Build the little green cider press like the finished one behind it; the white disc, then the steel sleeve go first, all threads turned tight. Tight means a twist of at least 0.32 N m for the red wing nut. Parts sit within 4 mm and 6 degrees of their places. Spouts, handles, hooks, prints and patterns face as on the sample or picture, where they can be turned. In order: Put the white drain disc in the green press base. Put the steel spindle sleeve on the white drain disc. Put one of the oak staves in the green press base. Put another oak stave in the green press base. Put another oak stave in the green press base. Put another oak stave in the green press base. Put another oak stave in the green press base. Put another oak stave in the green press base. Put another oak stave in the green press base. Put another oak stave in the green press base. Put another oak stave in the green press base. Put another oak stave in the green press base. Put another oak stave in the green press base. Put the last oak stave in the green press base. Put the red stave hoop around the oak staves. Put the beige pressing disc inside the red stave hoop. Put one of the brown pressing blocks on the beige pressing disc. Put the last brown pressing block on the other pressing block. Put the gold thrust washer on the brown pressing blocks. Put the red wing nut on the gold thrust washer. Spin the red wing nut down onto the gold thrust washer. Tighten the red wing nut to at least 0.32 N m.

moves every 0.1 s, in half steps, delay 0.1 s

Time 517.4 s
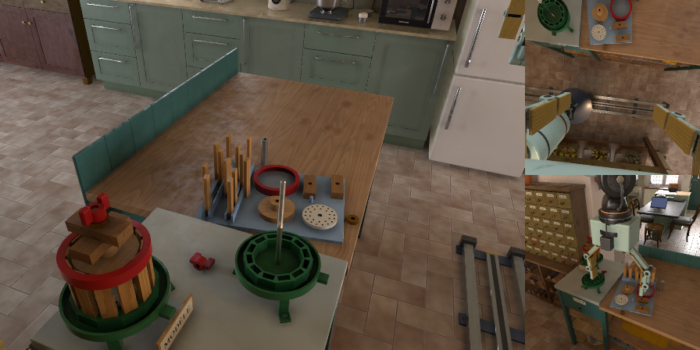C534 R621555443500600500535500594176e656411347

hold
B500498503
B500493510
B500486520
B500478531
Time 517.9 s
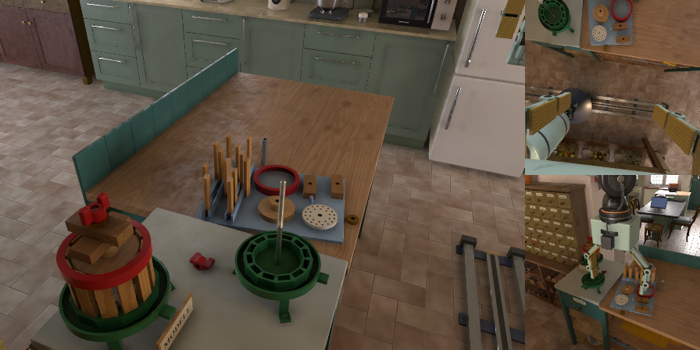C534 R619555443500600500534500594176e656411347

B499471542
B498464551
B497458559
B495453567
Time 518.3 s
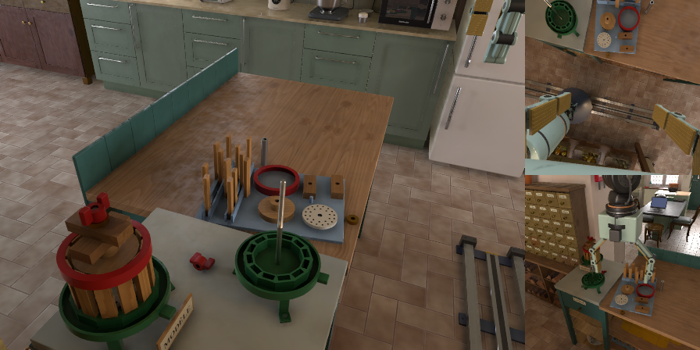C534 R606555446500600501522499598176e655411355

B491448573
B488444577
B485442580
B480441583
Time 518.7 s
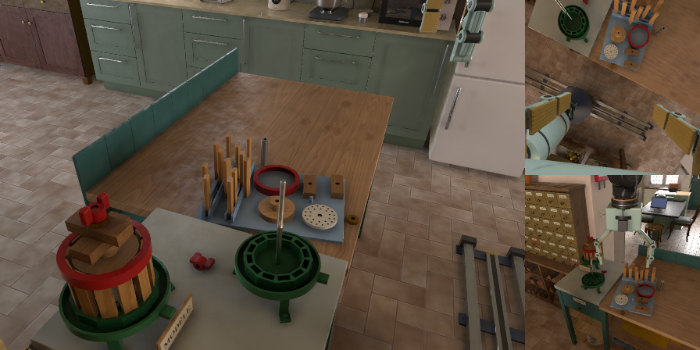C534 R586555447501600501500499600176e653411368

B476442584
B473444583
B471448580
B470452578
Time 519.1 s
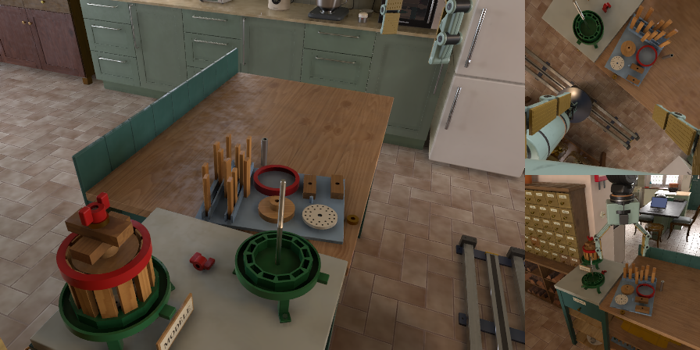C534 R571555442501600501476500597176e654411381

B469457573
B470463567
B472468560
B475474551
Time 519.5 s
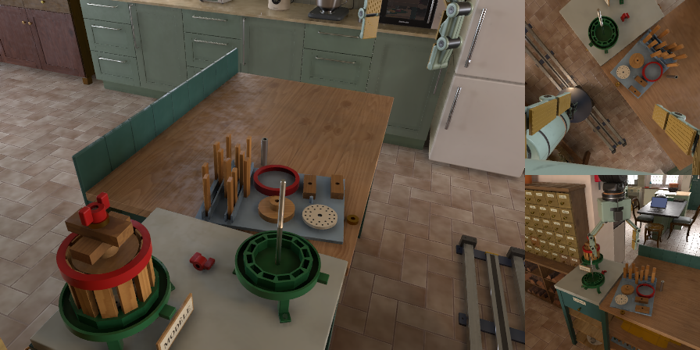C534 R564555433500600501457499590176e656411392

B478481542
B483486533
B489491522
B494495511
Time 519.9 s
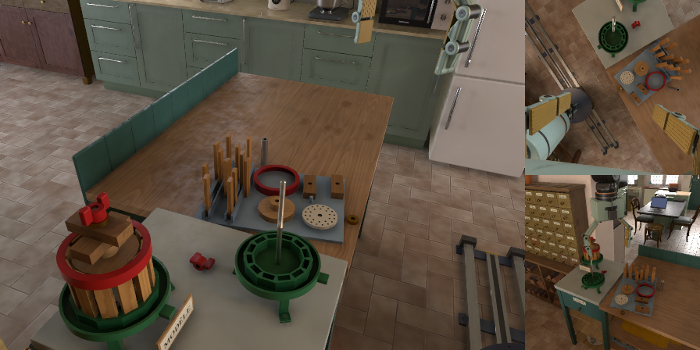C534 R562555427500600501447499584176e659411397

hold
hold
hold
hold
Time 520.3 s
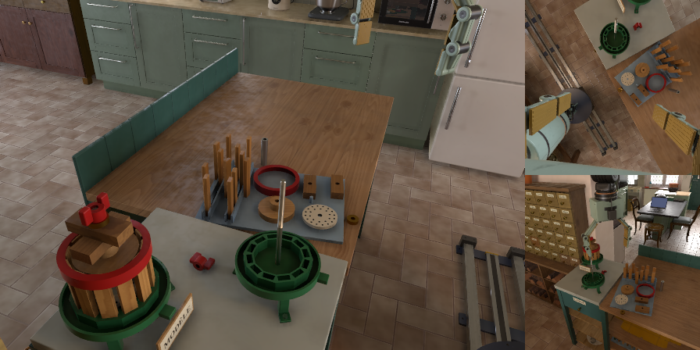C534 R562555426500600500446500584176e660411398

hold
hold
R482518491500506497495
R461540482498510493474
R439562474497514490500
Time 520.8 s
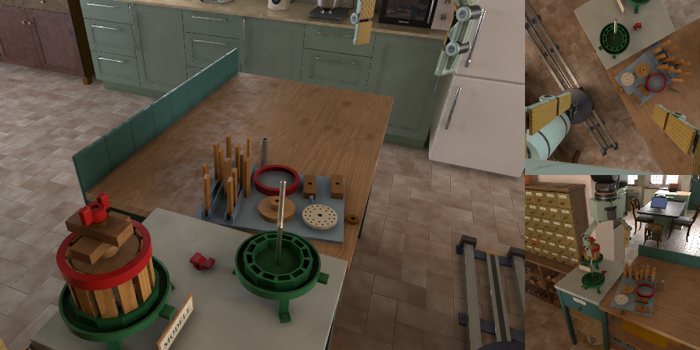C534 R561556426500600500447500585176e658411398

R432568471499518489460
R429572468499520489500
R427574467497520490469
R429574468497520490500
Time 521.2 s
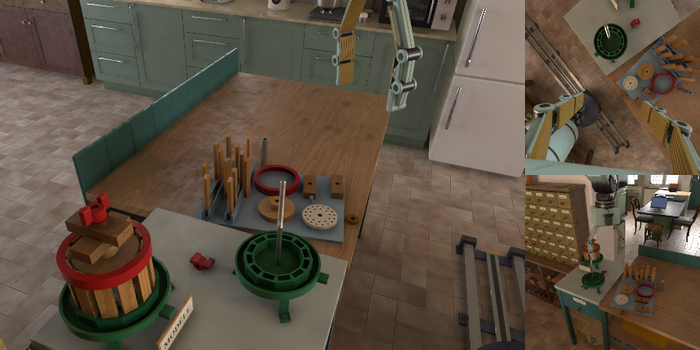C534 R547569420509600498458506591128e636420400

R432568468499520492500
R439560474499516494500
R457544480498512496500
R477522490
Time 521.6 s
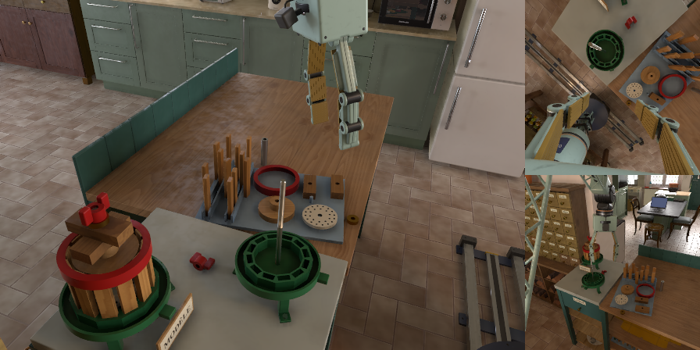C534 R533584413518598496472509595109e615433400

hold
hold
R502498501
R500506503
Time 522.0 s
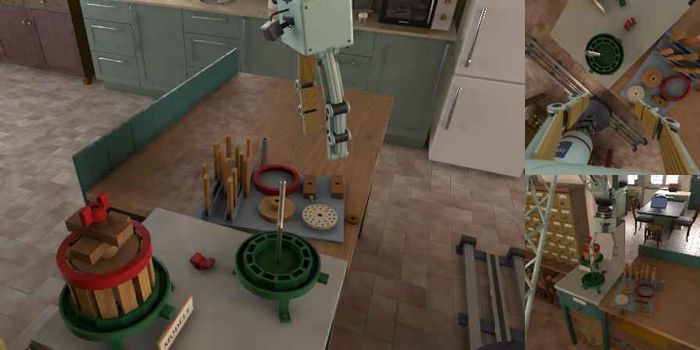C534 R530586412518598495474510596109e611436400

R505524514500496503500
R508546526501490506500
R512570540501486508500
R516580548500484510500
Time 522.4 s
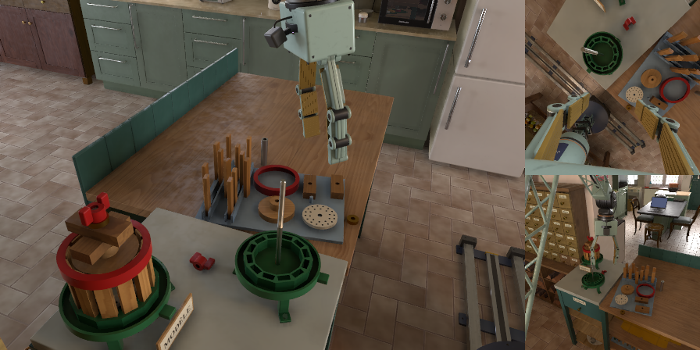C534 R531591415516599495471509595109e610437402

R518586552501482511500
R517588553501480511500
R517590551503480512500
R515590552503482512500
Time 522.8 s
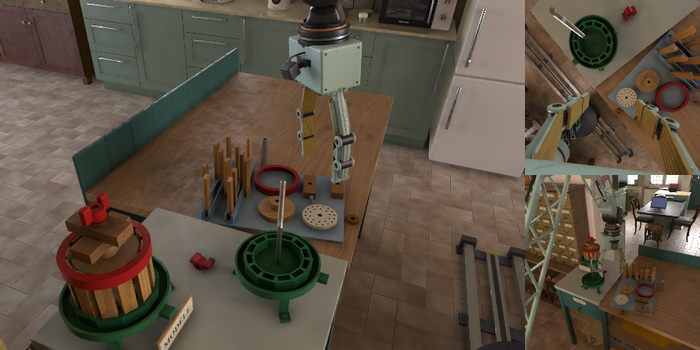C534 R535609425510599496458507591109e606441409

R516590548504484511500
R513592545504484511500
R514594538503486510500
R512592534504488508500
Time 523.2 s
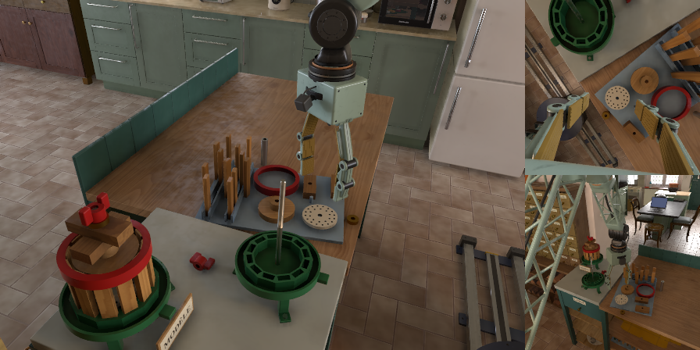C534 R538629435503600498447503585109e600448417

R507580520
R502560507
R502532501502500501500
R500512500
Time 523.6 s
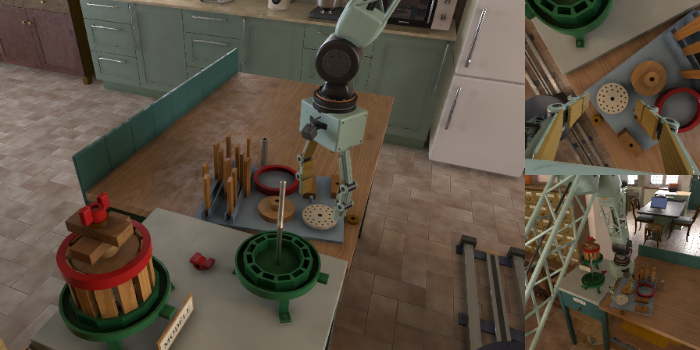C534 R539645440500600500442501582109e593457422

hold
hold
R500514500
R501526498
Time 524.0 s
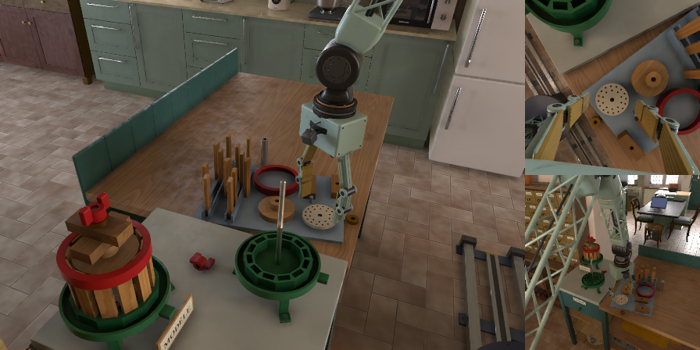C534 R539647440500600500442500582109e592458422

R498534499
R500528500
R500518500
hold
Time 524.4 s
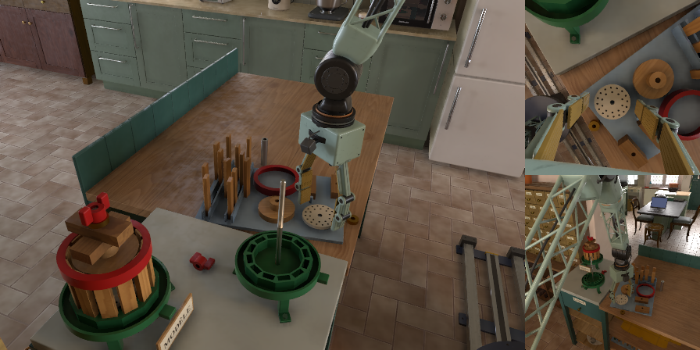C534 R539653440500600500442500582109e589462423

hold
R500498500502500501469
hold
R500500500500500500500
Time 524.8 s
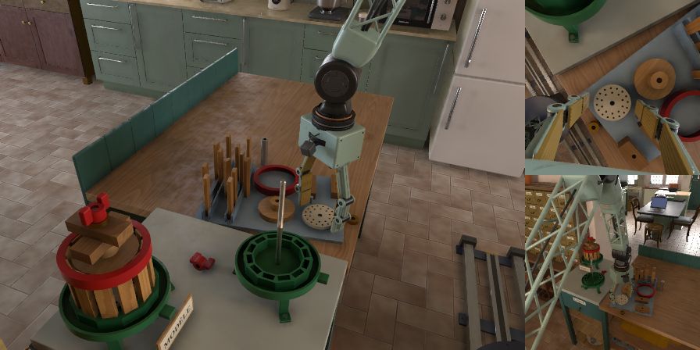C534 R539654440500600500442500582109e588463423

hold
hold
hold
hold
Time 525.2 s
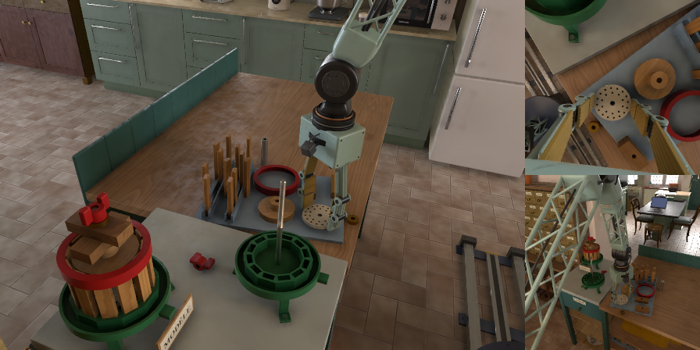C534 R539654440500600500442500582085e588463423

hold
hold
hold
R496472499500504500500
R490440497500510500500
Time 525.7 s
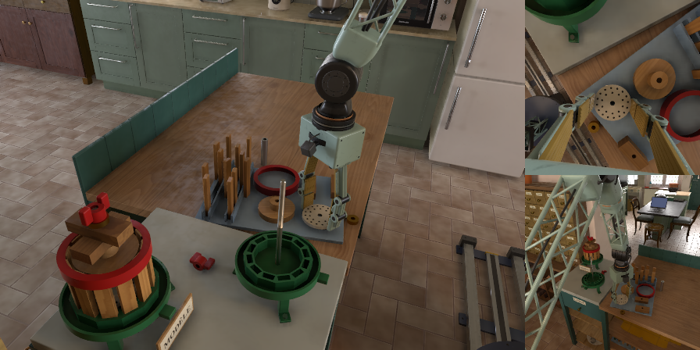C534 R539653440500600500442500582084e588463423

R480410490500522500500
R469402484500532500500
R464400478500536497500
R463400472498538499500
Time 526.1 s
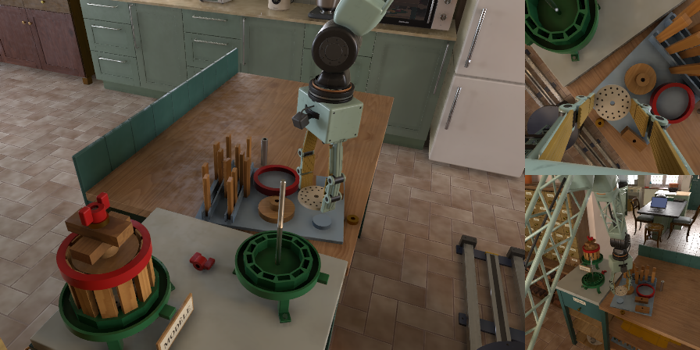C534 R535635437499600501458499591084e596453419

R464406468498538499500
R466408462500538500500
R467410454500538500500
R468412450500538500500
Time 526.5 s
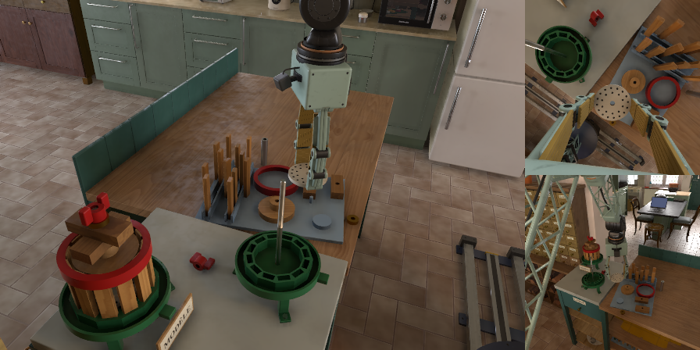C534 R527615430500600501485499599084e603444411

R470412444497536500500
R471414440497536500500
R473416434497538500500
R472420428498538499500
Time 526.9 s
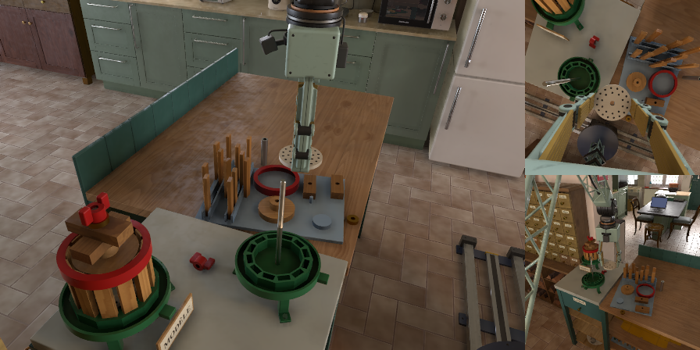C534 R521597418500600501512499599084e610437403

R473428424498538499500
R472436418499536502500
R476448413499536502500
R478462413497534500500
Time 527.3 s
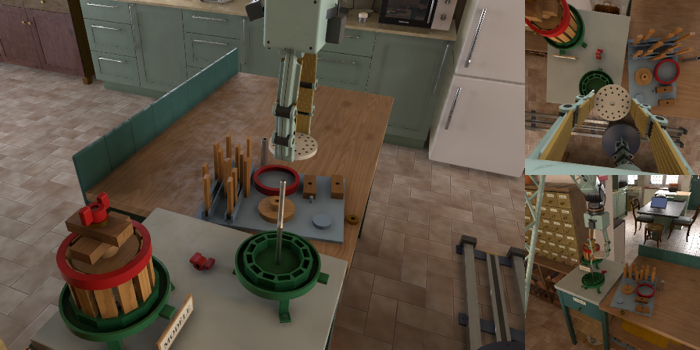C534 R515581402500600501539499592084e614433393

R480494427497528500500
R487522445497520500500
R493546470497512500500
R497552488
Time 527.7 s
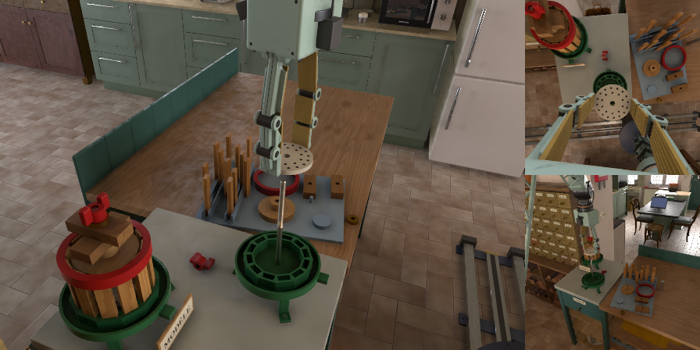C534 R512582388500600501556499583084e613434386

R498536499
hold
hold
hold
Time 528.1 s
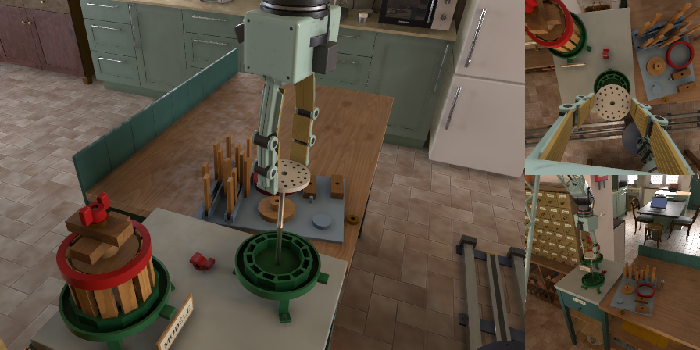C534 R512588387500600500557500582084e609436385

R500504500
R498508499
R498512499
R498512499
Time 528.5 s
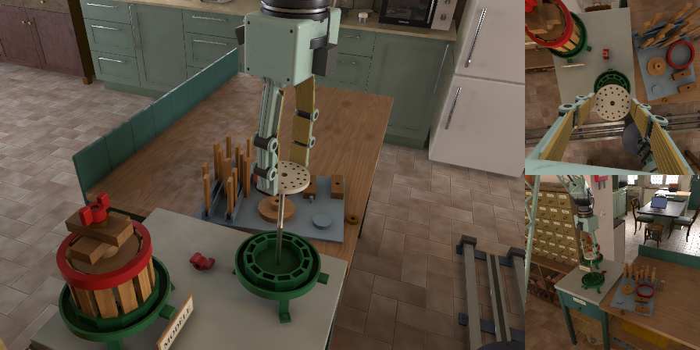C534 R511589387500600500557500583084e609437385

R500512500
R500512500
R500508500
hold
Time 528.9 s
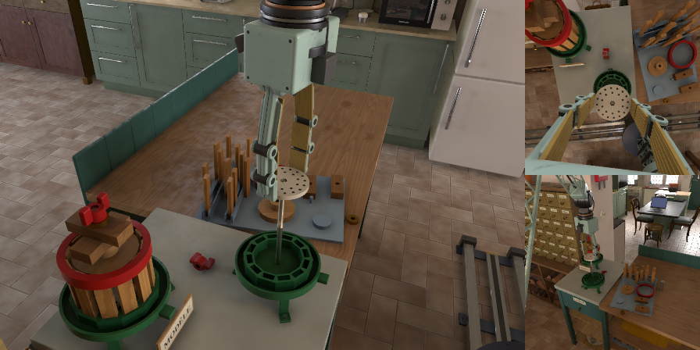C534 R511591387500600500556500583084e607438385

hold
R500522500
R500550500
R500576500
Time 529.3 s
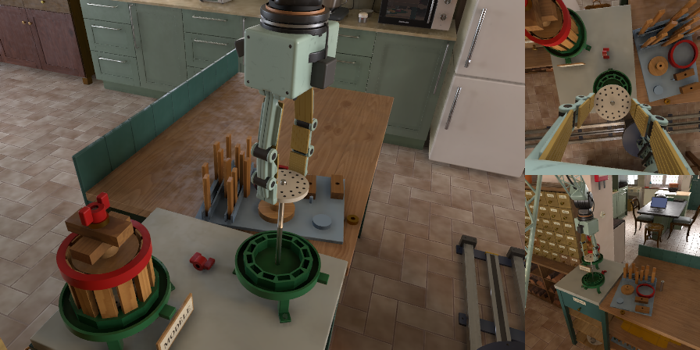C534 R511594387500600500556500583084e606438385

R500582500
R500586500
R500588500
R502586501
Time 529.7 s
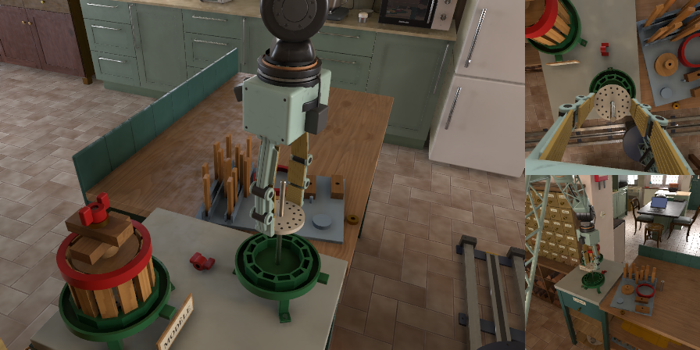C534 R511612387501600500557499583084e598446385

R500586500
R500578500
R500564500
R500538500
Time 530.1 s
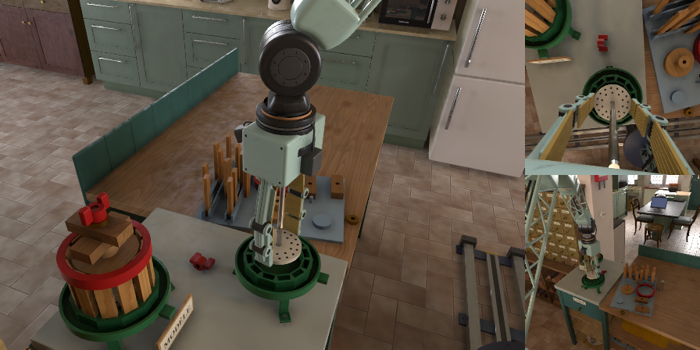C534 R511630387501600500557499582084e589455386

R502518501
hold
hold
hold
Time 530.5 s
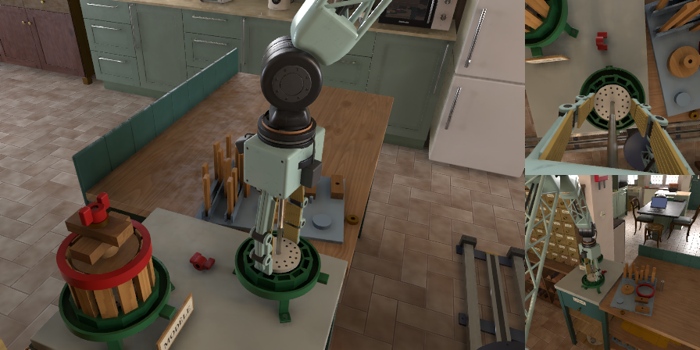C534 R511634387500600500557500583084e586458386

R500500500500500500515
hold
hold
hold
hold
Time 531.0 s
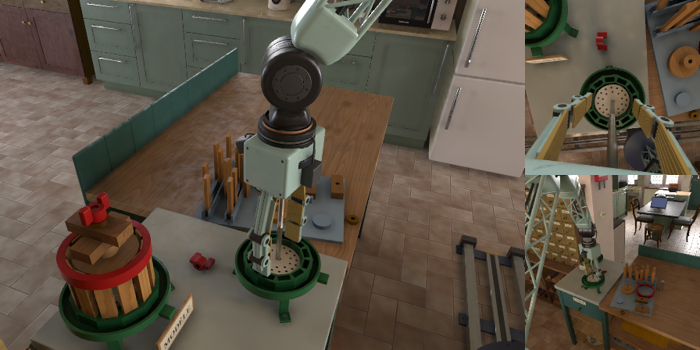C534 R511634387500600500557500583099e586458386

hold
R499486504
R499460512500502500500
R499438534500504500500
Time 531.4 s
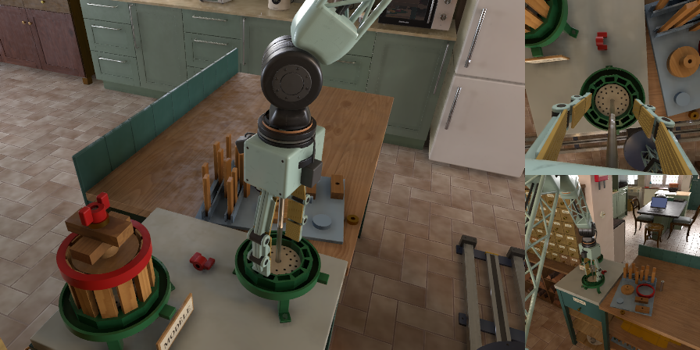C534 R511633387500600500556500583099e587457386

R496434565500506500500
R495442589498508499493
R495454602498508499500
R494462606500508500486
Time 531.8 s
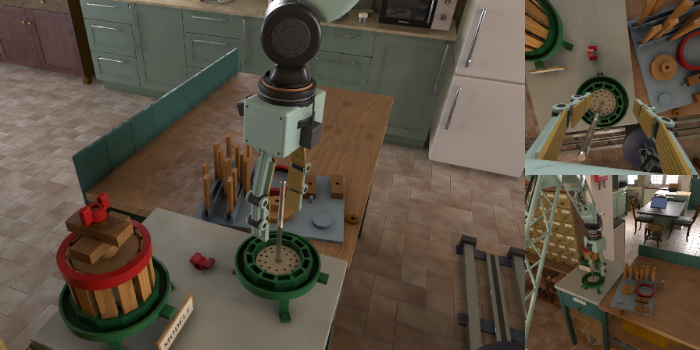C534 R511620399499600500560500580099e593451393

R495470609501508498500
R493474611503510500492
R493478611503510500500
R493480611503510500493
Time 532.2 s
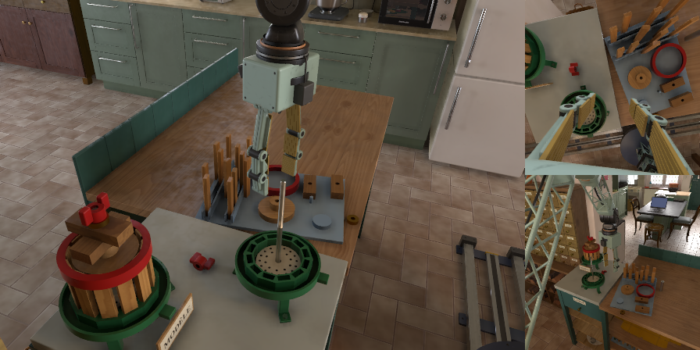C534 R509613422500600499565501576078e596449406

R493484611503508500500
R493486611503508500494
R493486611503510500500
R495490612503510500493
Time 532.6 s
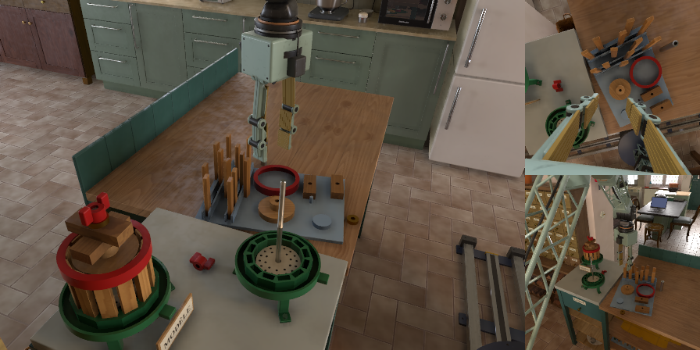C534 R508609445500600499569501572063e597452418

R494494614504510501500
R492498612504508501493
R492500612503508502500
R493508611502510501495
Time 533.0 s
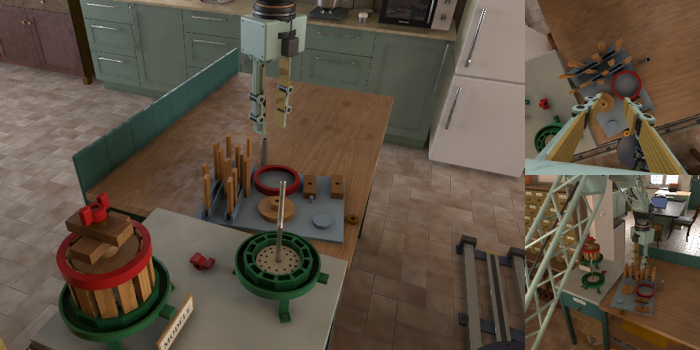C534 R507607469500600499574500567047e597456431

R495516612503510500500
R493528608504510501500
R492542602503508502500
R495560589503508502500
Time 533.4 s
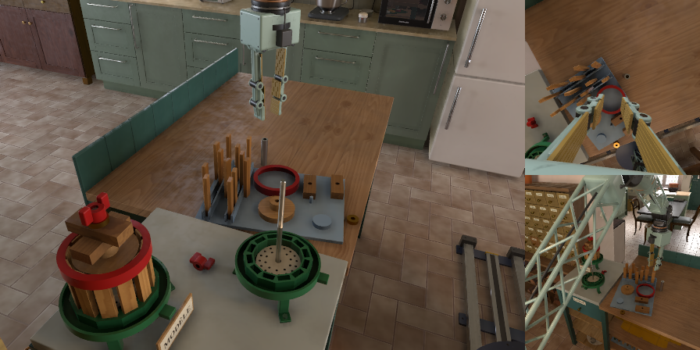C534 R506610492501600499579500562042e595466445

R494582571
R496588545504504501500
R499578522
R499554504
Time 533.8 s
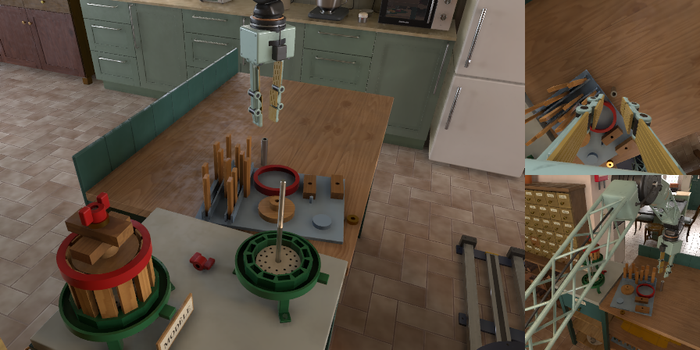C534 R505625507501600498581500558042e591479456

R500526497
hold
hold
hold
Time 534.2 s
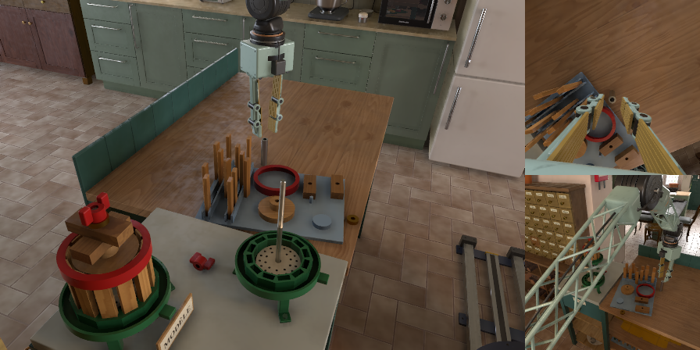C534 R505632508500600500582500558042e589482457

R498522499
R498542499
R500556500
R500548500
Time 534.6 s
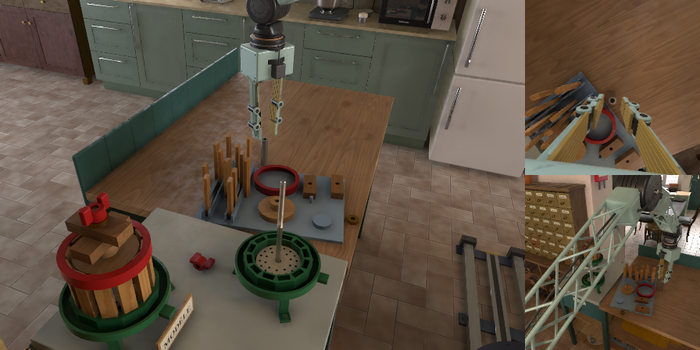C534 R505636508500600500582500558042e588484457

R500528500
hold
hold
R500498500499500502469
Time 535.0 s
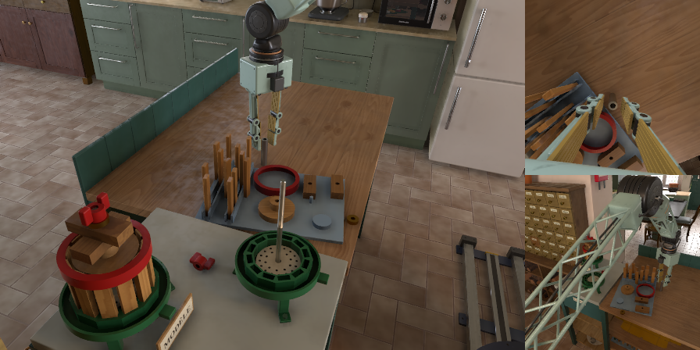C534 R505643508500600500582500558042e586488458

hold
R502500501500500500500
hold
hold
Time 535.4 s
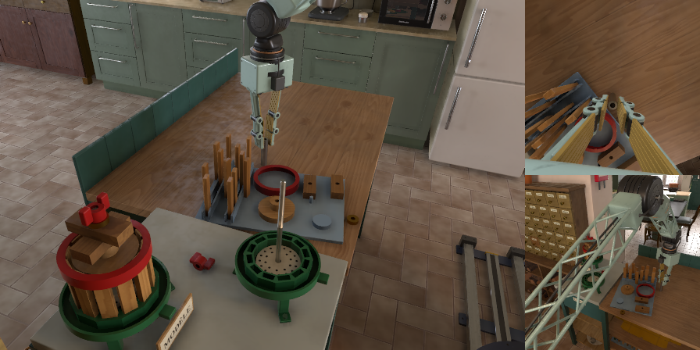C534 R505642508500600500582500558020e586488459

hold
hold
hold
hold
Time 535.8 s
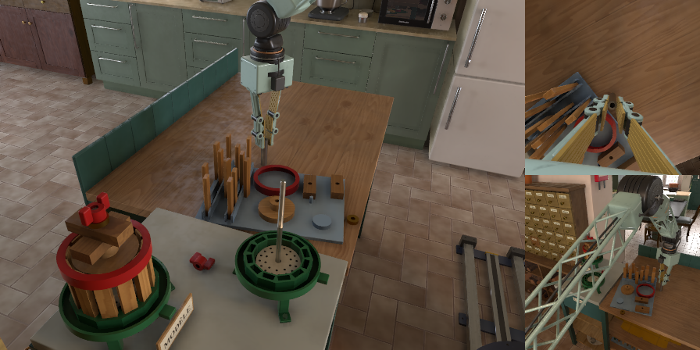C534 R505642508500600500582500558019e586488459

hold
R501472498
R501442496500498500500
R501414478500494500500
R500410460500488500500
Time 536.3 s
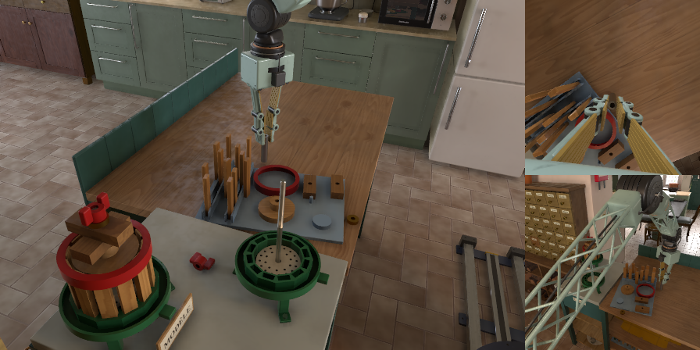C534 R505637508500600500581500558019e588484457

R503412440500484497500
R503416427500480497500
R504426420500476497500
R504428415498474499500
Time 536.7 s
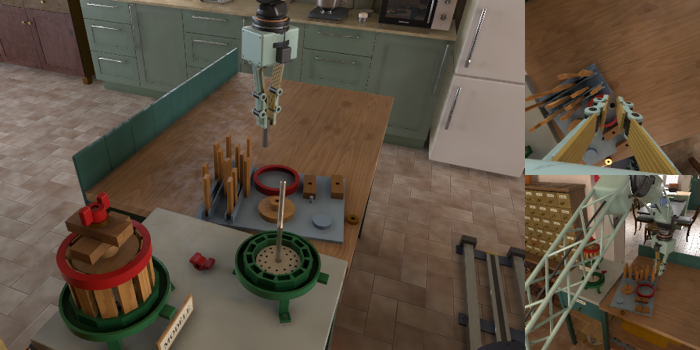C534 R506619497499600501574500567019e593470448

R505432411497474498500
R504436410497474498500
R505440408497474498500
R506438406497474498500
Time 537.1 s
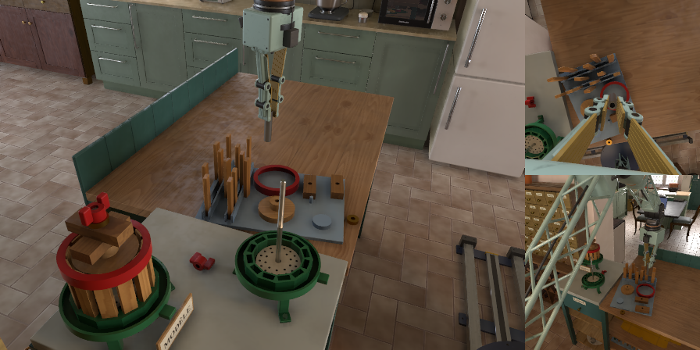C534 R506605478499600501561500579019e598457435

R506440406498474499500
R505442405497472498500
R505444405497472498500
R503444404497472498500
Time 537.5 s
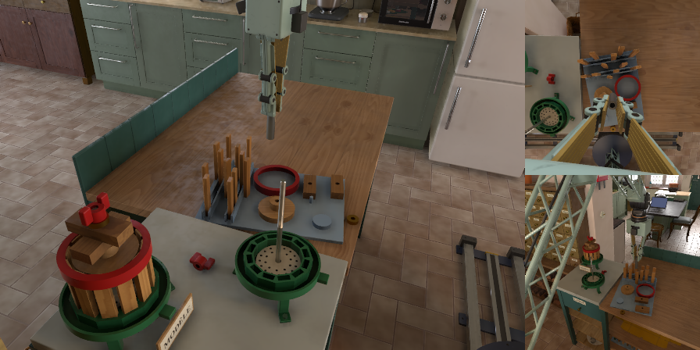C534 R508592459499600501544500590019e604447423

R504446402498472499500
R505446401498472499500
R507448402498472499500
R504448402497472498500
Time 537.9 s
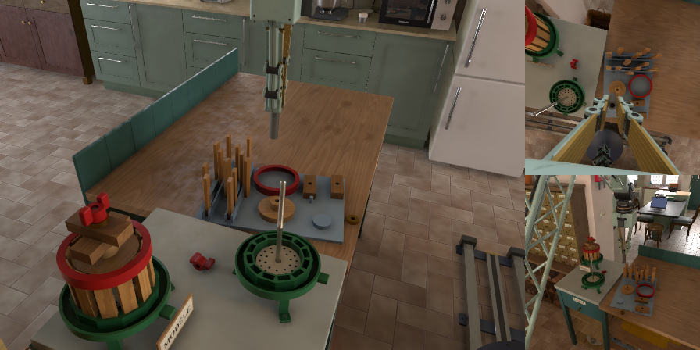C534 R509581439499600501525499597019e609439411

R504450402497472498500
R505452401497470498500
R507456399498470499500
R506458396498470499500
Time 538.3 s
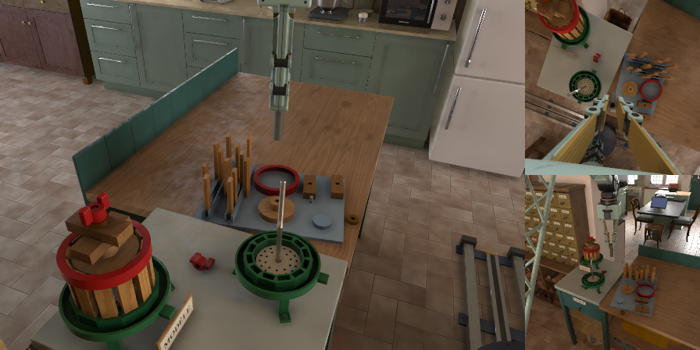C534 R510571418500600501505499600019e614433400

R505468395498470499500
R505476398496472499500
R505496411496476499500
R504516432496480499500
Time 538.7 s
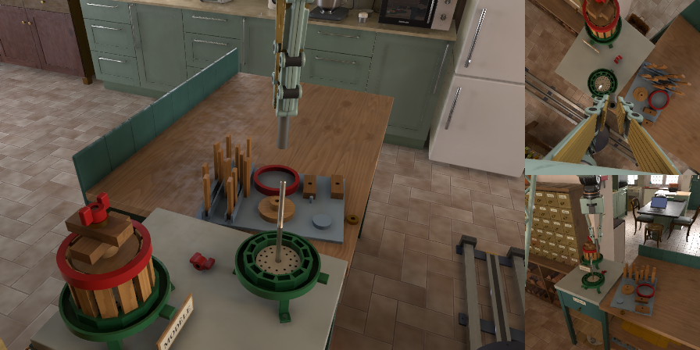C534 R511563397500600501483498599019e619430389

R499538462498488499500
R499546484
R500534497497498500500
hold
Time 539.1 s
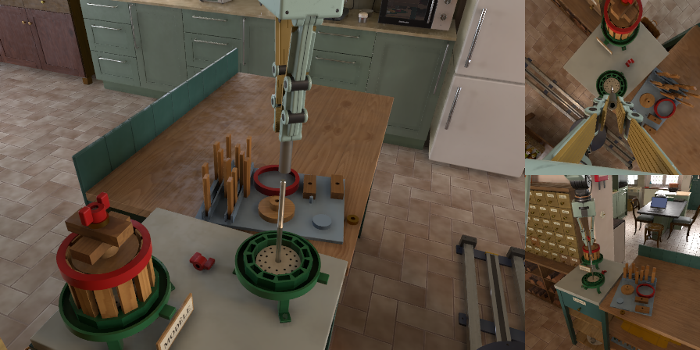C534 R511570387500600501474499596019e616431385

hold
hold
R497502500
R496506499500502497500
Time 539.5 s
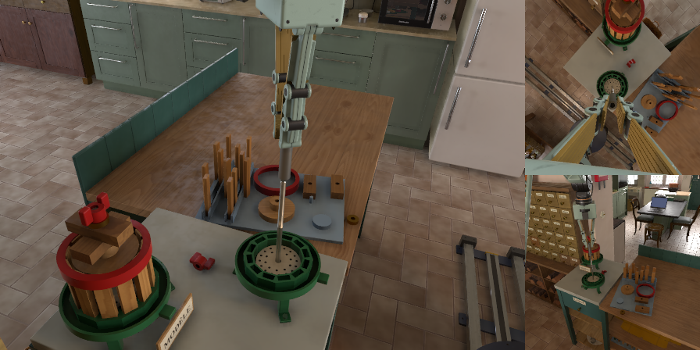C534 R512571387500600500473500596019e616431385

R497512500
R500514500500500500500
R503514500
R501512498
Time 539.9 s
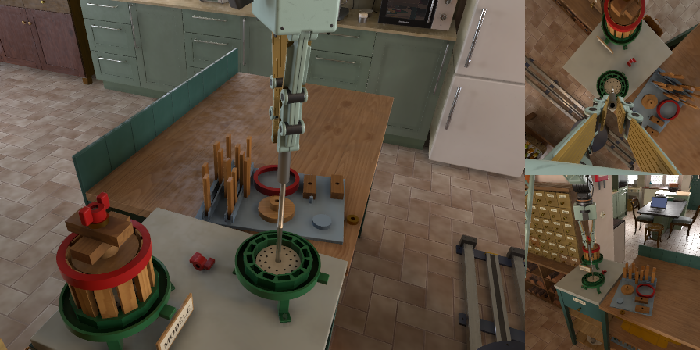C534 R511573387501600500474501596019e614433385

R498508499
R500502500
hold
hold
R500520500
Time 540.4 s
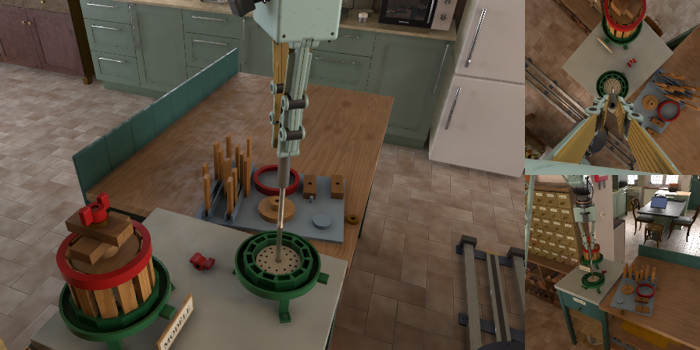C534 R511575387500600500474500596019e614433385

R500542500
R500566500
R500572500
R500576500
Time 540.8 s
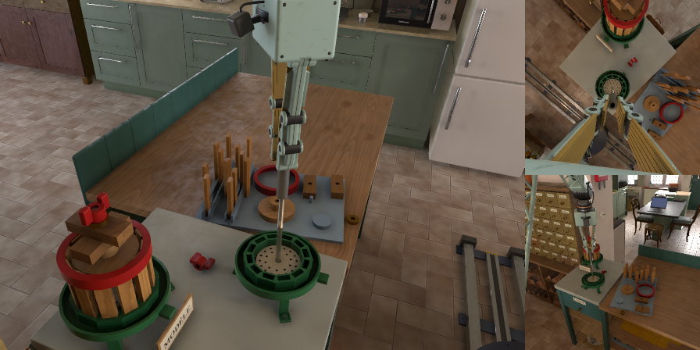C534 R511583387501600500474500596019e610435385

R500578500
R500578500
R500578500
R500578500
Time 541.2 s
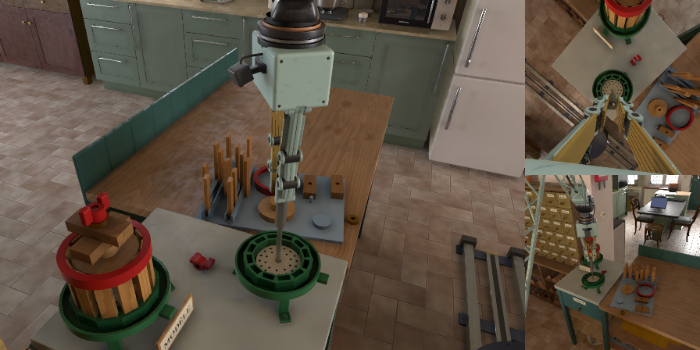C534 R511600387501600500474500596019e603441386

R500576500
R500568500
R500554500
R500534500
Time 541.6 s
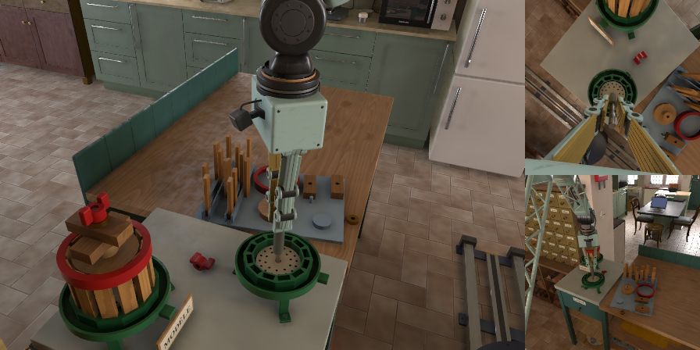C534 R511616387501600500474500596019e595449386

R500516500
hold
hold
R500500500
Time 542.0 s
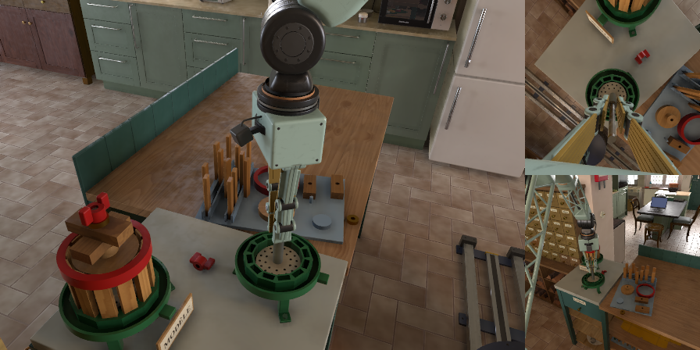C534 R511621387500600500474500596019e593451386

hold
R500502500500500500515
hold
hold
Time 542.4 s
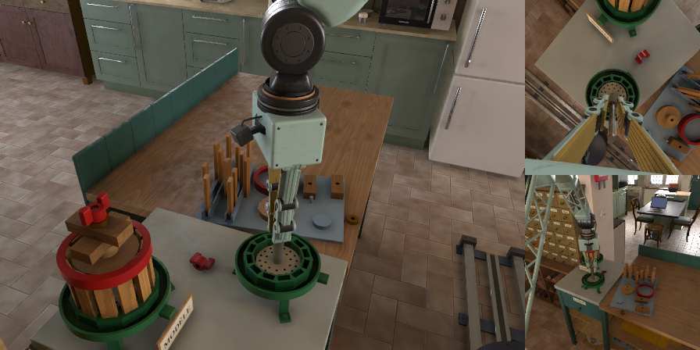C534 R511621387500600500474500596019e593451386

hold
hold
hold
R500494500
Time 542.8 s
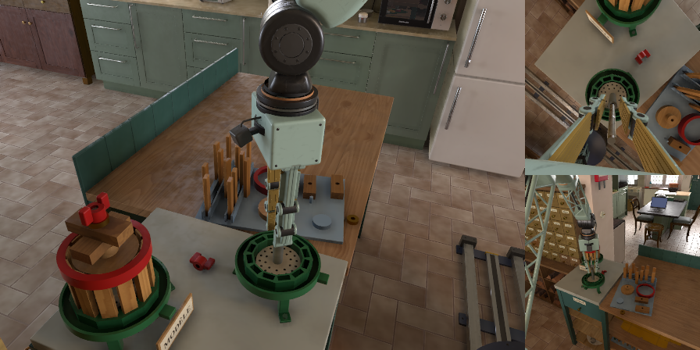C534 R511621387501600500474500596034e592451386

R500468500
R500436500
R502408501
R500394500
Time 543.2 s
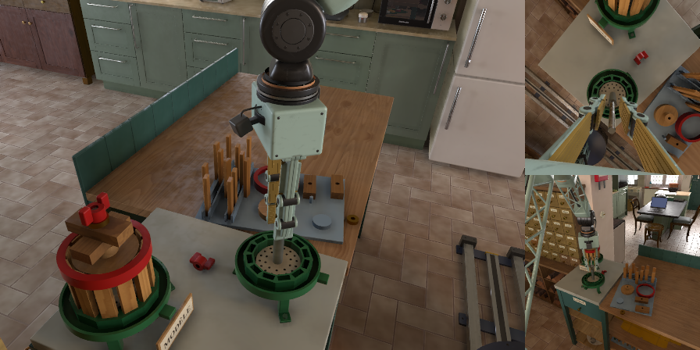C534 R511614387500600500474500596034e596448386

R499386502
R498390506501496498500
R490412520500488497500
R483436535500480497500
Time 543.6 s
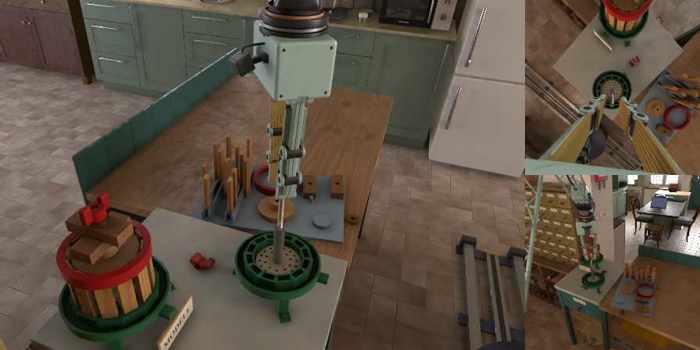C534 R511592387499600500473500596034e607438386

R473468552500470497500
R469494560500464500497
R466516567500460500500
R468528568500460500500
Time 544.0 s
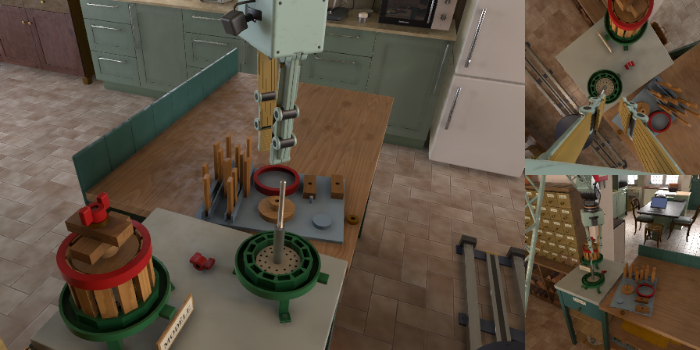C534 R506583397500600500454500589031e607438390

R466536567502460501500
R466540567502462501500
R468544568502462501500
R466548567500460503497
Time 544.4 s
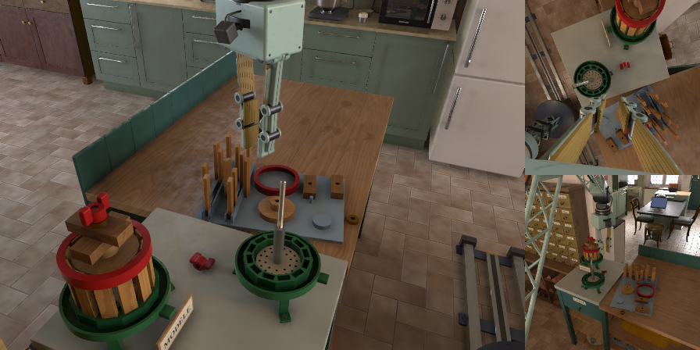C534 R499589411501600499431501572031e599445398

R467552566502460504500
R466552567502462504500
R466556567503462502500
R466562567503460502500
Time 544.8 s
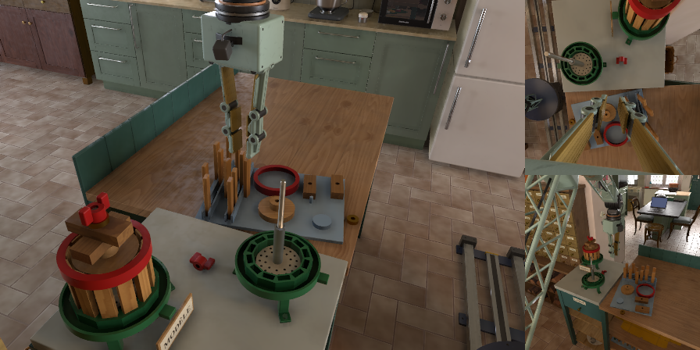C534 R492599425501600499413501549028e591455407

R467570566502462504500
R470576563502464504500
R480576543502476504500
R490566520502488504500
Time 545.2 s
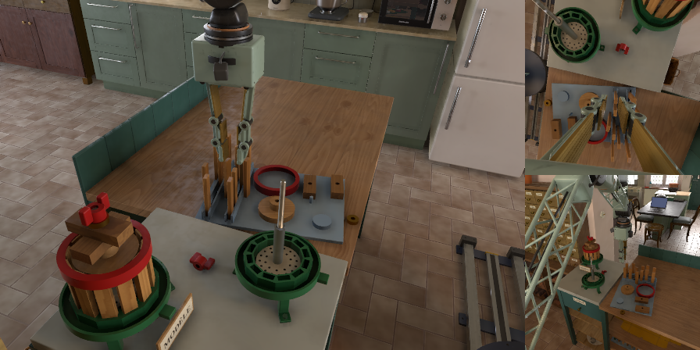C534 R486614439501600499403501523028e582467415

R498538503
R500514500
hold
hold
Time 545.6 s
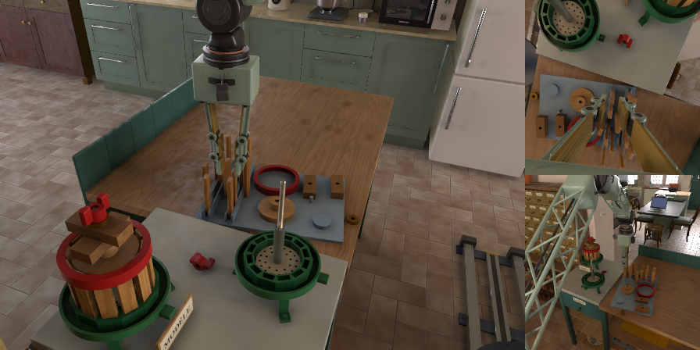C534 R484623441500600500402500518028e579472417

R498522499
R498540499
R498554499
R500546500
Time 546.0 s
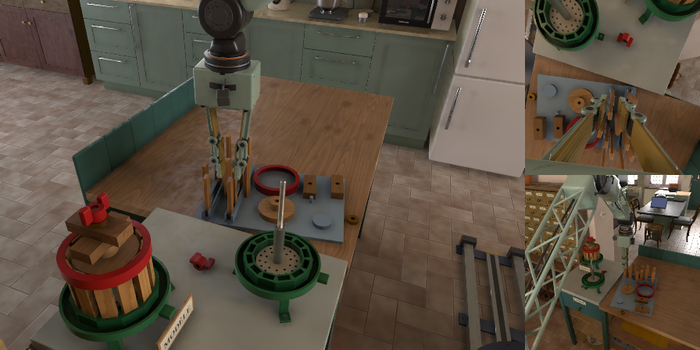C534 R484627441500600500402500518028e578474417

R500526500500500500500
hold
R500500500
R500498500500500500472
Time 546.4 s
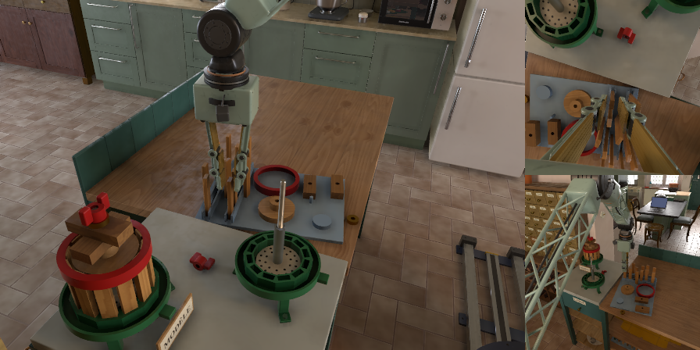C534 R484633441500600500402500518028e576478418

hold
hold
hold
hold
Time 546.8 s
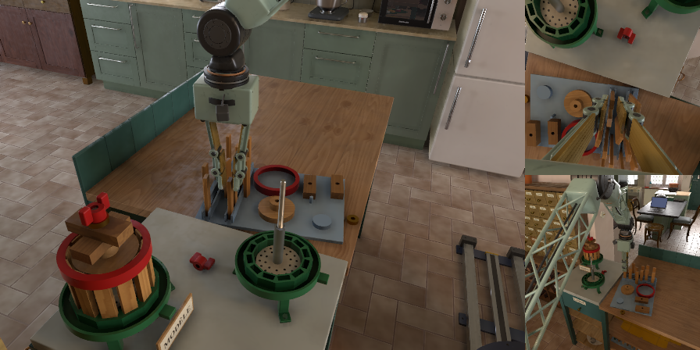C534 R484633441500600500402500518016e576478418

hold
hold
hold
hold
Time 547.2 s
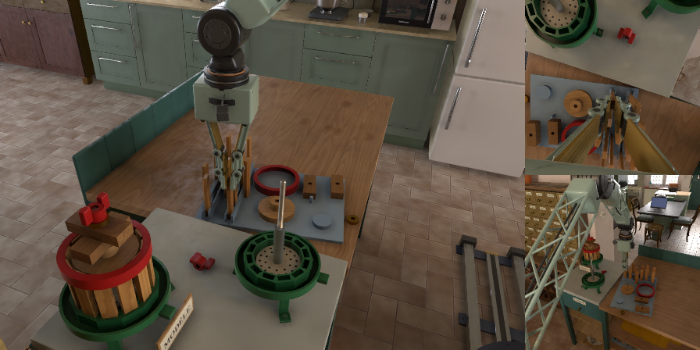C534 R484633441500600500402500518008e576478418

hold
R500472500
R500444497
R502420481500504500500
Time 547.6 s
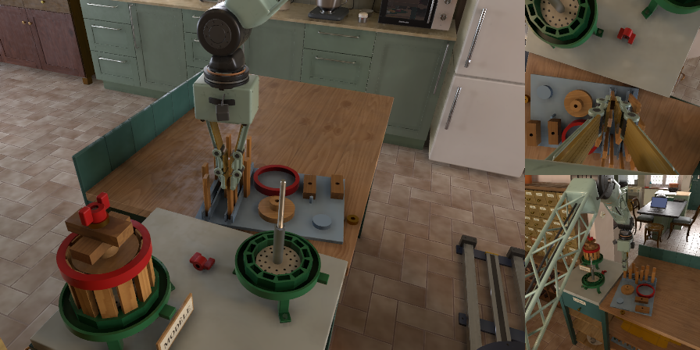C534 R484632441500600500402500518008e576477418

R499424462500512500500
R503432434501518498500
R502440416501524498500
R503452401500530497500
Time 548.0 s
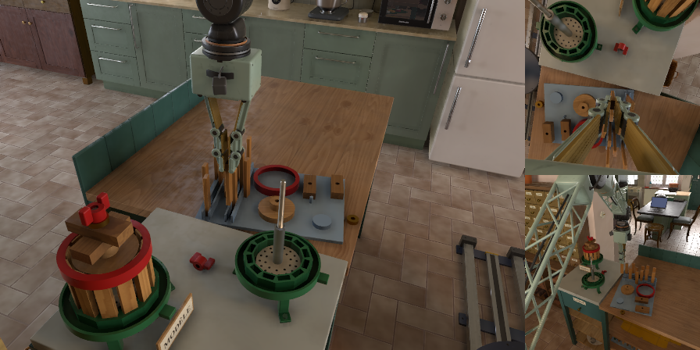C534 R484616434499600500403499525008e582467412

R506458396498532499500
R512466396498534499500
R516468397498536499500
R519472403498538499500
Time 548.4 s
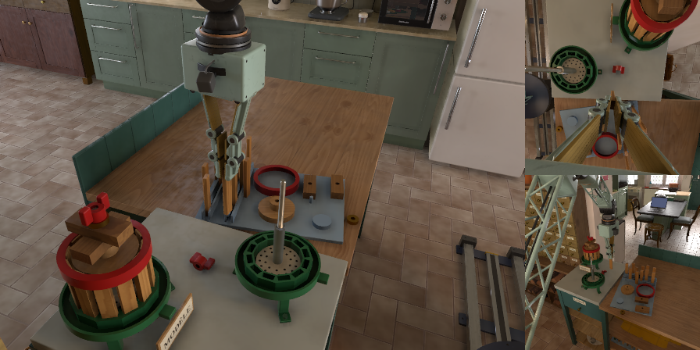C534 R486607413499600501412499547008e586459399

R522476411497538498500
R528478418496538499500
R530482425496536499500
R535484434498536499500
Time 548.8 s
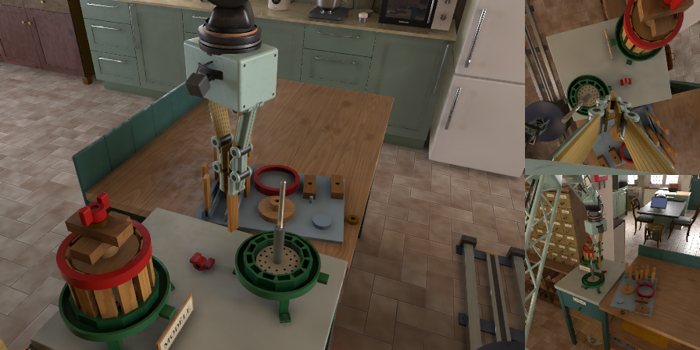C534 R490601393499600501428499570008e590453388

R539486442498538499500
R545488448498538499500
R548492456497538498500
R551498463497538498500
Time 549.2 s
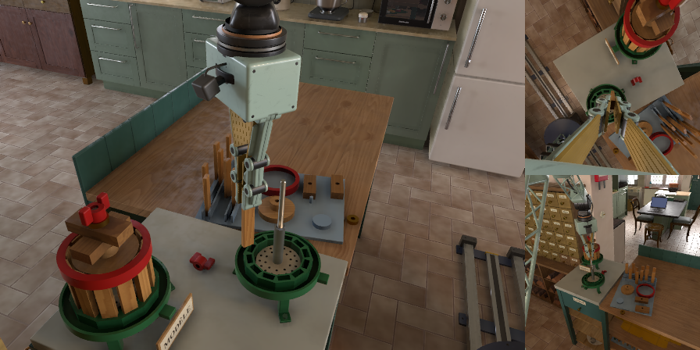C534 R498598381499600501450498587008e597447382

R553504473497536498500
R553516480498534499500
R548530486500530497500
R530546493500518497500
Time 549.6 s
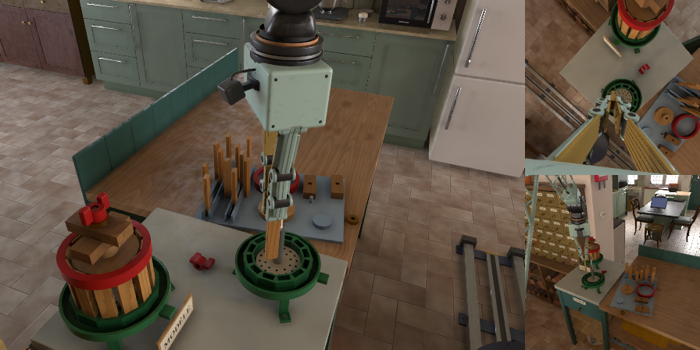C534 R509599374499600500475499597008e603441379

R514552498500508497500
R504536501
hold
hold
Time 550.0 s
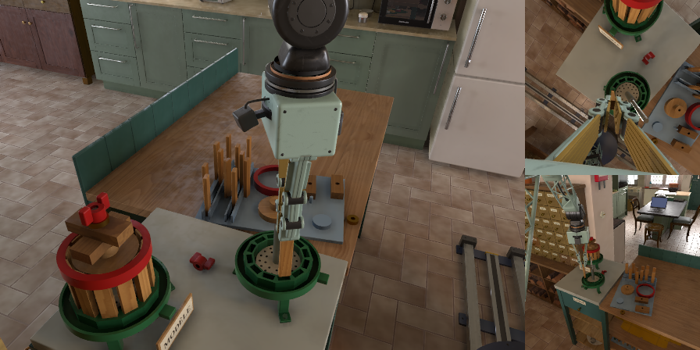C534 R514609373500600500484500599008e600444378

hold
R500504500
R500506500
R500510500
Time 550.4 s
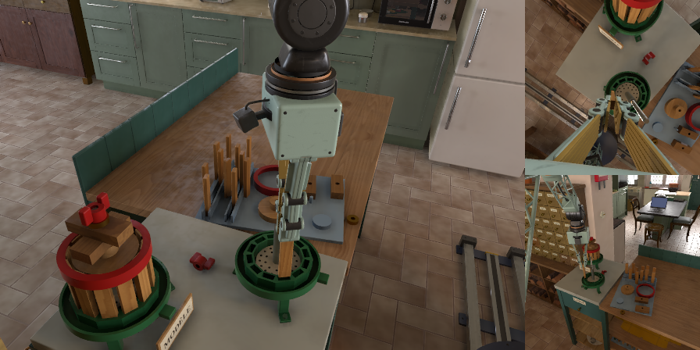C534 R514609373500600500483500599008e600444378

R500514500
R500524500
R500532500
R500528500
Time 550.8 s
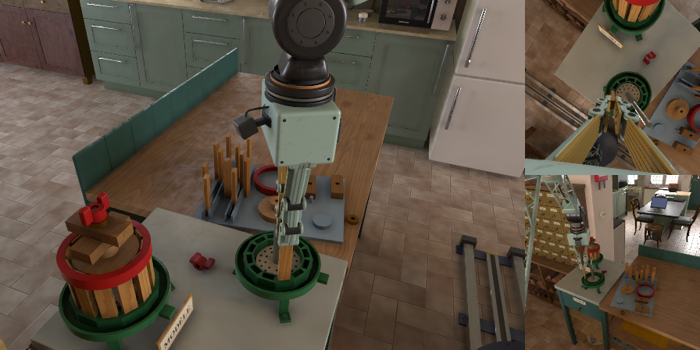C534 R514612373500600500483500599008e598445378

R500516500
hold
hold
R500502500500500500513
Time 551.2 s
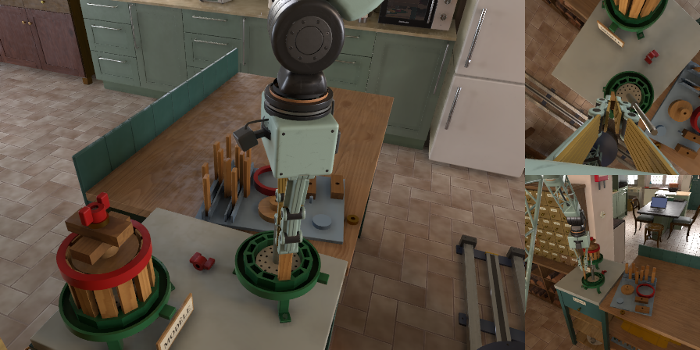C534 R514615373500600500483500599008e597447378

hold
hold
hold
hold
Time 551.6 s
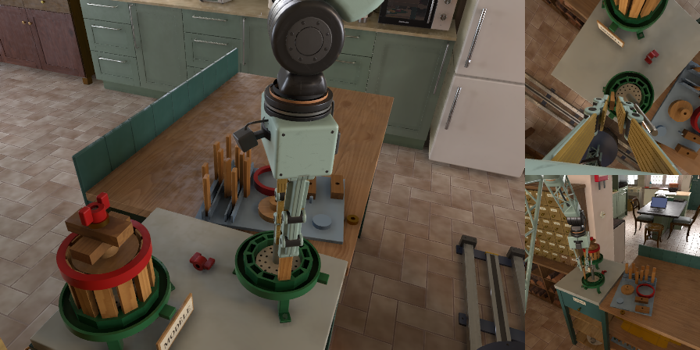C534 R514616373500600500483500599021e596447378

hold
R500494500
R500472500
R500444500
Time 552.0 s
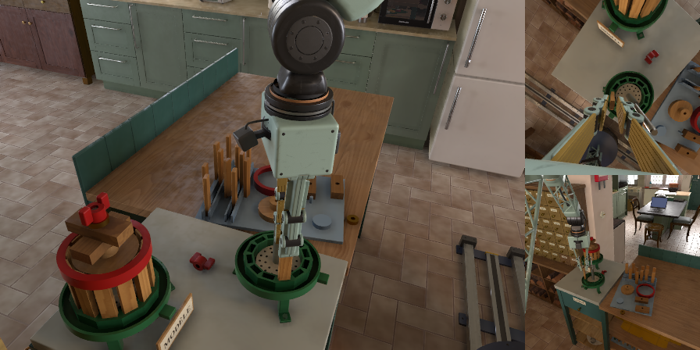C534 R514615373500600500483500599021e597447378

R499416504502498501500
R497402508500496500500
R494396518500492500500
R488400531501488498500
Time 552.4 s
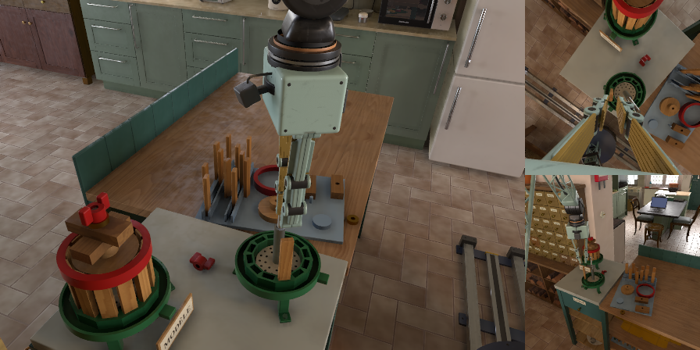C534 R513597374499600500482500598021e605440378

R482414549500480497500
R477428563500472497500
R472458577500466497500
R471480581501464498503
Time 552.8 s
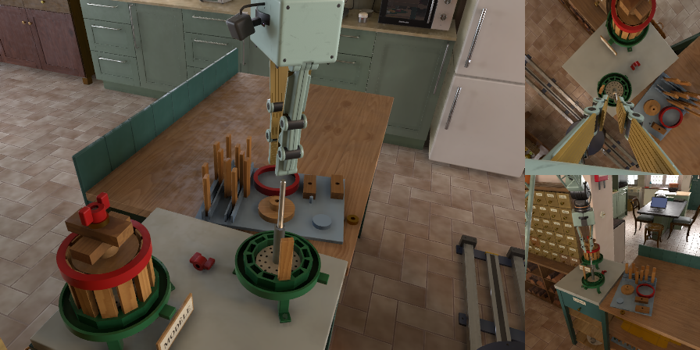C534 R510580385500600500466500594021e611435384

R470504585501462498500
R471516584500462500500
R470528585502464501500
R470536585502464501500
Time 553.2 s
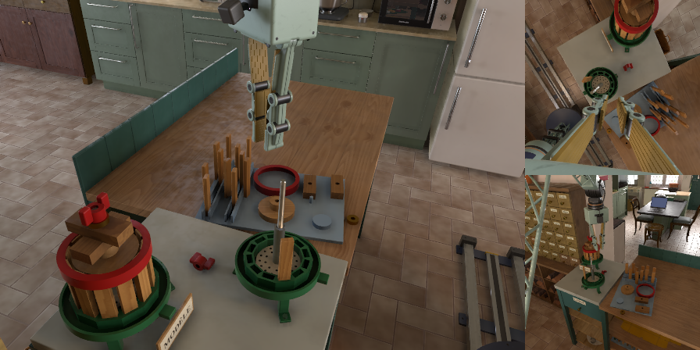C534 R504580403501600499442501581024e607438392

R470542582502464501500
R470546582503464502503
R471548584503464502500
R471552584502464504500
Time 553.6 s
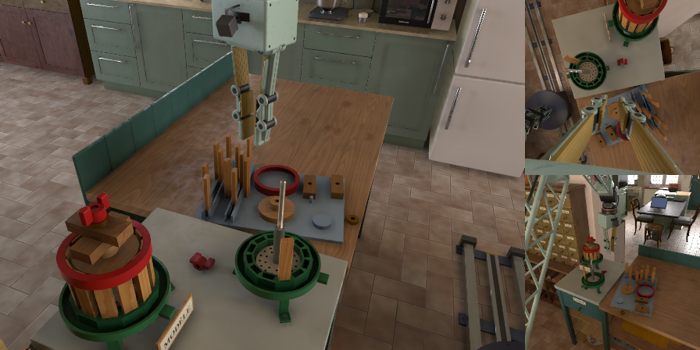C534 R498589420501600499422501563027e599446402

R471556584500464503500
R472556582503464502500
R471562581503464502500
R472568579503464502500
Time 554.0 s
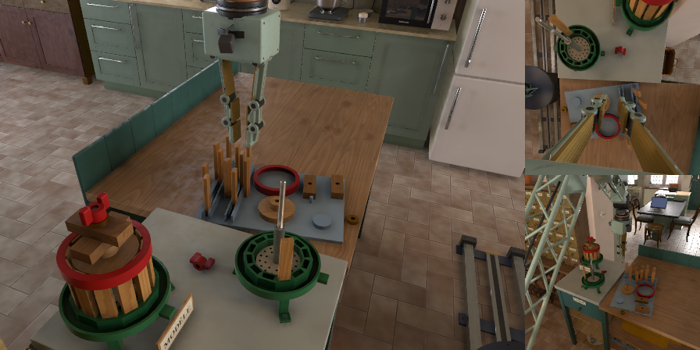C534 R492600437501600499408501540027e591456412

R475576572502468504500
R479580560502474504500
R488574536503484502500
R493562515503494502500
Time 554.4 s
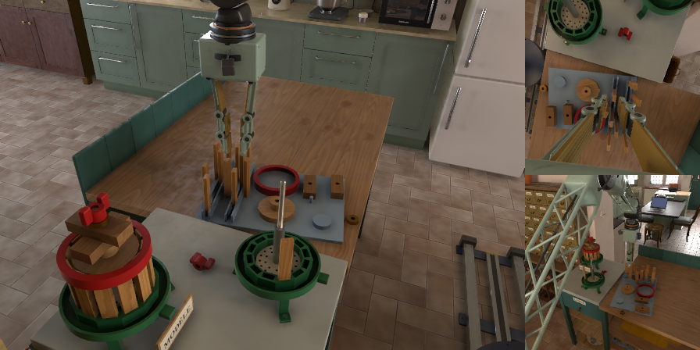C534 R487616452501600499402501519027e583468422

R499534502
R500510500
hold
hold
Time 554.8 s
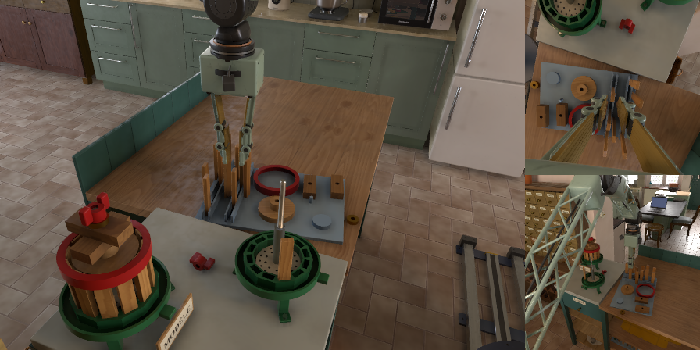C534 R487622453500600500402500518027e580473424

R500522500500498500500
R498542499
R498556499
R500546500
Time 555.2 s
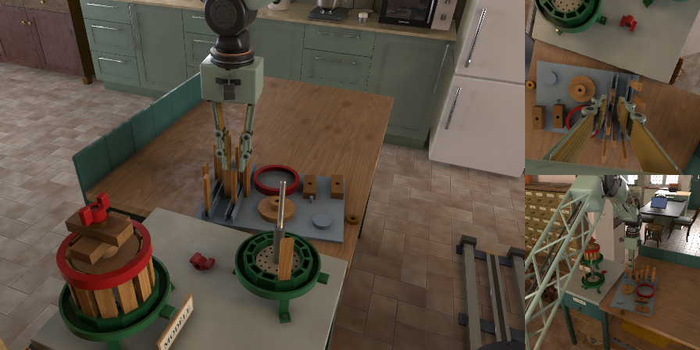C534 R486628452500600500402500517027e579475424

R500526500
R500512500
hold
R500498500500500500473
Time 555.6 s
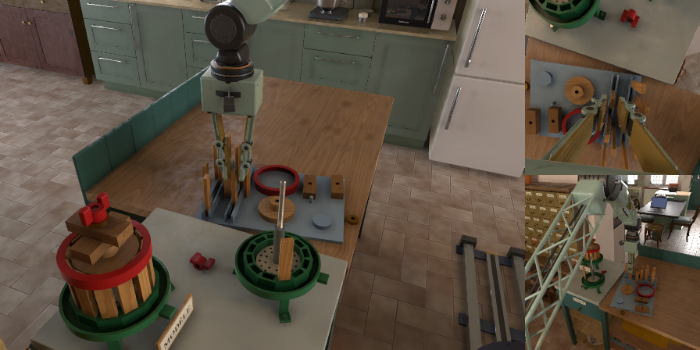C534 R487633452500600500402500517027e577478424

R500500500500500500500
hold
hold
hold
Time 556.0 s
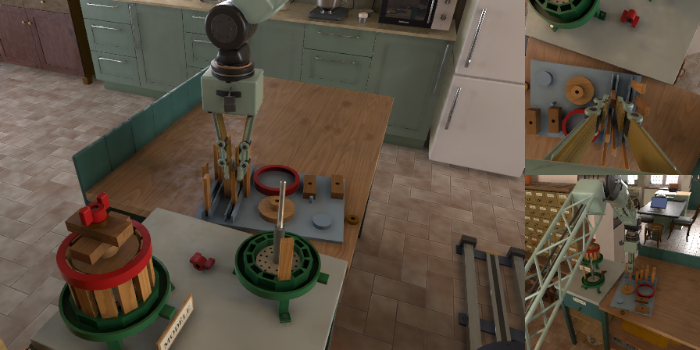C534 R487633452500600500402500517011e577478424

hold
hold
hold
hold
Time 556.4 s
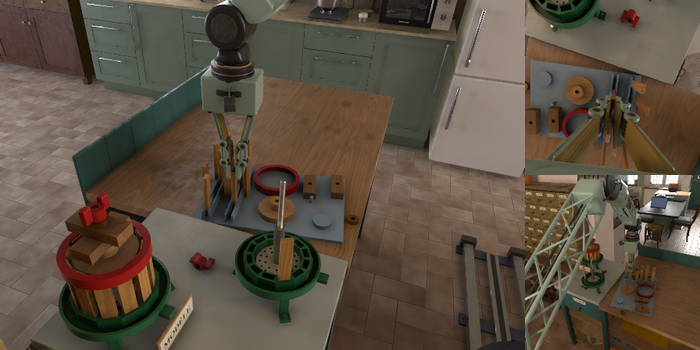C534 R487633452500600500402500517008e577478424

hold
R500470500
R501442498
R514420488500502500500
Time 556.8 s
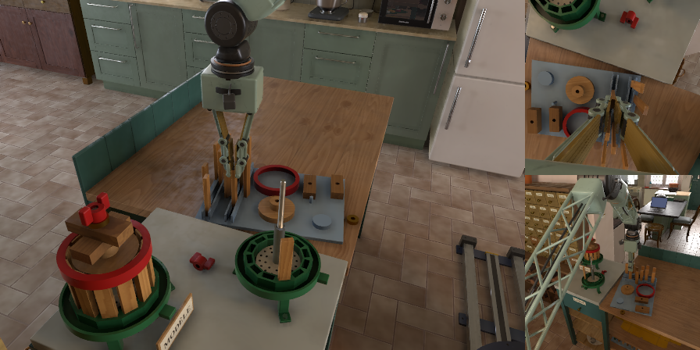C534 R486630452500600500402500517008e578477424

R528426473500506500500
R549432452500510497500
R563438437500514497500
R569450427500516497500
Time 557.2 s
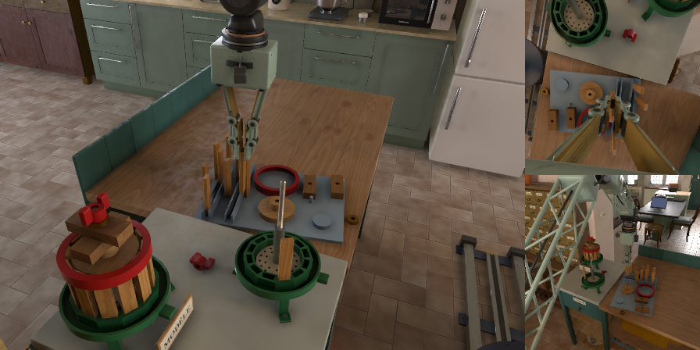C534 R494614445499600500403498523008e586464420

R571456424498516496500
R571464421498518496500
R569468417496520495500
R565468411498520496500
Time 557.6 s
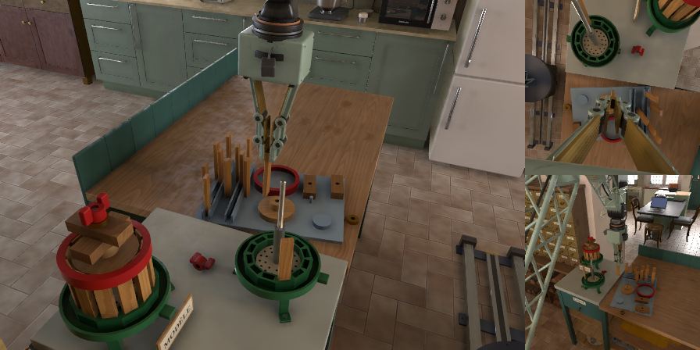C534 R508606429498600501406498535008e598448410

R561470411498522496500
R556472407498524496500
R549474404496526495500
R537476395496528495500
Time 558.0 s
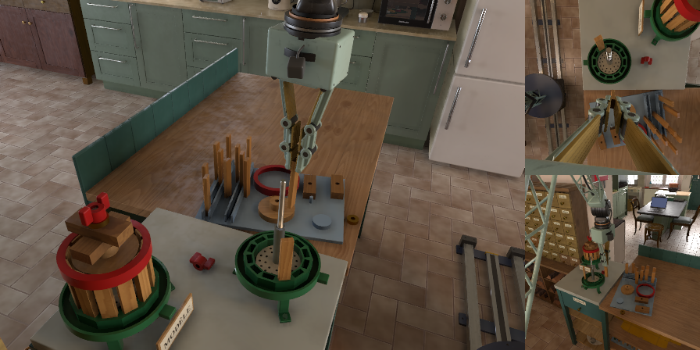C534 R521599410498600501413498550008e609437399

R526478394497530498500
R508488390497532498500
R492500396497532498500
R478528413497528498500
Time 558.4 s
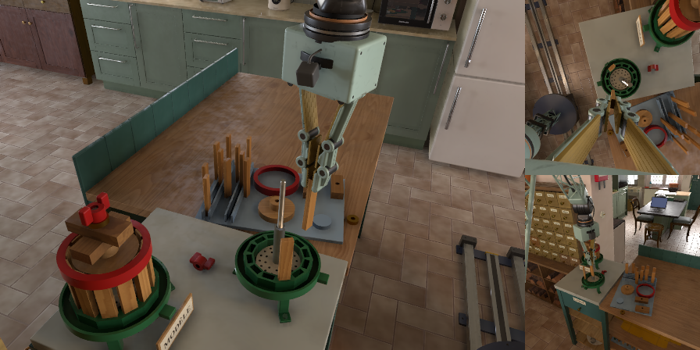C534 R525595388499600501427498568008e614432387

R476548439497522498500
R483562467
R491560486496504502500
R495538496498502503500
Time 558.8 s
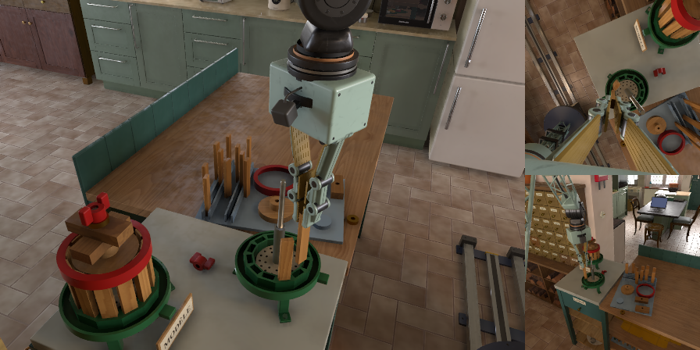C534 R521605377501600501436500577008e607438380

R500514500
hold
hold
R498504499
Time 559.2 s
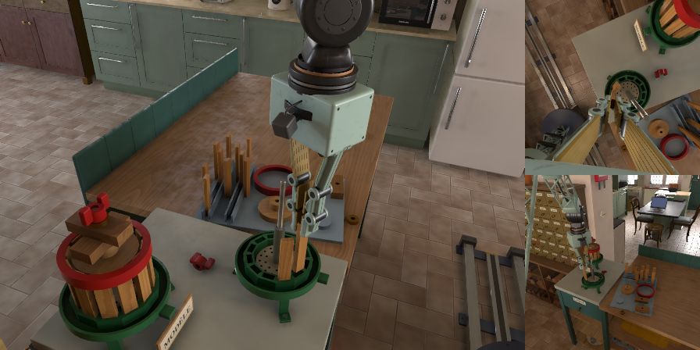C534 R521608377500600500436500577008e605440380

R498508499
R498514499
R500516500
R500524500
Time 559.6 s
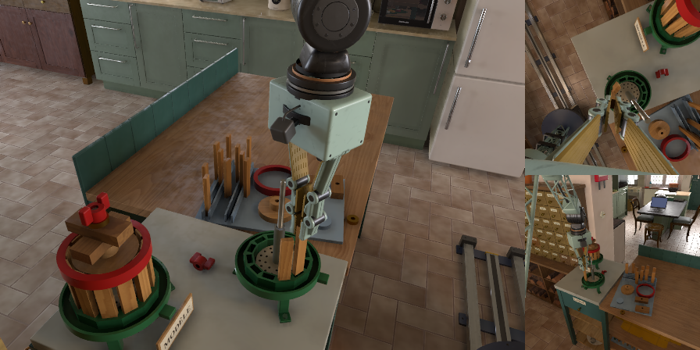C534 R521610377500600500436500577008e603441380

R500530500
R500528500
R500516500
R500504500500500500500
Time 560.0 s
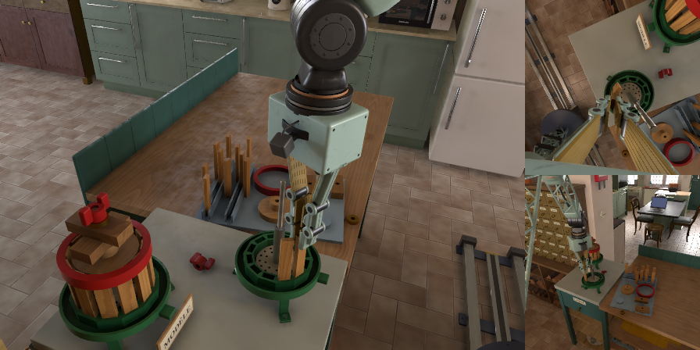C534 R521616377500600500436500577008e600444380

hold
hold
R498502499500500500513
hold
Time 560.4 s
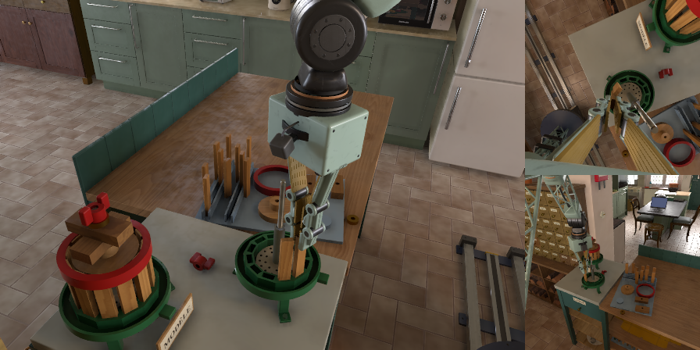C534 R521616377500600500436500577008e600444380

hold
R500500500
R500482500
R500456500
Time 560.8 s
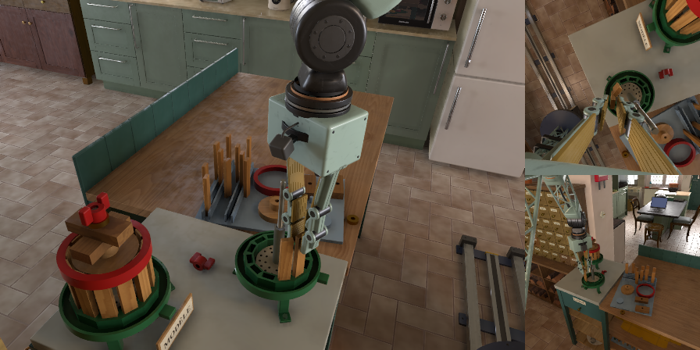C534 R521616377500600500436500577021e600444380

R500424500
R502404501
R499400504
R494410511500496497500
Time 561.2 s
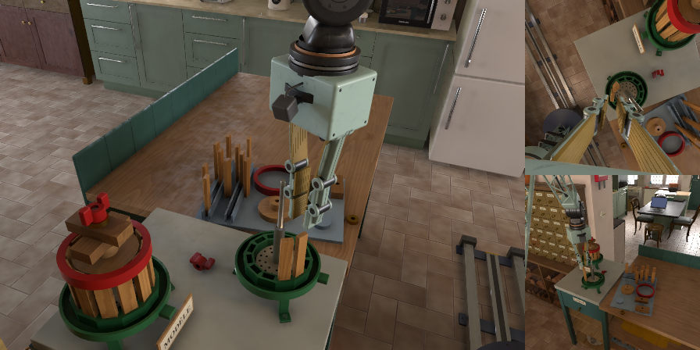C534 R521599377499600500436500577021e608437380

R478432529500490497500
R460454552500484497500
R444476573500480500500
R436498584500476500500
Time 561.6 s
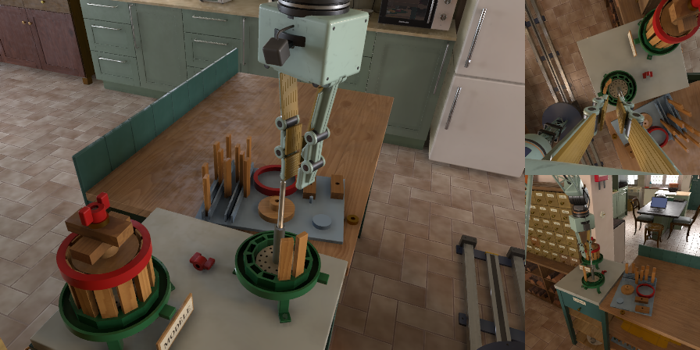C534 R515586384500600500430500572021e613433383

R435512589500474500503
R433522590502474501500
R433528590502474501504
R433530590503476502500
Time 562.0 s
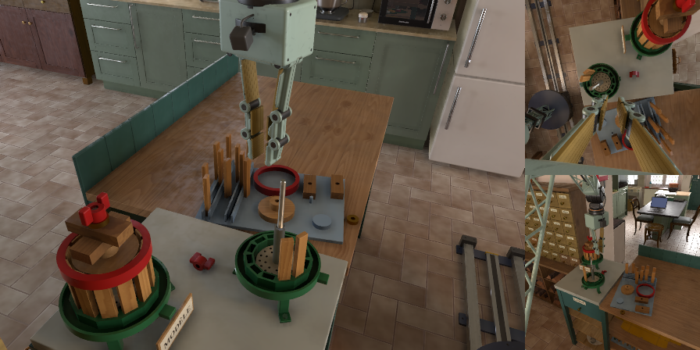C534 R502588402501600499418501557026e603441393

R433536590503476502500
R436538587502474504500
R437540585502474504500
R437544585502476504500
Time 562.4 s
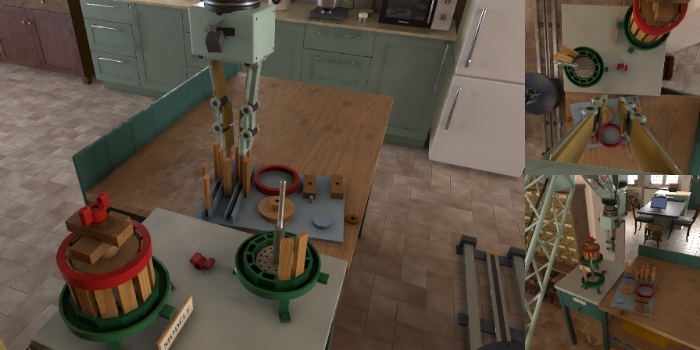C534 R488594420501600499409502541026e592454403

R438552584502478504503
R441560581502478504500
R447570573504480505500
R454580560504482505500
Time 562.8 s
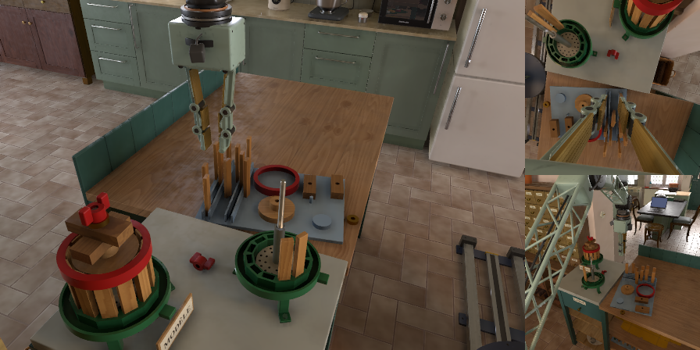C534 R476605437502600498403502526029e580469413

R469584544502486504500
R482578524
R494554508
R499526502505500504500
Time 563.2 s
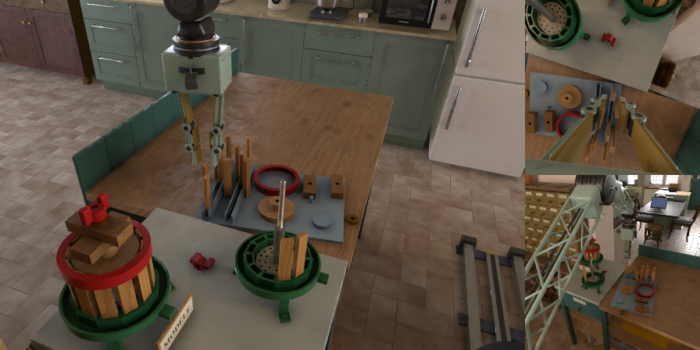C534 R470621445501600498402502518029e572483419

hold
hold
hold
R501522498
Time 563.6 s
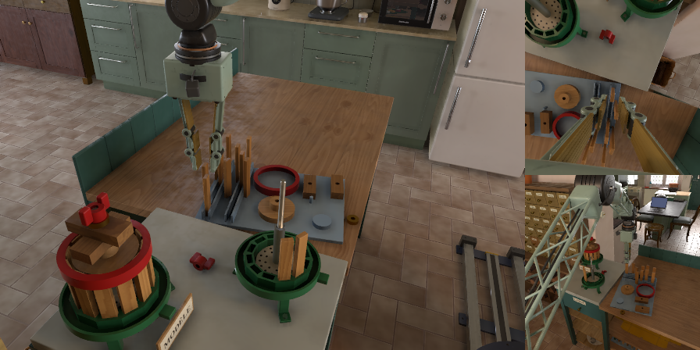C534 R470623445500600500402500518029e572484419

R501542498
R500554500
R500546500
R500526500
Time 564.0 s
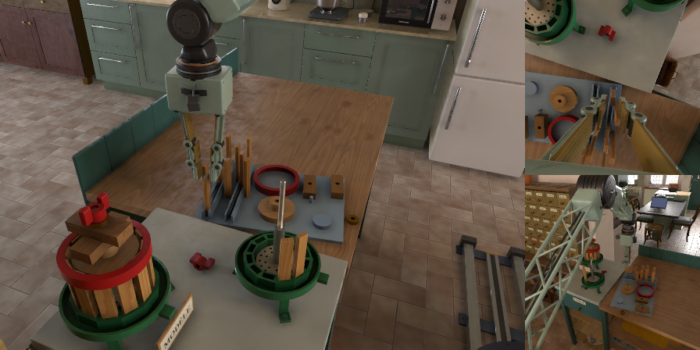C534 R470631445500600500402500518029e570487419

R500510500
hold
R500500500499500502472
hold
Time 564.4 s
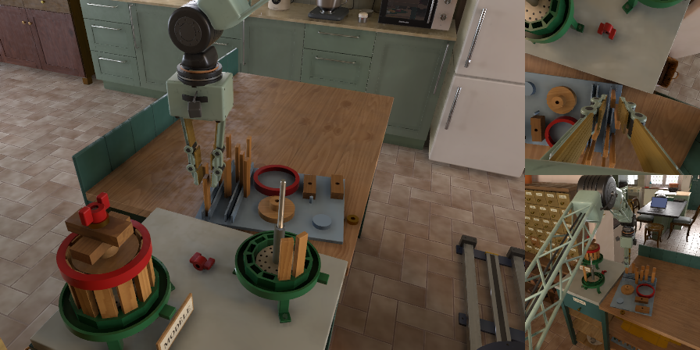C534 R470633445500600500402500518029e569489419

hold
hold
hold
hold
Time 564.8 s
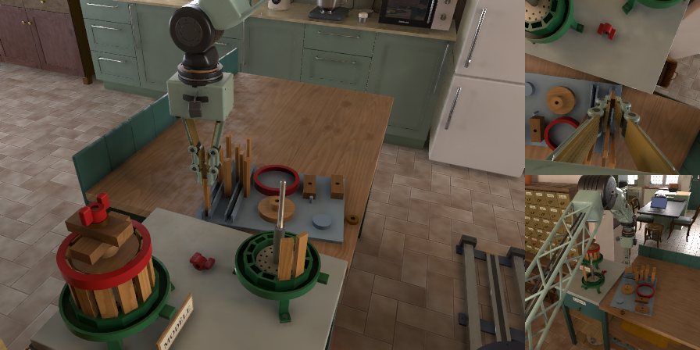C534 R470633445500600500402500518009e569489420

hold
hold
hold
hold
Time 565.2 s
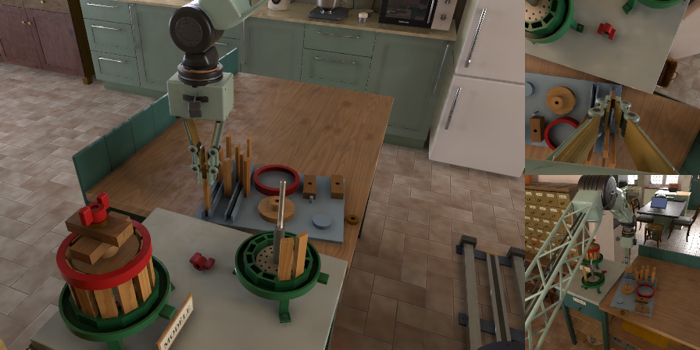C534 R470633445500600500402500518008e569489420

R500472500
R500440497
R507412485501492498500
R515410471501484498500
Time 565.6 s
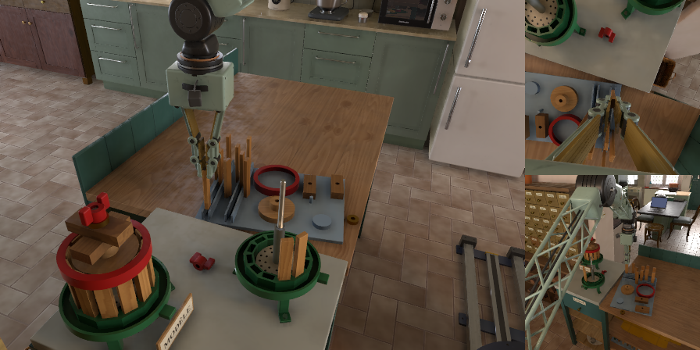C534 R471625444499600500402499518008e571485419

R524420453501474498500
R531430440500466497500
R533448434500462497500
R534456433498462496500
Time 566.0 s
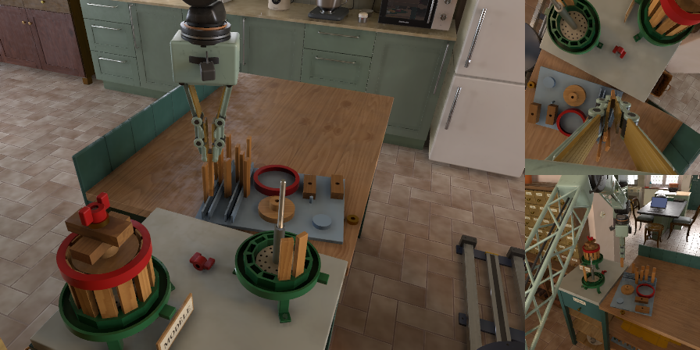C534 R476609434499600501400499497008e578471413

R534462433498464496500
R534466436498464496500
R534472436500462497500
R534474436498462499500
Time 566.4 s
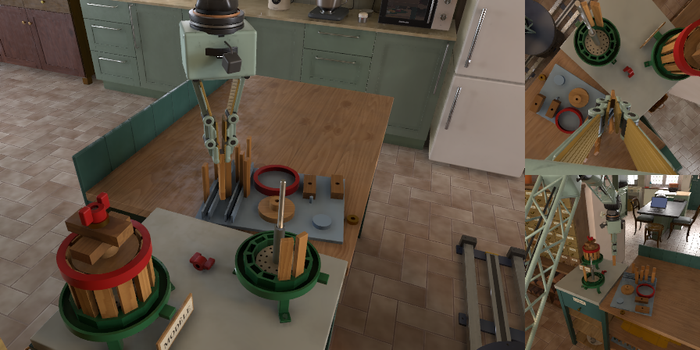C534 R483601420499600501405499470008e585461404

R534476433498462499500
R533476434498464496500
R533478434498464496500
R533482434498462496500
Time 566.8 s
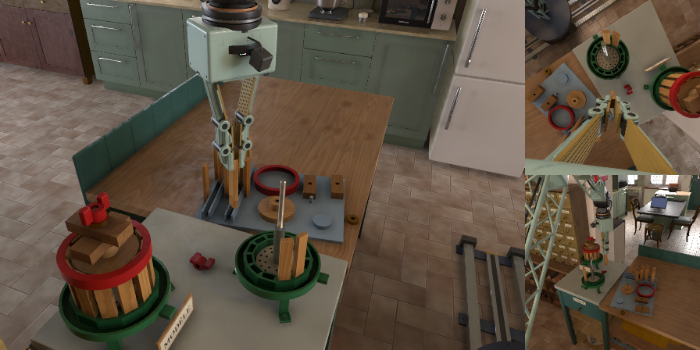C534 R490596406499600501416500446008e591453396

R533484434498462499500
R533486434498464499500
R534492436498464499500
R533496434498462499500
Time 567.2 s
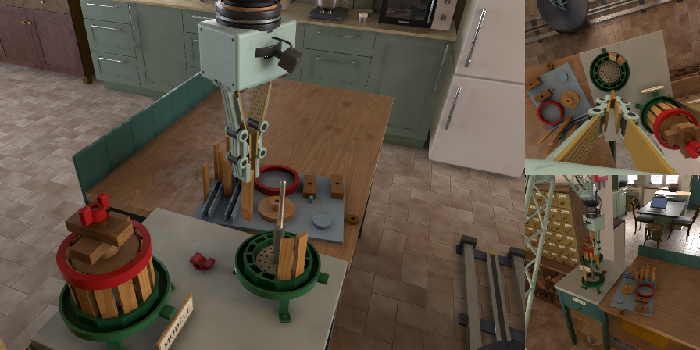C534 R496593392499600501434500425008e597447389

R534508436500462497500
R531518436500464497500
R527540445498470499500
R523556457497476498500
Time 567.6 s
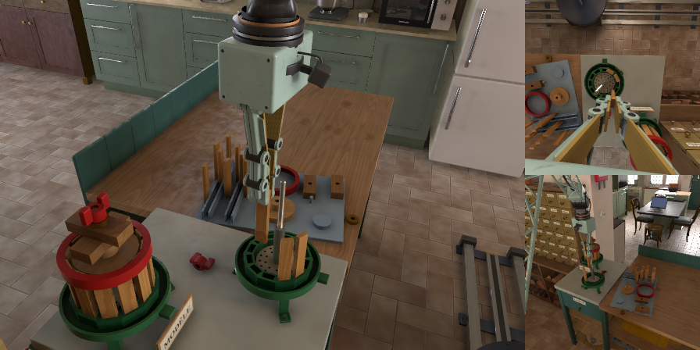C534 R503596379499600501457501410008e601443382

R512564474496486499500
R506558489498494499500
R501536498
hold
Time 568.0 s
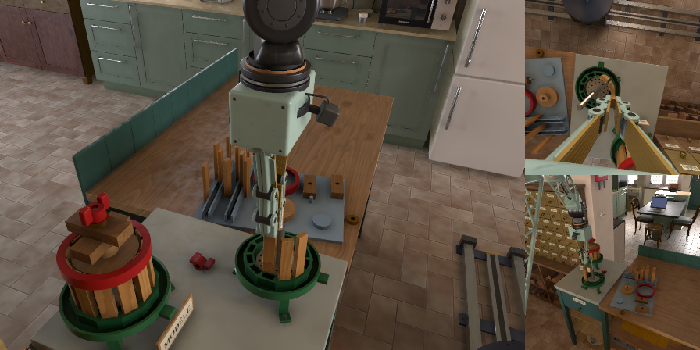C534 R506608374500600501465501406008e597447378

hold
R502498501499500502500
hold
hold
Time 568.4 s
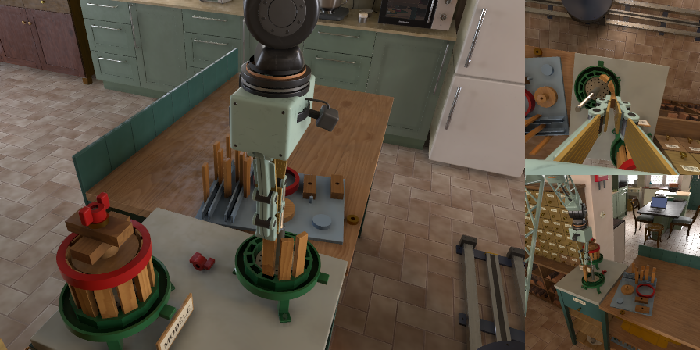C534 R506608374500600500465500406008e596448378

R498502499
R498506499
R500512500
R500516500
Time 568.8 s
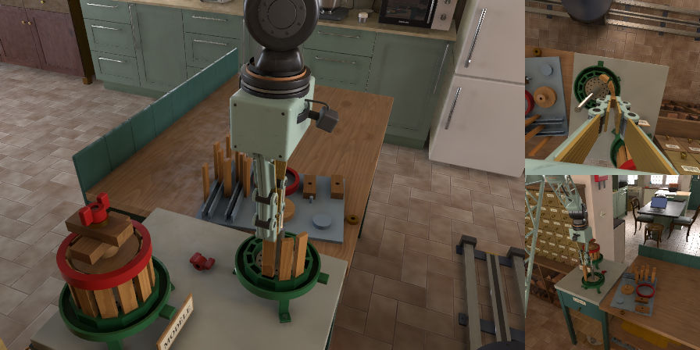C534 R506609374500600500465500406008e596448379

R499524502
R499530502
R500526500
R500516500500500500500
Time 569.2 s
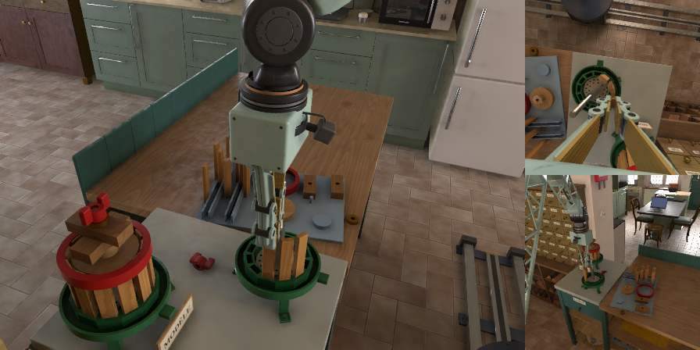C534 R506615374500600500465500406008e593450379

hold
hold
hold
R500500500500500500513
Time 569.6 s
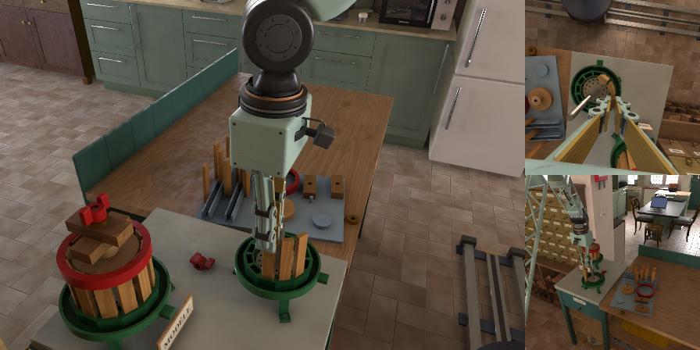C534 R506616374500600500465500406008e592451379

hold
hold
hold
R500496500
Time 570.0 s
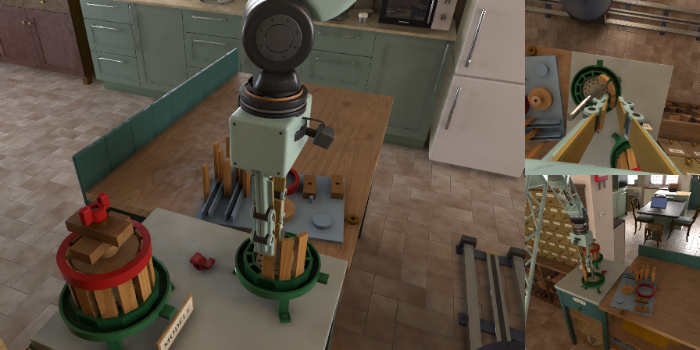C534 R506616374500600500465500406021e592451379

R500472500
R497446500500502500500
R486436505500512500500
R473448512500522500500
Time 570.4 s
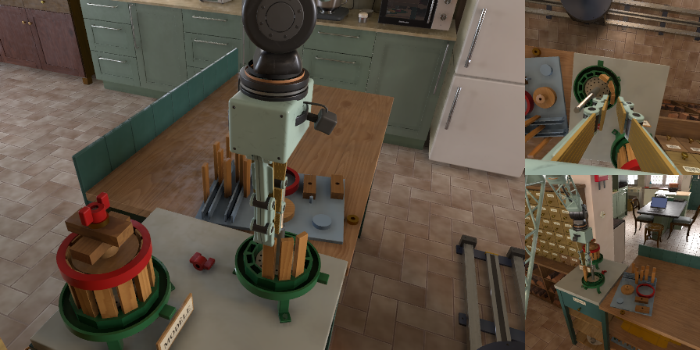C534 R505608375500600500464500407021e595449379

R463466519501532498500
R461476525501536498500
R460486530500538500500
R462492534500540500500
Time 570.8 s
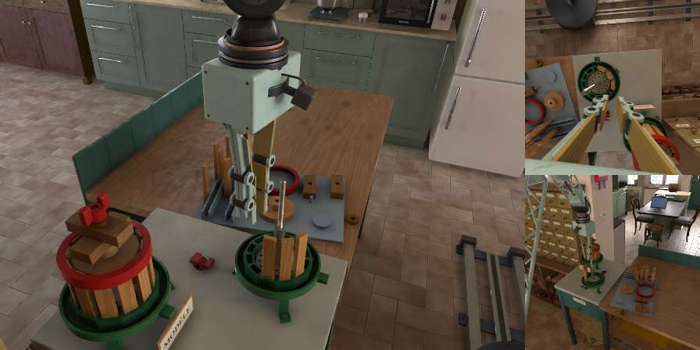C534 R497601379501600500443500418021e595449381

R464494538500540500500
R466498542502538501503
R469498547500538503500
R471500551500540503500
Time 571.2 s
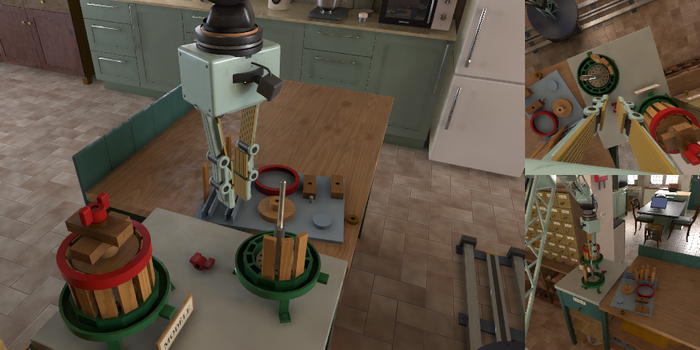C534 R490599387501600500422501437021e591453385

R472504557502538501500
R476504557502538501500
R479504564502538501500
R483504568502538501500
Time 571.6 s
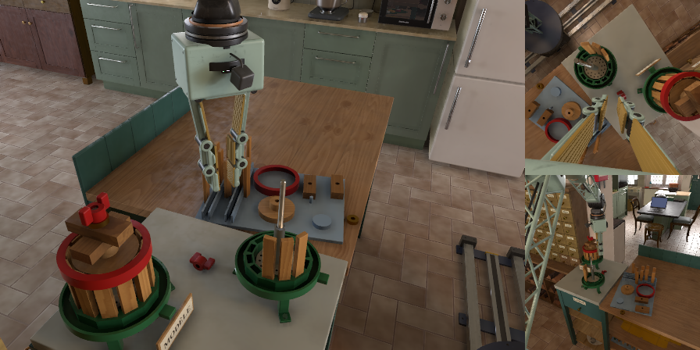C534 R485600399501600500408501462024e587457391

R482504572502538501500
R486506575502538501503
R486510580502538501500
R491512584502538501500
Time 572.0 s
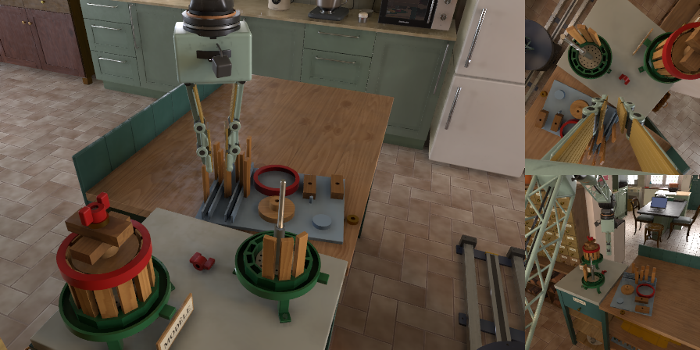C534 R482601414501600499401501489025e585461400

R492510590502538501500
R495512592502538501500
R497520596502538501500
R501524601503538502500
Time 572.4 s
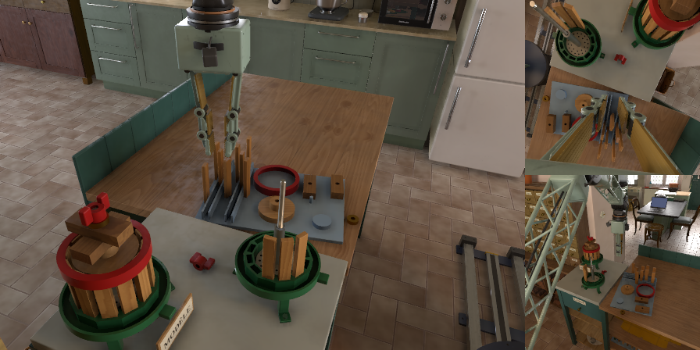C534 R480604433501600499401501517027e583465410

R503528605503538502500
R504532604502538501500
R504548596502534501500
R504558581502526501500
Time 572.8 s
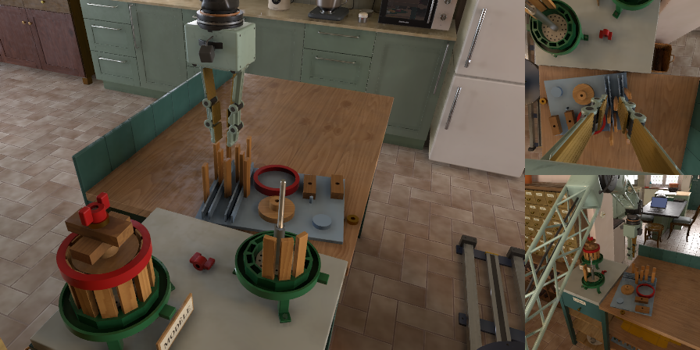C534 R481610455500600499410501544027e581471422

R504562548504516501500
R501556521
R502536501
R500512500502500501500
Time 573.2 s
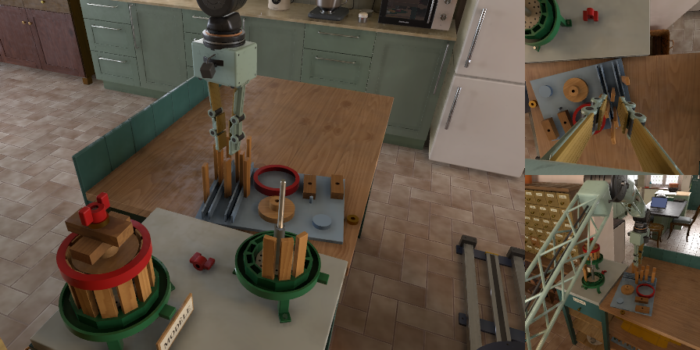C534 R481622464501600499415501553027e578479430

hold
hold
R500520497502504501500
R500540497502508501500
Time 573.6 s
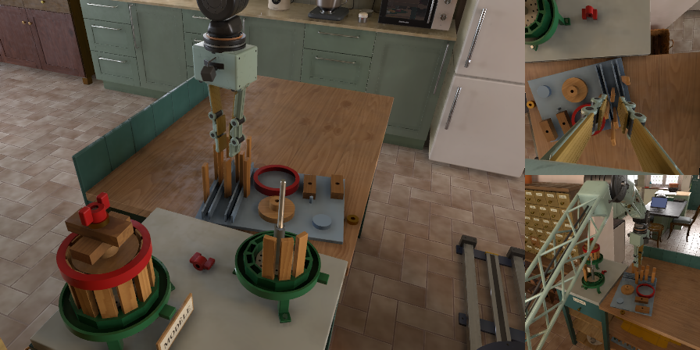C534 R482623464500600500415500553027e578479430

R500554500500506500500
R500548500
R500528500
hold
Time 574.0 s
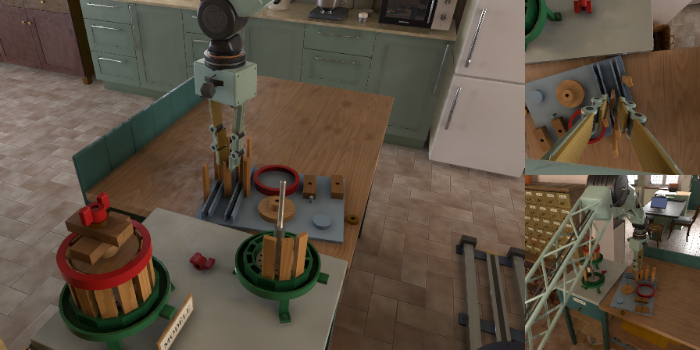C534 R482633464500600500417500556027e575484431

hold
R500500500500500500473
hold
hold
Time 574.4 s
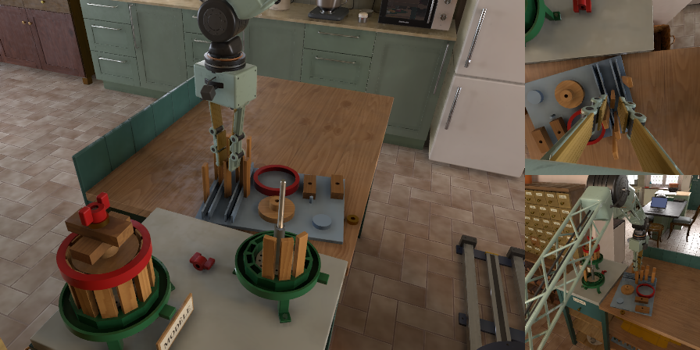C534 R481633464500600500417500556027e575484431

hold
hold
hold
hold
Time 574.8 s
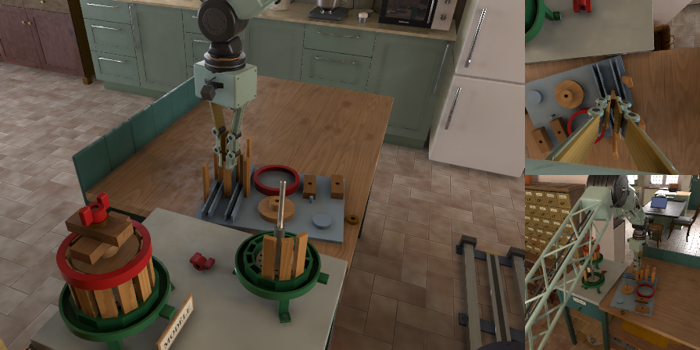C534 R481633464500600500417500556009e575484431

hold
hold
hold
hold
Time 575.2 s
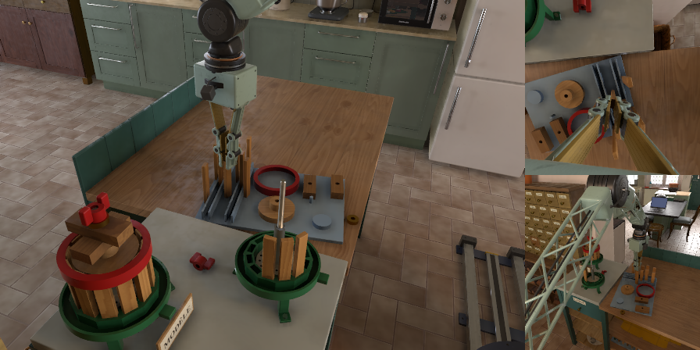C534 R481633464500600500417500556008e575484431

hold
R500472500
R502442497
R514422485
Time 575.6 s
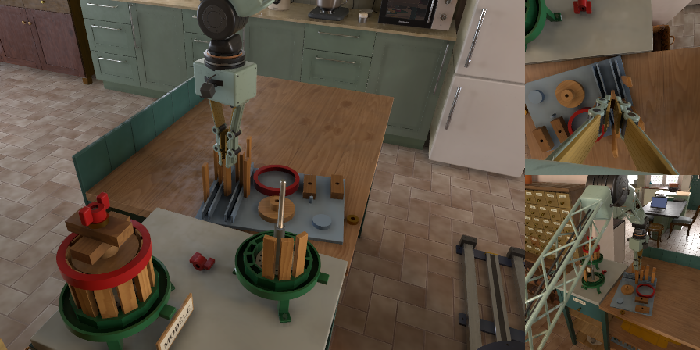C534 R481630464500600500417500556008e576483431

R526426469500498500500
R541434446
R555440429500496497500
R562454419500494497500
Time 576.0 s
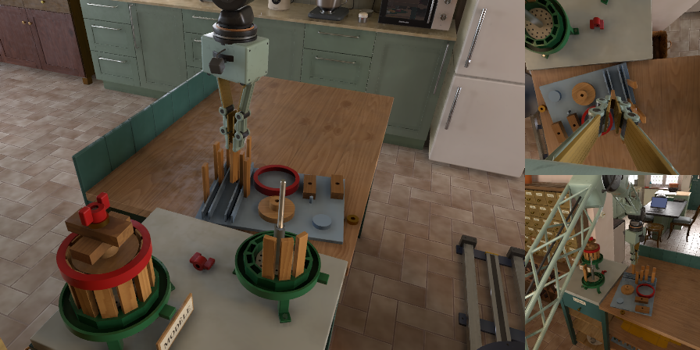C534 R488615455498600501417498555008e583470425

R564462416498494496500
R564466413498494496500
R564470410498494496500
R561474408498494496500
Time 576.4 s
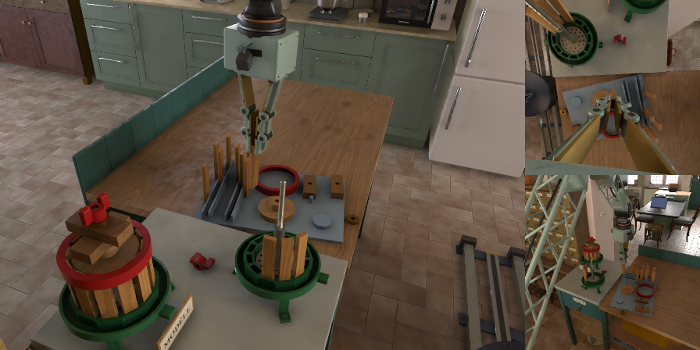C534 R501607438498600501414497551008e594454414

R561476408496494495500
R557478405496492495500
R557478403496492495500
R551478401498492496500
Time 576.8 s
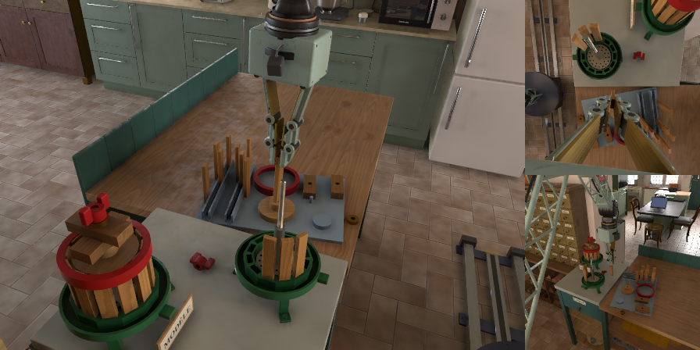C534 R514602418498600501412498547008e603443403

R547482400498490496500
R542486396498488496500
R532492396498488496500
R519512406497490498500
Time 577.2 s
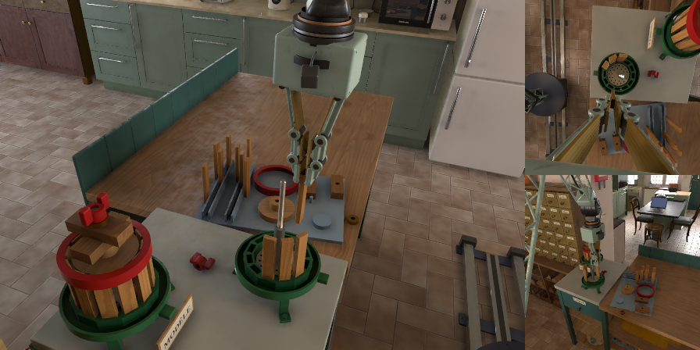C534 R523598397499600502408498540008e611435391

R507532422497490498500
R499550452
R499554479
R498540496
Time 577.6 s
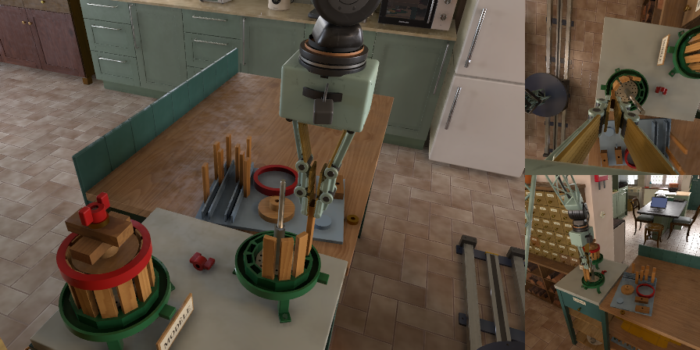C534 R525605383500600502406500535008e609436383

hold
hold
hold
R498504499
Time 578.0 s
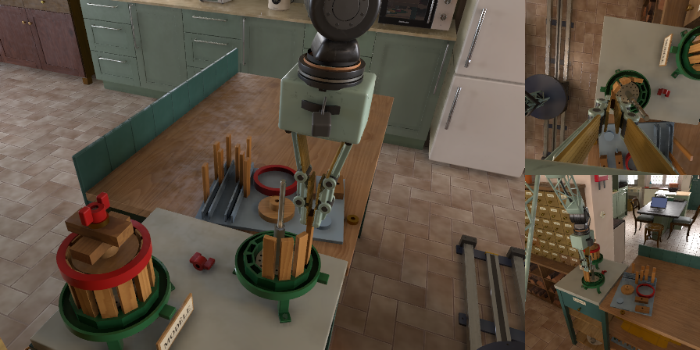C534 R525608383500600500406500535008e606438383

R500508497
R498512499
R500516500
R500524500
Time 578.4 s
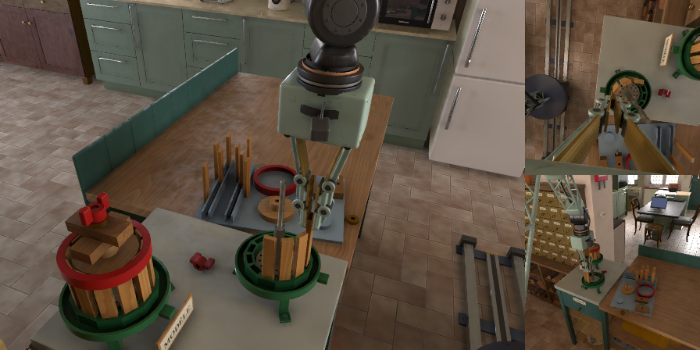C534 R524610383500600500406500535008e605439383

R500530500
R500526500
R500514500
hold
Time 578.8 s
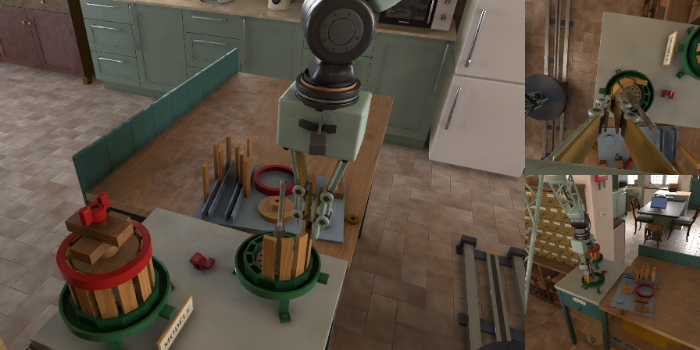C534 R524615383500600500406500535008e602442383

hold
R500502500500500500513
hold
hold
hold
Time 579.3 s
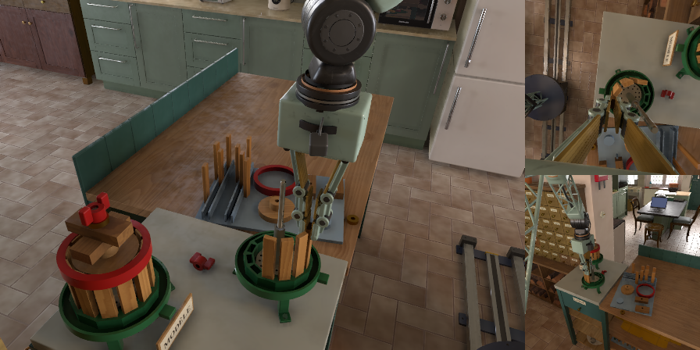C534 R524616383500600500406500535011e602442383

hold
hold
R500494500
R500470500
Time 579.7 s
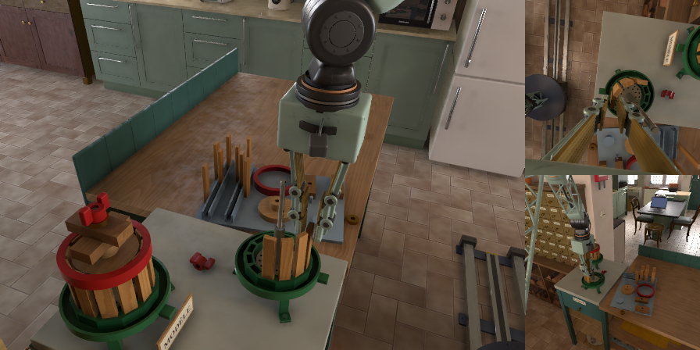C534 R524616383500600500406500535021e602442383

R501444506
R505432526500498500500
R507438553500496500500
R500456583498496499500
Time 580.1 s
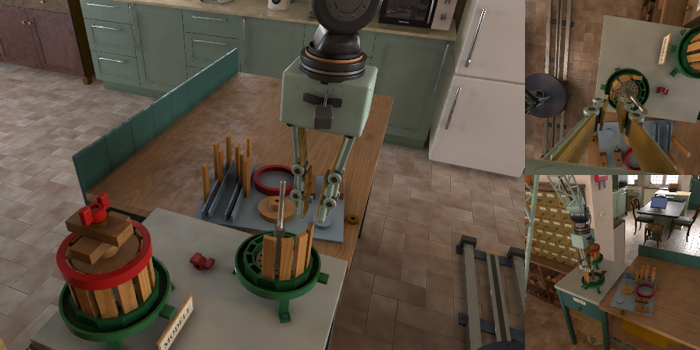C534 R525605386499600500406499534021e608437384

R489474603500496497503
R472492609501494498500
R457500606501494498504
R443504600503496500500
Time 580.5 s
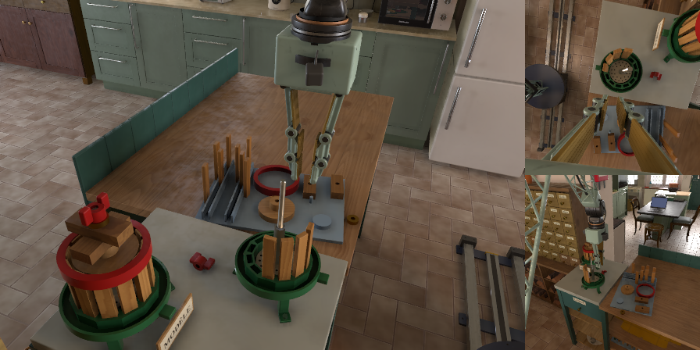C534 R522599407500600499405500531026e610436395

R431510596503496500500
R426510590502496501500
R420514585503496502500
R415516581
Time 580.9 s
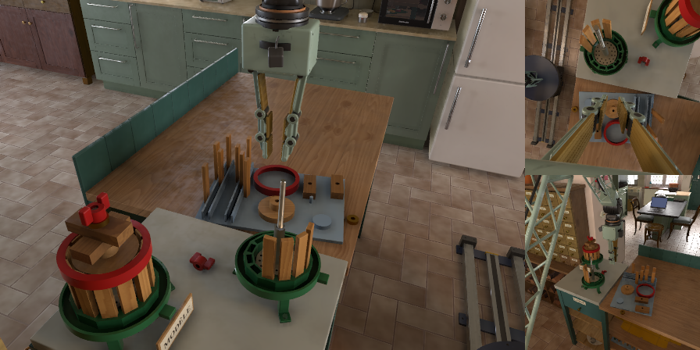C534 R508601426501600498404502528026e601445406

R414518576503496502503
R410522575502496504503
R408528571502498504503
R409532566504498505500
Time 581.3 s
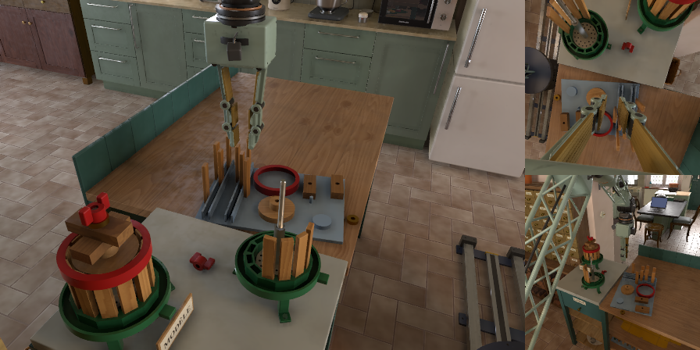C534 R490604442502600498403502525028e589459415

R411540563
R416550557504498505500
R426562547
R453566529
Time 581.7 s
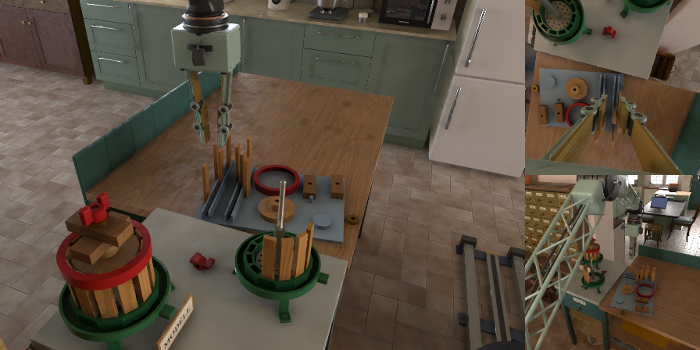C534 R472612455502600499403502524028e576479423

R479560511
R493536502
R498514499502498504500
hold
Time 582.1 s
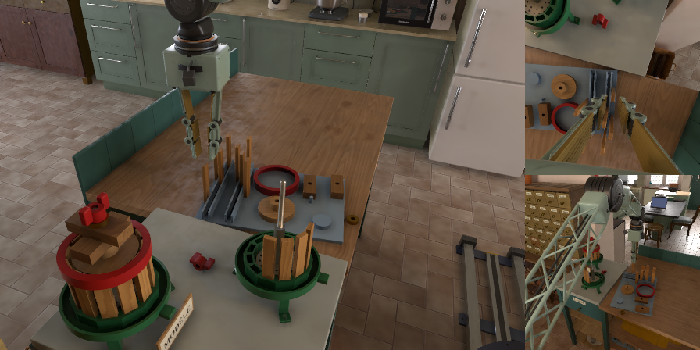C534 R468622458501600500403501524028e570490426

hold
hold
hold
R497522500500498500500
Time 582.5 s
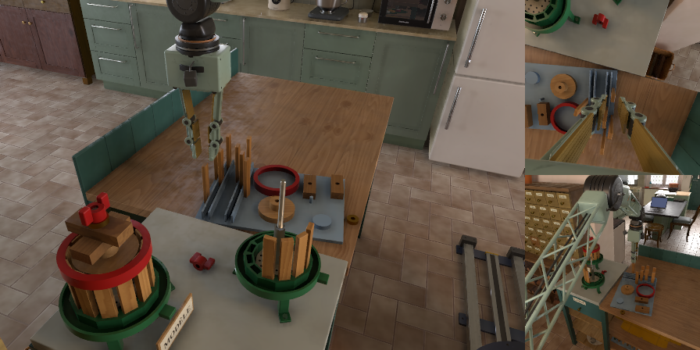C534 R468622457500600500403500523028e571489426

R497544500500496500500
R499556502500496500500
R502546501
R500526500
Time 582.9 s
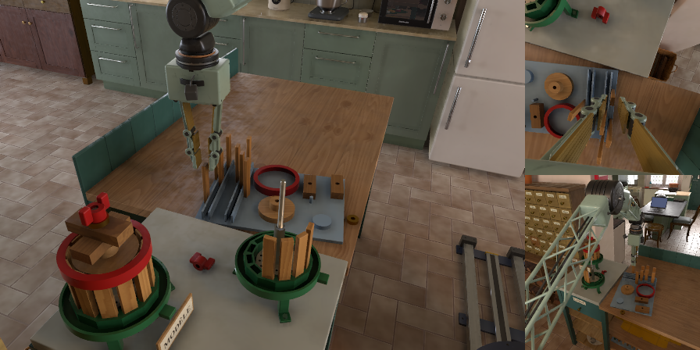C534 R468631458501600500402501521028e569493426

hold
R500500500
R500498500500500500472
hold
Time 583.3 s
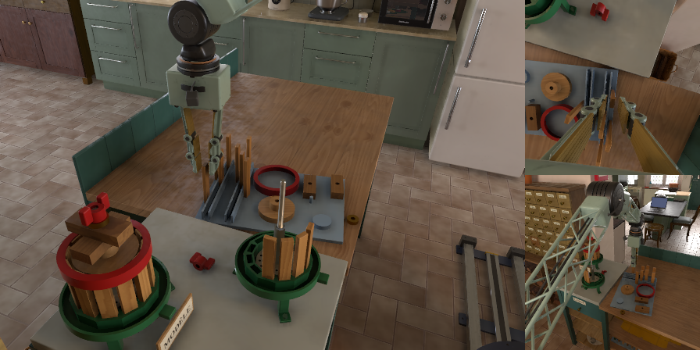C534 R468633458500600500402500521028e568494427

hold
hold
hold
hold
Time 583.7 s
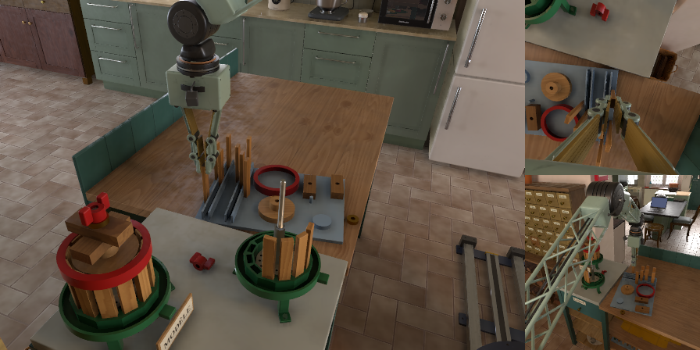C534 R468633457500600500402500521009e568494427

hold
hold
hold
hold
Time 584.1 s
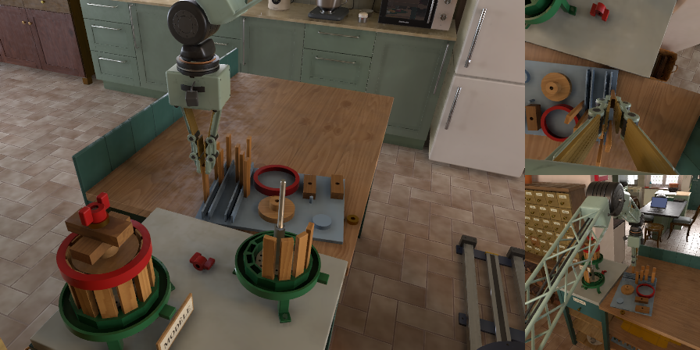C534 R468633457500600500402500521008e568494427

R500470500
R502440497500498500500
R510416480500494500500
R516420459500486500500
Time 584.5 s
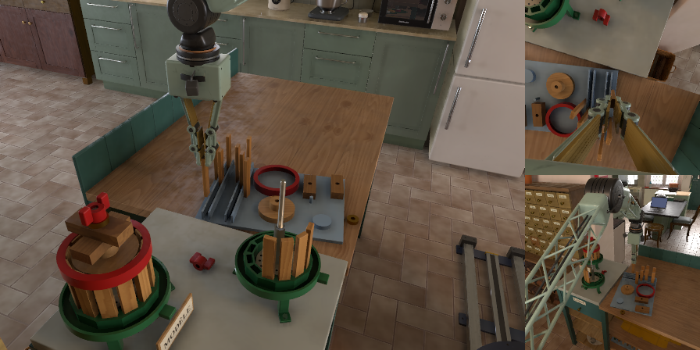C534 R468625457500600500402500520008e570491426

R528430433501478498500
R536438414500472497500
R540452402500470497500
R541458400498468496500
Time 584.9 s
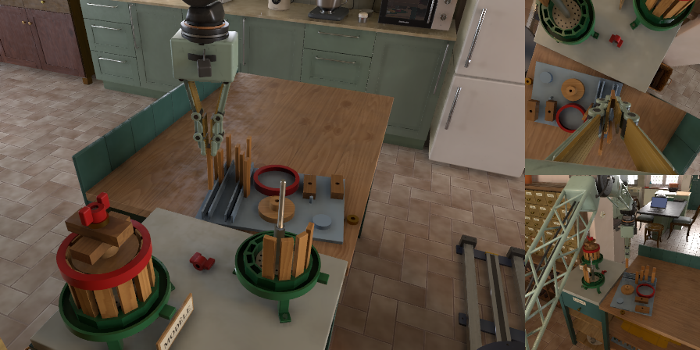C534 R474611442498600501400498503008e577475418

R542464399498466496500
R542468396498466496500
R543472394498466496500
R543474394498466496500
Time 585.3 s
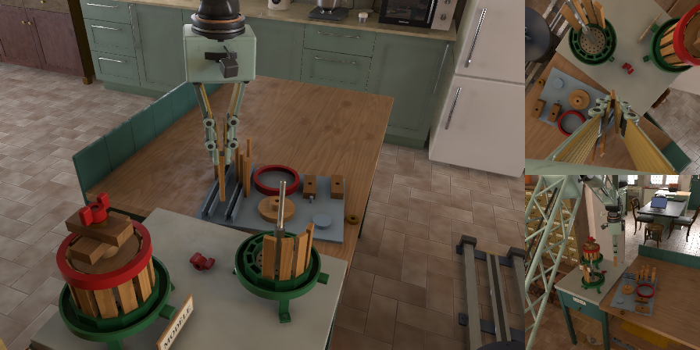C534 R483604421498600501402499479008e584462405

R545476396498466496500
R543480394497466498500
R543488394497464498500
R543496394498464496500
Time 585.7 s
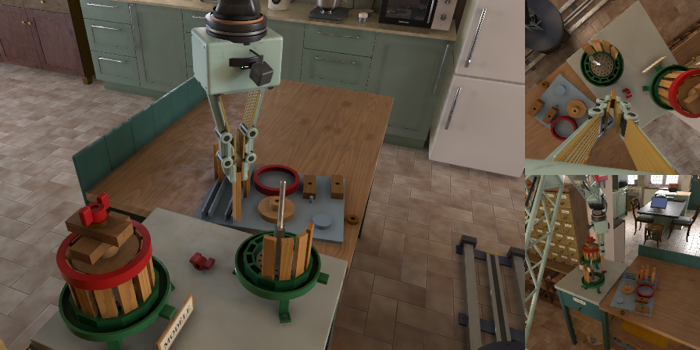C534 R492599399499600501410499456008e592452393

R539512404498468496500
R535530418498474496500
R520548450497484498500
R507552478
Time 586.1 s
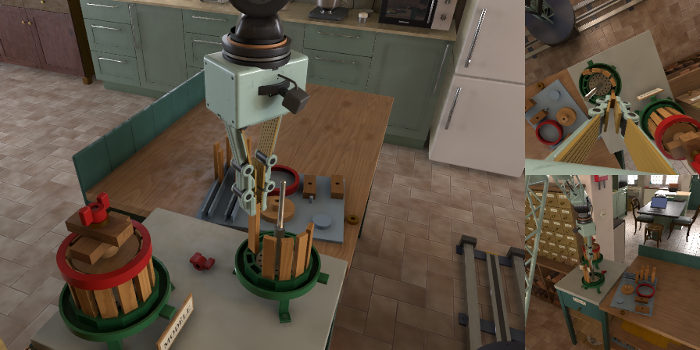C534 R500602380500600501422501438008e596448382

R501536496496498499500
hold
R502498501
R500500500
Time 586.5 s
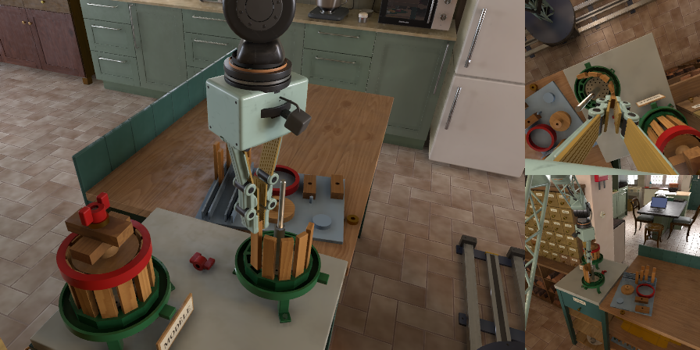C534 R500608379500600500423500436008e593451381

hold
hold
R500502500
R500506500
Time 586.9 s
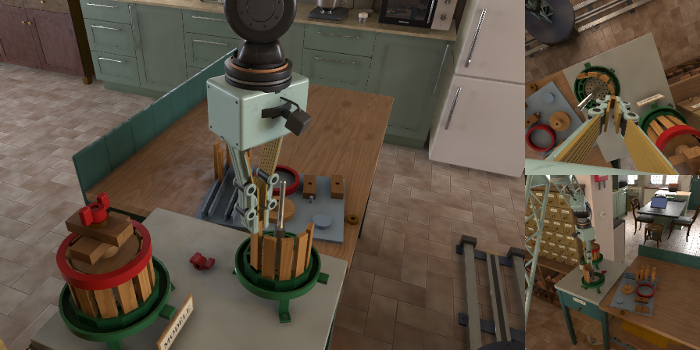C534 R500608379500600500423500436008e593451381

R500512500
R500516500
R500524500
R500530500
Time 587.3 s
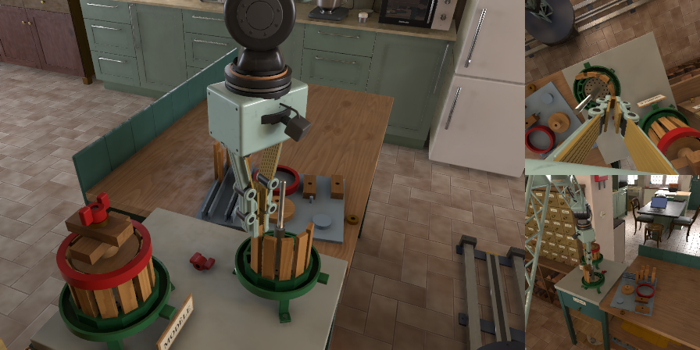C534 R500611379500600500423500436008e592452381

R500526500
R500516500
hold
hold
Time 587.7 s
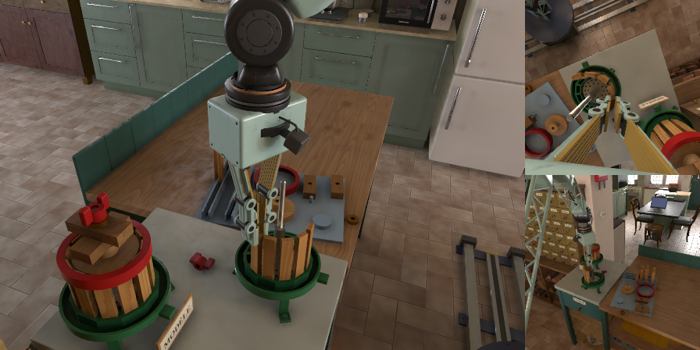C534 R500615379500600500423500436008e590454381

R500502500500500500513
hold
hold
hold
R500494500
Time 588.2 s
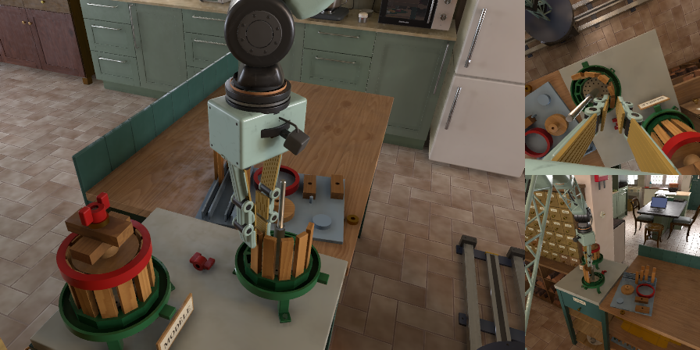C534 R500616379500600500423500436022e590454381

R500472500
R496446505500502500500
R486436525500508500500
R472446549500514500500
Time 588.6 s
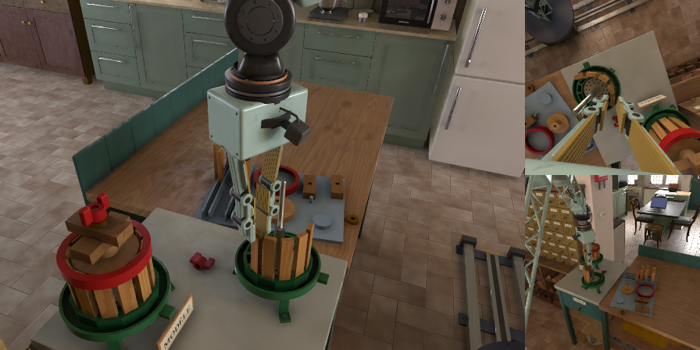C534 R500610379500600500423500437021e592451381

R462464576501520498500
R455476594500526500500
R451490606500528500500
R455496609500528500503
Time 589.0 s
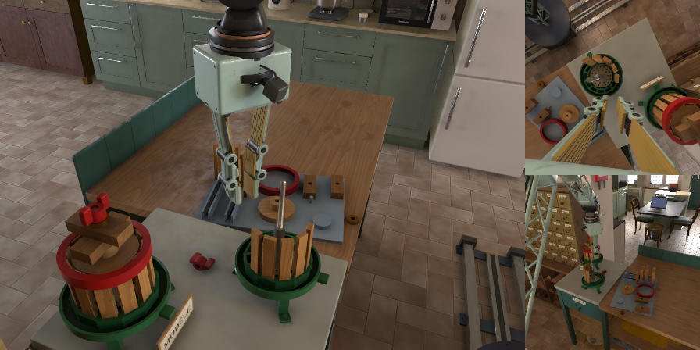C534 R493601393500600500415500448021e592452389

R457504608502528501500
R463508610502528501504
R466510613502530501500
R469512612503530502500
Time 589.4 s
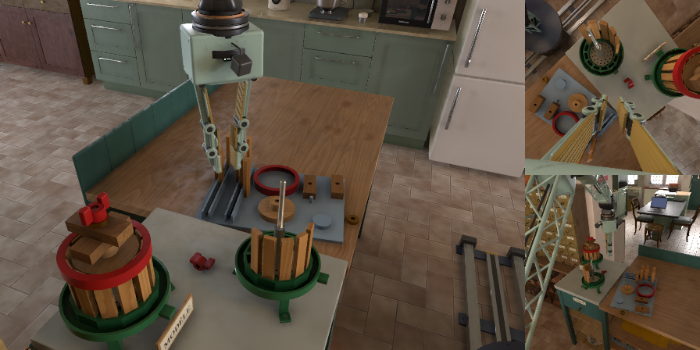C534 R484601416501600499406500466025e586460402

R475514612503528502500
R478516614503528502500
R481522614503528502500
R485524615503528502503
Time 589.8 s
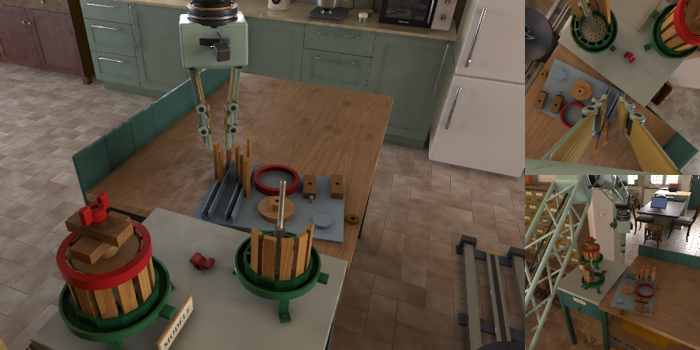C534 R479603439501600499401501487025e582468415

R489526613503528502500
R492534610502528501500
R495546599502524501500
R497558586503520502500
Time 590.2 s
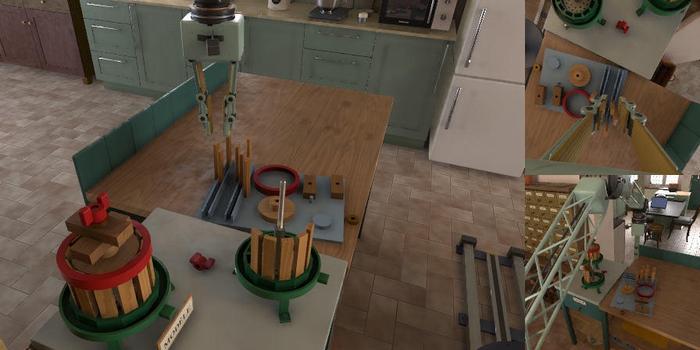C534 R476609463501600499400501508029e578478429

R499562554503512502500
R500556523503506502500
R499536504
R500514500504500501500
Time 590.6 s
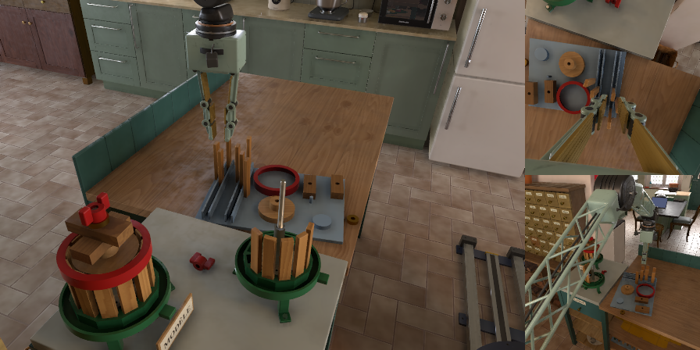C534 R476621476500600498402501518029e576487437

hold
hold
R501500498
hold
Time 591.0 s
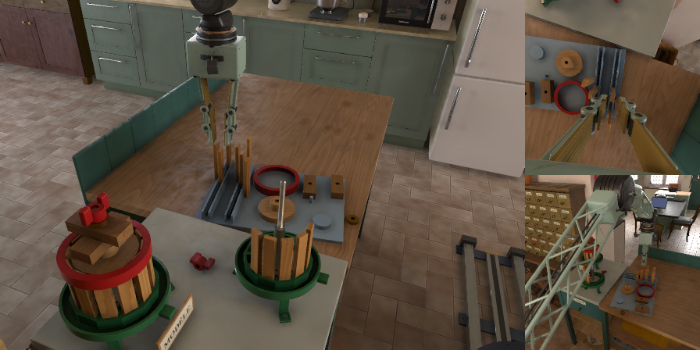C534 R476623476500600500402500518029e575488436

R501510498
R498532499
R498548499
R500552500
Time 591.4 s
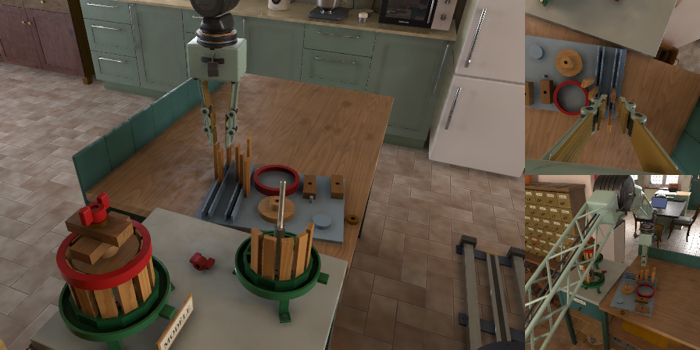C534 R476625476500600500402500518029e575489436

R500538500
R500518500
hold
hold
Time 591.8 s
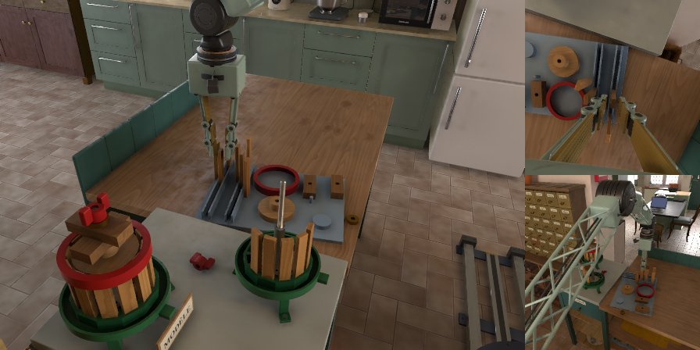C534 R476633476500600500402500518029e573493437

R500500500500500500472
hold
hold
hold
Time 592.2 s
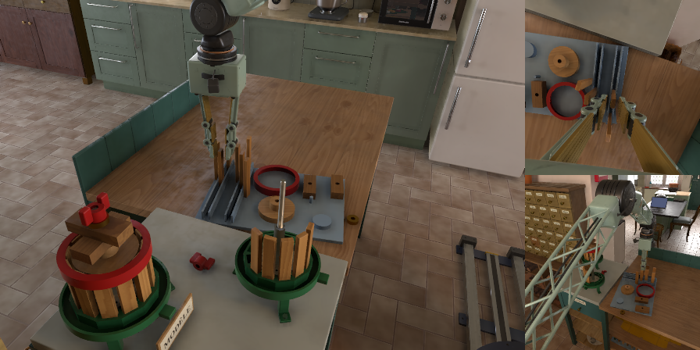C534 R476633475500600500402500518028e573492437

hold
hold
hold
hold
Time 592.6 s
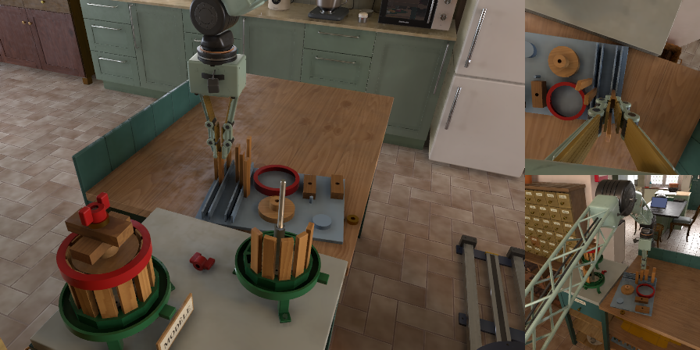C534 R476633475500600500402500518009e573492437

hold
hold
hold
hold
R500474500
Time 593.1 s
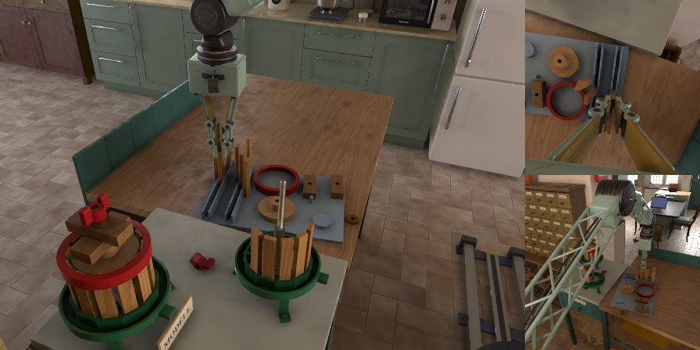C534 R476633475500600500402500518008e573492437

R501446498
R508426486500498500500
R517430471
R530438447500494497500
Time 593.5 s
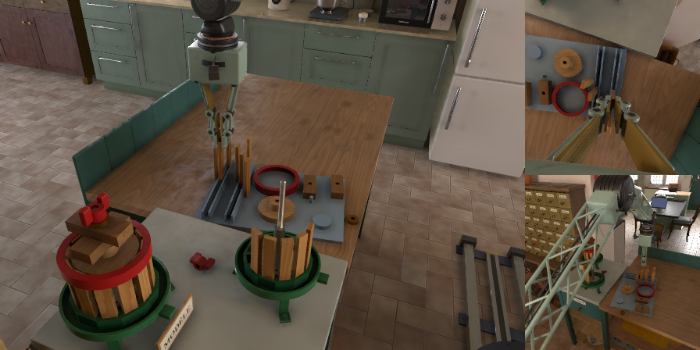C534 R477624475499600500402499517008e576486436

R542442429500492497500
R548454418500490497500
R550460415500490497500
R550466412498490496500
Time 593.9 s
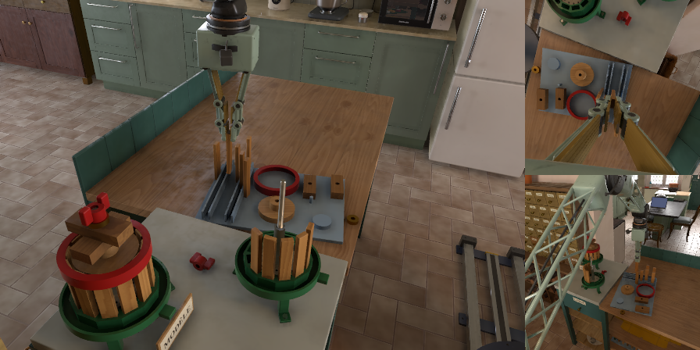C534 R484612461499600501401498512008e583470427

R551470411496490495500
R552472409497490498500
R554476410497488498500
R554476410498488496500
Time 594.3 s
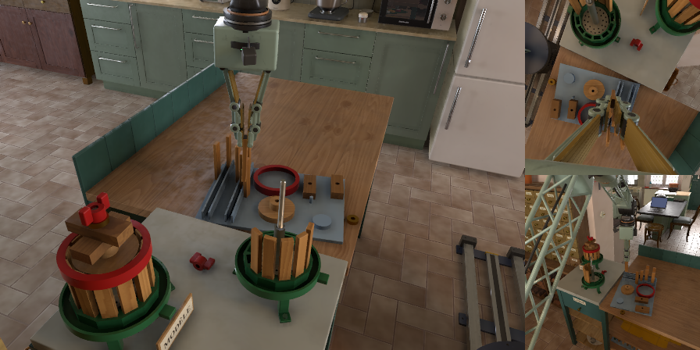C534 R495605442499600501400498505008e592456415

R551478411498490496500
R552482409498490496500
R553482407498488496500
R552486409498488496500
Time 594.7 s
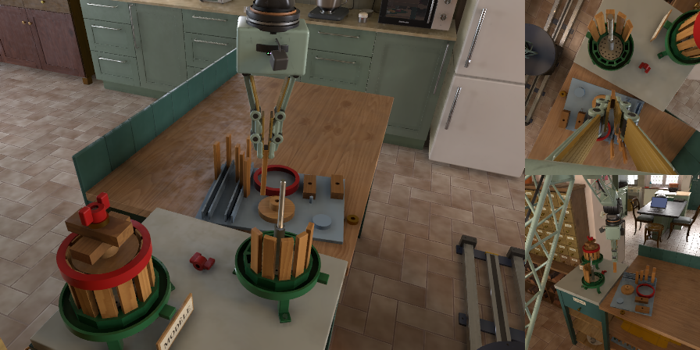C534 R506601423498600501400498497008e600445404

R552490409498490496500
R553496407495490496500
R552504409495490496500
R545518421497490498500
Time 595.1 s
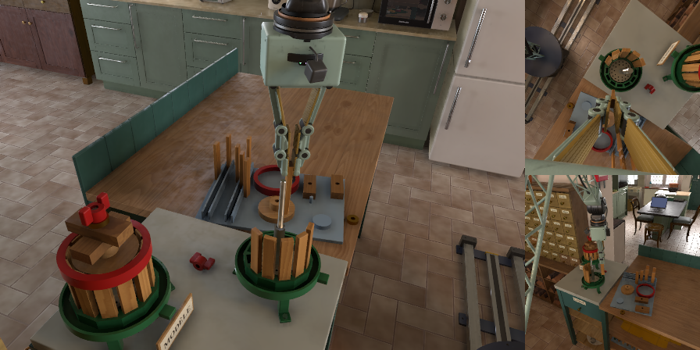C534 R517598404499600501401499489008e608438394

R534532436497492498500
R520546460
R508550483497498498500
R502532497
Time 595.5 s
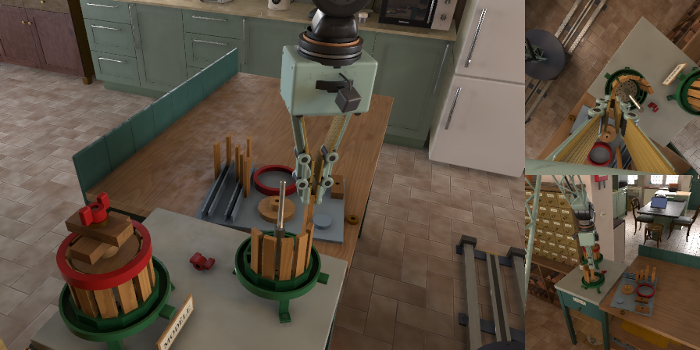C534 R524604390499600501401499484008e609436387

R500512500
hold
hold
R500500500
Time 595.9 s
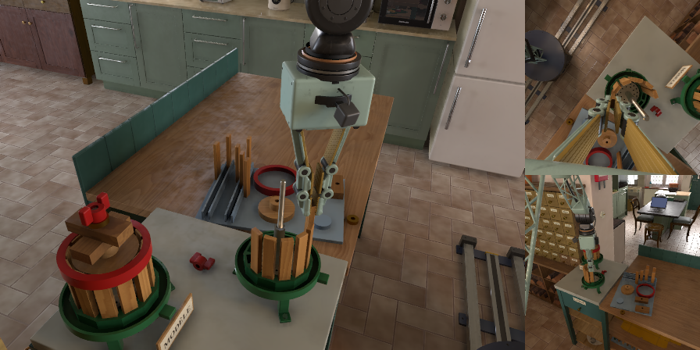C534 R525608390500600500401500483008e606438387

hold
R500502500
R500504500
R500508500
R501512498
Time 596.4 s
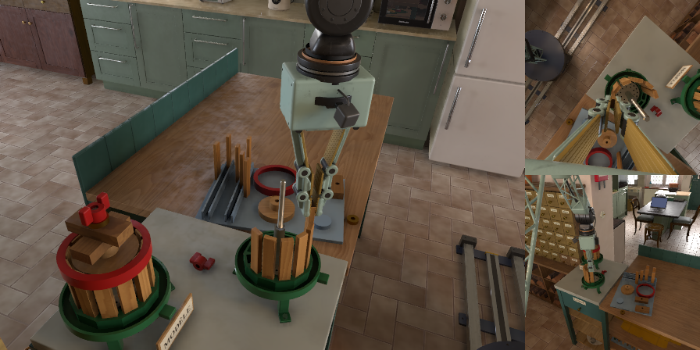C534 R525609390500600500401500483008e606439387

R501520498
R500530500
R500530500500500500500
R498520499
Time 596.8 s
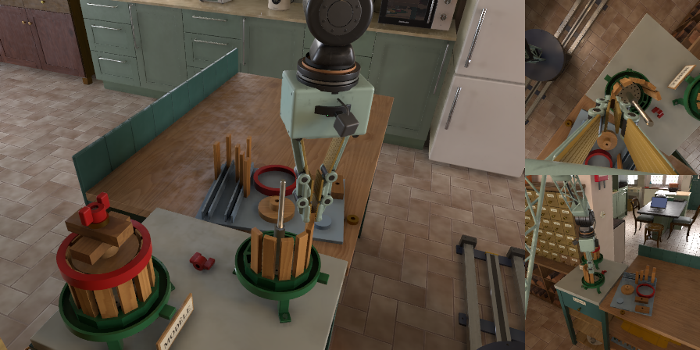C534 R525613390500600500401500483008e604441387

R500508500
hold
hold
hold
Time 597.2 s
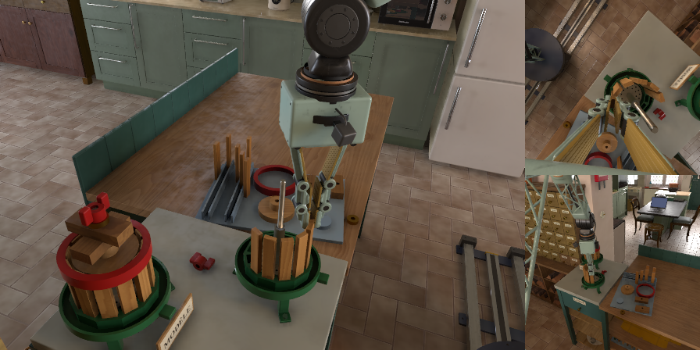C534 R525615390500600500401500483008e602442387

hold
R500502500500500500513
hold
hold
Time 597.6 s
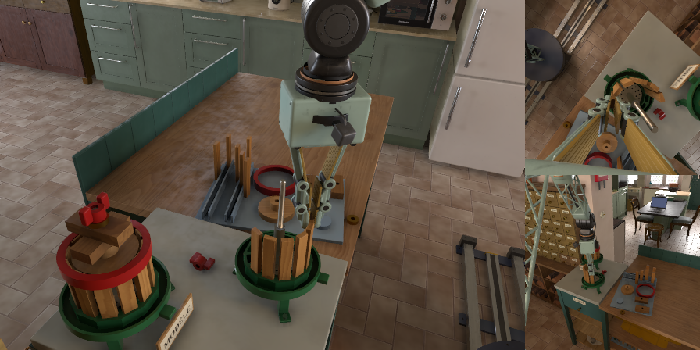C534 R525615390500600500401500483010e602442387

hold
R500484500
R500458500
R495440514500502500500
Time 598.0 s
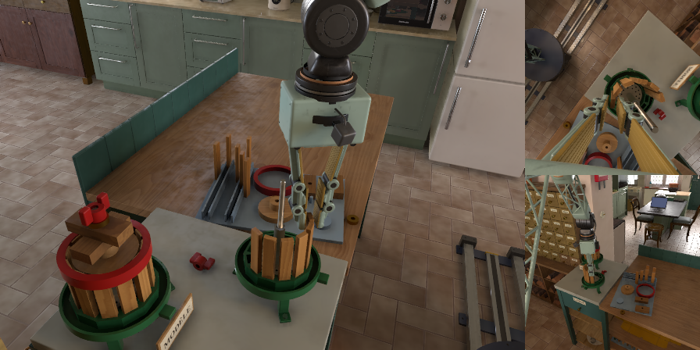C534 R525615390500600500401500483021e603442387

R484438538500504500500
R472454567501506498500
R465468589501508498500
R458484601500510500500
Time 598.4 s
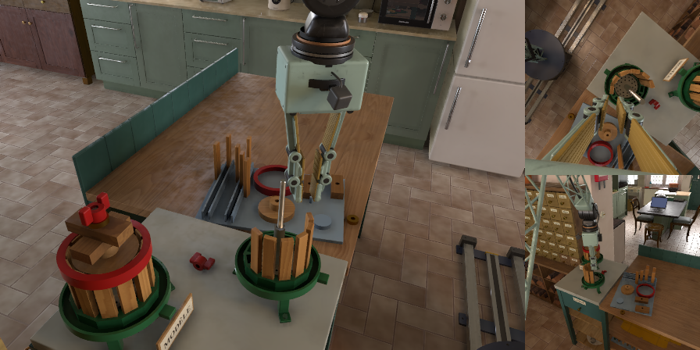C534 R522603397500600500401500486021e608438391

R455494609500512500500
R455502609500512500503
R456506607502510501500
R457508608503510502504
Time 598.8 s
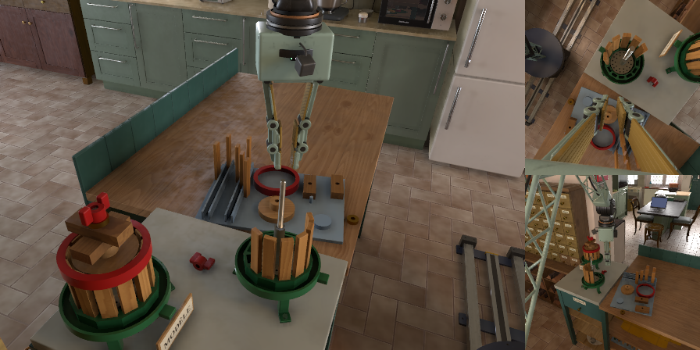C534 R513601418501600499400501494021e603443403

R456510607503512502500
R456514607503512502500
R454516606503510502500
R456516607503510502500
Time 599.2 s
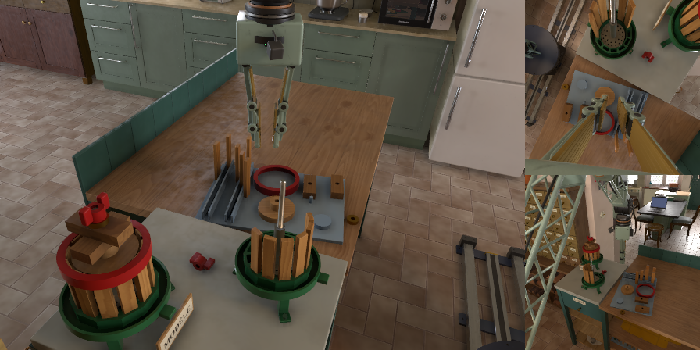C534 R504602441501600498400501502025e597451415

R456520607503510502500
R455526604503510502503
R457532603505510504500
R459542597505510504500
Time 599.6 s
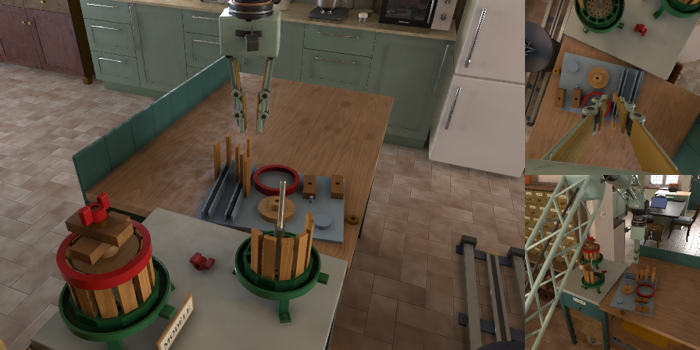C534 R495606463501600498400501509025e590463428

R463554588503510502500
R473562565
R485564536503504502500
R494548511
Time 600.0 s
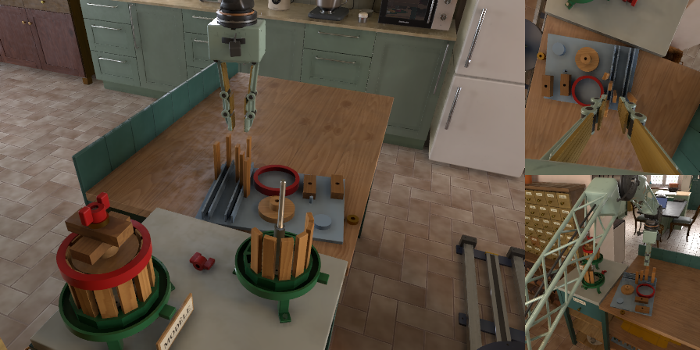C534 R487616481502600498401502515028e583478439

R499524502
hold
hold
hold
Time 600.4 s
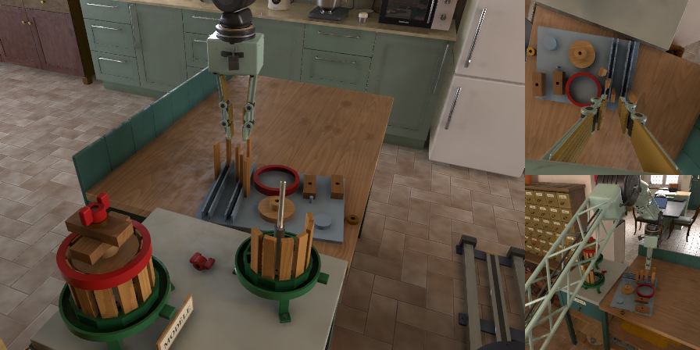C534 R487622482501600500401501516028e581481441

R498522499502498501500
R497542500
R498556499500498500500
R500546500
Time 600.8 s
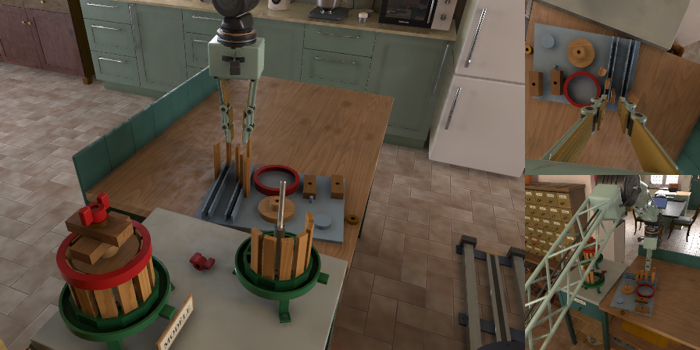C534 R487627482500600500401500515028e580483441

R500524500
R500510500
hold
R500500500500500500472
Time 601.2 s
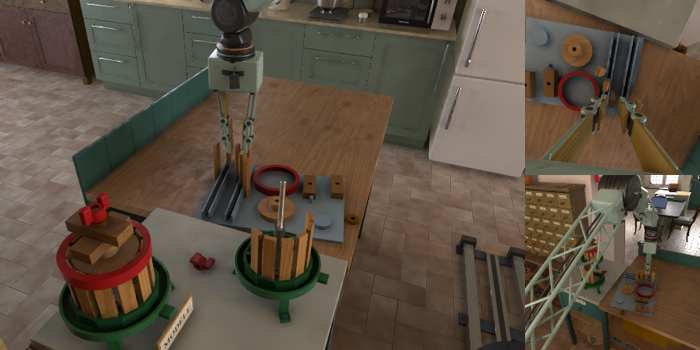C534 R487633482500600500401500515028e578486441

hold
hold
hold
hold
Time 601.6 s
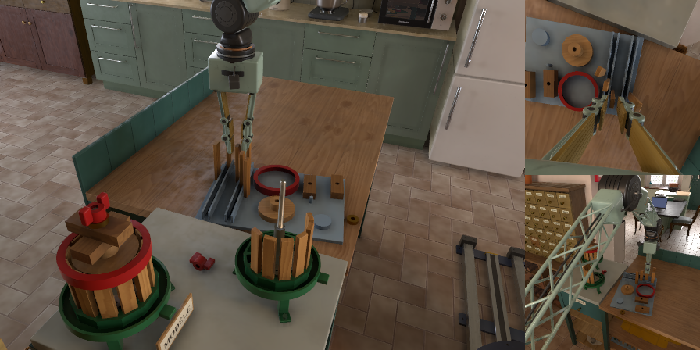C534 R487633482500600500401500515017e578486441

hold
hold
hold
hold
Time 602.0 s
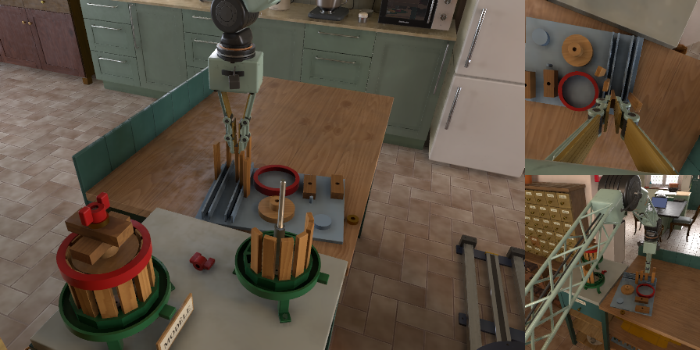C534 R487633482500600500401500515008e578486441

hold
R500472500
R500442497
R496424482500498500500
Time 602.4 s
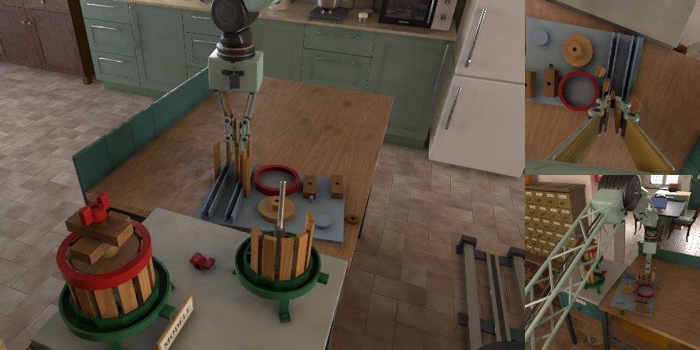C534 R486632482500600500401500515008e579485441

R485430463500496500500
R477438437500494500500
R473442417500492497500
R473450404500492497500
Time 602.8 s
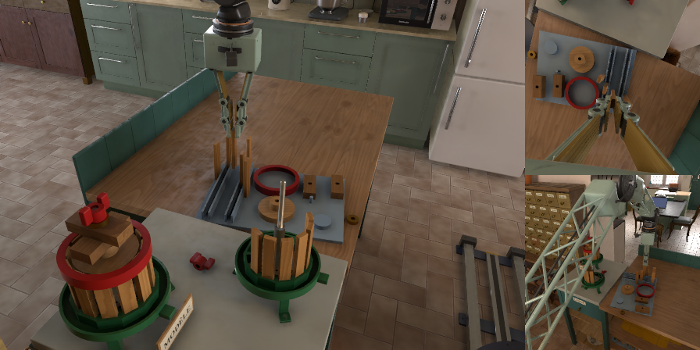C534 R484617475499600500401499512008e582477435

R474458399498492499500
R481462397499490502500
R489464396497490500500
R496470394498490499500
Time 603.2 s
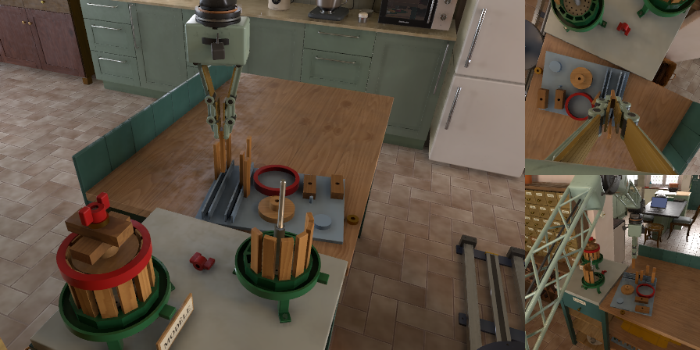C534 R479607454500600501400500506008e581471423

R500470394498490499500
R509472393498490499500
R513474394497490500500
R521476393496490499500
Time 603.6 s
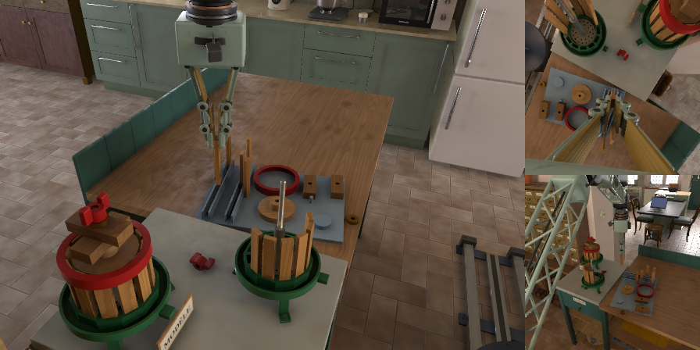C534 R479601432500600501400500499008e583464410

R527480395497490498500
R536484397497490498500
R542488399498490499500
R550498402498492499500
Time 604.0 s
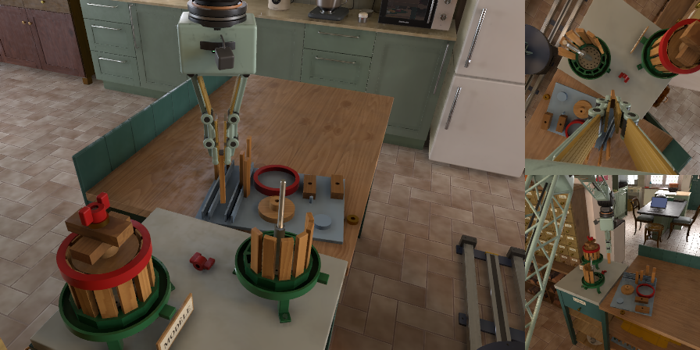C534 R484597410499600501400499491008e588456397

R552508406497492498500
R549528419498492496500
R540540438498494496500
R524554463497496498500
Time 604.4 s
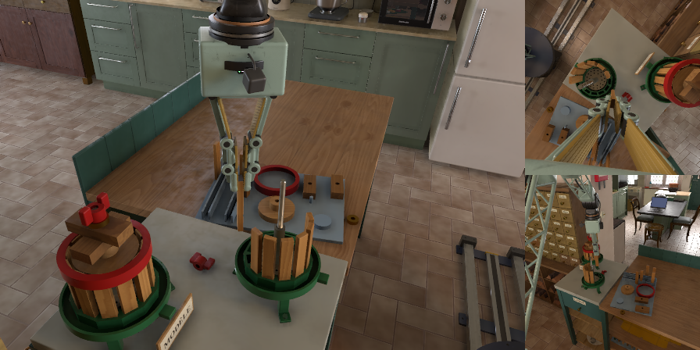C534 R494598390499600501401499485008e594449387

R511554486
R503536500
hold
hold
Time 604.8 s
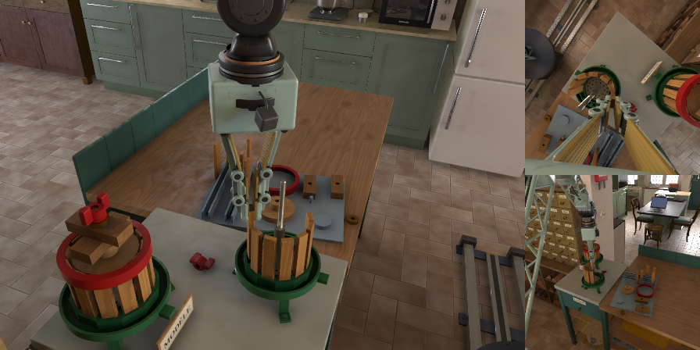C534 R498609386500600500401500483008e591452385

hold
R498504499
R498508499
R500512500
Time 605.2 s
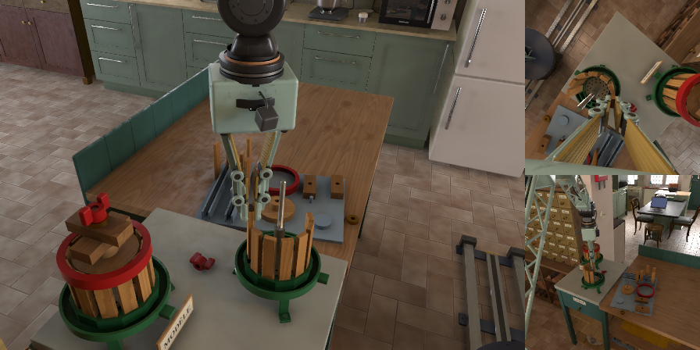C534 R498608386500600500401500483008e591452385

R500516500
R500524500
R500532500
R500526500
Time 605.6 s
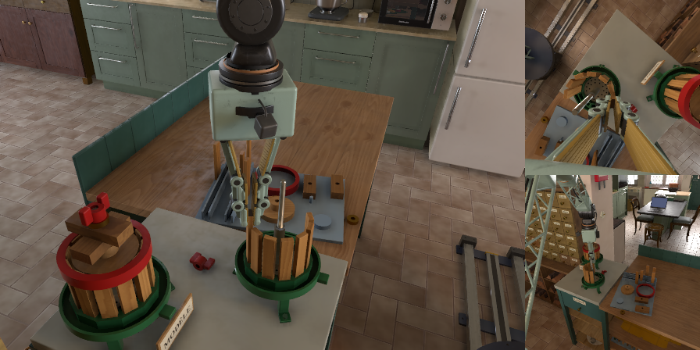C534 R498612385500600500401500483008e590454385

R500514500
hold
hold
R500502500500500500513
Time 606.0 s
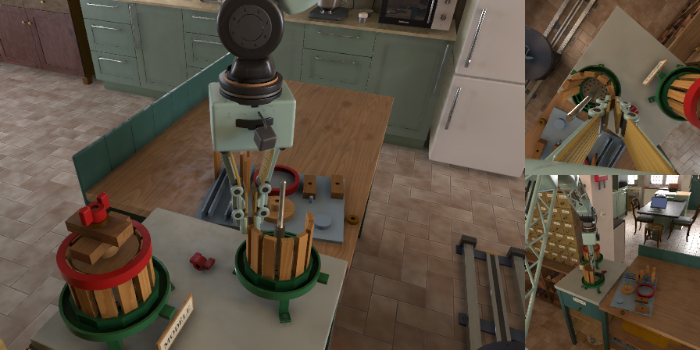C534 R498616385500600500401500483008e588455385

hold
hold
hold
R500494500
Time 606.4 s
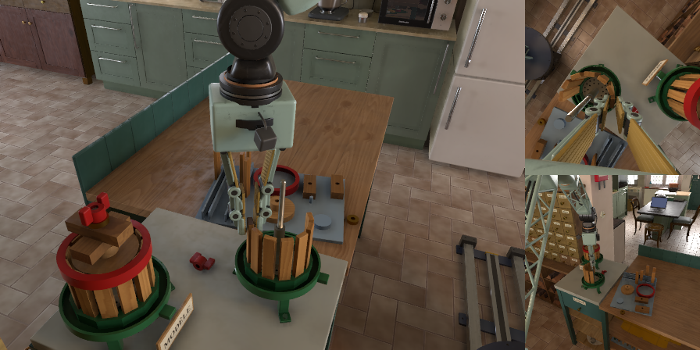C534 R497616386500600500401500483022e588455385

R500470500
R499446504
R494436528500504500500
R486446555500510500500
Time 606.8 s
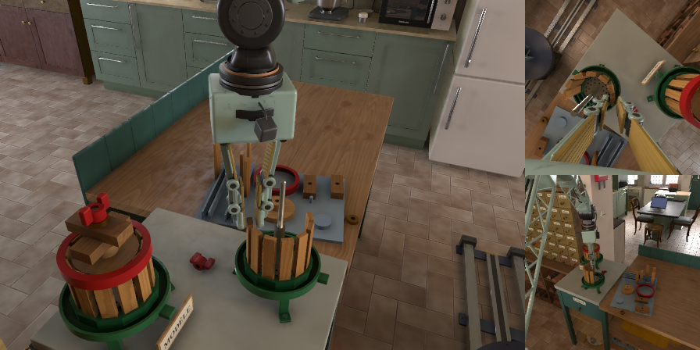C534 R498610386500600500401500483021e591453385

R476462585498514499500
R473474601498516499500
R469490612501518498500
R469498612503520500503
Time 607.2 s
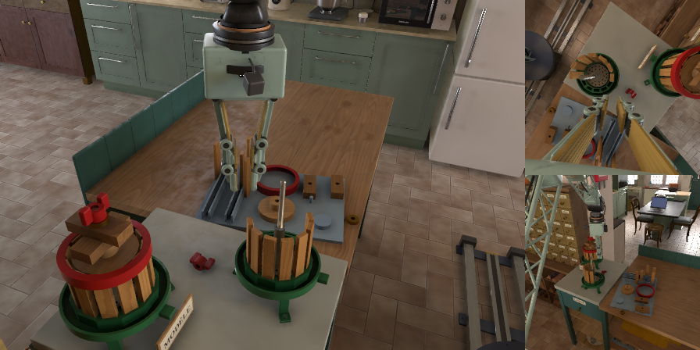C534 R493601401500600499400500492021e592452394

R469504612502520501500
R469508612502518501500
R469510612502518501500
R469512612503518502500
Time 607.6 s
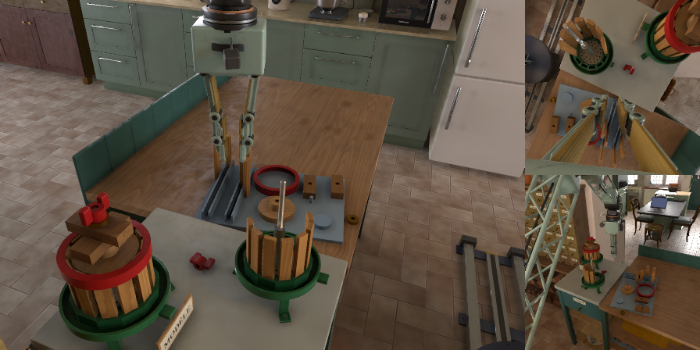C534 R487601425501600499400501506025e588458407

R469514612503518502500
R470516611503518502503
R469520610503518502500
R470522611503518502500
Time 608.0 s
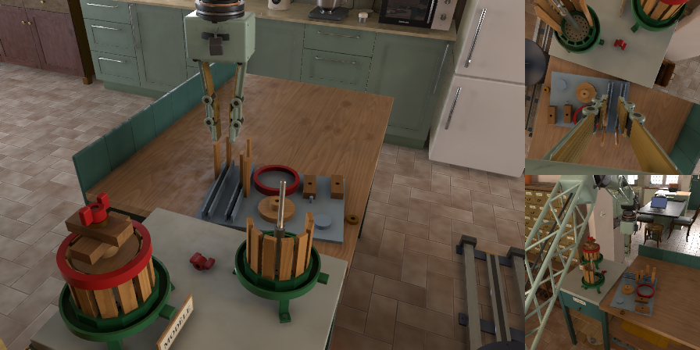C534 R481604448501600499402501519025e583468420

R469528610503518502500
R471536607503518502500
R474548596503516502500
R477558583503514502500
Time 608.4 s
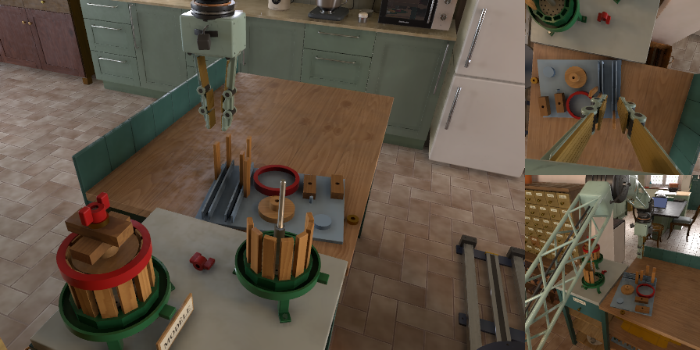C534 R475609471501600499405501532028e578482433

R483564552503510502500
R492558524
R498536503
hold
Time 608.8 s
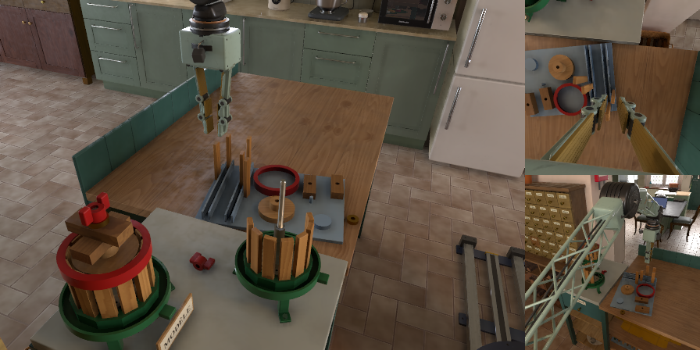C534 R472621483501600499408501539028e573495441

hold
hold
R498522499500504500500
R498542499500506500500
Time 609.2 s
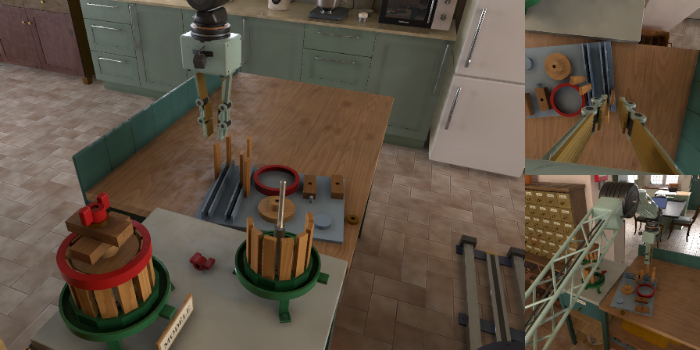C534 R472622483500600500408500539028e573494440

R500554500
R501546498
R500526500
hold
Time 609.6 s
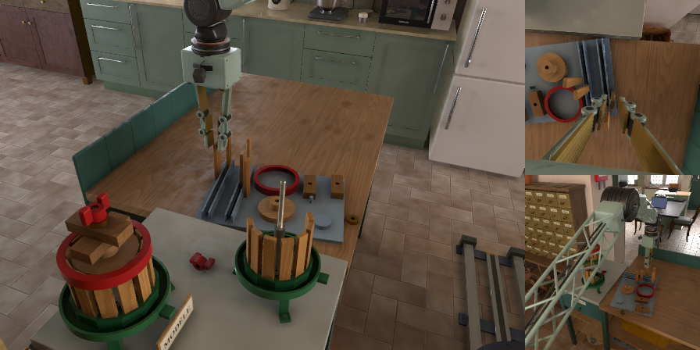C534 R472631483500600500409500541028e571499441

hold
R500500500500500500473
R500502500
hold
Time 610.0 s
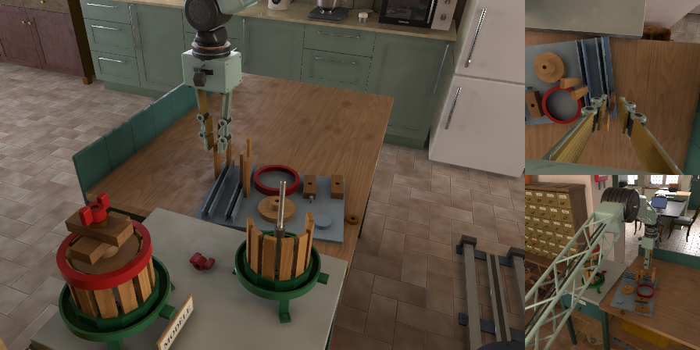C534 R472633483500600500409500541027e571499441

hold
hold
hold
hold
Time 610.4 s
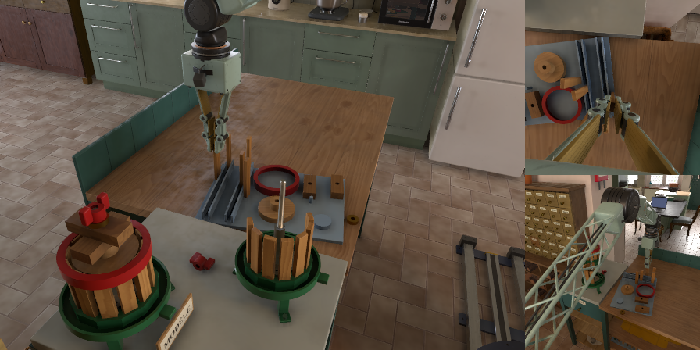C534 R472633483500600500409500541009e571499441

hold
hold
hold
R500472500
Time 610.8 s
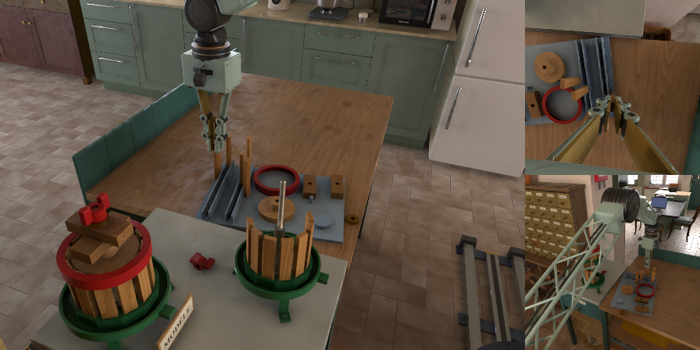C534 R472633483500600500409500541008e571499441

R501444498500502500500
R500428490500512500500
R499438482500522500500
R502452471500530497500
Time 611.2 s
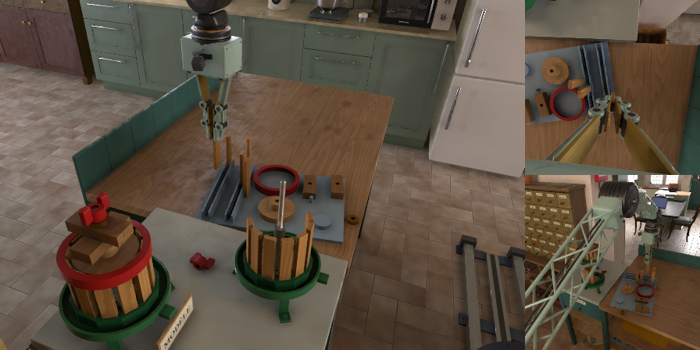C534 R472622482499600500411499546008e573494440

R503458467500534497500
R505464464500538500500
R508468460500538500500
R510468457498538499500
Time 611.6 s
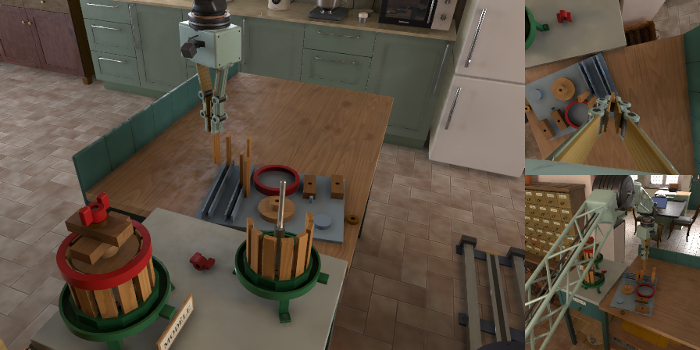C534 R473614475499600501426499568008e575487435

R513472457498538499500
R516476457498538499500
R517474455498536499500
R519476452498536499500
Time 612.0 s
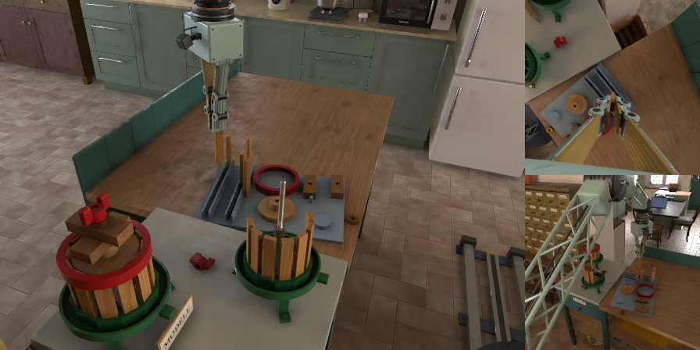C534 R475608465499600501448499585008e578479430

R523476450500538497500
R526476449498538499500
R527478448498538499500
R530478445498538499500
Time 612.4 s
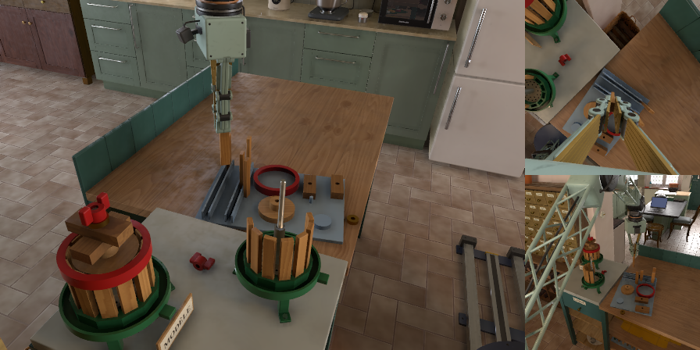C534 R480603455499600501473499596008e583470423

R531478443498538499500
R534478443498538496500
R538480441498538496500
R539482439498538499500
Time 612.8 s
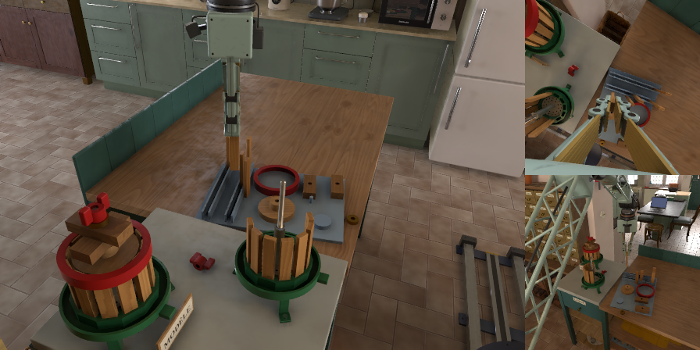C534 R487599443499600501501499600008e588460416

R541484436498538499500
R545484434497536498500
R547486435498536496500
R549488432497538498500
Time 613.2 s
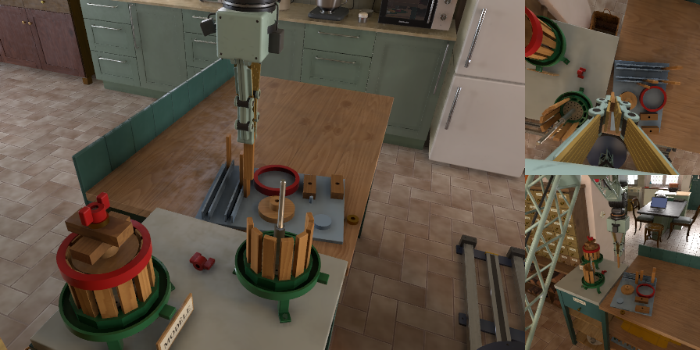C534 R496596429499600501529500596008e595451409

R551492431498538499500
R555494429500538497500
R557498425498538496500
R558508424497538498500
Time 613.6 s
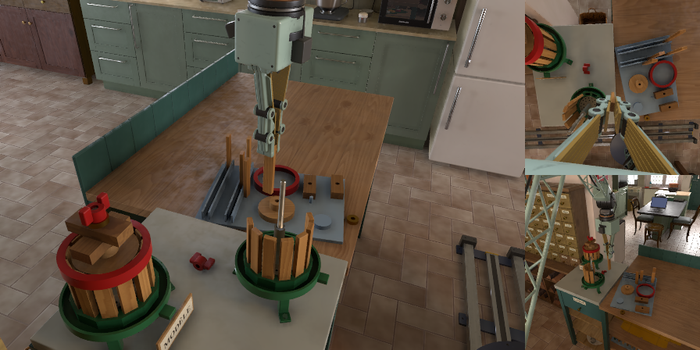C534 R507594415499600501554500584008e603443401

R560518425497536498500
R555532431498532499500
R547548442498526499500
R528558466497516498500
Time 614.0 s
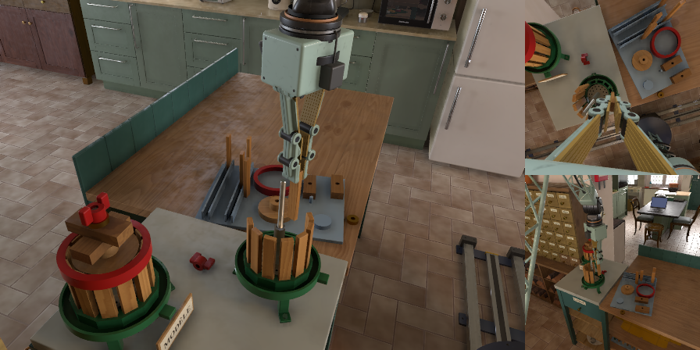C534 R519599399499600501574500568008e608437392

R513556487
R501536498497502498500
hold
hold
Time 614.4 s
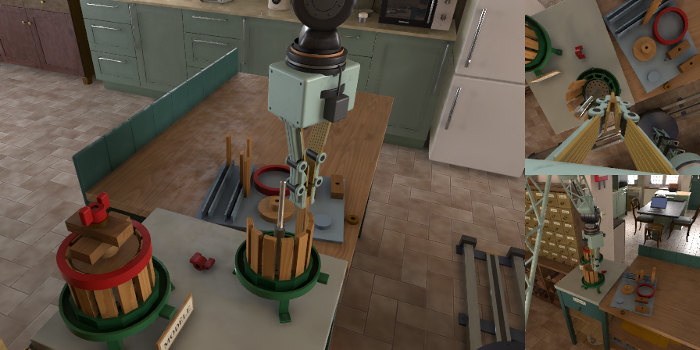C534 R521609396500600500577500563008e604440391

hold
hold
R500504500
R500508500
R500512500
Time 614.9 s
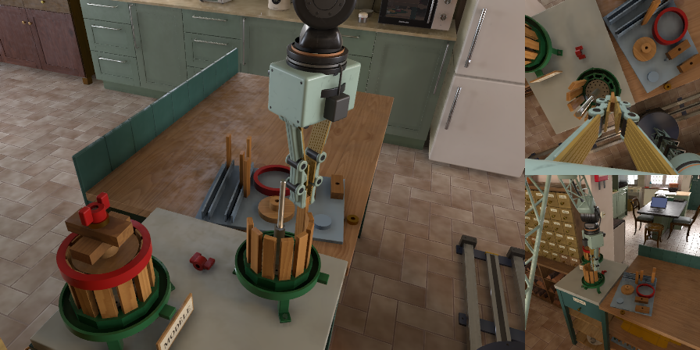C534 R521608396500600500577500563008e604440391

R500514500
R500524500
R500532500
R500528500
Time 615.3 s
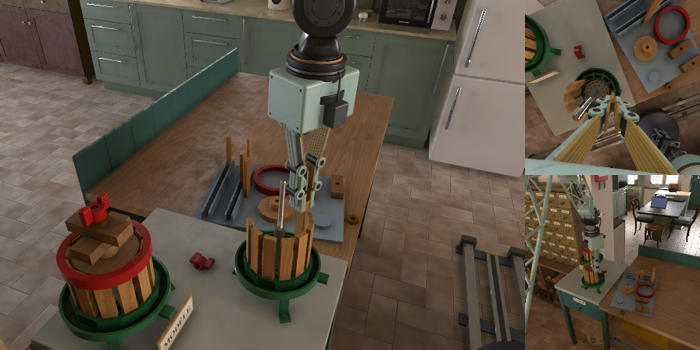C534 R521612396500600500577500564008e603442391

R500516500
R500504500
hold
hold
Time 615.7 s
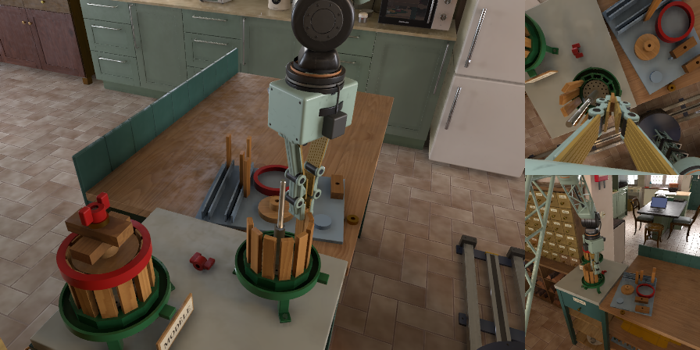C534 R521616396500600500577500564008e601443391

R500502500500500500513
hold
hold
hold
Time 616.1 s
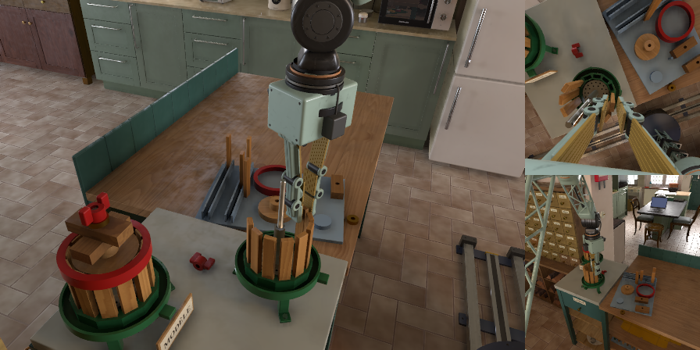C534 R521616396500600500577500564021e600444391

R499484502
R499458502
R496438515500504500500
R490440540500510500500
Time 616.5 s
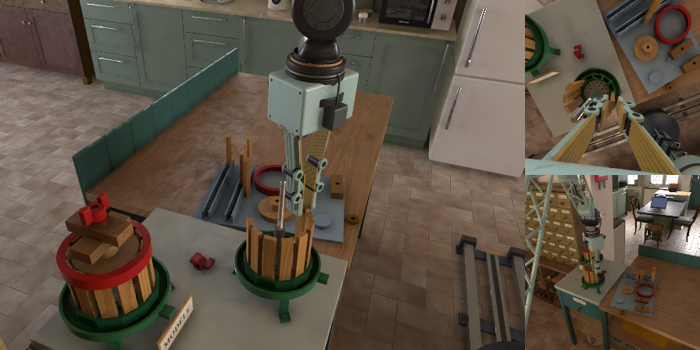C534 R521610397500600500577500563021e603442391

R479454570500518500500
R474470593500524500500
R470484605500528500500
R468496611500528500500
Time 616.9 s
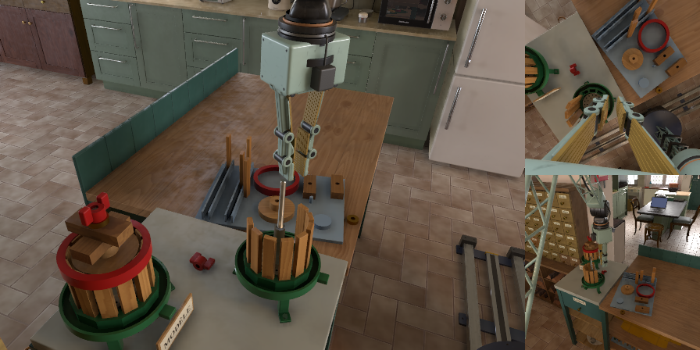C534 R517601412499600500585501552021e606439398

R468500611500528500503
R468504614503528500500
R468508614503528500504
R468510611504528501500
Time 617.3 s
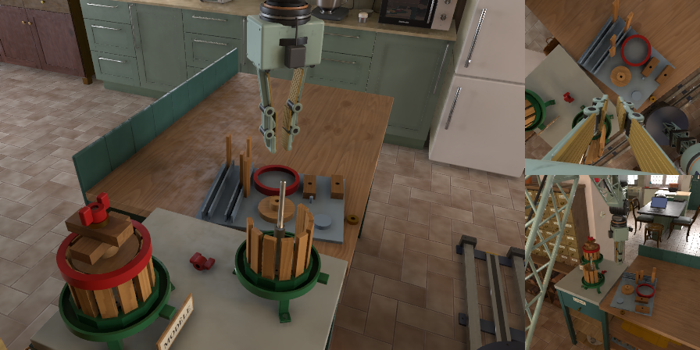C534 R510601436500600499594500533025e602445411

R468512611503530502500
R468516611503530502500
R468518611503528502500
R469522610504528501500
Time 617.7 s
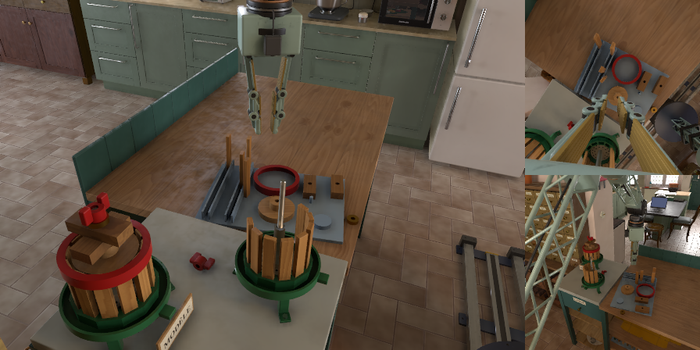C534 R504604459501600498599500513025e597454424

R467524608504528501503
R469530607503528502500
R471542601503526502500
R475554592505522504500
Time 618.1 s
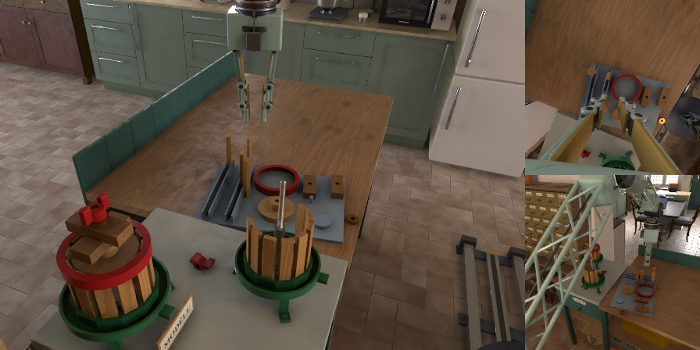C534 R497609481501600498600499492028e591466437

R479562567505516504500
R489562537505510504500
R495546514
R499526502
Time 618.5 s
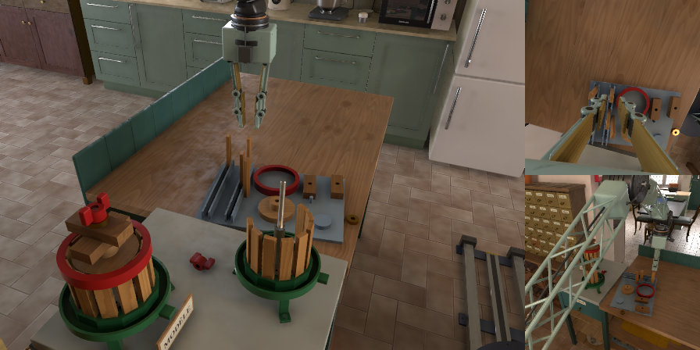C534 R494621493501600499598499482028e586478447

hold
hold
hold
R500520497
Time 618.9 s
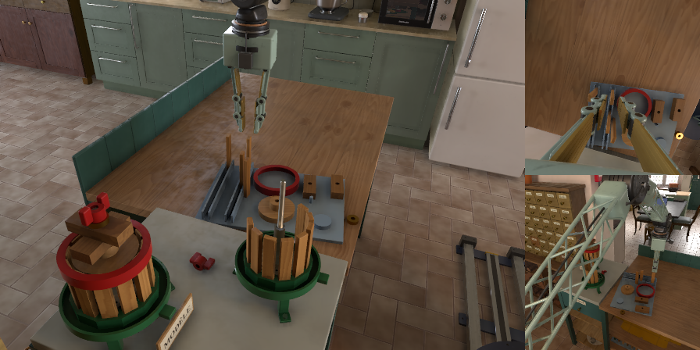C534 R494623494500600500598500482028e586479447

R500542497
R500554497
R500548500
R500528500500498500500
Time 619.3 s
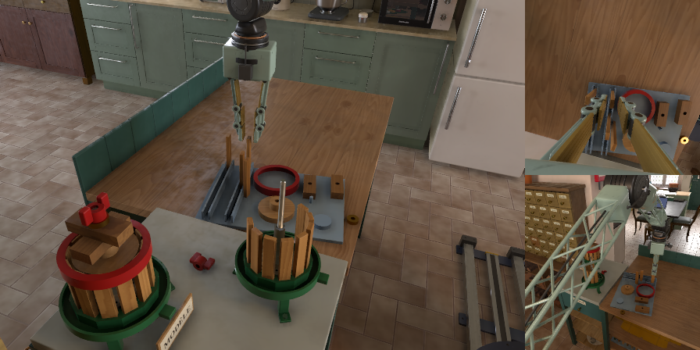C534 R494631493500600500598500482028e584482447

hold
R501498498500500500500
R501498498500500500472
R500502500
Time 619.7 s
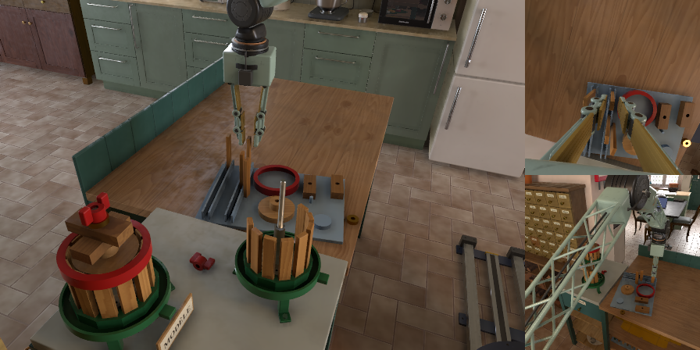C534 R494633493500600500598500483028e583484448

hold
hold
hold
hold
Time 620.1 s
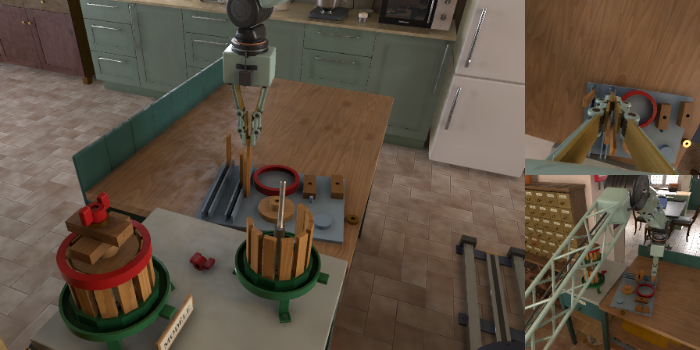C534 R494633493500600500599500483009e582484448

hold
hold
hold
hold
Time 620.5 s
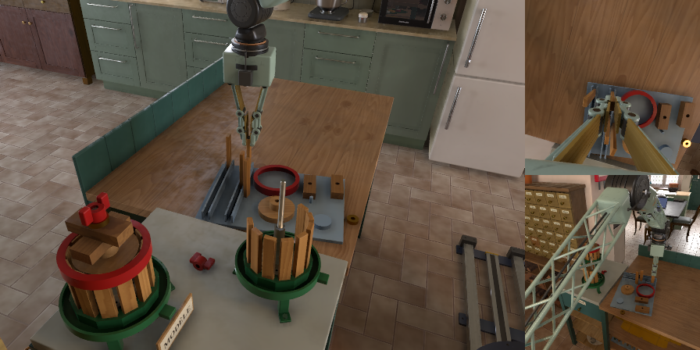C534 R494633493500600500599500483008e582484448

R500470500
R502442497
R512416481500502500500
R521418463500506500500
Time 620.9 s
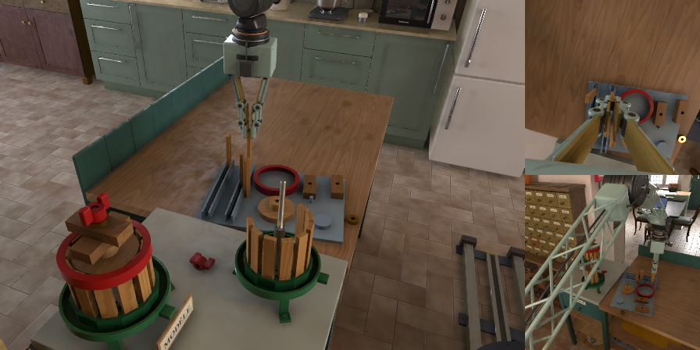C534 R495625493499600500598501483008e584481447

R527424438500506497500
R528434421500506497500
R523450407498506496500
R520456402498508496500
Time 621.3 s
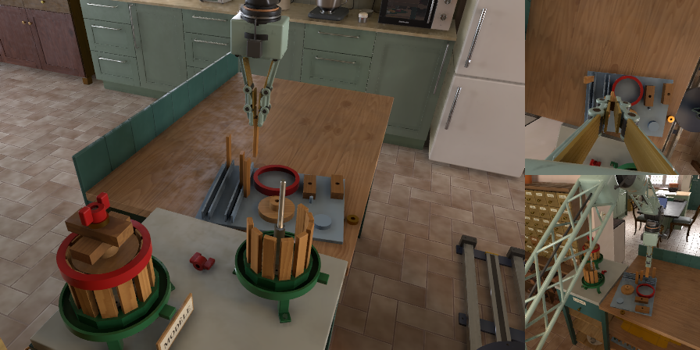C534 R500610479498600501598502478008e592465438

R515462398
R510466394497506498500
R506472394497506498500
R501476393497506498500
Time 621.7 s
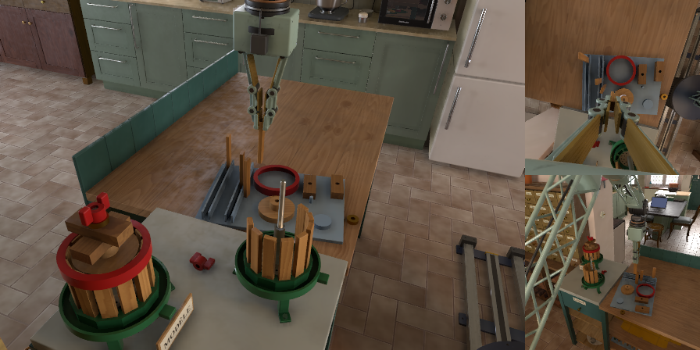C534 R503602458499600501596501473008e597454425

R500478392497504498500
R498480390498504499500
R495484391498504499500
R494490390497504498500
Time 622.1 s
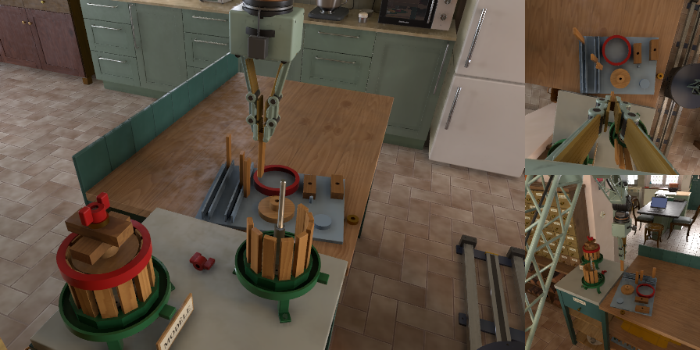C534 R503598435499600502595501470008e599448412

R493492391496504499500
R491496390497504500500
R490504391497504500500
R489514393
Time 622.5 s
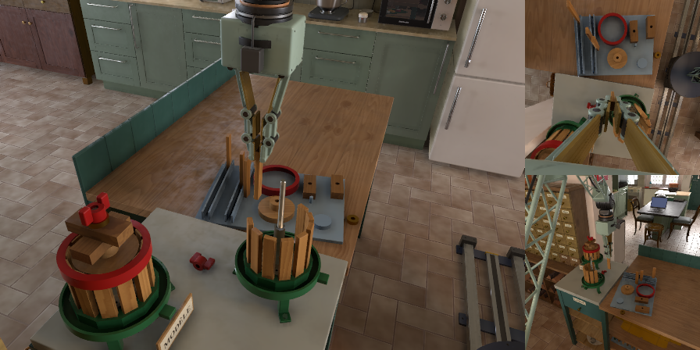C534 R501596412499600501594501467008e599446400

R491528407497502500500
R491540423497502500500
R495550454497502500500
R497548480
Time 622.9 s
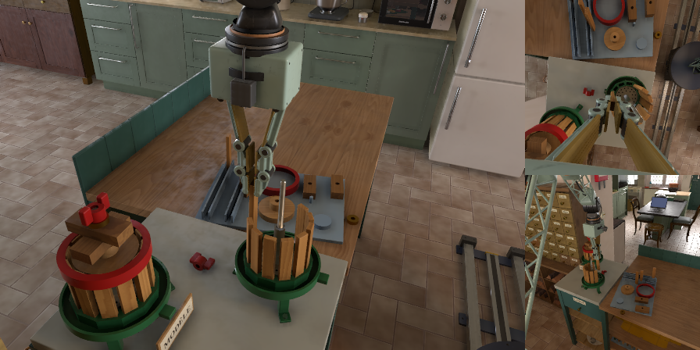C534 R499603394500600501594500465008e595448389

R500532497
hold
hold
hold
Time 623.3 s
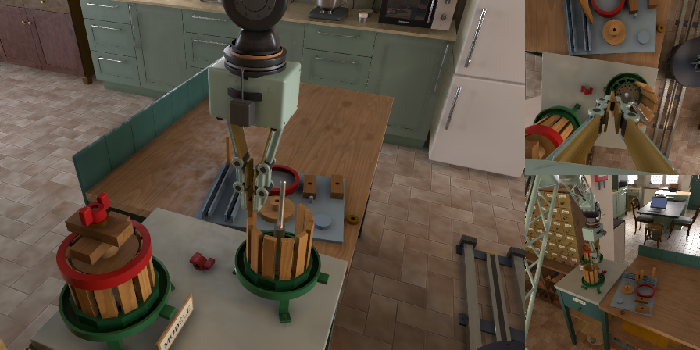C534 R499608392500600500594500465008e592451389

hold
R498504499
R498508499
R498512499
R501516498
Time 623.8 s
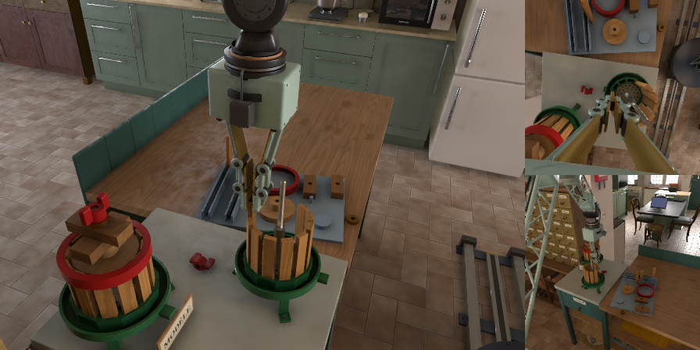C534 R499609392500600500594500465008e592452388

R501524498
R500532500
R500528500
R500516500
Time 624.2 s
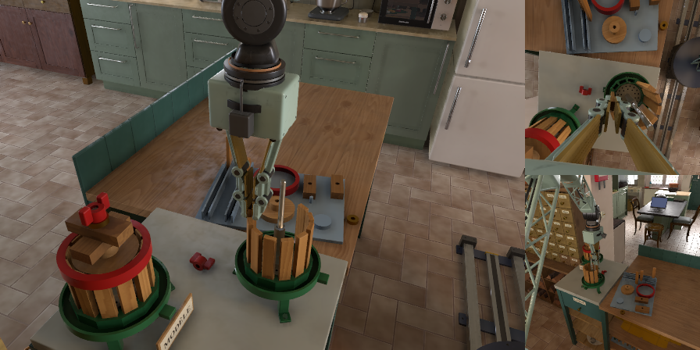C534 R499614392500600500594500465008e590454388

hold
hold
R499502502500500500513
hold
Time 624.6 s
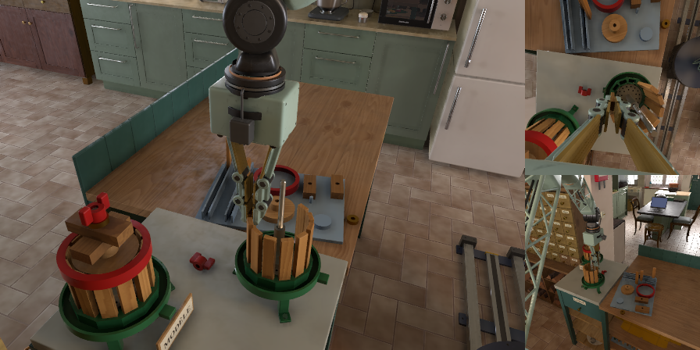C534 R499616392500600500594500465008e589455388

R500502500
hold
R500494500
R499472502
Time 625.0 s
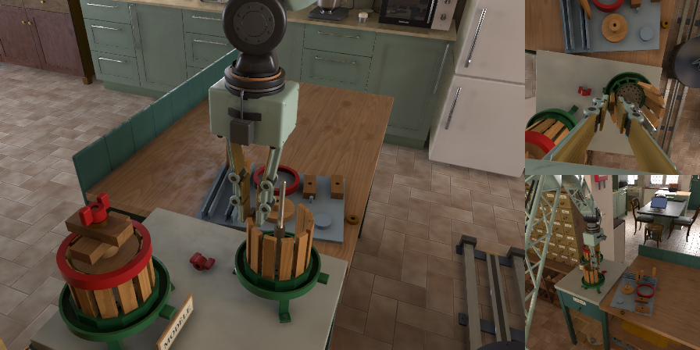C534 R499616392500600500594500465021e589455389

R499448504
R499436522
R495444546498498499500
R492460577498494499500
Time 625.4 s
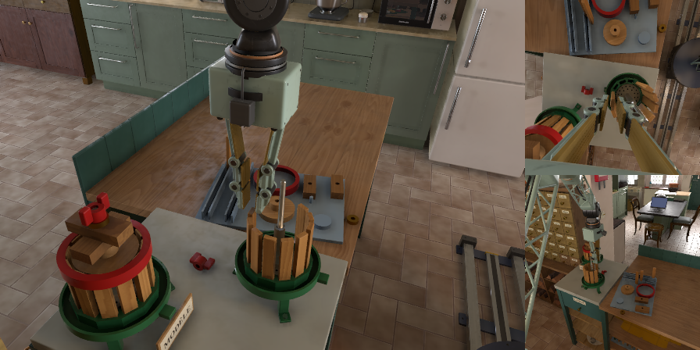C534 R499607394499600500594501465021e593451389

R490474596500494500503
R489492607500494500503
R487500609501494498500
R487506609501494498500
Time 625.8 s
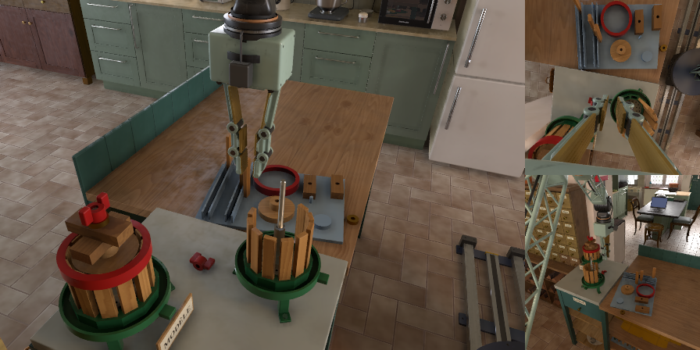C534 R497601412499600499595500469025e594450399

R486508607502492501500
R489512607502492501500
R489516607504494501503
R489518607504494501500
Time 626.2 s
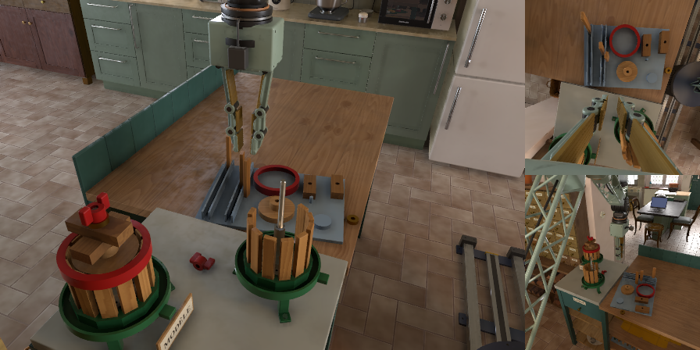C534 R494602435500600498597499474024e591456412

R490524606502494501500
R488528604502494501500
R488536601503494502500
R489548590503494502500
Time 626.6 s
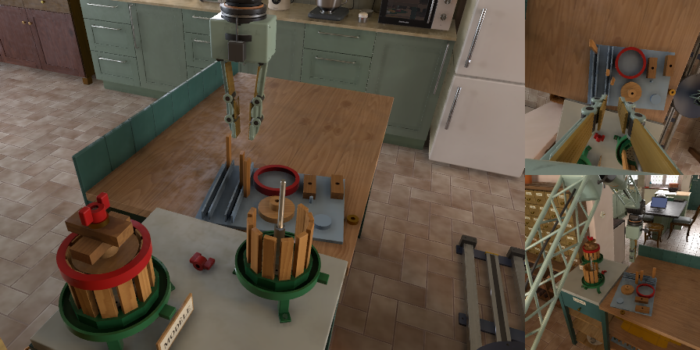C534 R492607457501600498598499479027e588464425

R491560574
R496564545504498501500
R497556518
R500534503
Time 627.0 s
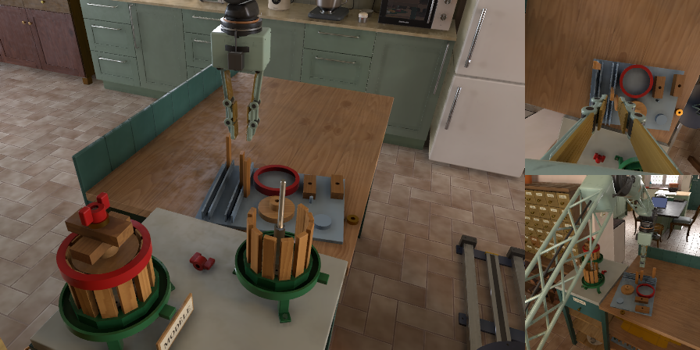C534 R490618473501600498598499482027e584474435

hold
hold
hold
R498522499
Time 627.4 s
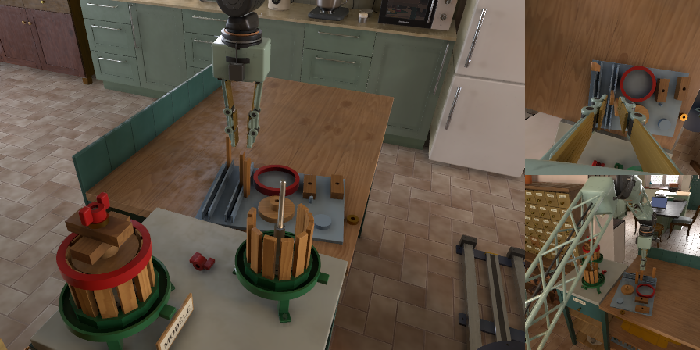C534 R490622473500600500598500482027e583475435

R498542499
R498554499
R500546500
R500526500
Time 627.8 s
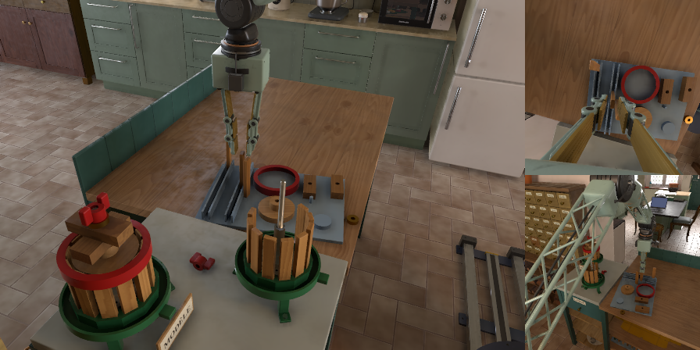C534 R490630473501600500598499482027e580479436

hold
hold
R500500500499500502473
hold
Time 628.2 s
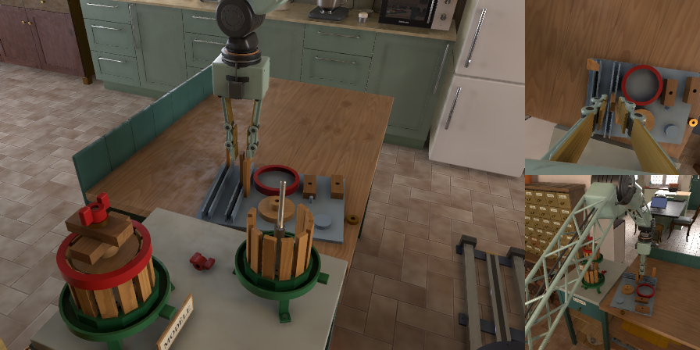C534 R490633473500600500598500482027e580481436

R502500501500500500500
hold
hold
hold
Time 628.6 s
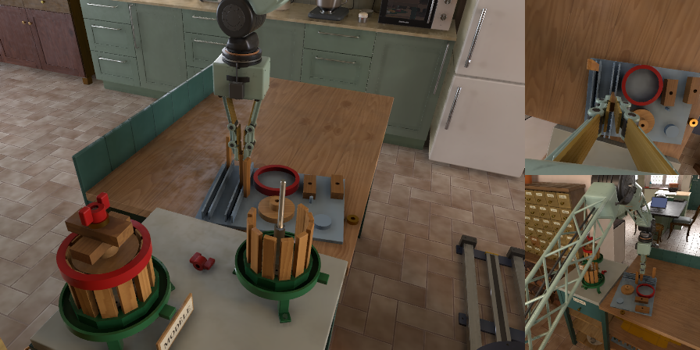C534 R490633473500600500598500482009e580481436

hold
hold
hold
hold
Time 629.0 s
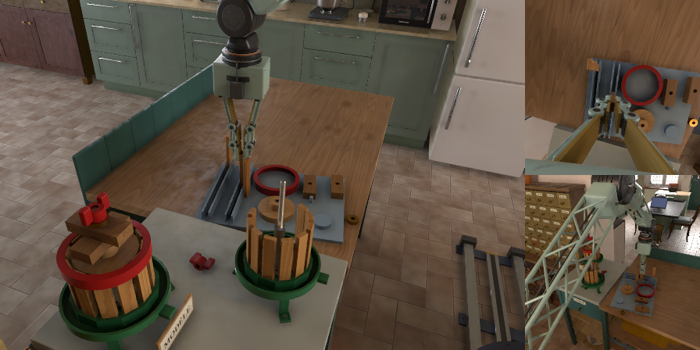C534 R490633473500600500598500482008e580481436

R500472500
R497444498500498500500
R491424486500490500500
R481428473500478500500
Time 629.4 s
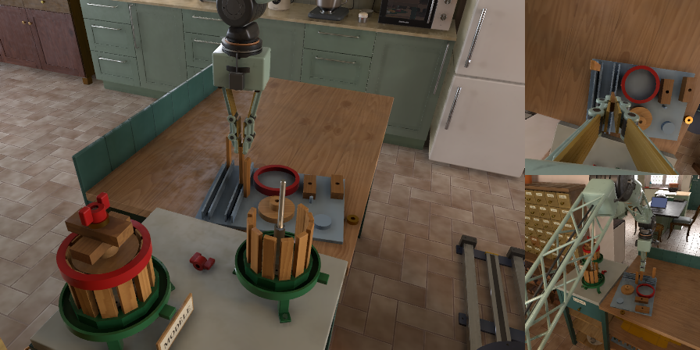C534 R490625473499600500599501483008e581478436

R475438461500470497500
R475446453500466497500
R480458447498462499500
R487462445500462500500
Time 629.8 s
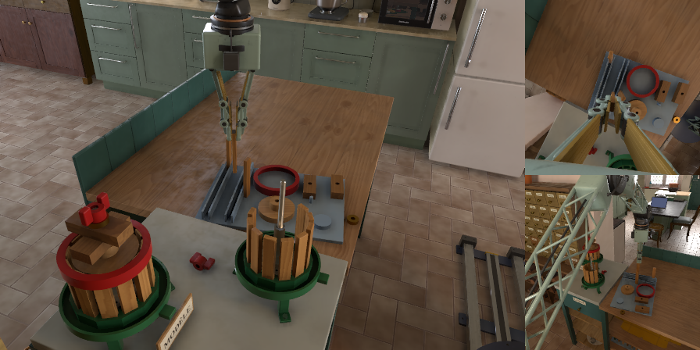C534 R485613464500600500600500505008e583472430

R493462444500462500500
R498464440500464500500
R506468439498464499500
R511470436498464499500
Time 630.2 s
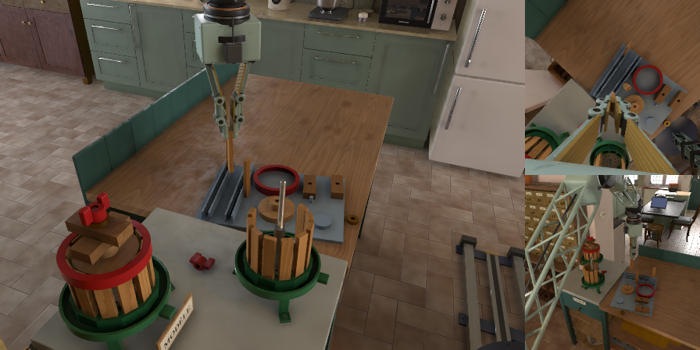C534 R484605452499600501595500532008e584467422

R517470435498462499500
R524470433498462499500
R529472432498462499500
R536474427497464498500
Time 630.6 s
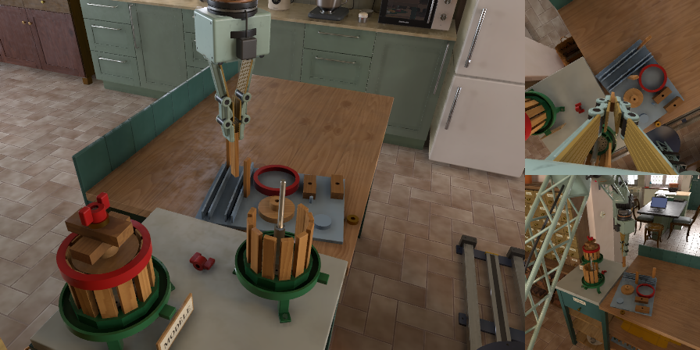C534 R488599438499600501582500557008e589459414

R543478424497464498500
R548482424498464496500
R555486421500464497500
R558492418500464497500
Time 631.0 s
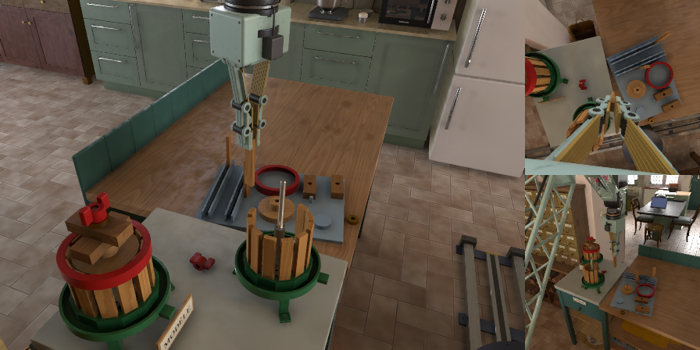C534 R497595423499600501564500577008e596450405

R565502419498464496500
R566516420498466496500
R558536434497472498500
R545550448497478498500
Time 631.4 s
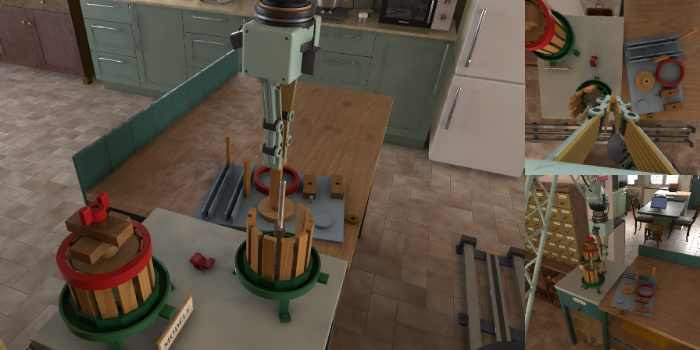C534 R510596406499600501542499591008e604441396

R526560472497488498500
R511556489497496498500
R501536498
hold
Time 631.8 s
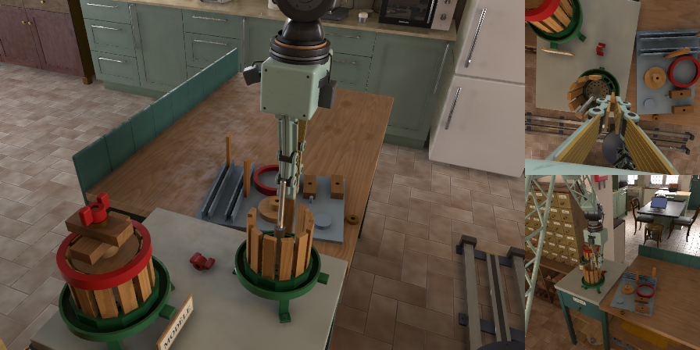C534 R515608400500600500535500594008e602442393

R500498500500500500500
hold
hold
R501504498
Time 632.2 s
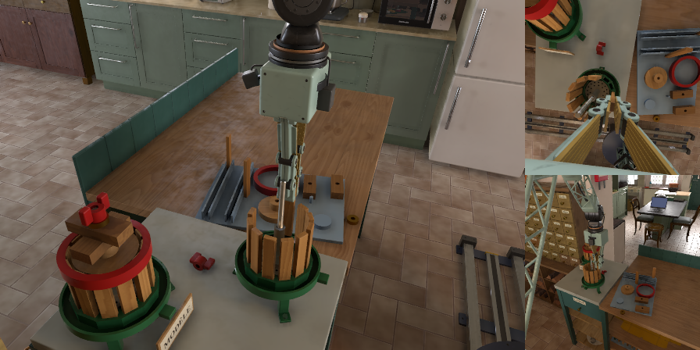C534 R515608400500600500535500594008e601443393

R501508498
R501512498
R500514500
R500524500
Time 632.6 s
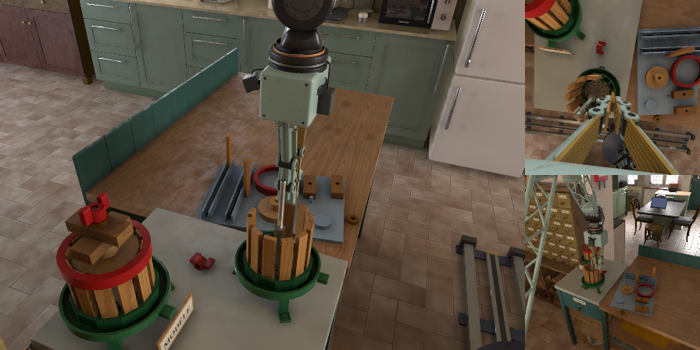C534 R515610400500600500535500594008e600444393

R500530500
R500526500
R500514500
hold
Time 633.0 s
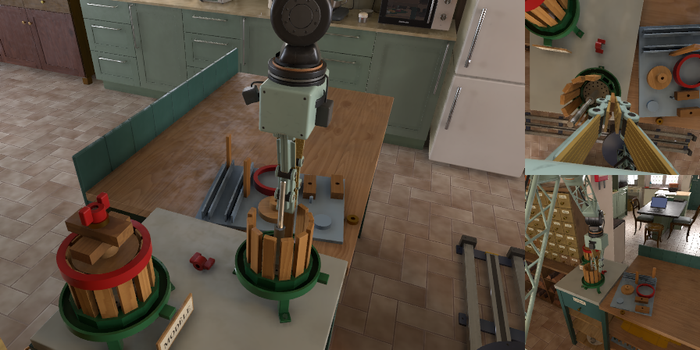C534 R515615400500600500535500594008e598446393

R500502500
hold
hold
R500502500500500500513
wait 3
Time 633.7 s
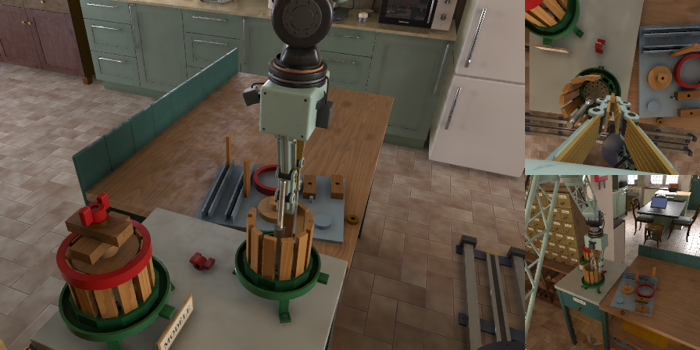C534 R515616400500600500535500594008e597447393

hold
R500498500
R500482500
R499456502
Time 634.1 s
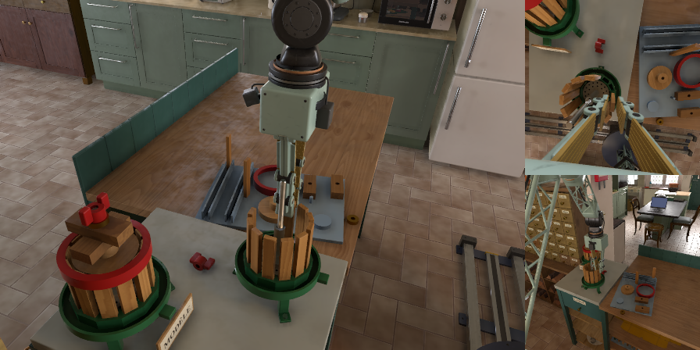C534 R515616400500600500535500594021e597447393

R498434509500494500500
R493432522500484500500
R488444539500476500500
R484462551500468500500
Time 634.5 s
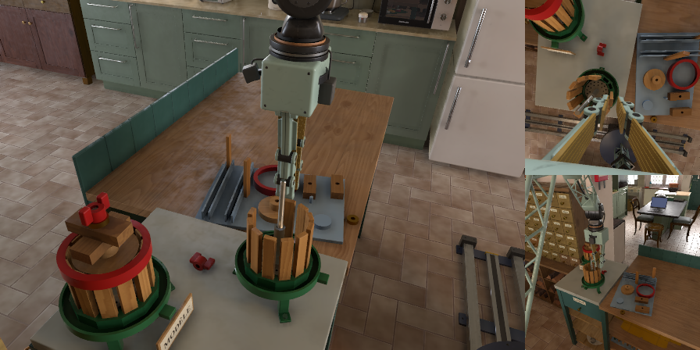C534 R515604402499600500530500595021e603442394

R479478557498464499500
R481490558500462497500
R479496560501462498500
R481502558502462501500
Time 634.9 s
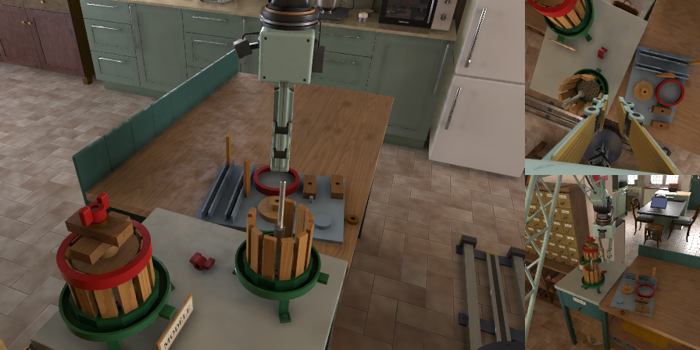C534 R511598413500600499506501600021e603442400

R481504558502462501503
R481506558502462501500
R481510558502462501500
R482512559502462501500
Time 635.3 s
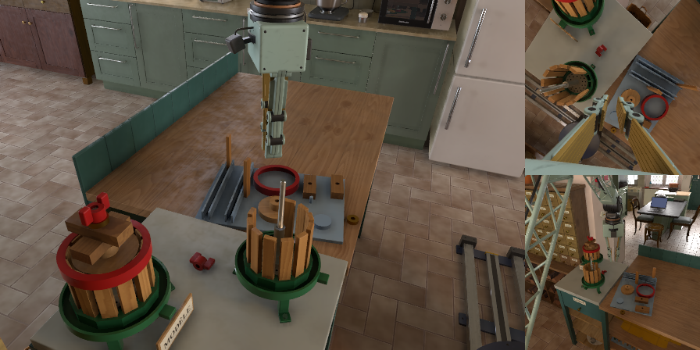C534 R507599425501600499477501597022e600446406

R481514558502462501500
R481512558502464501500
R481514558502464501500
R479516560502462501500
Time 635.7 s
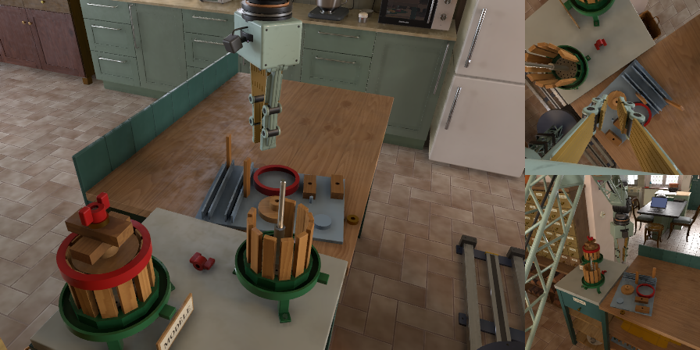C534 R503601438501600499452501587025e597450413

R481518558503462502503
R482522557503462502500
R481526558502462501500
R481530558502464501500
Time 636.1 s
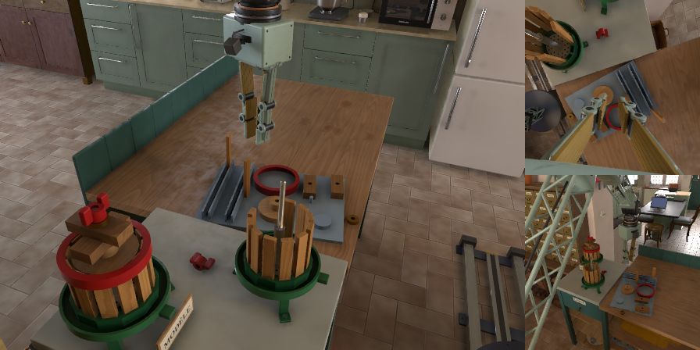C534 R499605450501600500429501570028e593456420

R480540555500464503500
R481548554500466503500
R486558542502474501500
R492562524503486502500
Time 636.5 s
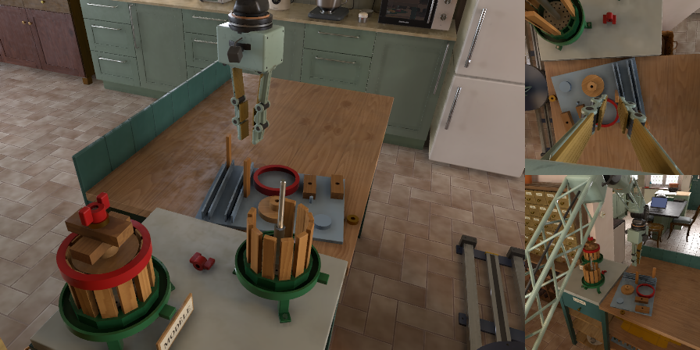C534 R495613462501600499413501549028e588465428

R498548509503494502500
R500524503
hold
hold
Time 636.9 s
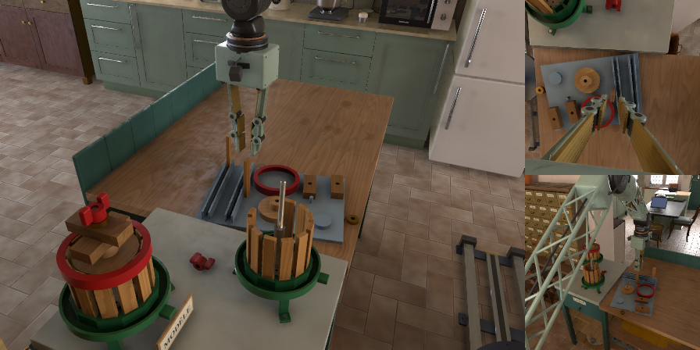C534 R494623465501600500410501543028e584471431

hold
R501522498500504500500
R502540497500506500500
R500554497500506500500
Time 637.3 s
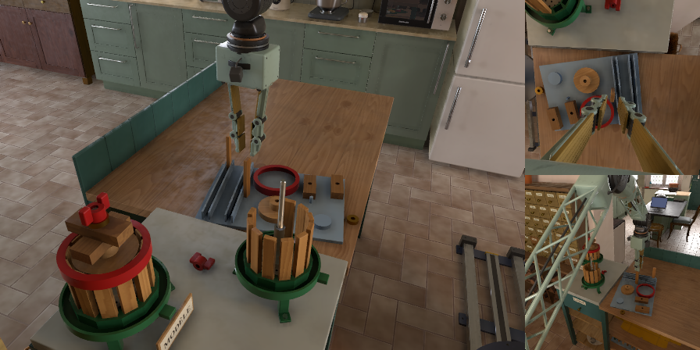C534 R494623465500600500410500544028e584471431

R500546500
R500528500
hold
hold
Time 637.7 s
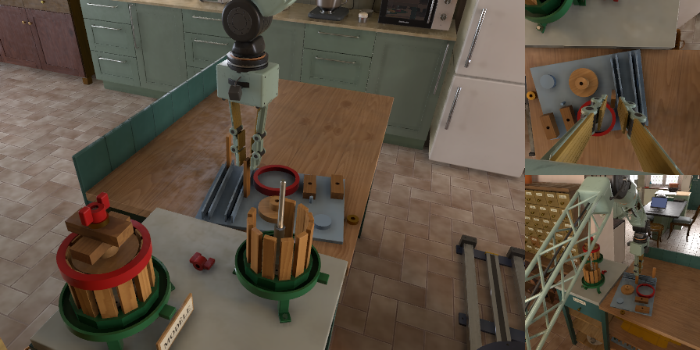C534 R494633465501600500411501546028e581476432

R500500500500500500472
hold
hold
hold
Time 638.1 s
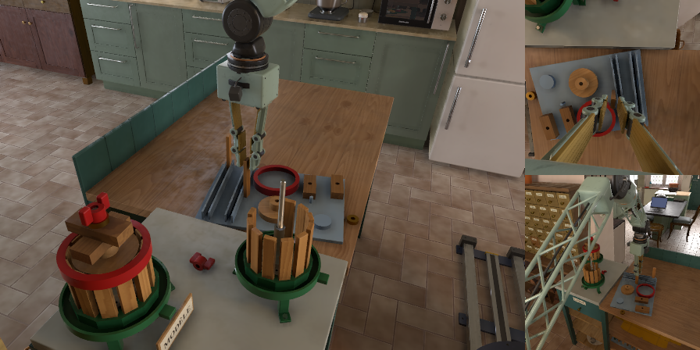C534 R494633465500600500411500546019e581476432

hold
hold
hold
hold
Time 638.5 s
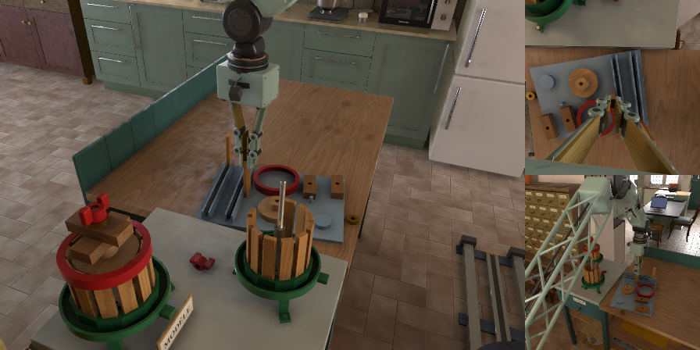C534 R494633465500600500411500546008e581476432

hold
hold
R500470500
R500440497
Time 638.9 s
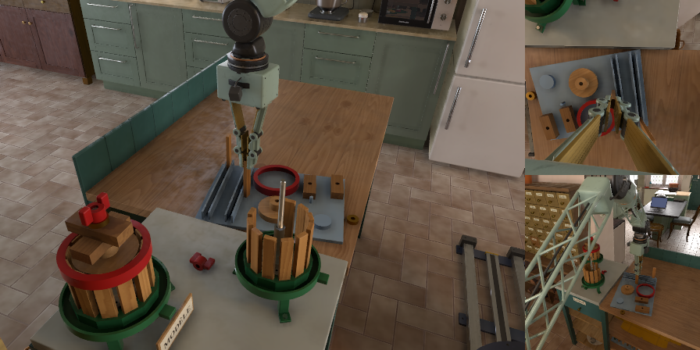C534 R494633465500600500411500546008e581476432

R503416482500502500500
R505420464500506500500
R510426437500510500500
R513434417500514497500
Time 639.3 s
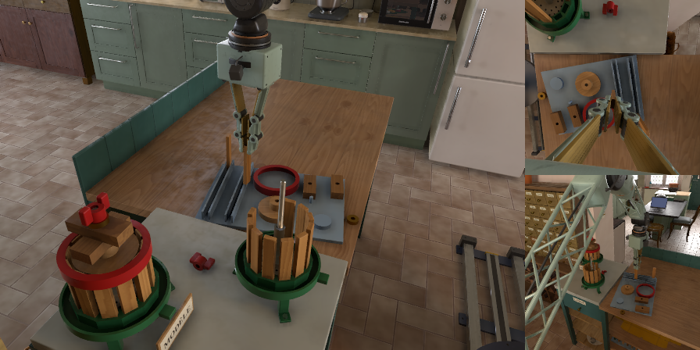C534 R495619461499600500412499548008e587467428

R513446404500516497500
R513456401500518497500
R515460398497518498500
R515464395497518498500
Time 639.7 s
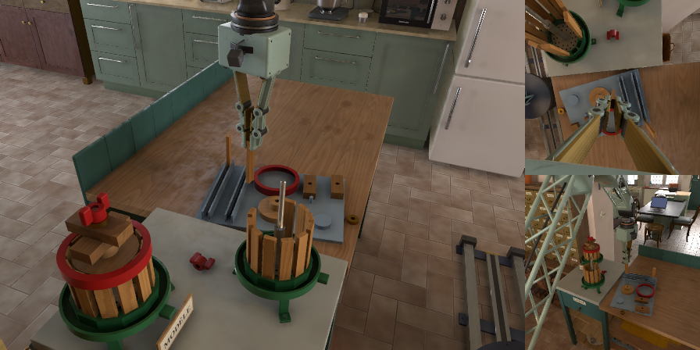C534 R497607443499600501418498558008e592456416

R515470395497518498500
R514474393497518498500
R514482393498518499500
R516490394498518499500
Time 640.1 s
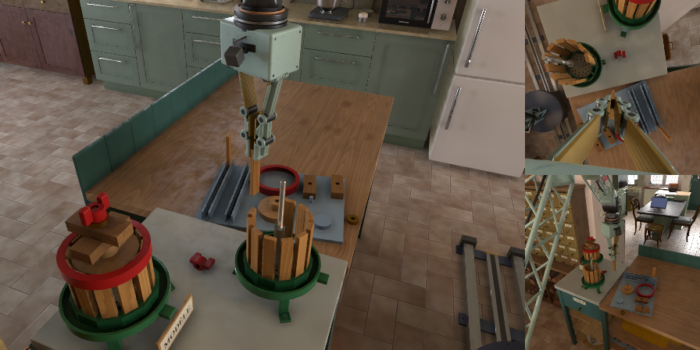C534 R500600421499600501427499568008e597448403

R513510404497516498500
R511528420497512498500
R506550452496508499500
R503552480
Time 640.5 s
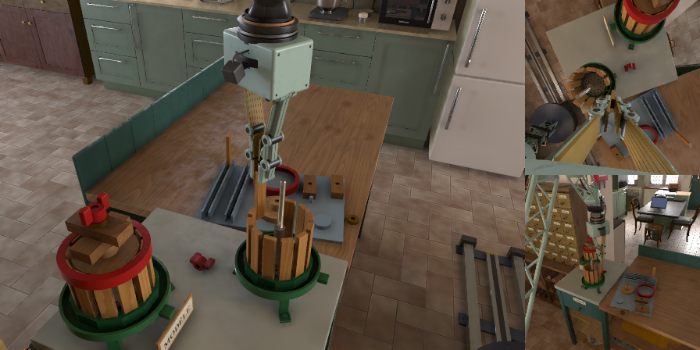C534 R503601401500600502435499576008e598446392

R500534497
hold
R502500501
hold
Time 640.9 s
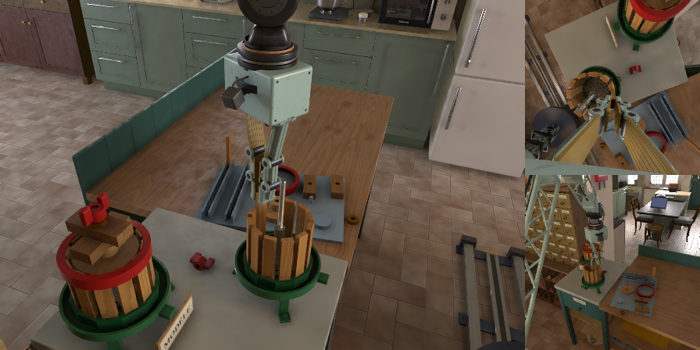C534 R503608398500600500436500577008e595449392

hold
hold
R497504500
R497508500
R498512499
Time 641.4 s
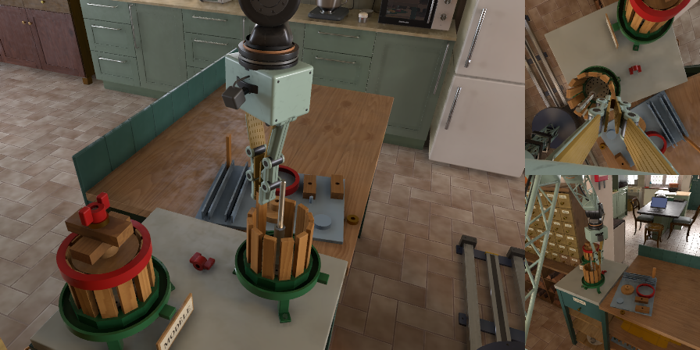C534 R503608398500600500436500577008e595449392

R500514500
R500524500
R500532500
R500528500502500501500
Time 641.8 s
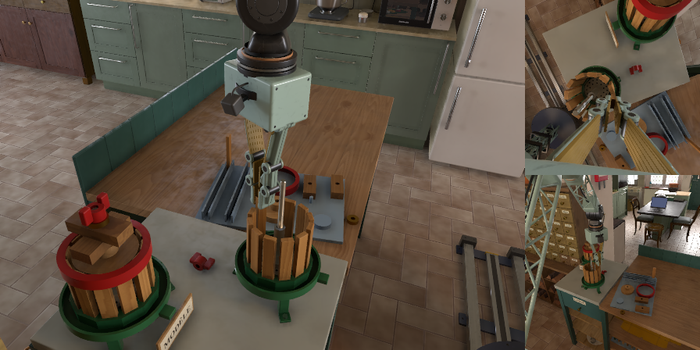C534 R503612398500600500436500577008e593451392

R500514500
hold
hold
hold
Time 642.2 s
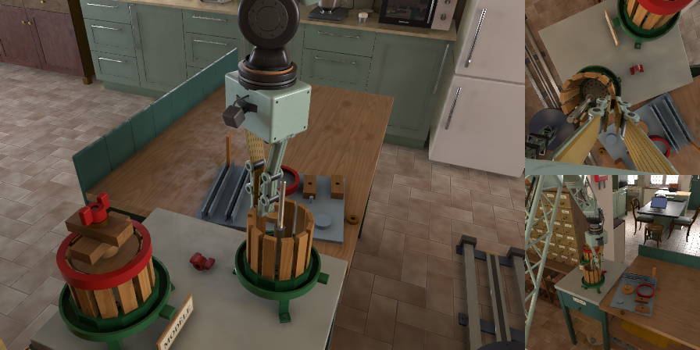C534 R503616398500600500436500577008e591452392

hold
R499500502500500500513
hold
hold
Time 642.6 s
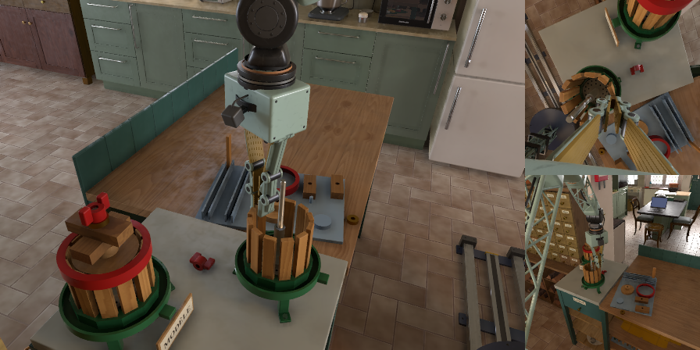C534 R503616398500600500436500577008e591453392

hold
hold
hold
R500486500
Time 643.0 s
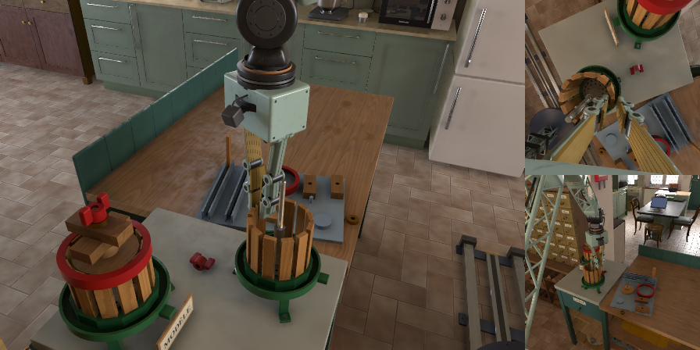C534 R503616398500600500436500577021e591453392

R502460501
R498440516502498501500
R490436540500492500500
R483452568500486497500
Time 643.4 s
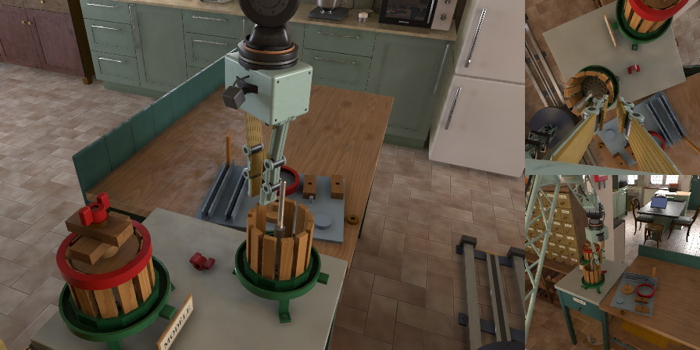C534 R503607400499600501435499576021e595449392

R477470593500480497500
R474484606500478500500
R471496614500478500500
R471502614502478501503
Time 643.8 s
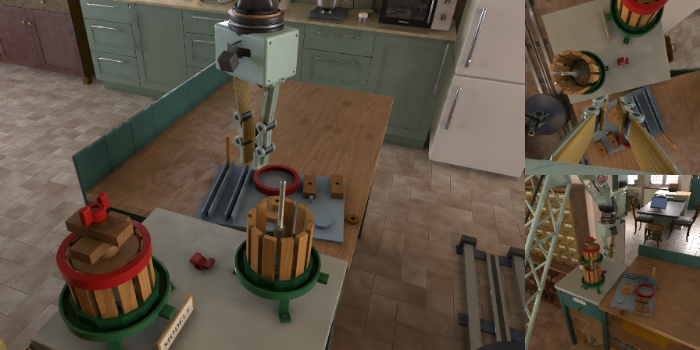C534 R498601420500600500425500566021e595450402

R469506612502476501500
R472506612502476501503
R471510614502478501500
R472514612503478502500
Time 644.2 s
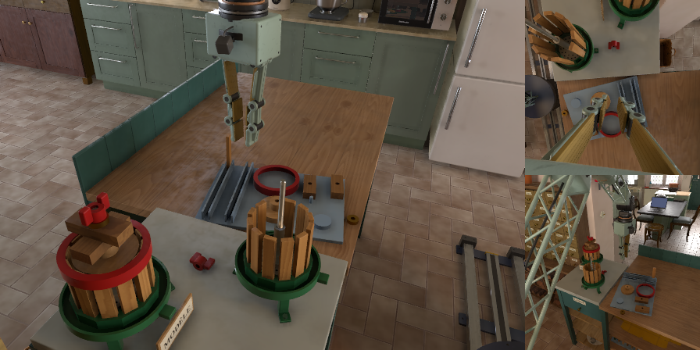C534 R492601443501600499415501552025e591457415

R472516612503478502500
R473518611503478502503
R472520612503478502500
R472526609503476502500
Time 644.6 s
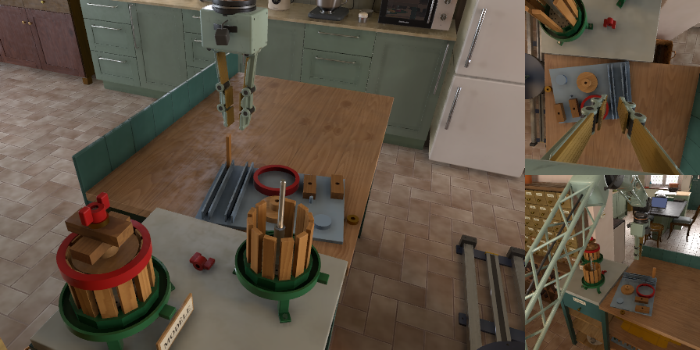C534 R487604466501600499408501538028e586467428

R472532609503478502500
R475542602503480502500
R478552591503482502500
R481562568503486502500
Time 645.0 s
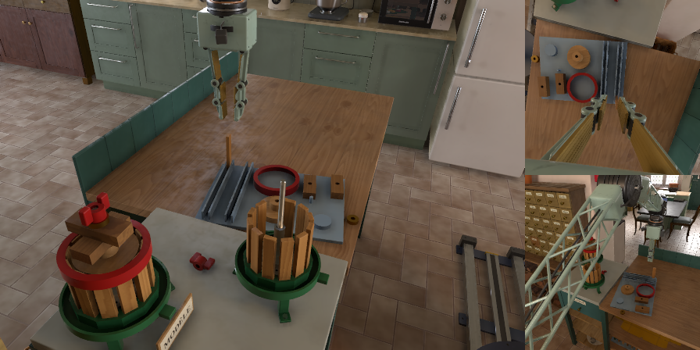C534 R481611488501600499403501523028e581482441

R488564536503492502500
R496548512
R499524502
hold
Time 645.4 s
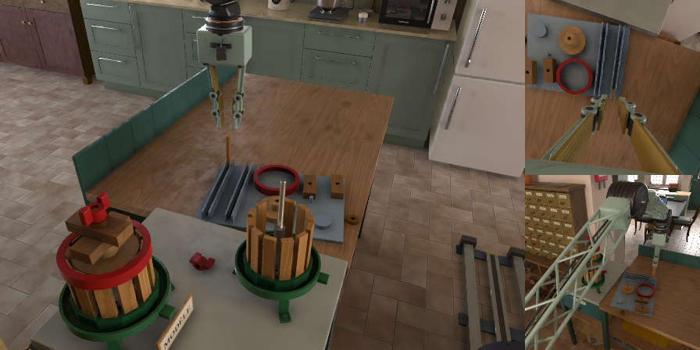C534 R479622495501600499402501518028e577493448

hold
R500516500
R498530499
R498540499500498500500
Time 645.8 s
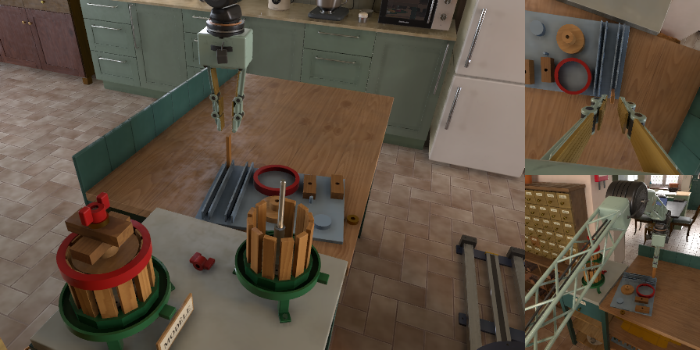C534 R479624495500600500402500518028e577493448

R500532500
R500520500
hold
hold
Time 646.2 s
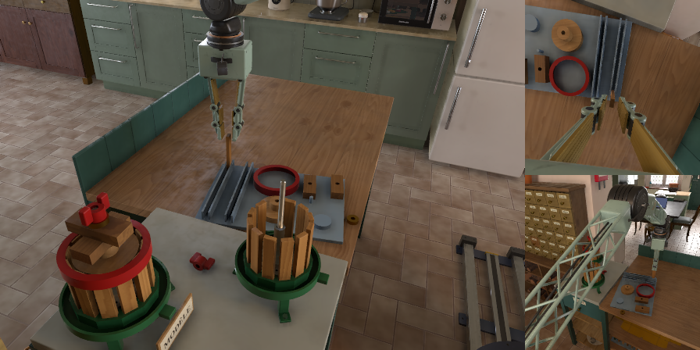C534 R479630495500600500401500517028e576496448

R500498500502500501472
hold
hold
hold
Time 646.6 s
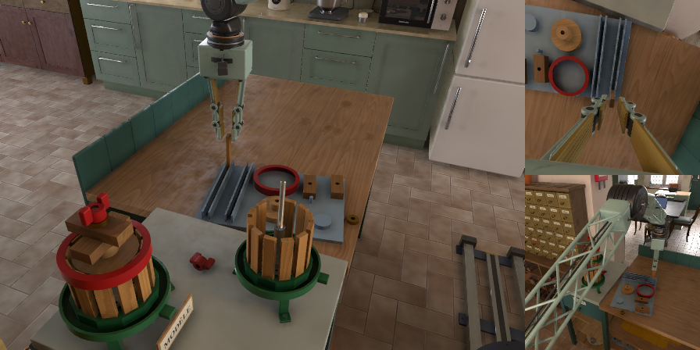C534 R479630495500600501401500517022e576496448

hold
hold
hold
hold
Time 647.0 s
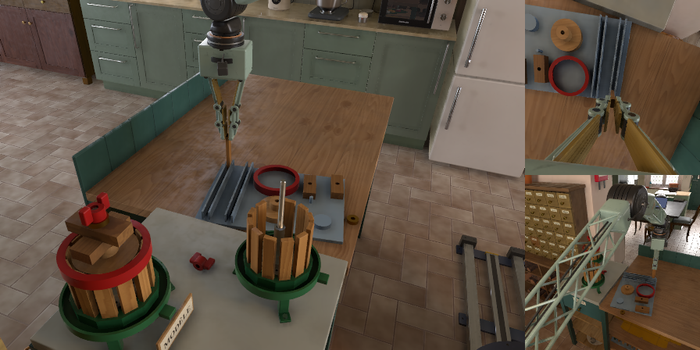C534 R479630495500600501401500517008e576496448

hold
hold
R500472500
R501444498500502500500
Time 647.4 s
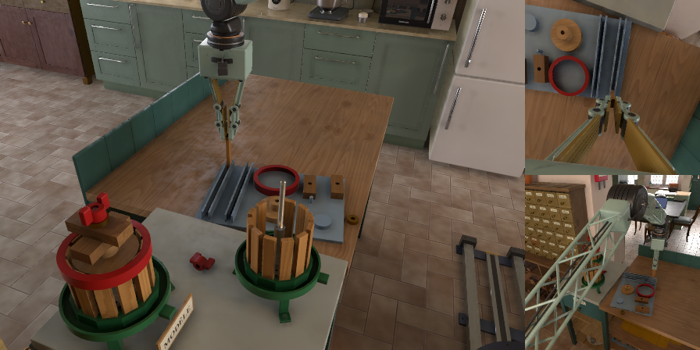C534 R479630495500600500401500517008e576496448

R508422483500508500500
R512428464498514499500
R520434437500522497500
R525440418500528497500
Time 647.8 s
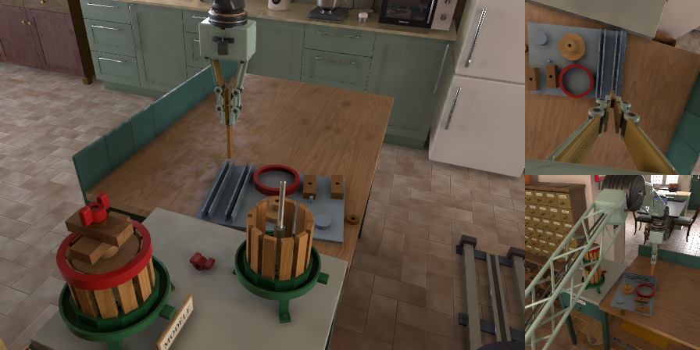C534 R481615490499600501403499524008e580486445

R529448406500534497500
R531454403497536498500
R531462400497536498500
R531466400497536498500
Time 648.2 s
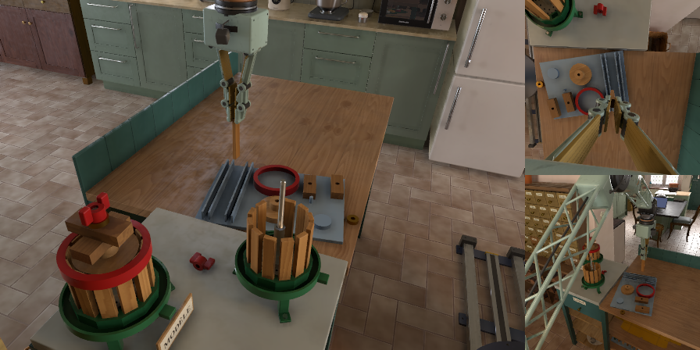C534 R487605471498600501412498547008e586470433

R531470398497538498500
R533470397497538498500
R532472399498538496500
R532474399497538498500
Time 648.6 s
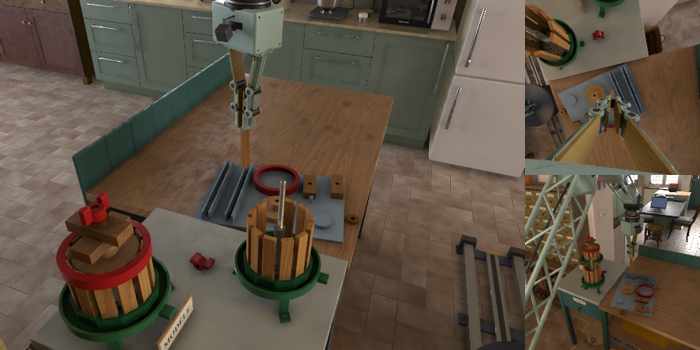C534 R494598450498600501428498570008e593457420

R531478400497536498500
R532482399497536498500
R531484398497538498500
R531490398497538498500
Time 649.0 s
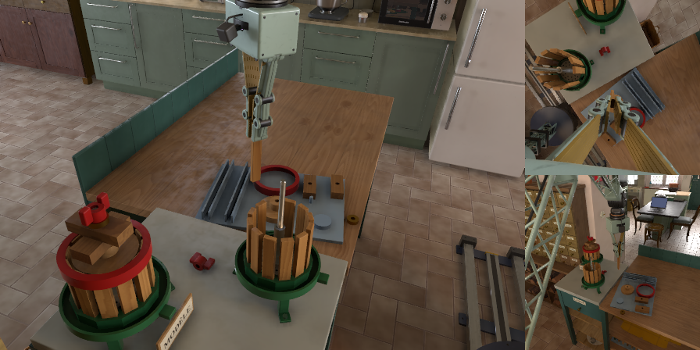C534 R500594429499600501450498586008e599447408

R531498400497536498500
R530510402497536498500
R527528415497532498500
R521542433497524498500
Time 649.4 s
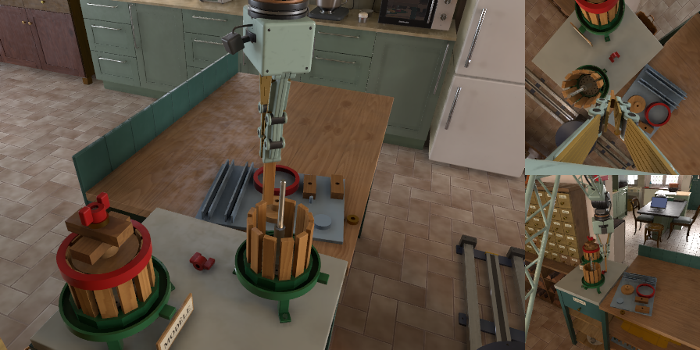C534 R507594408499600501475499597008e603442397

R512554461497514498500
R505554484
R500536497497502500500
hold
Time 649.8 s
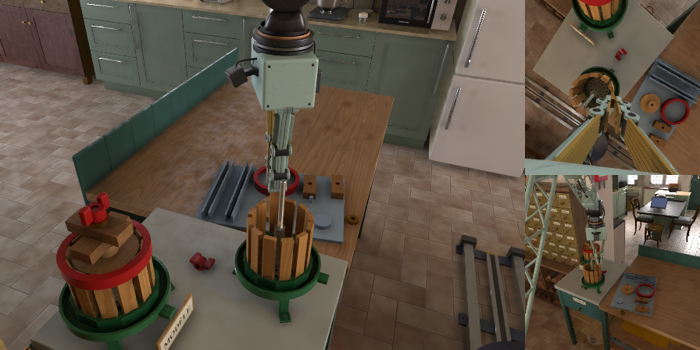C534 R509605400501600501483500599008e600444392

R500498500
hold
hold
hold
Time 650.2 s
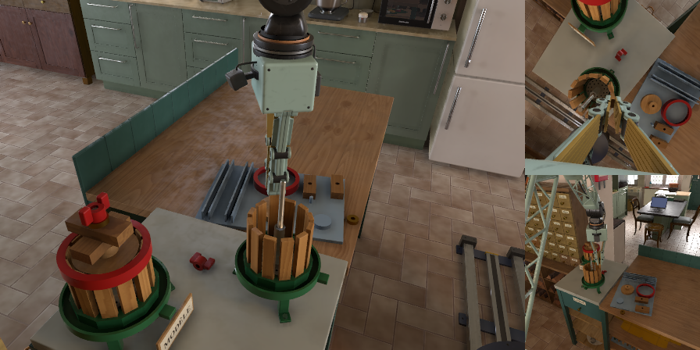C534 R509605401500600500484500599008e599445393

R500504500
R500508500
R500512500502500501500
R500514500
R500514500
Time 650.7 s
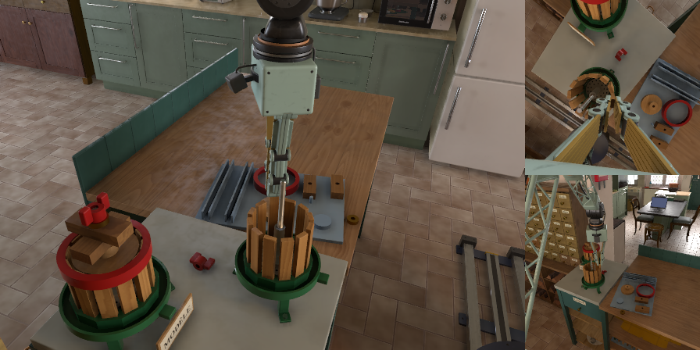C534 R509607401500600500484500599008e599445393

R499514502
R500512500
R500508500
R500504500
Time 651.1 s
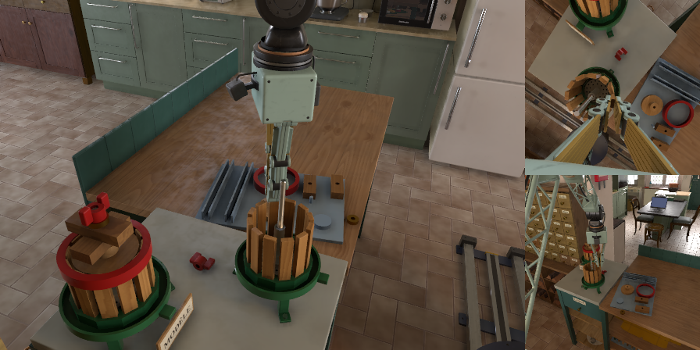C534 R509610401500600501484499599008e597447393

hold
hold
R500500500500500500512
hold
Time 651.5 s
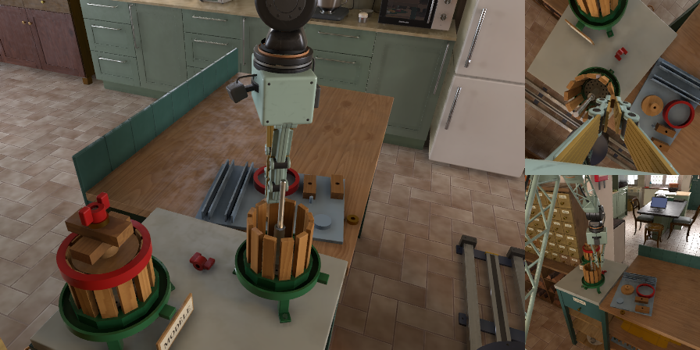C534 R509610401500600501484499599008e597447393

hold
hold
hold
hold
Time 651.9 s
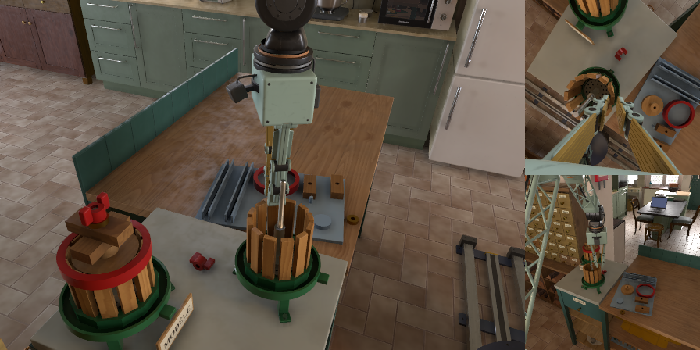C534 R509610401500600501484499599020e597447393

R500496500
R500474503
R501454511500504500503
R502456537500514500500
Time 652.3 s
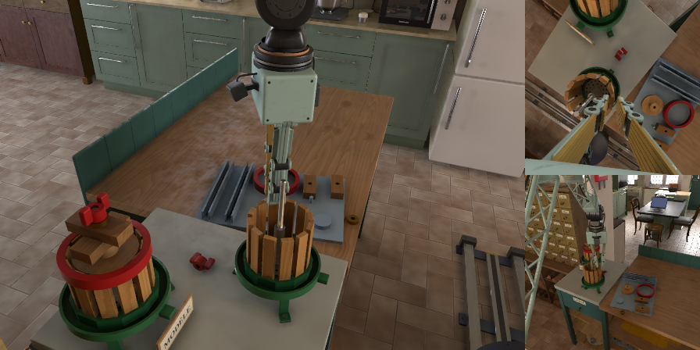C534 R509608401500600501484499599020e598446393

R501478564498524499526
R504502586498532499500
R506518598500536500538
R505532602500538500500
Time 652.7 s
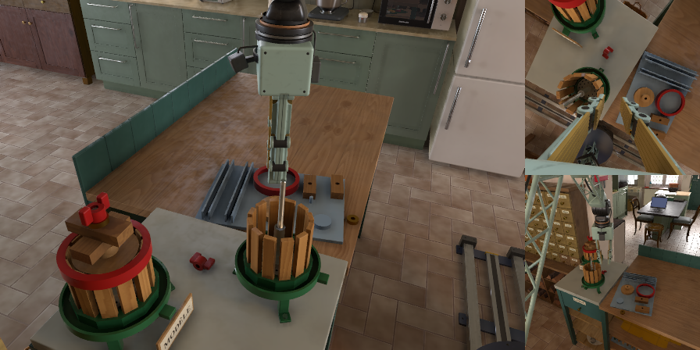C534 R510603412500600500499500600046e601444399

R505540602500540500533
R505544602502538501500
R506546600503538500538
R506550600503538500500
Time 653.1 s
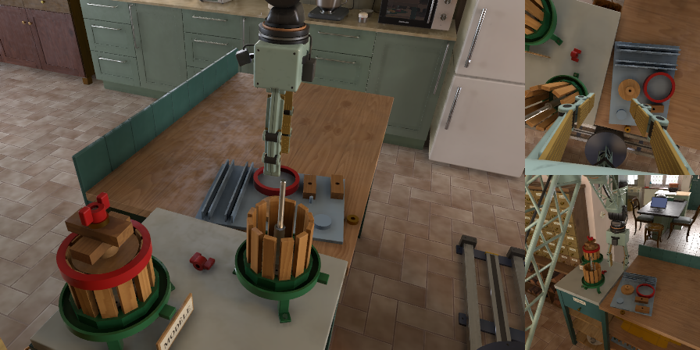C534 R511610434500600499527501596093e598449412

R505552602504538501532
R506552600503536502500
R506556598503536502526
R507562593503536500500
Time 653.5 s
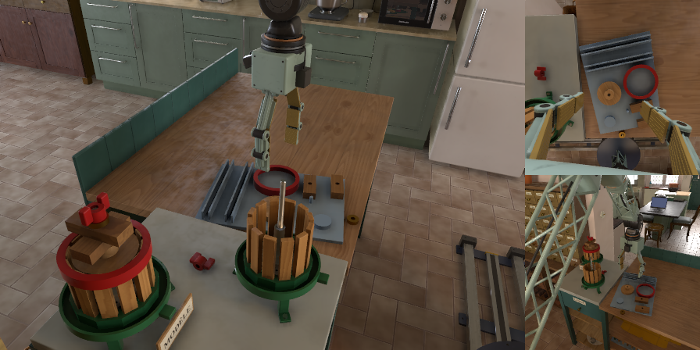C534 R512621455500600499553501585139e594457426

R503566588503534500500
R504576581504530501500
R502582570503526502500
R502578544503516502500
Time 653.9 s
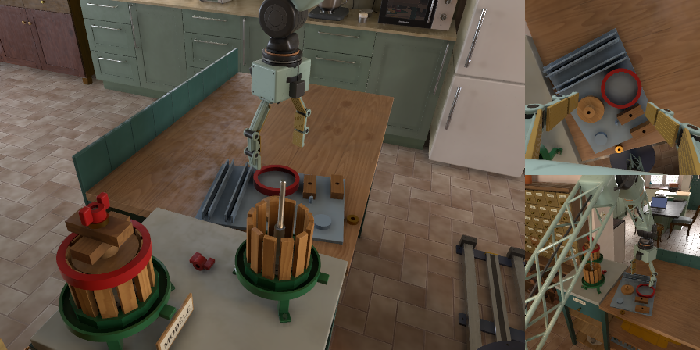C534 R513635474501600499572500569151e590468439

R500566520
R500538503
R501512498504500501500
hold
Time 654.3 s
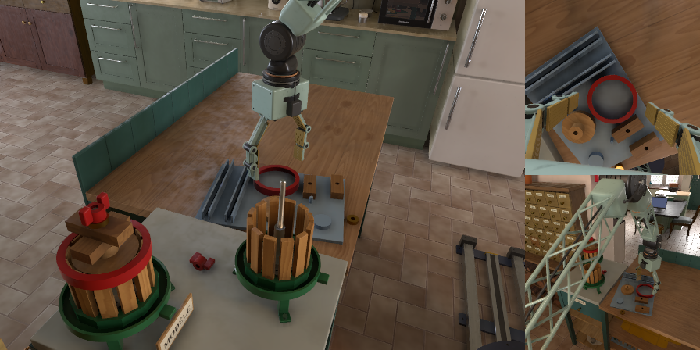C534 R514648480501600499577500564151e586477445

R498498499502500501500
hold
R500504500
R501520498
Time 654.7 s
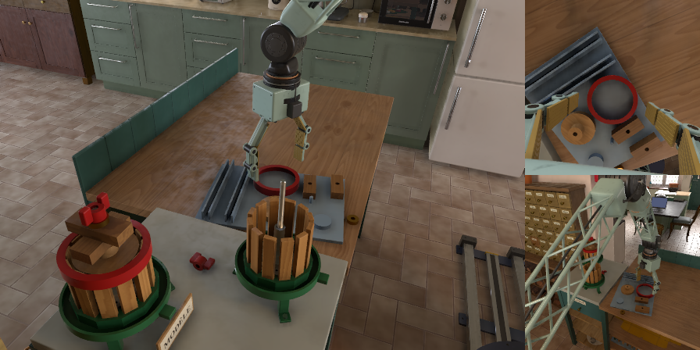C534 R514648480500600500577500564151e586477444

R500538500
R498546499
R497542500
R500526500
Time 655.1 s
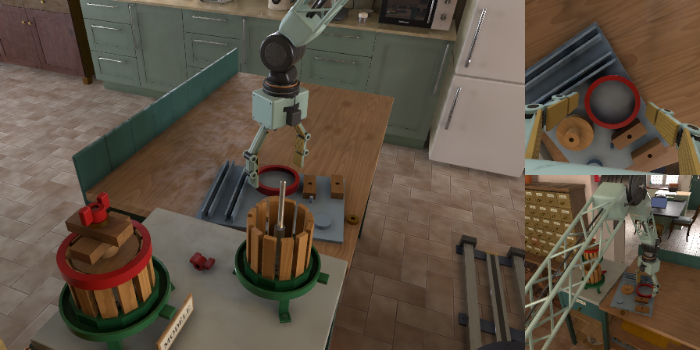C534 R514654480500600500577500564151e583481445

hold
hold
R500498500500500500469
R500500500500500500500
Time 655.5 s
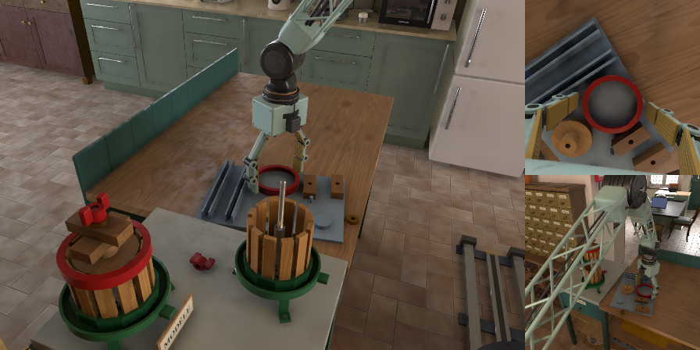C534 R514658480500600500577500564151e582483446

hold
hold
hold
hold
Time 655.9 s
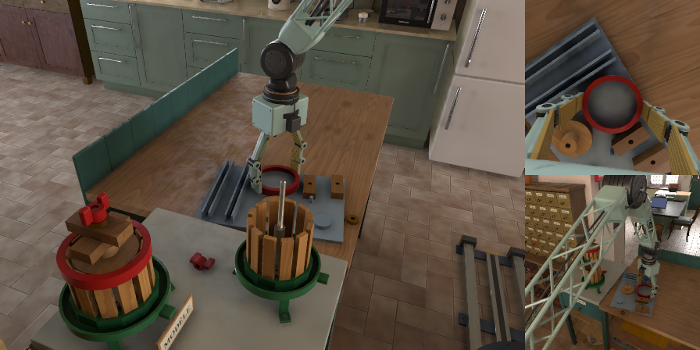C534 R514657480500600500577500564129e582483446

hold
hold
hold
hold
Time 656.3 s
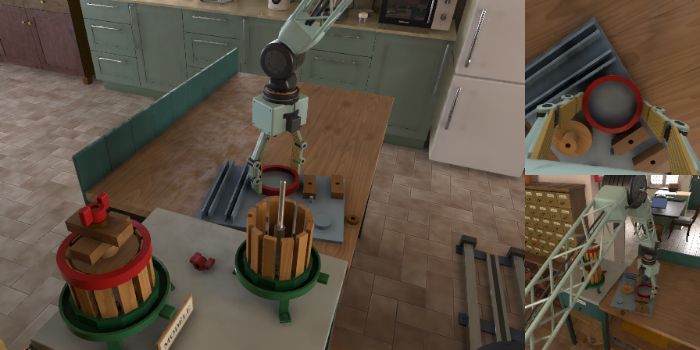C534 R514657480500600500577500564128e582483446

R500472497
R499438494
R501404486500504500500
R501396473500506500500
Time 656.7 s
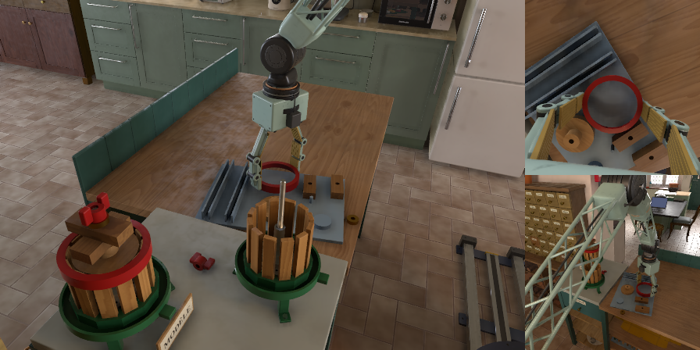C534 R514652479500600500577500564128e584479444

R500396457500508497500
R499396446500512497500
R499406436497514498500
R499412429497514498500
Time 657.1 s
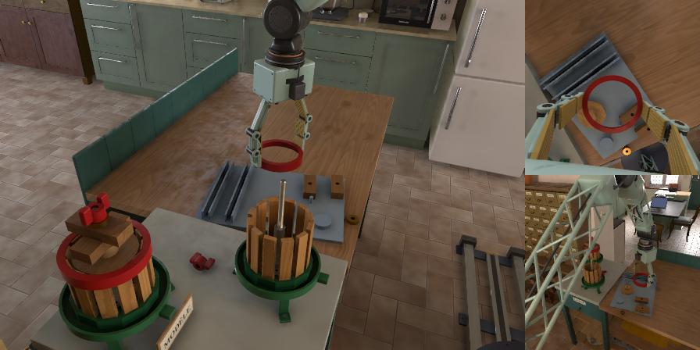C534 R513630471499600501581500558128e592464436

R498418420497516498500
R497422415498518499500
R498428410498518499500
R499430406497520498500
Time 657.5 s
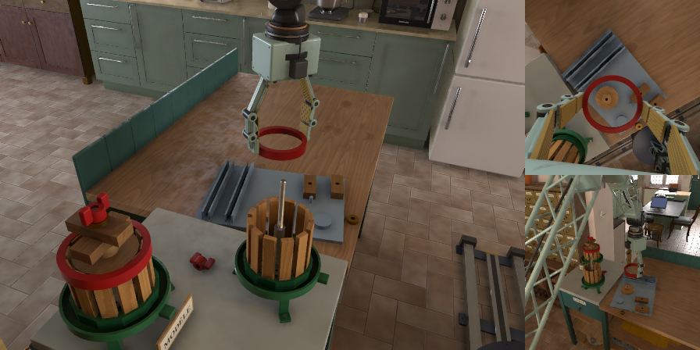C534 R513613455499600501588501548128e599452424

R497434405497520498500
R497438402497520498500
R498444400497520498500
R498446398497522498500
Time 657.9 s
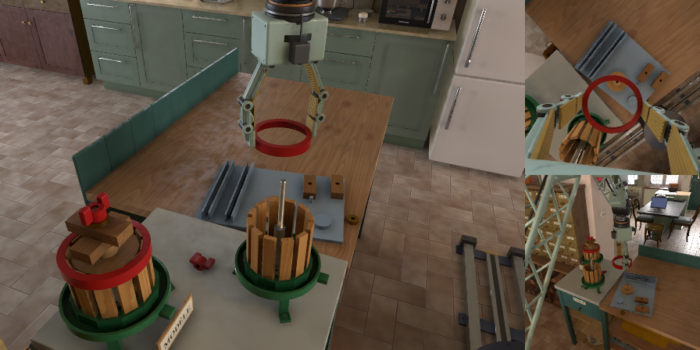C534 R513599436499600501594500535128e604443411

R497452395497522500500
R497458392497522500500
R500470389496522499500
R497486389497522498500
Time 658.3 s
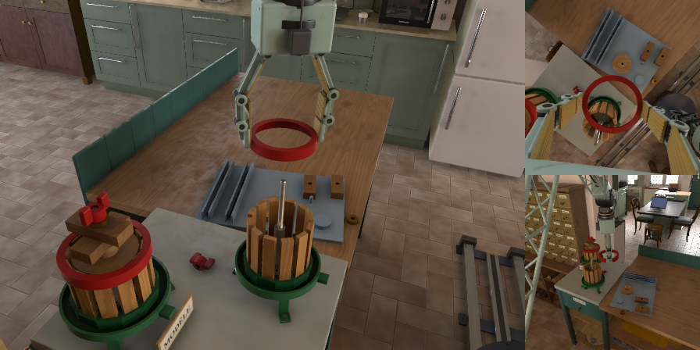C534 R512589414499600501598501519128e609437399

R498512398497522498500
R498540410497520500500
R499572436497514500500
R500590457496508502500
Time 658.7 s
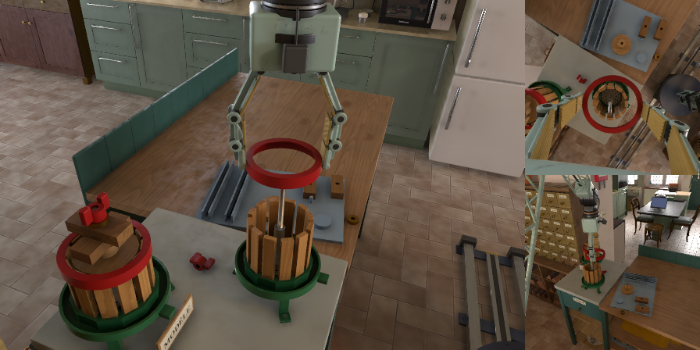C534 R512590393500600501600500503128e608437388

R499590479
R500570493497502500500
R500538500
hold
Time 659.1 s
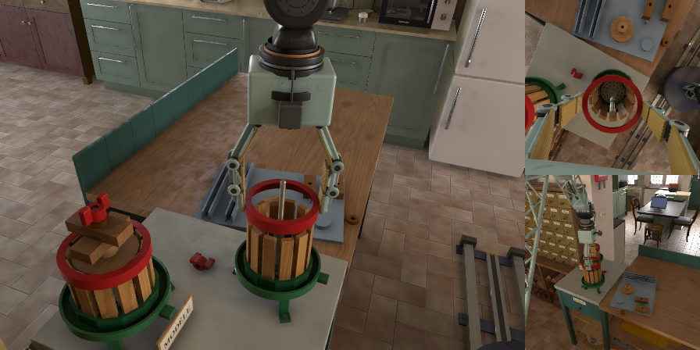C534 R511607387500600500600500499128e599444386

hold
hold
R500504500
R500506500
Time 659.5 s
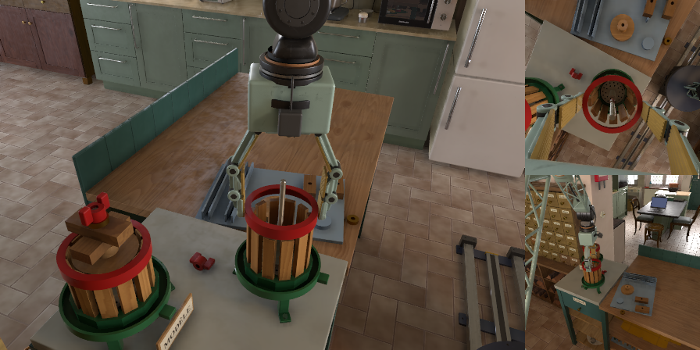C534 R511609387500600499600500499128e599445386

R500510500
R500514500
R500522500
R500526500
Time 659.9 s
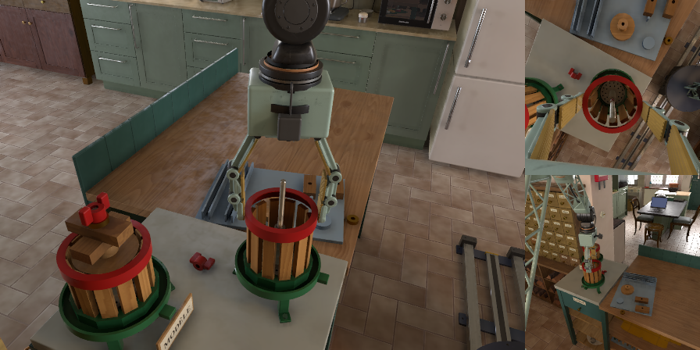C534 R511611387500600499600500499128e598446386

R500520500
R500510500
hold
hold
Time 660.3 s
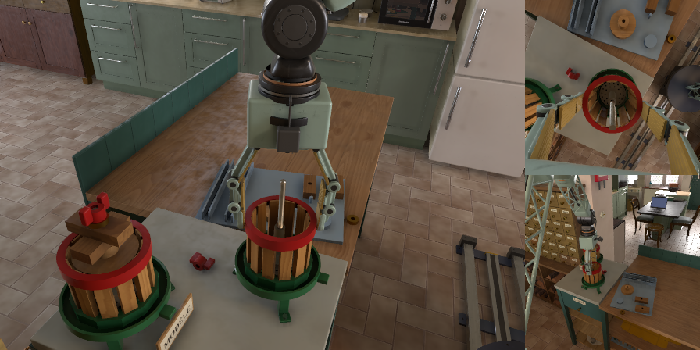C534 R511616387500600499600500499128e595448386

R500502500
hold
hold
hold
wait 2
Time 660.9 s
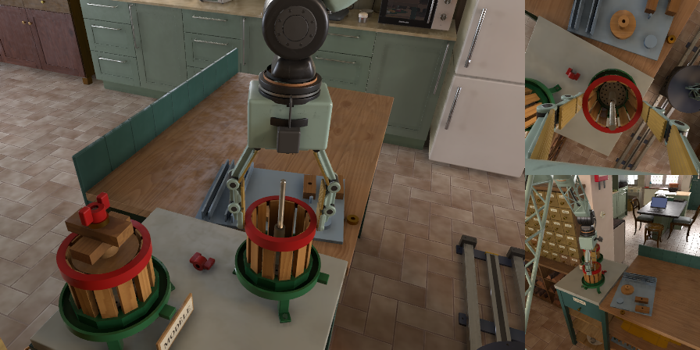C534 R511616387500600500600500499128e595448386

hold
hold
hold
hold
hold
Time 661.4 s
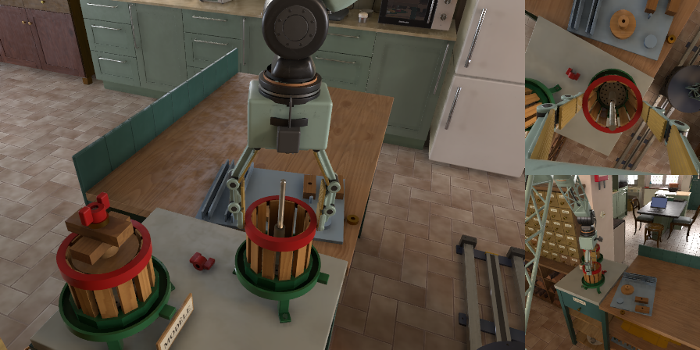C534 R512616387500600499600500499128e595448386

hold
hold
hold
hold
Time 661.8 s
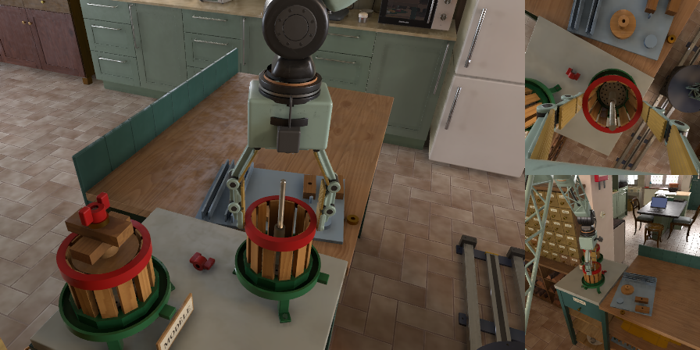C534 R511616387500600499600500499128e595448386

hold
hold
R500502500500500500515
hold
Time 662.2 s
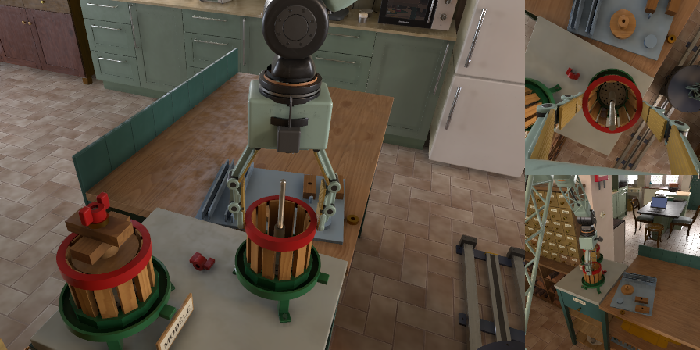C534 R512616387500600499600500499128e595448386

hold
hold
hold
hold
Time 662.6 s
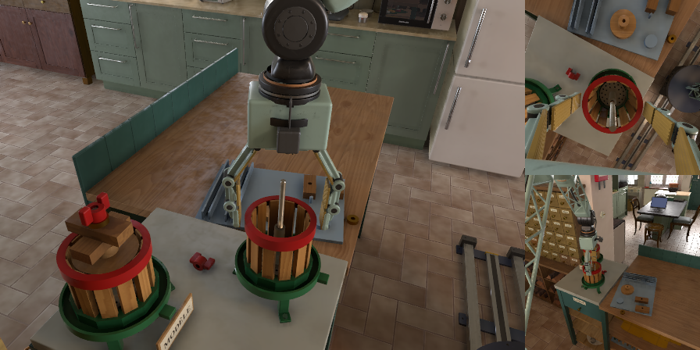C534 R511616387500600499600500499143e595448386

R500494500
R500472500
R501450506
R501446526
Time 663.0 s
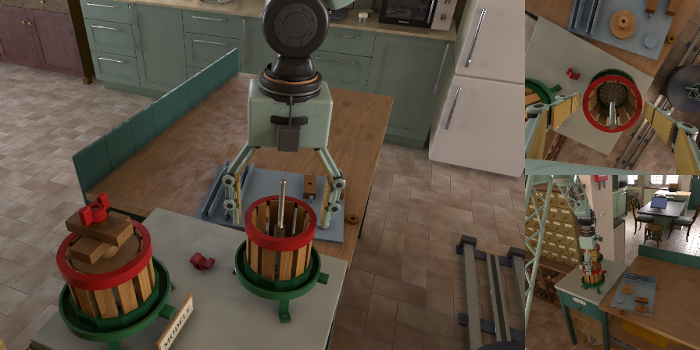C534 R511614387500600499600500499143e596447386

R502462550500500500481
R502488577
R502508592501500498462
R502528600
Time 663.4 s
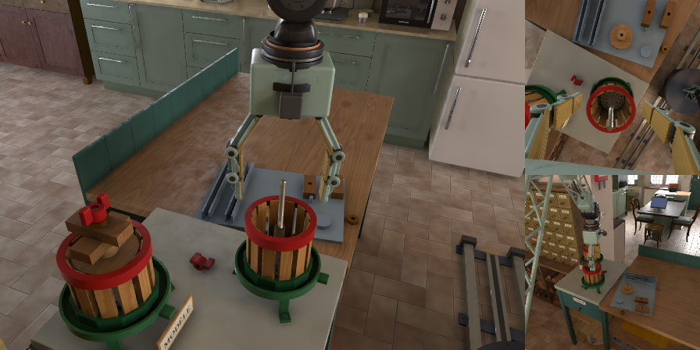C534 R512606396499600499600501499132e601443391

R502536600501500498469
R503540598
R503544595502500501474
R502548592
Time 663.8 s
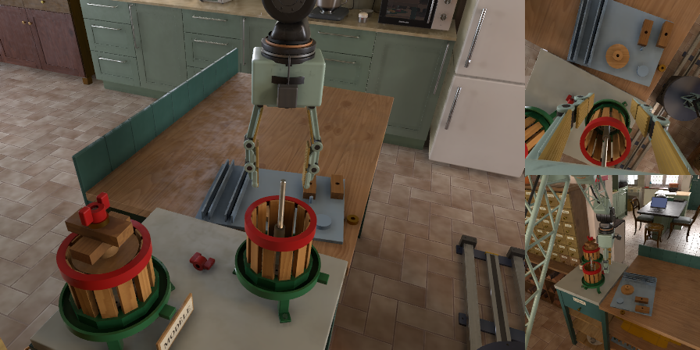C534 R512612417500600499600500499087e597448403

R502552590504500501481
R500558586
R501564581
R502572572
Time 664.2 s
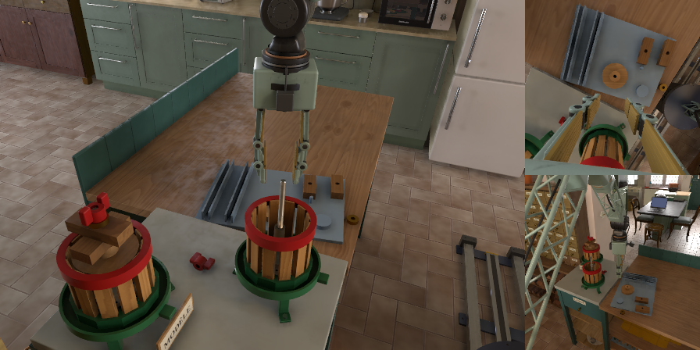C534 R513623436501600499600499499059e593455415

R502580557
R500572533
R499558512
R500530500
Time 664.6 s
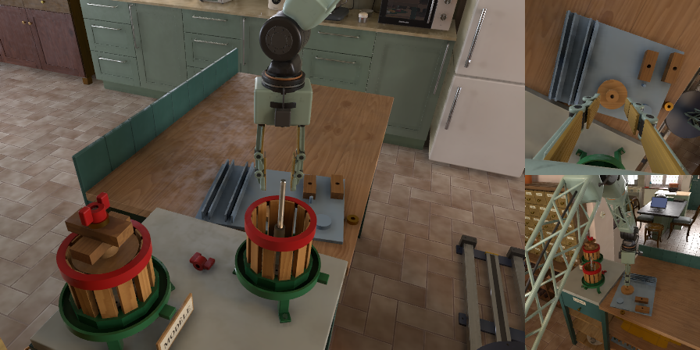C534 R513639448501600499600499499059e587465424

R500510497
hold
hold
R500500500
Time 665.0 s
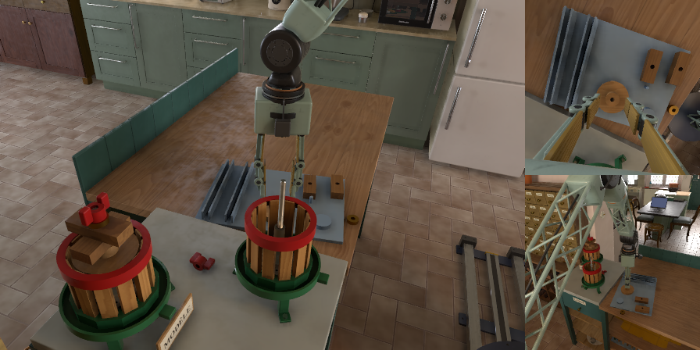C534 R513643448500600500600500499059e585467424

hold
R500512500
R500530500
R500544500
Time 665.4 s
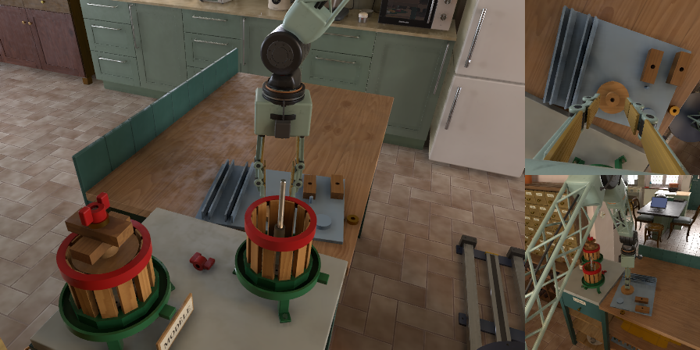C534 R513644448500600500600500499059e585468424

R500546500
R500530500
R500514500
hold
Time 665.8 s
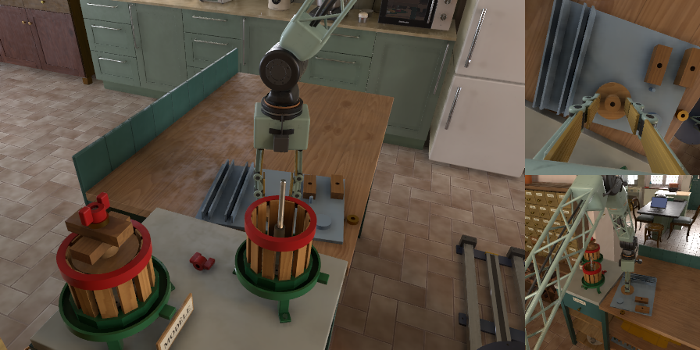C534 R513652448500600500600500499059e581473426

R500500500499500502468
hold
R500498500500500500500
R500500500
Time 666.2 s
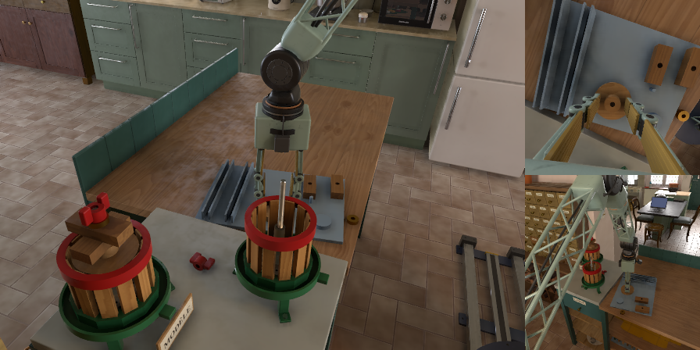C534 R513652448500600500600500499056e581473426

hold
hold
hold
hold
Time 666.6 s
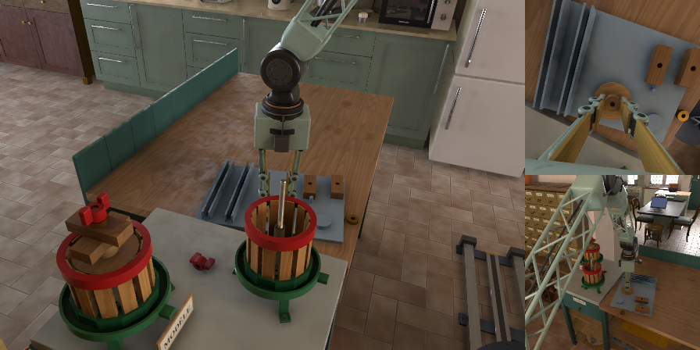C534 R513652448500600500600500499035e581473426

hold
hold
R500472500
R500440497
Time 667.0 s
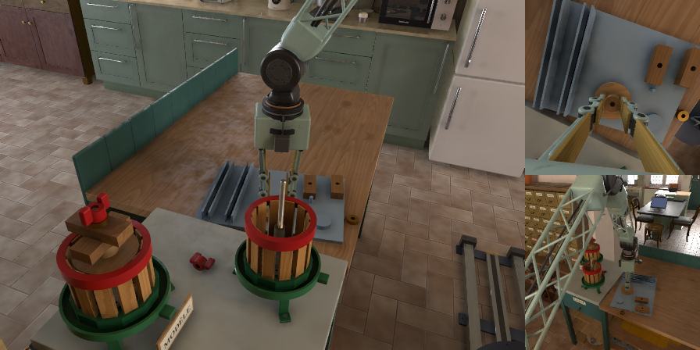C534 R513652448500600500600500499035e581473426

R501410488
R499400479
R500396467
R499396459
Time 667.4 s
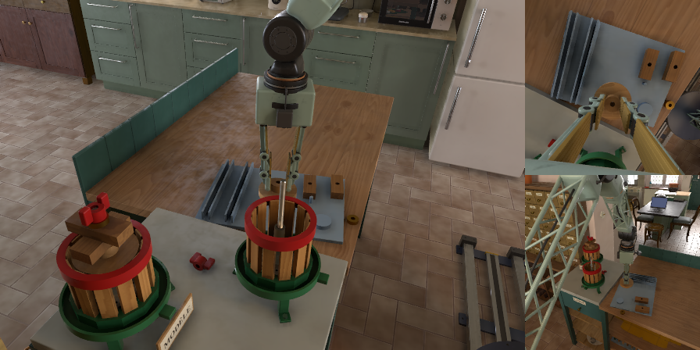C534 R513633445499600500600501499035e588462422

R499402452
R499406446
R499410439
R498412433
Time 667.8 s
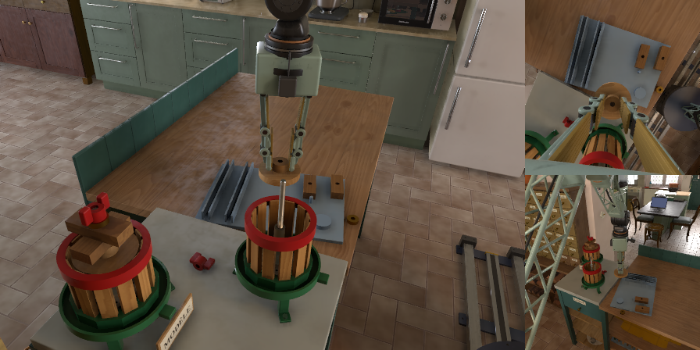C534 R513613435499600501600501499035e597450413

R499416429
R497418425
R497422422
R498424420
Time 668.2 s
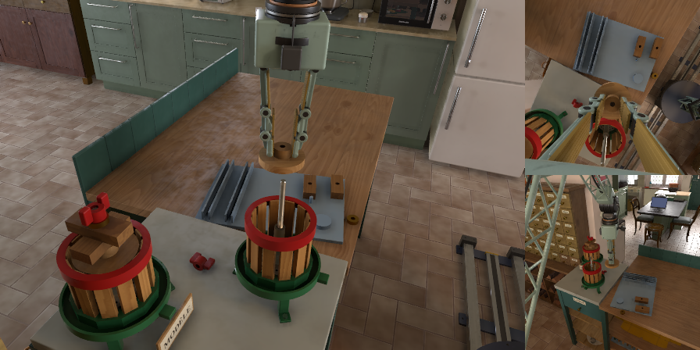C534 R513595420499600501600501499035e605441403

R496428419
R496430416
R497438412
R498448410
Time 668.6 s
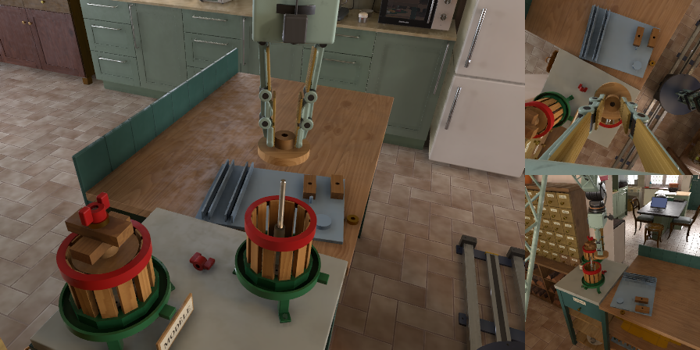C534 R512580403500600501600500499035e612434394

R497478422
R498510440
R498540466
R499550484
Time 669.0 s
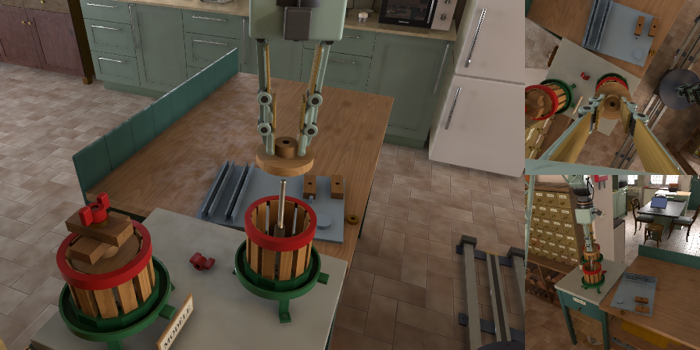C534 R512577388500600501600500499035e614433386

R500536497
R499512502
hold
hold
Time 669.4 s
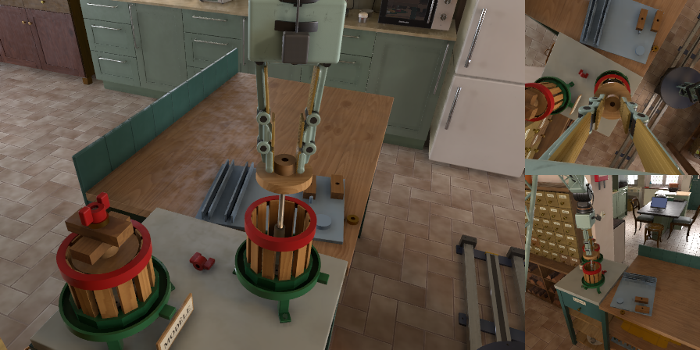C534 R511583387500600500600500499035e611435385

R500504500
R500506500
R500512500
R500514500
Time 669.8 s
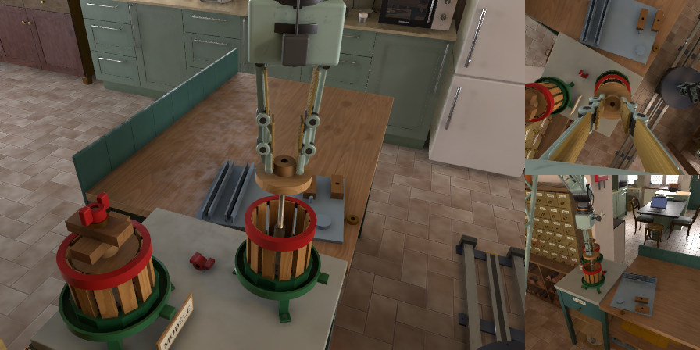C534 R511584387500600500600500499035e611435385

R500516500502500501500
R500512500
R500506500
R500502500
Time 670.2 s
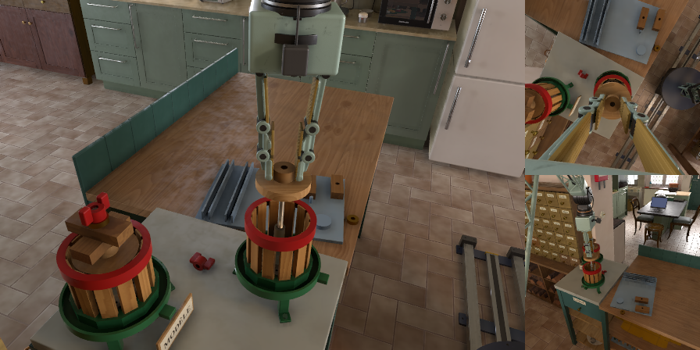C534 R511587387500600501600500499035e610436385

hold
hold
R500524500
R500550500
R499576502
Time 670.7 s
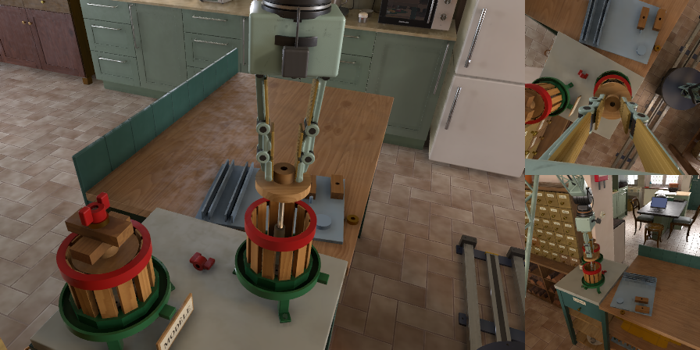C534 R512588387500600501600500499035e609437385

R500580500
R500578500
R500566500
R502540501
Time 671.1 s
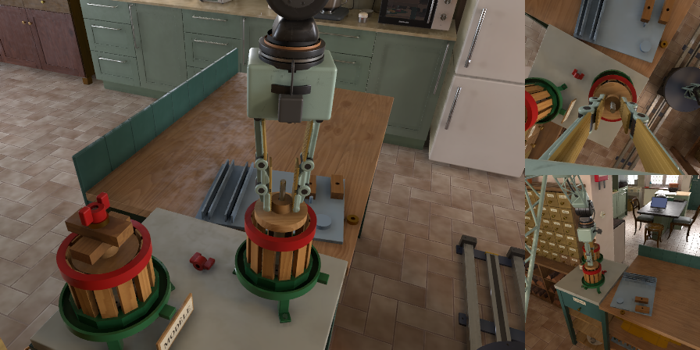C534 R511605387500600501600500499035e601443385

R500520500
hold
hold
R500502500500500500515
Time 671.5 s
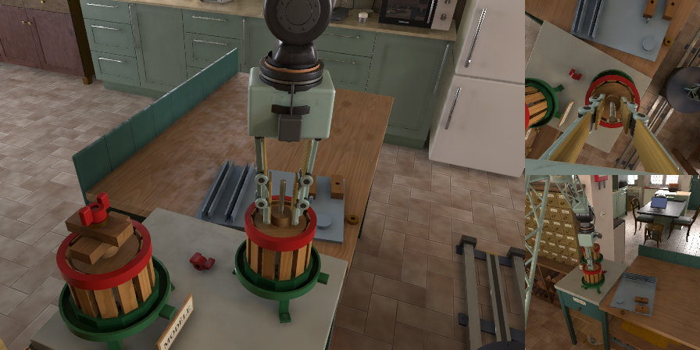C534 R511611387500600501600500499035e598446385

hold
hold
hold
hold
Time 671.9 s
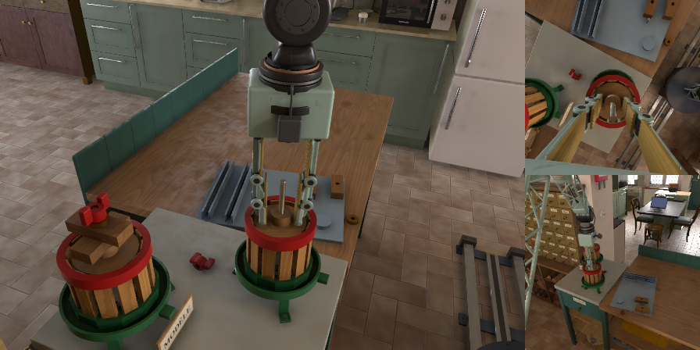C534 R511611387500600501600500499050e598446385

hold
R500486500
R502460501
R503444512
R507444533
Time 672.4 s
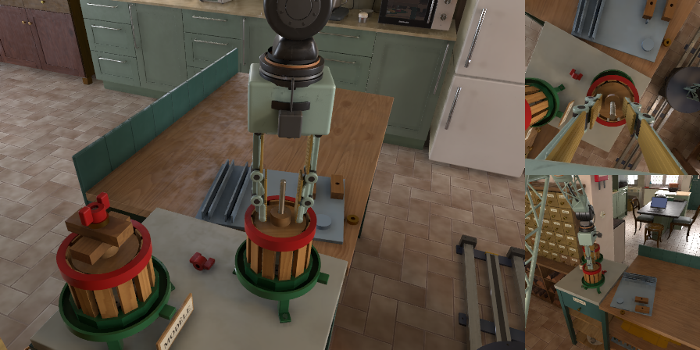C534 R511608387500600501600500499050e600444385

R512464560498502499500
R521484584498504499500
R527504599
R532518603501504498500
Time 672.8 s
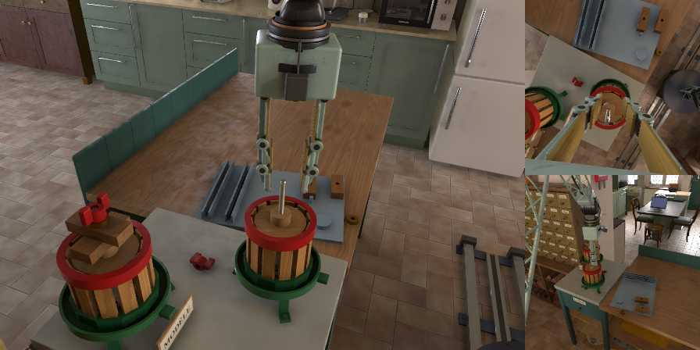C534 R514599398499600500600501498050e605439391

R532526600501506498500
R536534598
R540538596503504500503
R539538593503504500500
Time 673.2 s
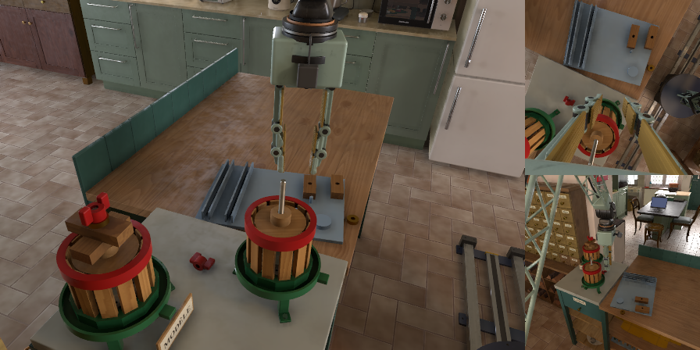C534 R521604419500600499600500495050e607440404

R543540591503504500500
R545542590503504500500
R550544586
R551544585503504500500
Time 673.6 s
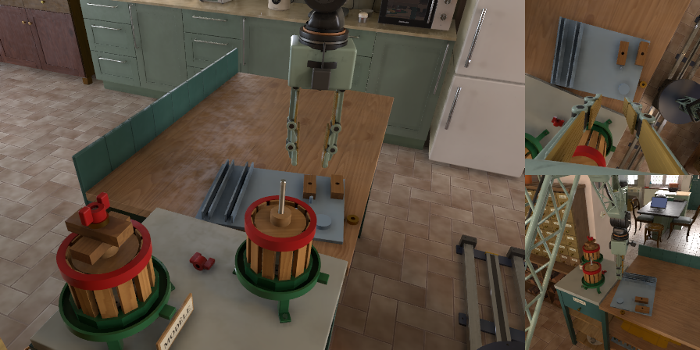C534 R530613439499600499600500492053e607442416

R554548584
R554550581503504500503
R557554577
R557556574504504498500
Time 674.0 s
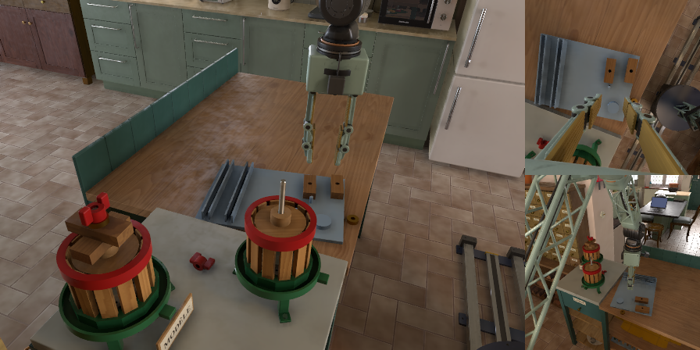C534 R541623456499600499599501490053e608445428

R555564567
R548572559501502498500
R538572542501502498500
R521566521
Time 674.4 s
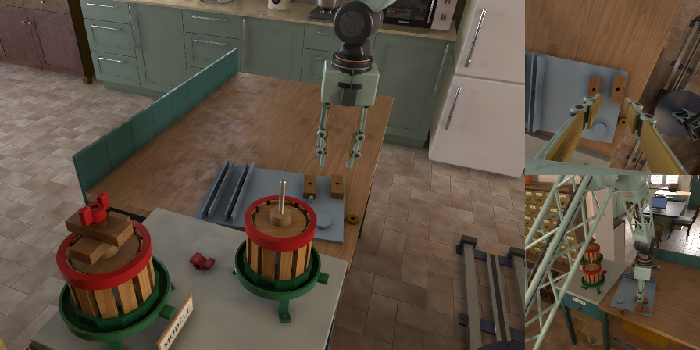C534 R553636471499600499599500488056e607451441

R506546505
R500522500
R500504500
hold
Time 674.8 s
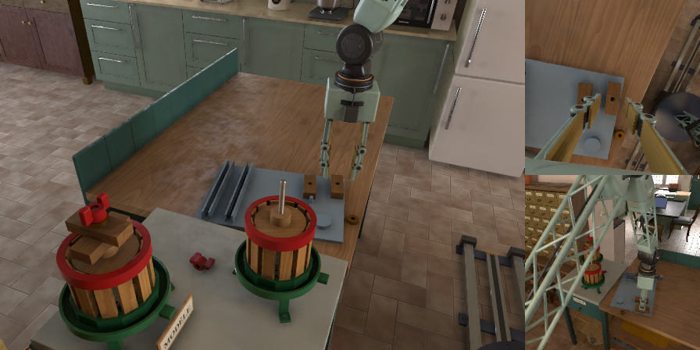C534 R555646473500600499599500487056e603457446

hold
R500518500
R500538500500502500500
R499550502
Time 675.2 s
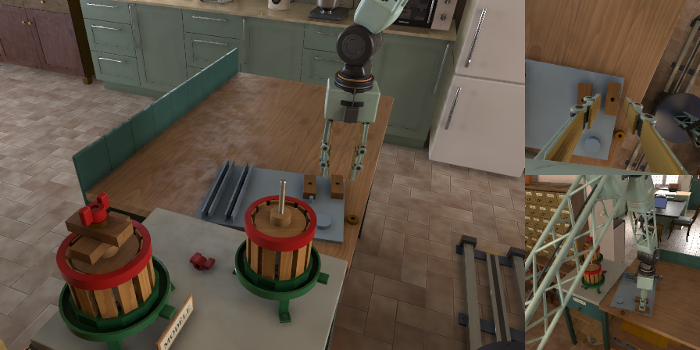C534 R556647474500600500599500487056e603458446

R500542500
R500524500
R500508500502500501500
hold
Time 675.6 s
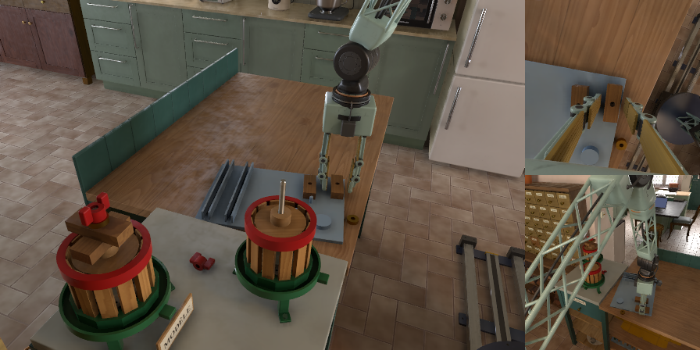C534 R555656474500600499599500486056e599464449

R500500500500500500469
R500502500500500500500
hold
hold
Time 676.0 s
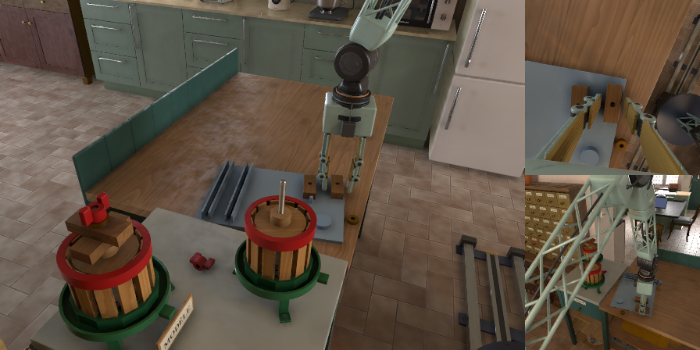C534 R555656474500600500599500486049e598464448

hold
hold
hold
hold
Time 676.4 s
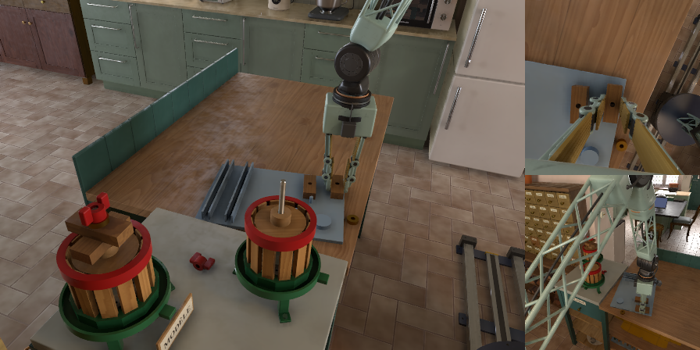C534 R555656474500600500599500486032e598464448

hold
hold
R498470499
R495438494
R490410480
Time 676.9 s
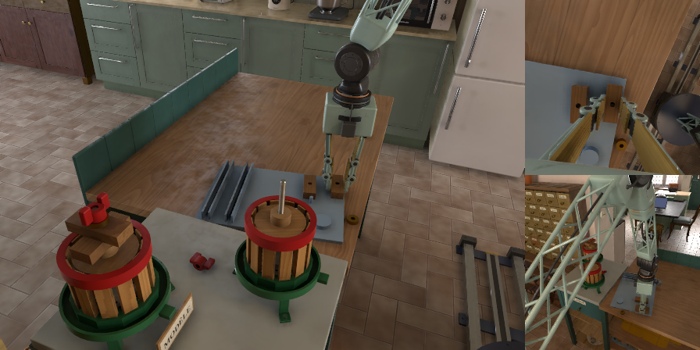C534 R555654474500600500599500486032e599463448

R484406468500502500500
R478404453500504497500
R473406444500504497500
R466416436498504499500
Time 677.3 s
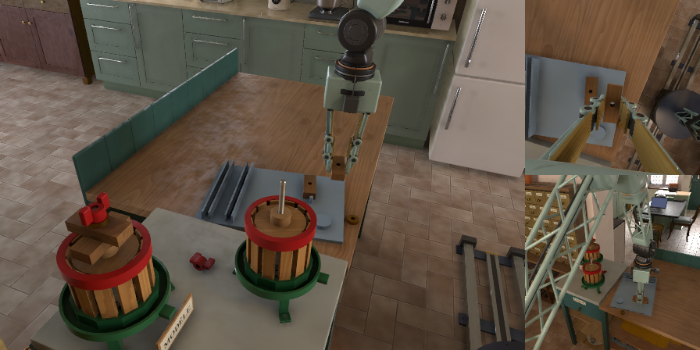C534 R552634467499600501599501485032e607449438

R465420430498506499500
R465424428497506500500
R463428424497506500500
R460432421497504500500
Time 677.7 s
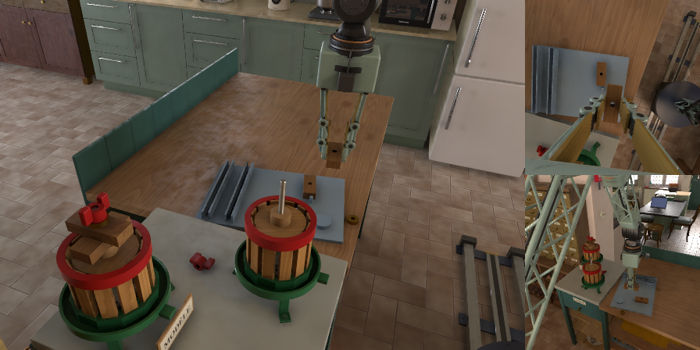C534 R545617453500600502598501481032e613440424

R458434420496504499500
R456436419498506499500
R458438417497506500500
R457440414497506500500
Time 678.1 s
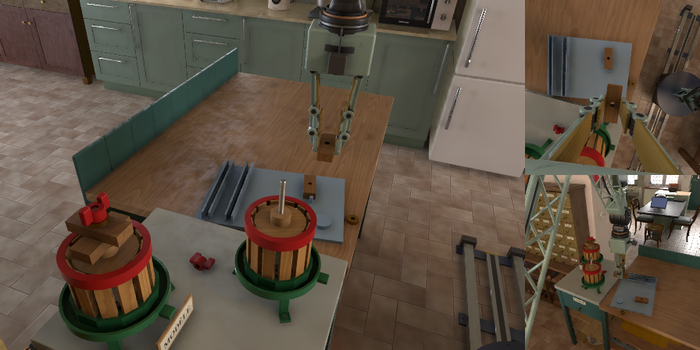C534 R537603437500600501597500477032e616434412

R459442416497506500500
R456444413497506500500
R454446412497506500500
R456448413497506500500
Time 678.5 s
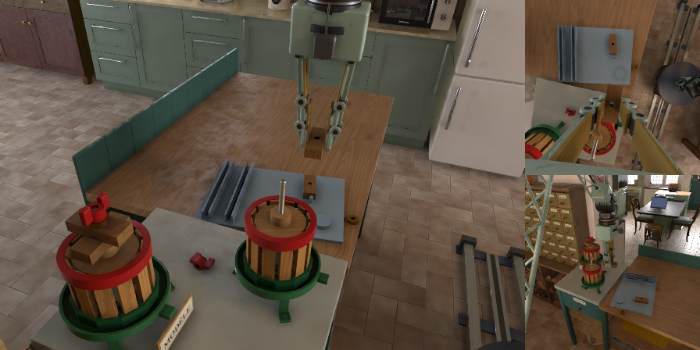C534 R528590419500600502596500473032e618431401

R454452412497506500500
R454460409497506500500
R454472409497506500500
R460494421499506502500
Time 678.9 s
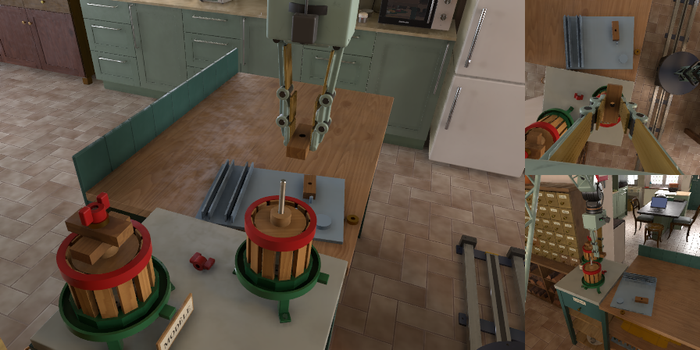C534 R518580400501600502595500468032e616431391

R469516438498504503500
R481540465
R491548486496502502500
R498536499
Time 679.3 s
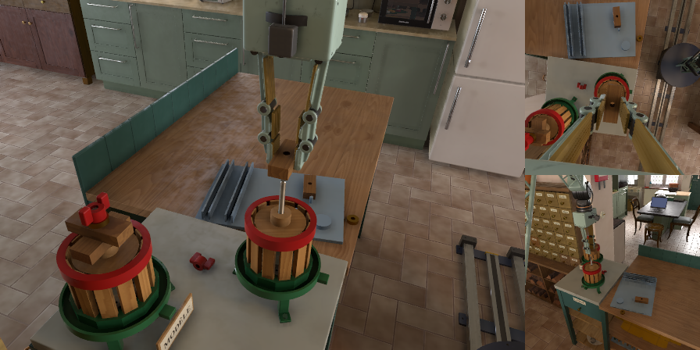C534 R512582387501600502594500466032e611435385

hold
R502500501
hold
hold
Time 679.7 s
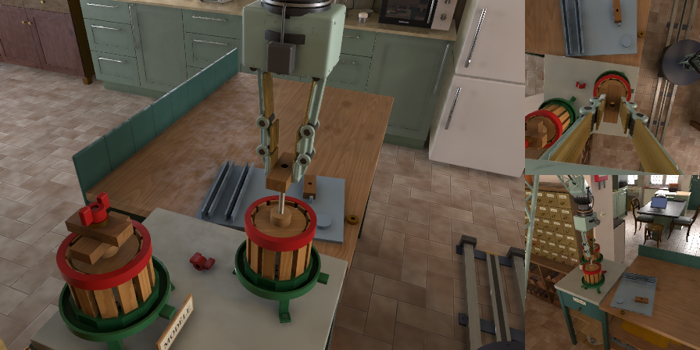C534 R512587387500600500594500465032e610436385

R500504500
R500508500
R500512500
R500514500
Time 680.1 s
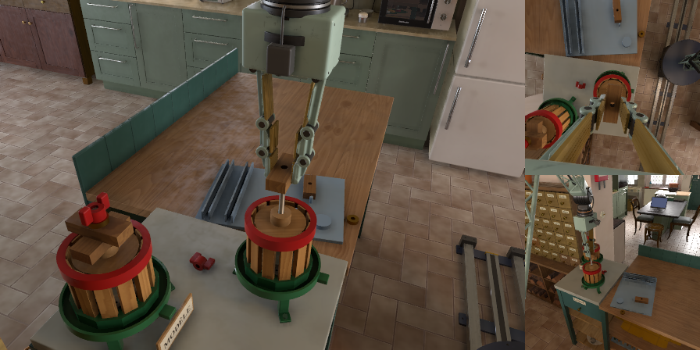C534 R511587387500600500594500465032e609436385

R500514500
R500512500
R500506500
hold
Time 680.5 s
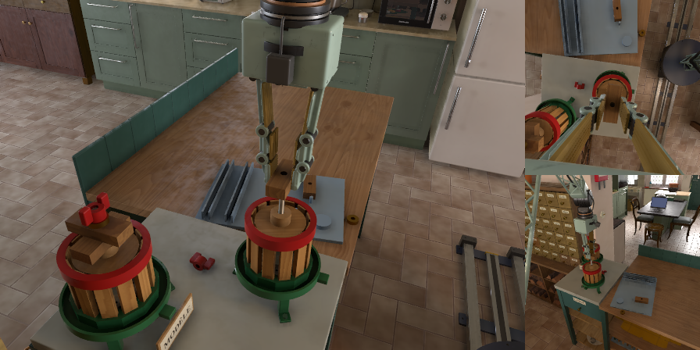C534 R512590387500600500594500465032e608437385

hold
R500526500
R500554500
R497572500
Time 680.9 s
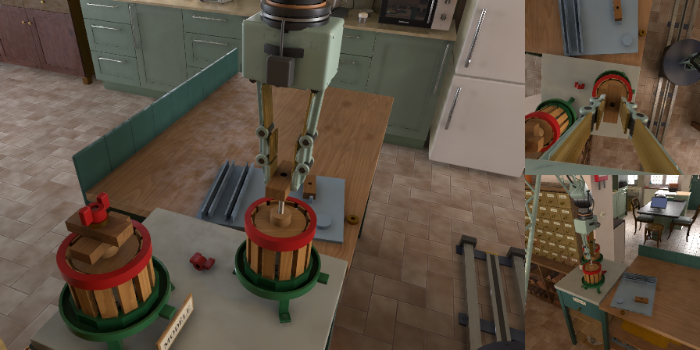C534 R512592387500600500594500465032e607438385

R500564500
R500542500
R500522500
hold
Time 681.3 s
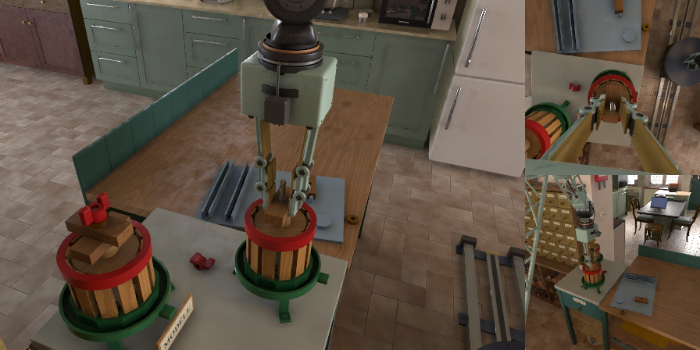C534 R511605387500600500594500465032e600443385

hold
R500500500501500498515
hold
hold
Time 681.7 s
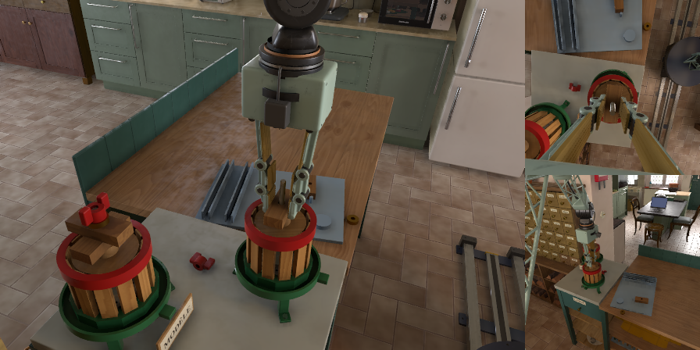C534 R511606387500600500594500465032e600444385

hold
hold
hold
R502484501
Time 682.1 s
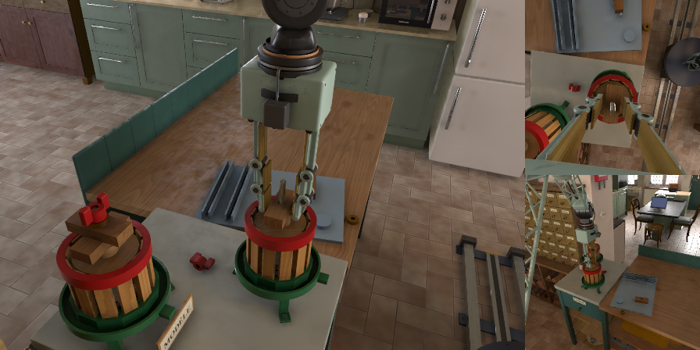C534 R511606387501600501594500465047e600444385

R502458501
R505440514500498500500
R509446534500496500500
R517470563500494500500
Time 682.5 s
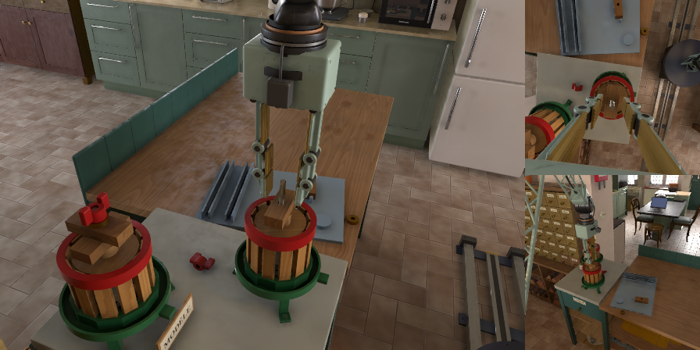C534 R512597389500600501594500466047e604440385

R526494588498494499500
R529518600498492499503
R530532606500492500500
R531540602503492500504
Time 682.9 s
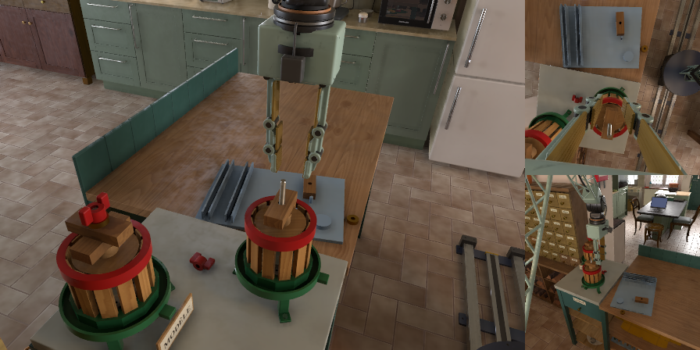C534 R517597407500600500596500471051e608438395

R531544602503492500500
R529550600501492498500
R529550600501492498500
R527554599503492500500
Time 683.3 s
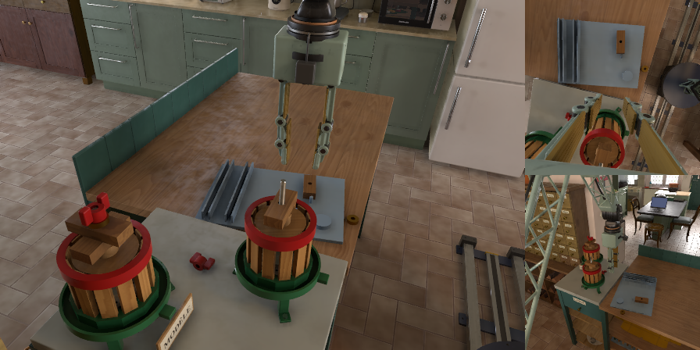C534 R524606428500600499597500476051e607440407

R527554596503492500503
R528556595503492500500
R527560593503492500500
R527564593504494501500
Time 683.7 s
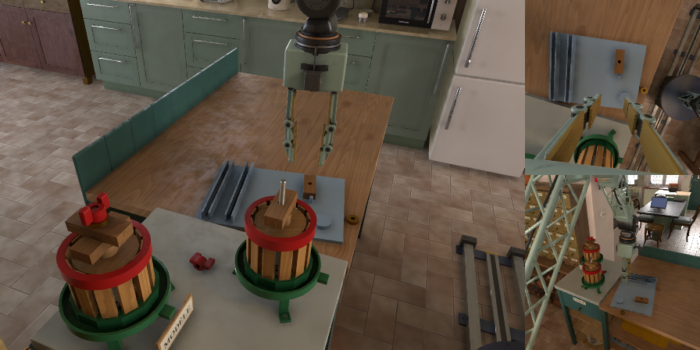C534 R529618448501600499598499482055e604445420

R525566589504494501500
R524572584504494501500
R522580577502494501500
R516582558502494501500
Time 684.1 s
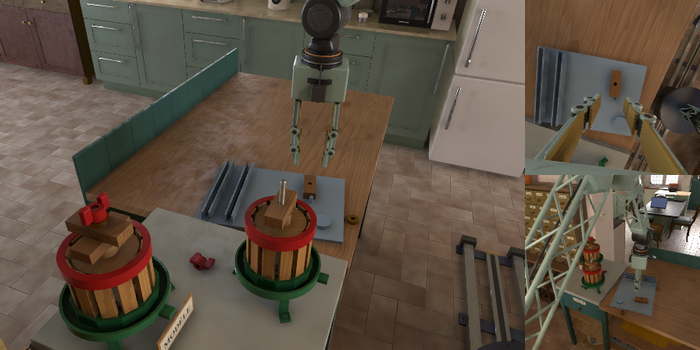C534 R535632467500600499599500487055e601454434

R508574532
R501550508
R500524500
hold
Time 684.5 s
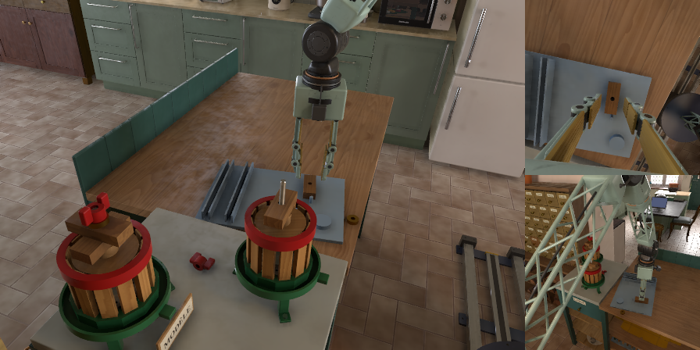C534 R536646473500600499599500489055e596463443

hold
hold
R499520502
R499540502
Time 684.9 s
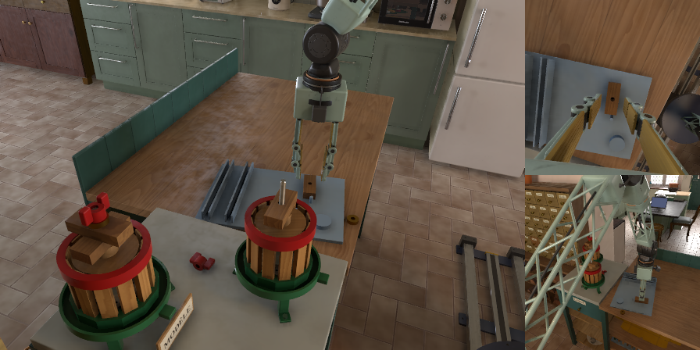C534 R536646473500600500599500489055e596463442

R499552502
R500542500
R500522500
R500510500
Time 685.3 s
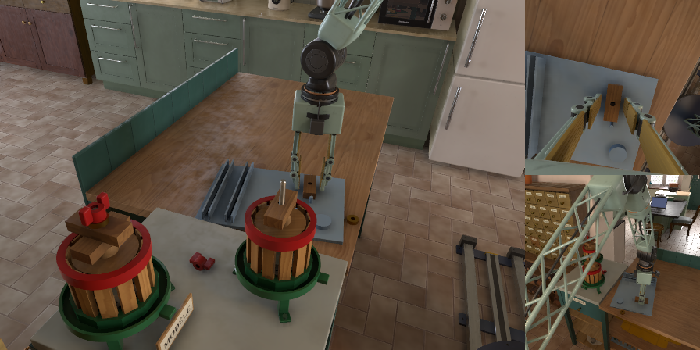C534 R536655473500600500599500489055e592470445

hold
R500498500502500501470
R500500500
hold
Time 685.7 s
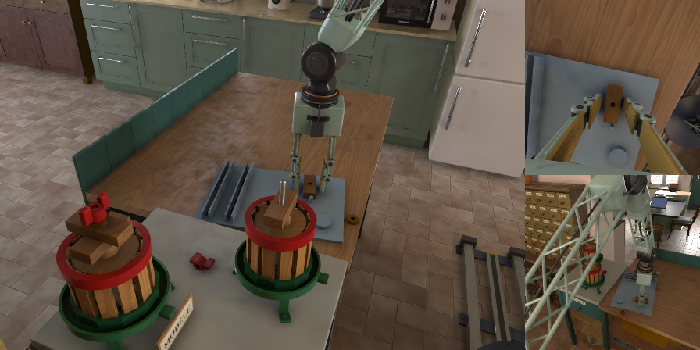C534 R536655473500600500599500489054e591470445

hold
hold
hold
hold
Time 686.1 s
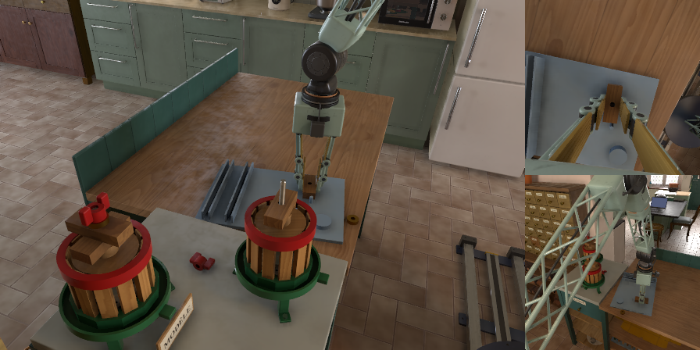C534 R536656473499600500599501489032e591470445

hold
hold
hold
R500470497
R498440493500498500500
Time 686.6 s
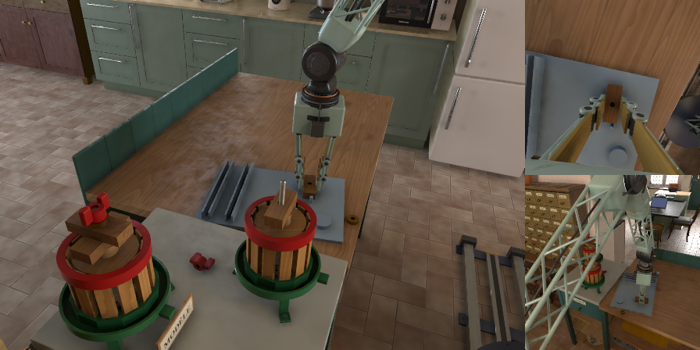C534 R536656473500600500599501489032e591470445

R495412481498492499500
R492406468500486497500
R488402453500480497500
R484406442500476497500
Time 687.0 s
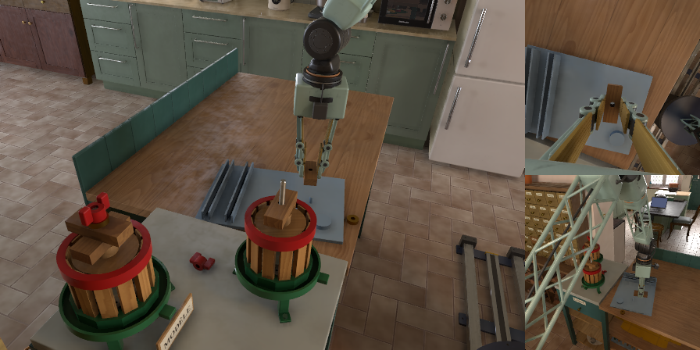C534 R535640469499600500600501494032e598459439

R481414435498472499500
R479418429498468499500
R480422424498466499500
R477426422498466499500
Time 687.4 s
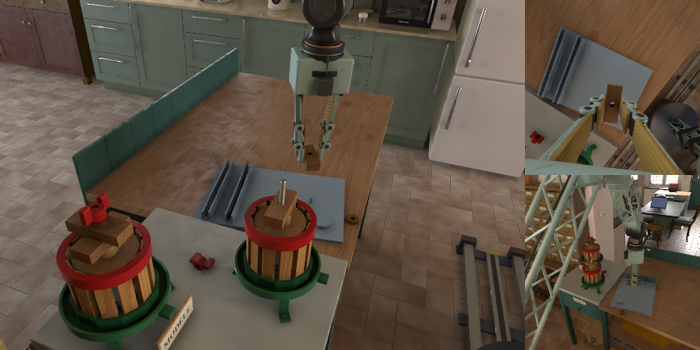C534 R532621456499600501599501514032e604447426

R476430419497464498500
R476430416497462498500
R476436416498462499500
R474436415497464500500
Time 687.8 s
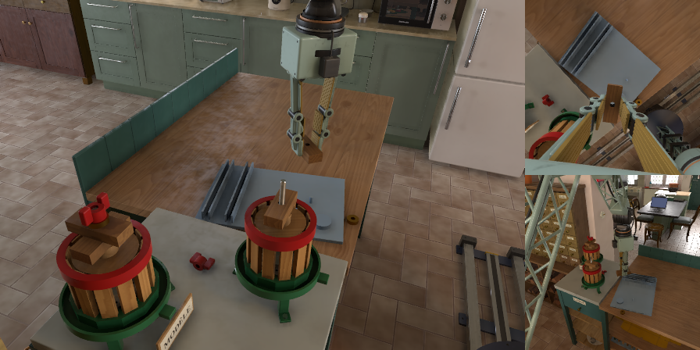C534 R527606439500600501592500539032e609440414

R474440415497464500500
R474442415496462499500
R474444415498462499500
R474446415498462499500
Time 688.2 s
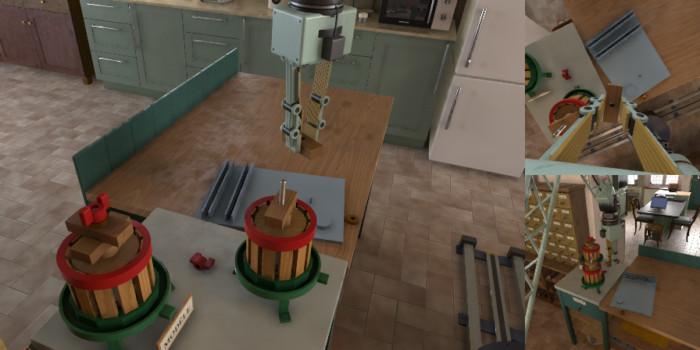C534 R522593422500600501578500563032e613435403

R476450413497462500500
R476456413497462500500
R474464415497464500500
R475474418498464499500
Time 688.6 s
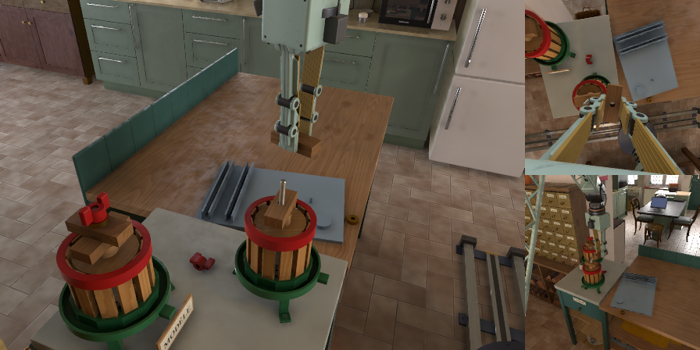C534 R516582404500600501558499582032e615432393

R479496431497468500500
R484518445497476500500
R492540468497486500500
R495548486
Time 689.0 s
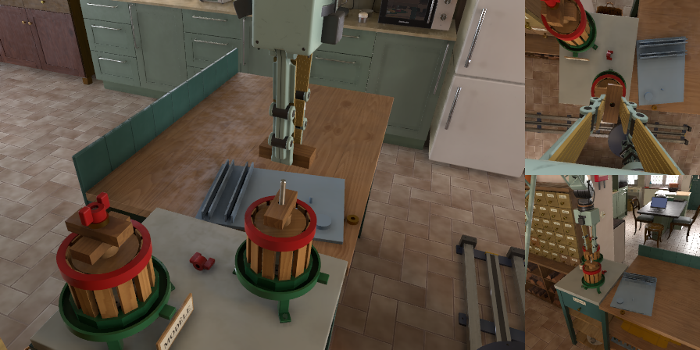C534 R512580389500600501538499593032e613434386

R498534499
hold
R500500500499500502500
R500500500
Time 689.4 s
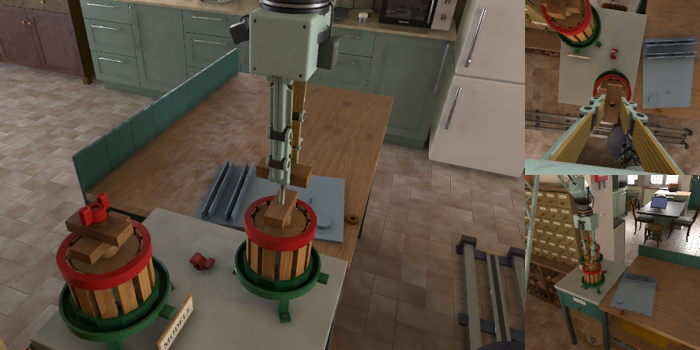C534 R511587387500600500535500594032e609436385

hold
hold
R500502500
R500506500
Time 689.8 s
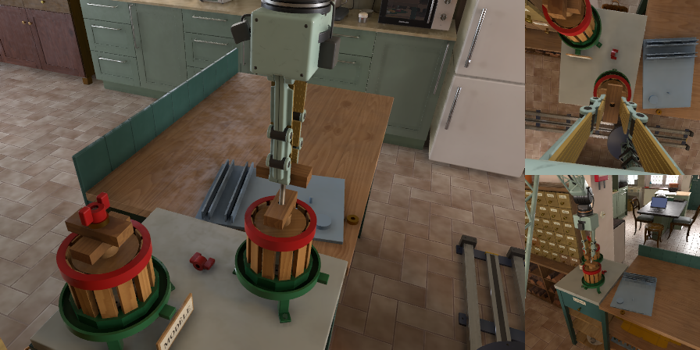C534 R511587387500600500535500594032e610436385

R500510500
R500514500
R500514500
R498514499
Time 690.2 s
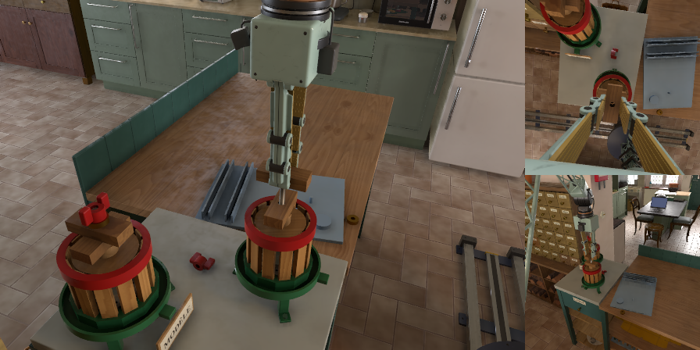C534 R511589387500600500535500594032e609437385

hold
hold
hold
hold
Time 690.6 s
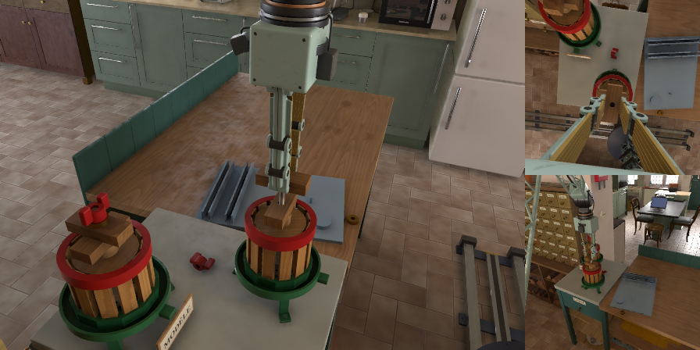C534 R511591387500600500535500594032e608437385

hold
R502516501
R500532500
R500544500
R500542500
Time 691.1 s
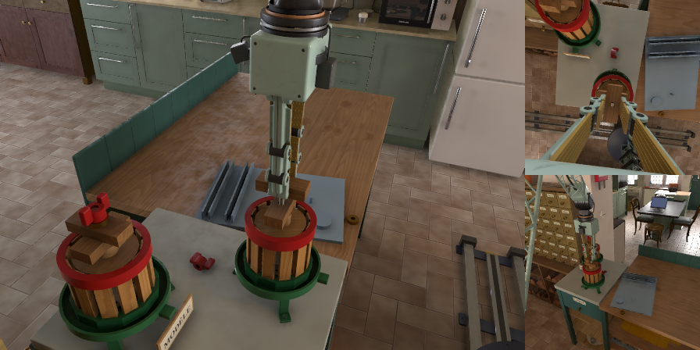C534 R511595387500600500535500594032e606439385

R500530500
R500514500
R500502500
R500502500
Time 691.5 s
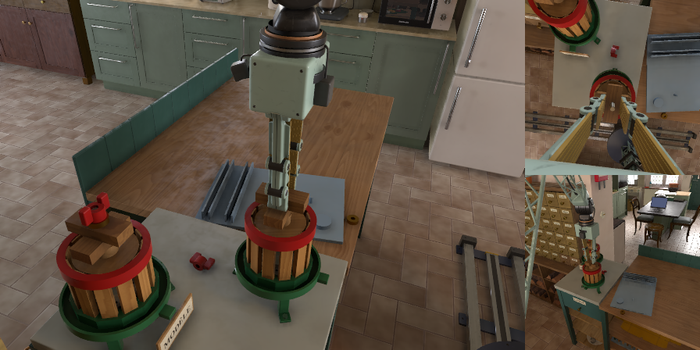C534 R511600387500600500535500594032e603441385

hold
hold
R500500500500500500515
hold
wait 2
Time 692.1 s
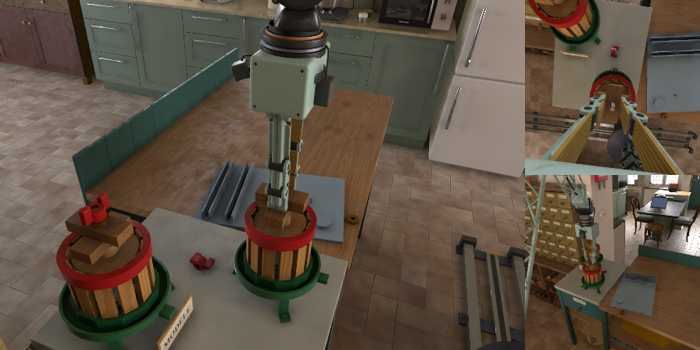C534 R511600387499600500535500594033e603441385

hold
hold
R500484500
R502454501
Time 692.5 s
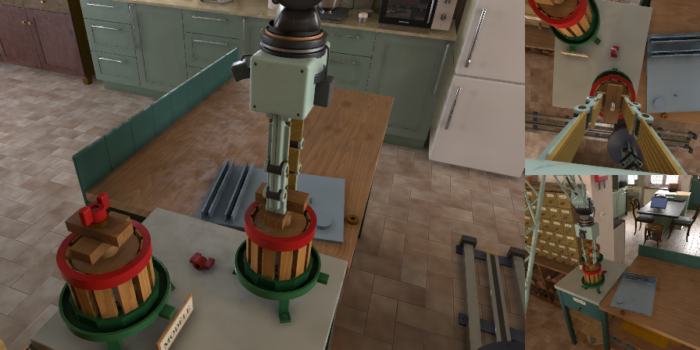C534 R511600387500600500535500594047e603441385

R507430508
R518428519500498500500
R532452537500496500500
R552482557501494498500
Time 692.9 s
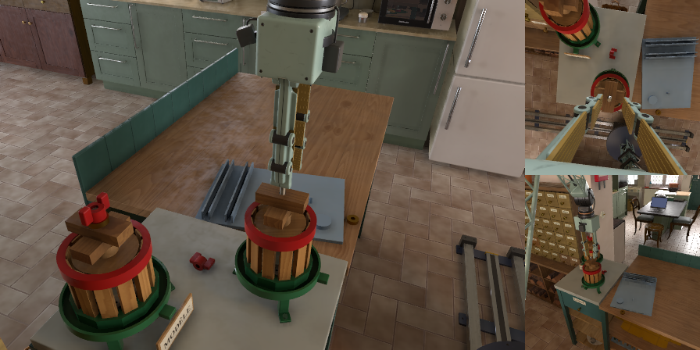C534 R514587390499600500534500594047e610435386

R562514570500494497500
R567540577500494497500
R566556575501494498500
R564562571501494498500
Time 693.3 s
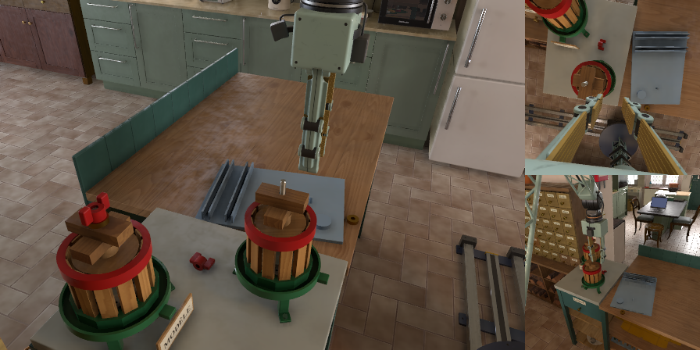C534 R526591404499600499530501595047e617431393

R561568569501494498503
R561570569502494497500
R559572568502494497504
R559574565503494500500
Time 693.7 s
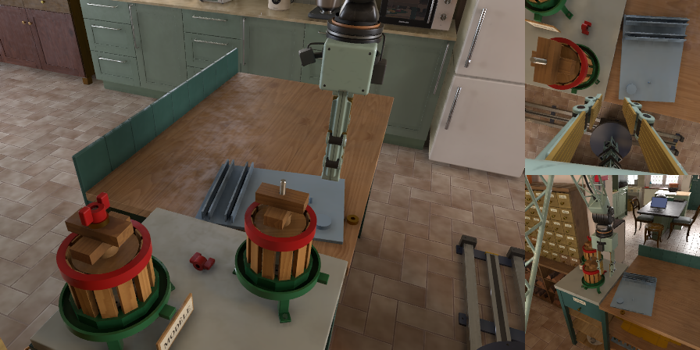C534 R539605419499600499526501597052e617432402

R557578564503494500500
R555580563503494500500
R552582560502494497500
R550586556
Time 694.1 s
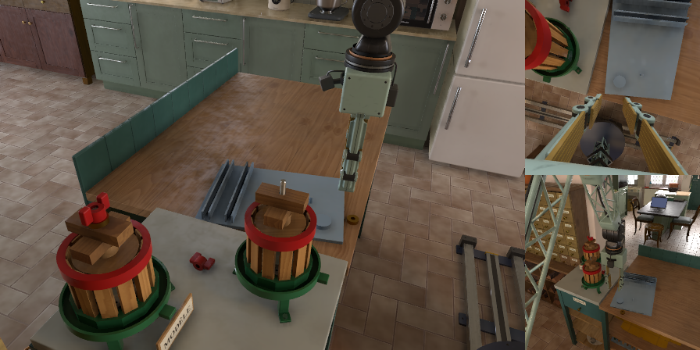C534 R551622432499600499521501598052e613437413

R545592550503496500500
R537598544503496500500
R527594531
R513580515
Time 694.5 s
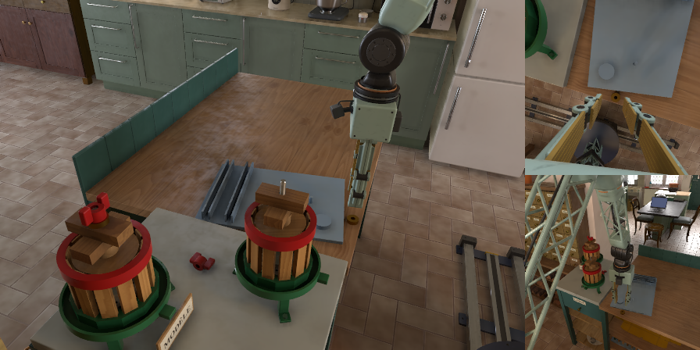C534 R560642442500600499518501598052e604447425

R506554505
R503524500
hold
hold
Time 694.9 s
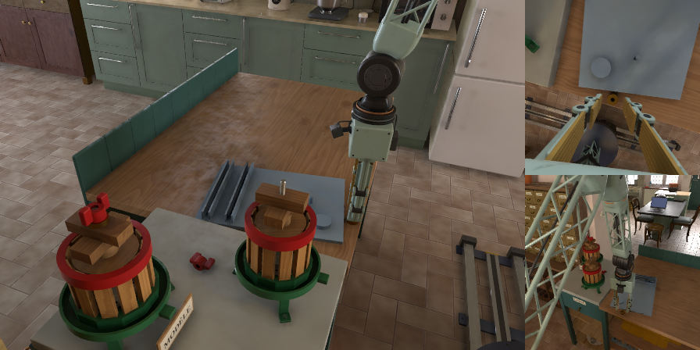C534 R561651443500600500519500598052e597455429

hold
R500516500
R500530500
R499538502
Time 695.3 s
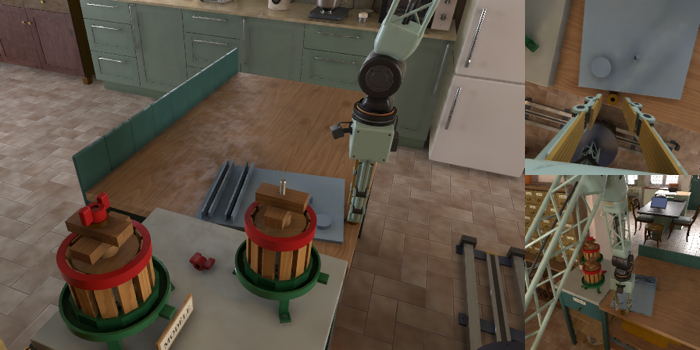C534 R562653443500600500518500598052e597456429

R500532500
R500518500
hold
hold
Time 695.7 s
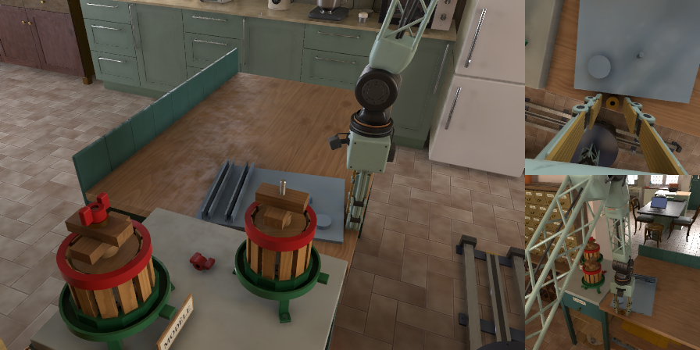C534 R561659443500600500518500598052e593461431

R500500500500500500469
hold
hold
hold
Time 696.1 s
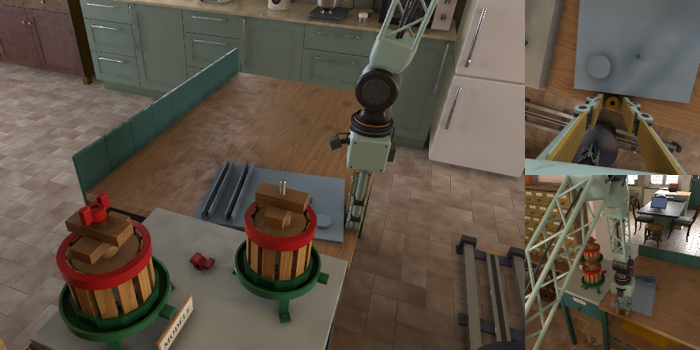C534 R561659443500600500519500598040e592461431

hold
hold
hold
hold
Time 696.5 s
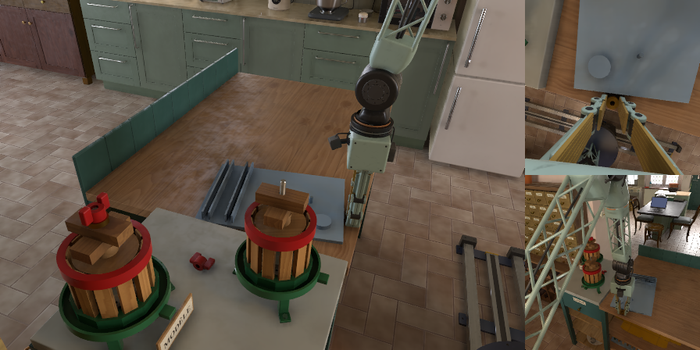C534 R561659443500600500518500598028e592461431

R500500500500500500504
hold
hold
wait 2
R500470500
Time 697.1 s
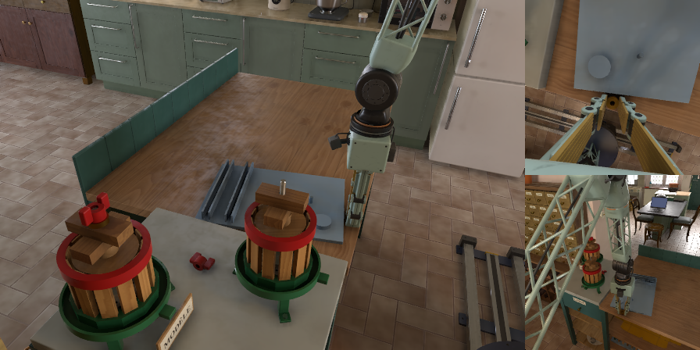C534 R561659443500600500518500598028e592461431

R500438497500502500500
R499410482500516500500
R496404466500528500500
R491402456500536497500
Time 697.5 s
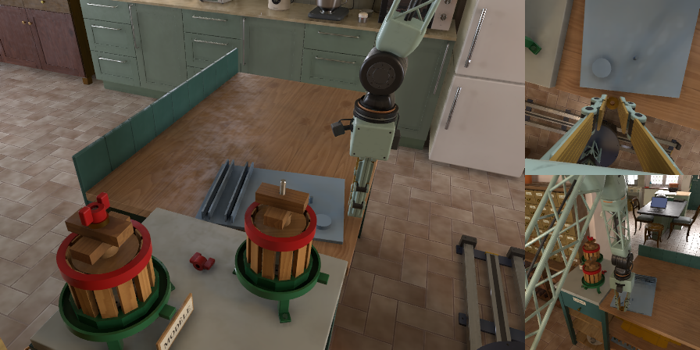C534 R561648442499600500523500597028e599452427

R485404453498538499500
R478408450498538499500
R473408449498538499500
R467410447498540499500
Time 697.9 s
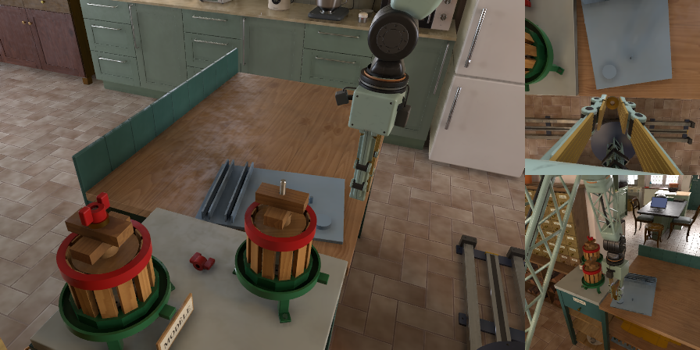C534 R559628433499600501548500588028e611438415

R461414445498540499500
R454414442497538500500
R451416442497538500500
R447418441497538500500
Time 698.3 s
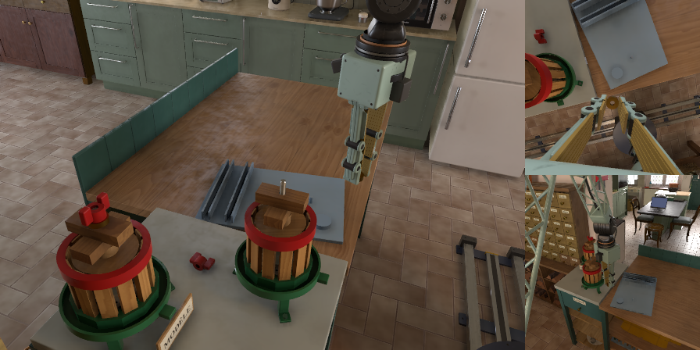C534 R551609421500600501571499571028e620430404

R441422439497538500500
R436426439497536500500
R432430441497536500500
R427436437497536500500
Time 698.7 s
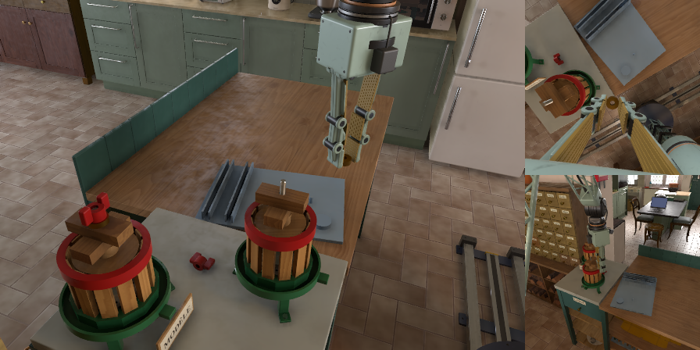C534 R539592409500600501587499549028e624427396

R423444436499536502500
R419456435499536502500
R417470437498534503500
R426496446498528503500
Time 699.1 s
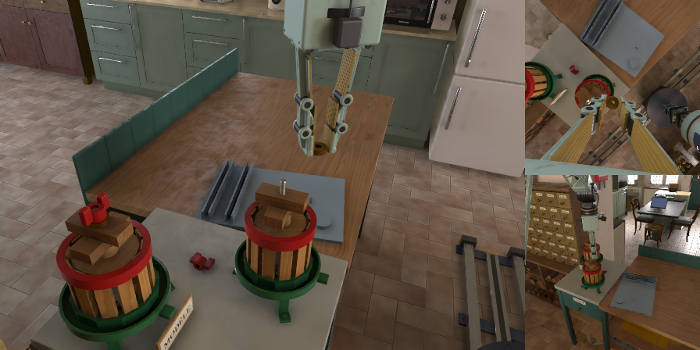C534 R524580396501600501597499524028e620429389

R443524459498520503500
R465546476498512503500
R486554489
R496538499
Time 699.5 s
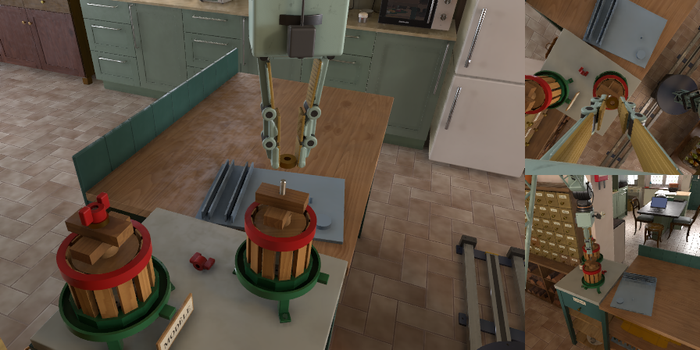C534 R512583387502600501600498508028e611435385

hold
hold
hold
R500504500
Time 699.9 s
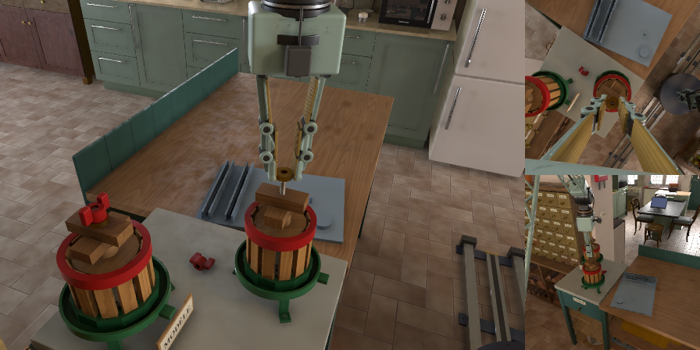C534 R512587387500600500600500508028e609436385

R500508500
R498512499
R498516499
R500526500
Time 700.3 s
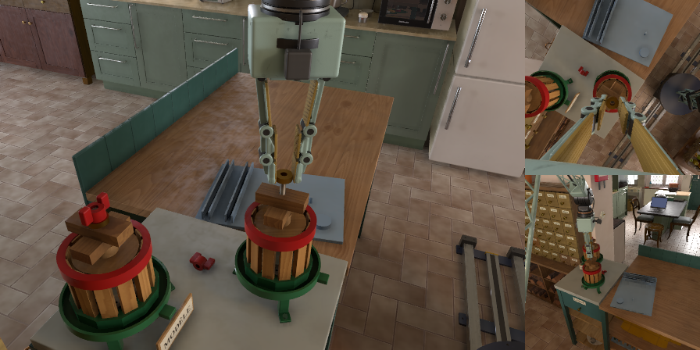C534 R511589387500600500600500508028e608437385

R500536500
R500532500
R500518500
hold
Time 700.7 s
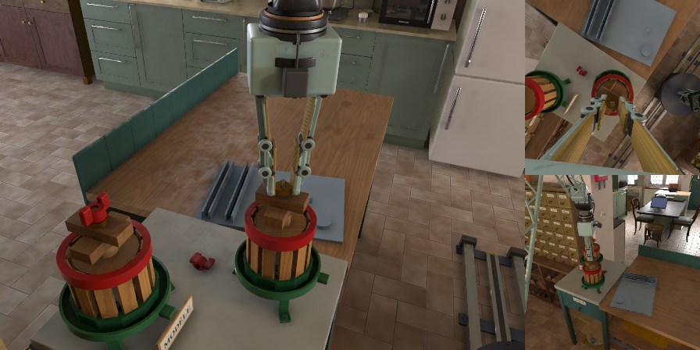C534 R511595387500600500600500508028e605439385

hold
R500500500500500500515
hold
hold
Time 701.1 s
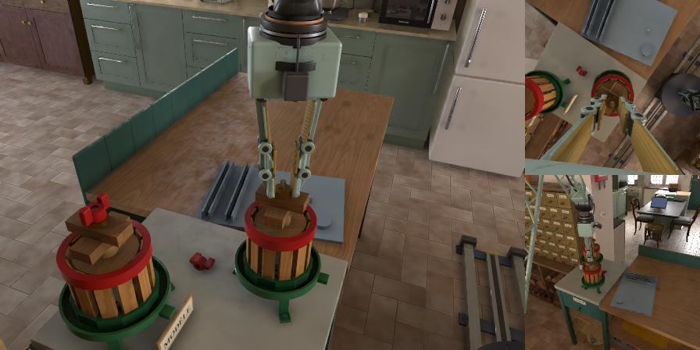C534 R511596387500600500600500508028e605439385

hold
R500496500
R499472502
R496446505497502500500
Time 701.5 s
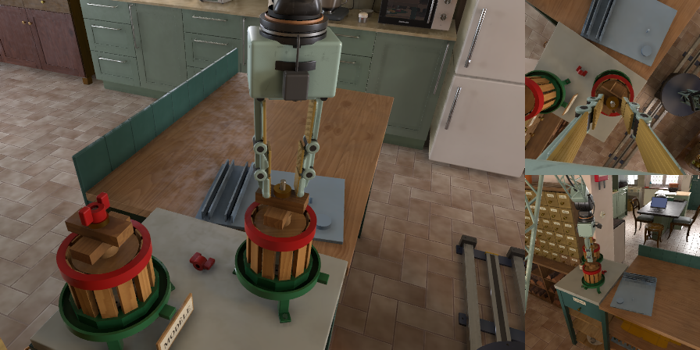C534 R511595387500600500600500508043e605439385

R487438517491506506500
R473450529484510508503
R461472538476512509500
R453492542470516510507
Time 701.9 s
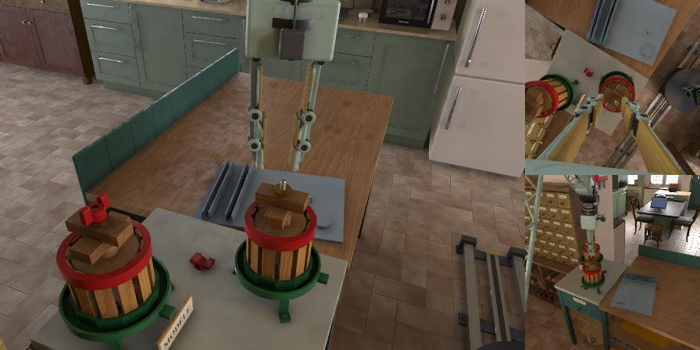C534 R508583391496600493600504503043e610436389

R452510544466516512500
R452522539466516512504
R453530535466518512500
R454536530466518512504
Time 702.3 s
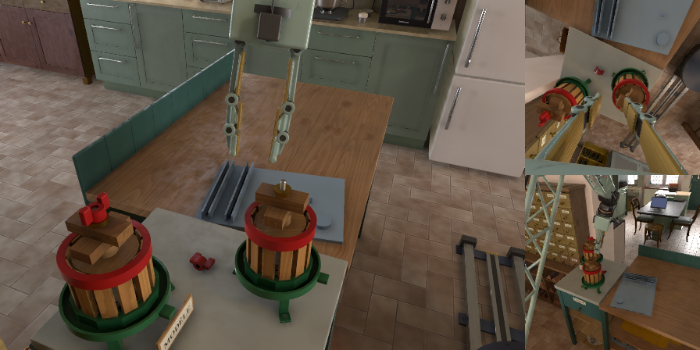C534 R498586399487595472599510490054e606440402

R458538526466516512500
R459542521463516512504
R458550516463516509500
R459552514463516509503
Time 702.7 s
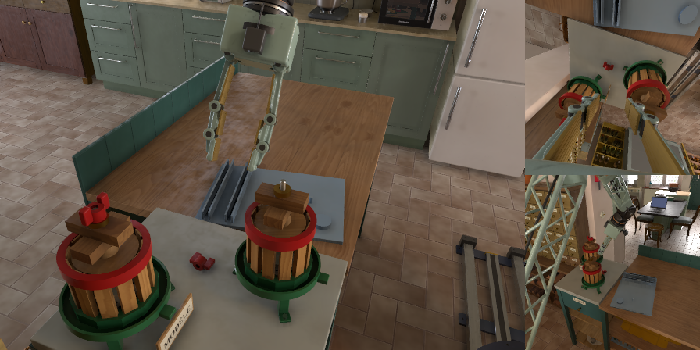C534 R489594404477585452596512476062e599449416

R460558507463514509500
R462568504462514506500
R465582496462514506500
R468594493462514506500
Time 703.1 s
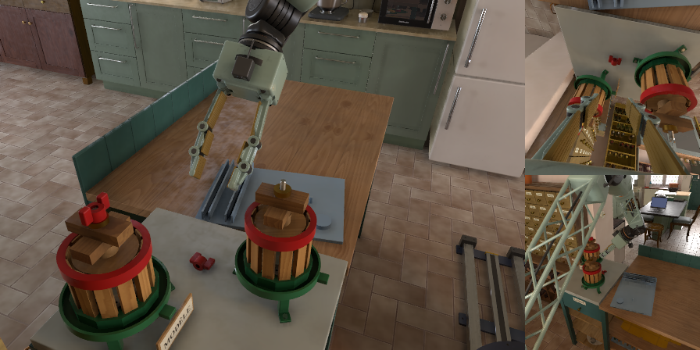C534 R481606406470569435593507464065e589464428

R473602492468512506500
R479608491474508505503
R487610490480506503500
R492610494486506502500
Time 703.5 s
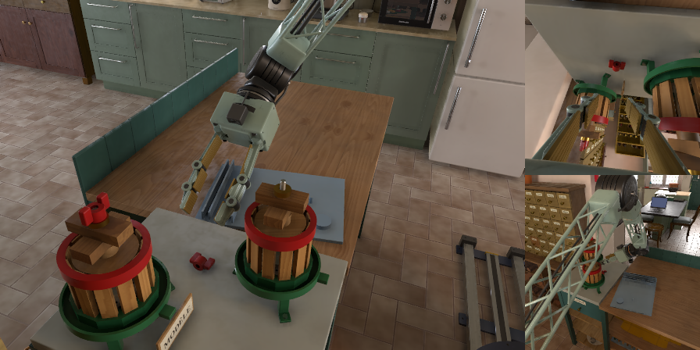C534 R475627404464554424591501458066e576487438

R495594496
R500570497
R501538498
R501516498
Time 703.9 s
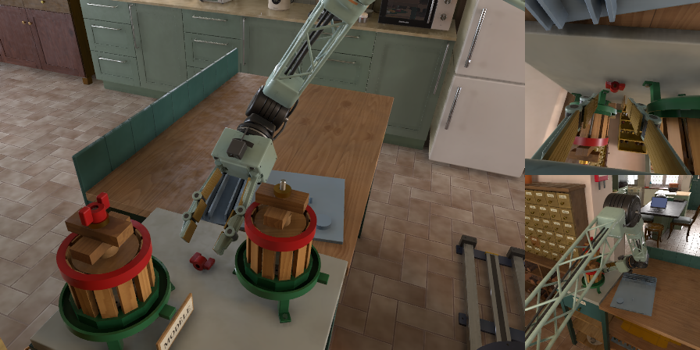C534 R474644403462550422590500456068e569505443

hold
hold
R498514496
R499530492
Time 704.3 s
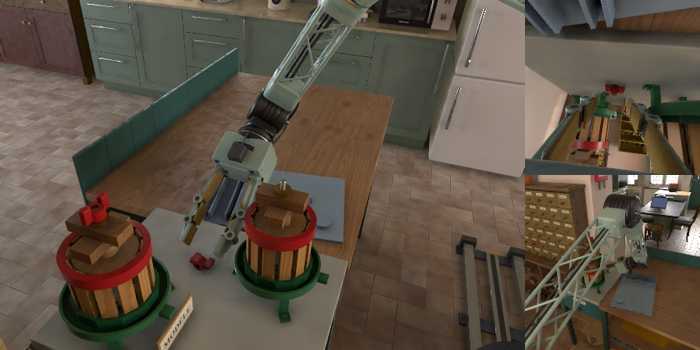C534 R474645403462550422590500456068e569506443

R497538490
R498532493
R498520496
R498508499500502500500
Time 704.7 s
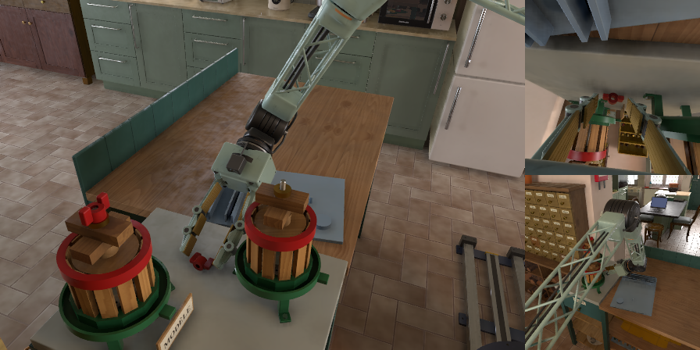C534 R474652401462550422590500456068e567511442

hold
R502500501500500500470
R500500500500500500500
R500500500
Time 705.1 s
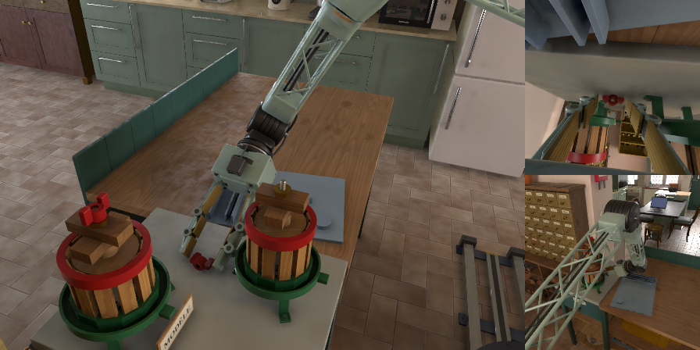C534 R474653401462550422590500456068e566511442

hold
hold
hold
hold
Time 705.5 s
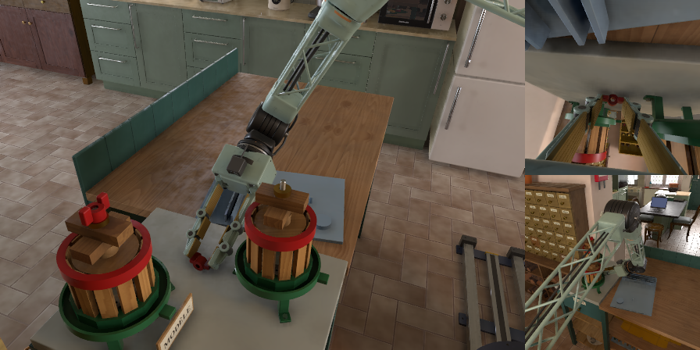C534 R474652401461550422590500455047e566511442

hold
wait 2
R500494500
R500484500
R499460502
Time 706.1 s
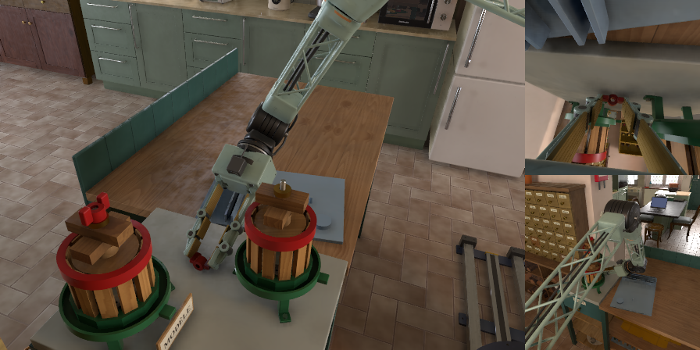C534 R474652401461550422590500455047e566511442

R498440503502498501500
R500418503510492503500
R502404501519486505500
R506400499526482505500
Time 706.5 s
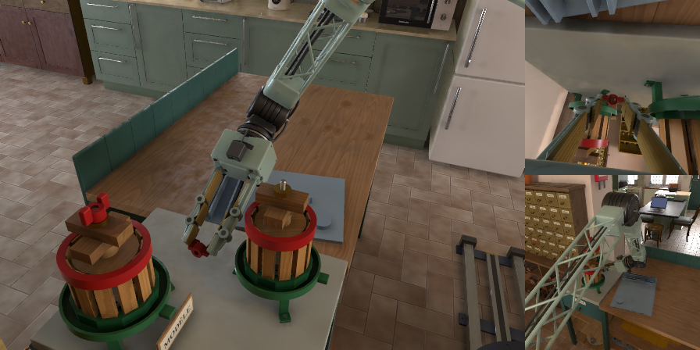C534 R474641402462551423590503457047e570501441

R508404499529480505500
R511408496528480506500
R514410495528480506500
R518416493530478507500
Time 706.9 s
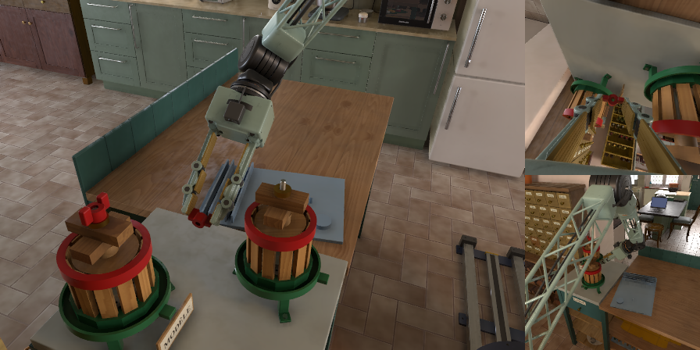C534 R475621402468564430594514470047e578481432

R520418493531478506500
R523426490531478506500
R526430489531478506500
R530434487531478506500
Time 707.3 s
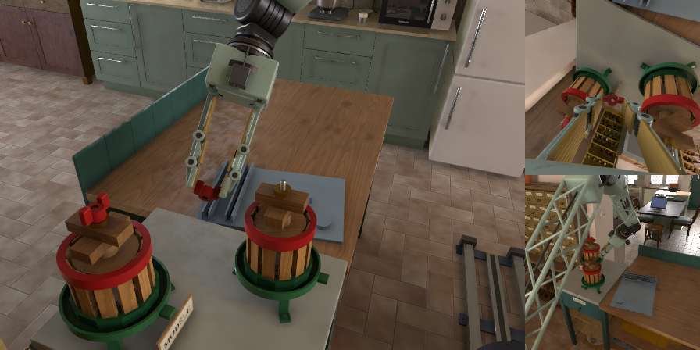C534 R479604400474576441596524488047e588463423

R531438486531480506500
R532444484532480507500
R535450484532478507500
R536454482534478506500
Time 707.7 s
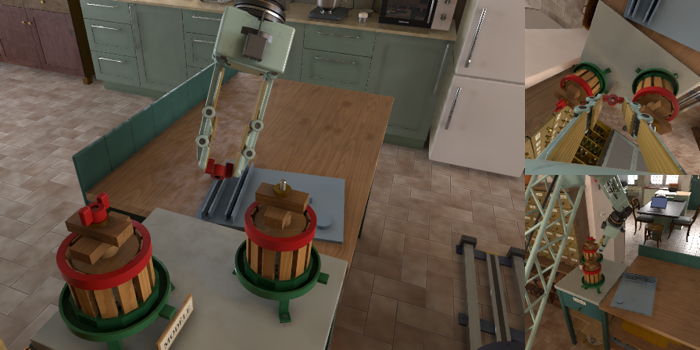C534 R486591398477586455595530508047e598449412

R536460482534478506500
R536466482534478506500
R538470484534478506500
R539474482531478506500
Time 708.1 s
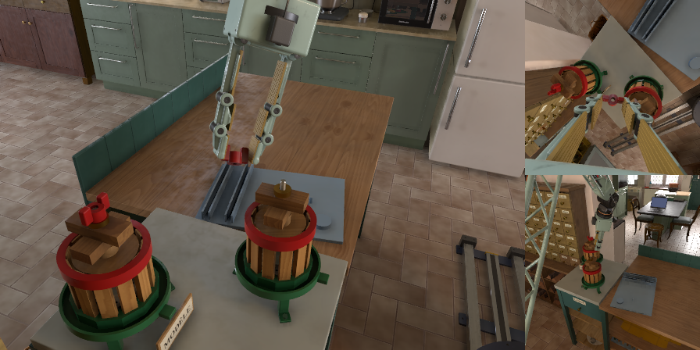C534 R493583394477593473590531529047e609437401

R537480481532478507500
R536486482534478506500
R536490482534480506500
R535494484534480506500
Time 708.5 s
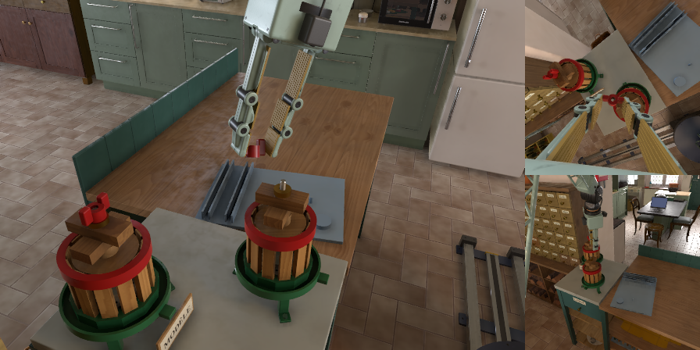C534 R501578391474596491582527550047e619429391

R532498484532478507500
R531504486534478506500
R528508486534480506500
R525512487531482506500
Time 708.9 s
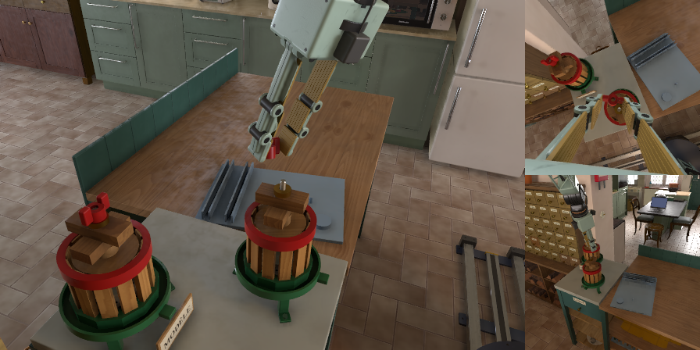C534 R508578388469595509572518567047e627424382

R521514489530482507500
R516516492526482505500
R513516493522486504500
R512524494516490502500
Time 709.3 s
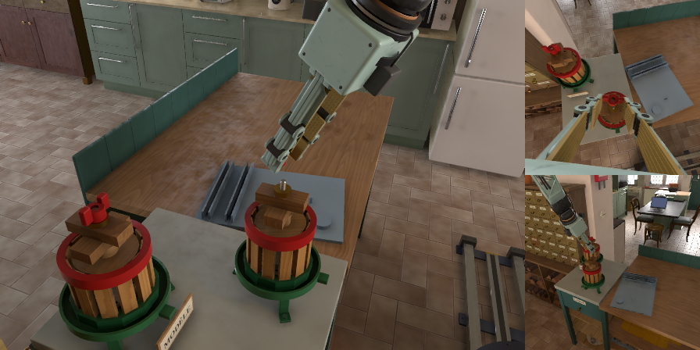C534 R512580386462589523562506578047e630423375

R512534494
R508528496
R504516498
hold
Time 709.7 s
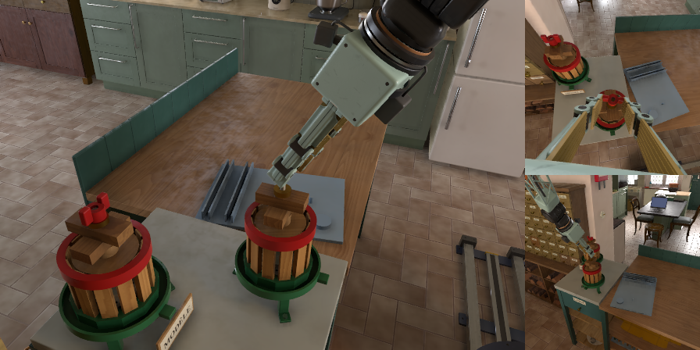C534 R514586385459587528558501581047e627425372

hold
R502502501497500500500
R502506501495500504500
R500510503
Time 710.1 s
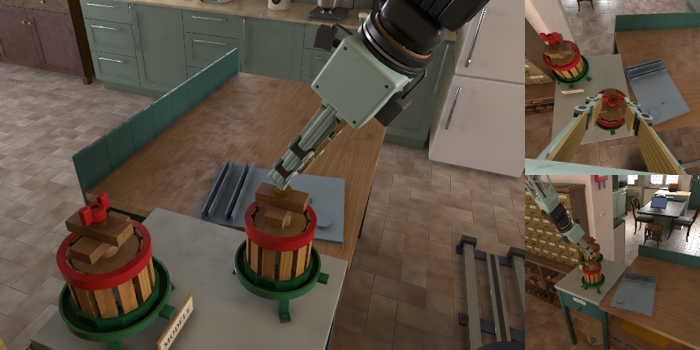C534 R515587385460587527558502581047e627425372

R500514500499498502500
R500512500
R500510500
R500510500
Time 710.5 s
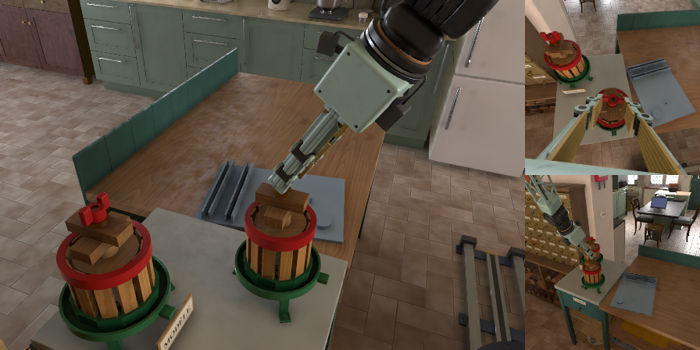C534 R515589385458587525557504582047e626425373

R500510500
hold
hold
R498504499497516500500
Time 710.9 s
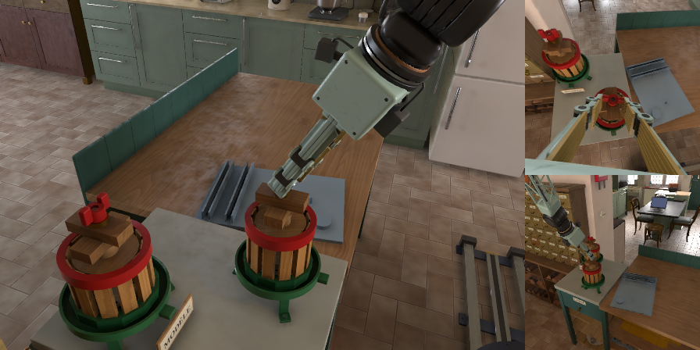C534 R515591385458587526557503582047e625426372

R497504498497530500500
R497504498497536500500
R497504498497534500500
R497504498499534502500
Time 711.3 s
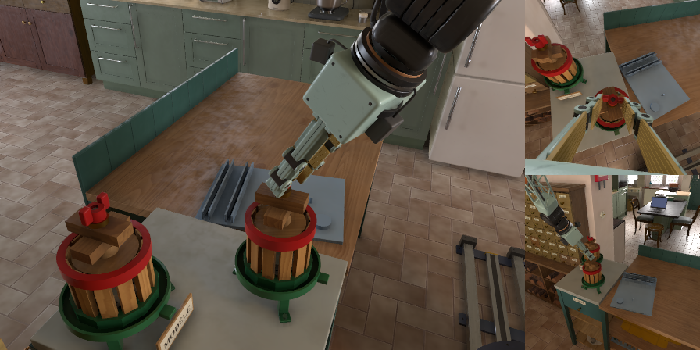C534 R514591384464587533571503570047e622428369

R496504499499534502500
R496504499499534502500
R496504499499534502500
R496504499499534502500
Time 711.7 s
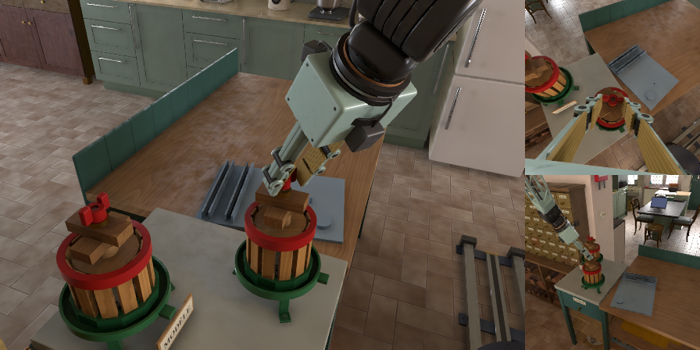C534 R514591383474587542587502550047e616432365

R496504499499534502500
R496504499499534502500
R496504499499534502500
R496504499499534502500
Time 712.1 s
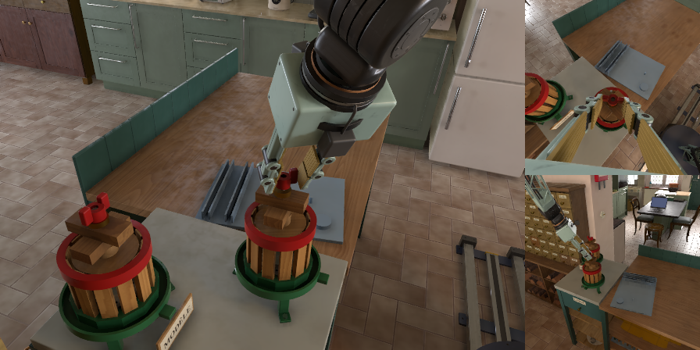C534 R513591383486587547597502525047e610437362

R496504499499534502500
R497504500500534503500
R497502500500530503500
R497502500500520503500
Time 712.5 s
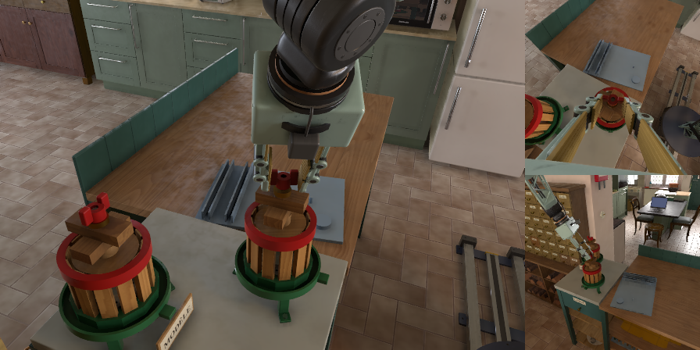C534 R512591383498587549600502500047e603443361

R500502500
hold
hold
R500504500500500503514
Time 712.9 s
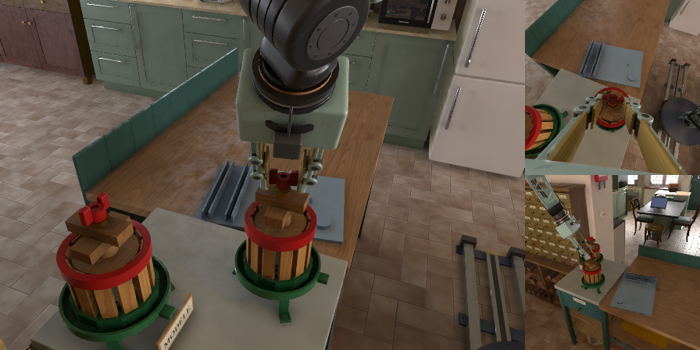C534 R511591383502587549600503491047e601445361

hold
hold
hold
R500498500499500502500
hold
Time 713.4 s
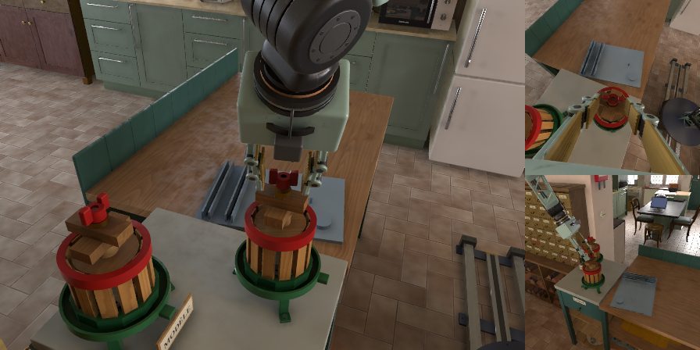C534 R511591383501587549600503491061e601445361

R502500501
hold
hold
hold
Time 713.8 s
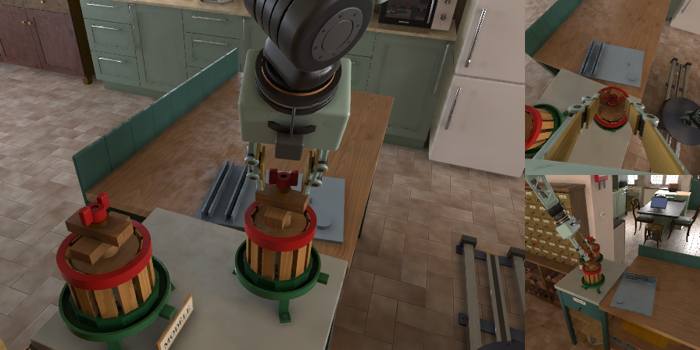C534 R511591383501587549600504491061e601445361

R499490489487500500500
R497480480472500501500
R498474476464500500500
R497478475462500501475
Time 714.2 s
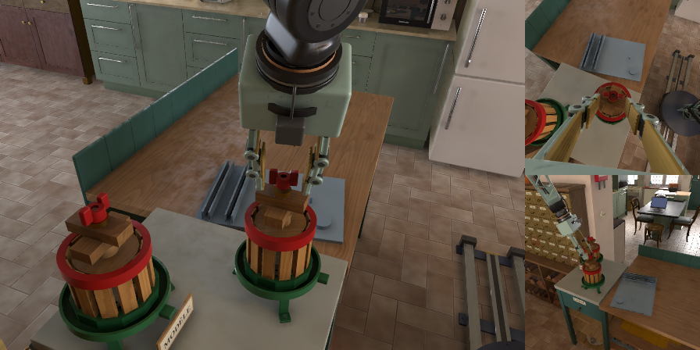C534 R511589380501592539600503491061e604442364

R495486481462500501500
R498488493462500501460
R498498503460500500460
R500504507462500501460
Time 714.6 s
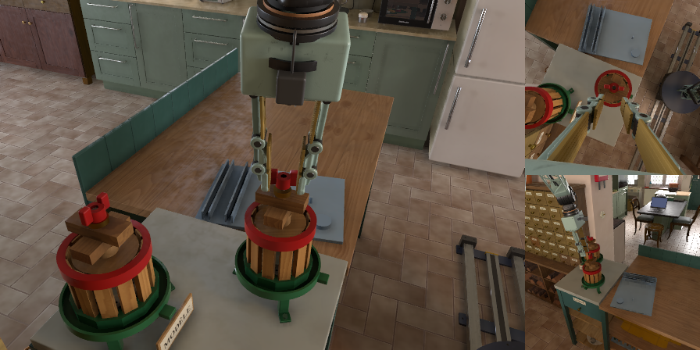C534 R511586377500599515600501490034e608437373

R500504507474500501500
R495506504489498501500
R478506503497486500500
R460504512500472500500
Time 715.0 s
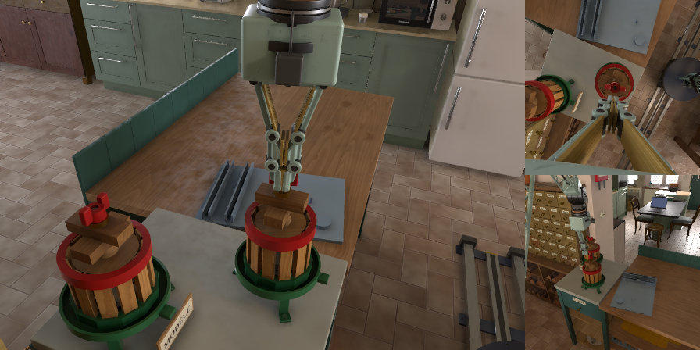C534 R510587378500600500600500492000e609437381

R463500529500466500500
R478500546500464500500
R489500557499464502500
R495500556499464502500
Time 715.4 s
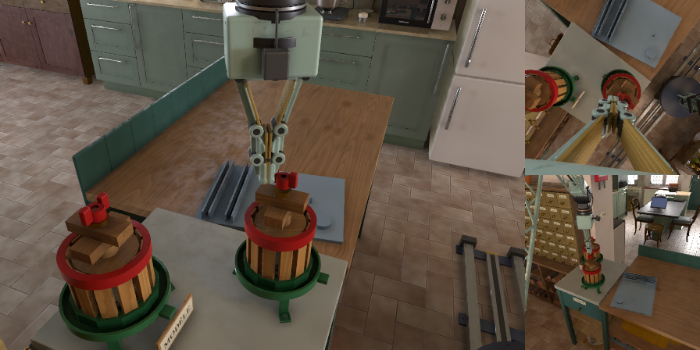C534 R504587385500600500599500517000e604441384

R512500547502466501500
R533500536502466501500
R547500528502464501500
R553500520501464498500
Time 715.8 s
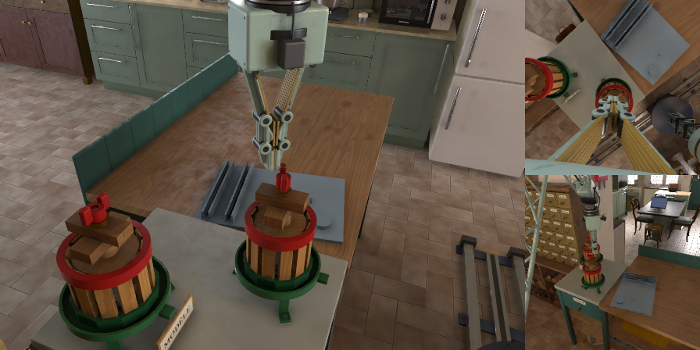C534 R507588394500600499591501541000e605439389

R549500495501464498500
R545498471501464498500
R540500460501464498500
R536500457501464498500
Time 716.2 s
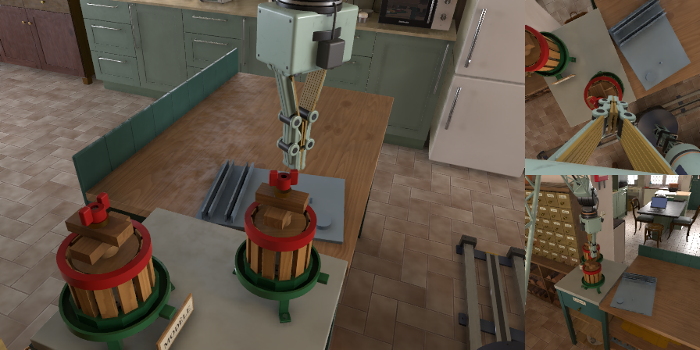C534 R517587393499600500577501564000e612434389

R515500454501464498500
R495500451500466497500
R475500451500466497500
R468502456498464499500
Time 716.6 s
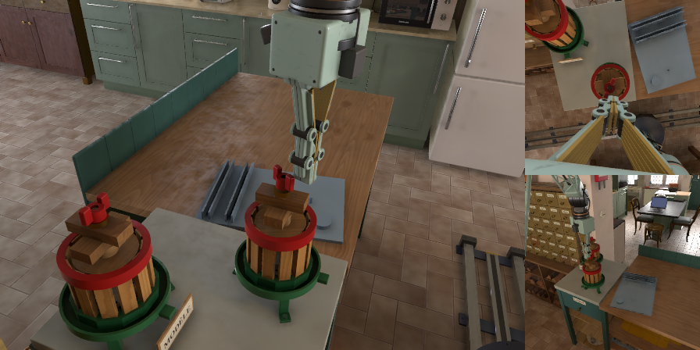C534 R519588383500600501558500582000e615432384

R458502476498464499500
R450502497498464499500
R443500512497464500500
R445502519499464502500
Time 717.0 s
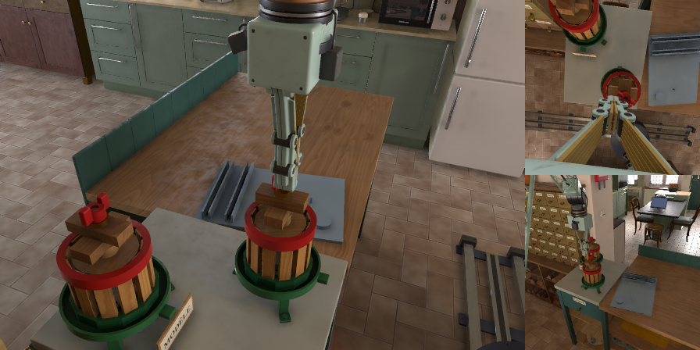C534 R510588379501600501534499594000e609437381

R460502532499466502500
R476500545499466502500
R491500554499464504500
R503500555499464504500
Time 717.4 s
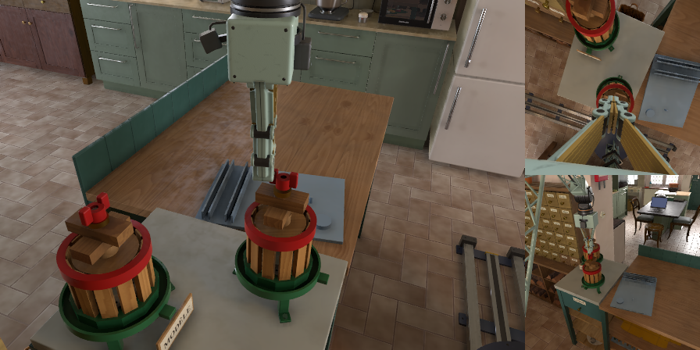C534 R503588386501600500509500600000e602442384

R522500544500464503500
R538500532502464501500
R553498520503464500500
R556498513503466500500
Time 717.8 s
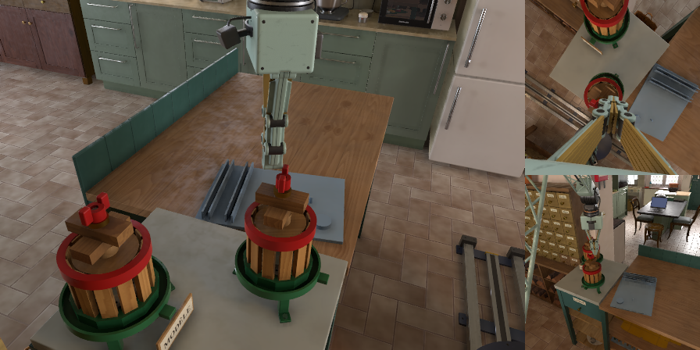C534 R508588394499600499482500598000e606439389

R551500496501466498500
R545500477501464498500
R535502461501464498500
R526500452501464498500
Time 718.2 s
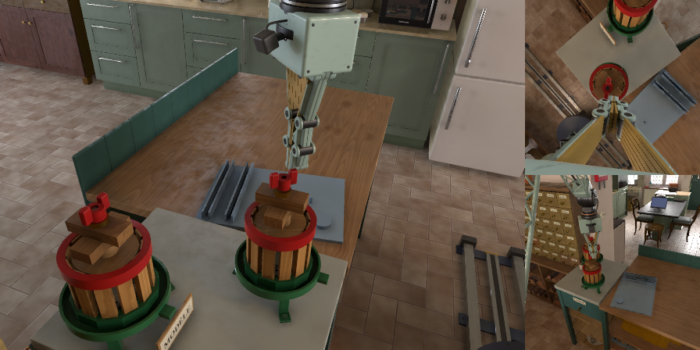C534 R518588393499600500457500590000e613433389

R508500450500464497500
R485500451500464497500
R470500454500466497500
R460502460498466499500
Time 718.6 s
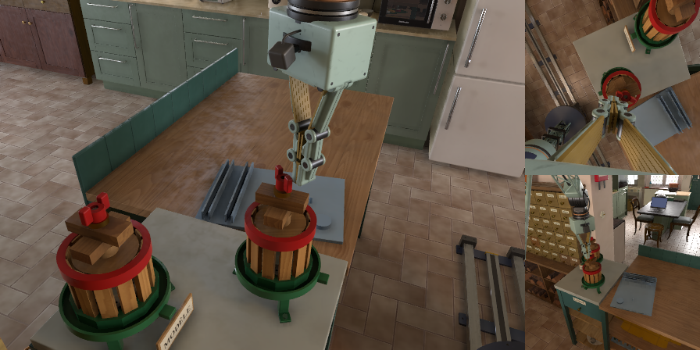C534 R518588382500600501435499576000e614432383

R453502476498464499500
R449500494497464500500
R449500511499464502500
R453502525499464502500
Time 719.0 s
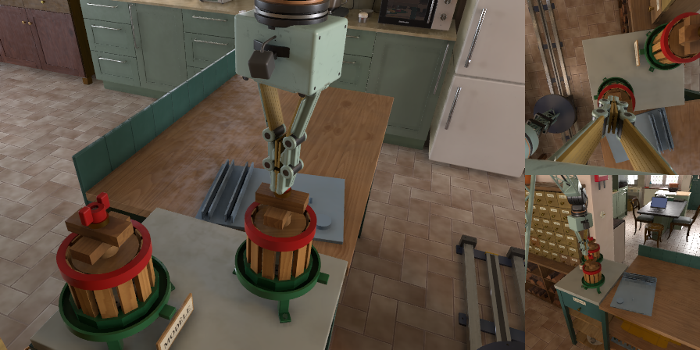C534 R509588378501600500418501557000e607438381

R466502537499464502500
R482502549499466502500
R501498554500466503500
R513500555500464503500
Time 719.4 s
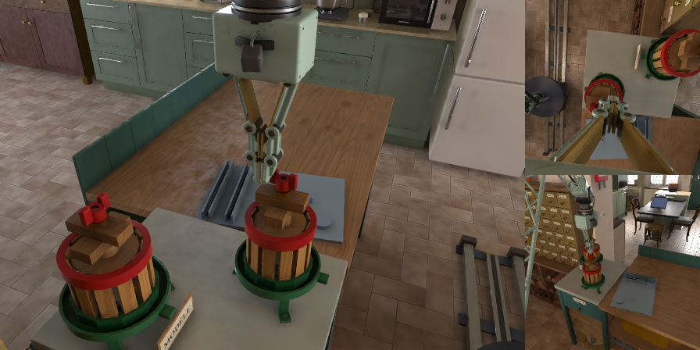C534 R503588387501600500406501534000e603442385

R526500548500464503500
R535498537500464500500
R548498519500464500500
R552502505501464498500
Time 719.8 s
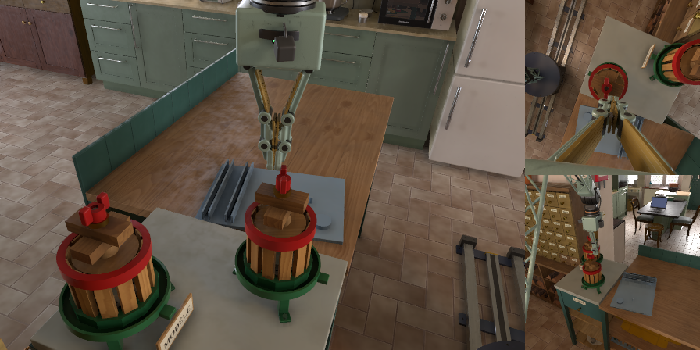C534 R509588396500600499400500508000e606439390

R551500486503466500500
R540500470503466500500
R530500455501464498500
R519500446500464497500
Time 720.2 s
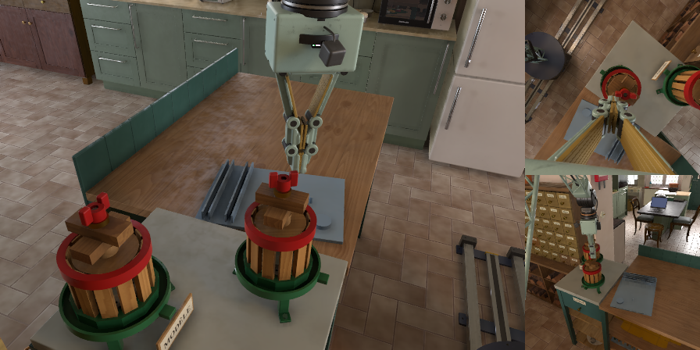C534 R518588392499600500402499482000e613433388

R504502445500464497500
R492500448500464497500
R472500458498464499500
R457502467498466499500
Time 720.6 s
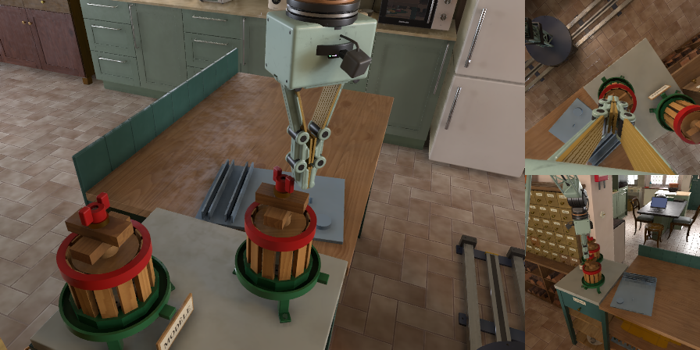C534 R519588381500600501410500457000e614433383

R448502485498466499500
R447500500500464500500
R453500519499464502500
R459500534498464503500
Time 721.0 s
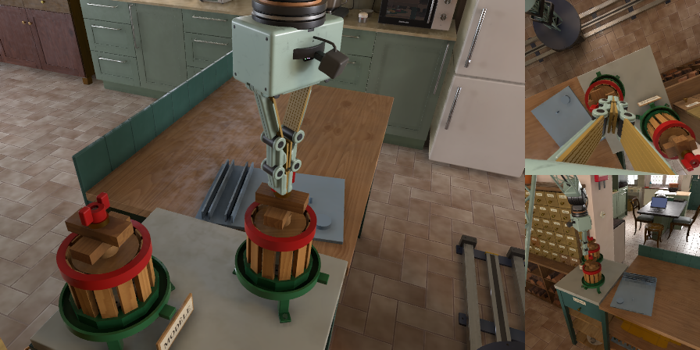C534 R508588379501600501424501435000e607438381

R468502546499464502500
R475496546499468502500
R487474527499480502500
R501454511500492503528
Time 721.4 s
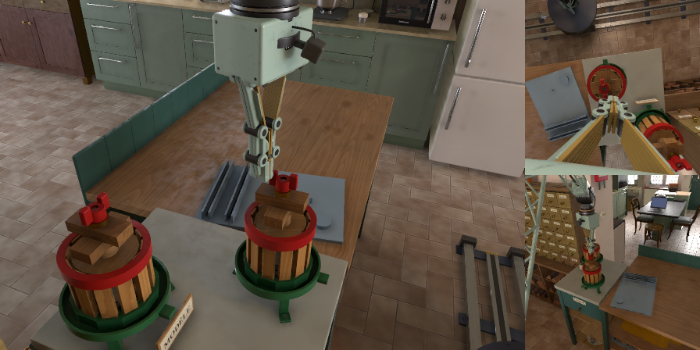C534 R502588387501600500442500418000e602442385

R524460498
R542484494502500501540
R546500495501502498540
R538500496501502498535
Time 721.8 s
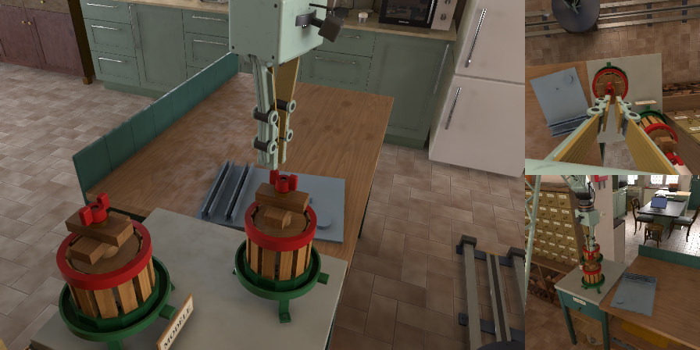C534 R507582387499600500444500417019e608437386

R521500499
hold
R500500500
hold
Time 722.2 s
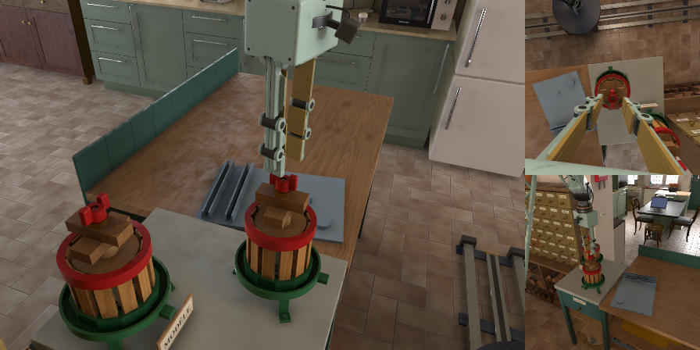C534 R511582387500600500443500418047e612434385

R500500500500498500500
R500504500500492500500
R500508500500486500500
R500510500500482500500
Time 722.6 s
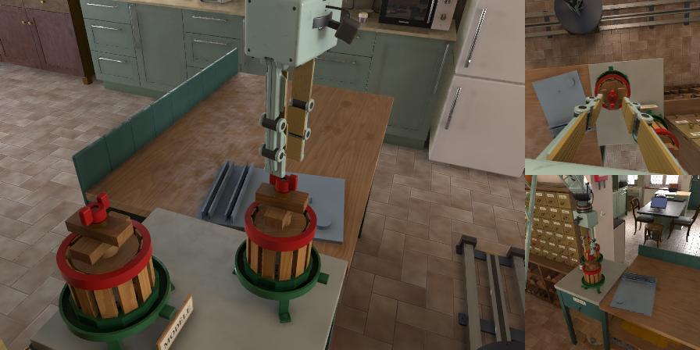C534 R511582387500600500446500416047e612434385

R500512500500482500500
R502520501500488500500
R500532500
R500542500
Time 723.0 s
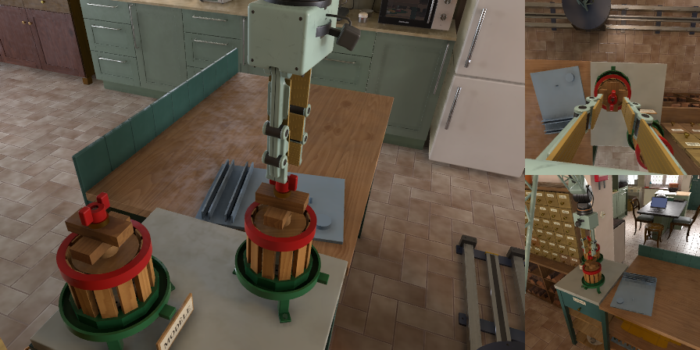C534 R512586387500600500455500411047e610435385

R500540500
R500524500
hold
hold
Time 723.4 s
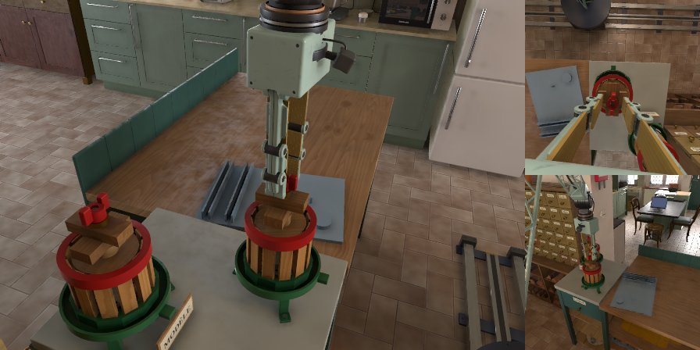C534 R511592387500600500455500411047e607438385

R500500500500500500469
hold
hold
hold
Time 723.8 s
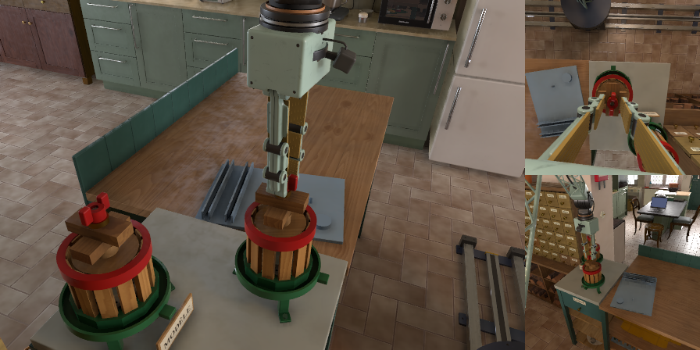C534 R511592387500600500455500411031e607438385

hold
hold
hold
hold
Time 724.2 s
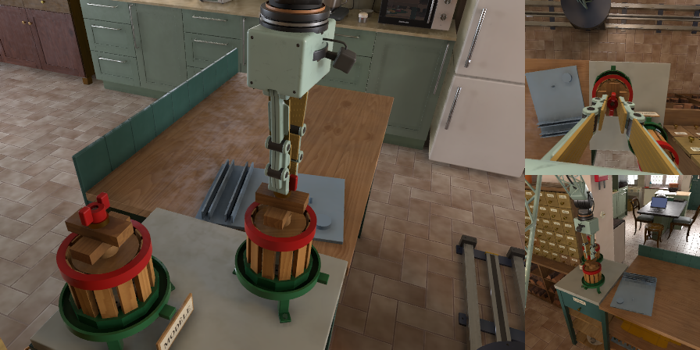C534 R511592387500600500455500411024e607438385

hold
hold
R500500500500530500500
R500500500500562500500
R500500500500576500500
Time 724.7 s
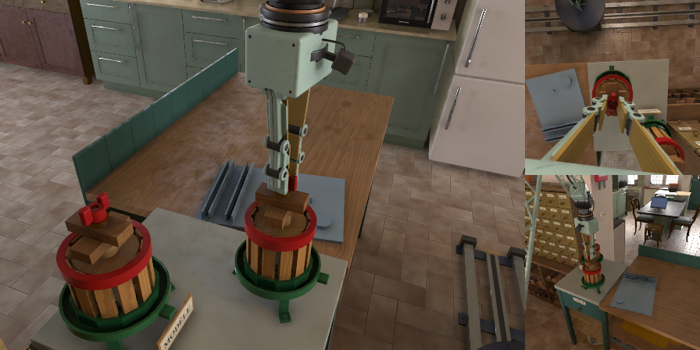C534 R511592387500600500443500418024e607438385

R500500500500574500500
R500500500500574500500
R500500500500576500500
R500500500500576500500
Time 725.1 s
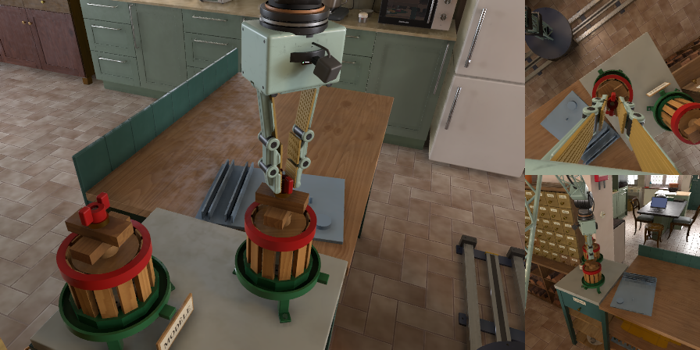C534 R511592387500600500408500460024e607438385

R500500500500570500500
R500500500500544500500
R500500500500516500500
hold
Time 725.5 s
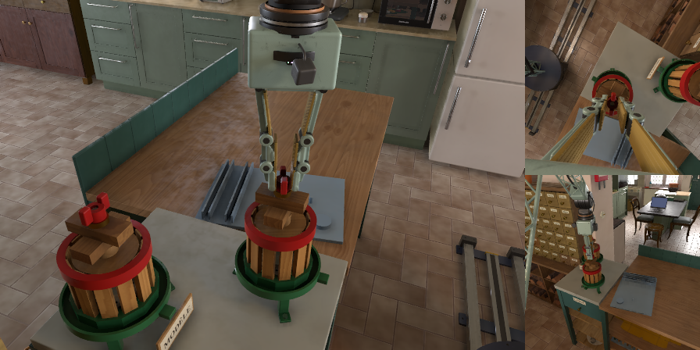C534 R511592387500600500400500500024e607438385

hold
R500500500500532500500
R500500500500562500500
R500500500500576500500
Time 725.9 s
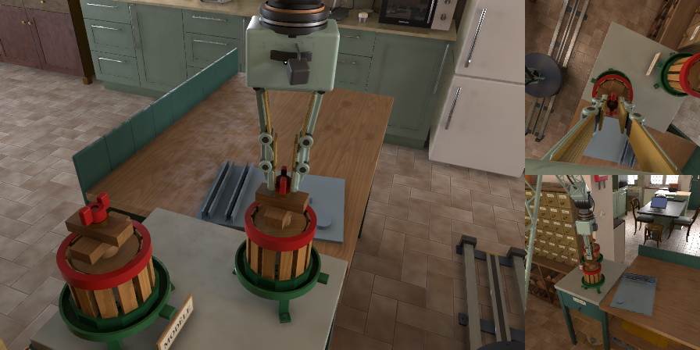C534 R511592387500600500401500515024e607438385

R500500500500576500500
R500500500500576500500
R500500500502576501500
R500500500502574501500
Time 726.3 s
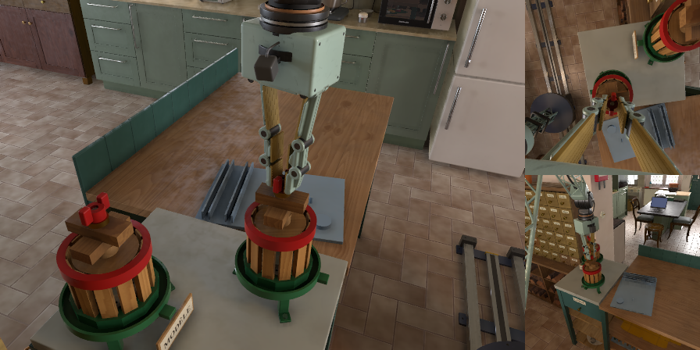C534 R511592387500600500424500565024e607438386

R500500500502570501500
R500500500502544501500
R500500500502516501500
hold
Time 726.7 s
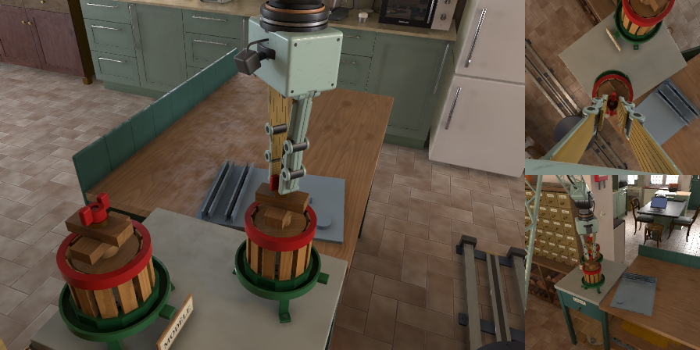C534 R511592387500600500456500590024e607438386

hold
R500500500502530501500
R500500500502562501500
R500500500502576501500
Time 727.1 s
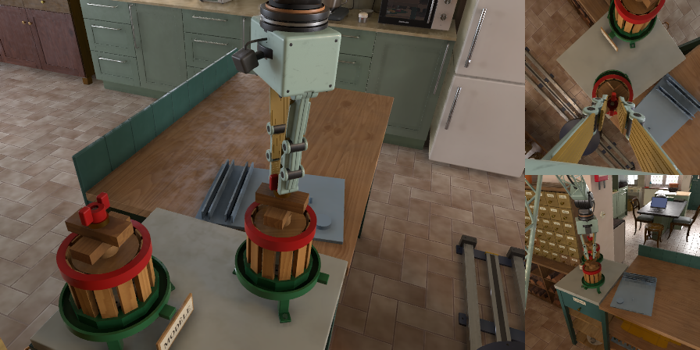C534 R511592387500600500469500595024e607438386

R500500500502576501500
R500500500500576500500
R500500500501578498500
R500500500501578498500
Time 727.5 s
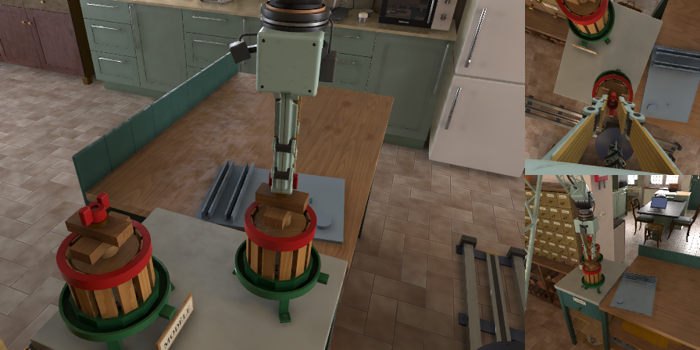C534 R511592387500600499523501597024e607438386

R500500500501576498500
R500500500500552500500
hold
R500500500500506500504
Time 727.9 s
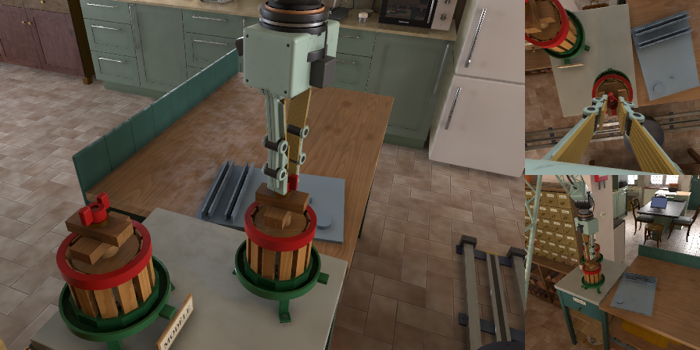C534 R511592387500600500560500580023e607438385

hold
hold
hold
hold
R500500500500524500500
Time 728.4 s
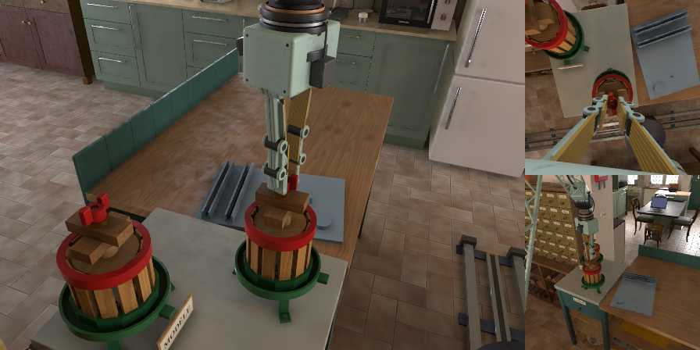C534 R511592387500600500560500580022e607438385

R500500500500546500500
R500500500500560500500
R500500500500560500500
R500500500500544500500
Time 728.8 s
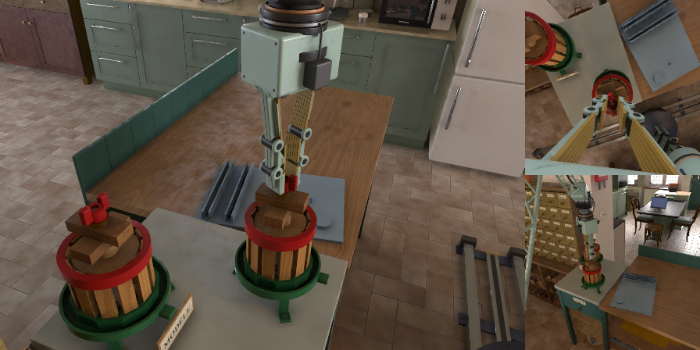C534 R511592387500600500578500562023e607438385

hold
hold
hold
R500500500500516500526
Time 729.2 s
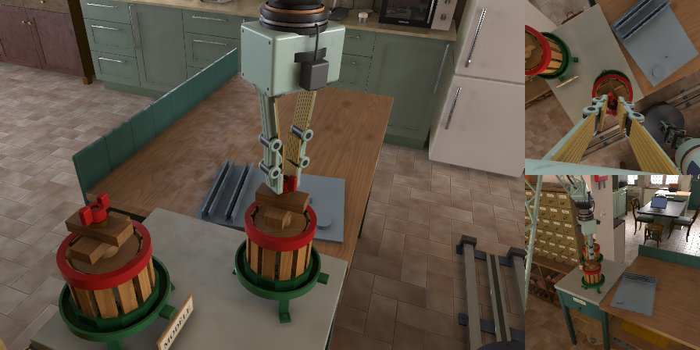C534 R511592387500600500583500555023e607438385

hold
hold
hold
hold
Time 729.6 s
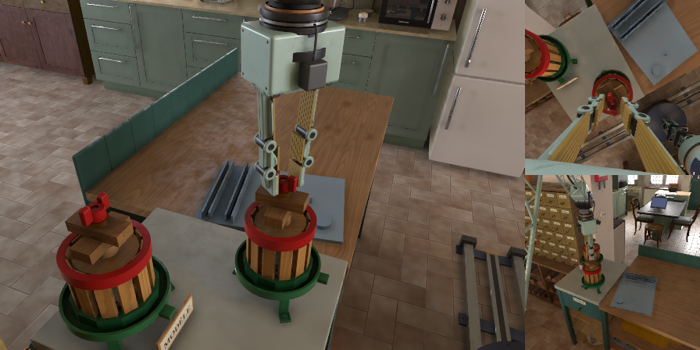C534 R511592387500600500586500551046e607438386

hold
R500484500
R500456500
R504428501502500501515
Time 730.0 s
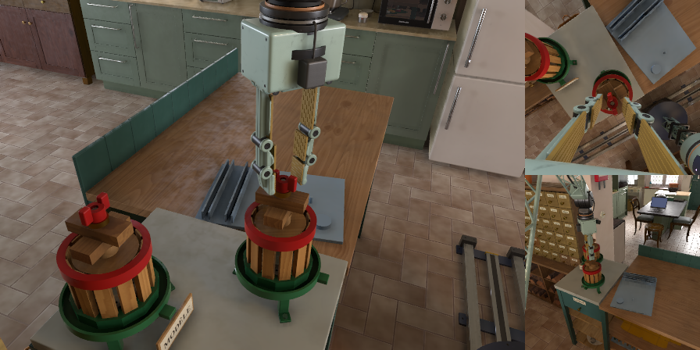C534 R511590387500600500587500550049e607438386

R513408500
R523412500500500500539
R530428500
R532448502500500497540
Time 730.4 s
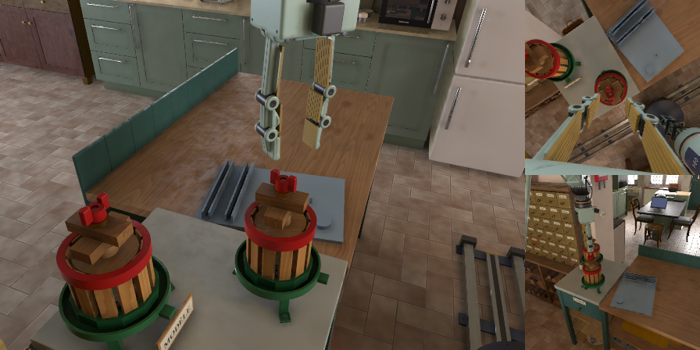C534 R515573387499600500587501550069e617431385

R534454501500500497536
R532458502500500497535
R526466499
R513480500
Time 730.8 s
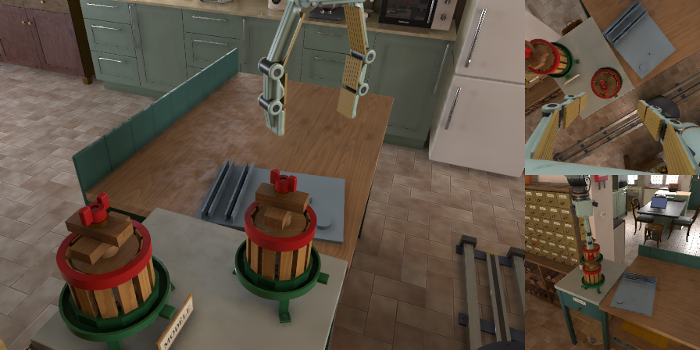C534 R521563387499600500587501550125e626425385

R506492499
hold
R500500500
hold
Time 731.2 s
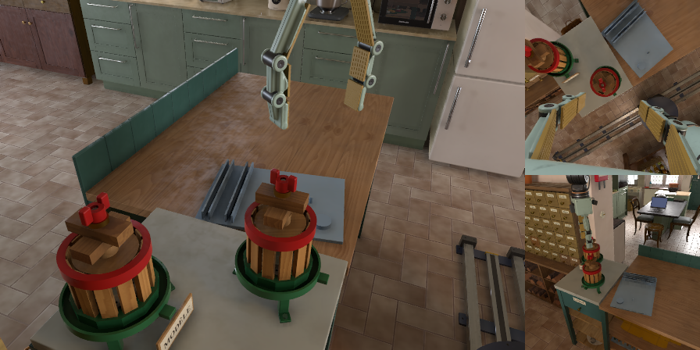C534 R523561387500600500587500550125e628424385

hold
hold
hold
hold
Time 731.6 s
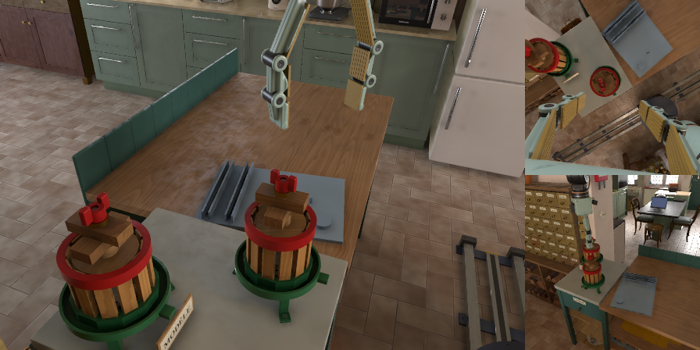C534 R523561387500600500587500550125e628424385

hold
hold
hold
hold
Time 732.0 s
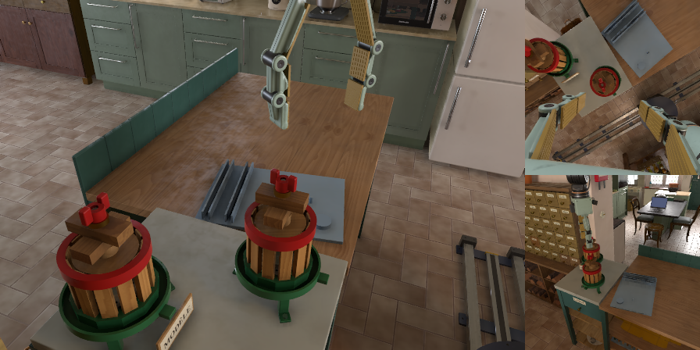C534 R523561387500600500587500550125e628424385

done
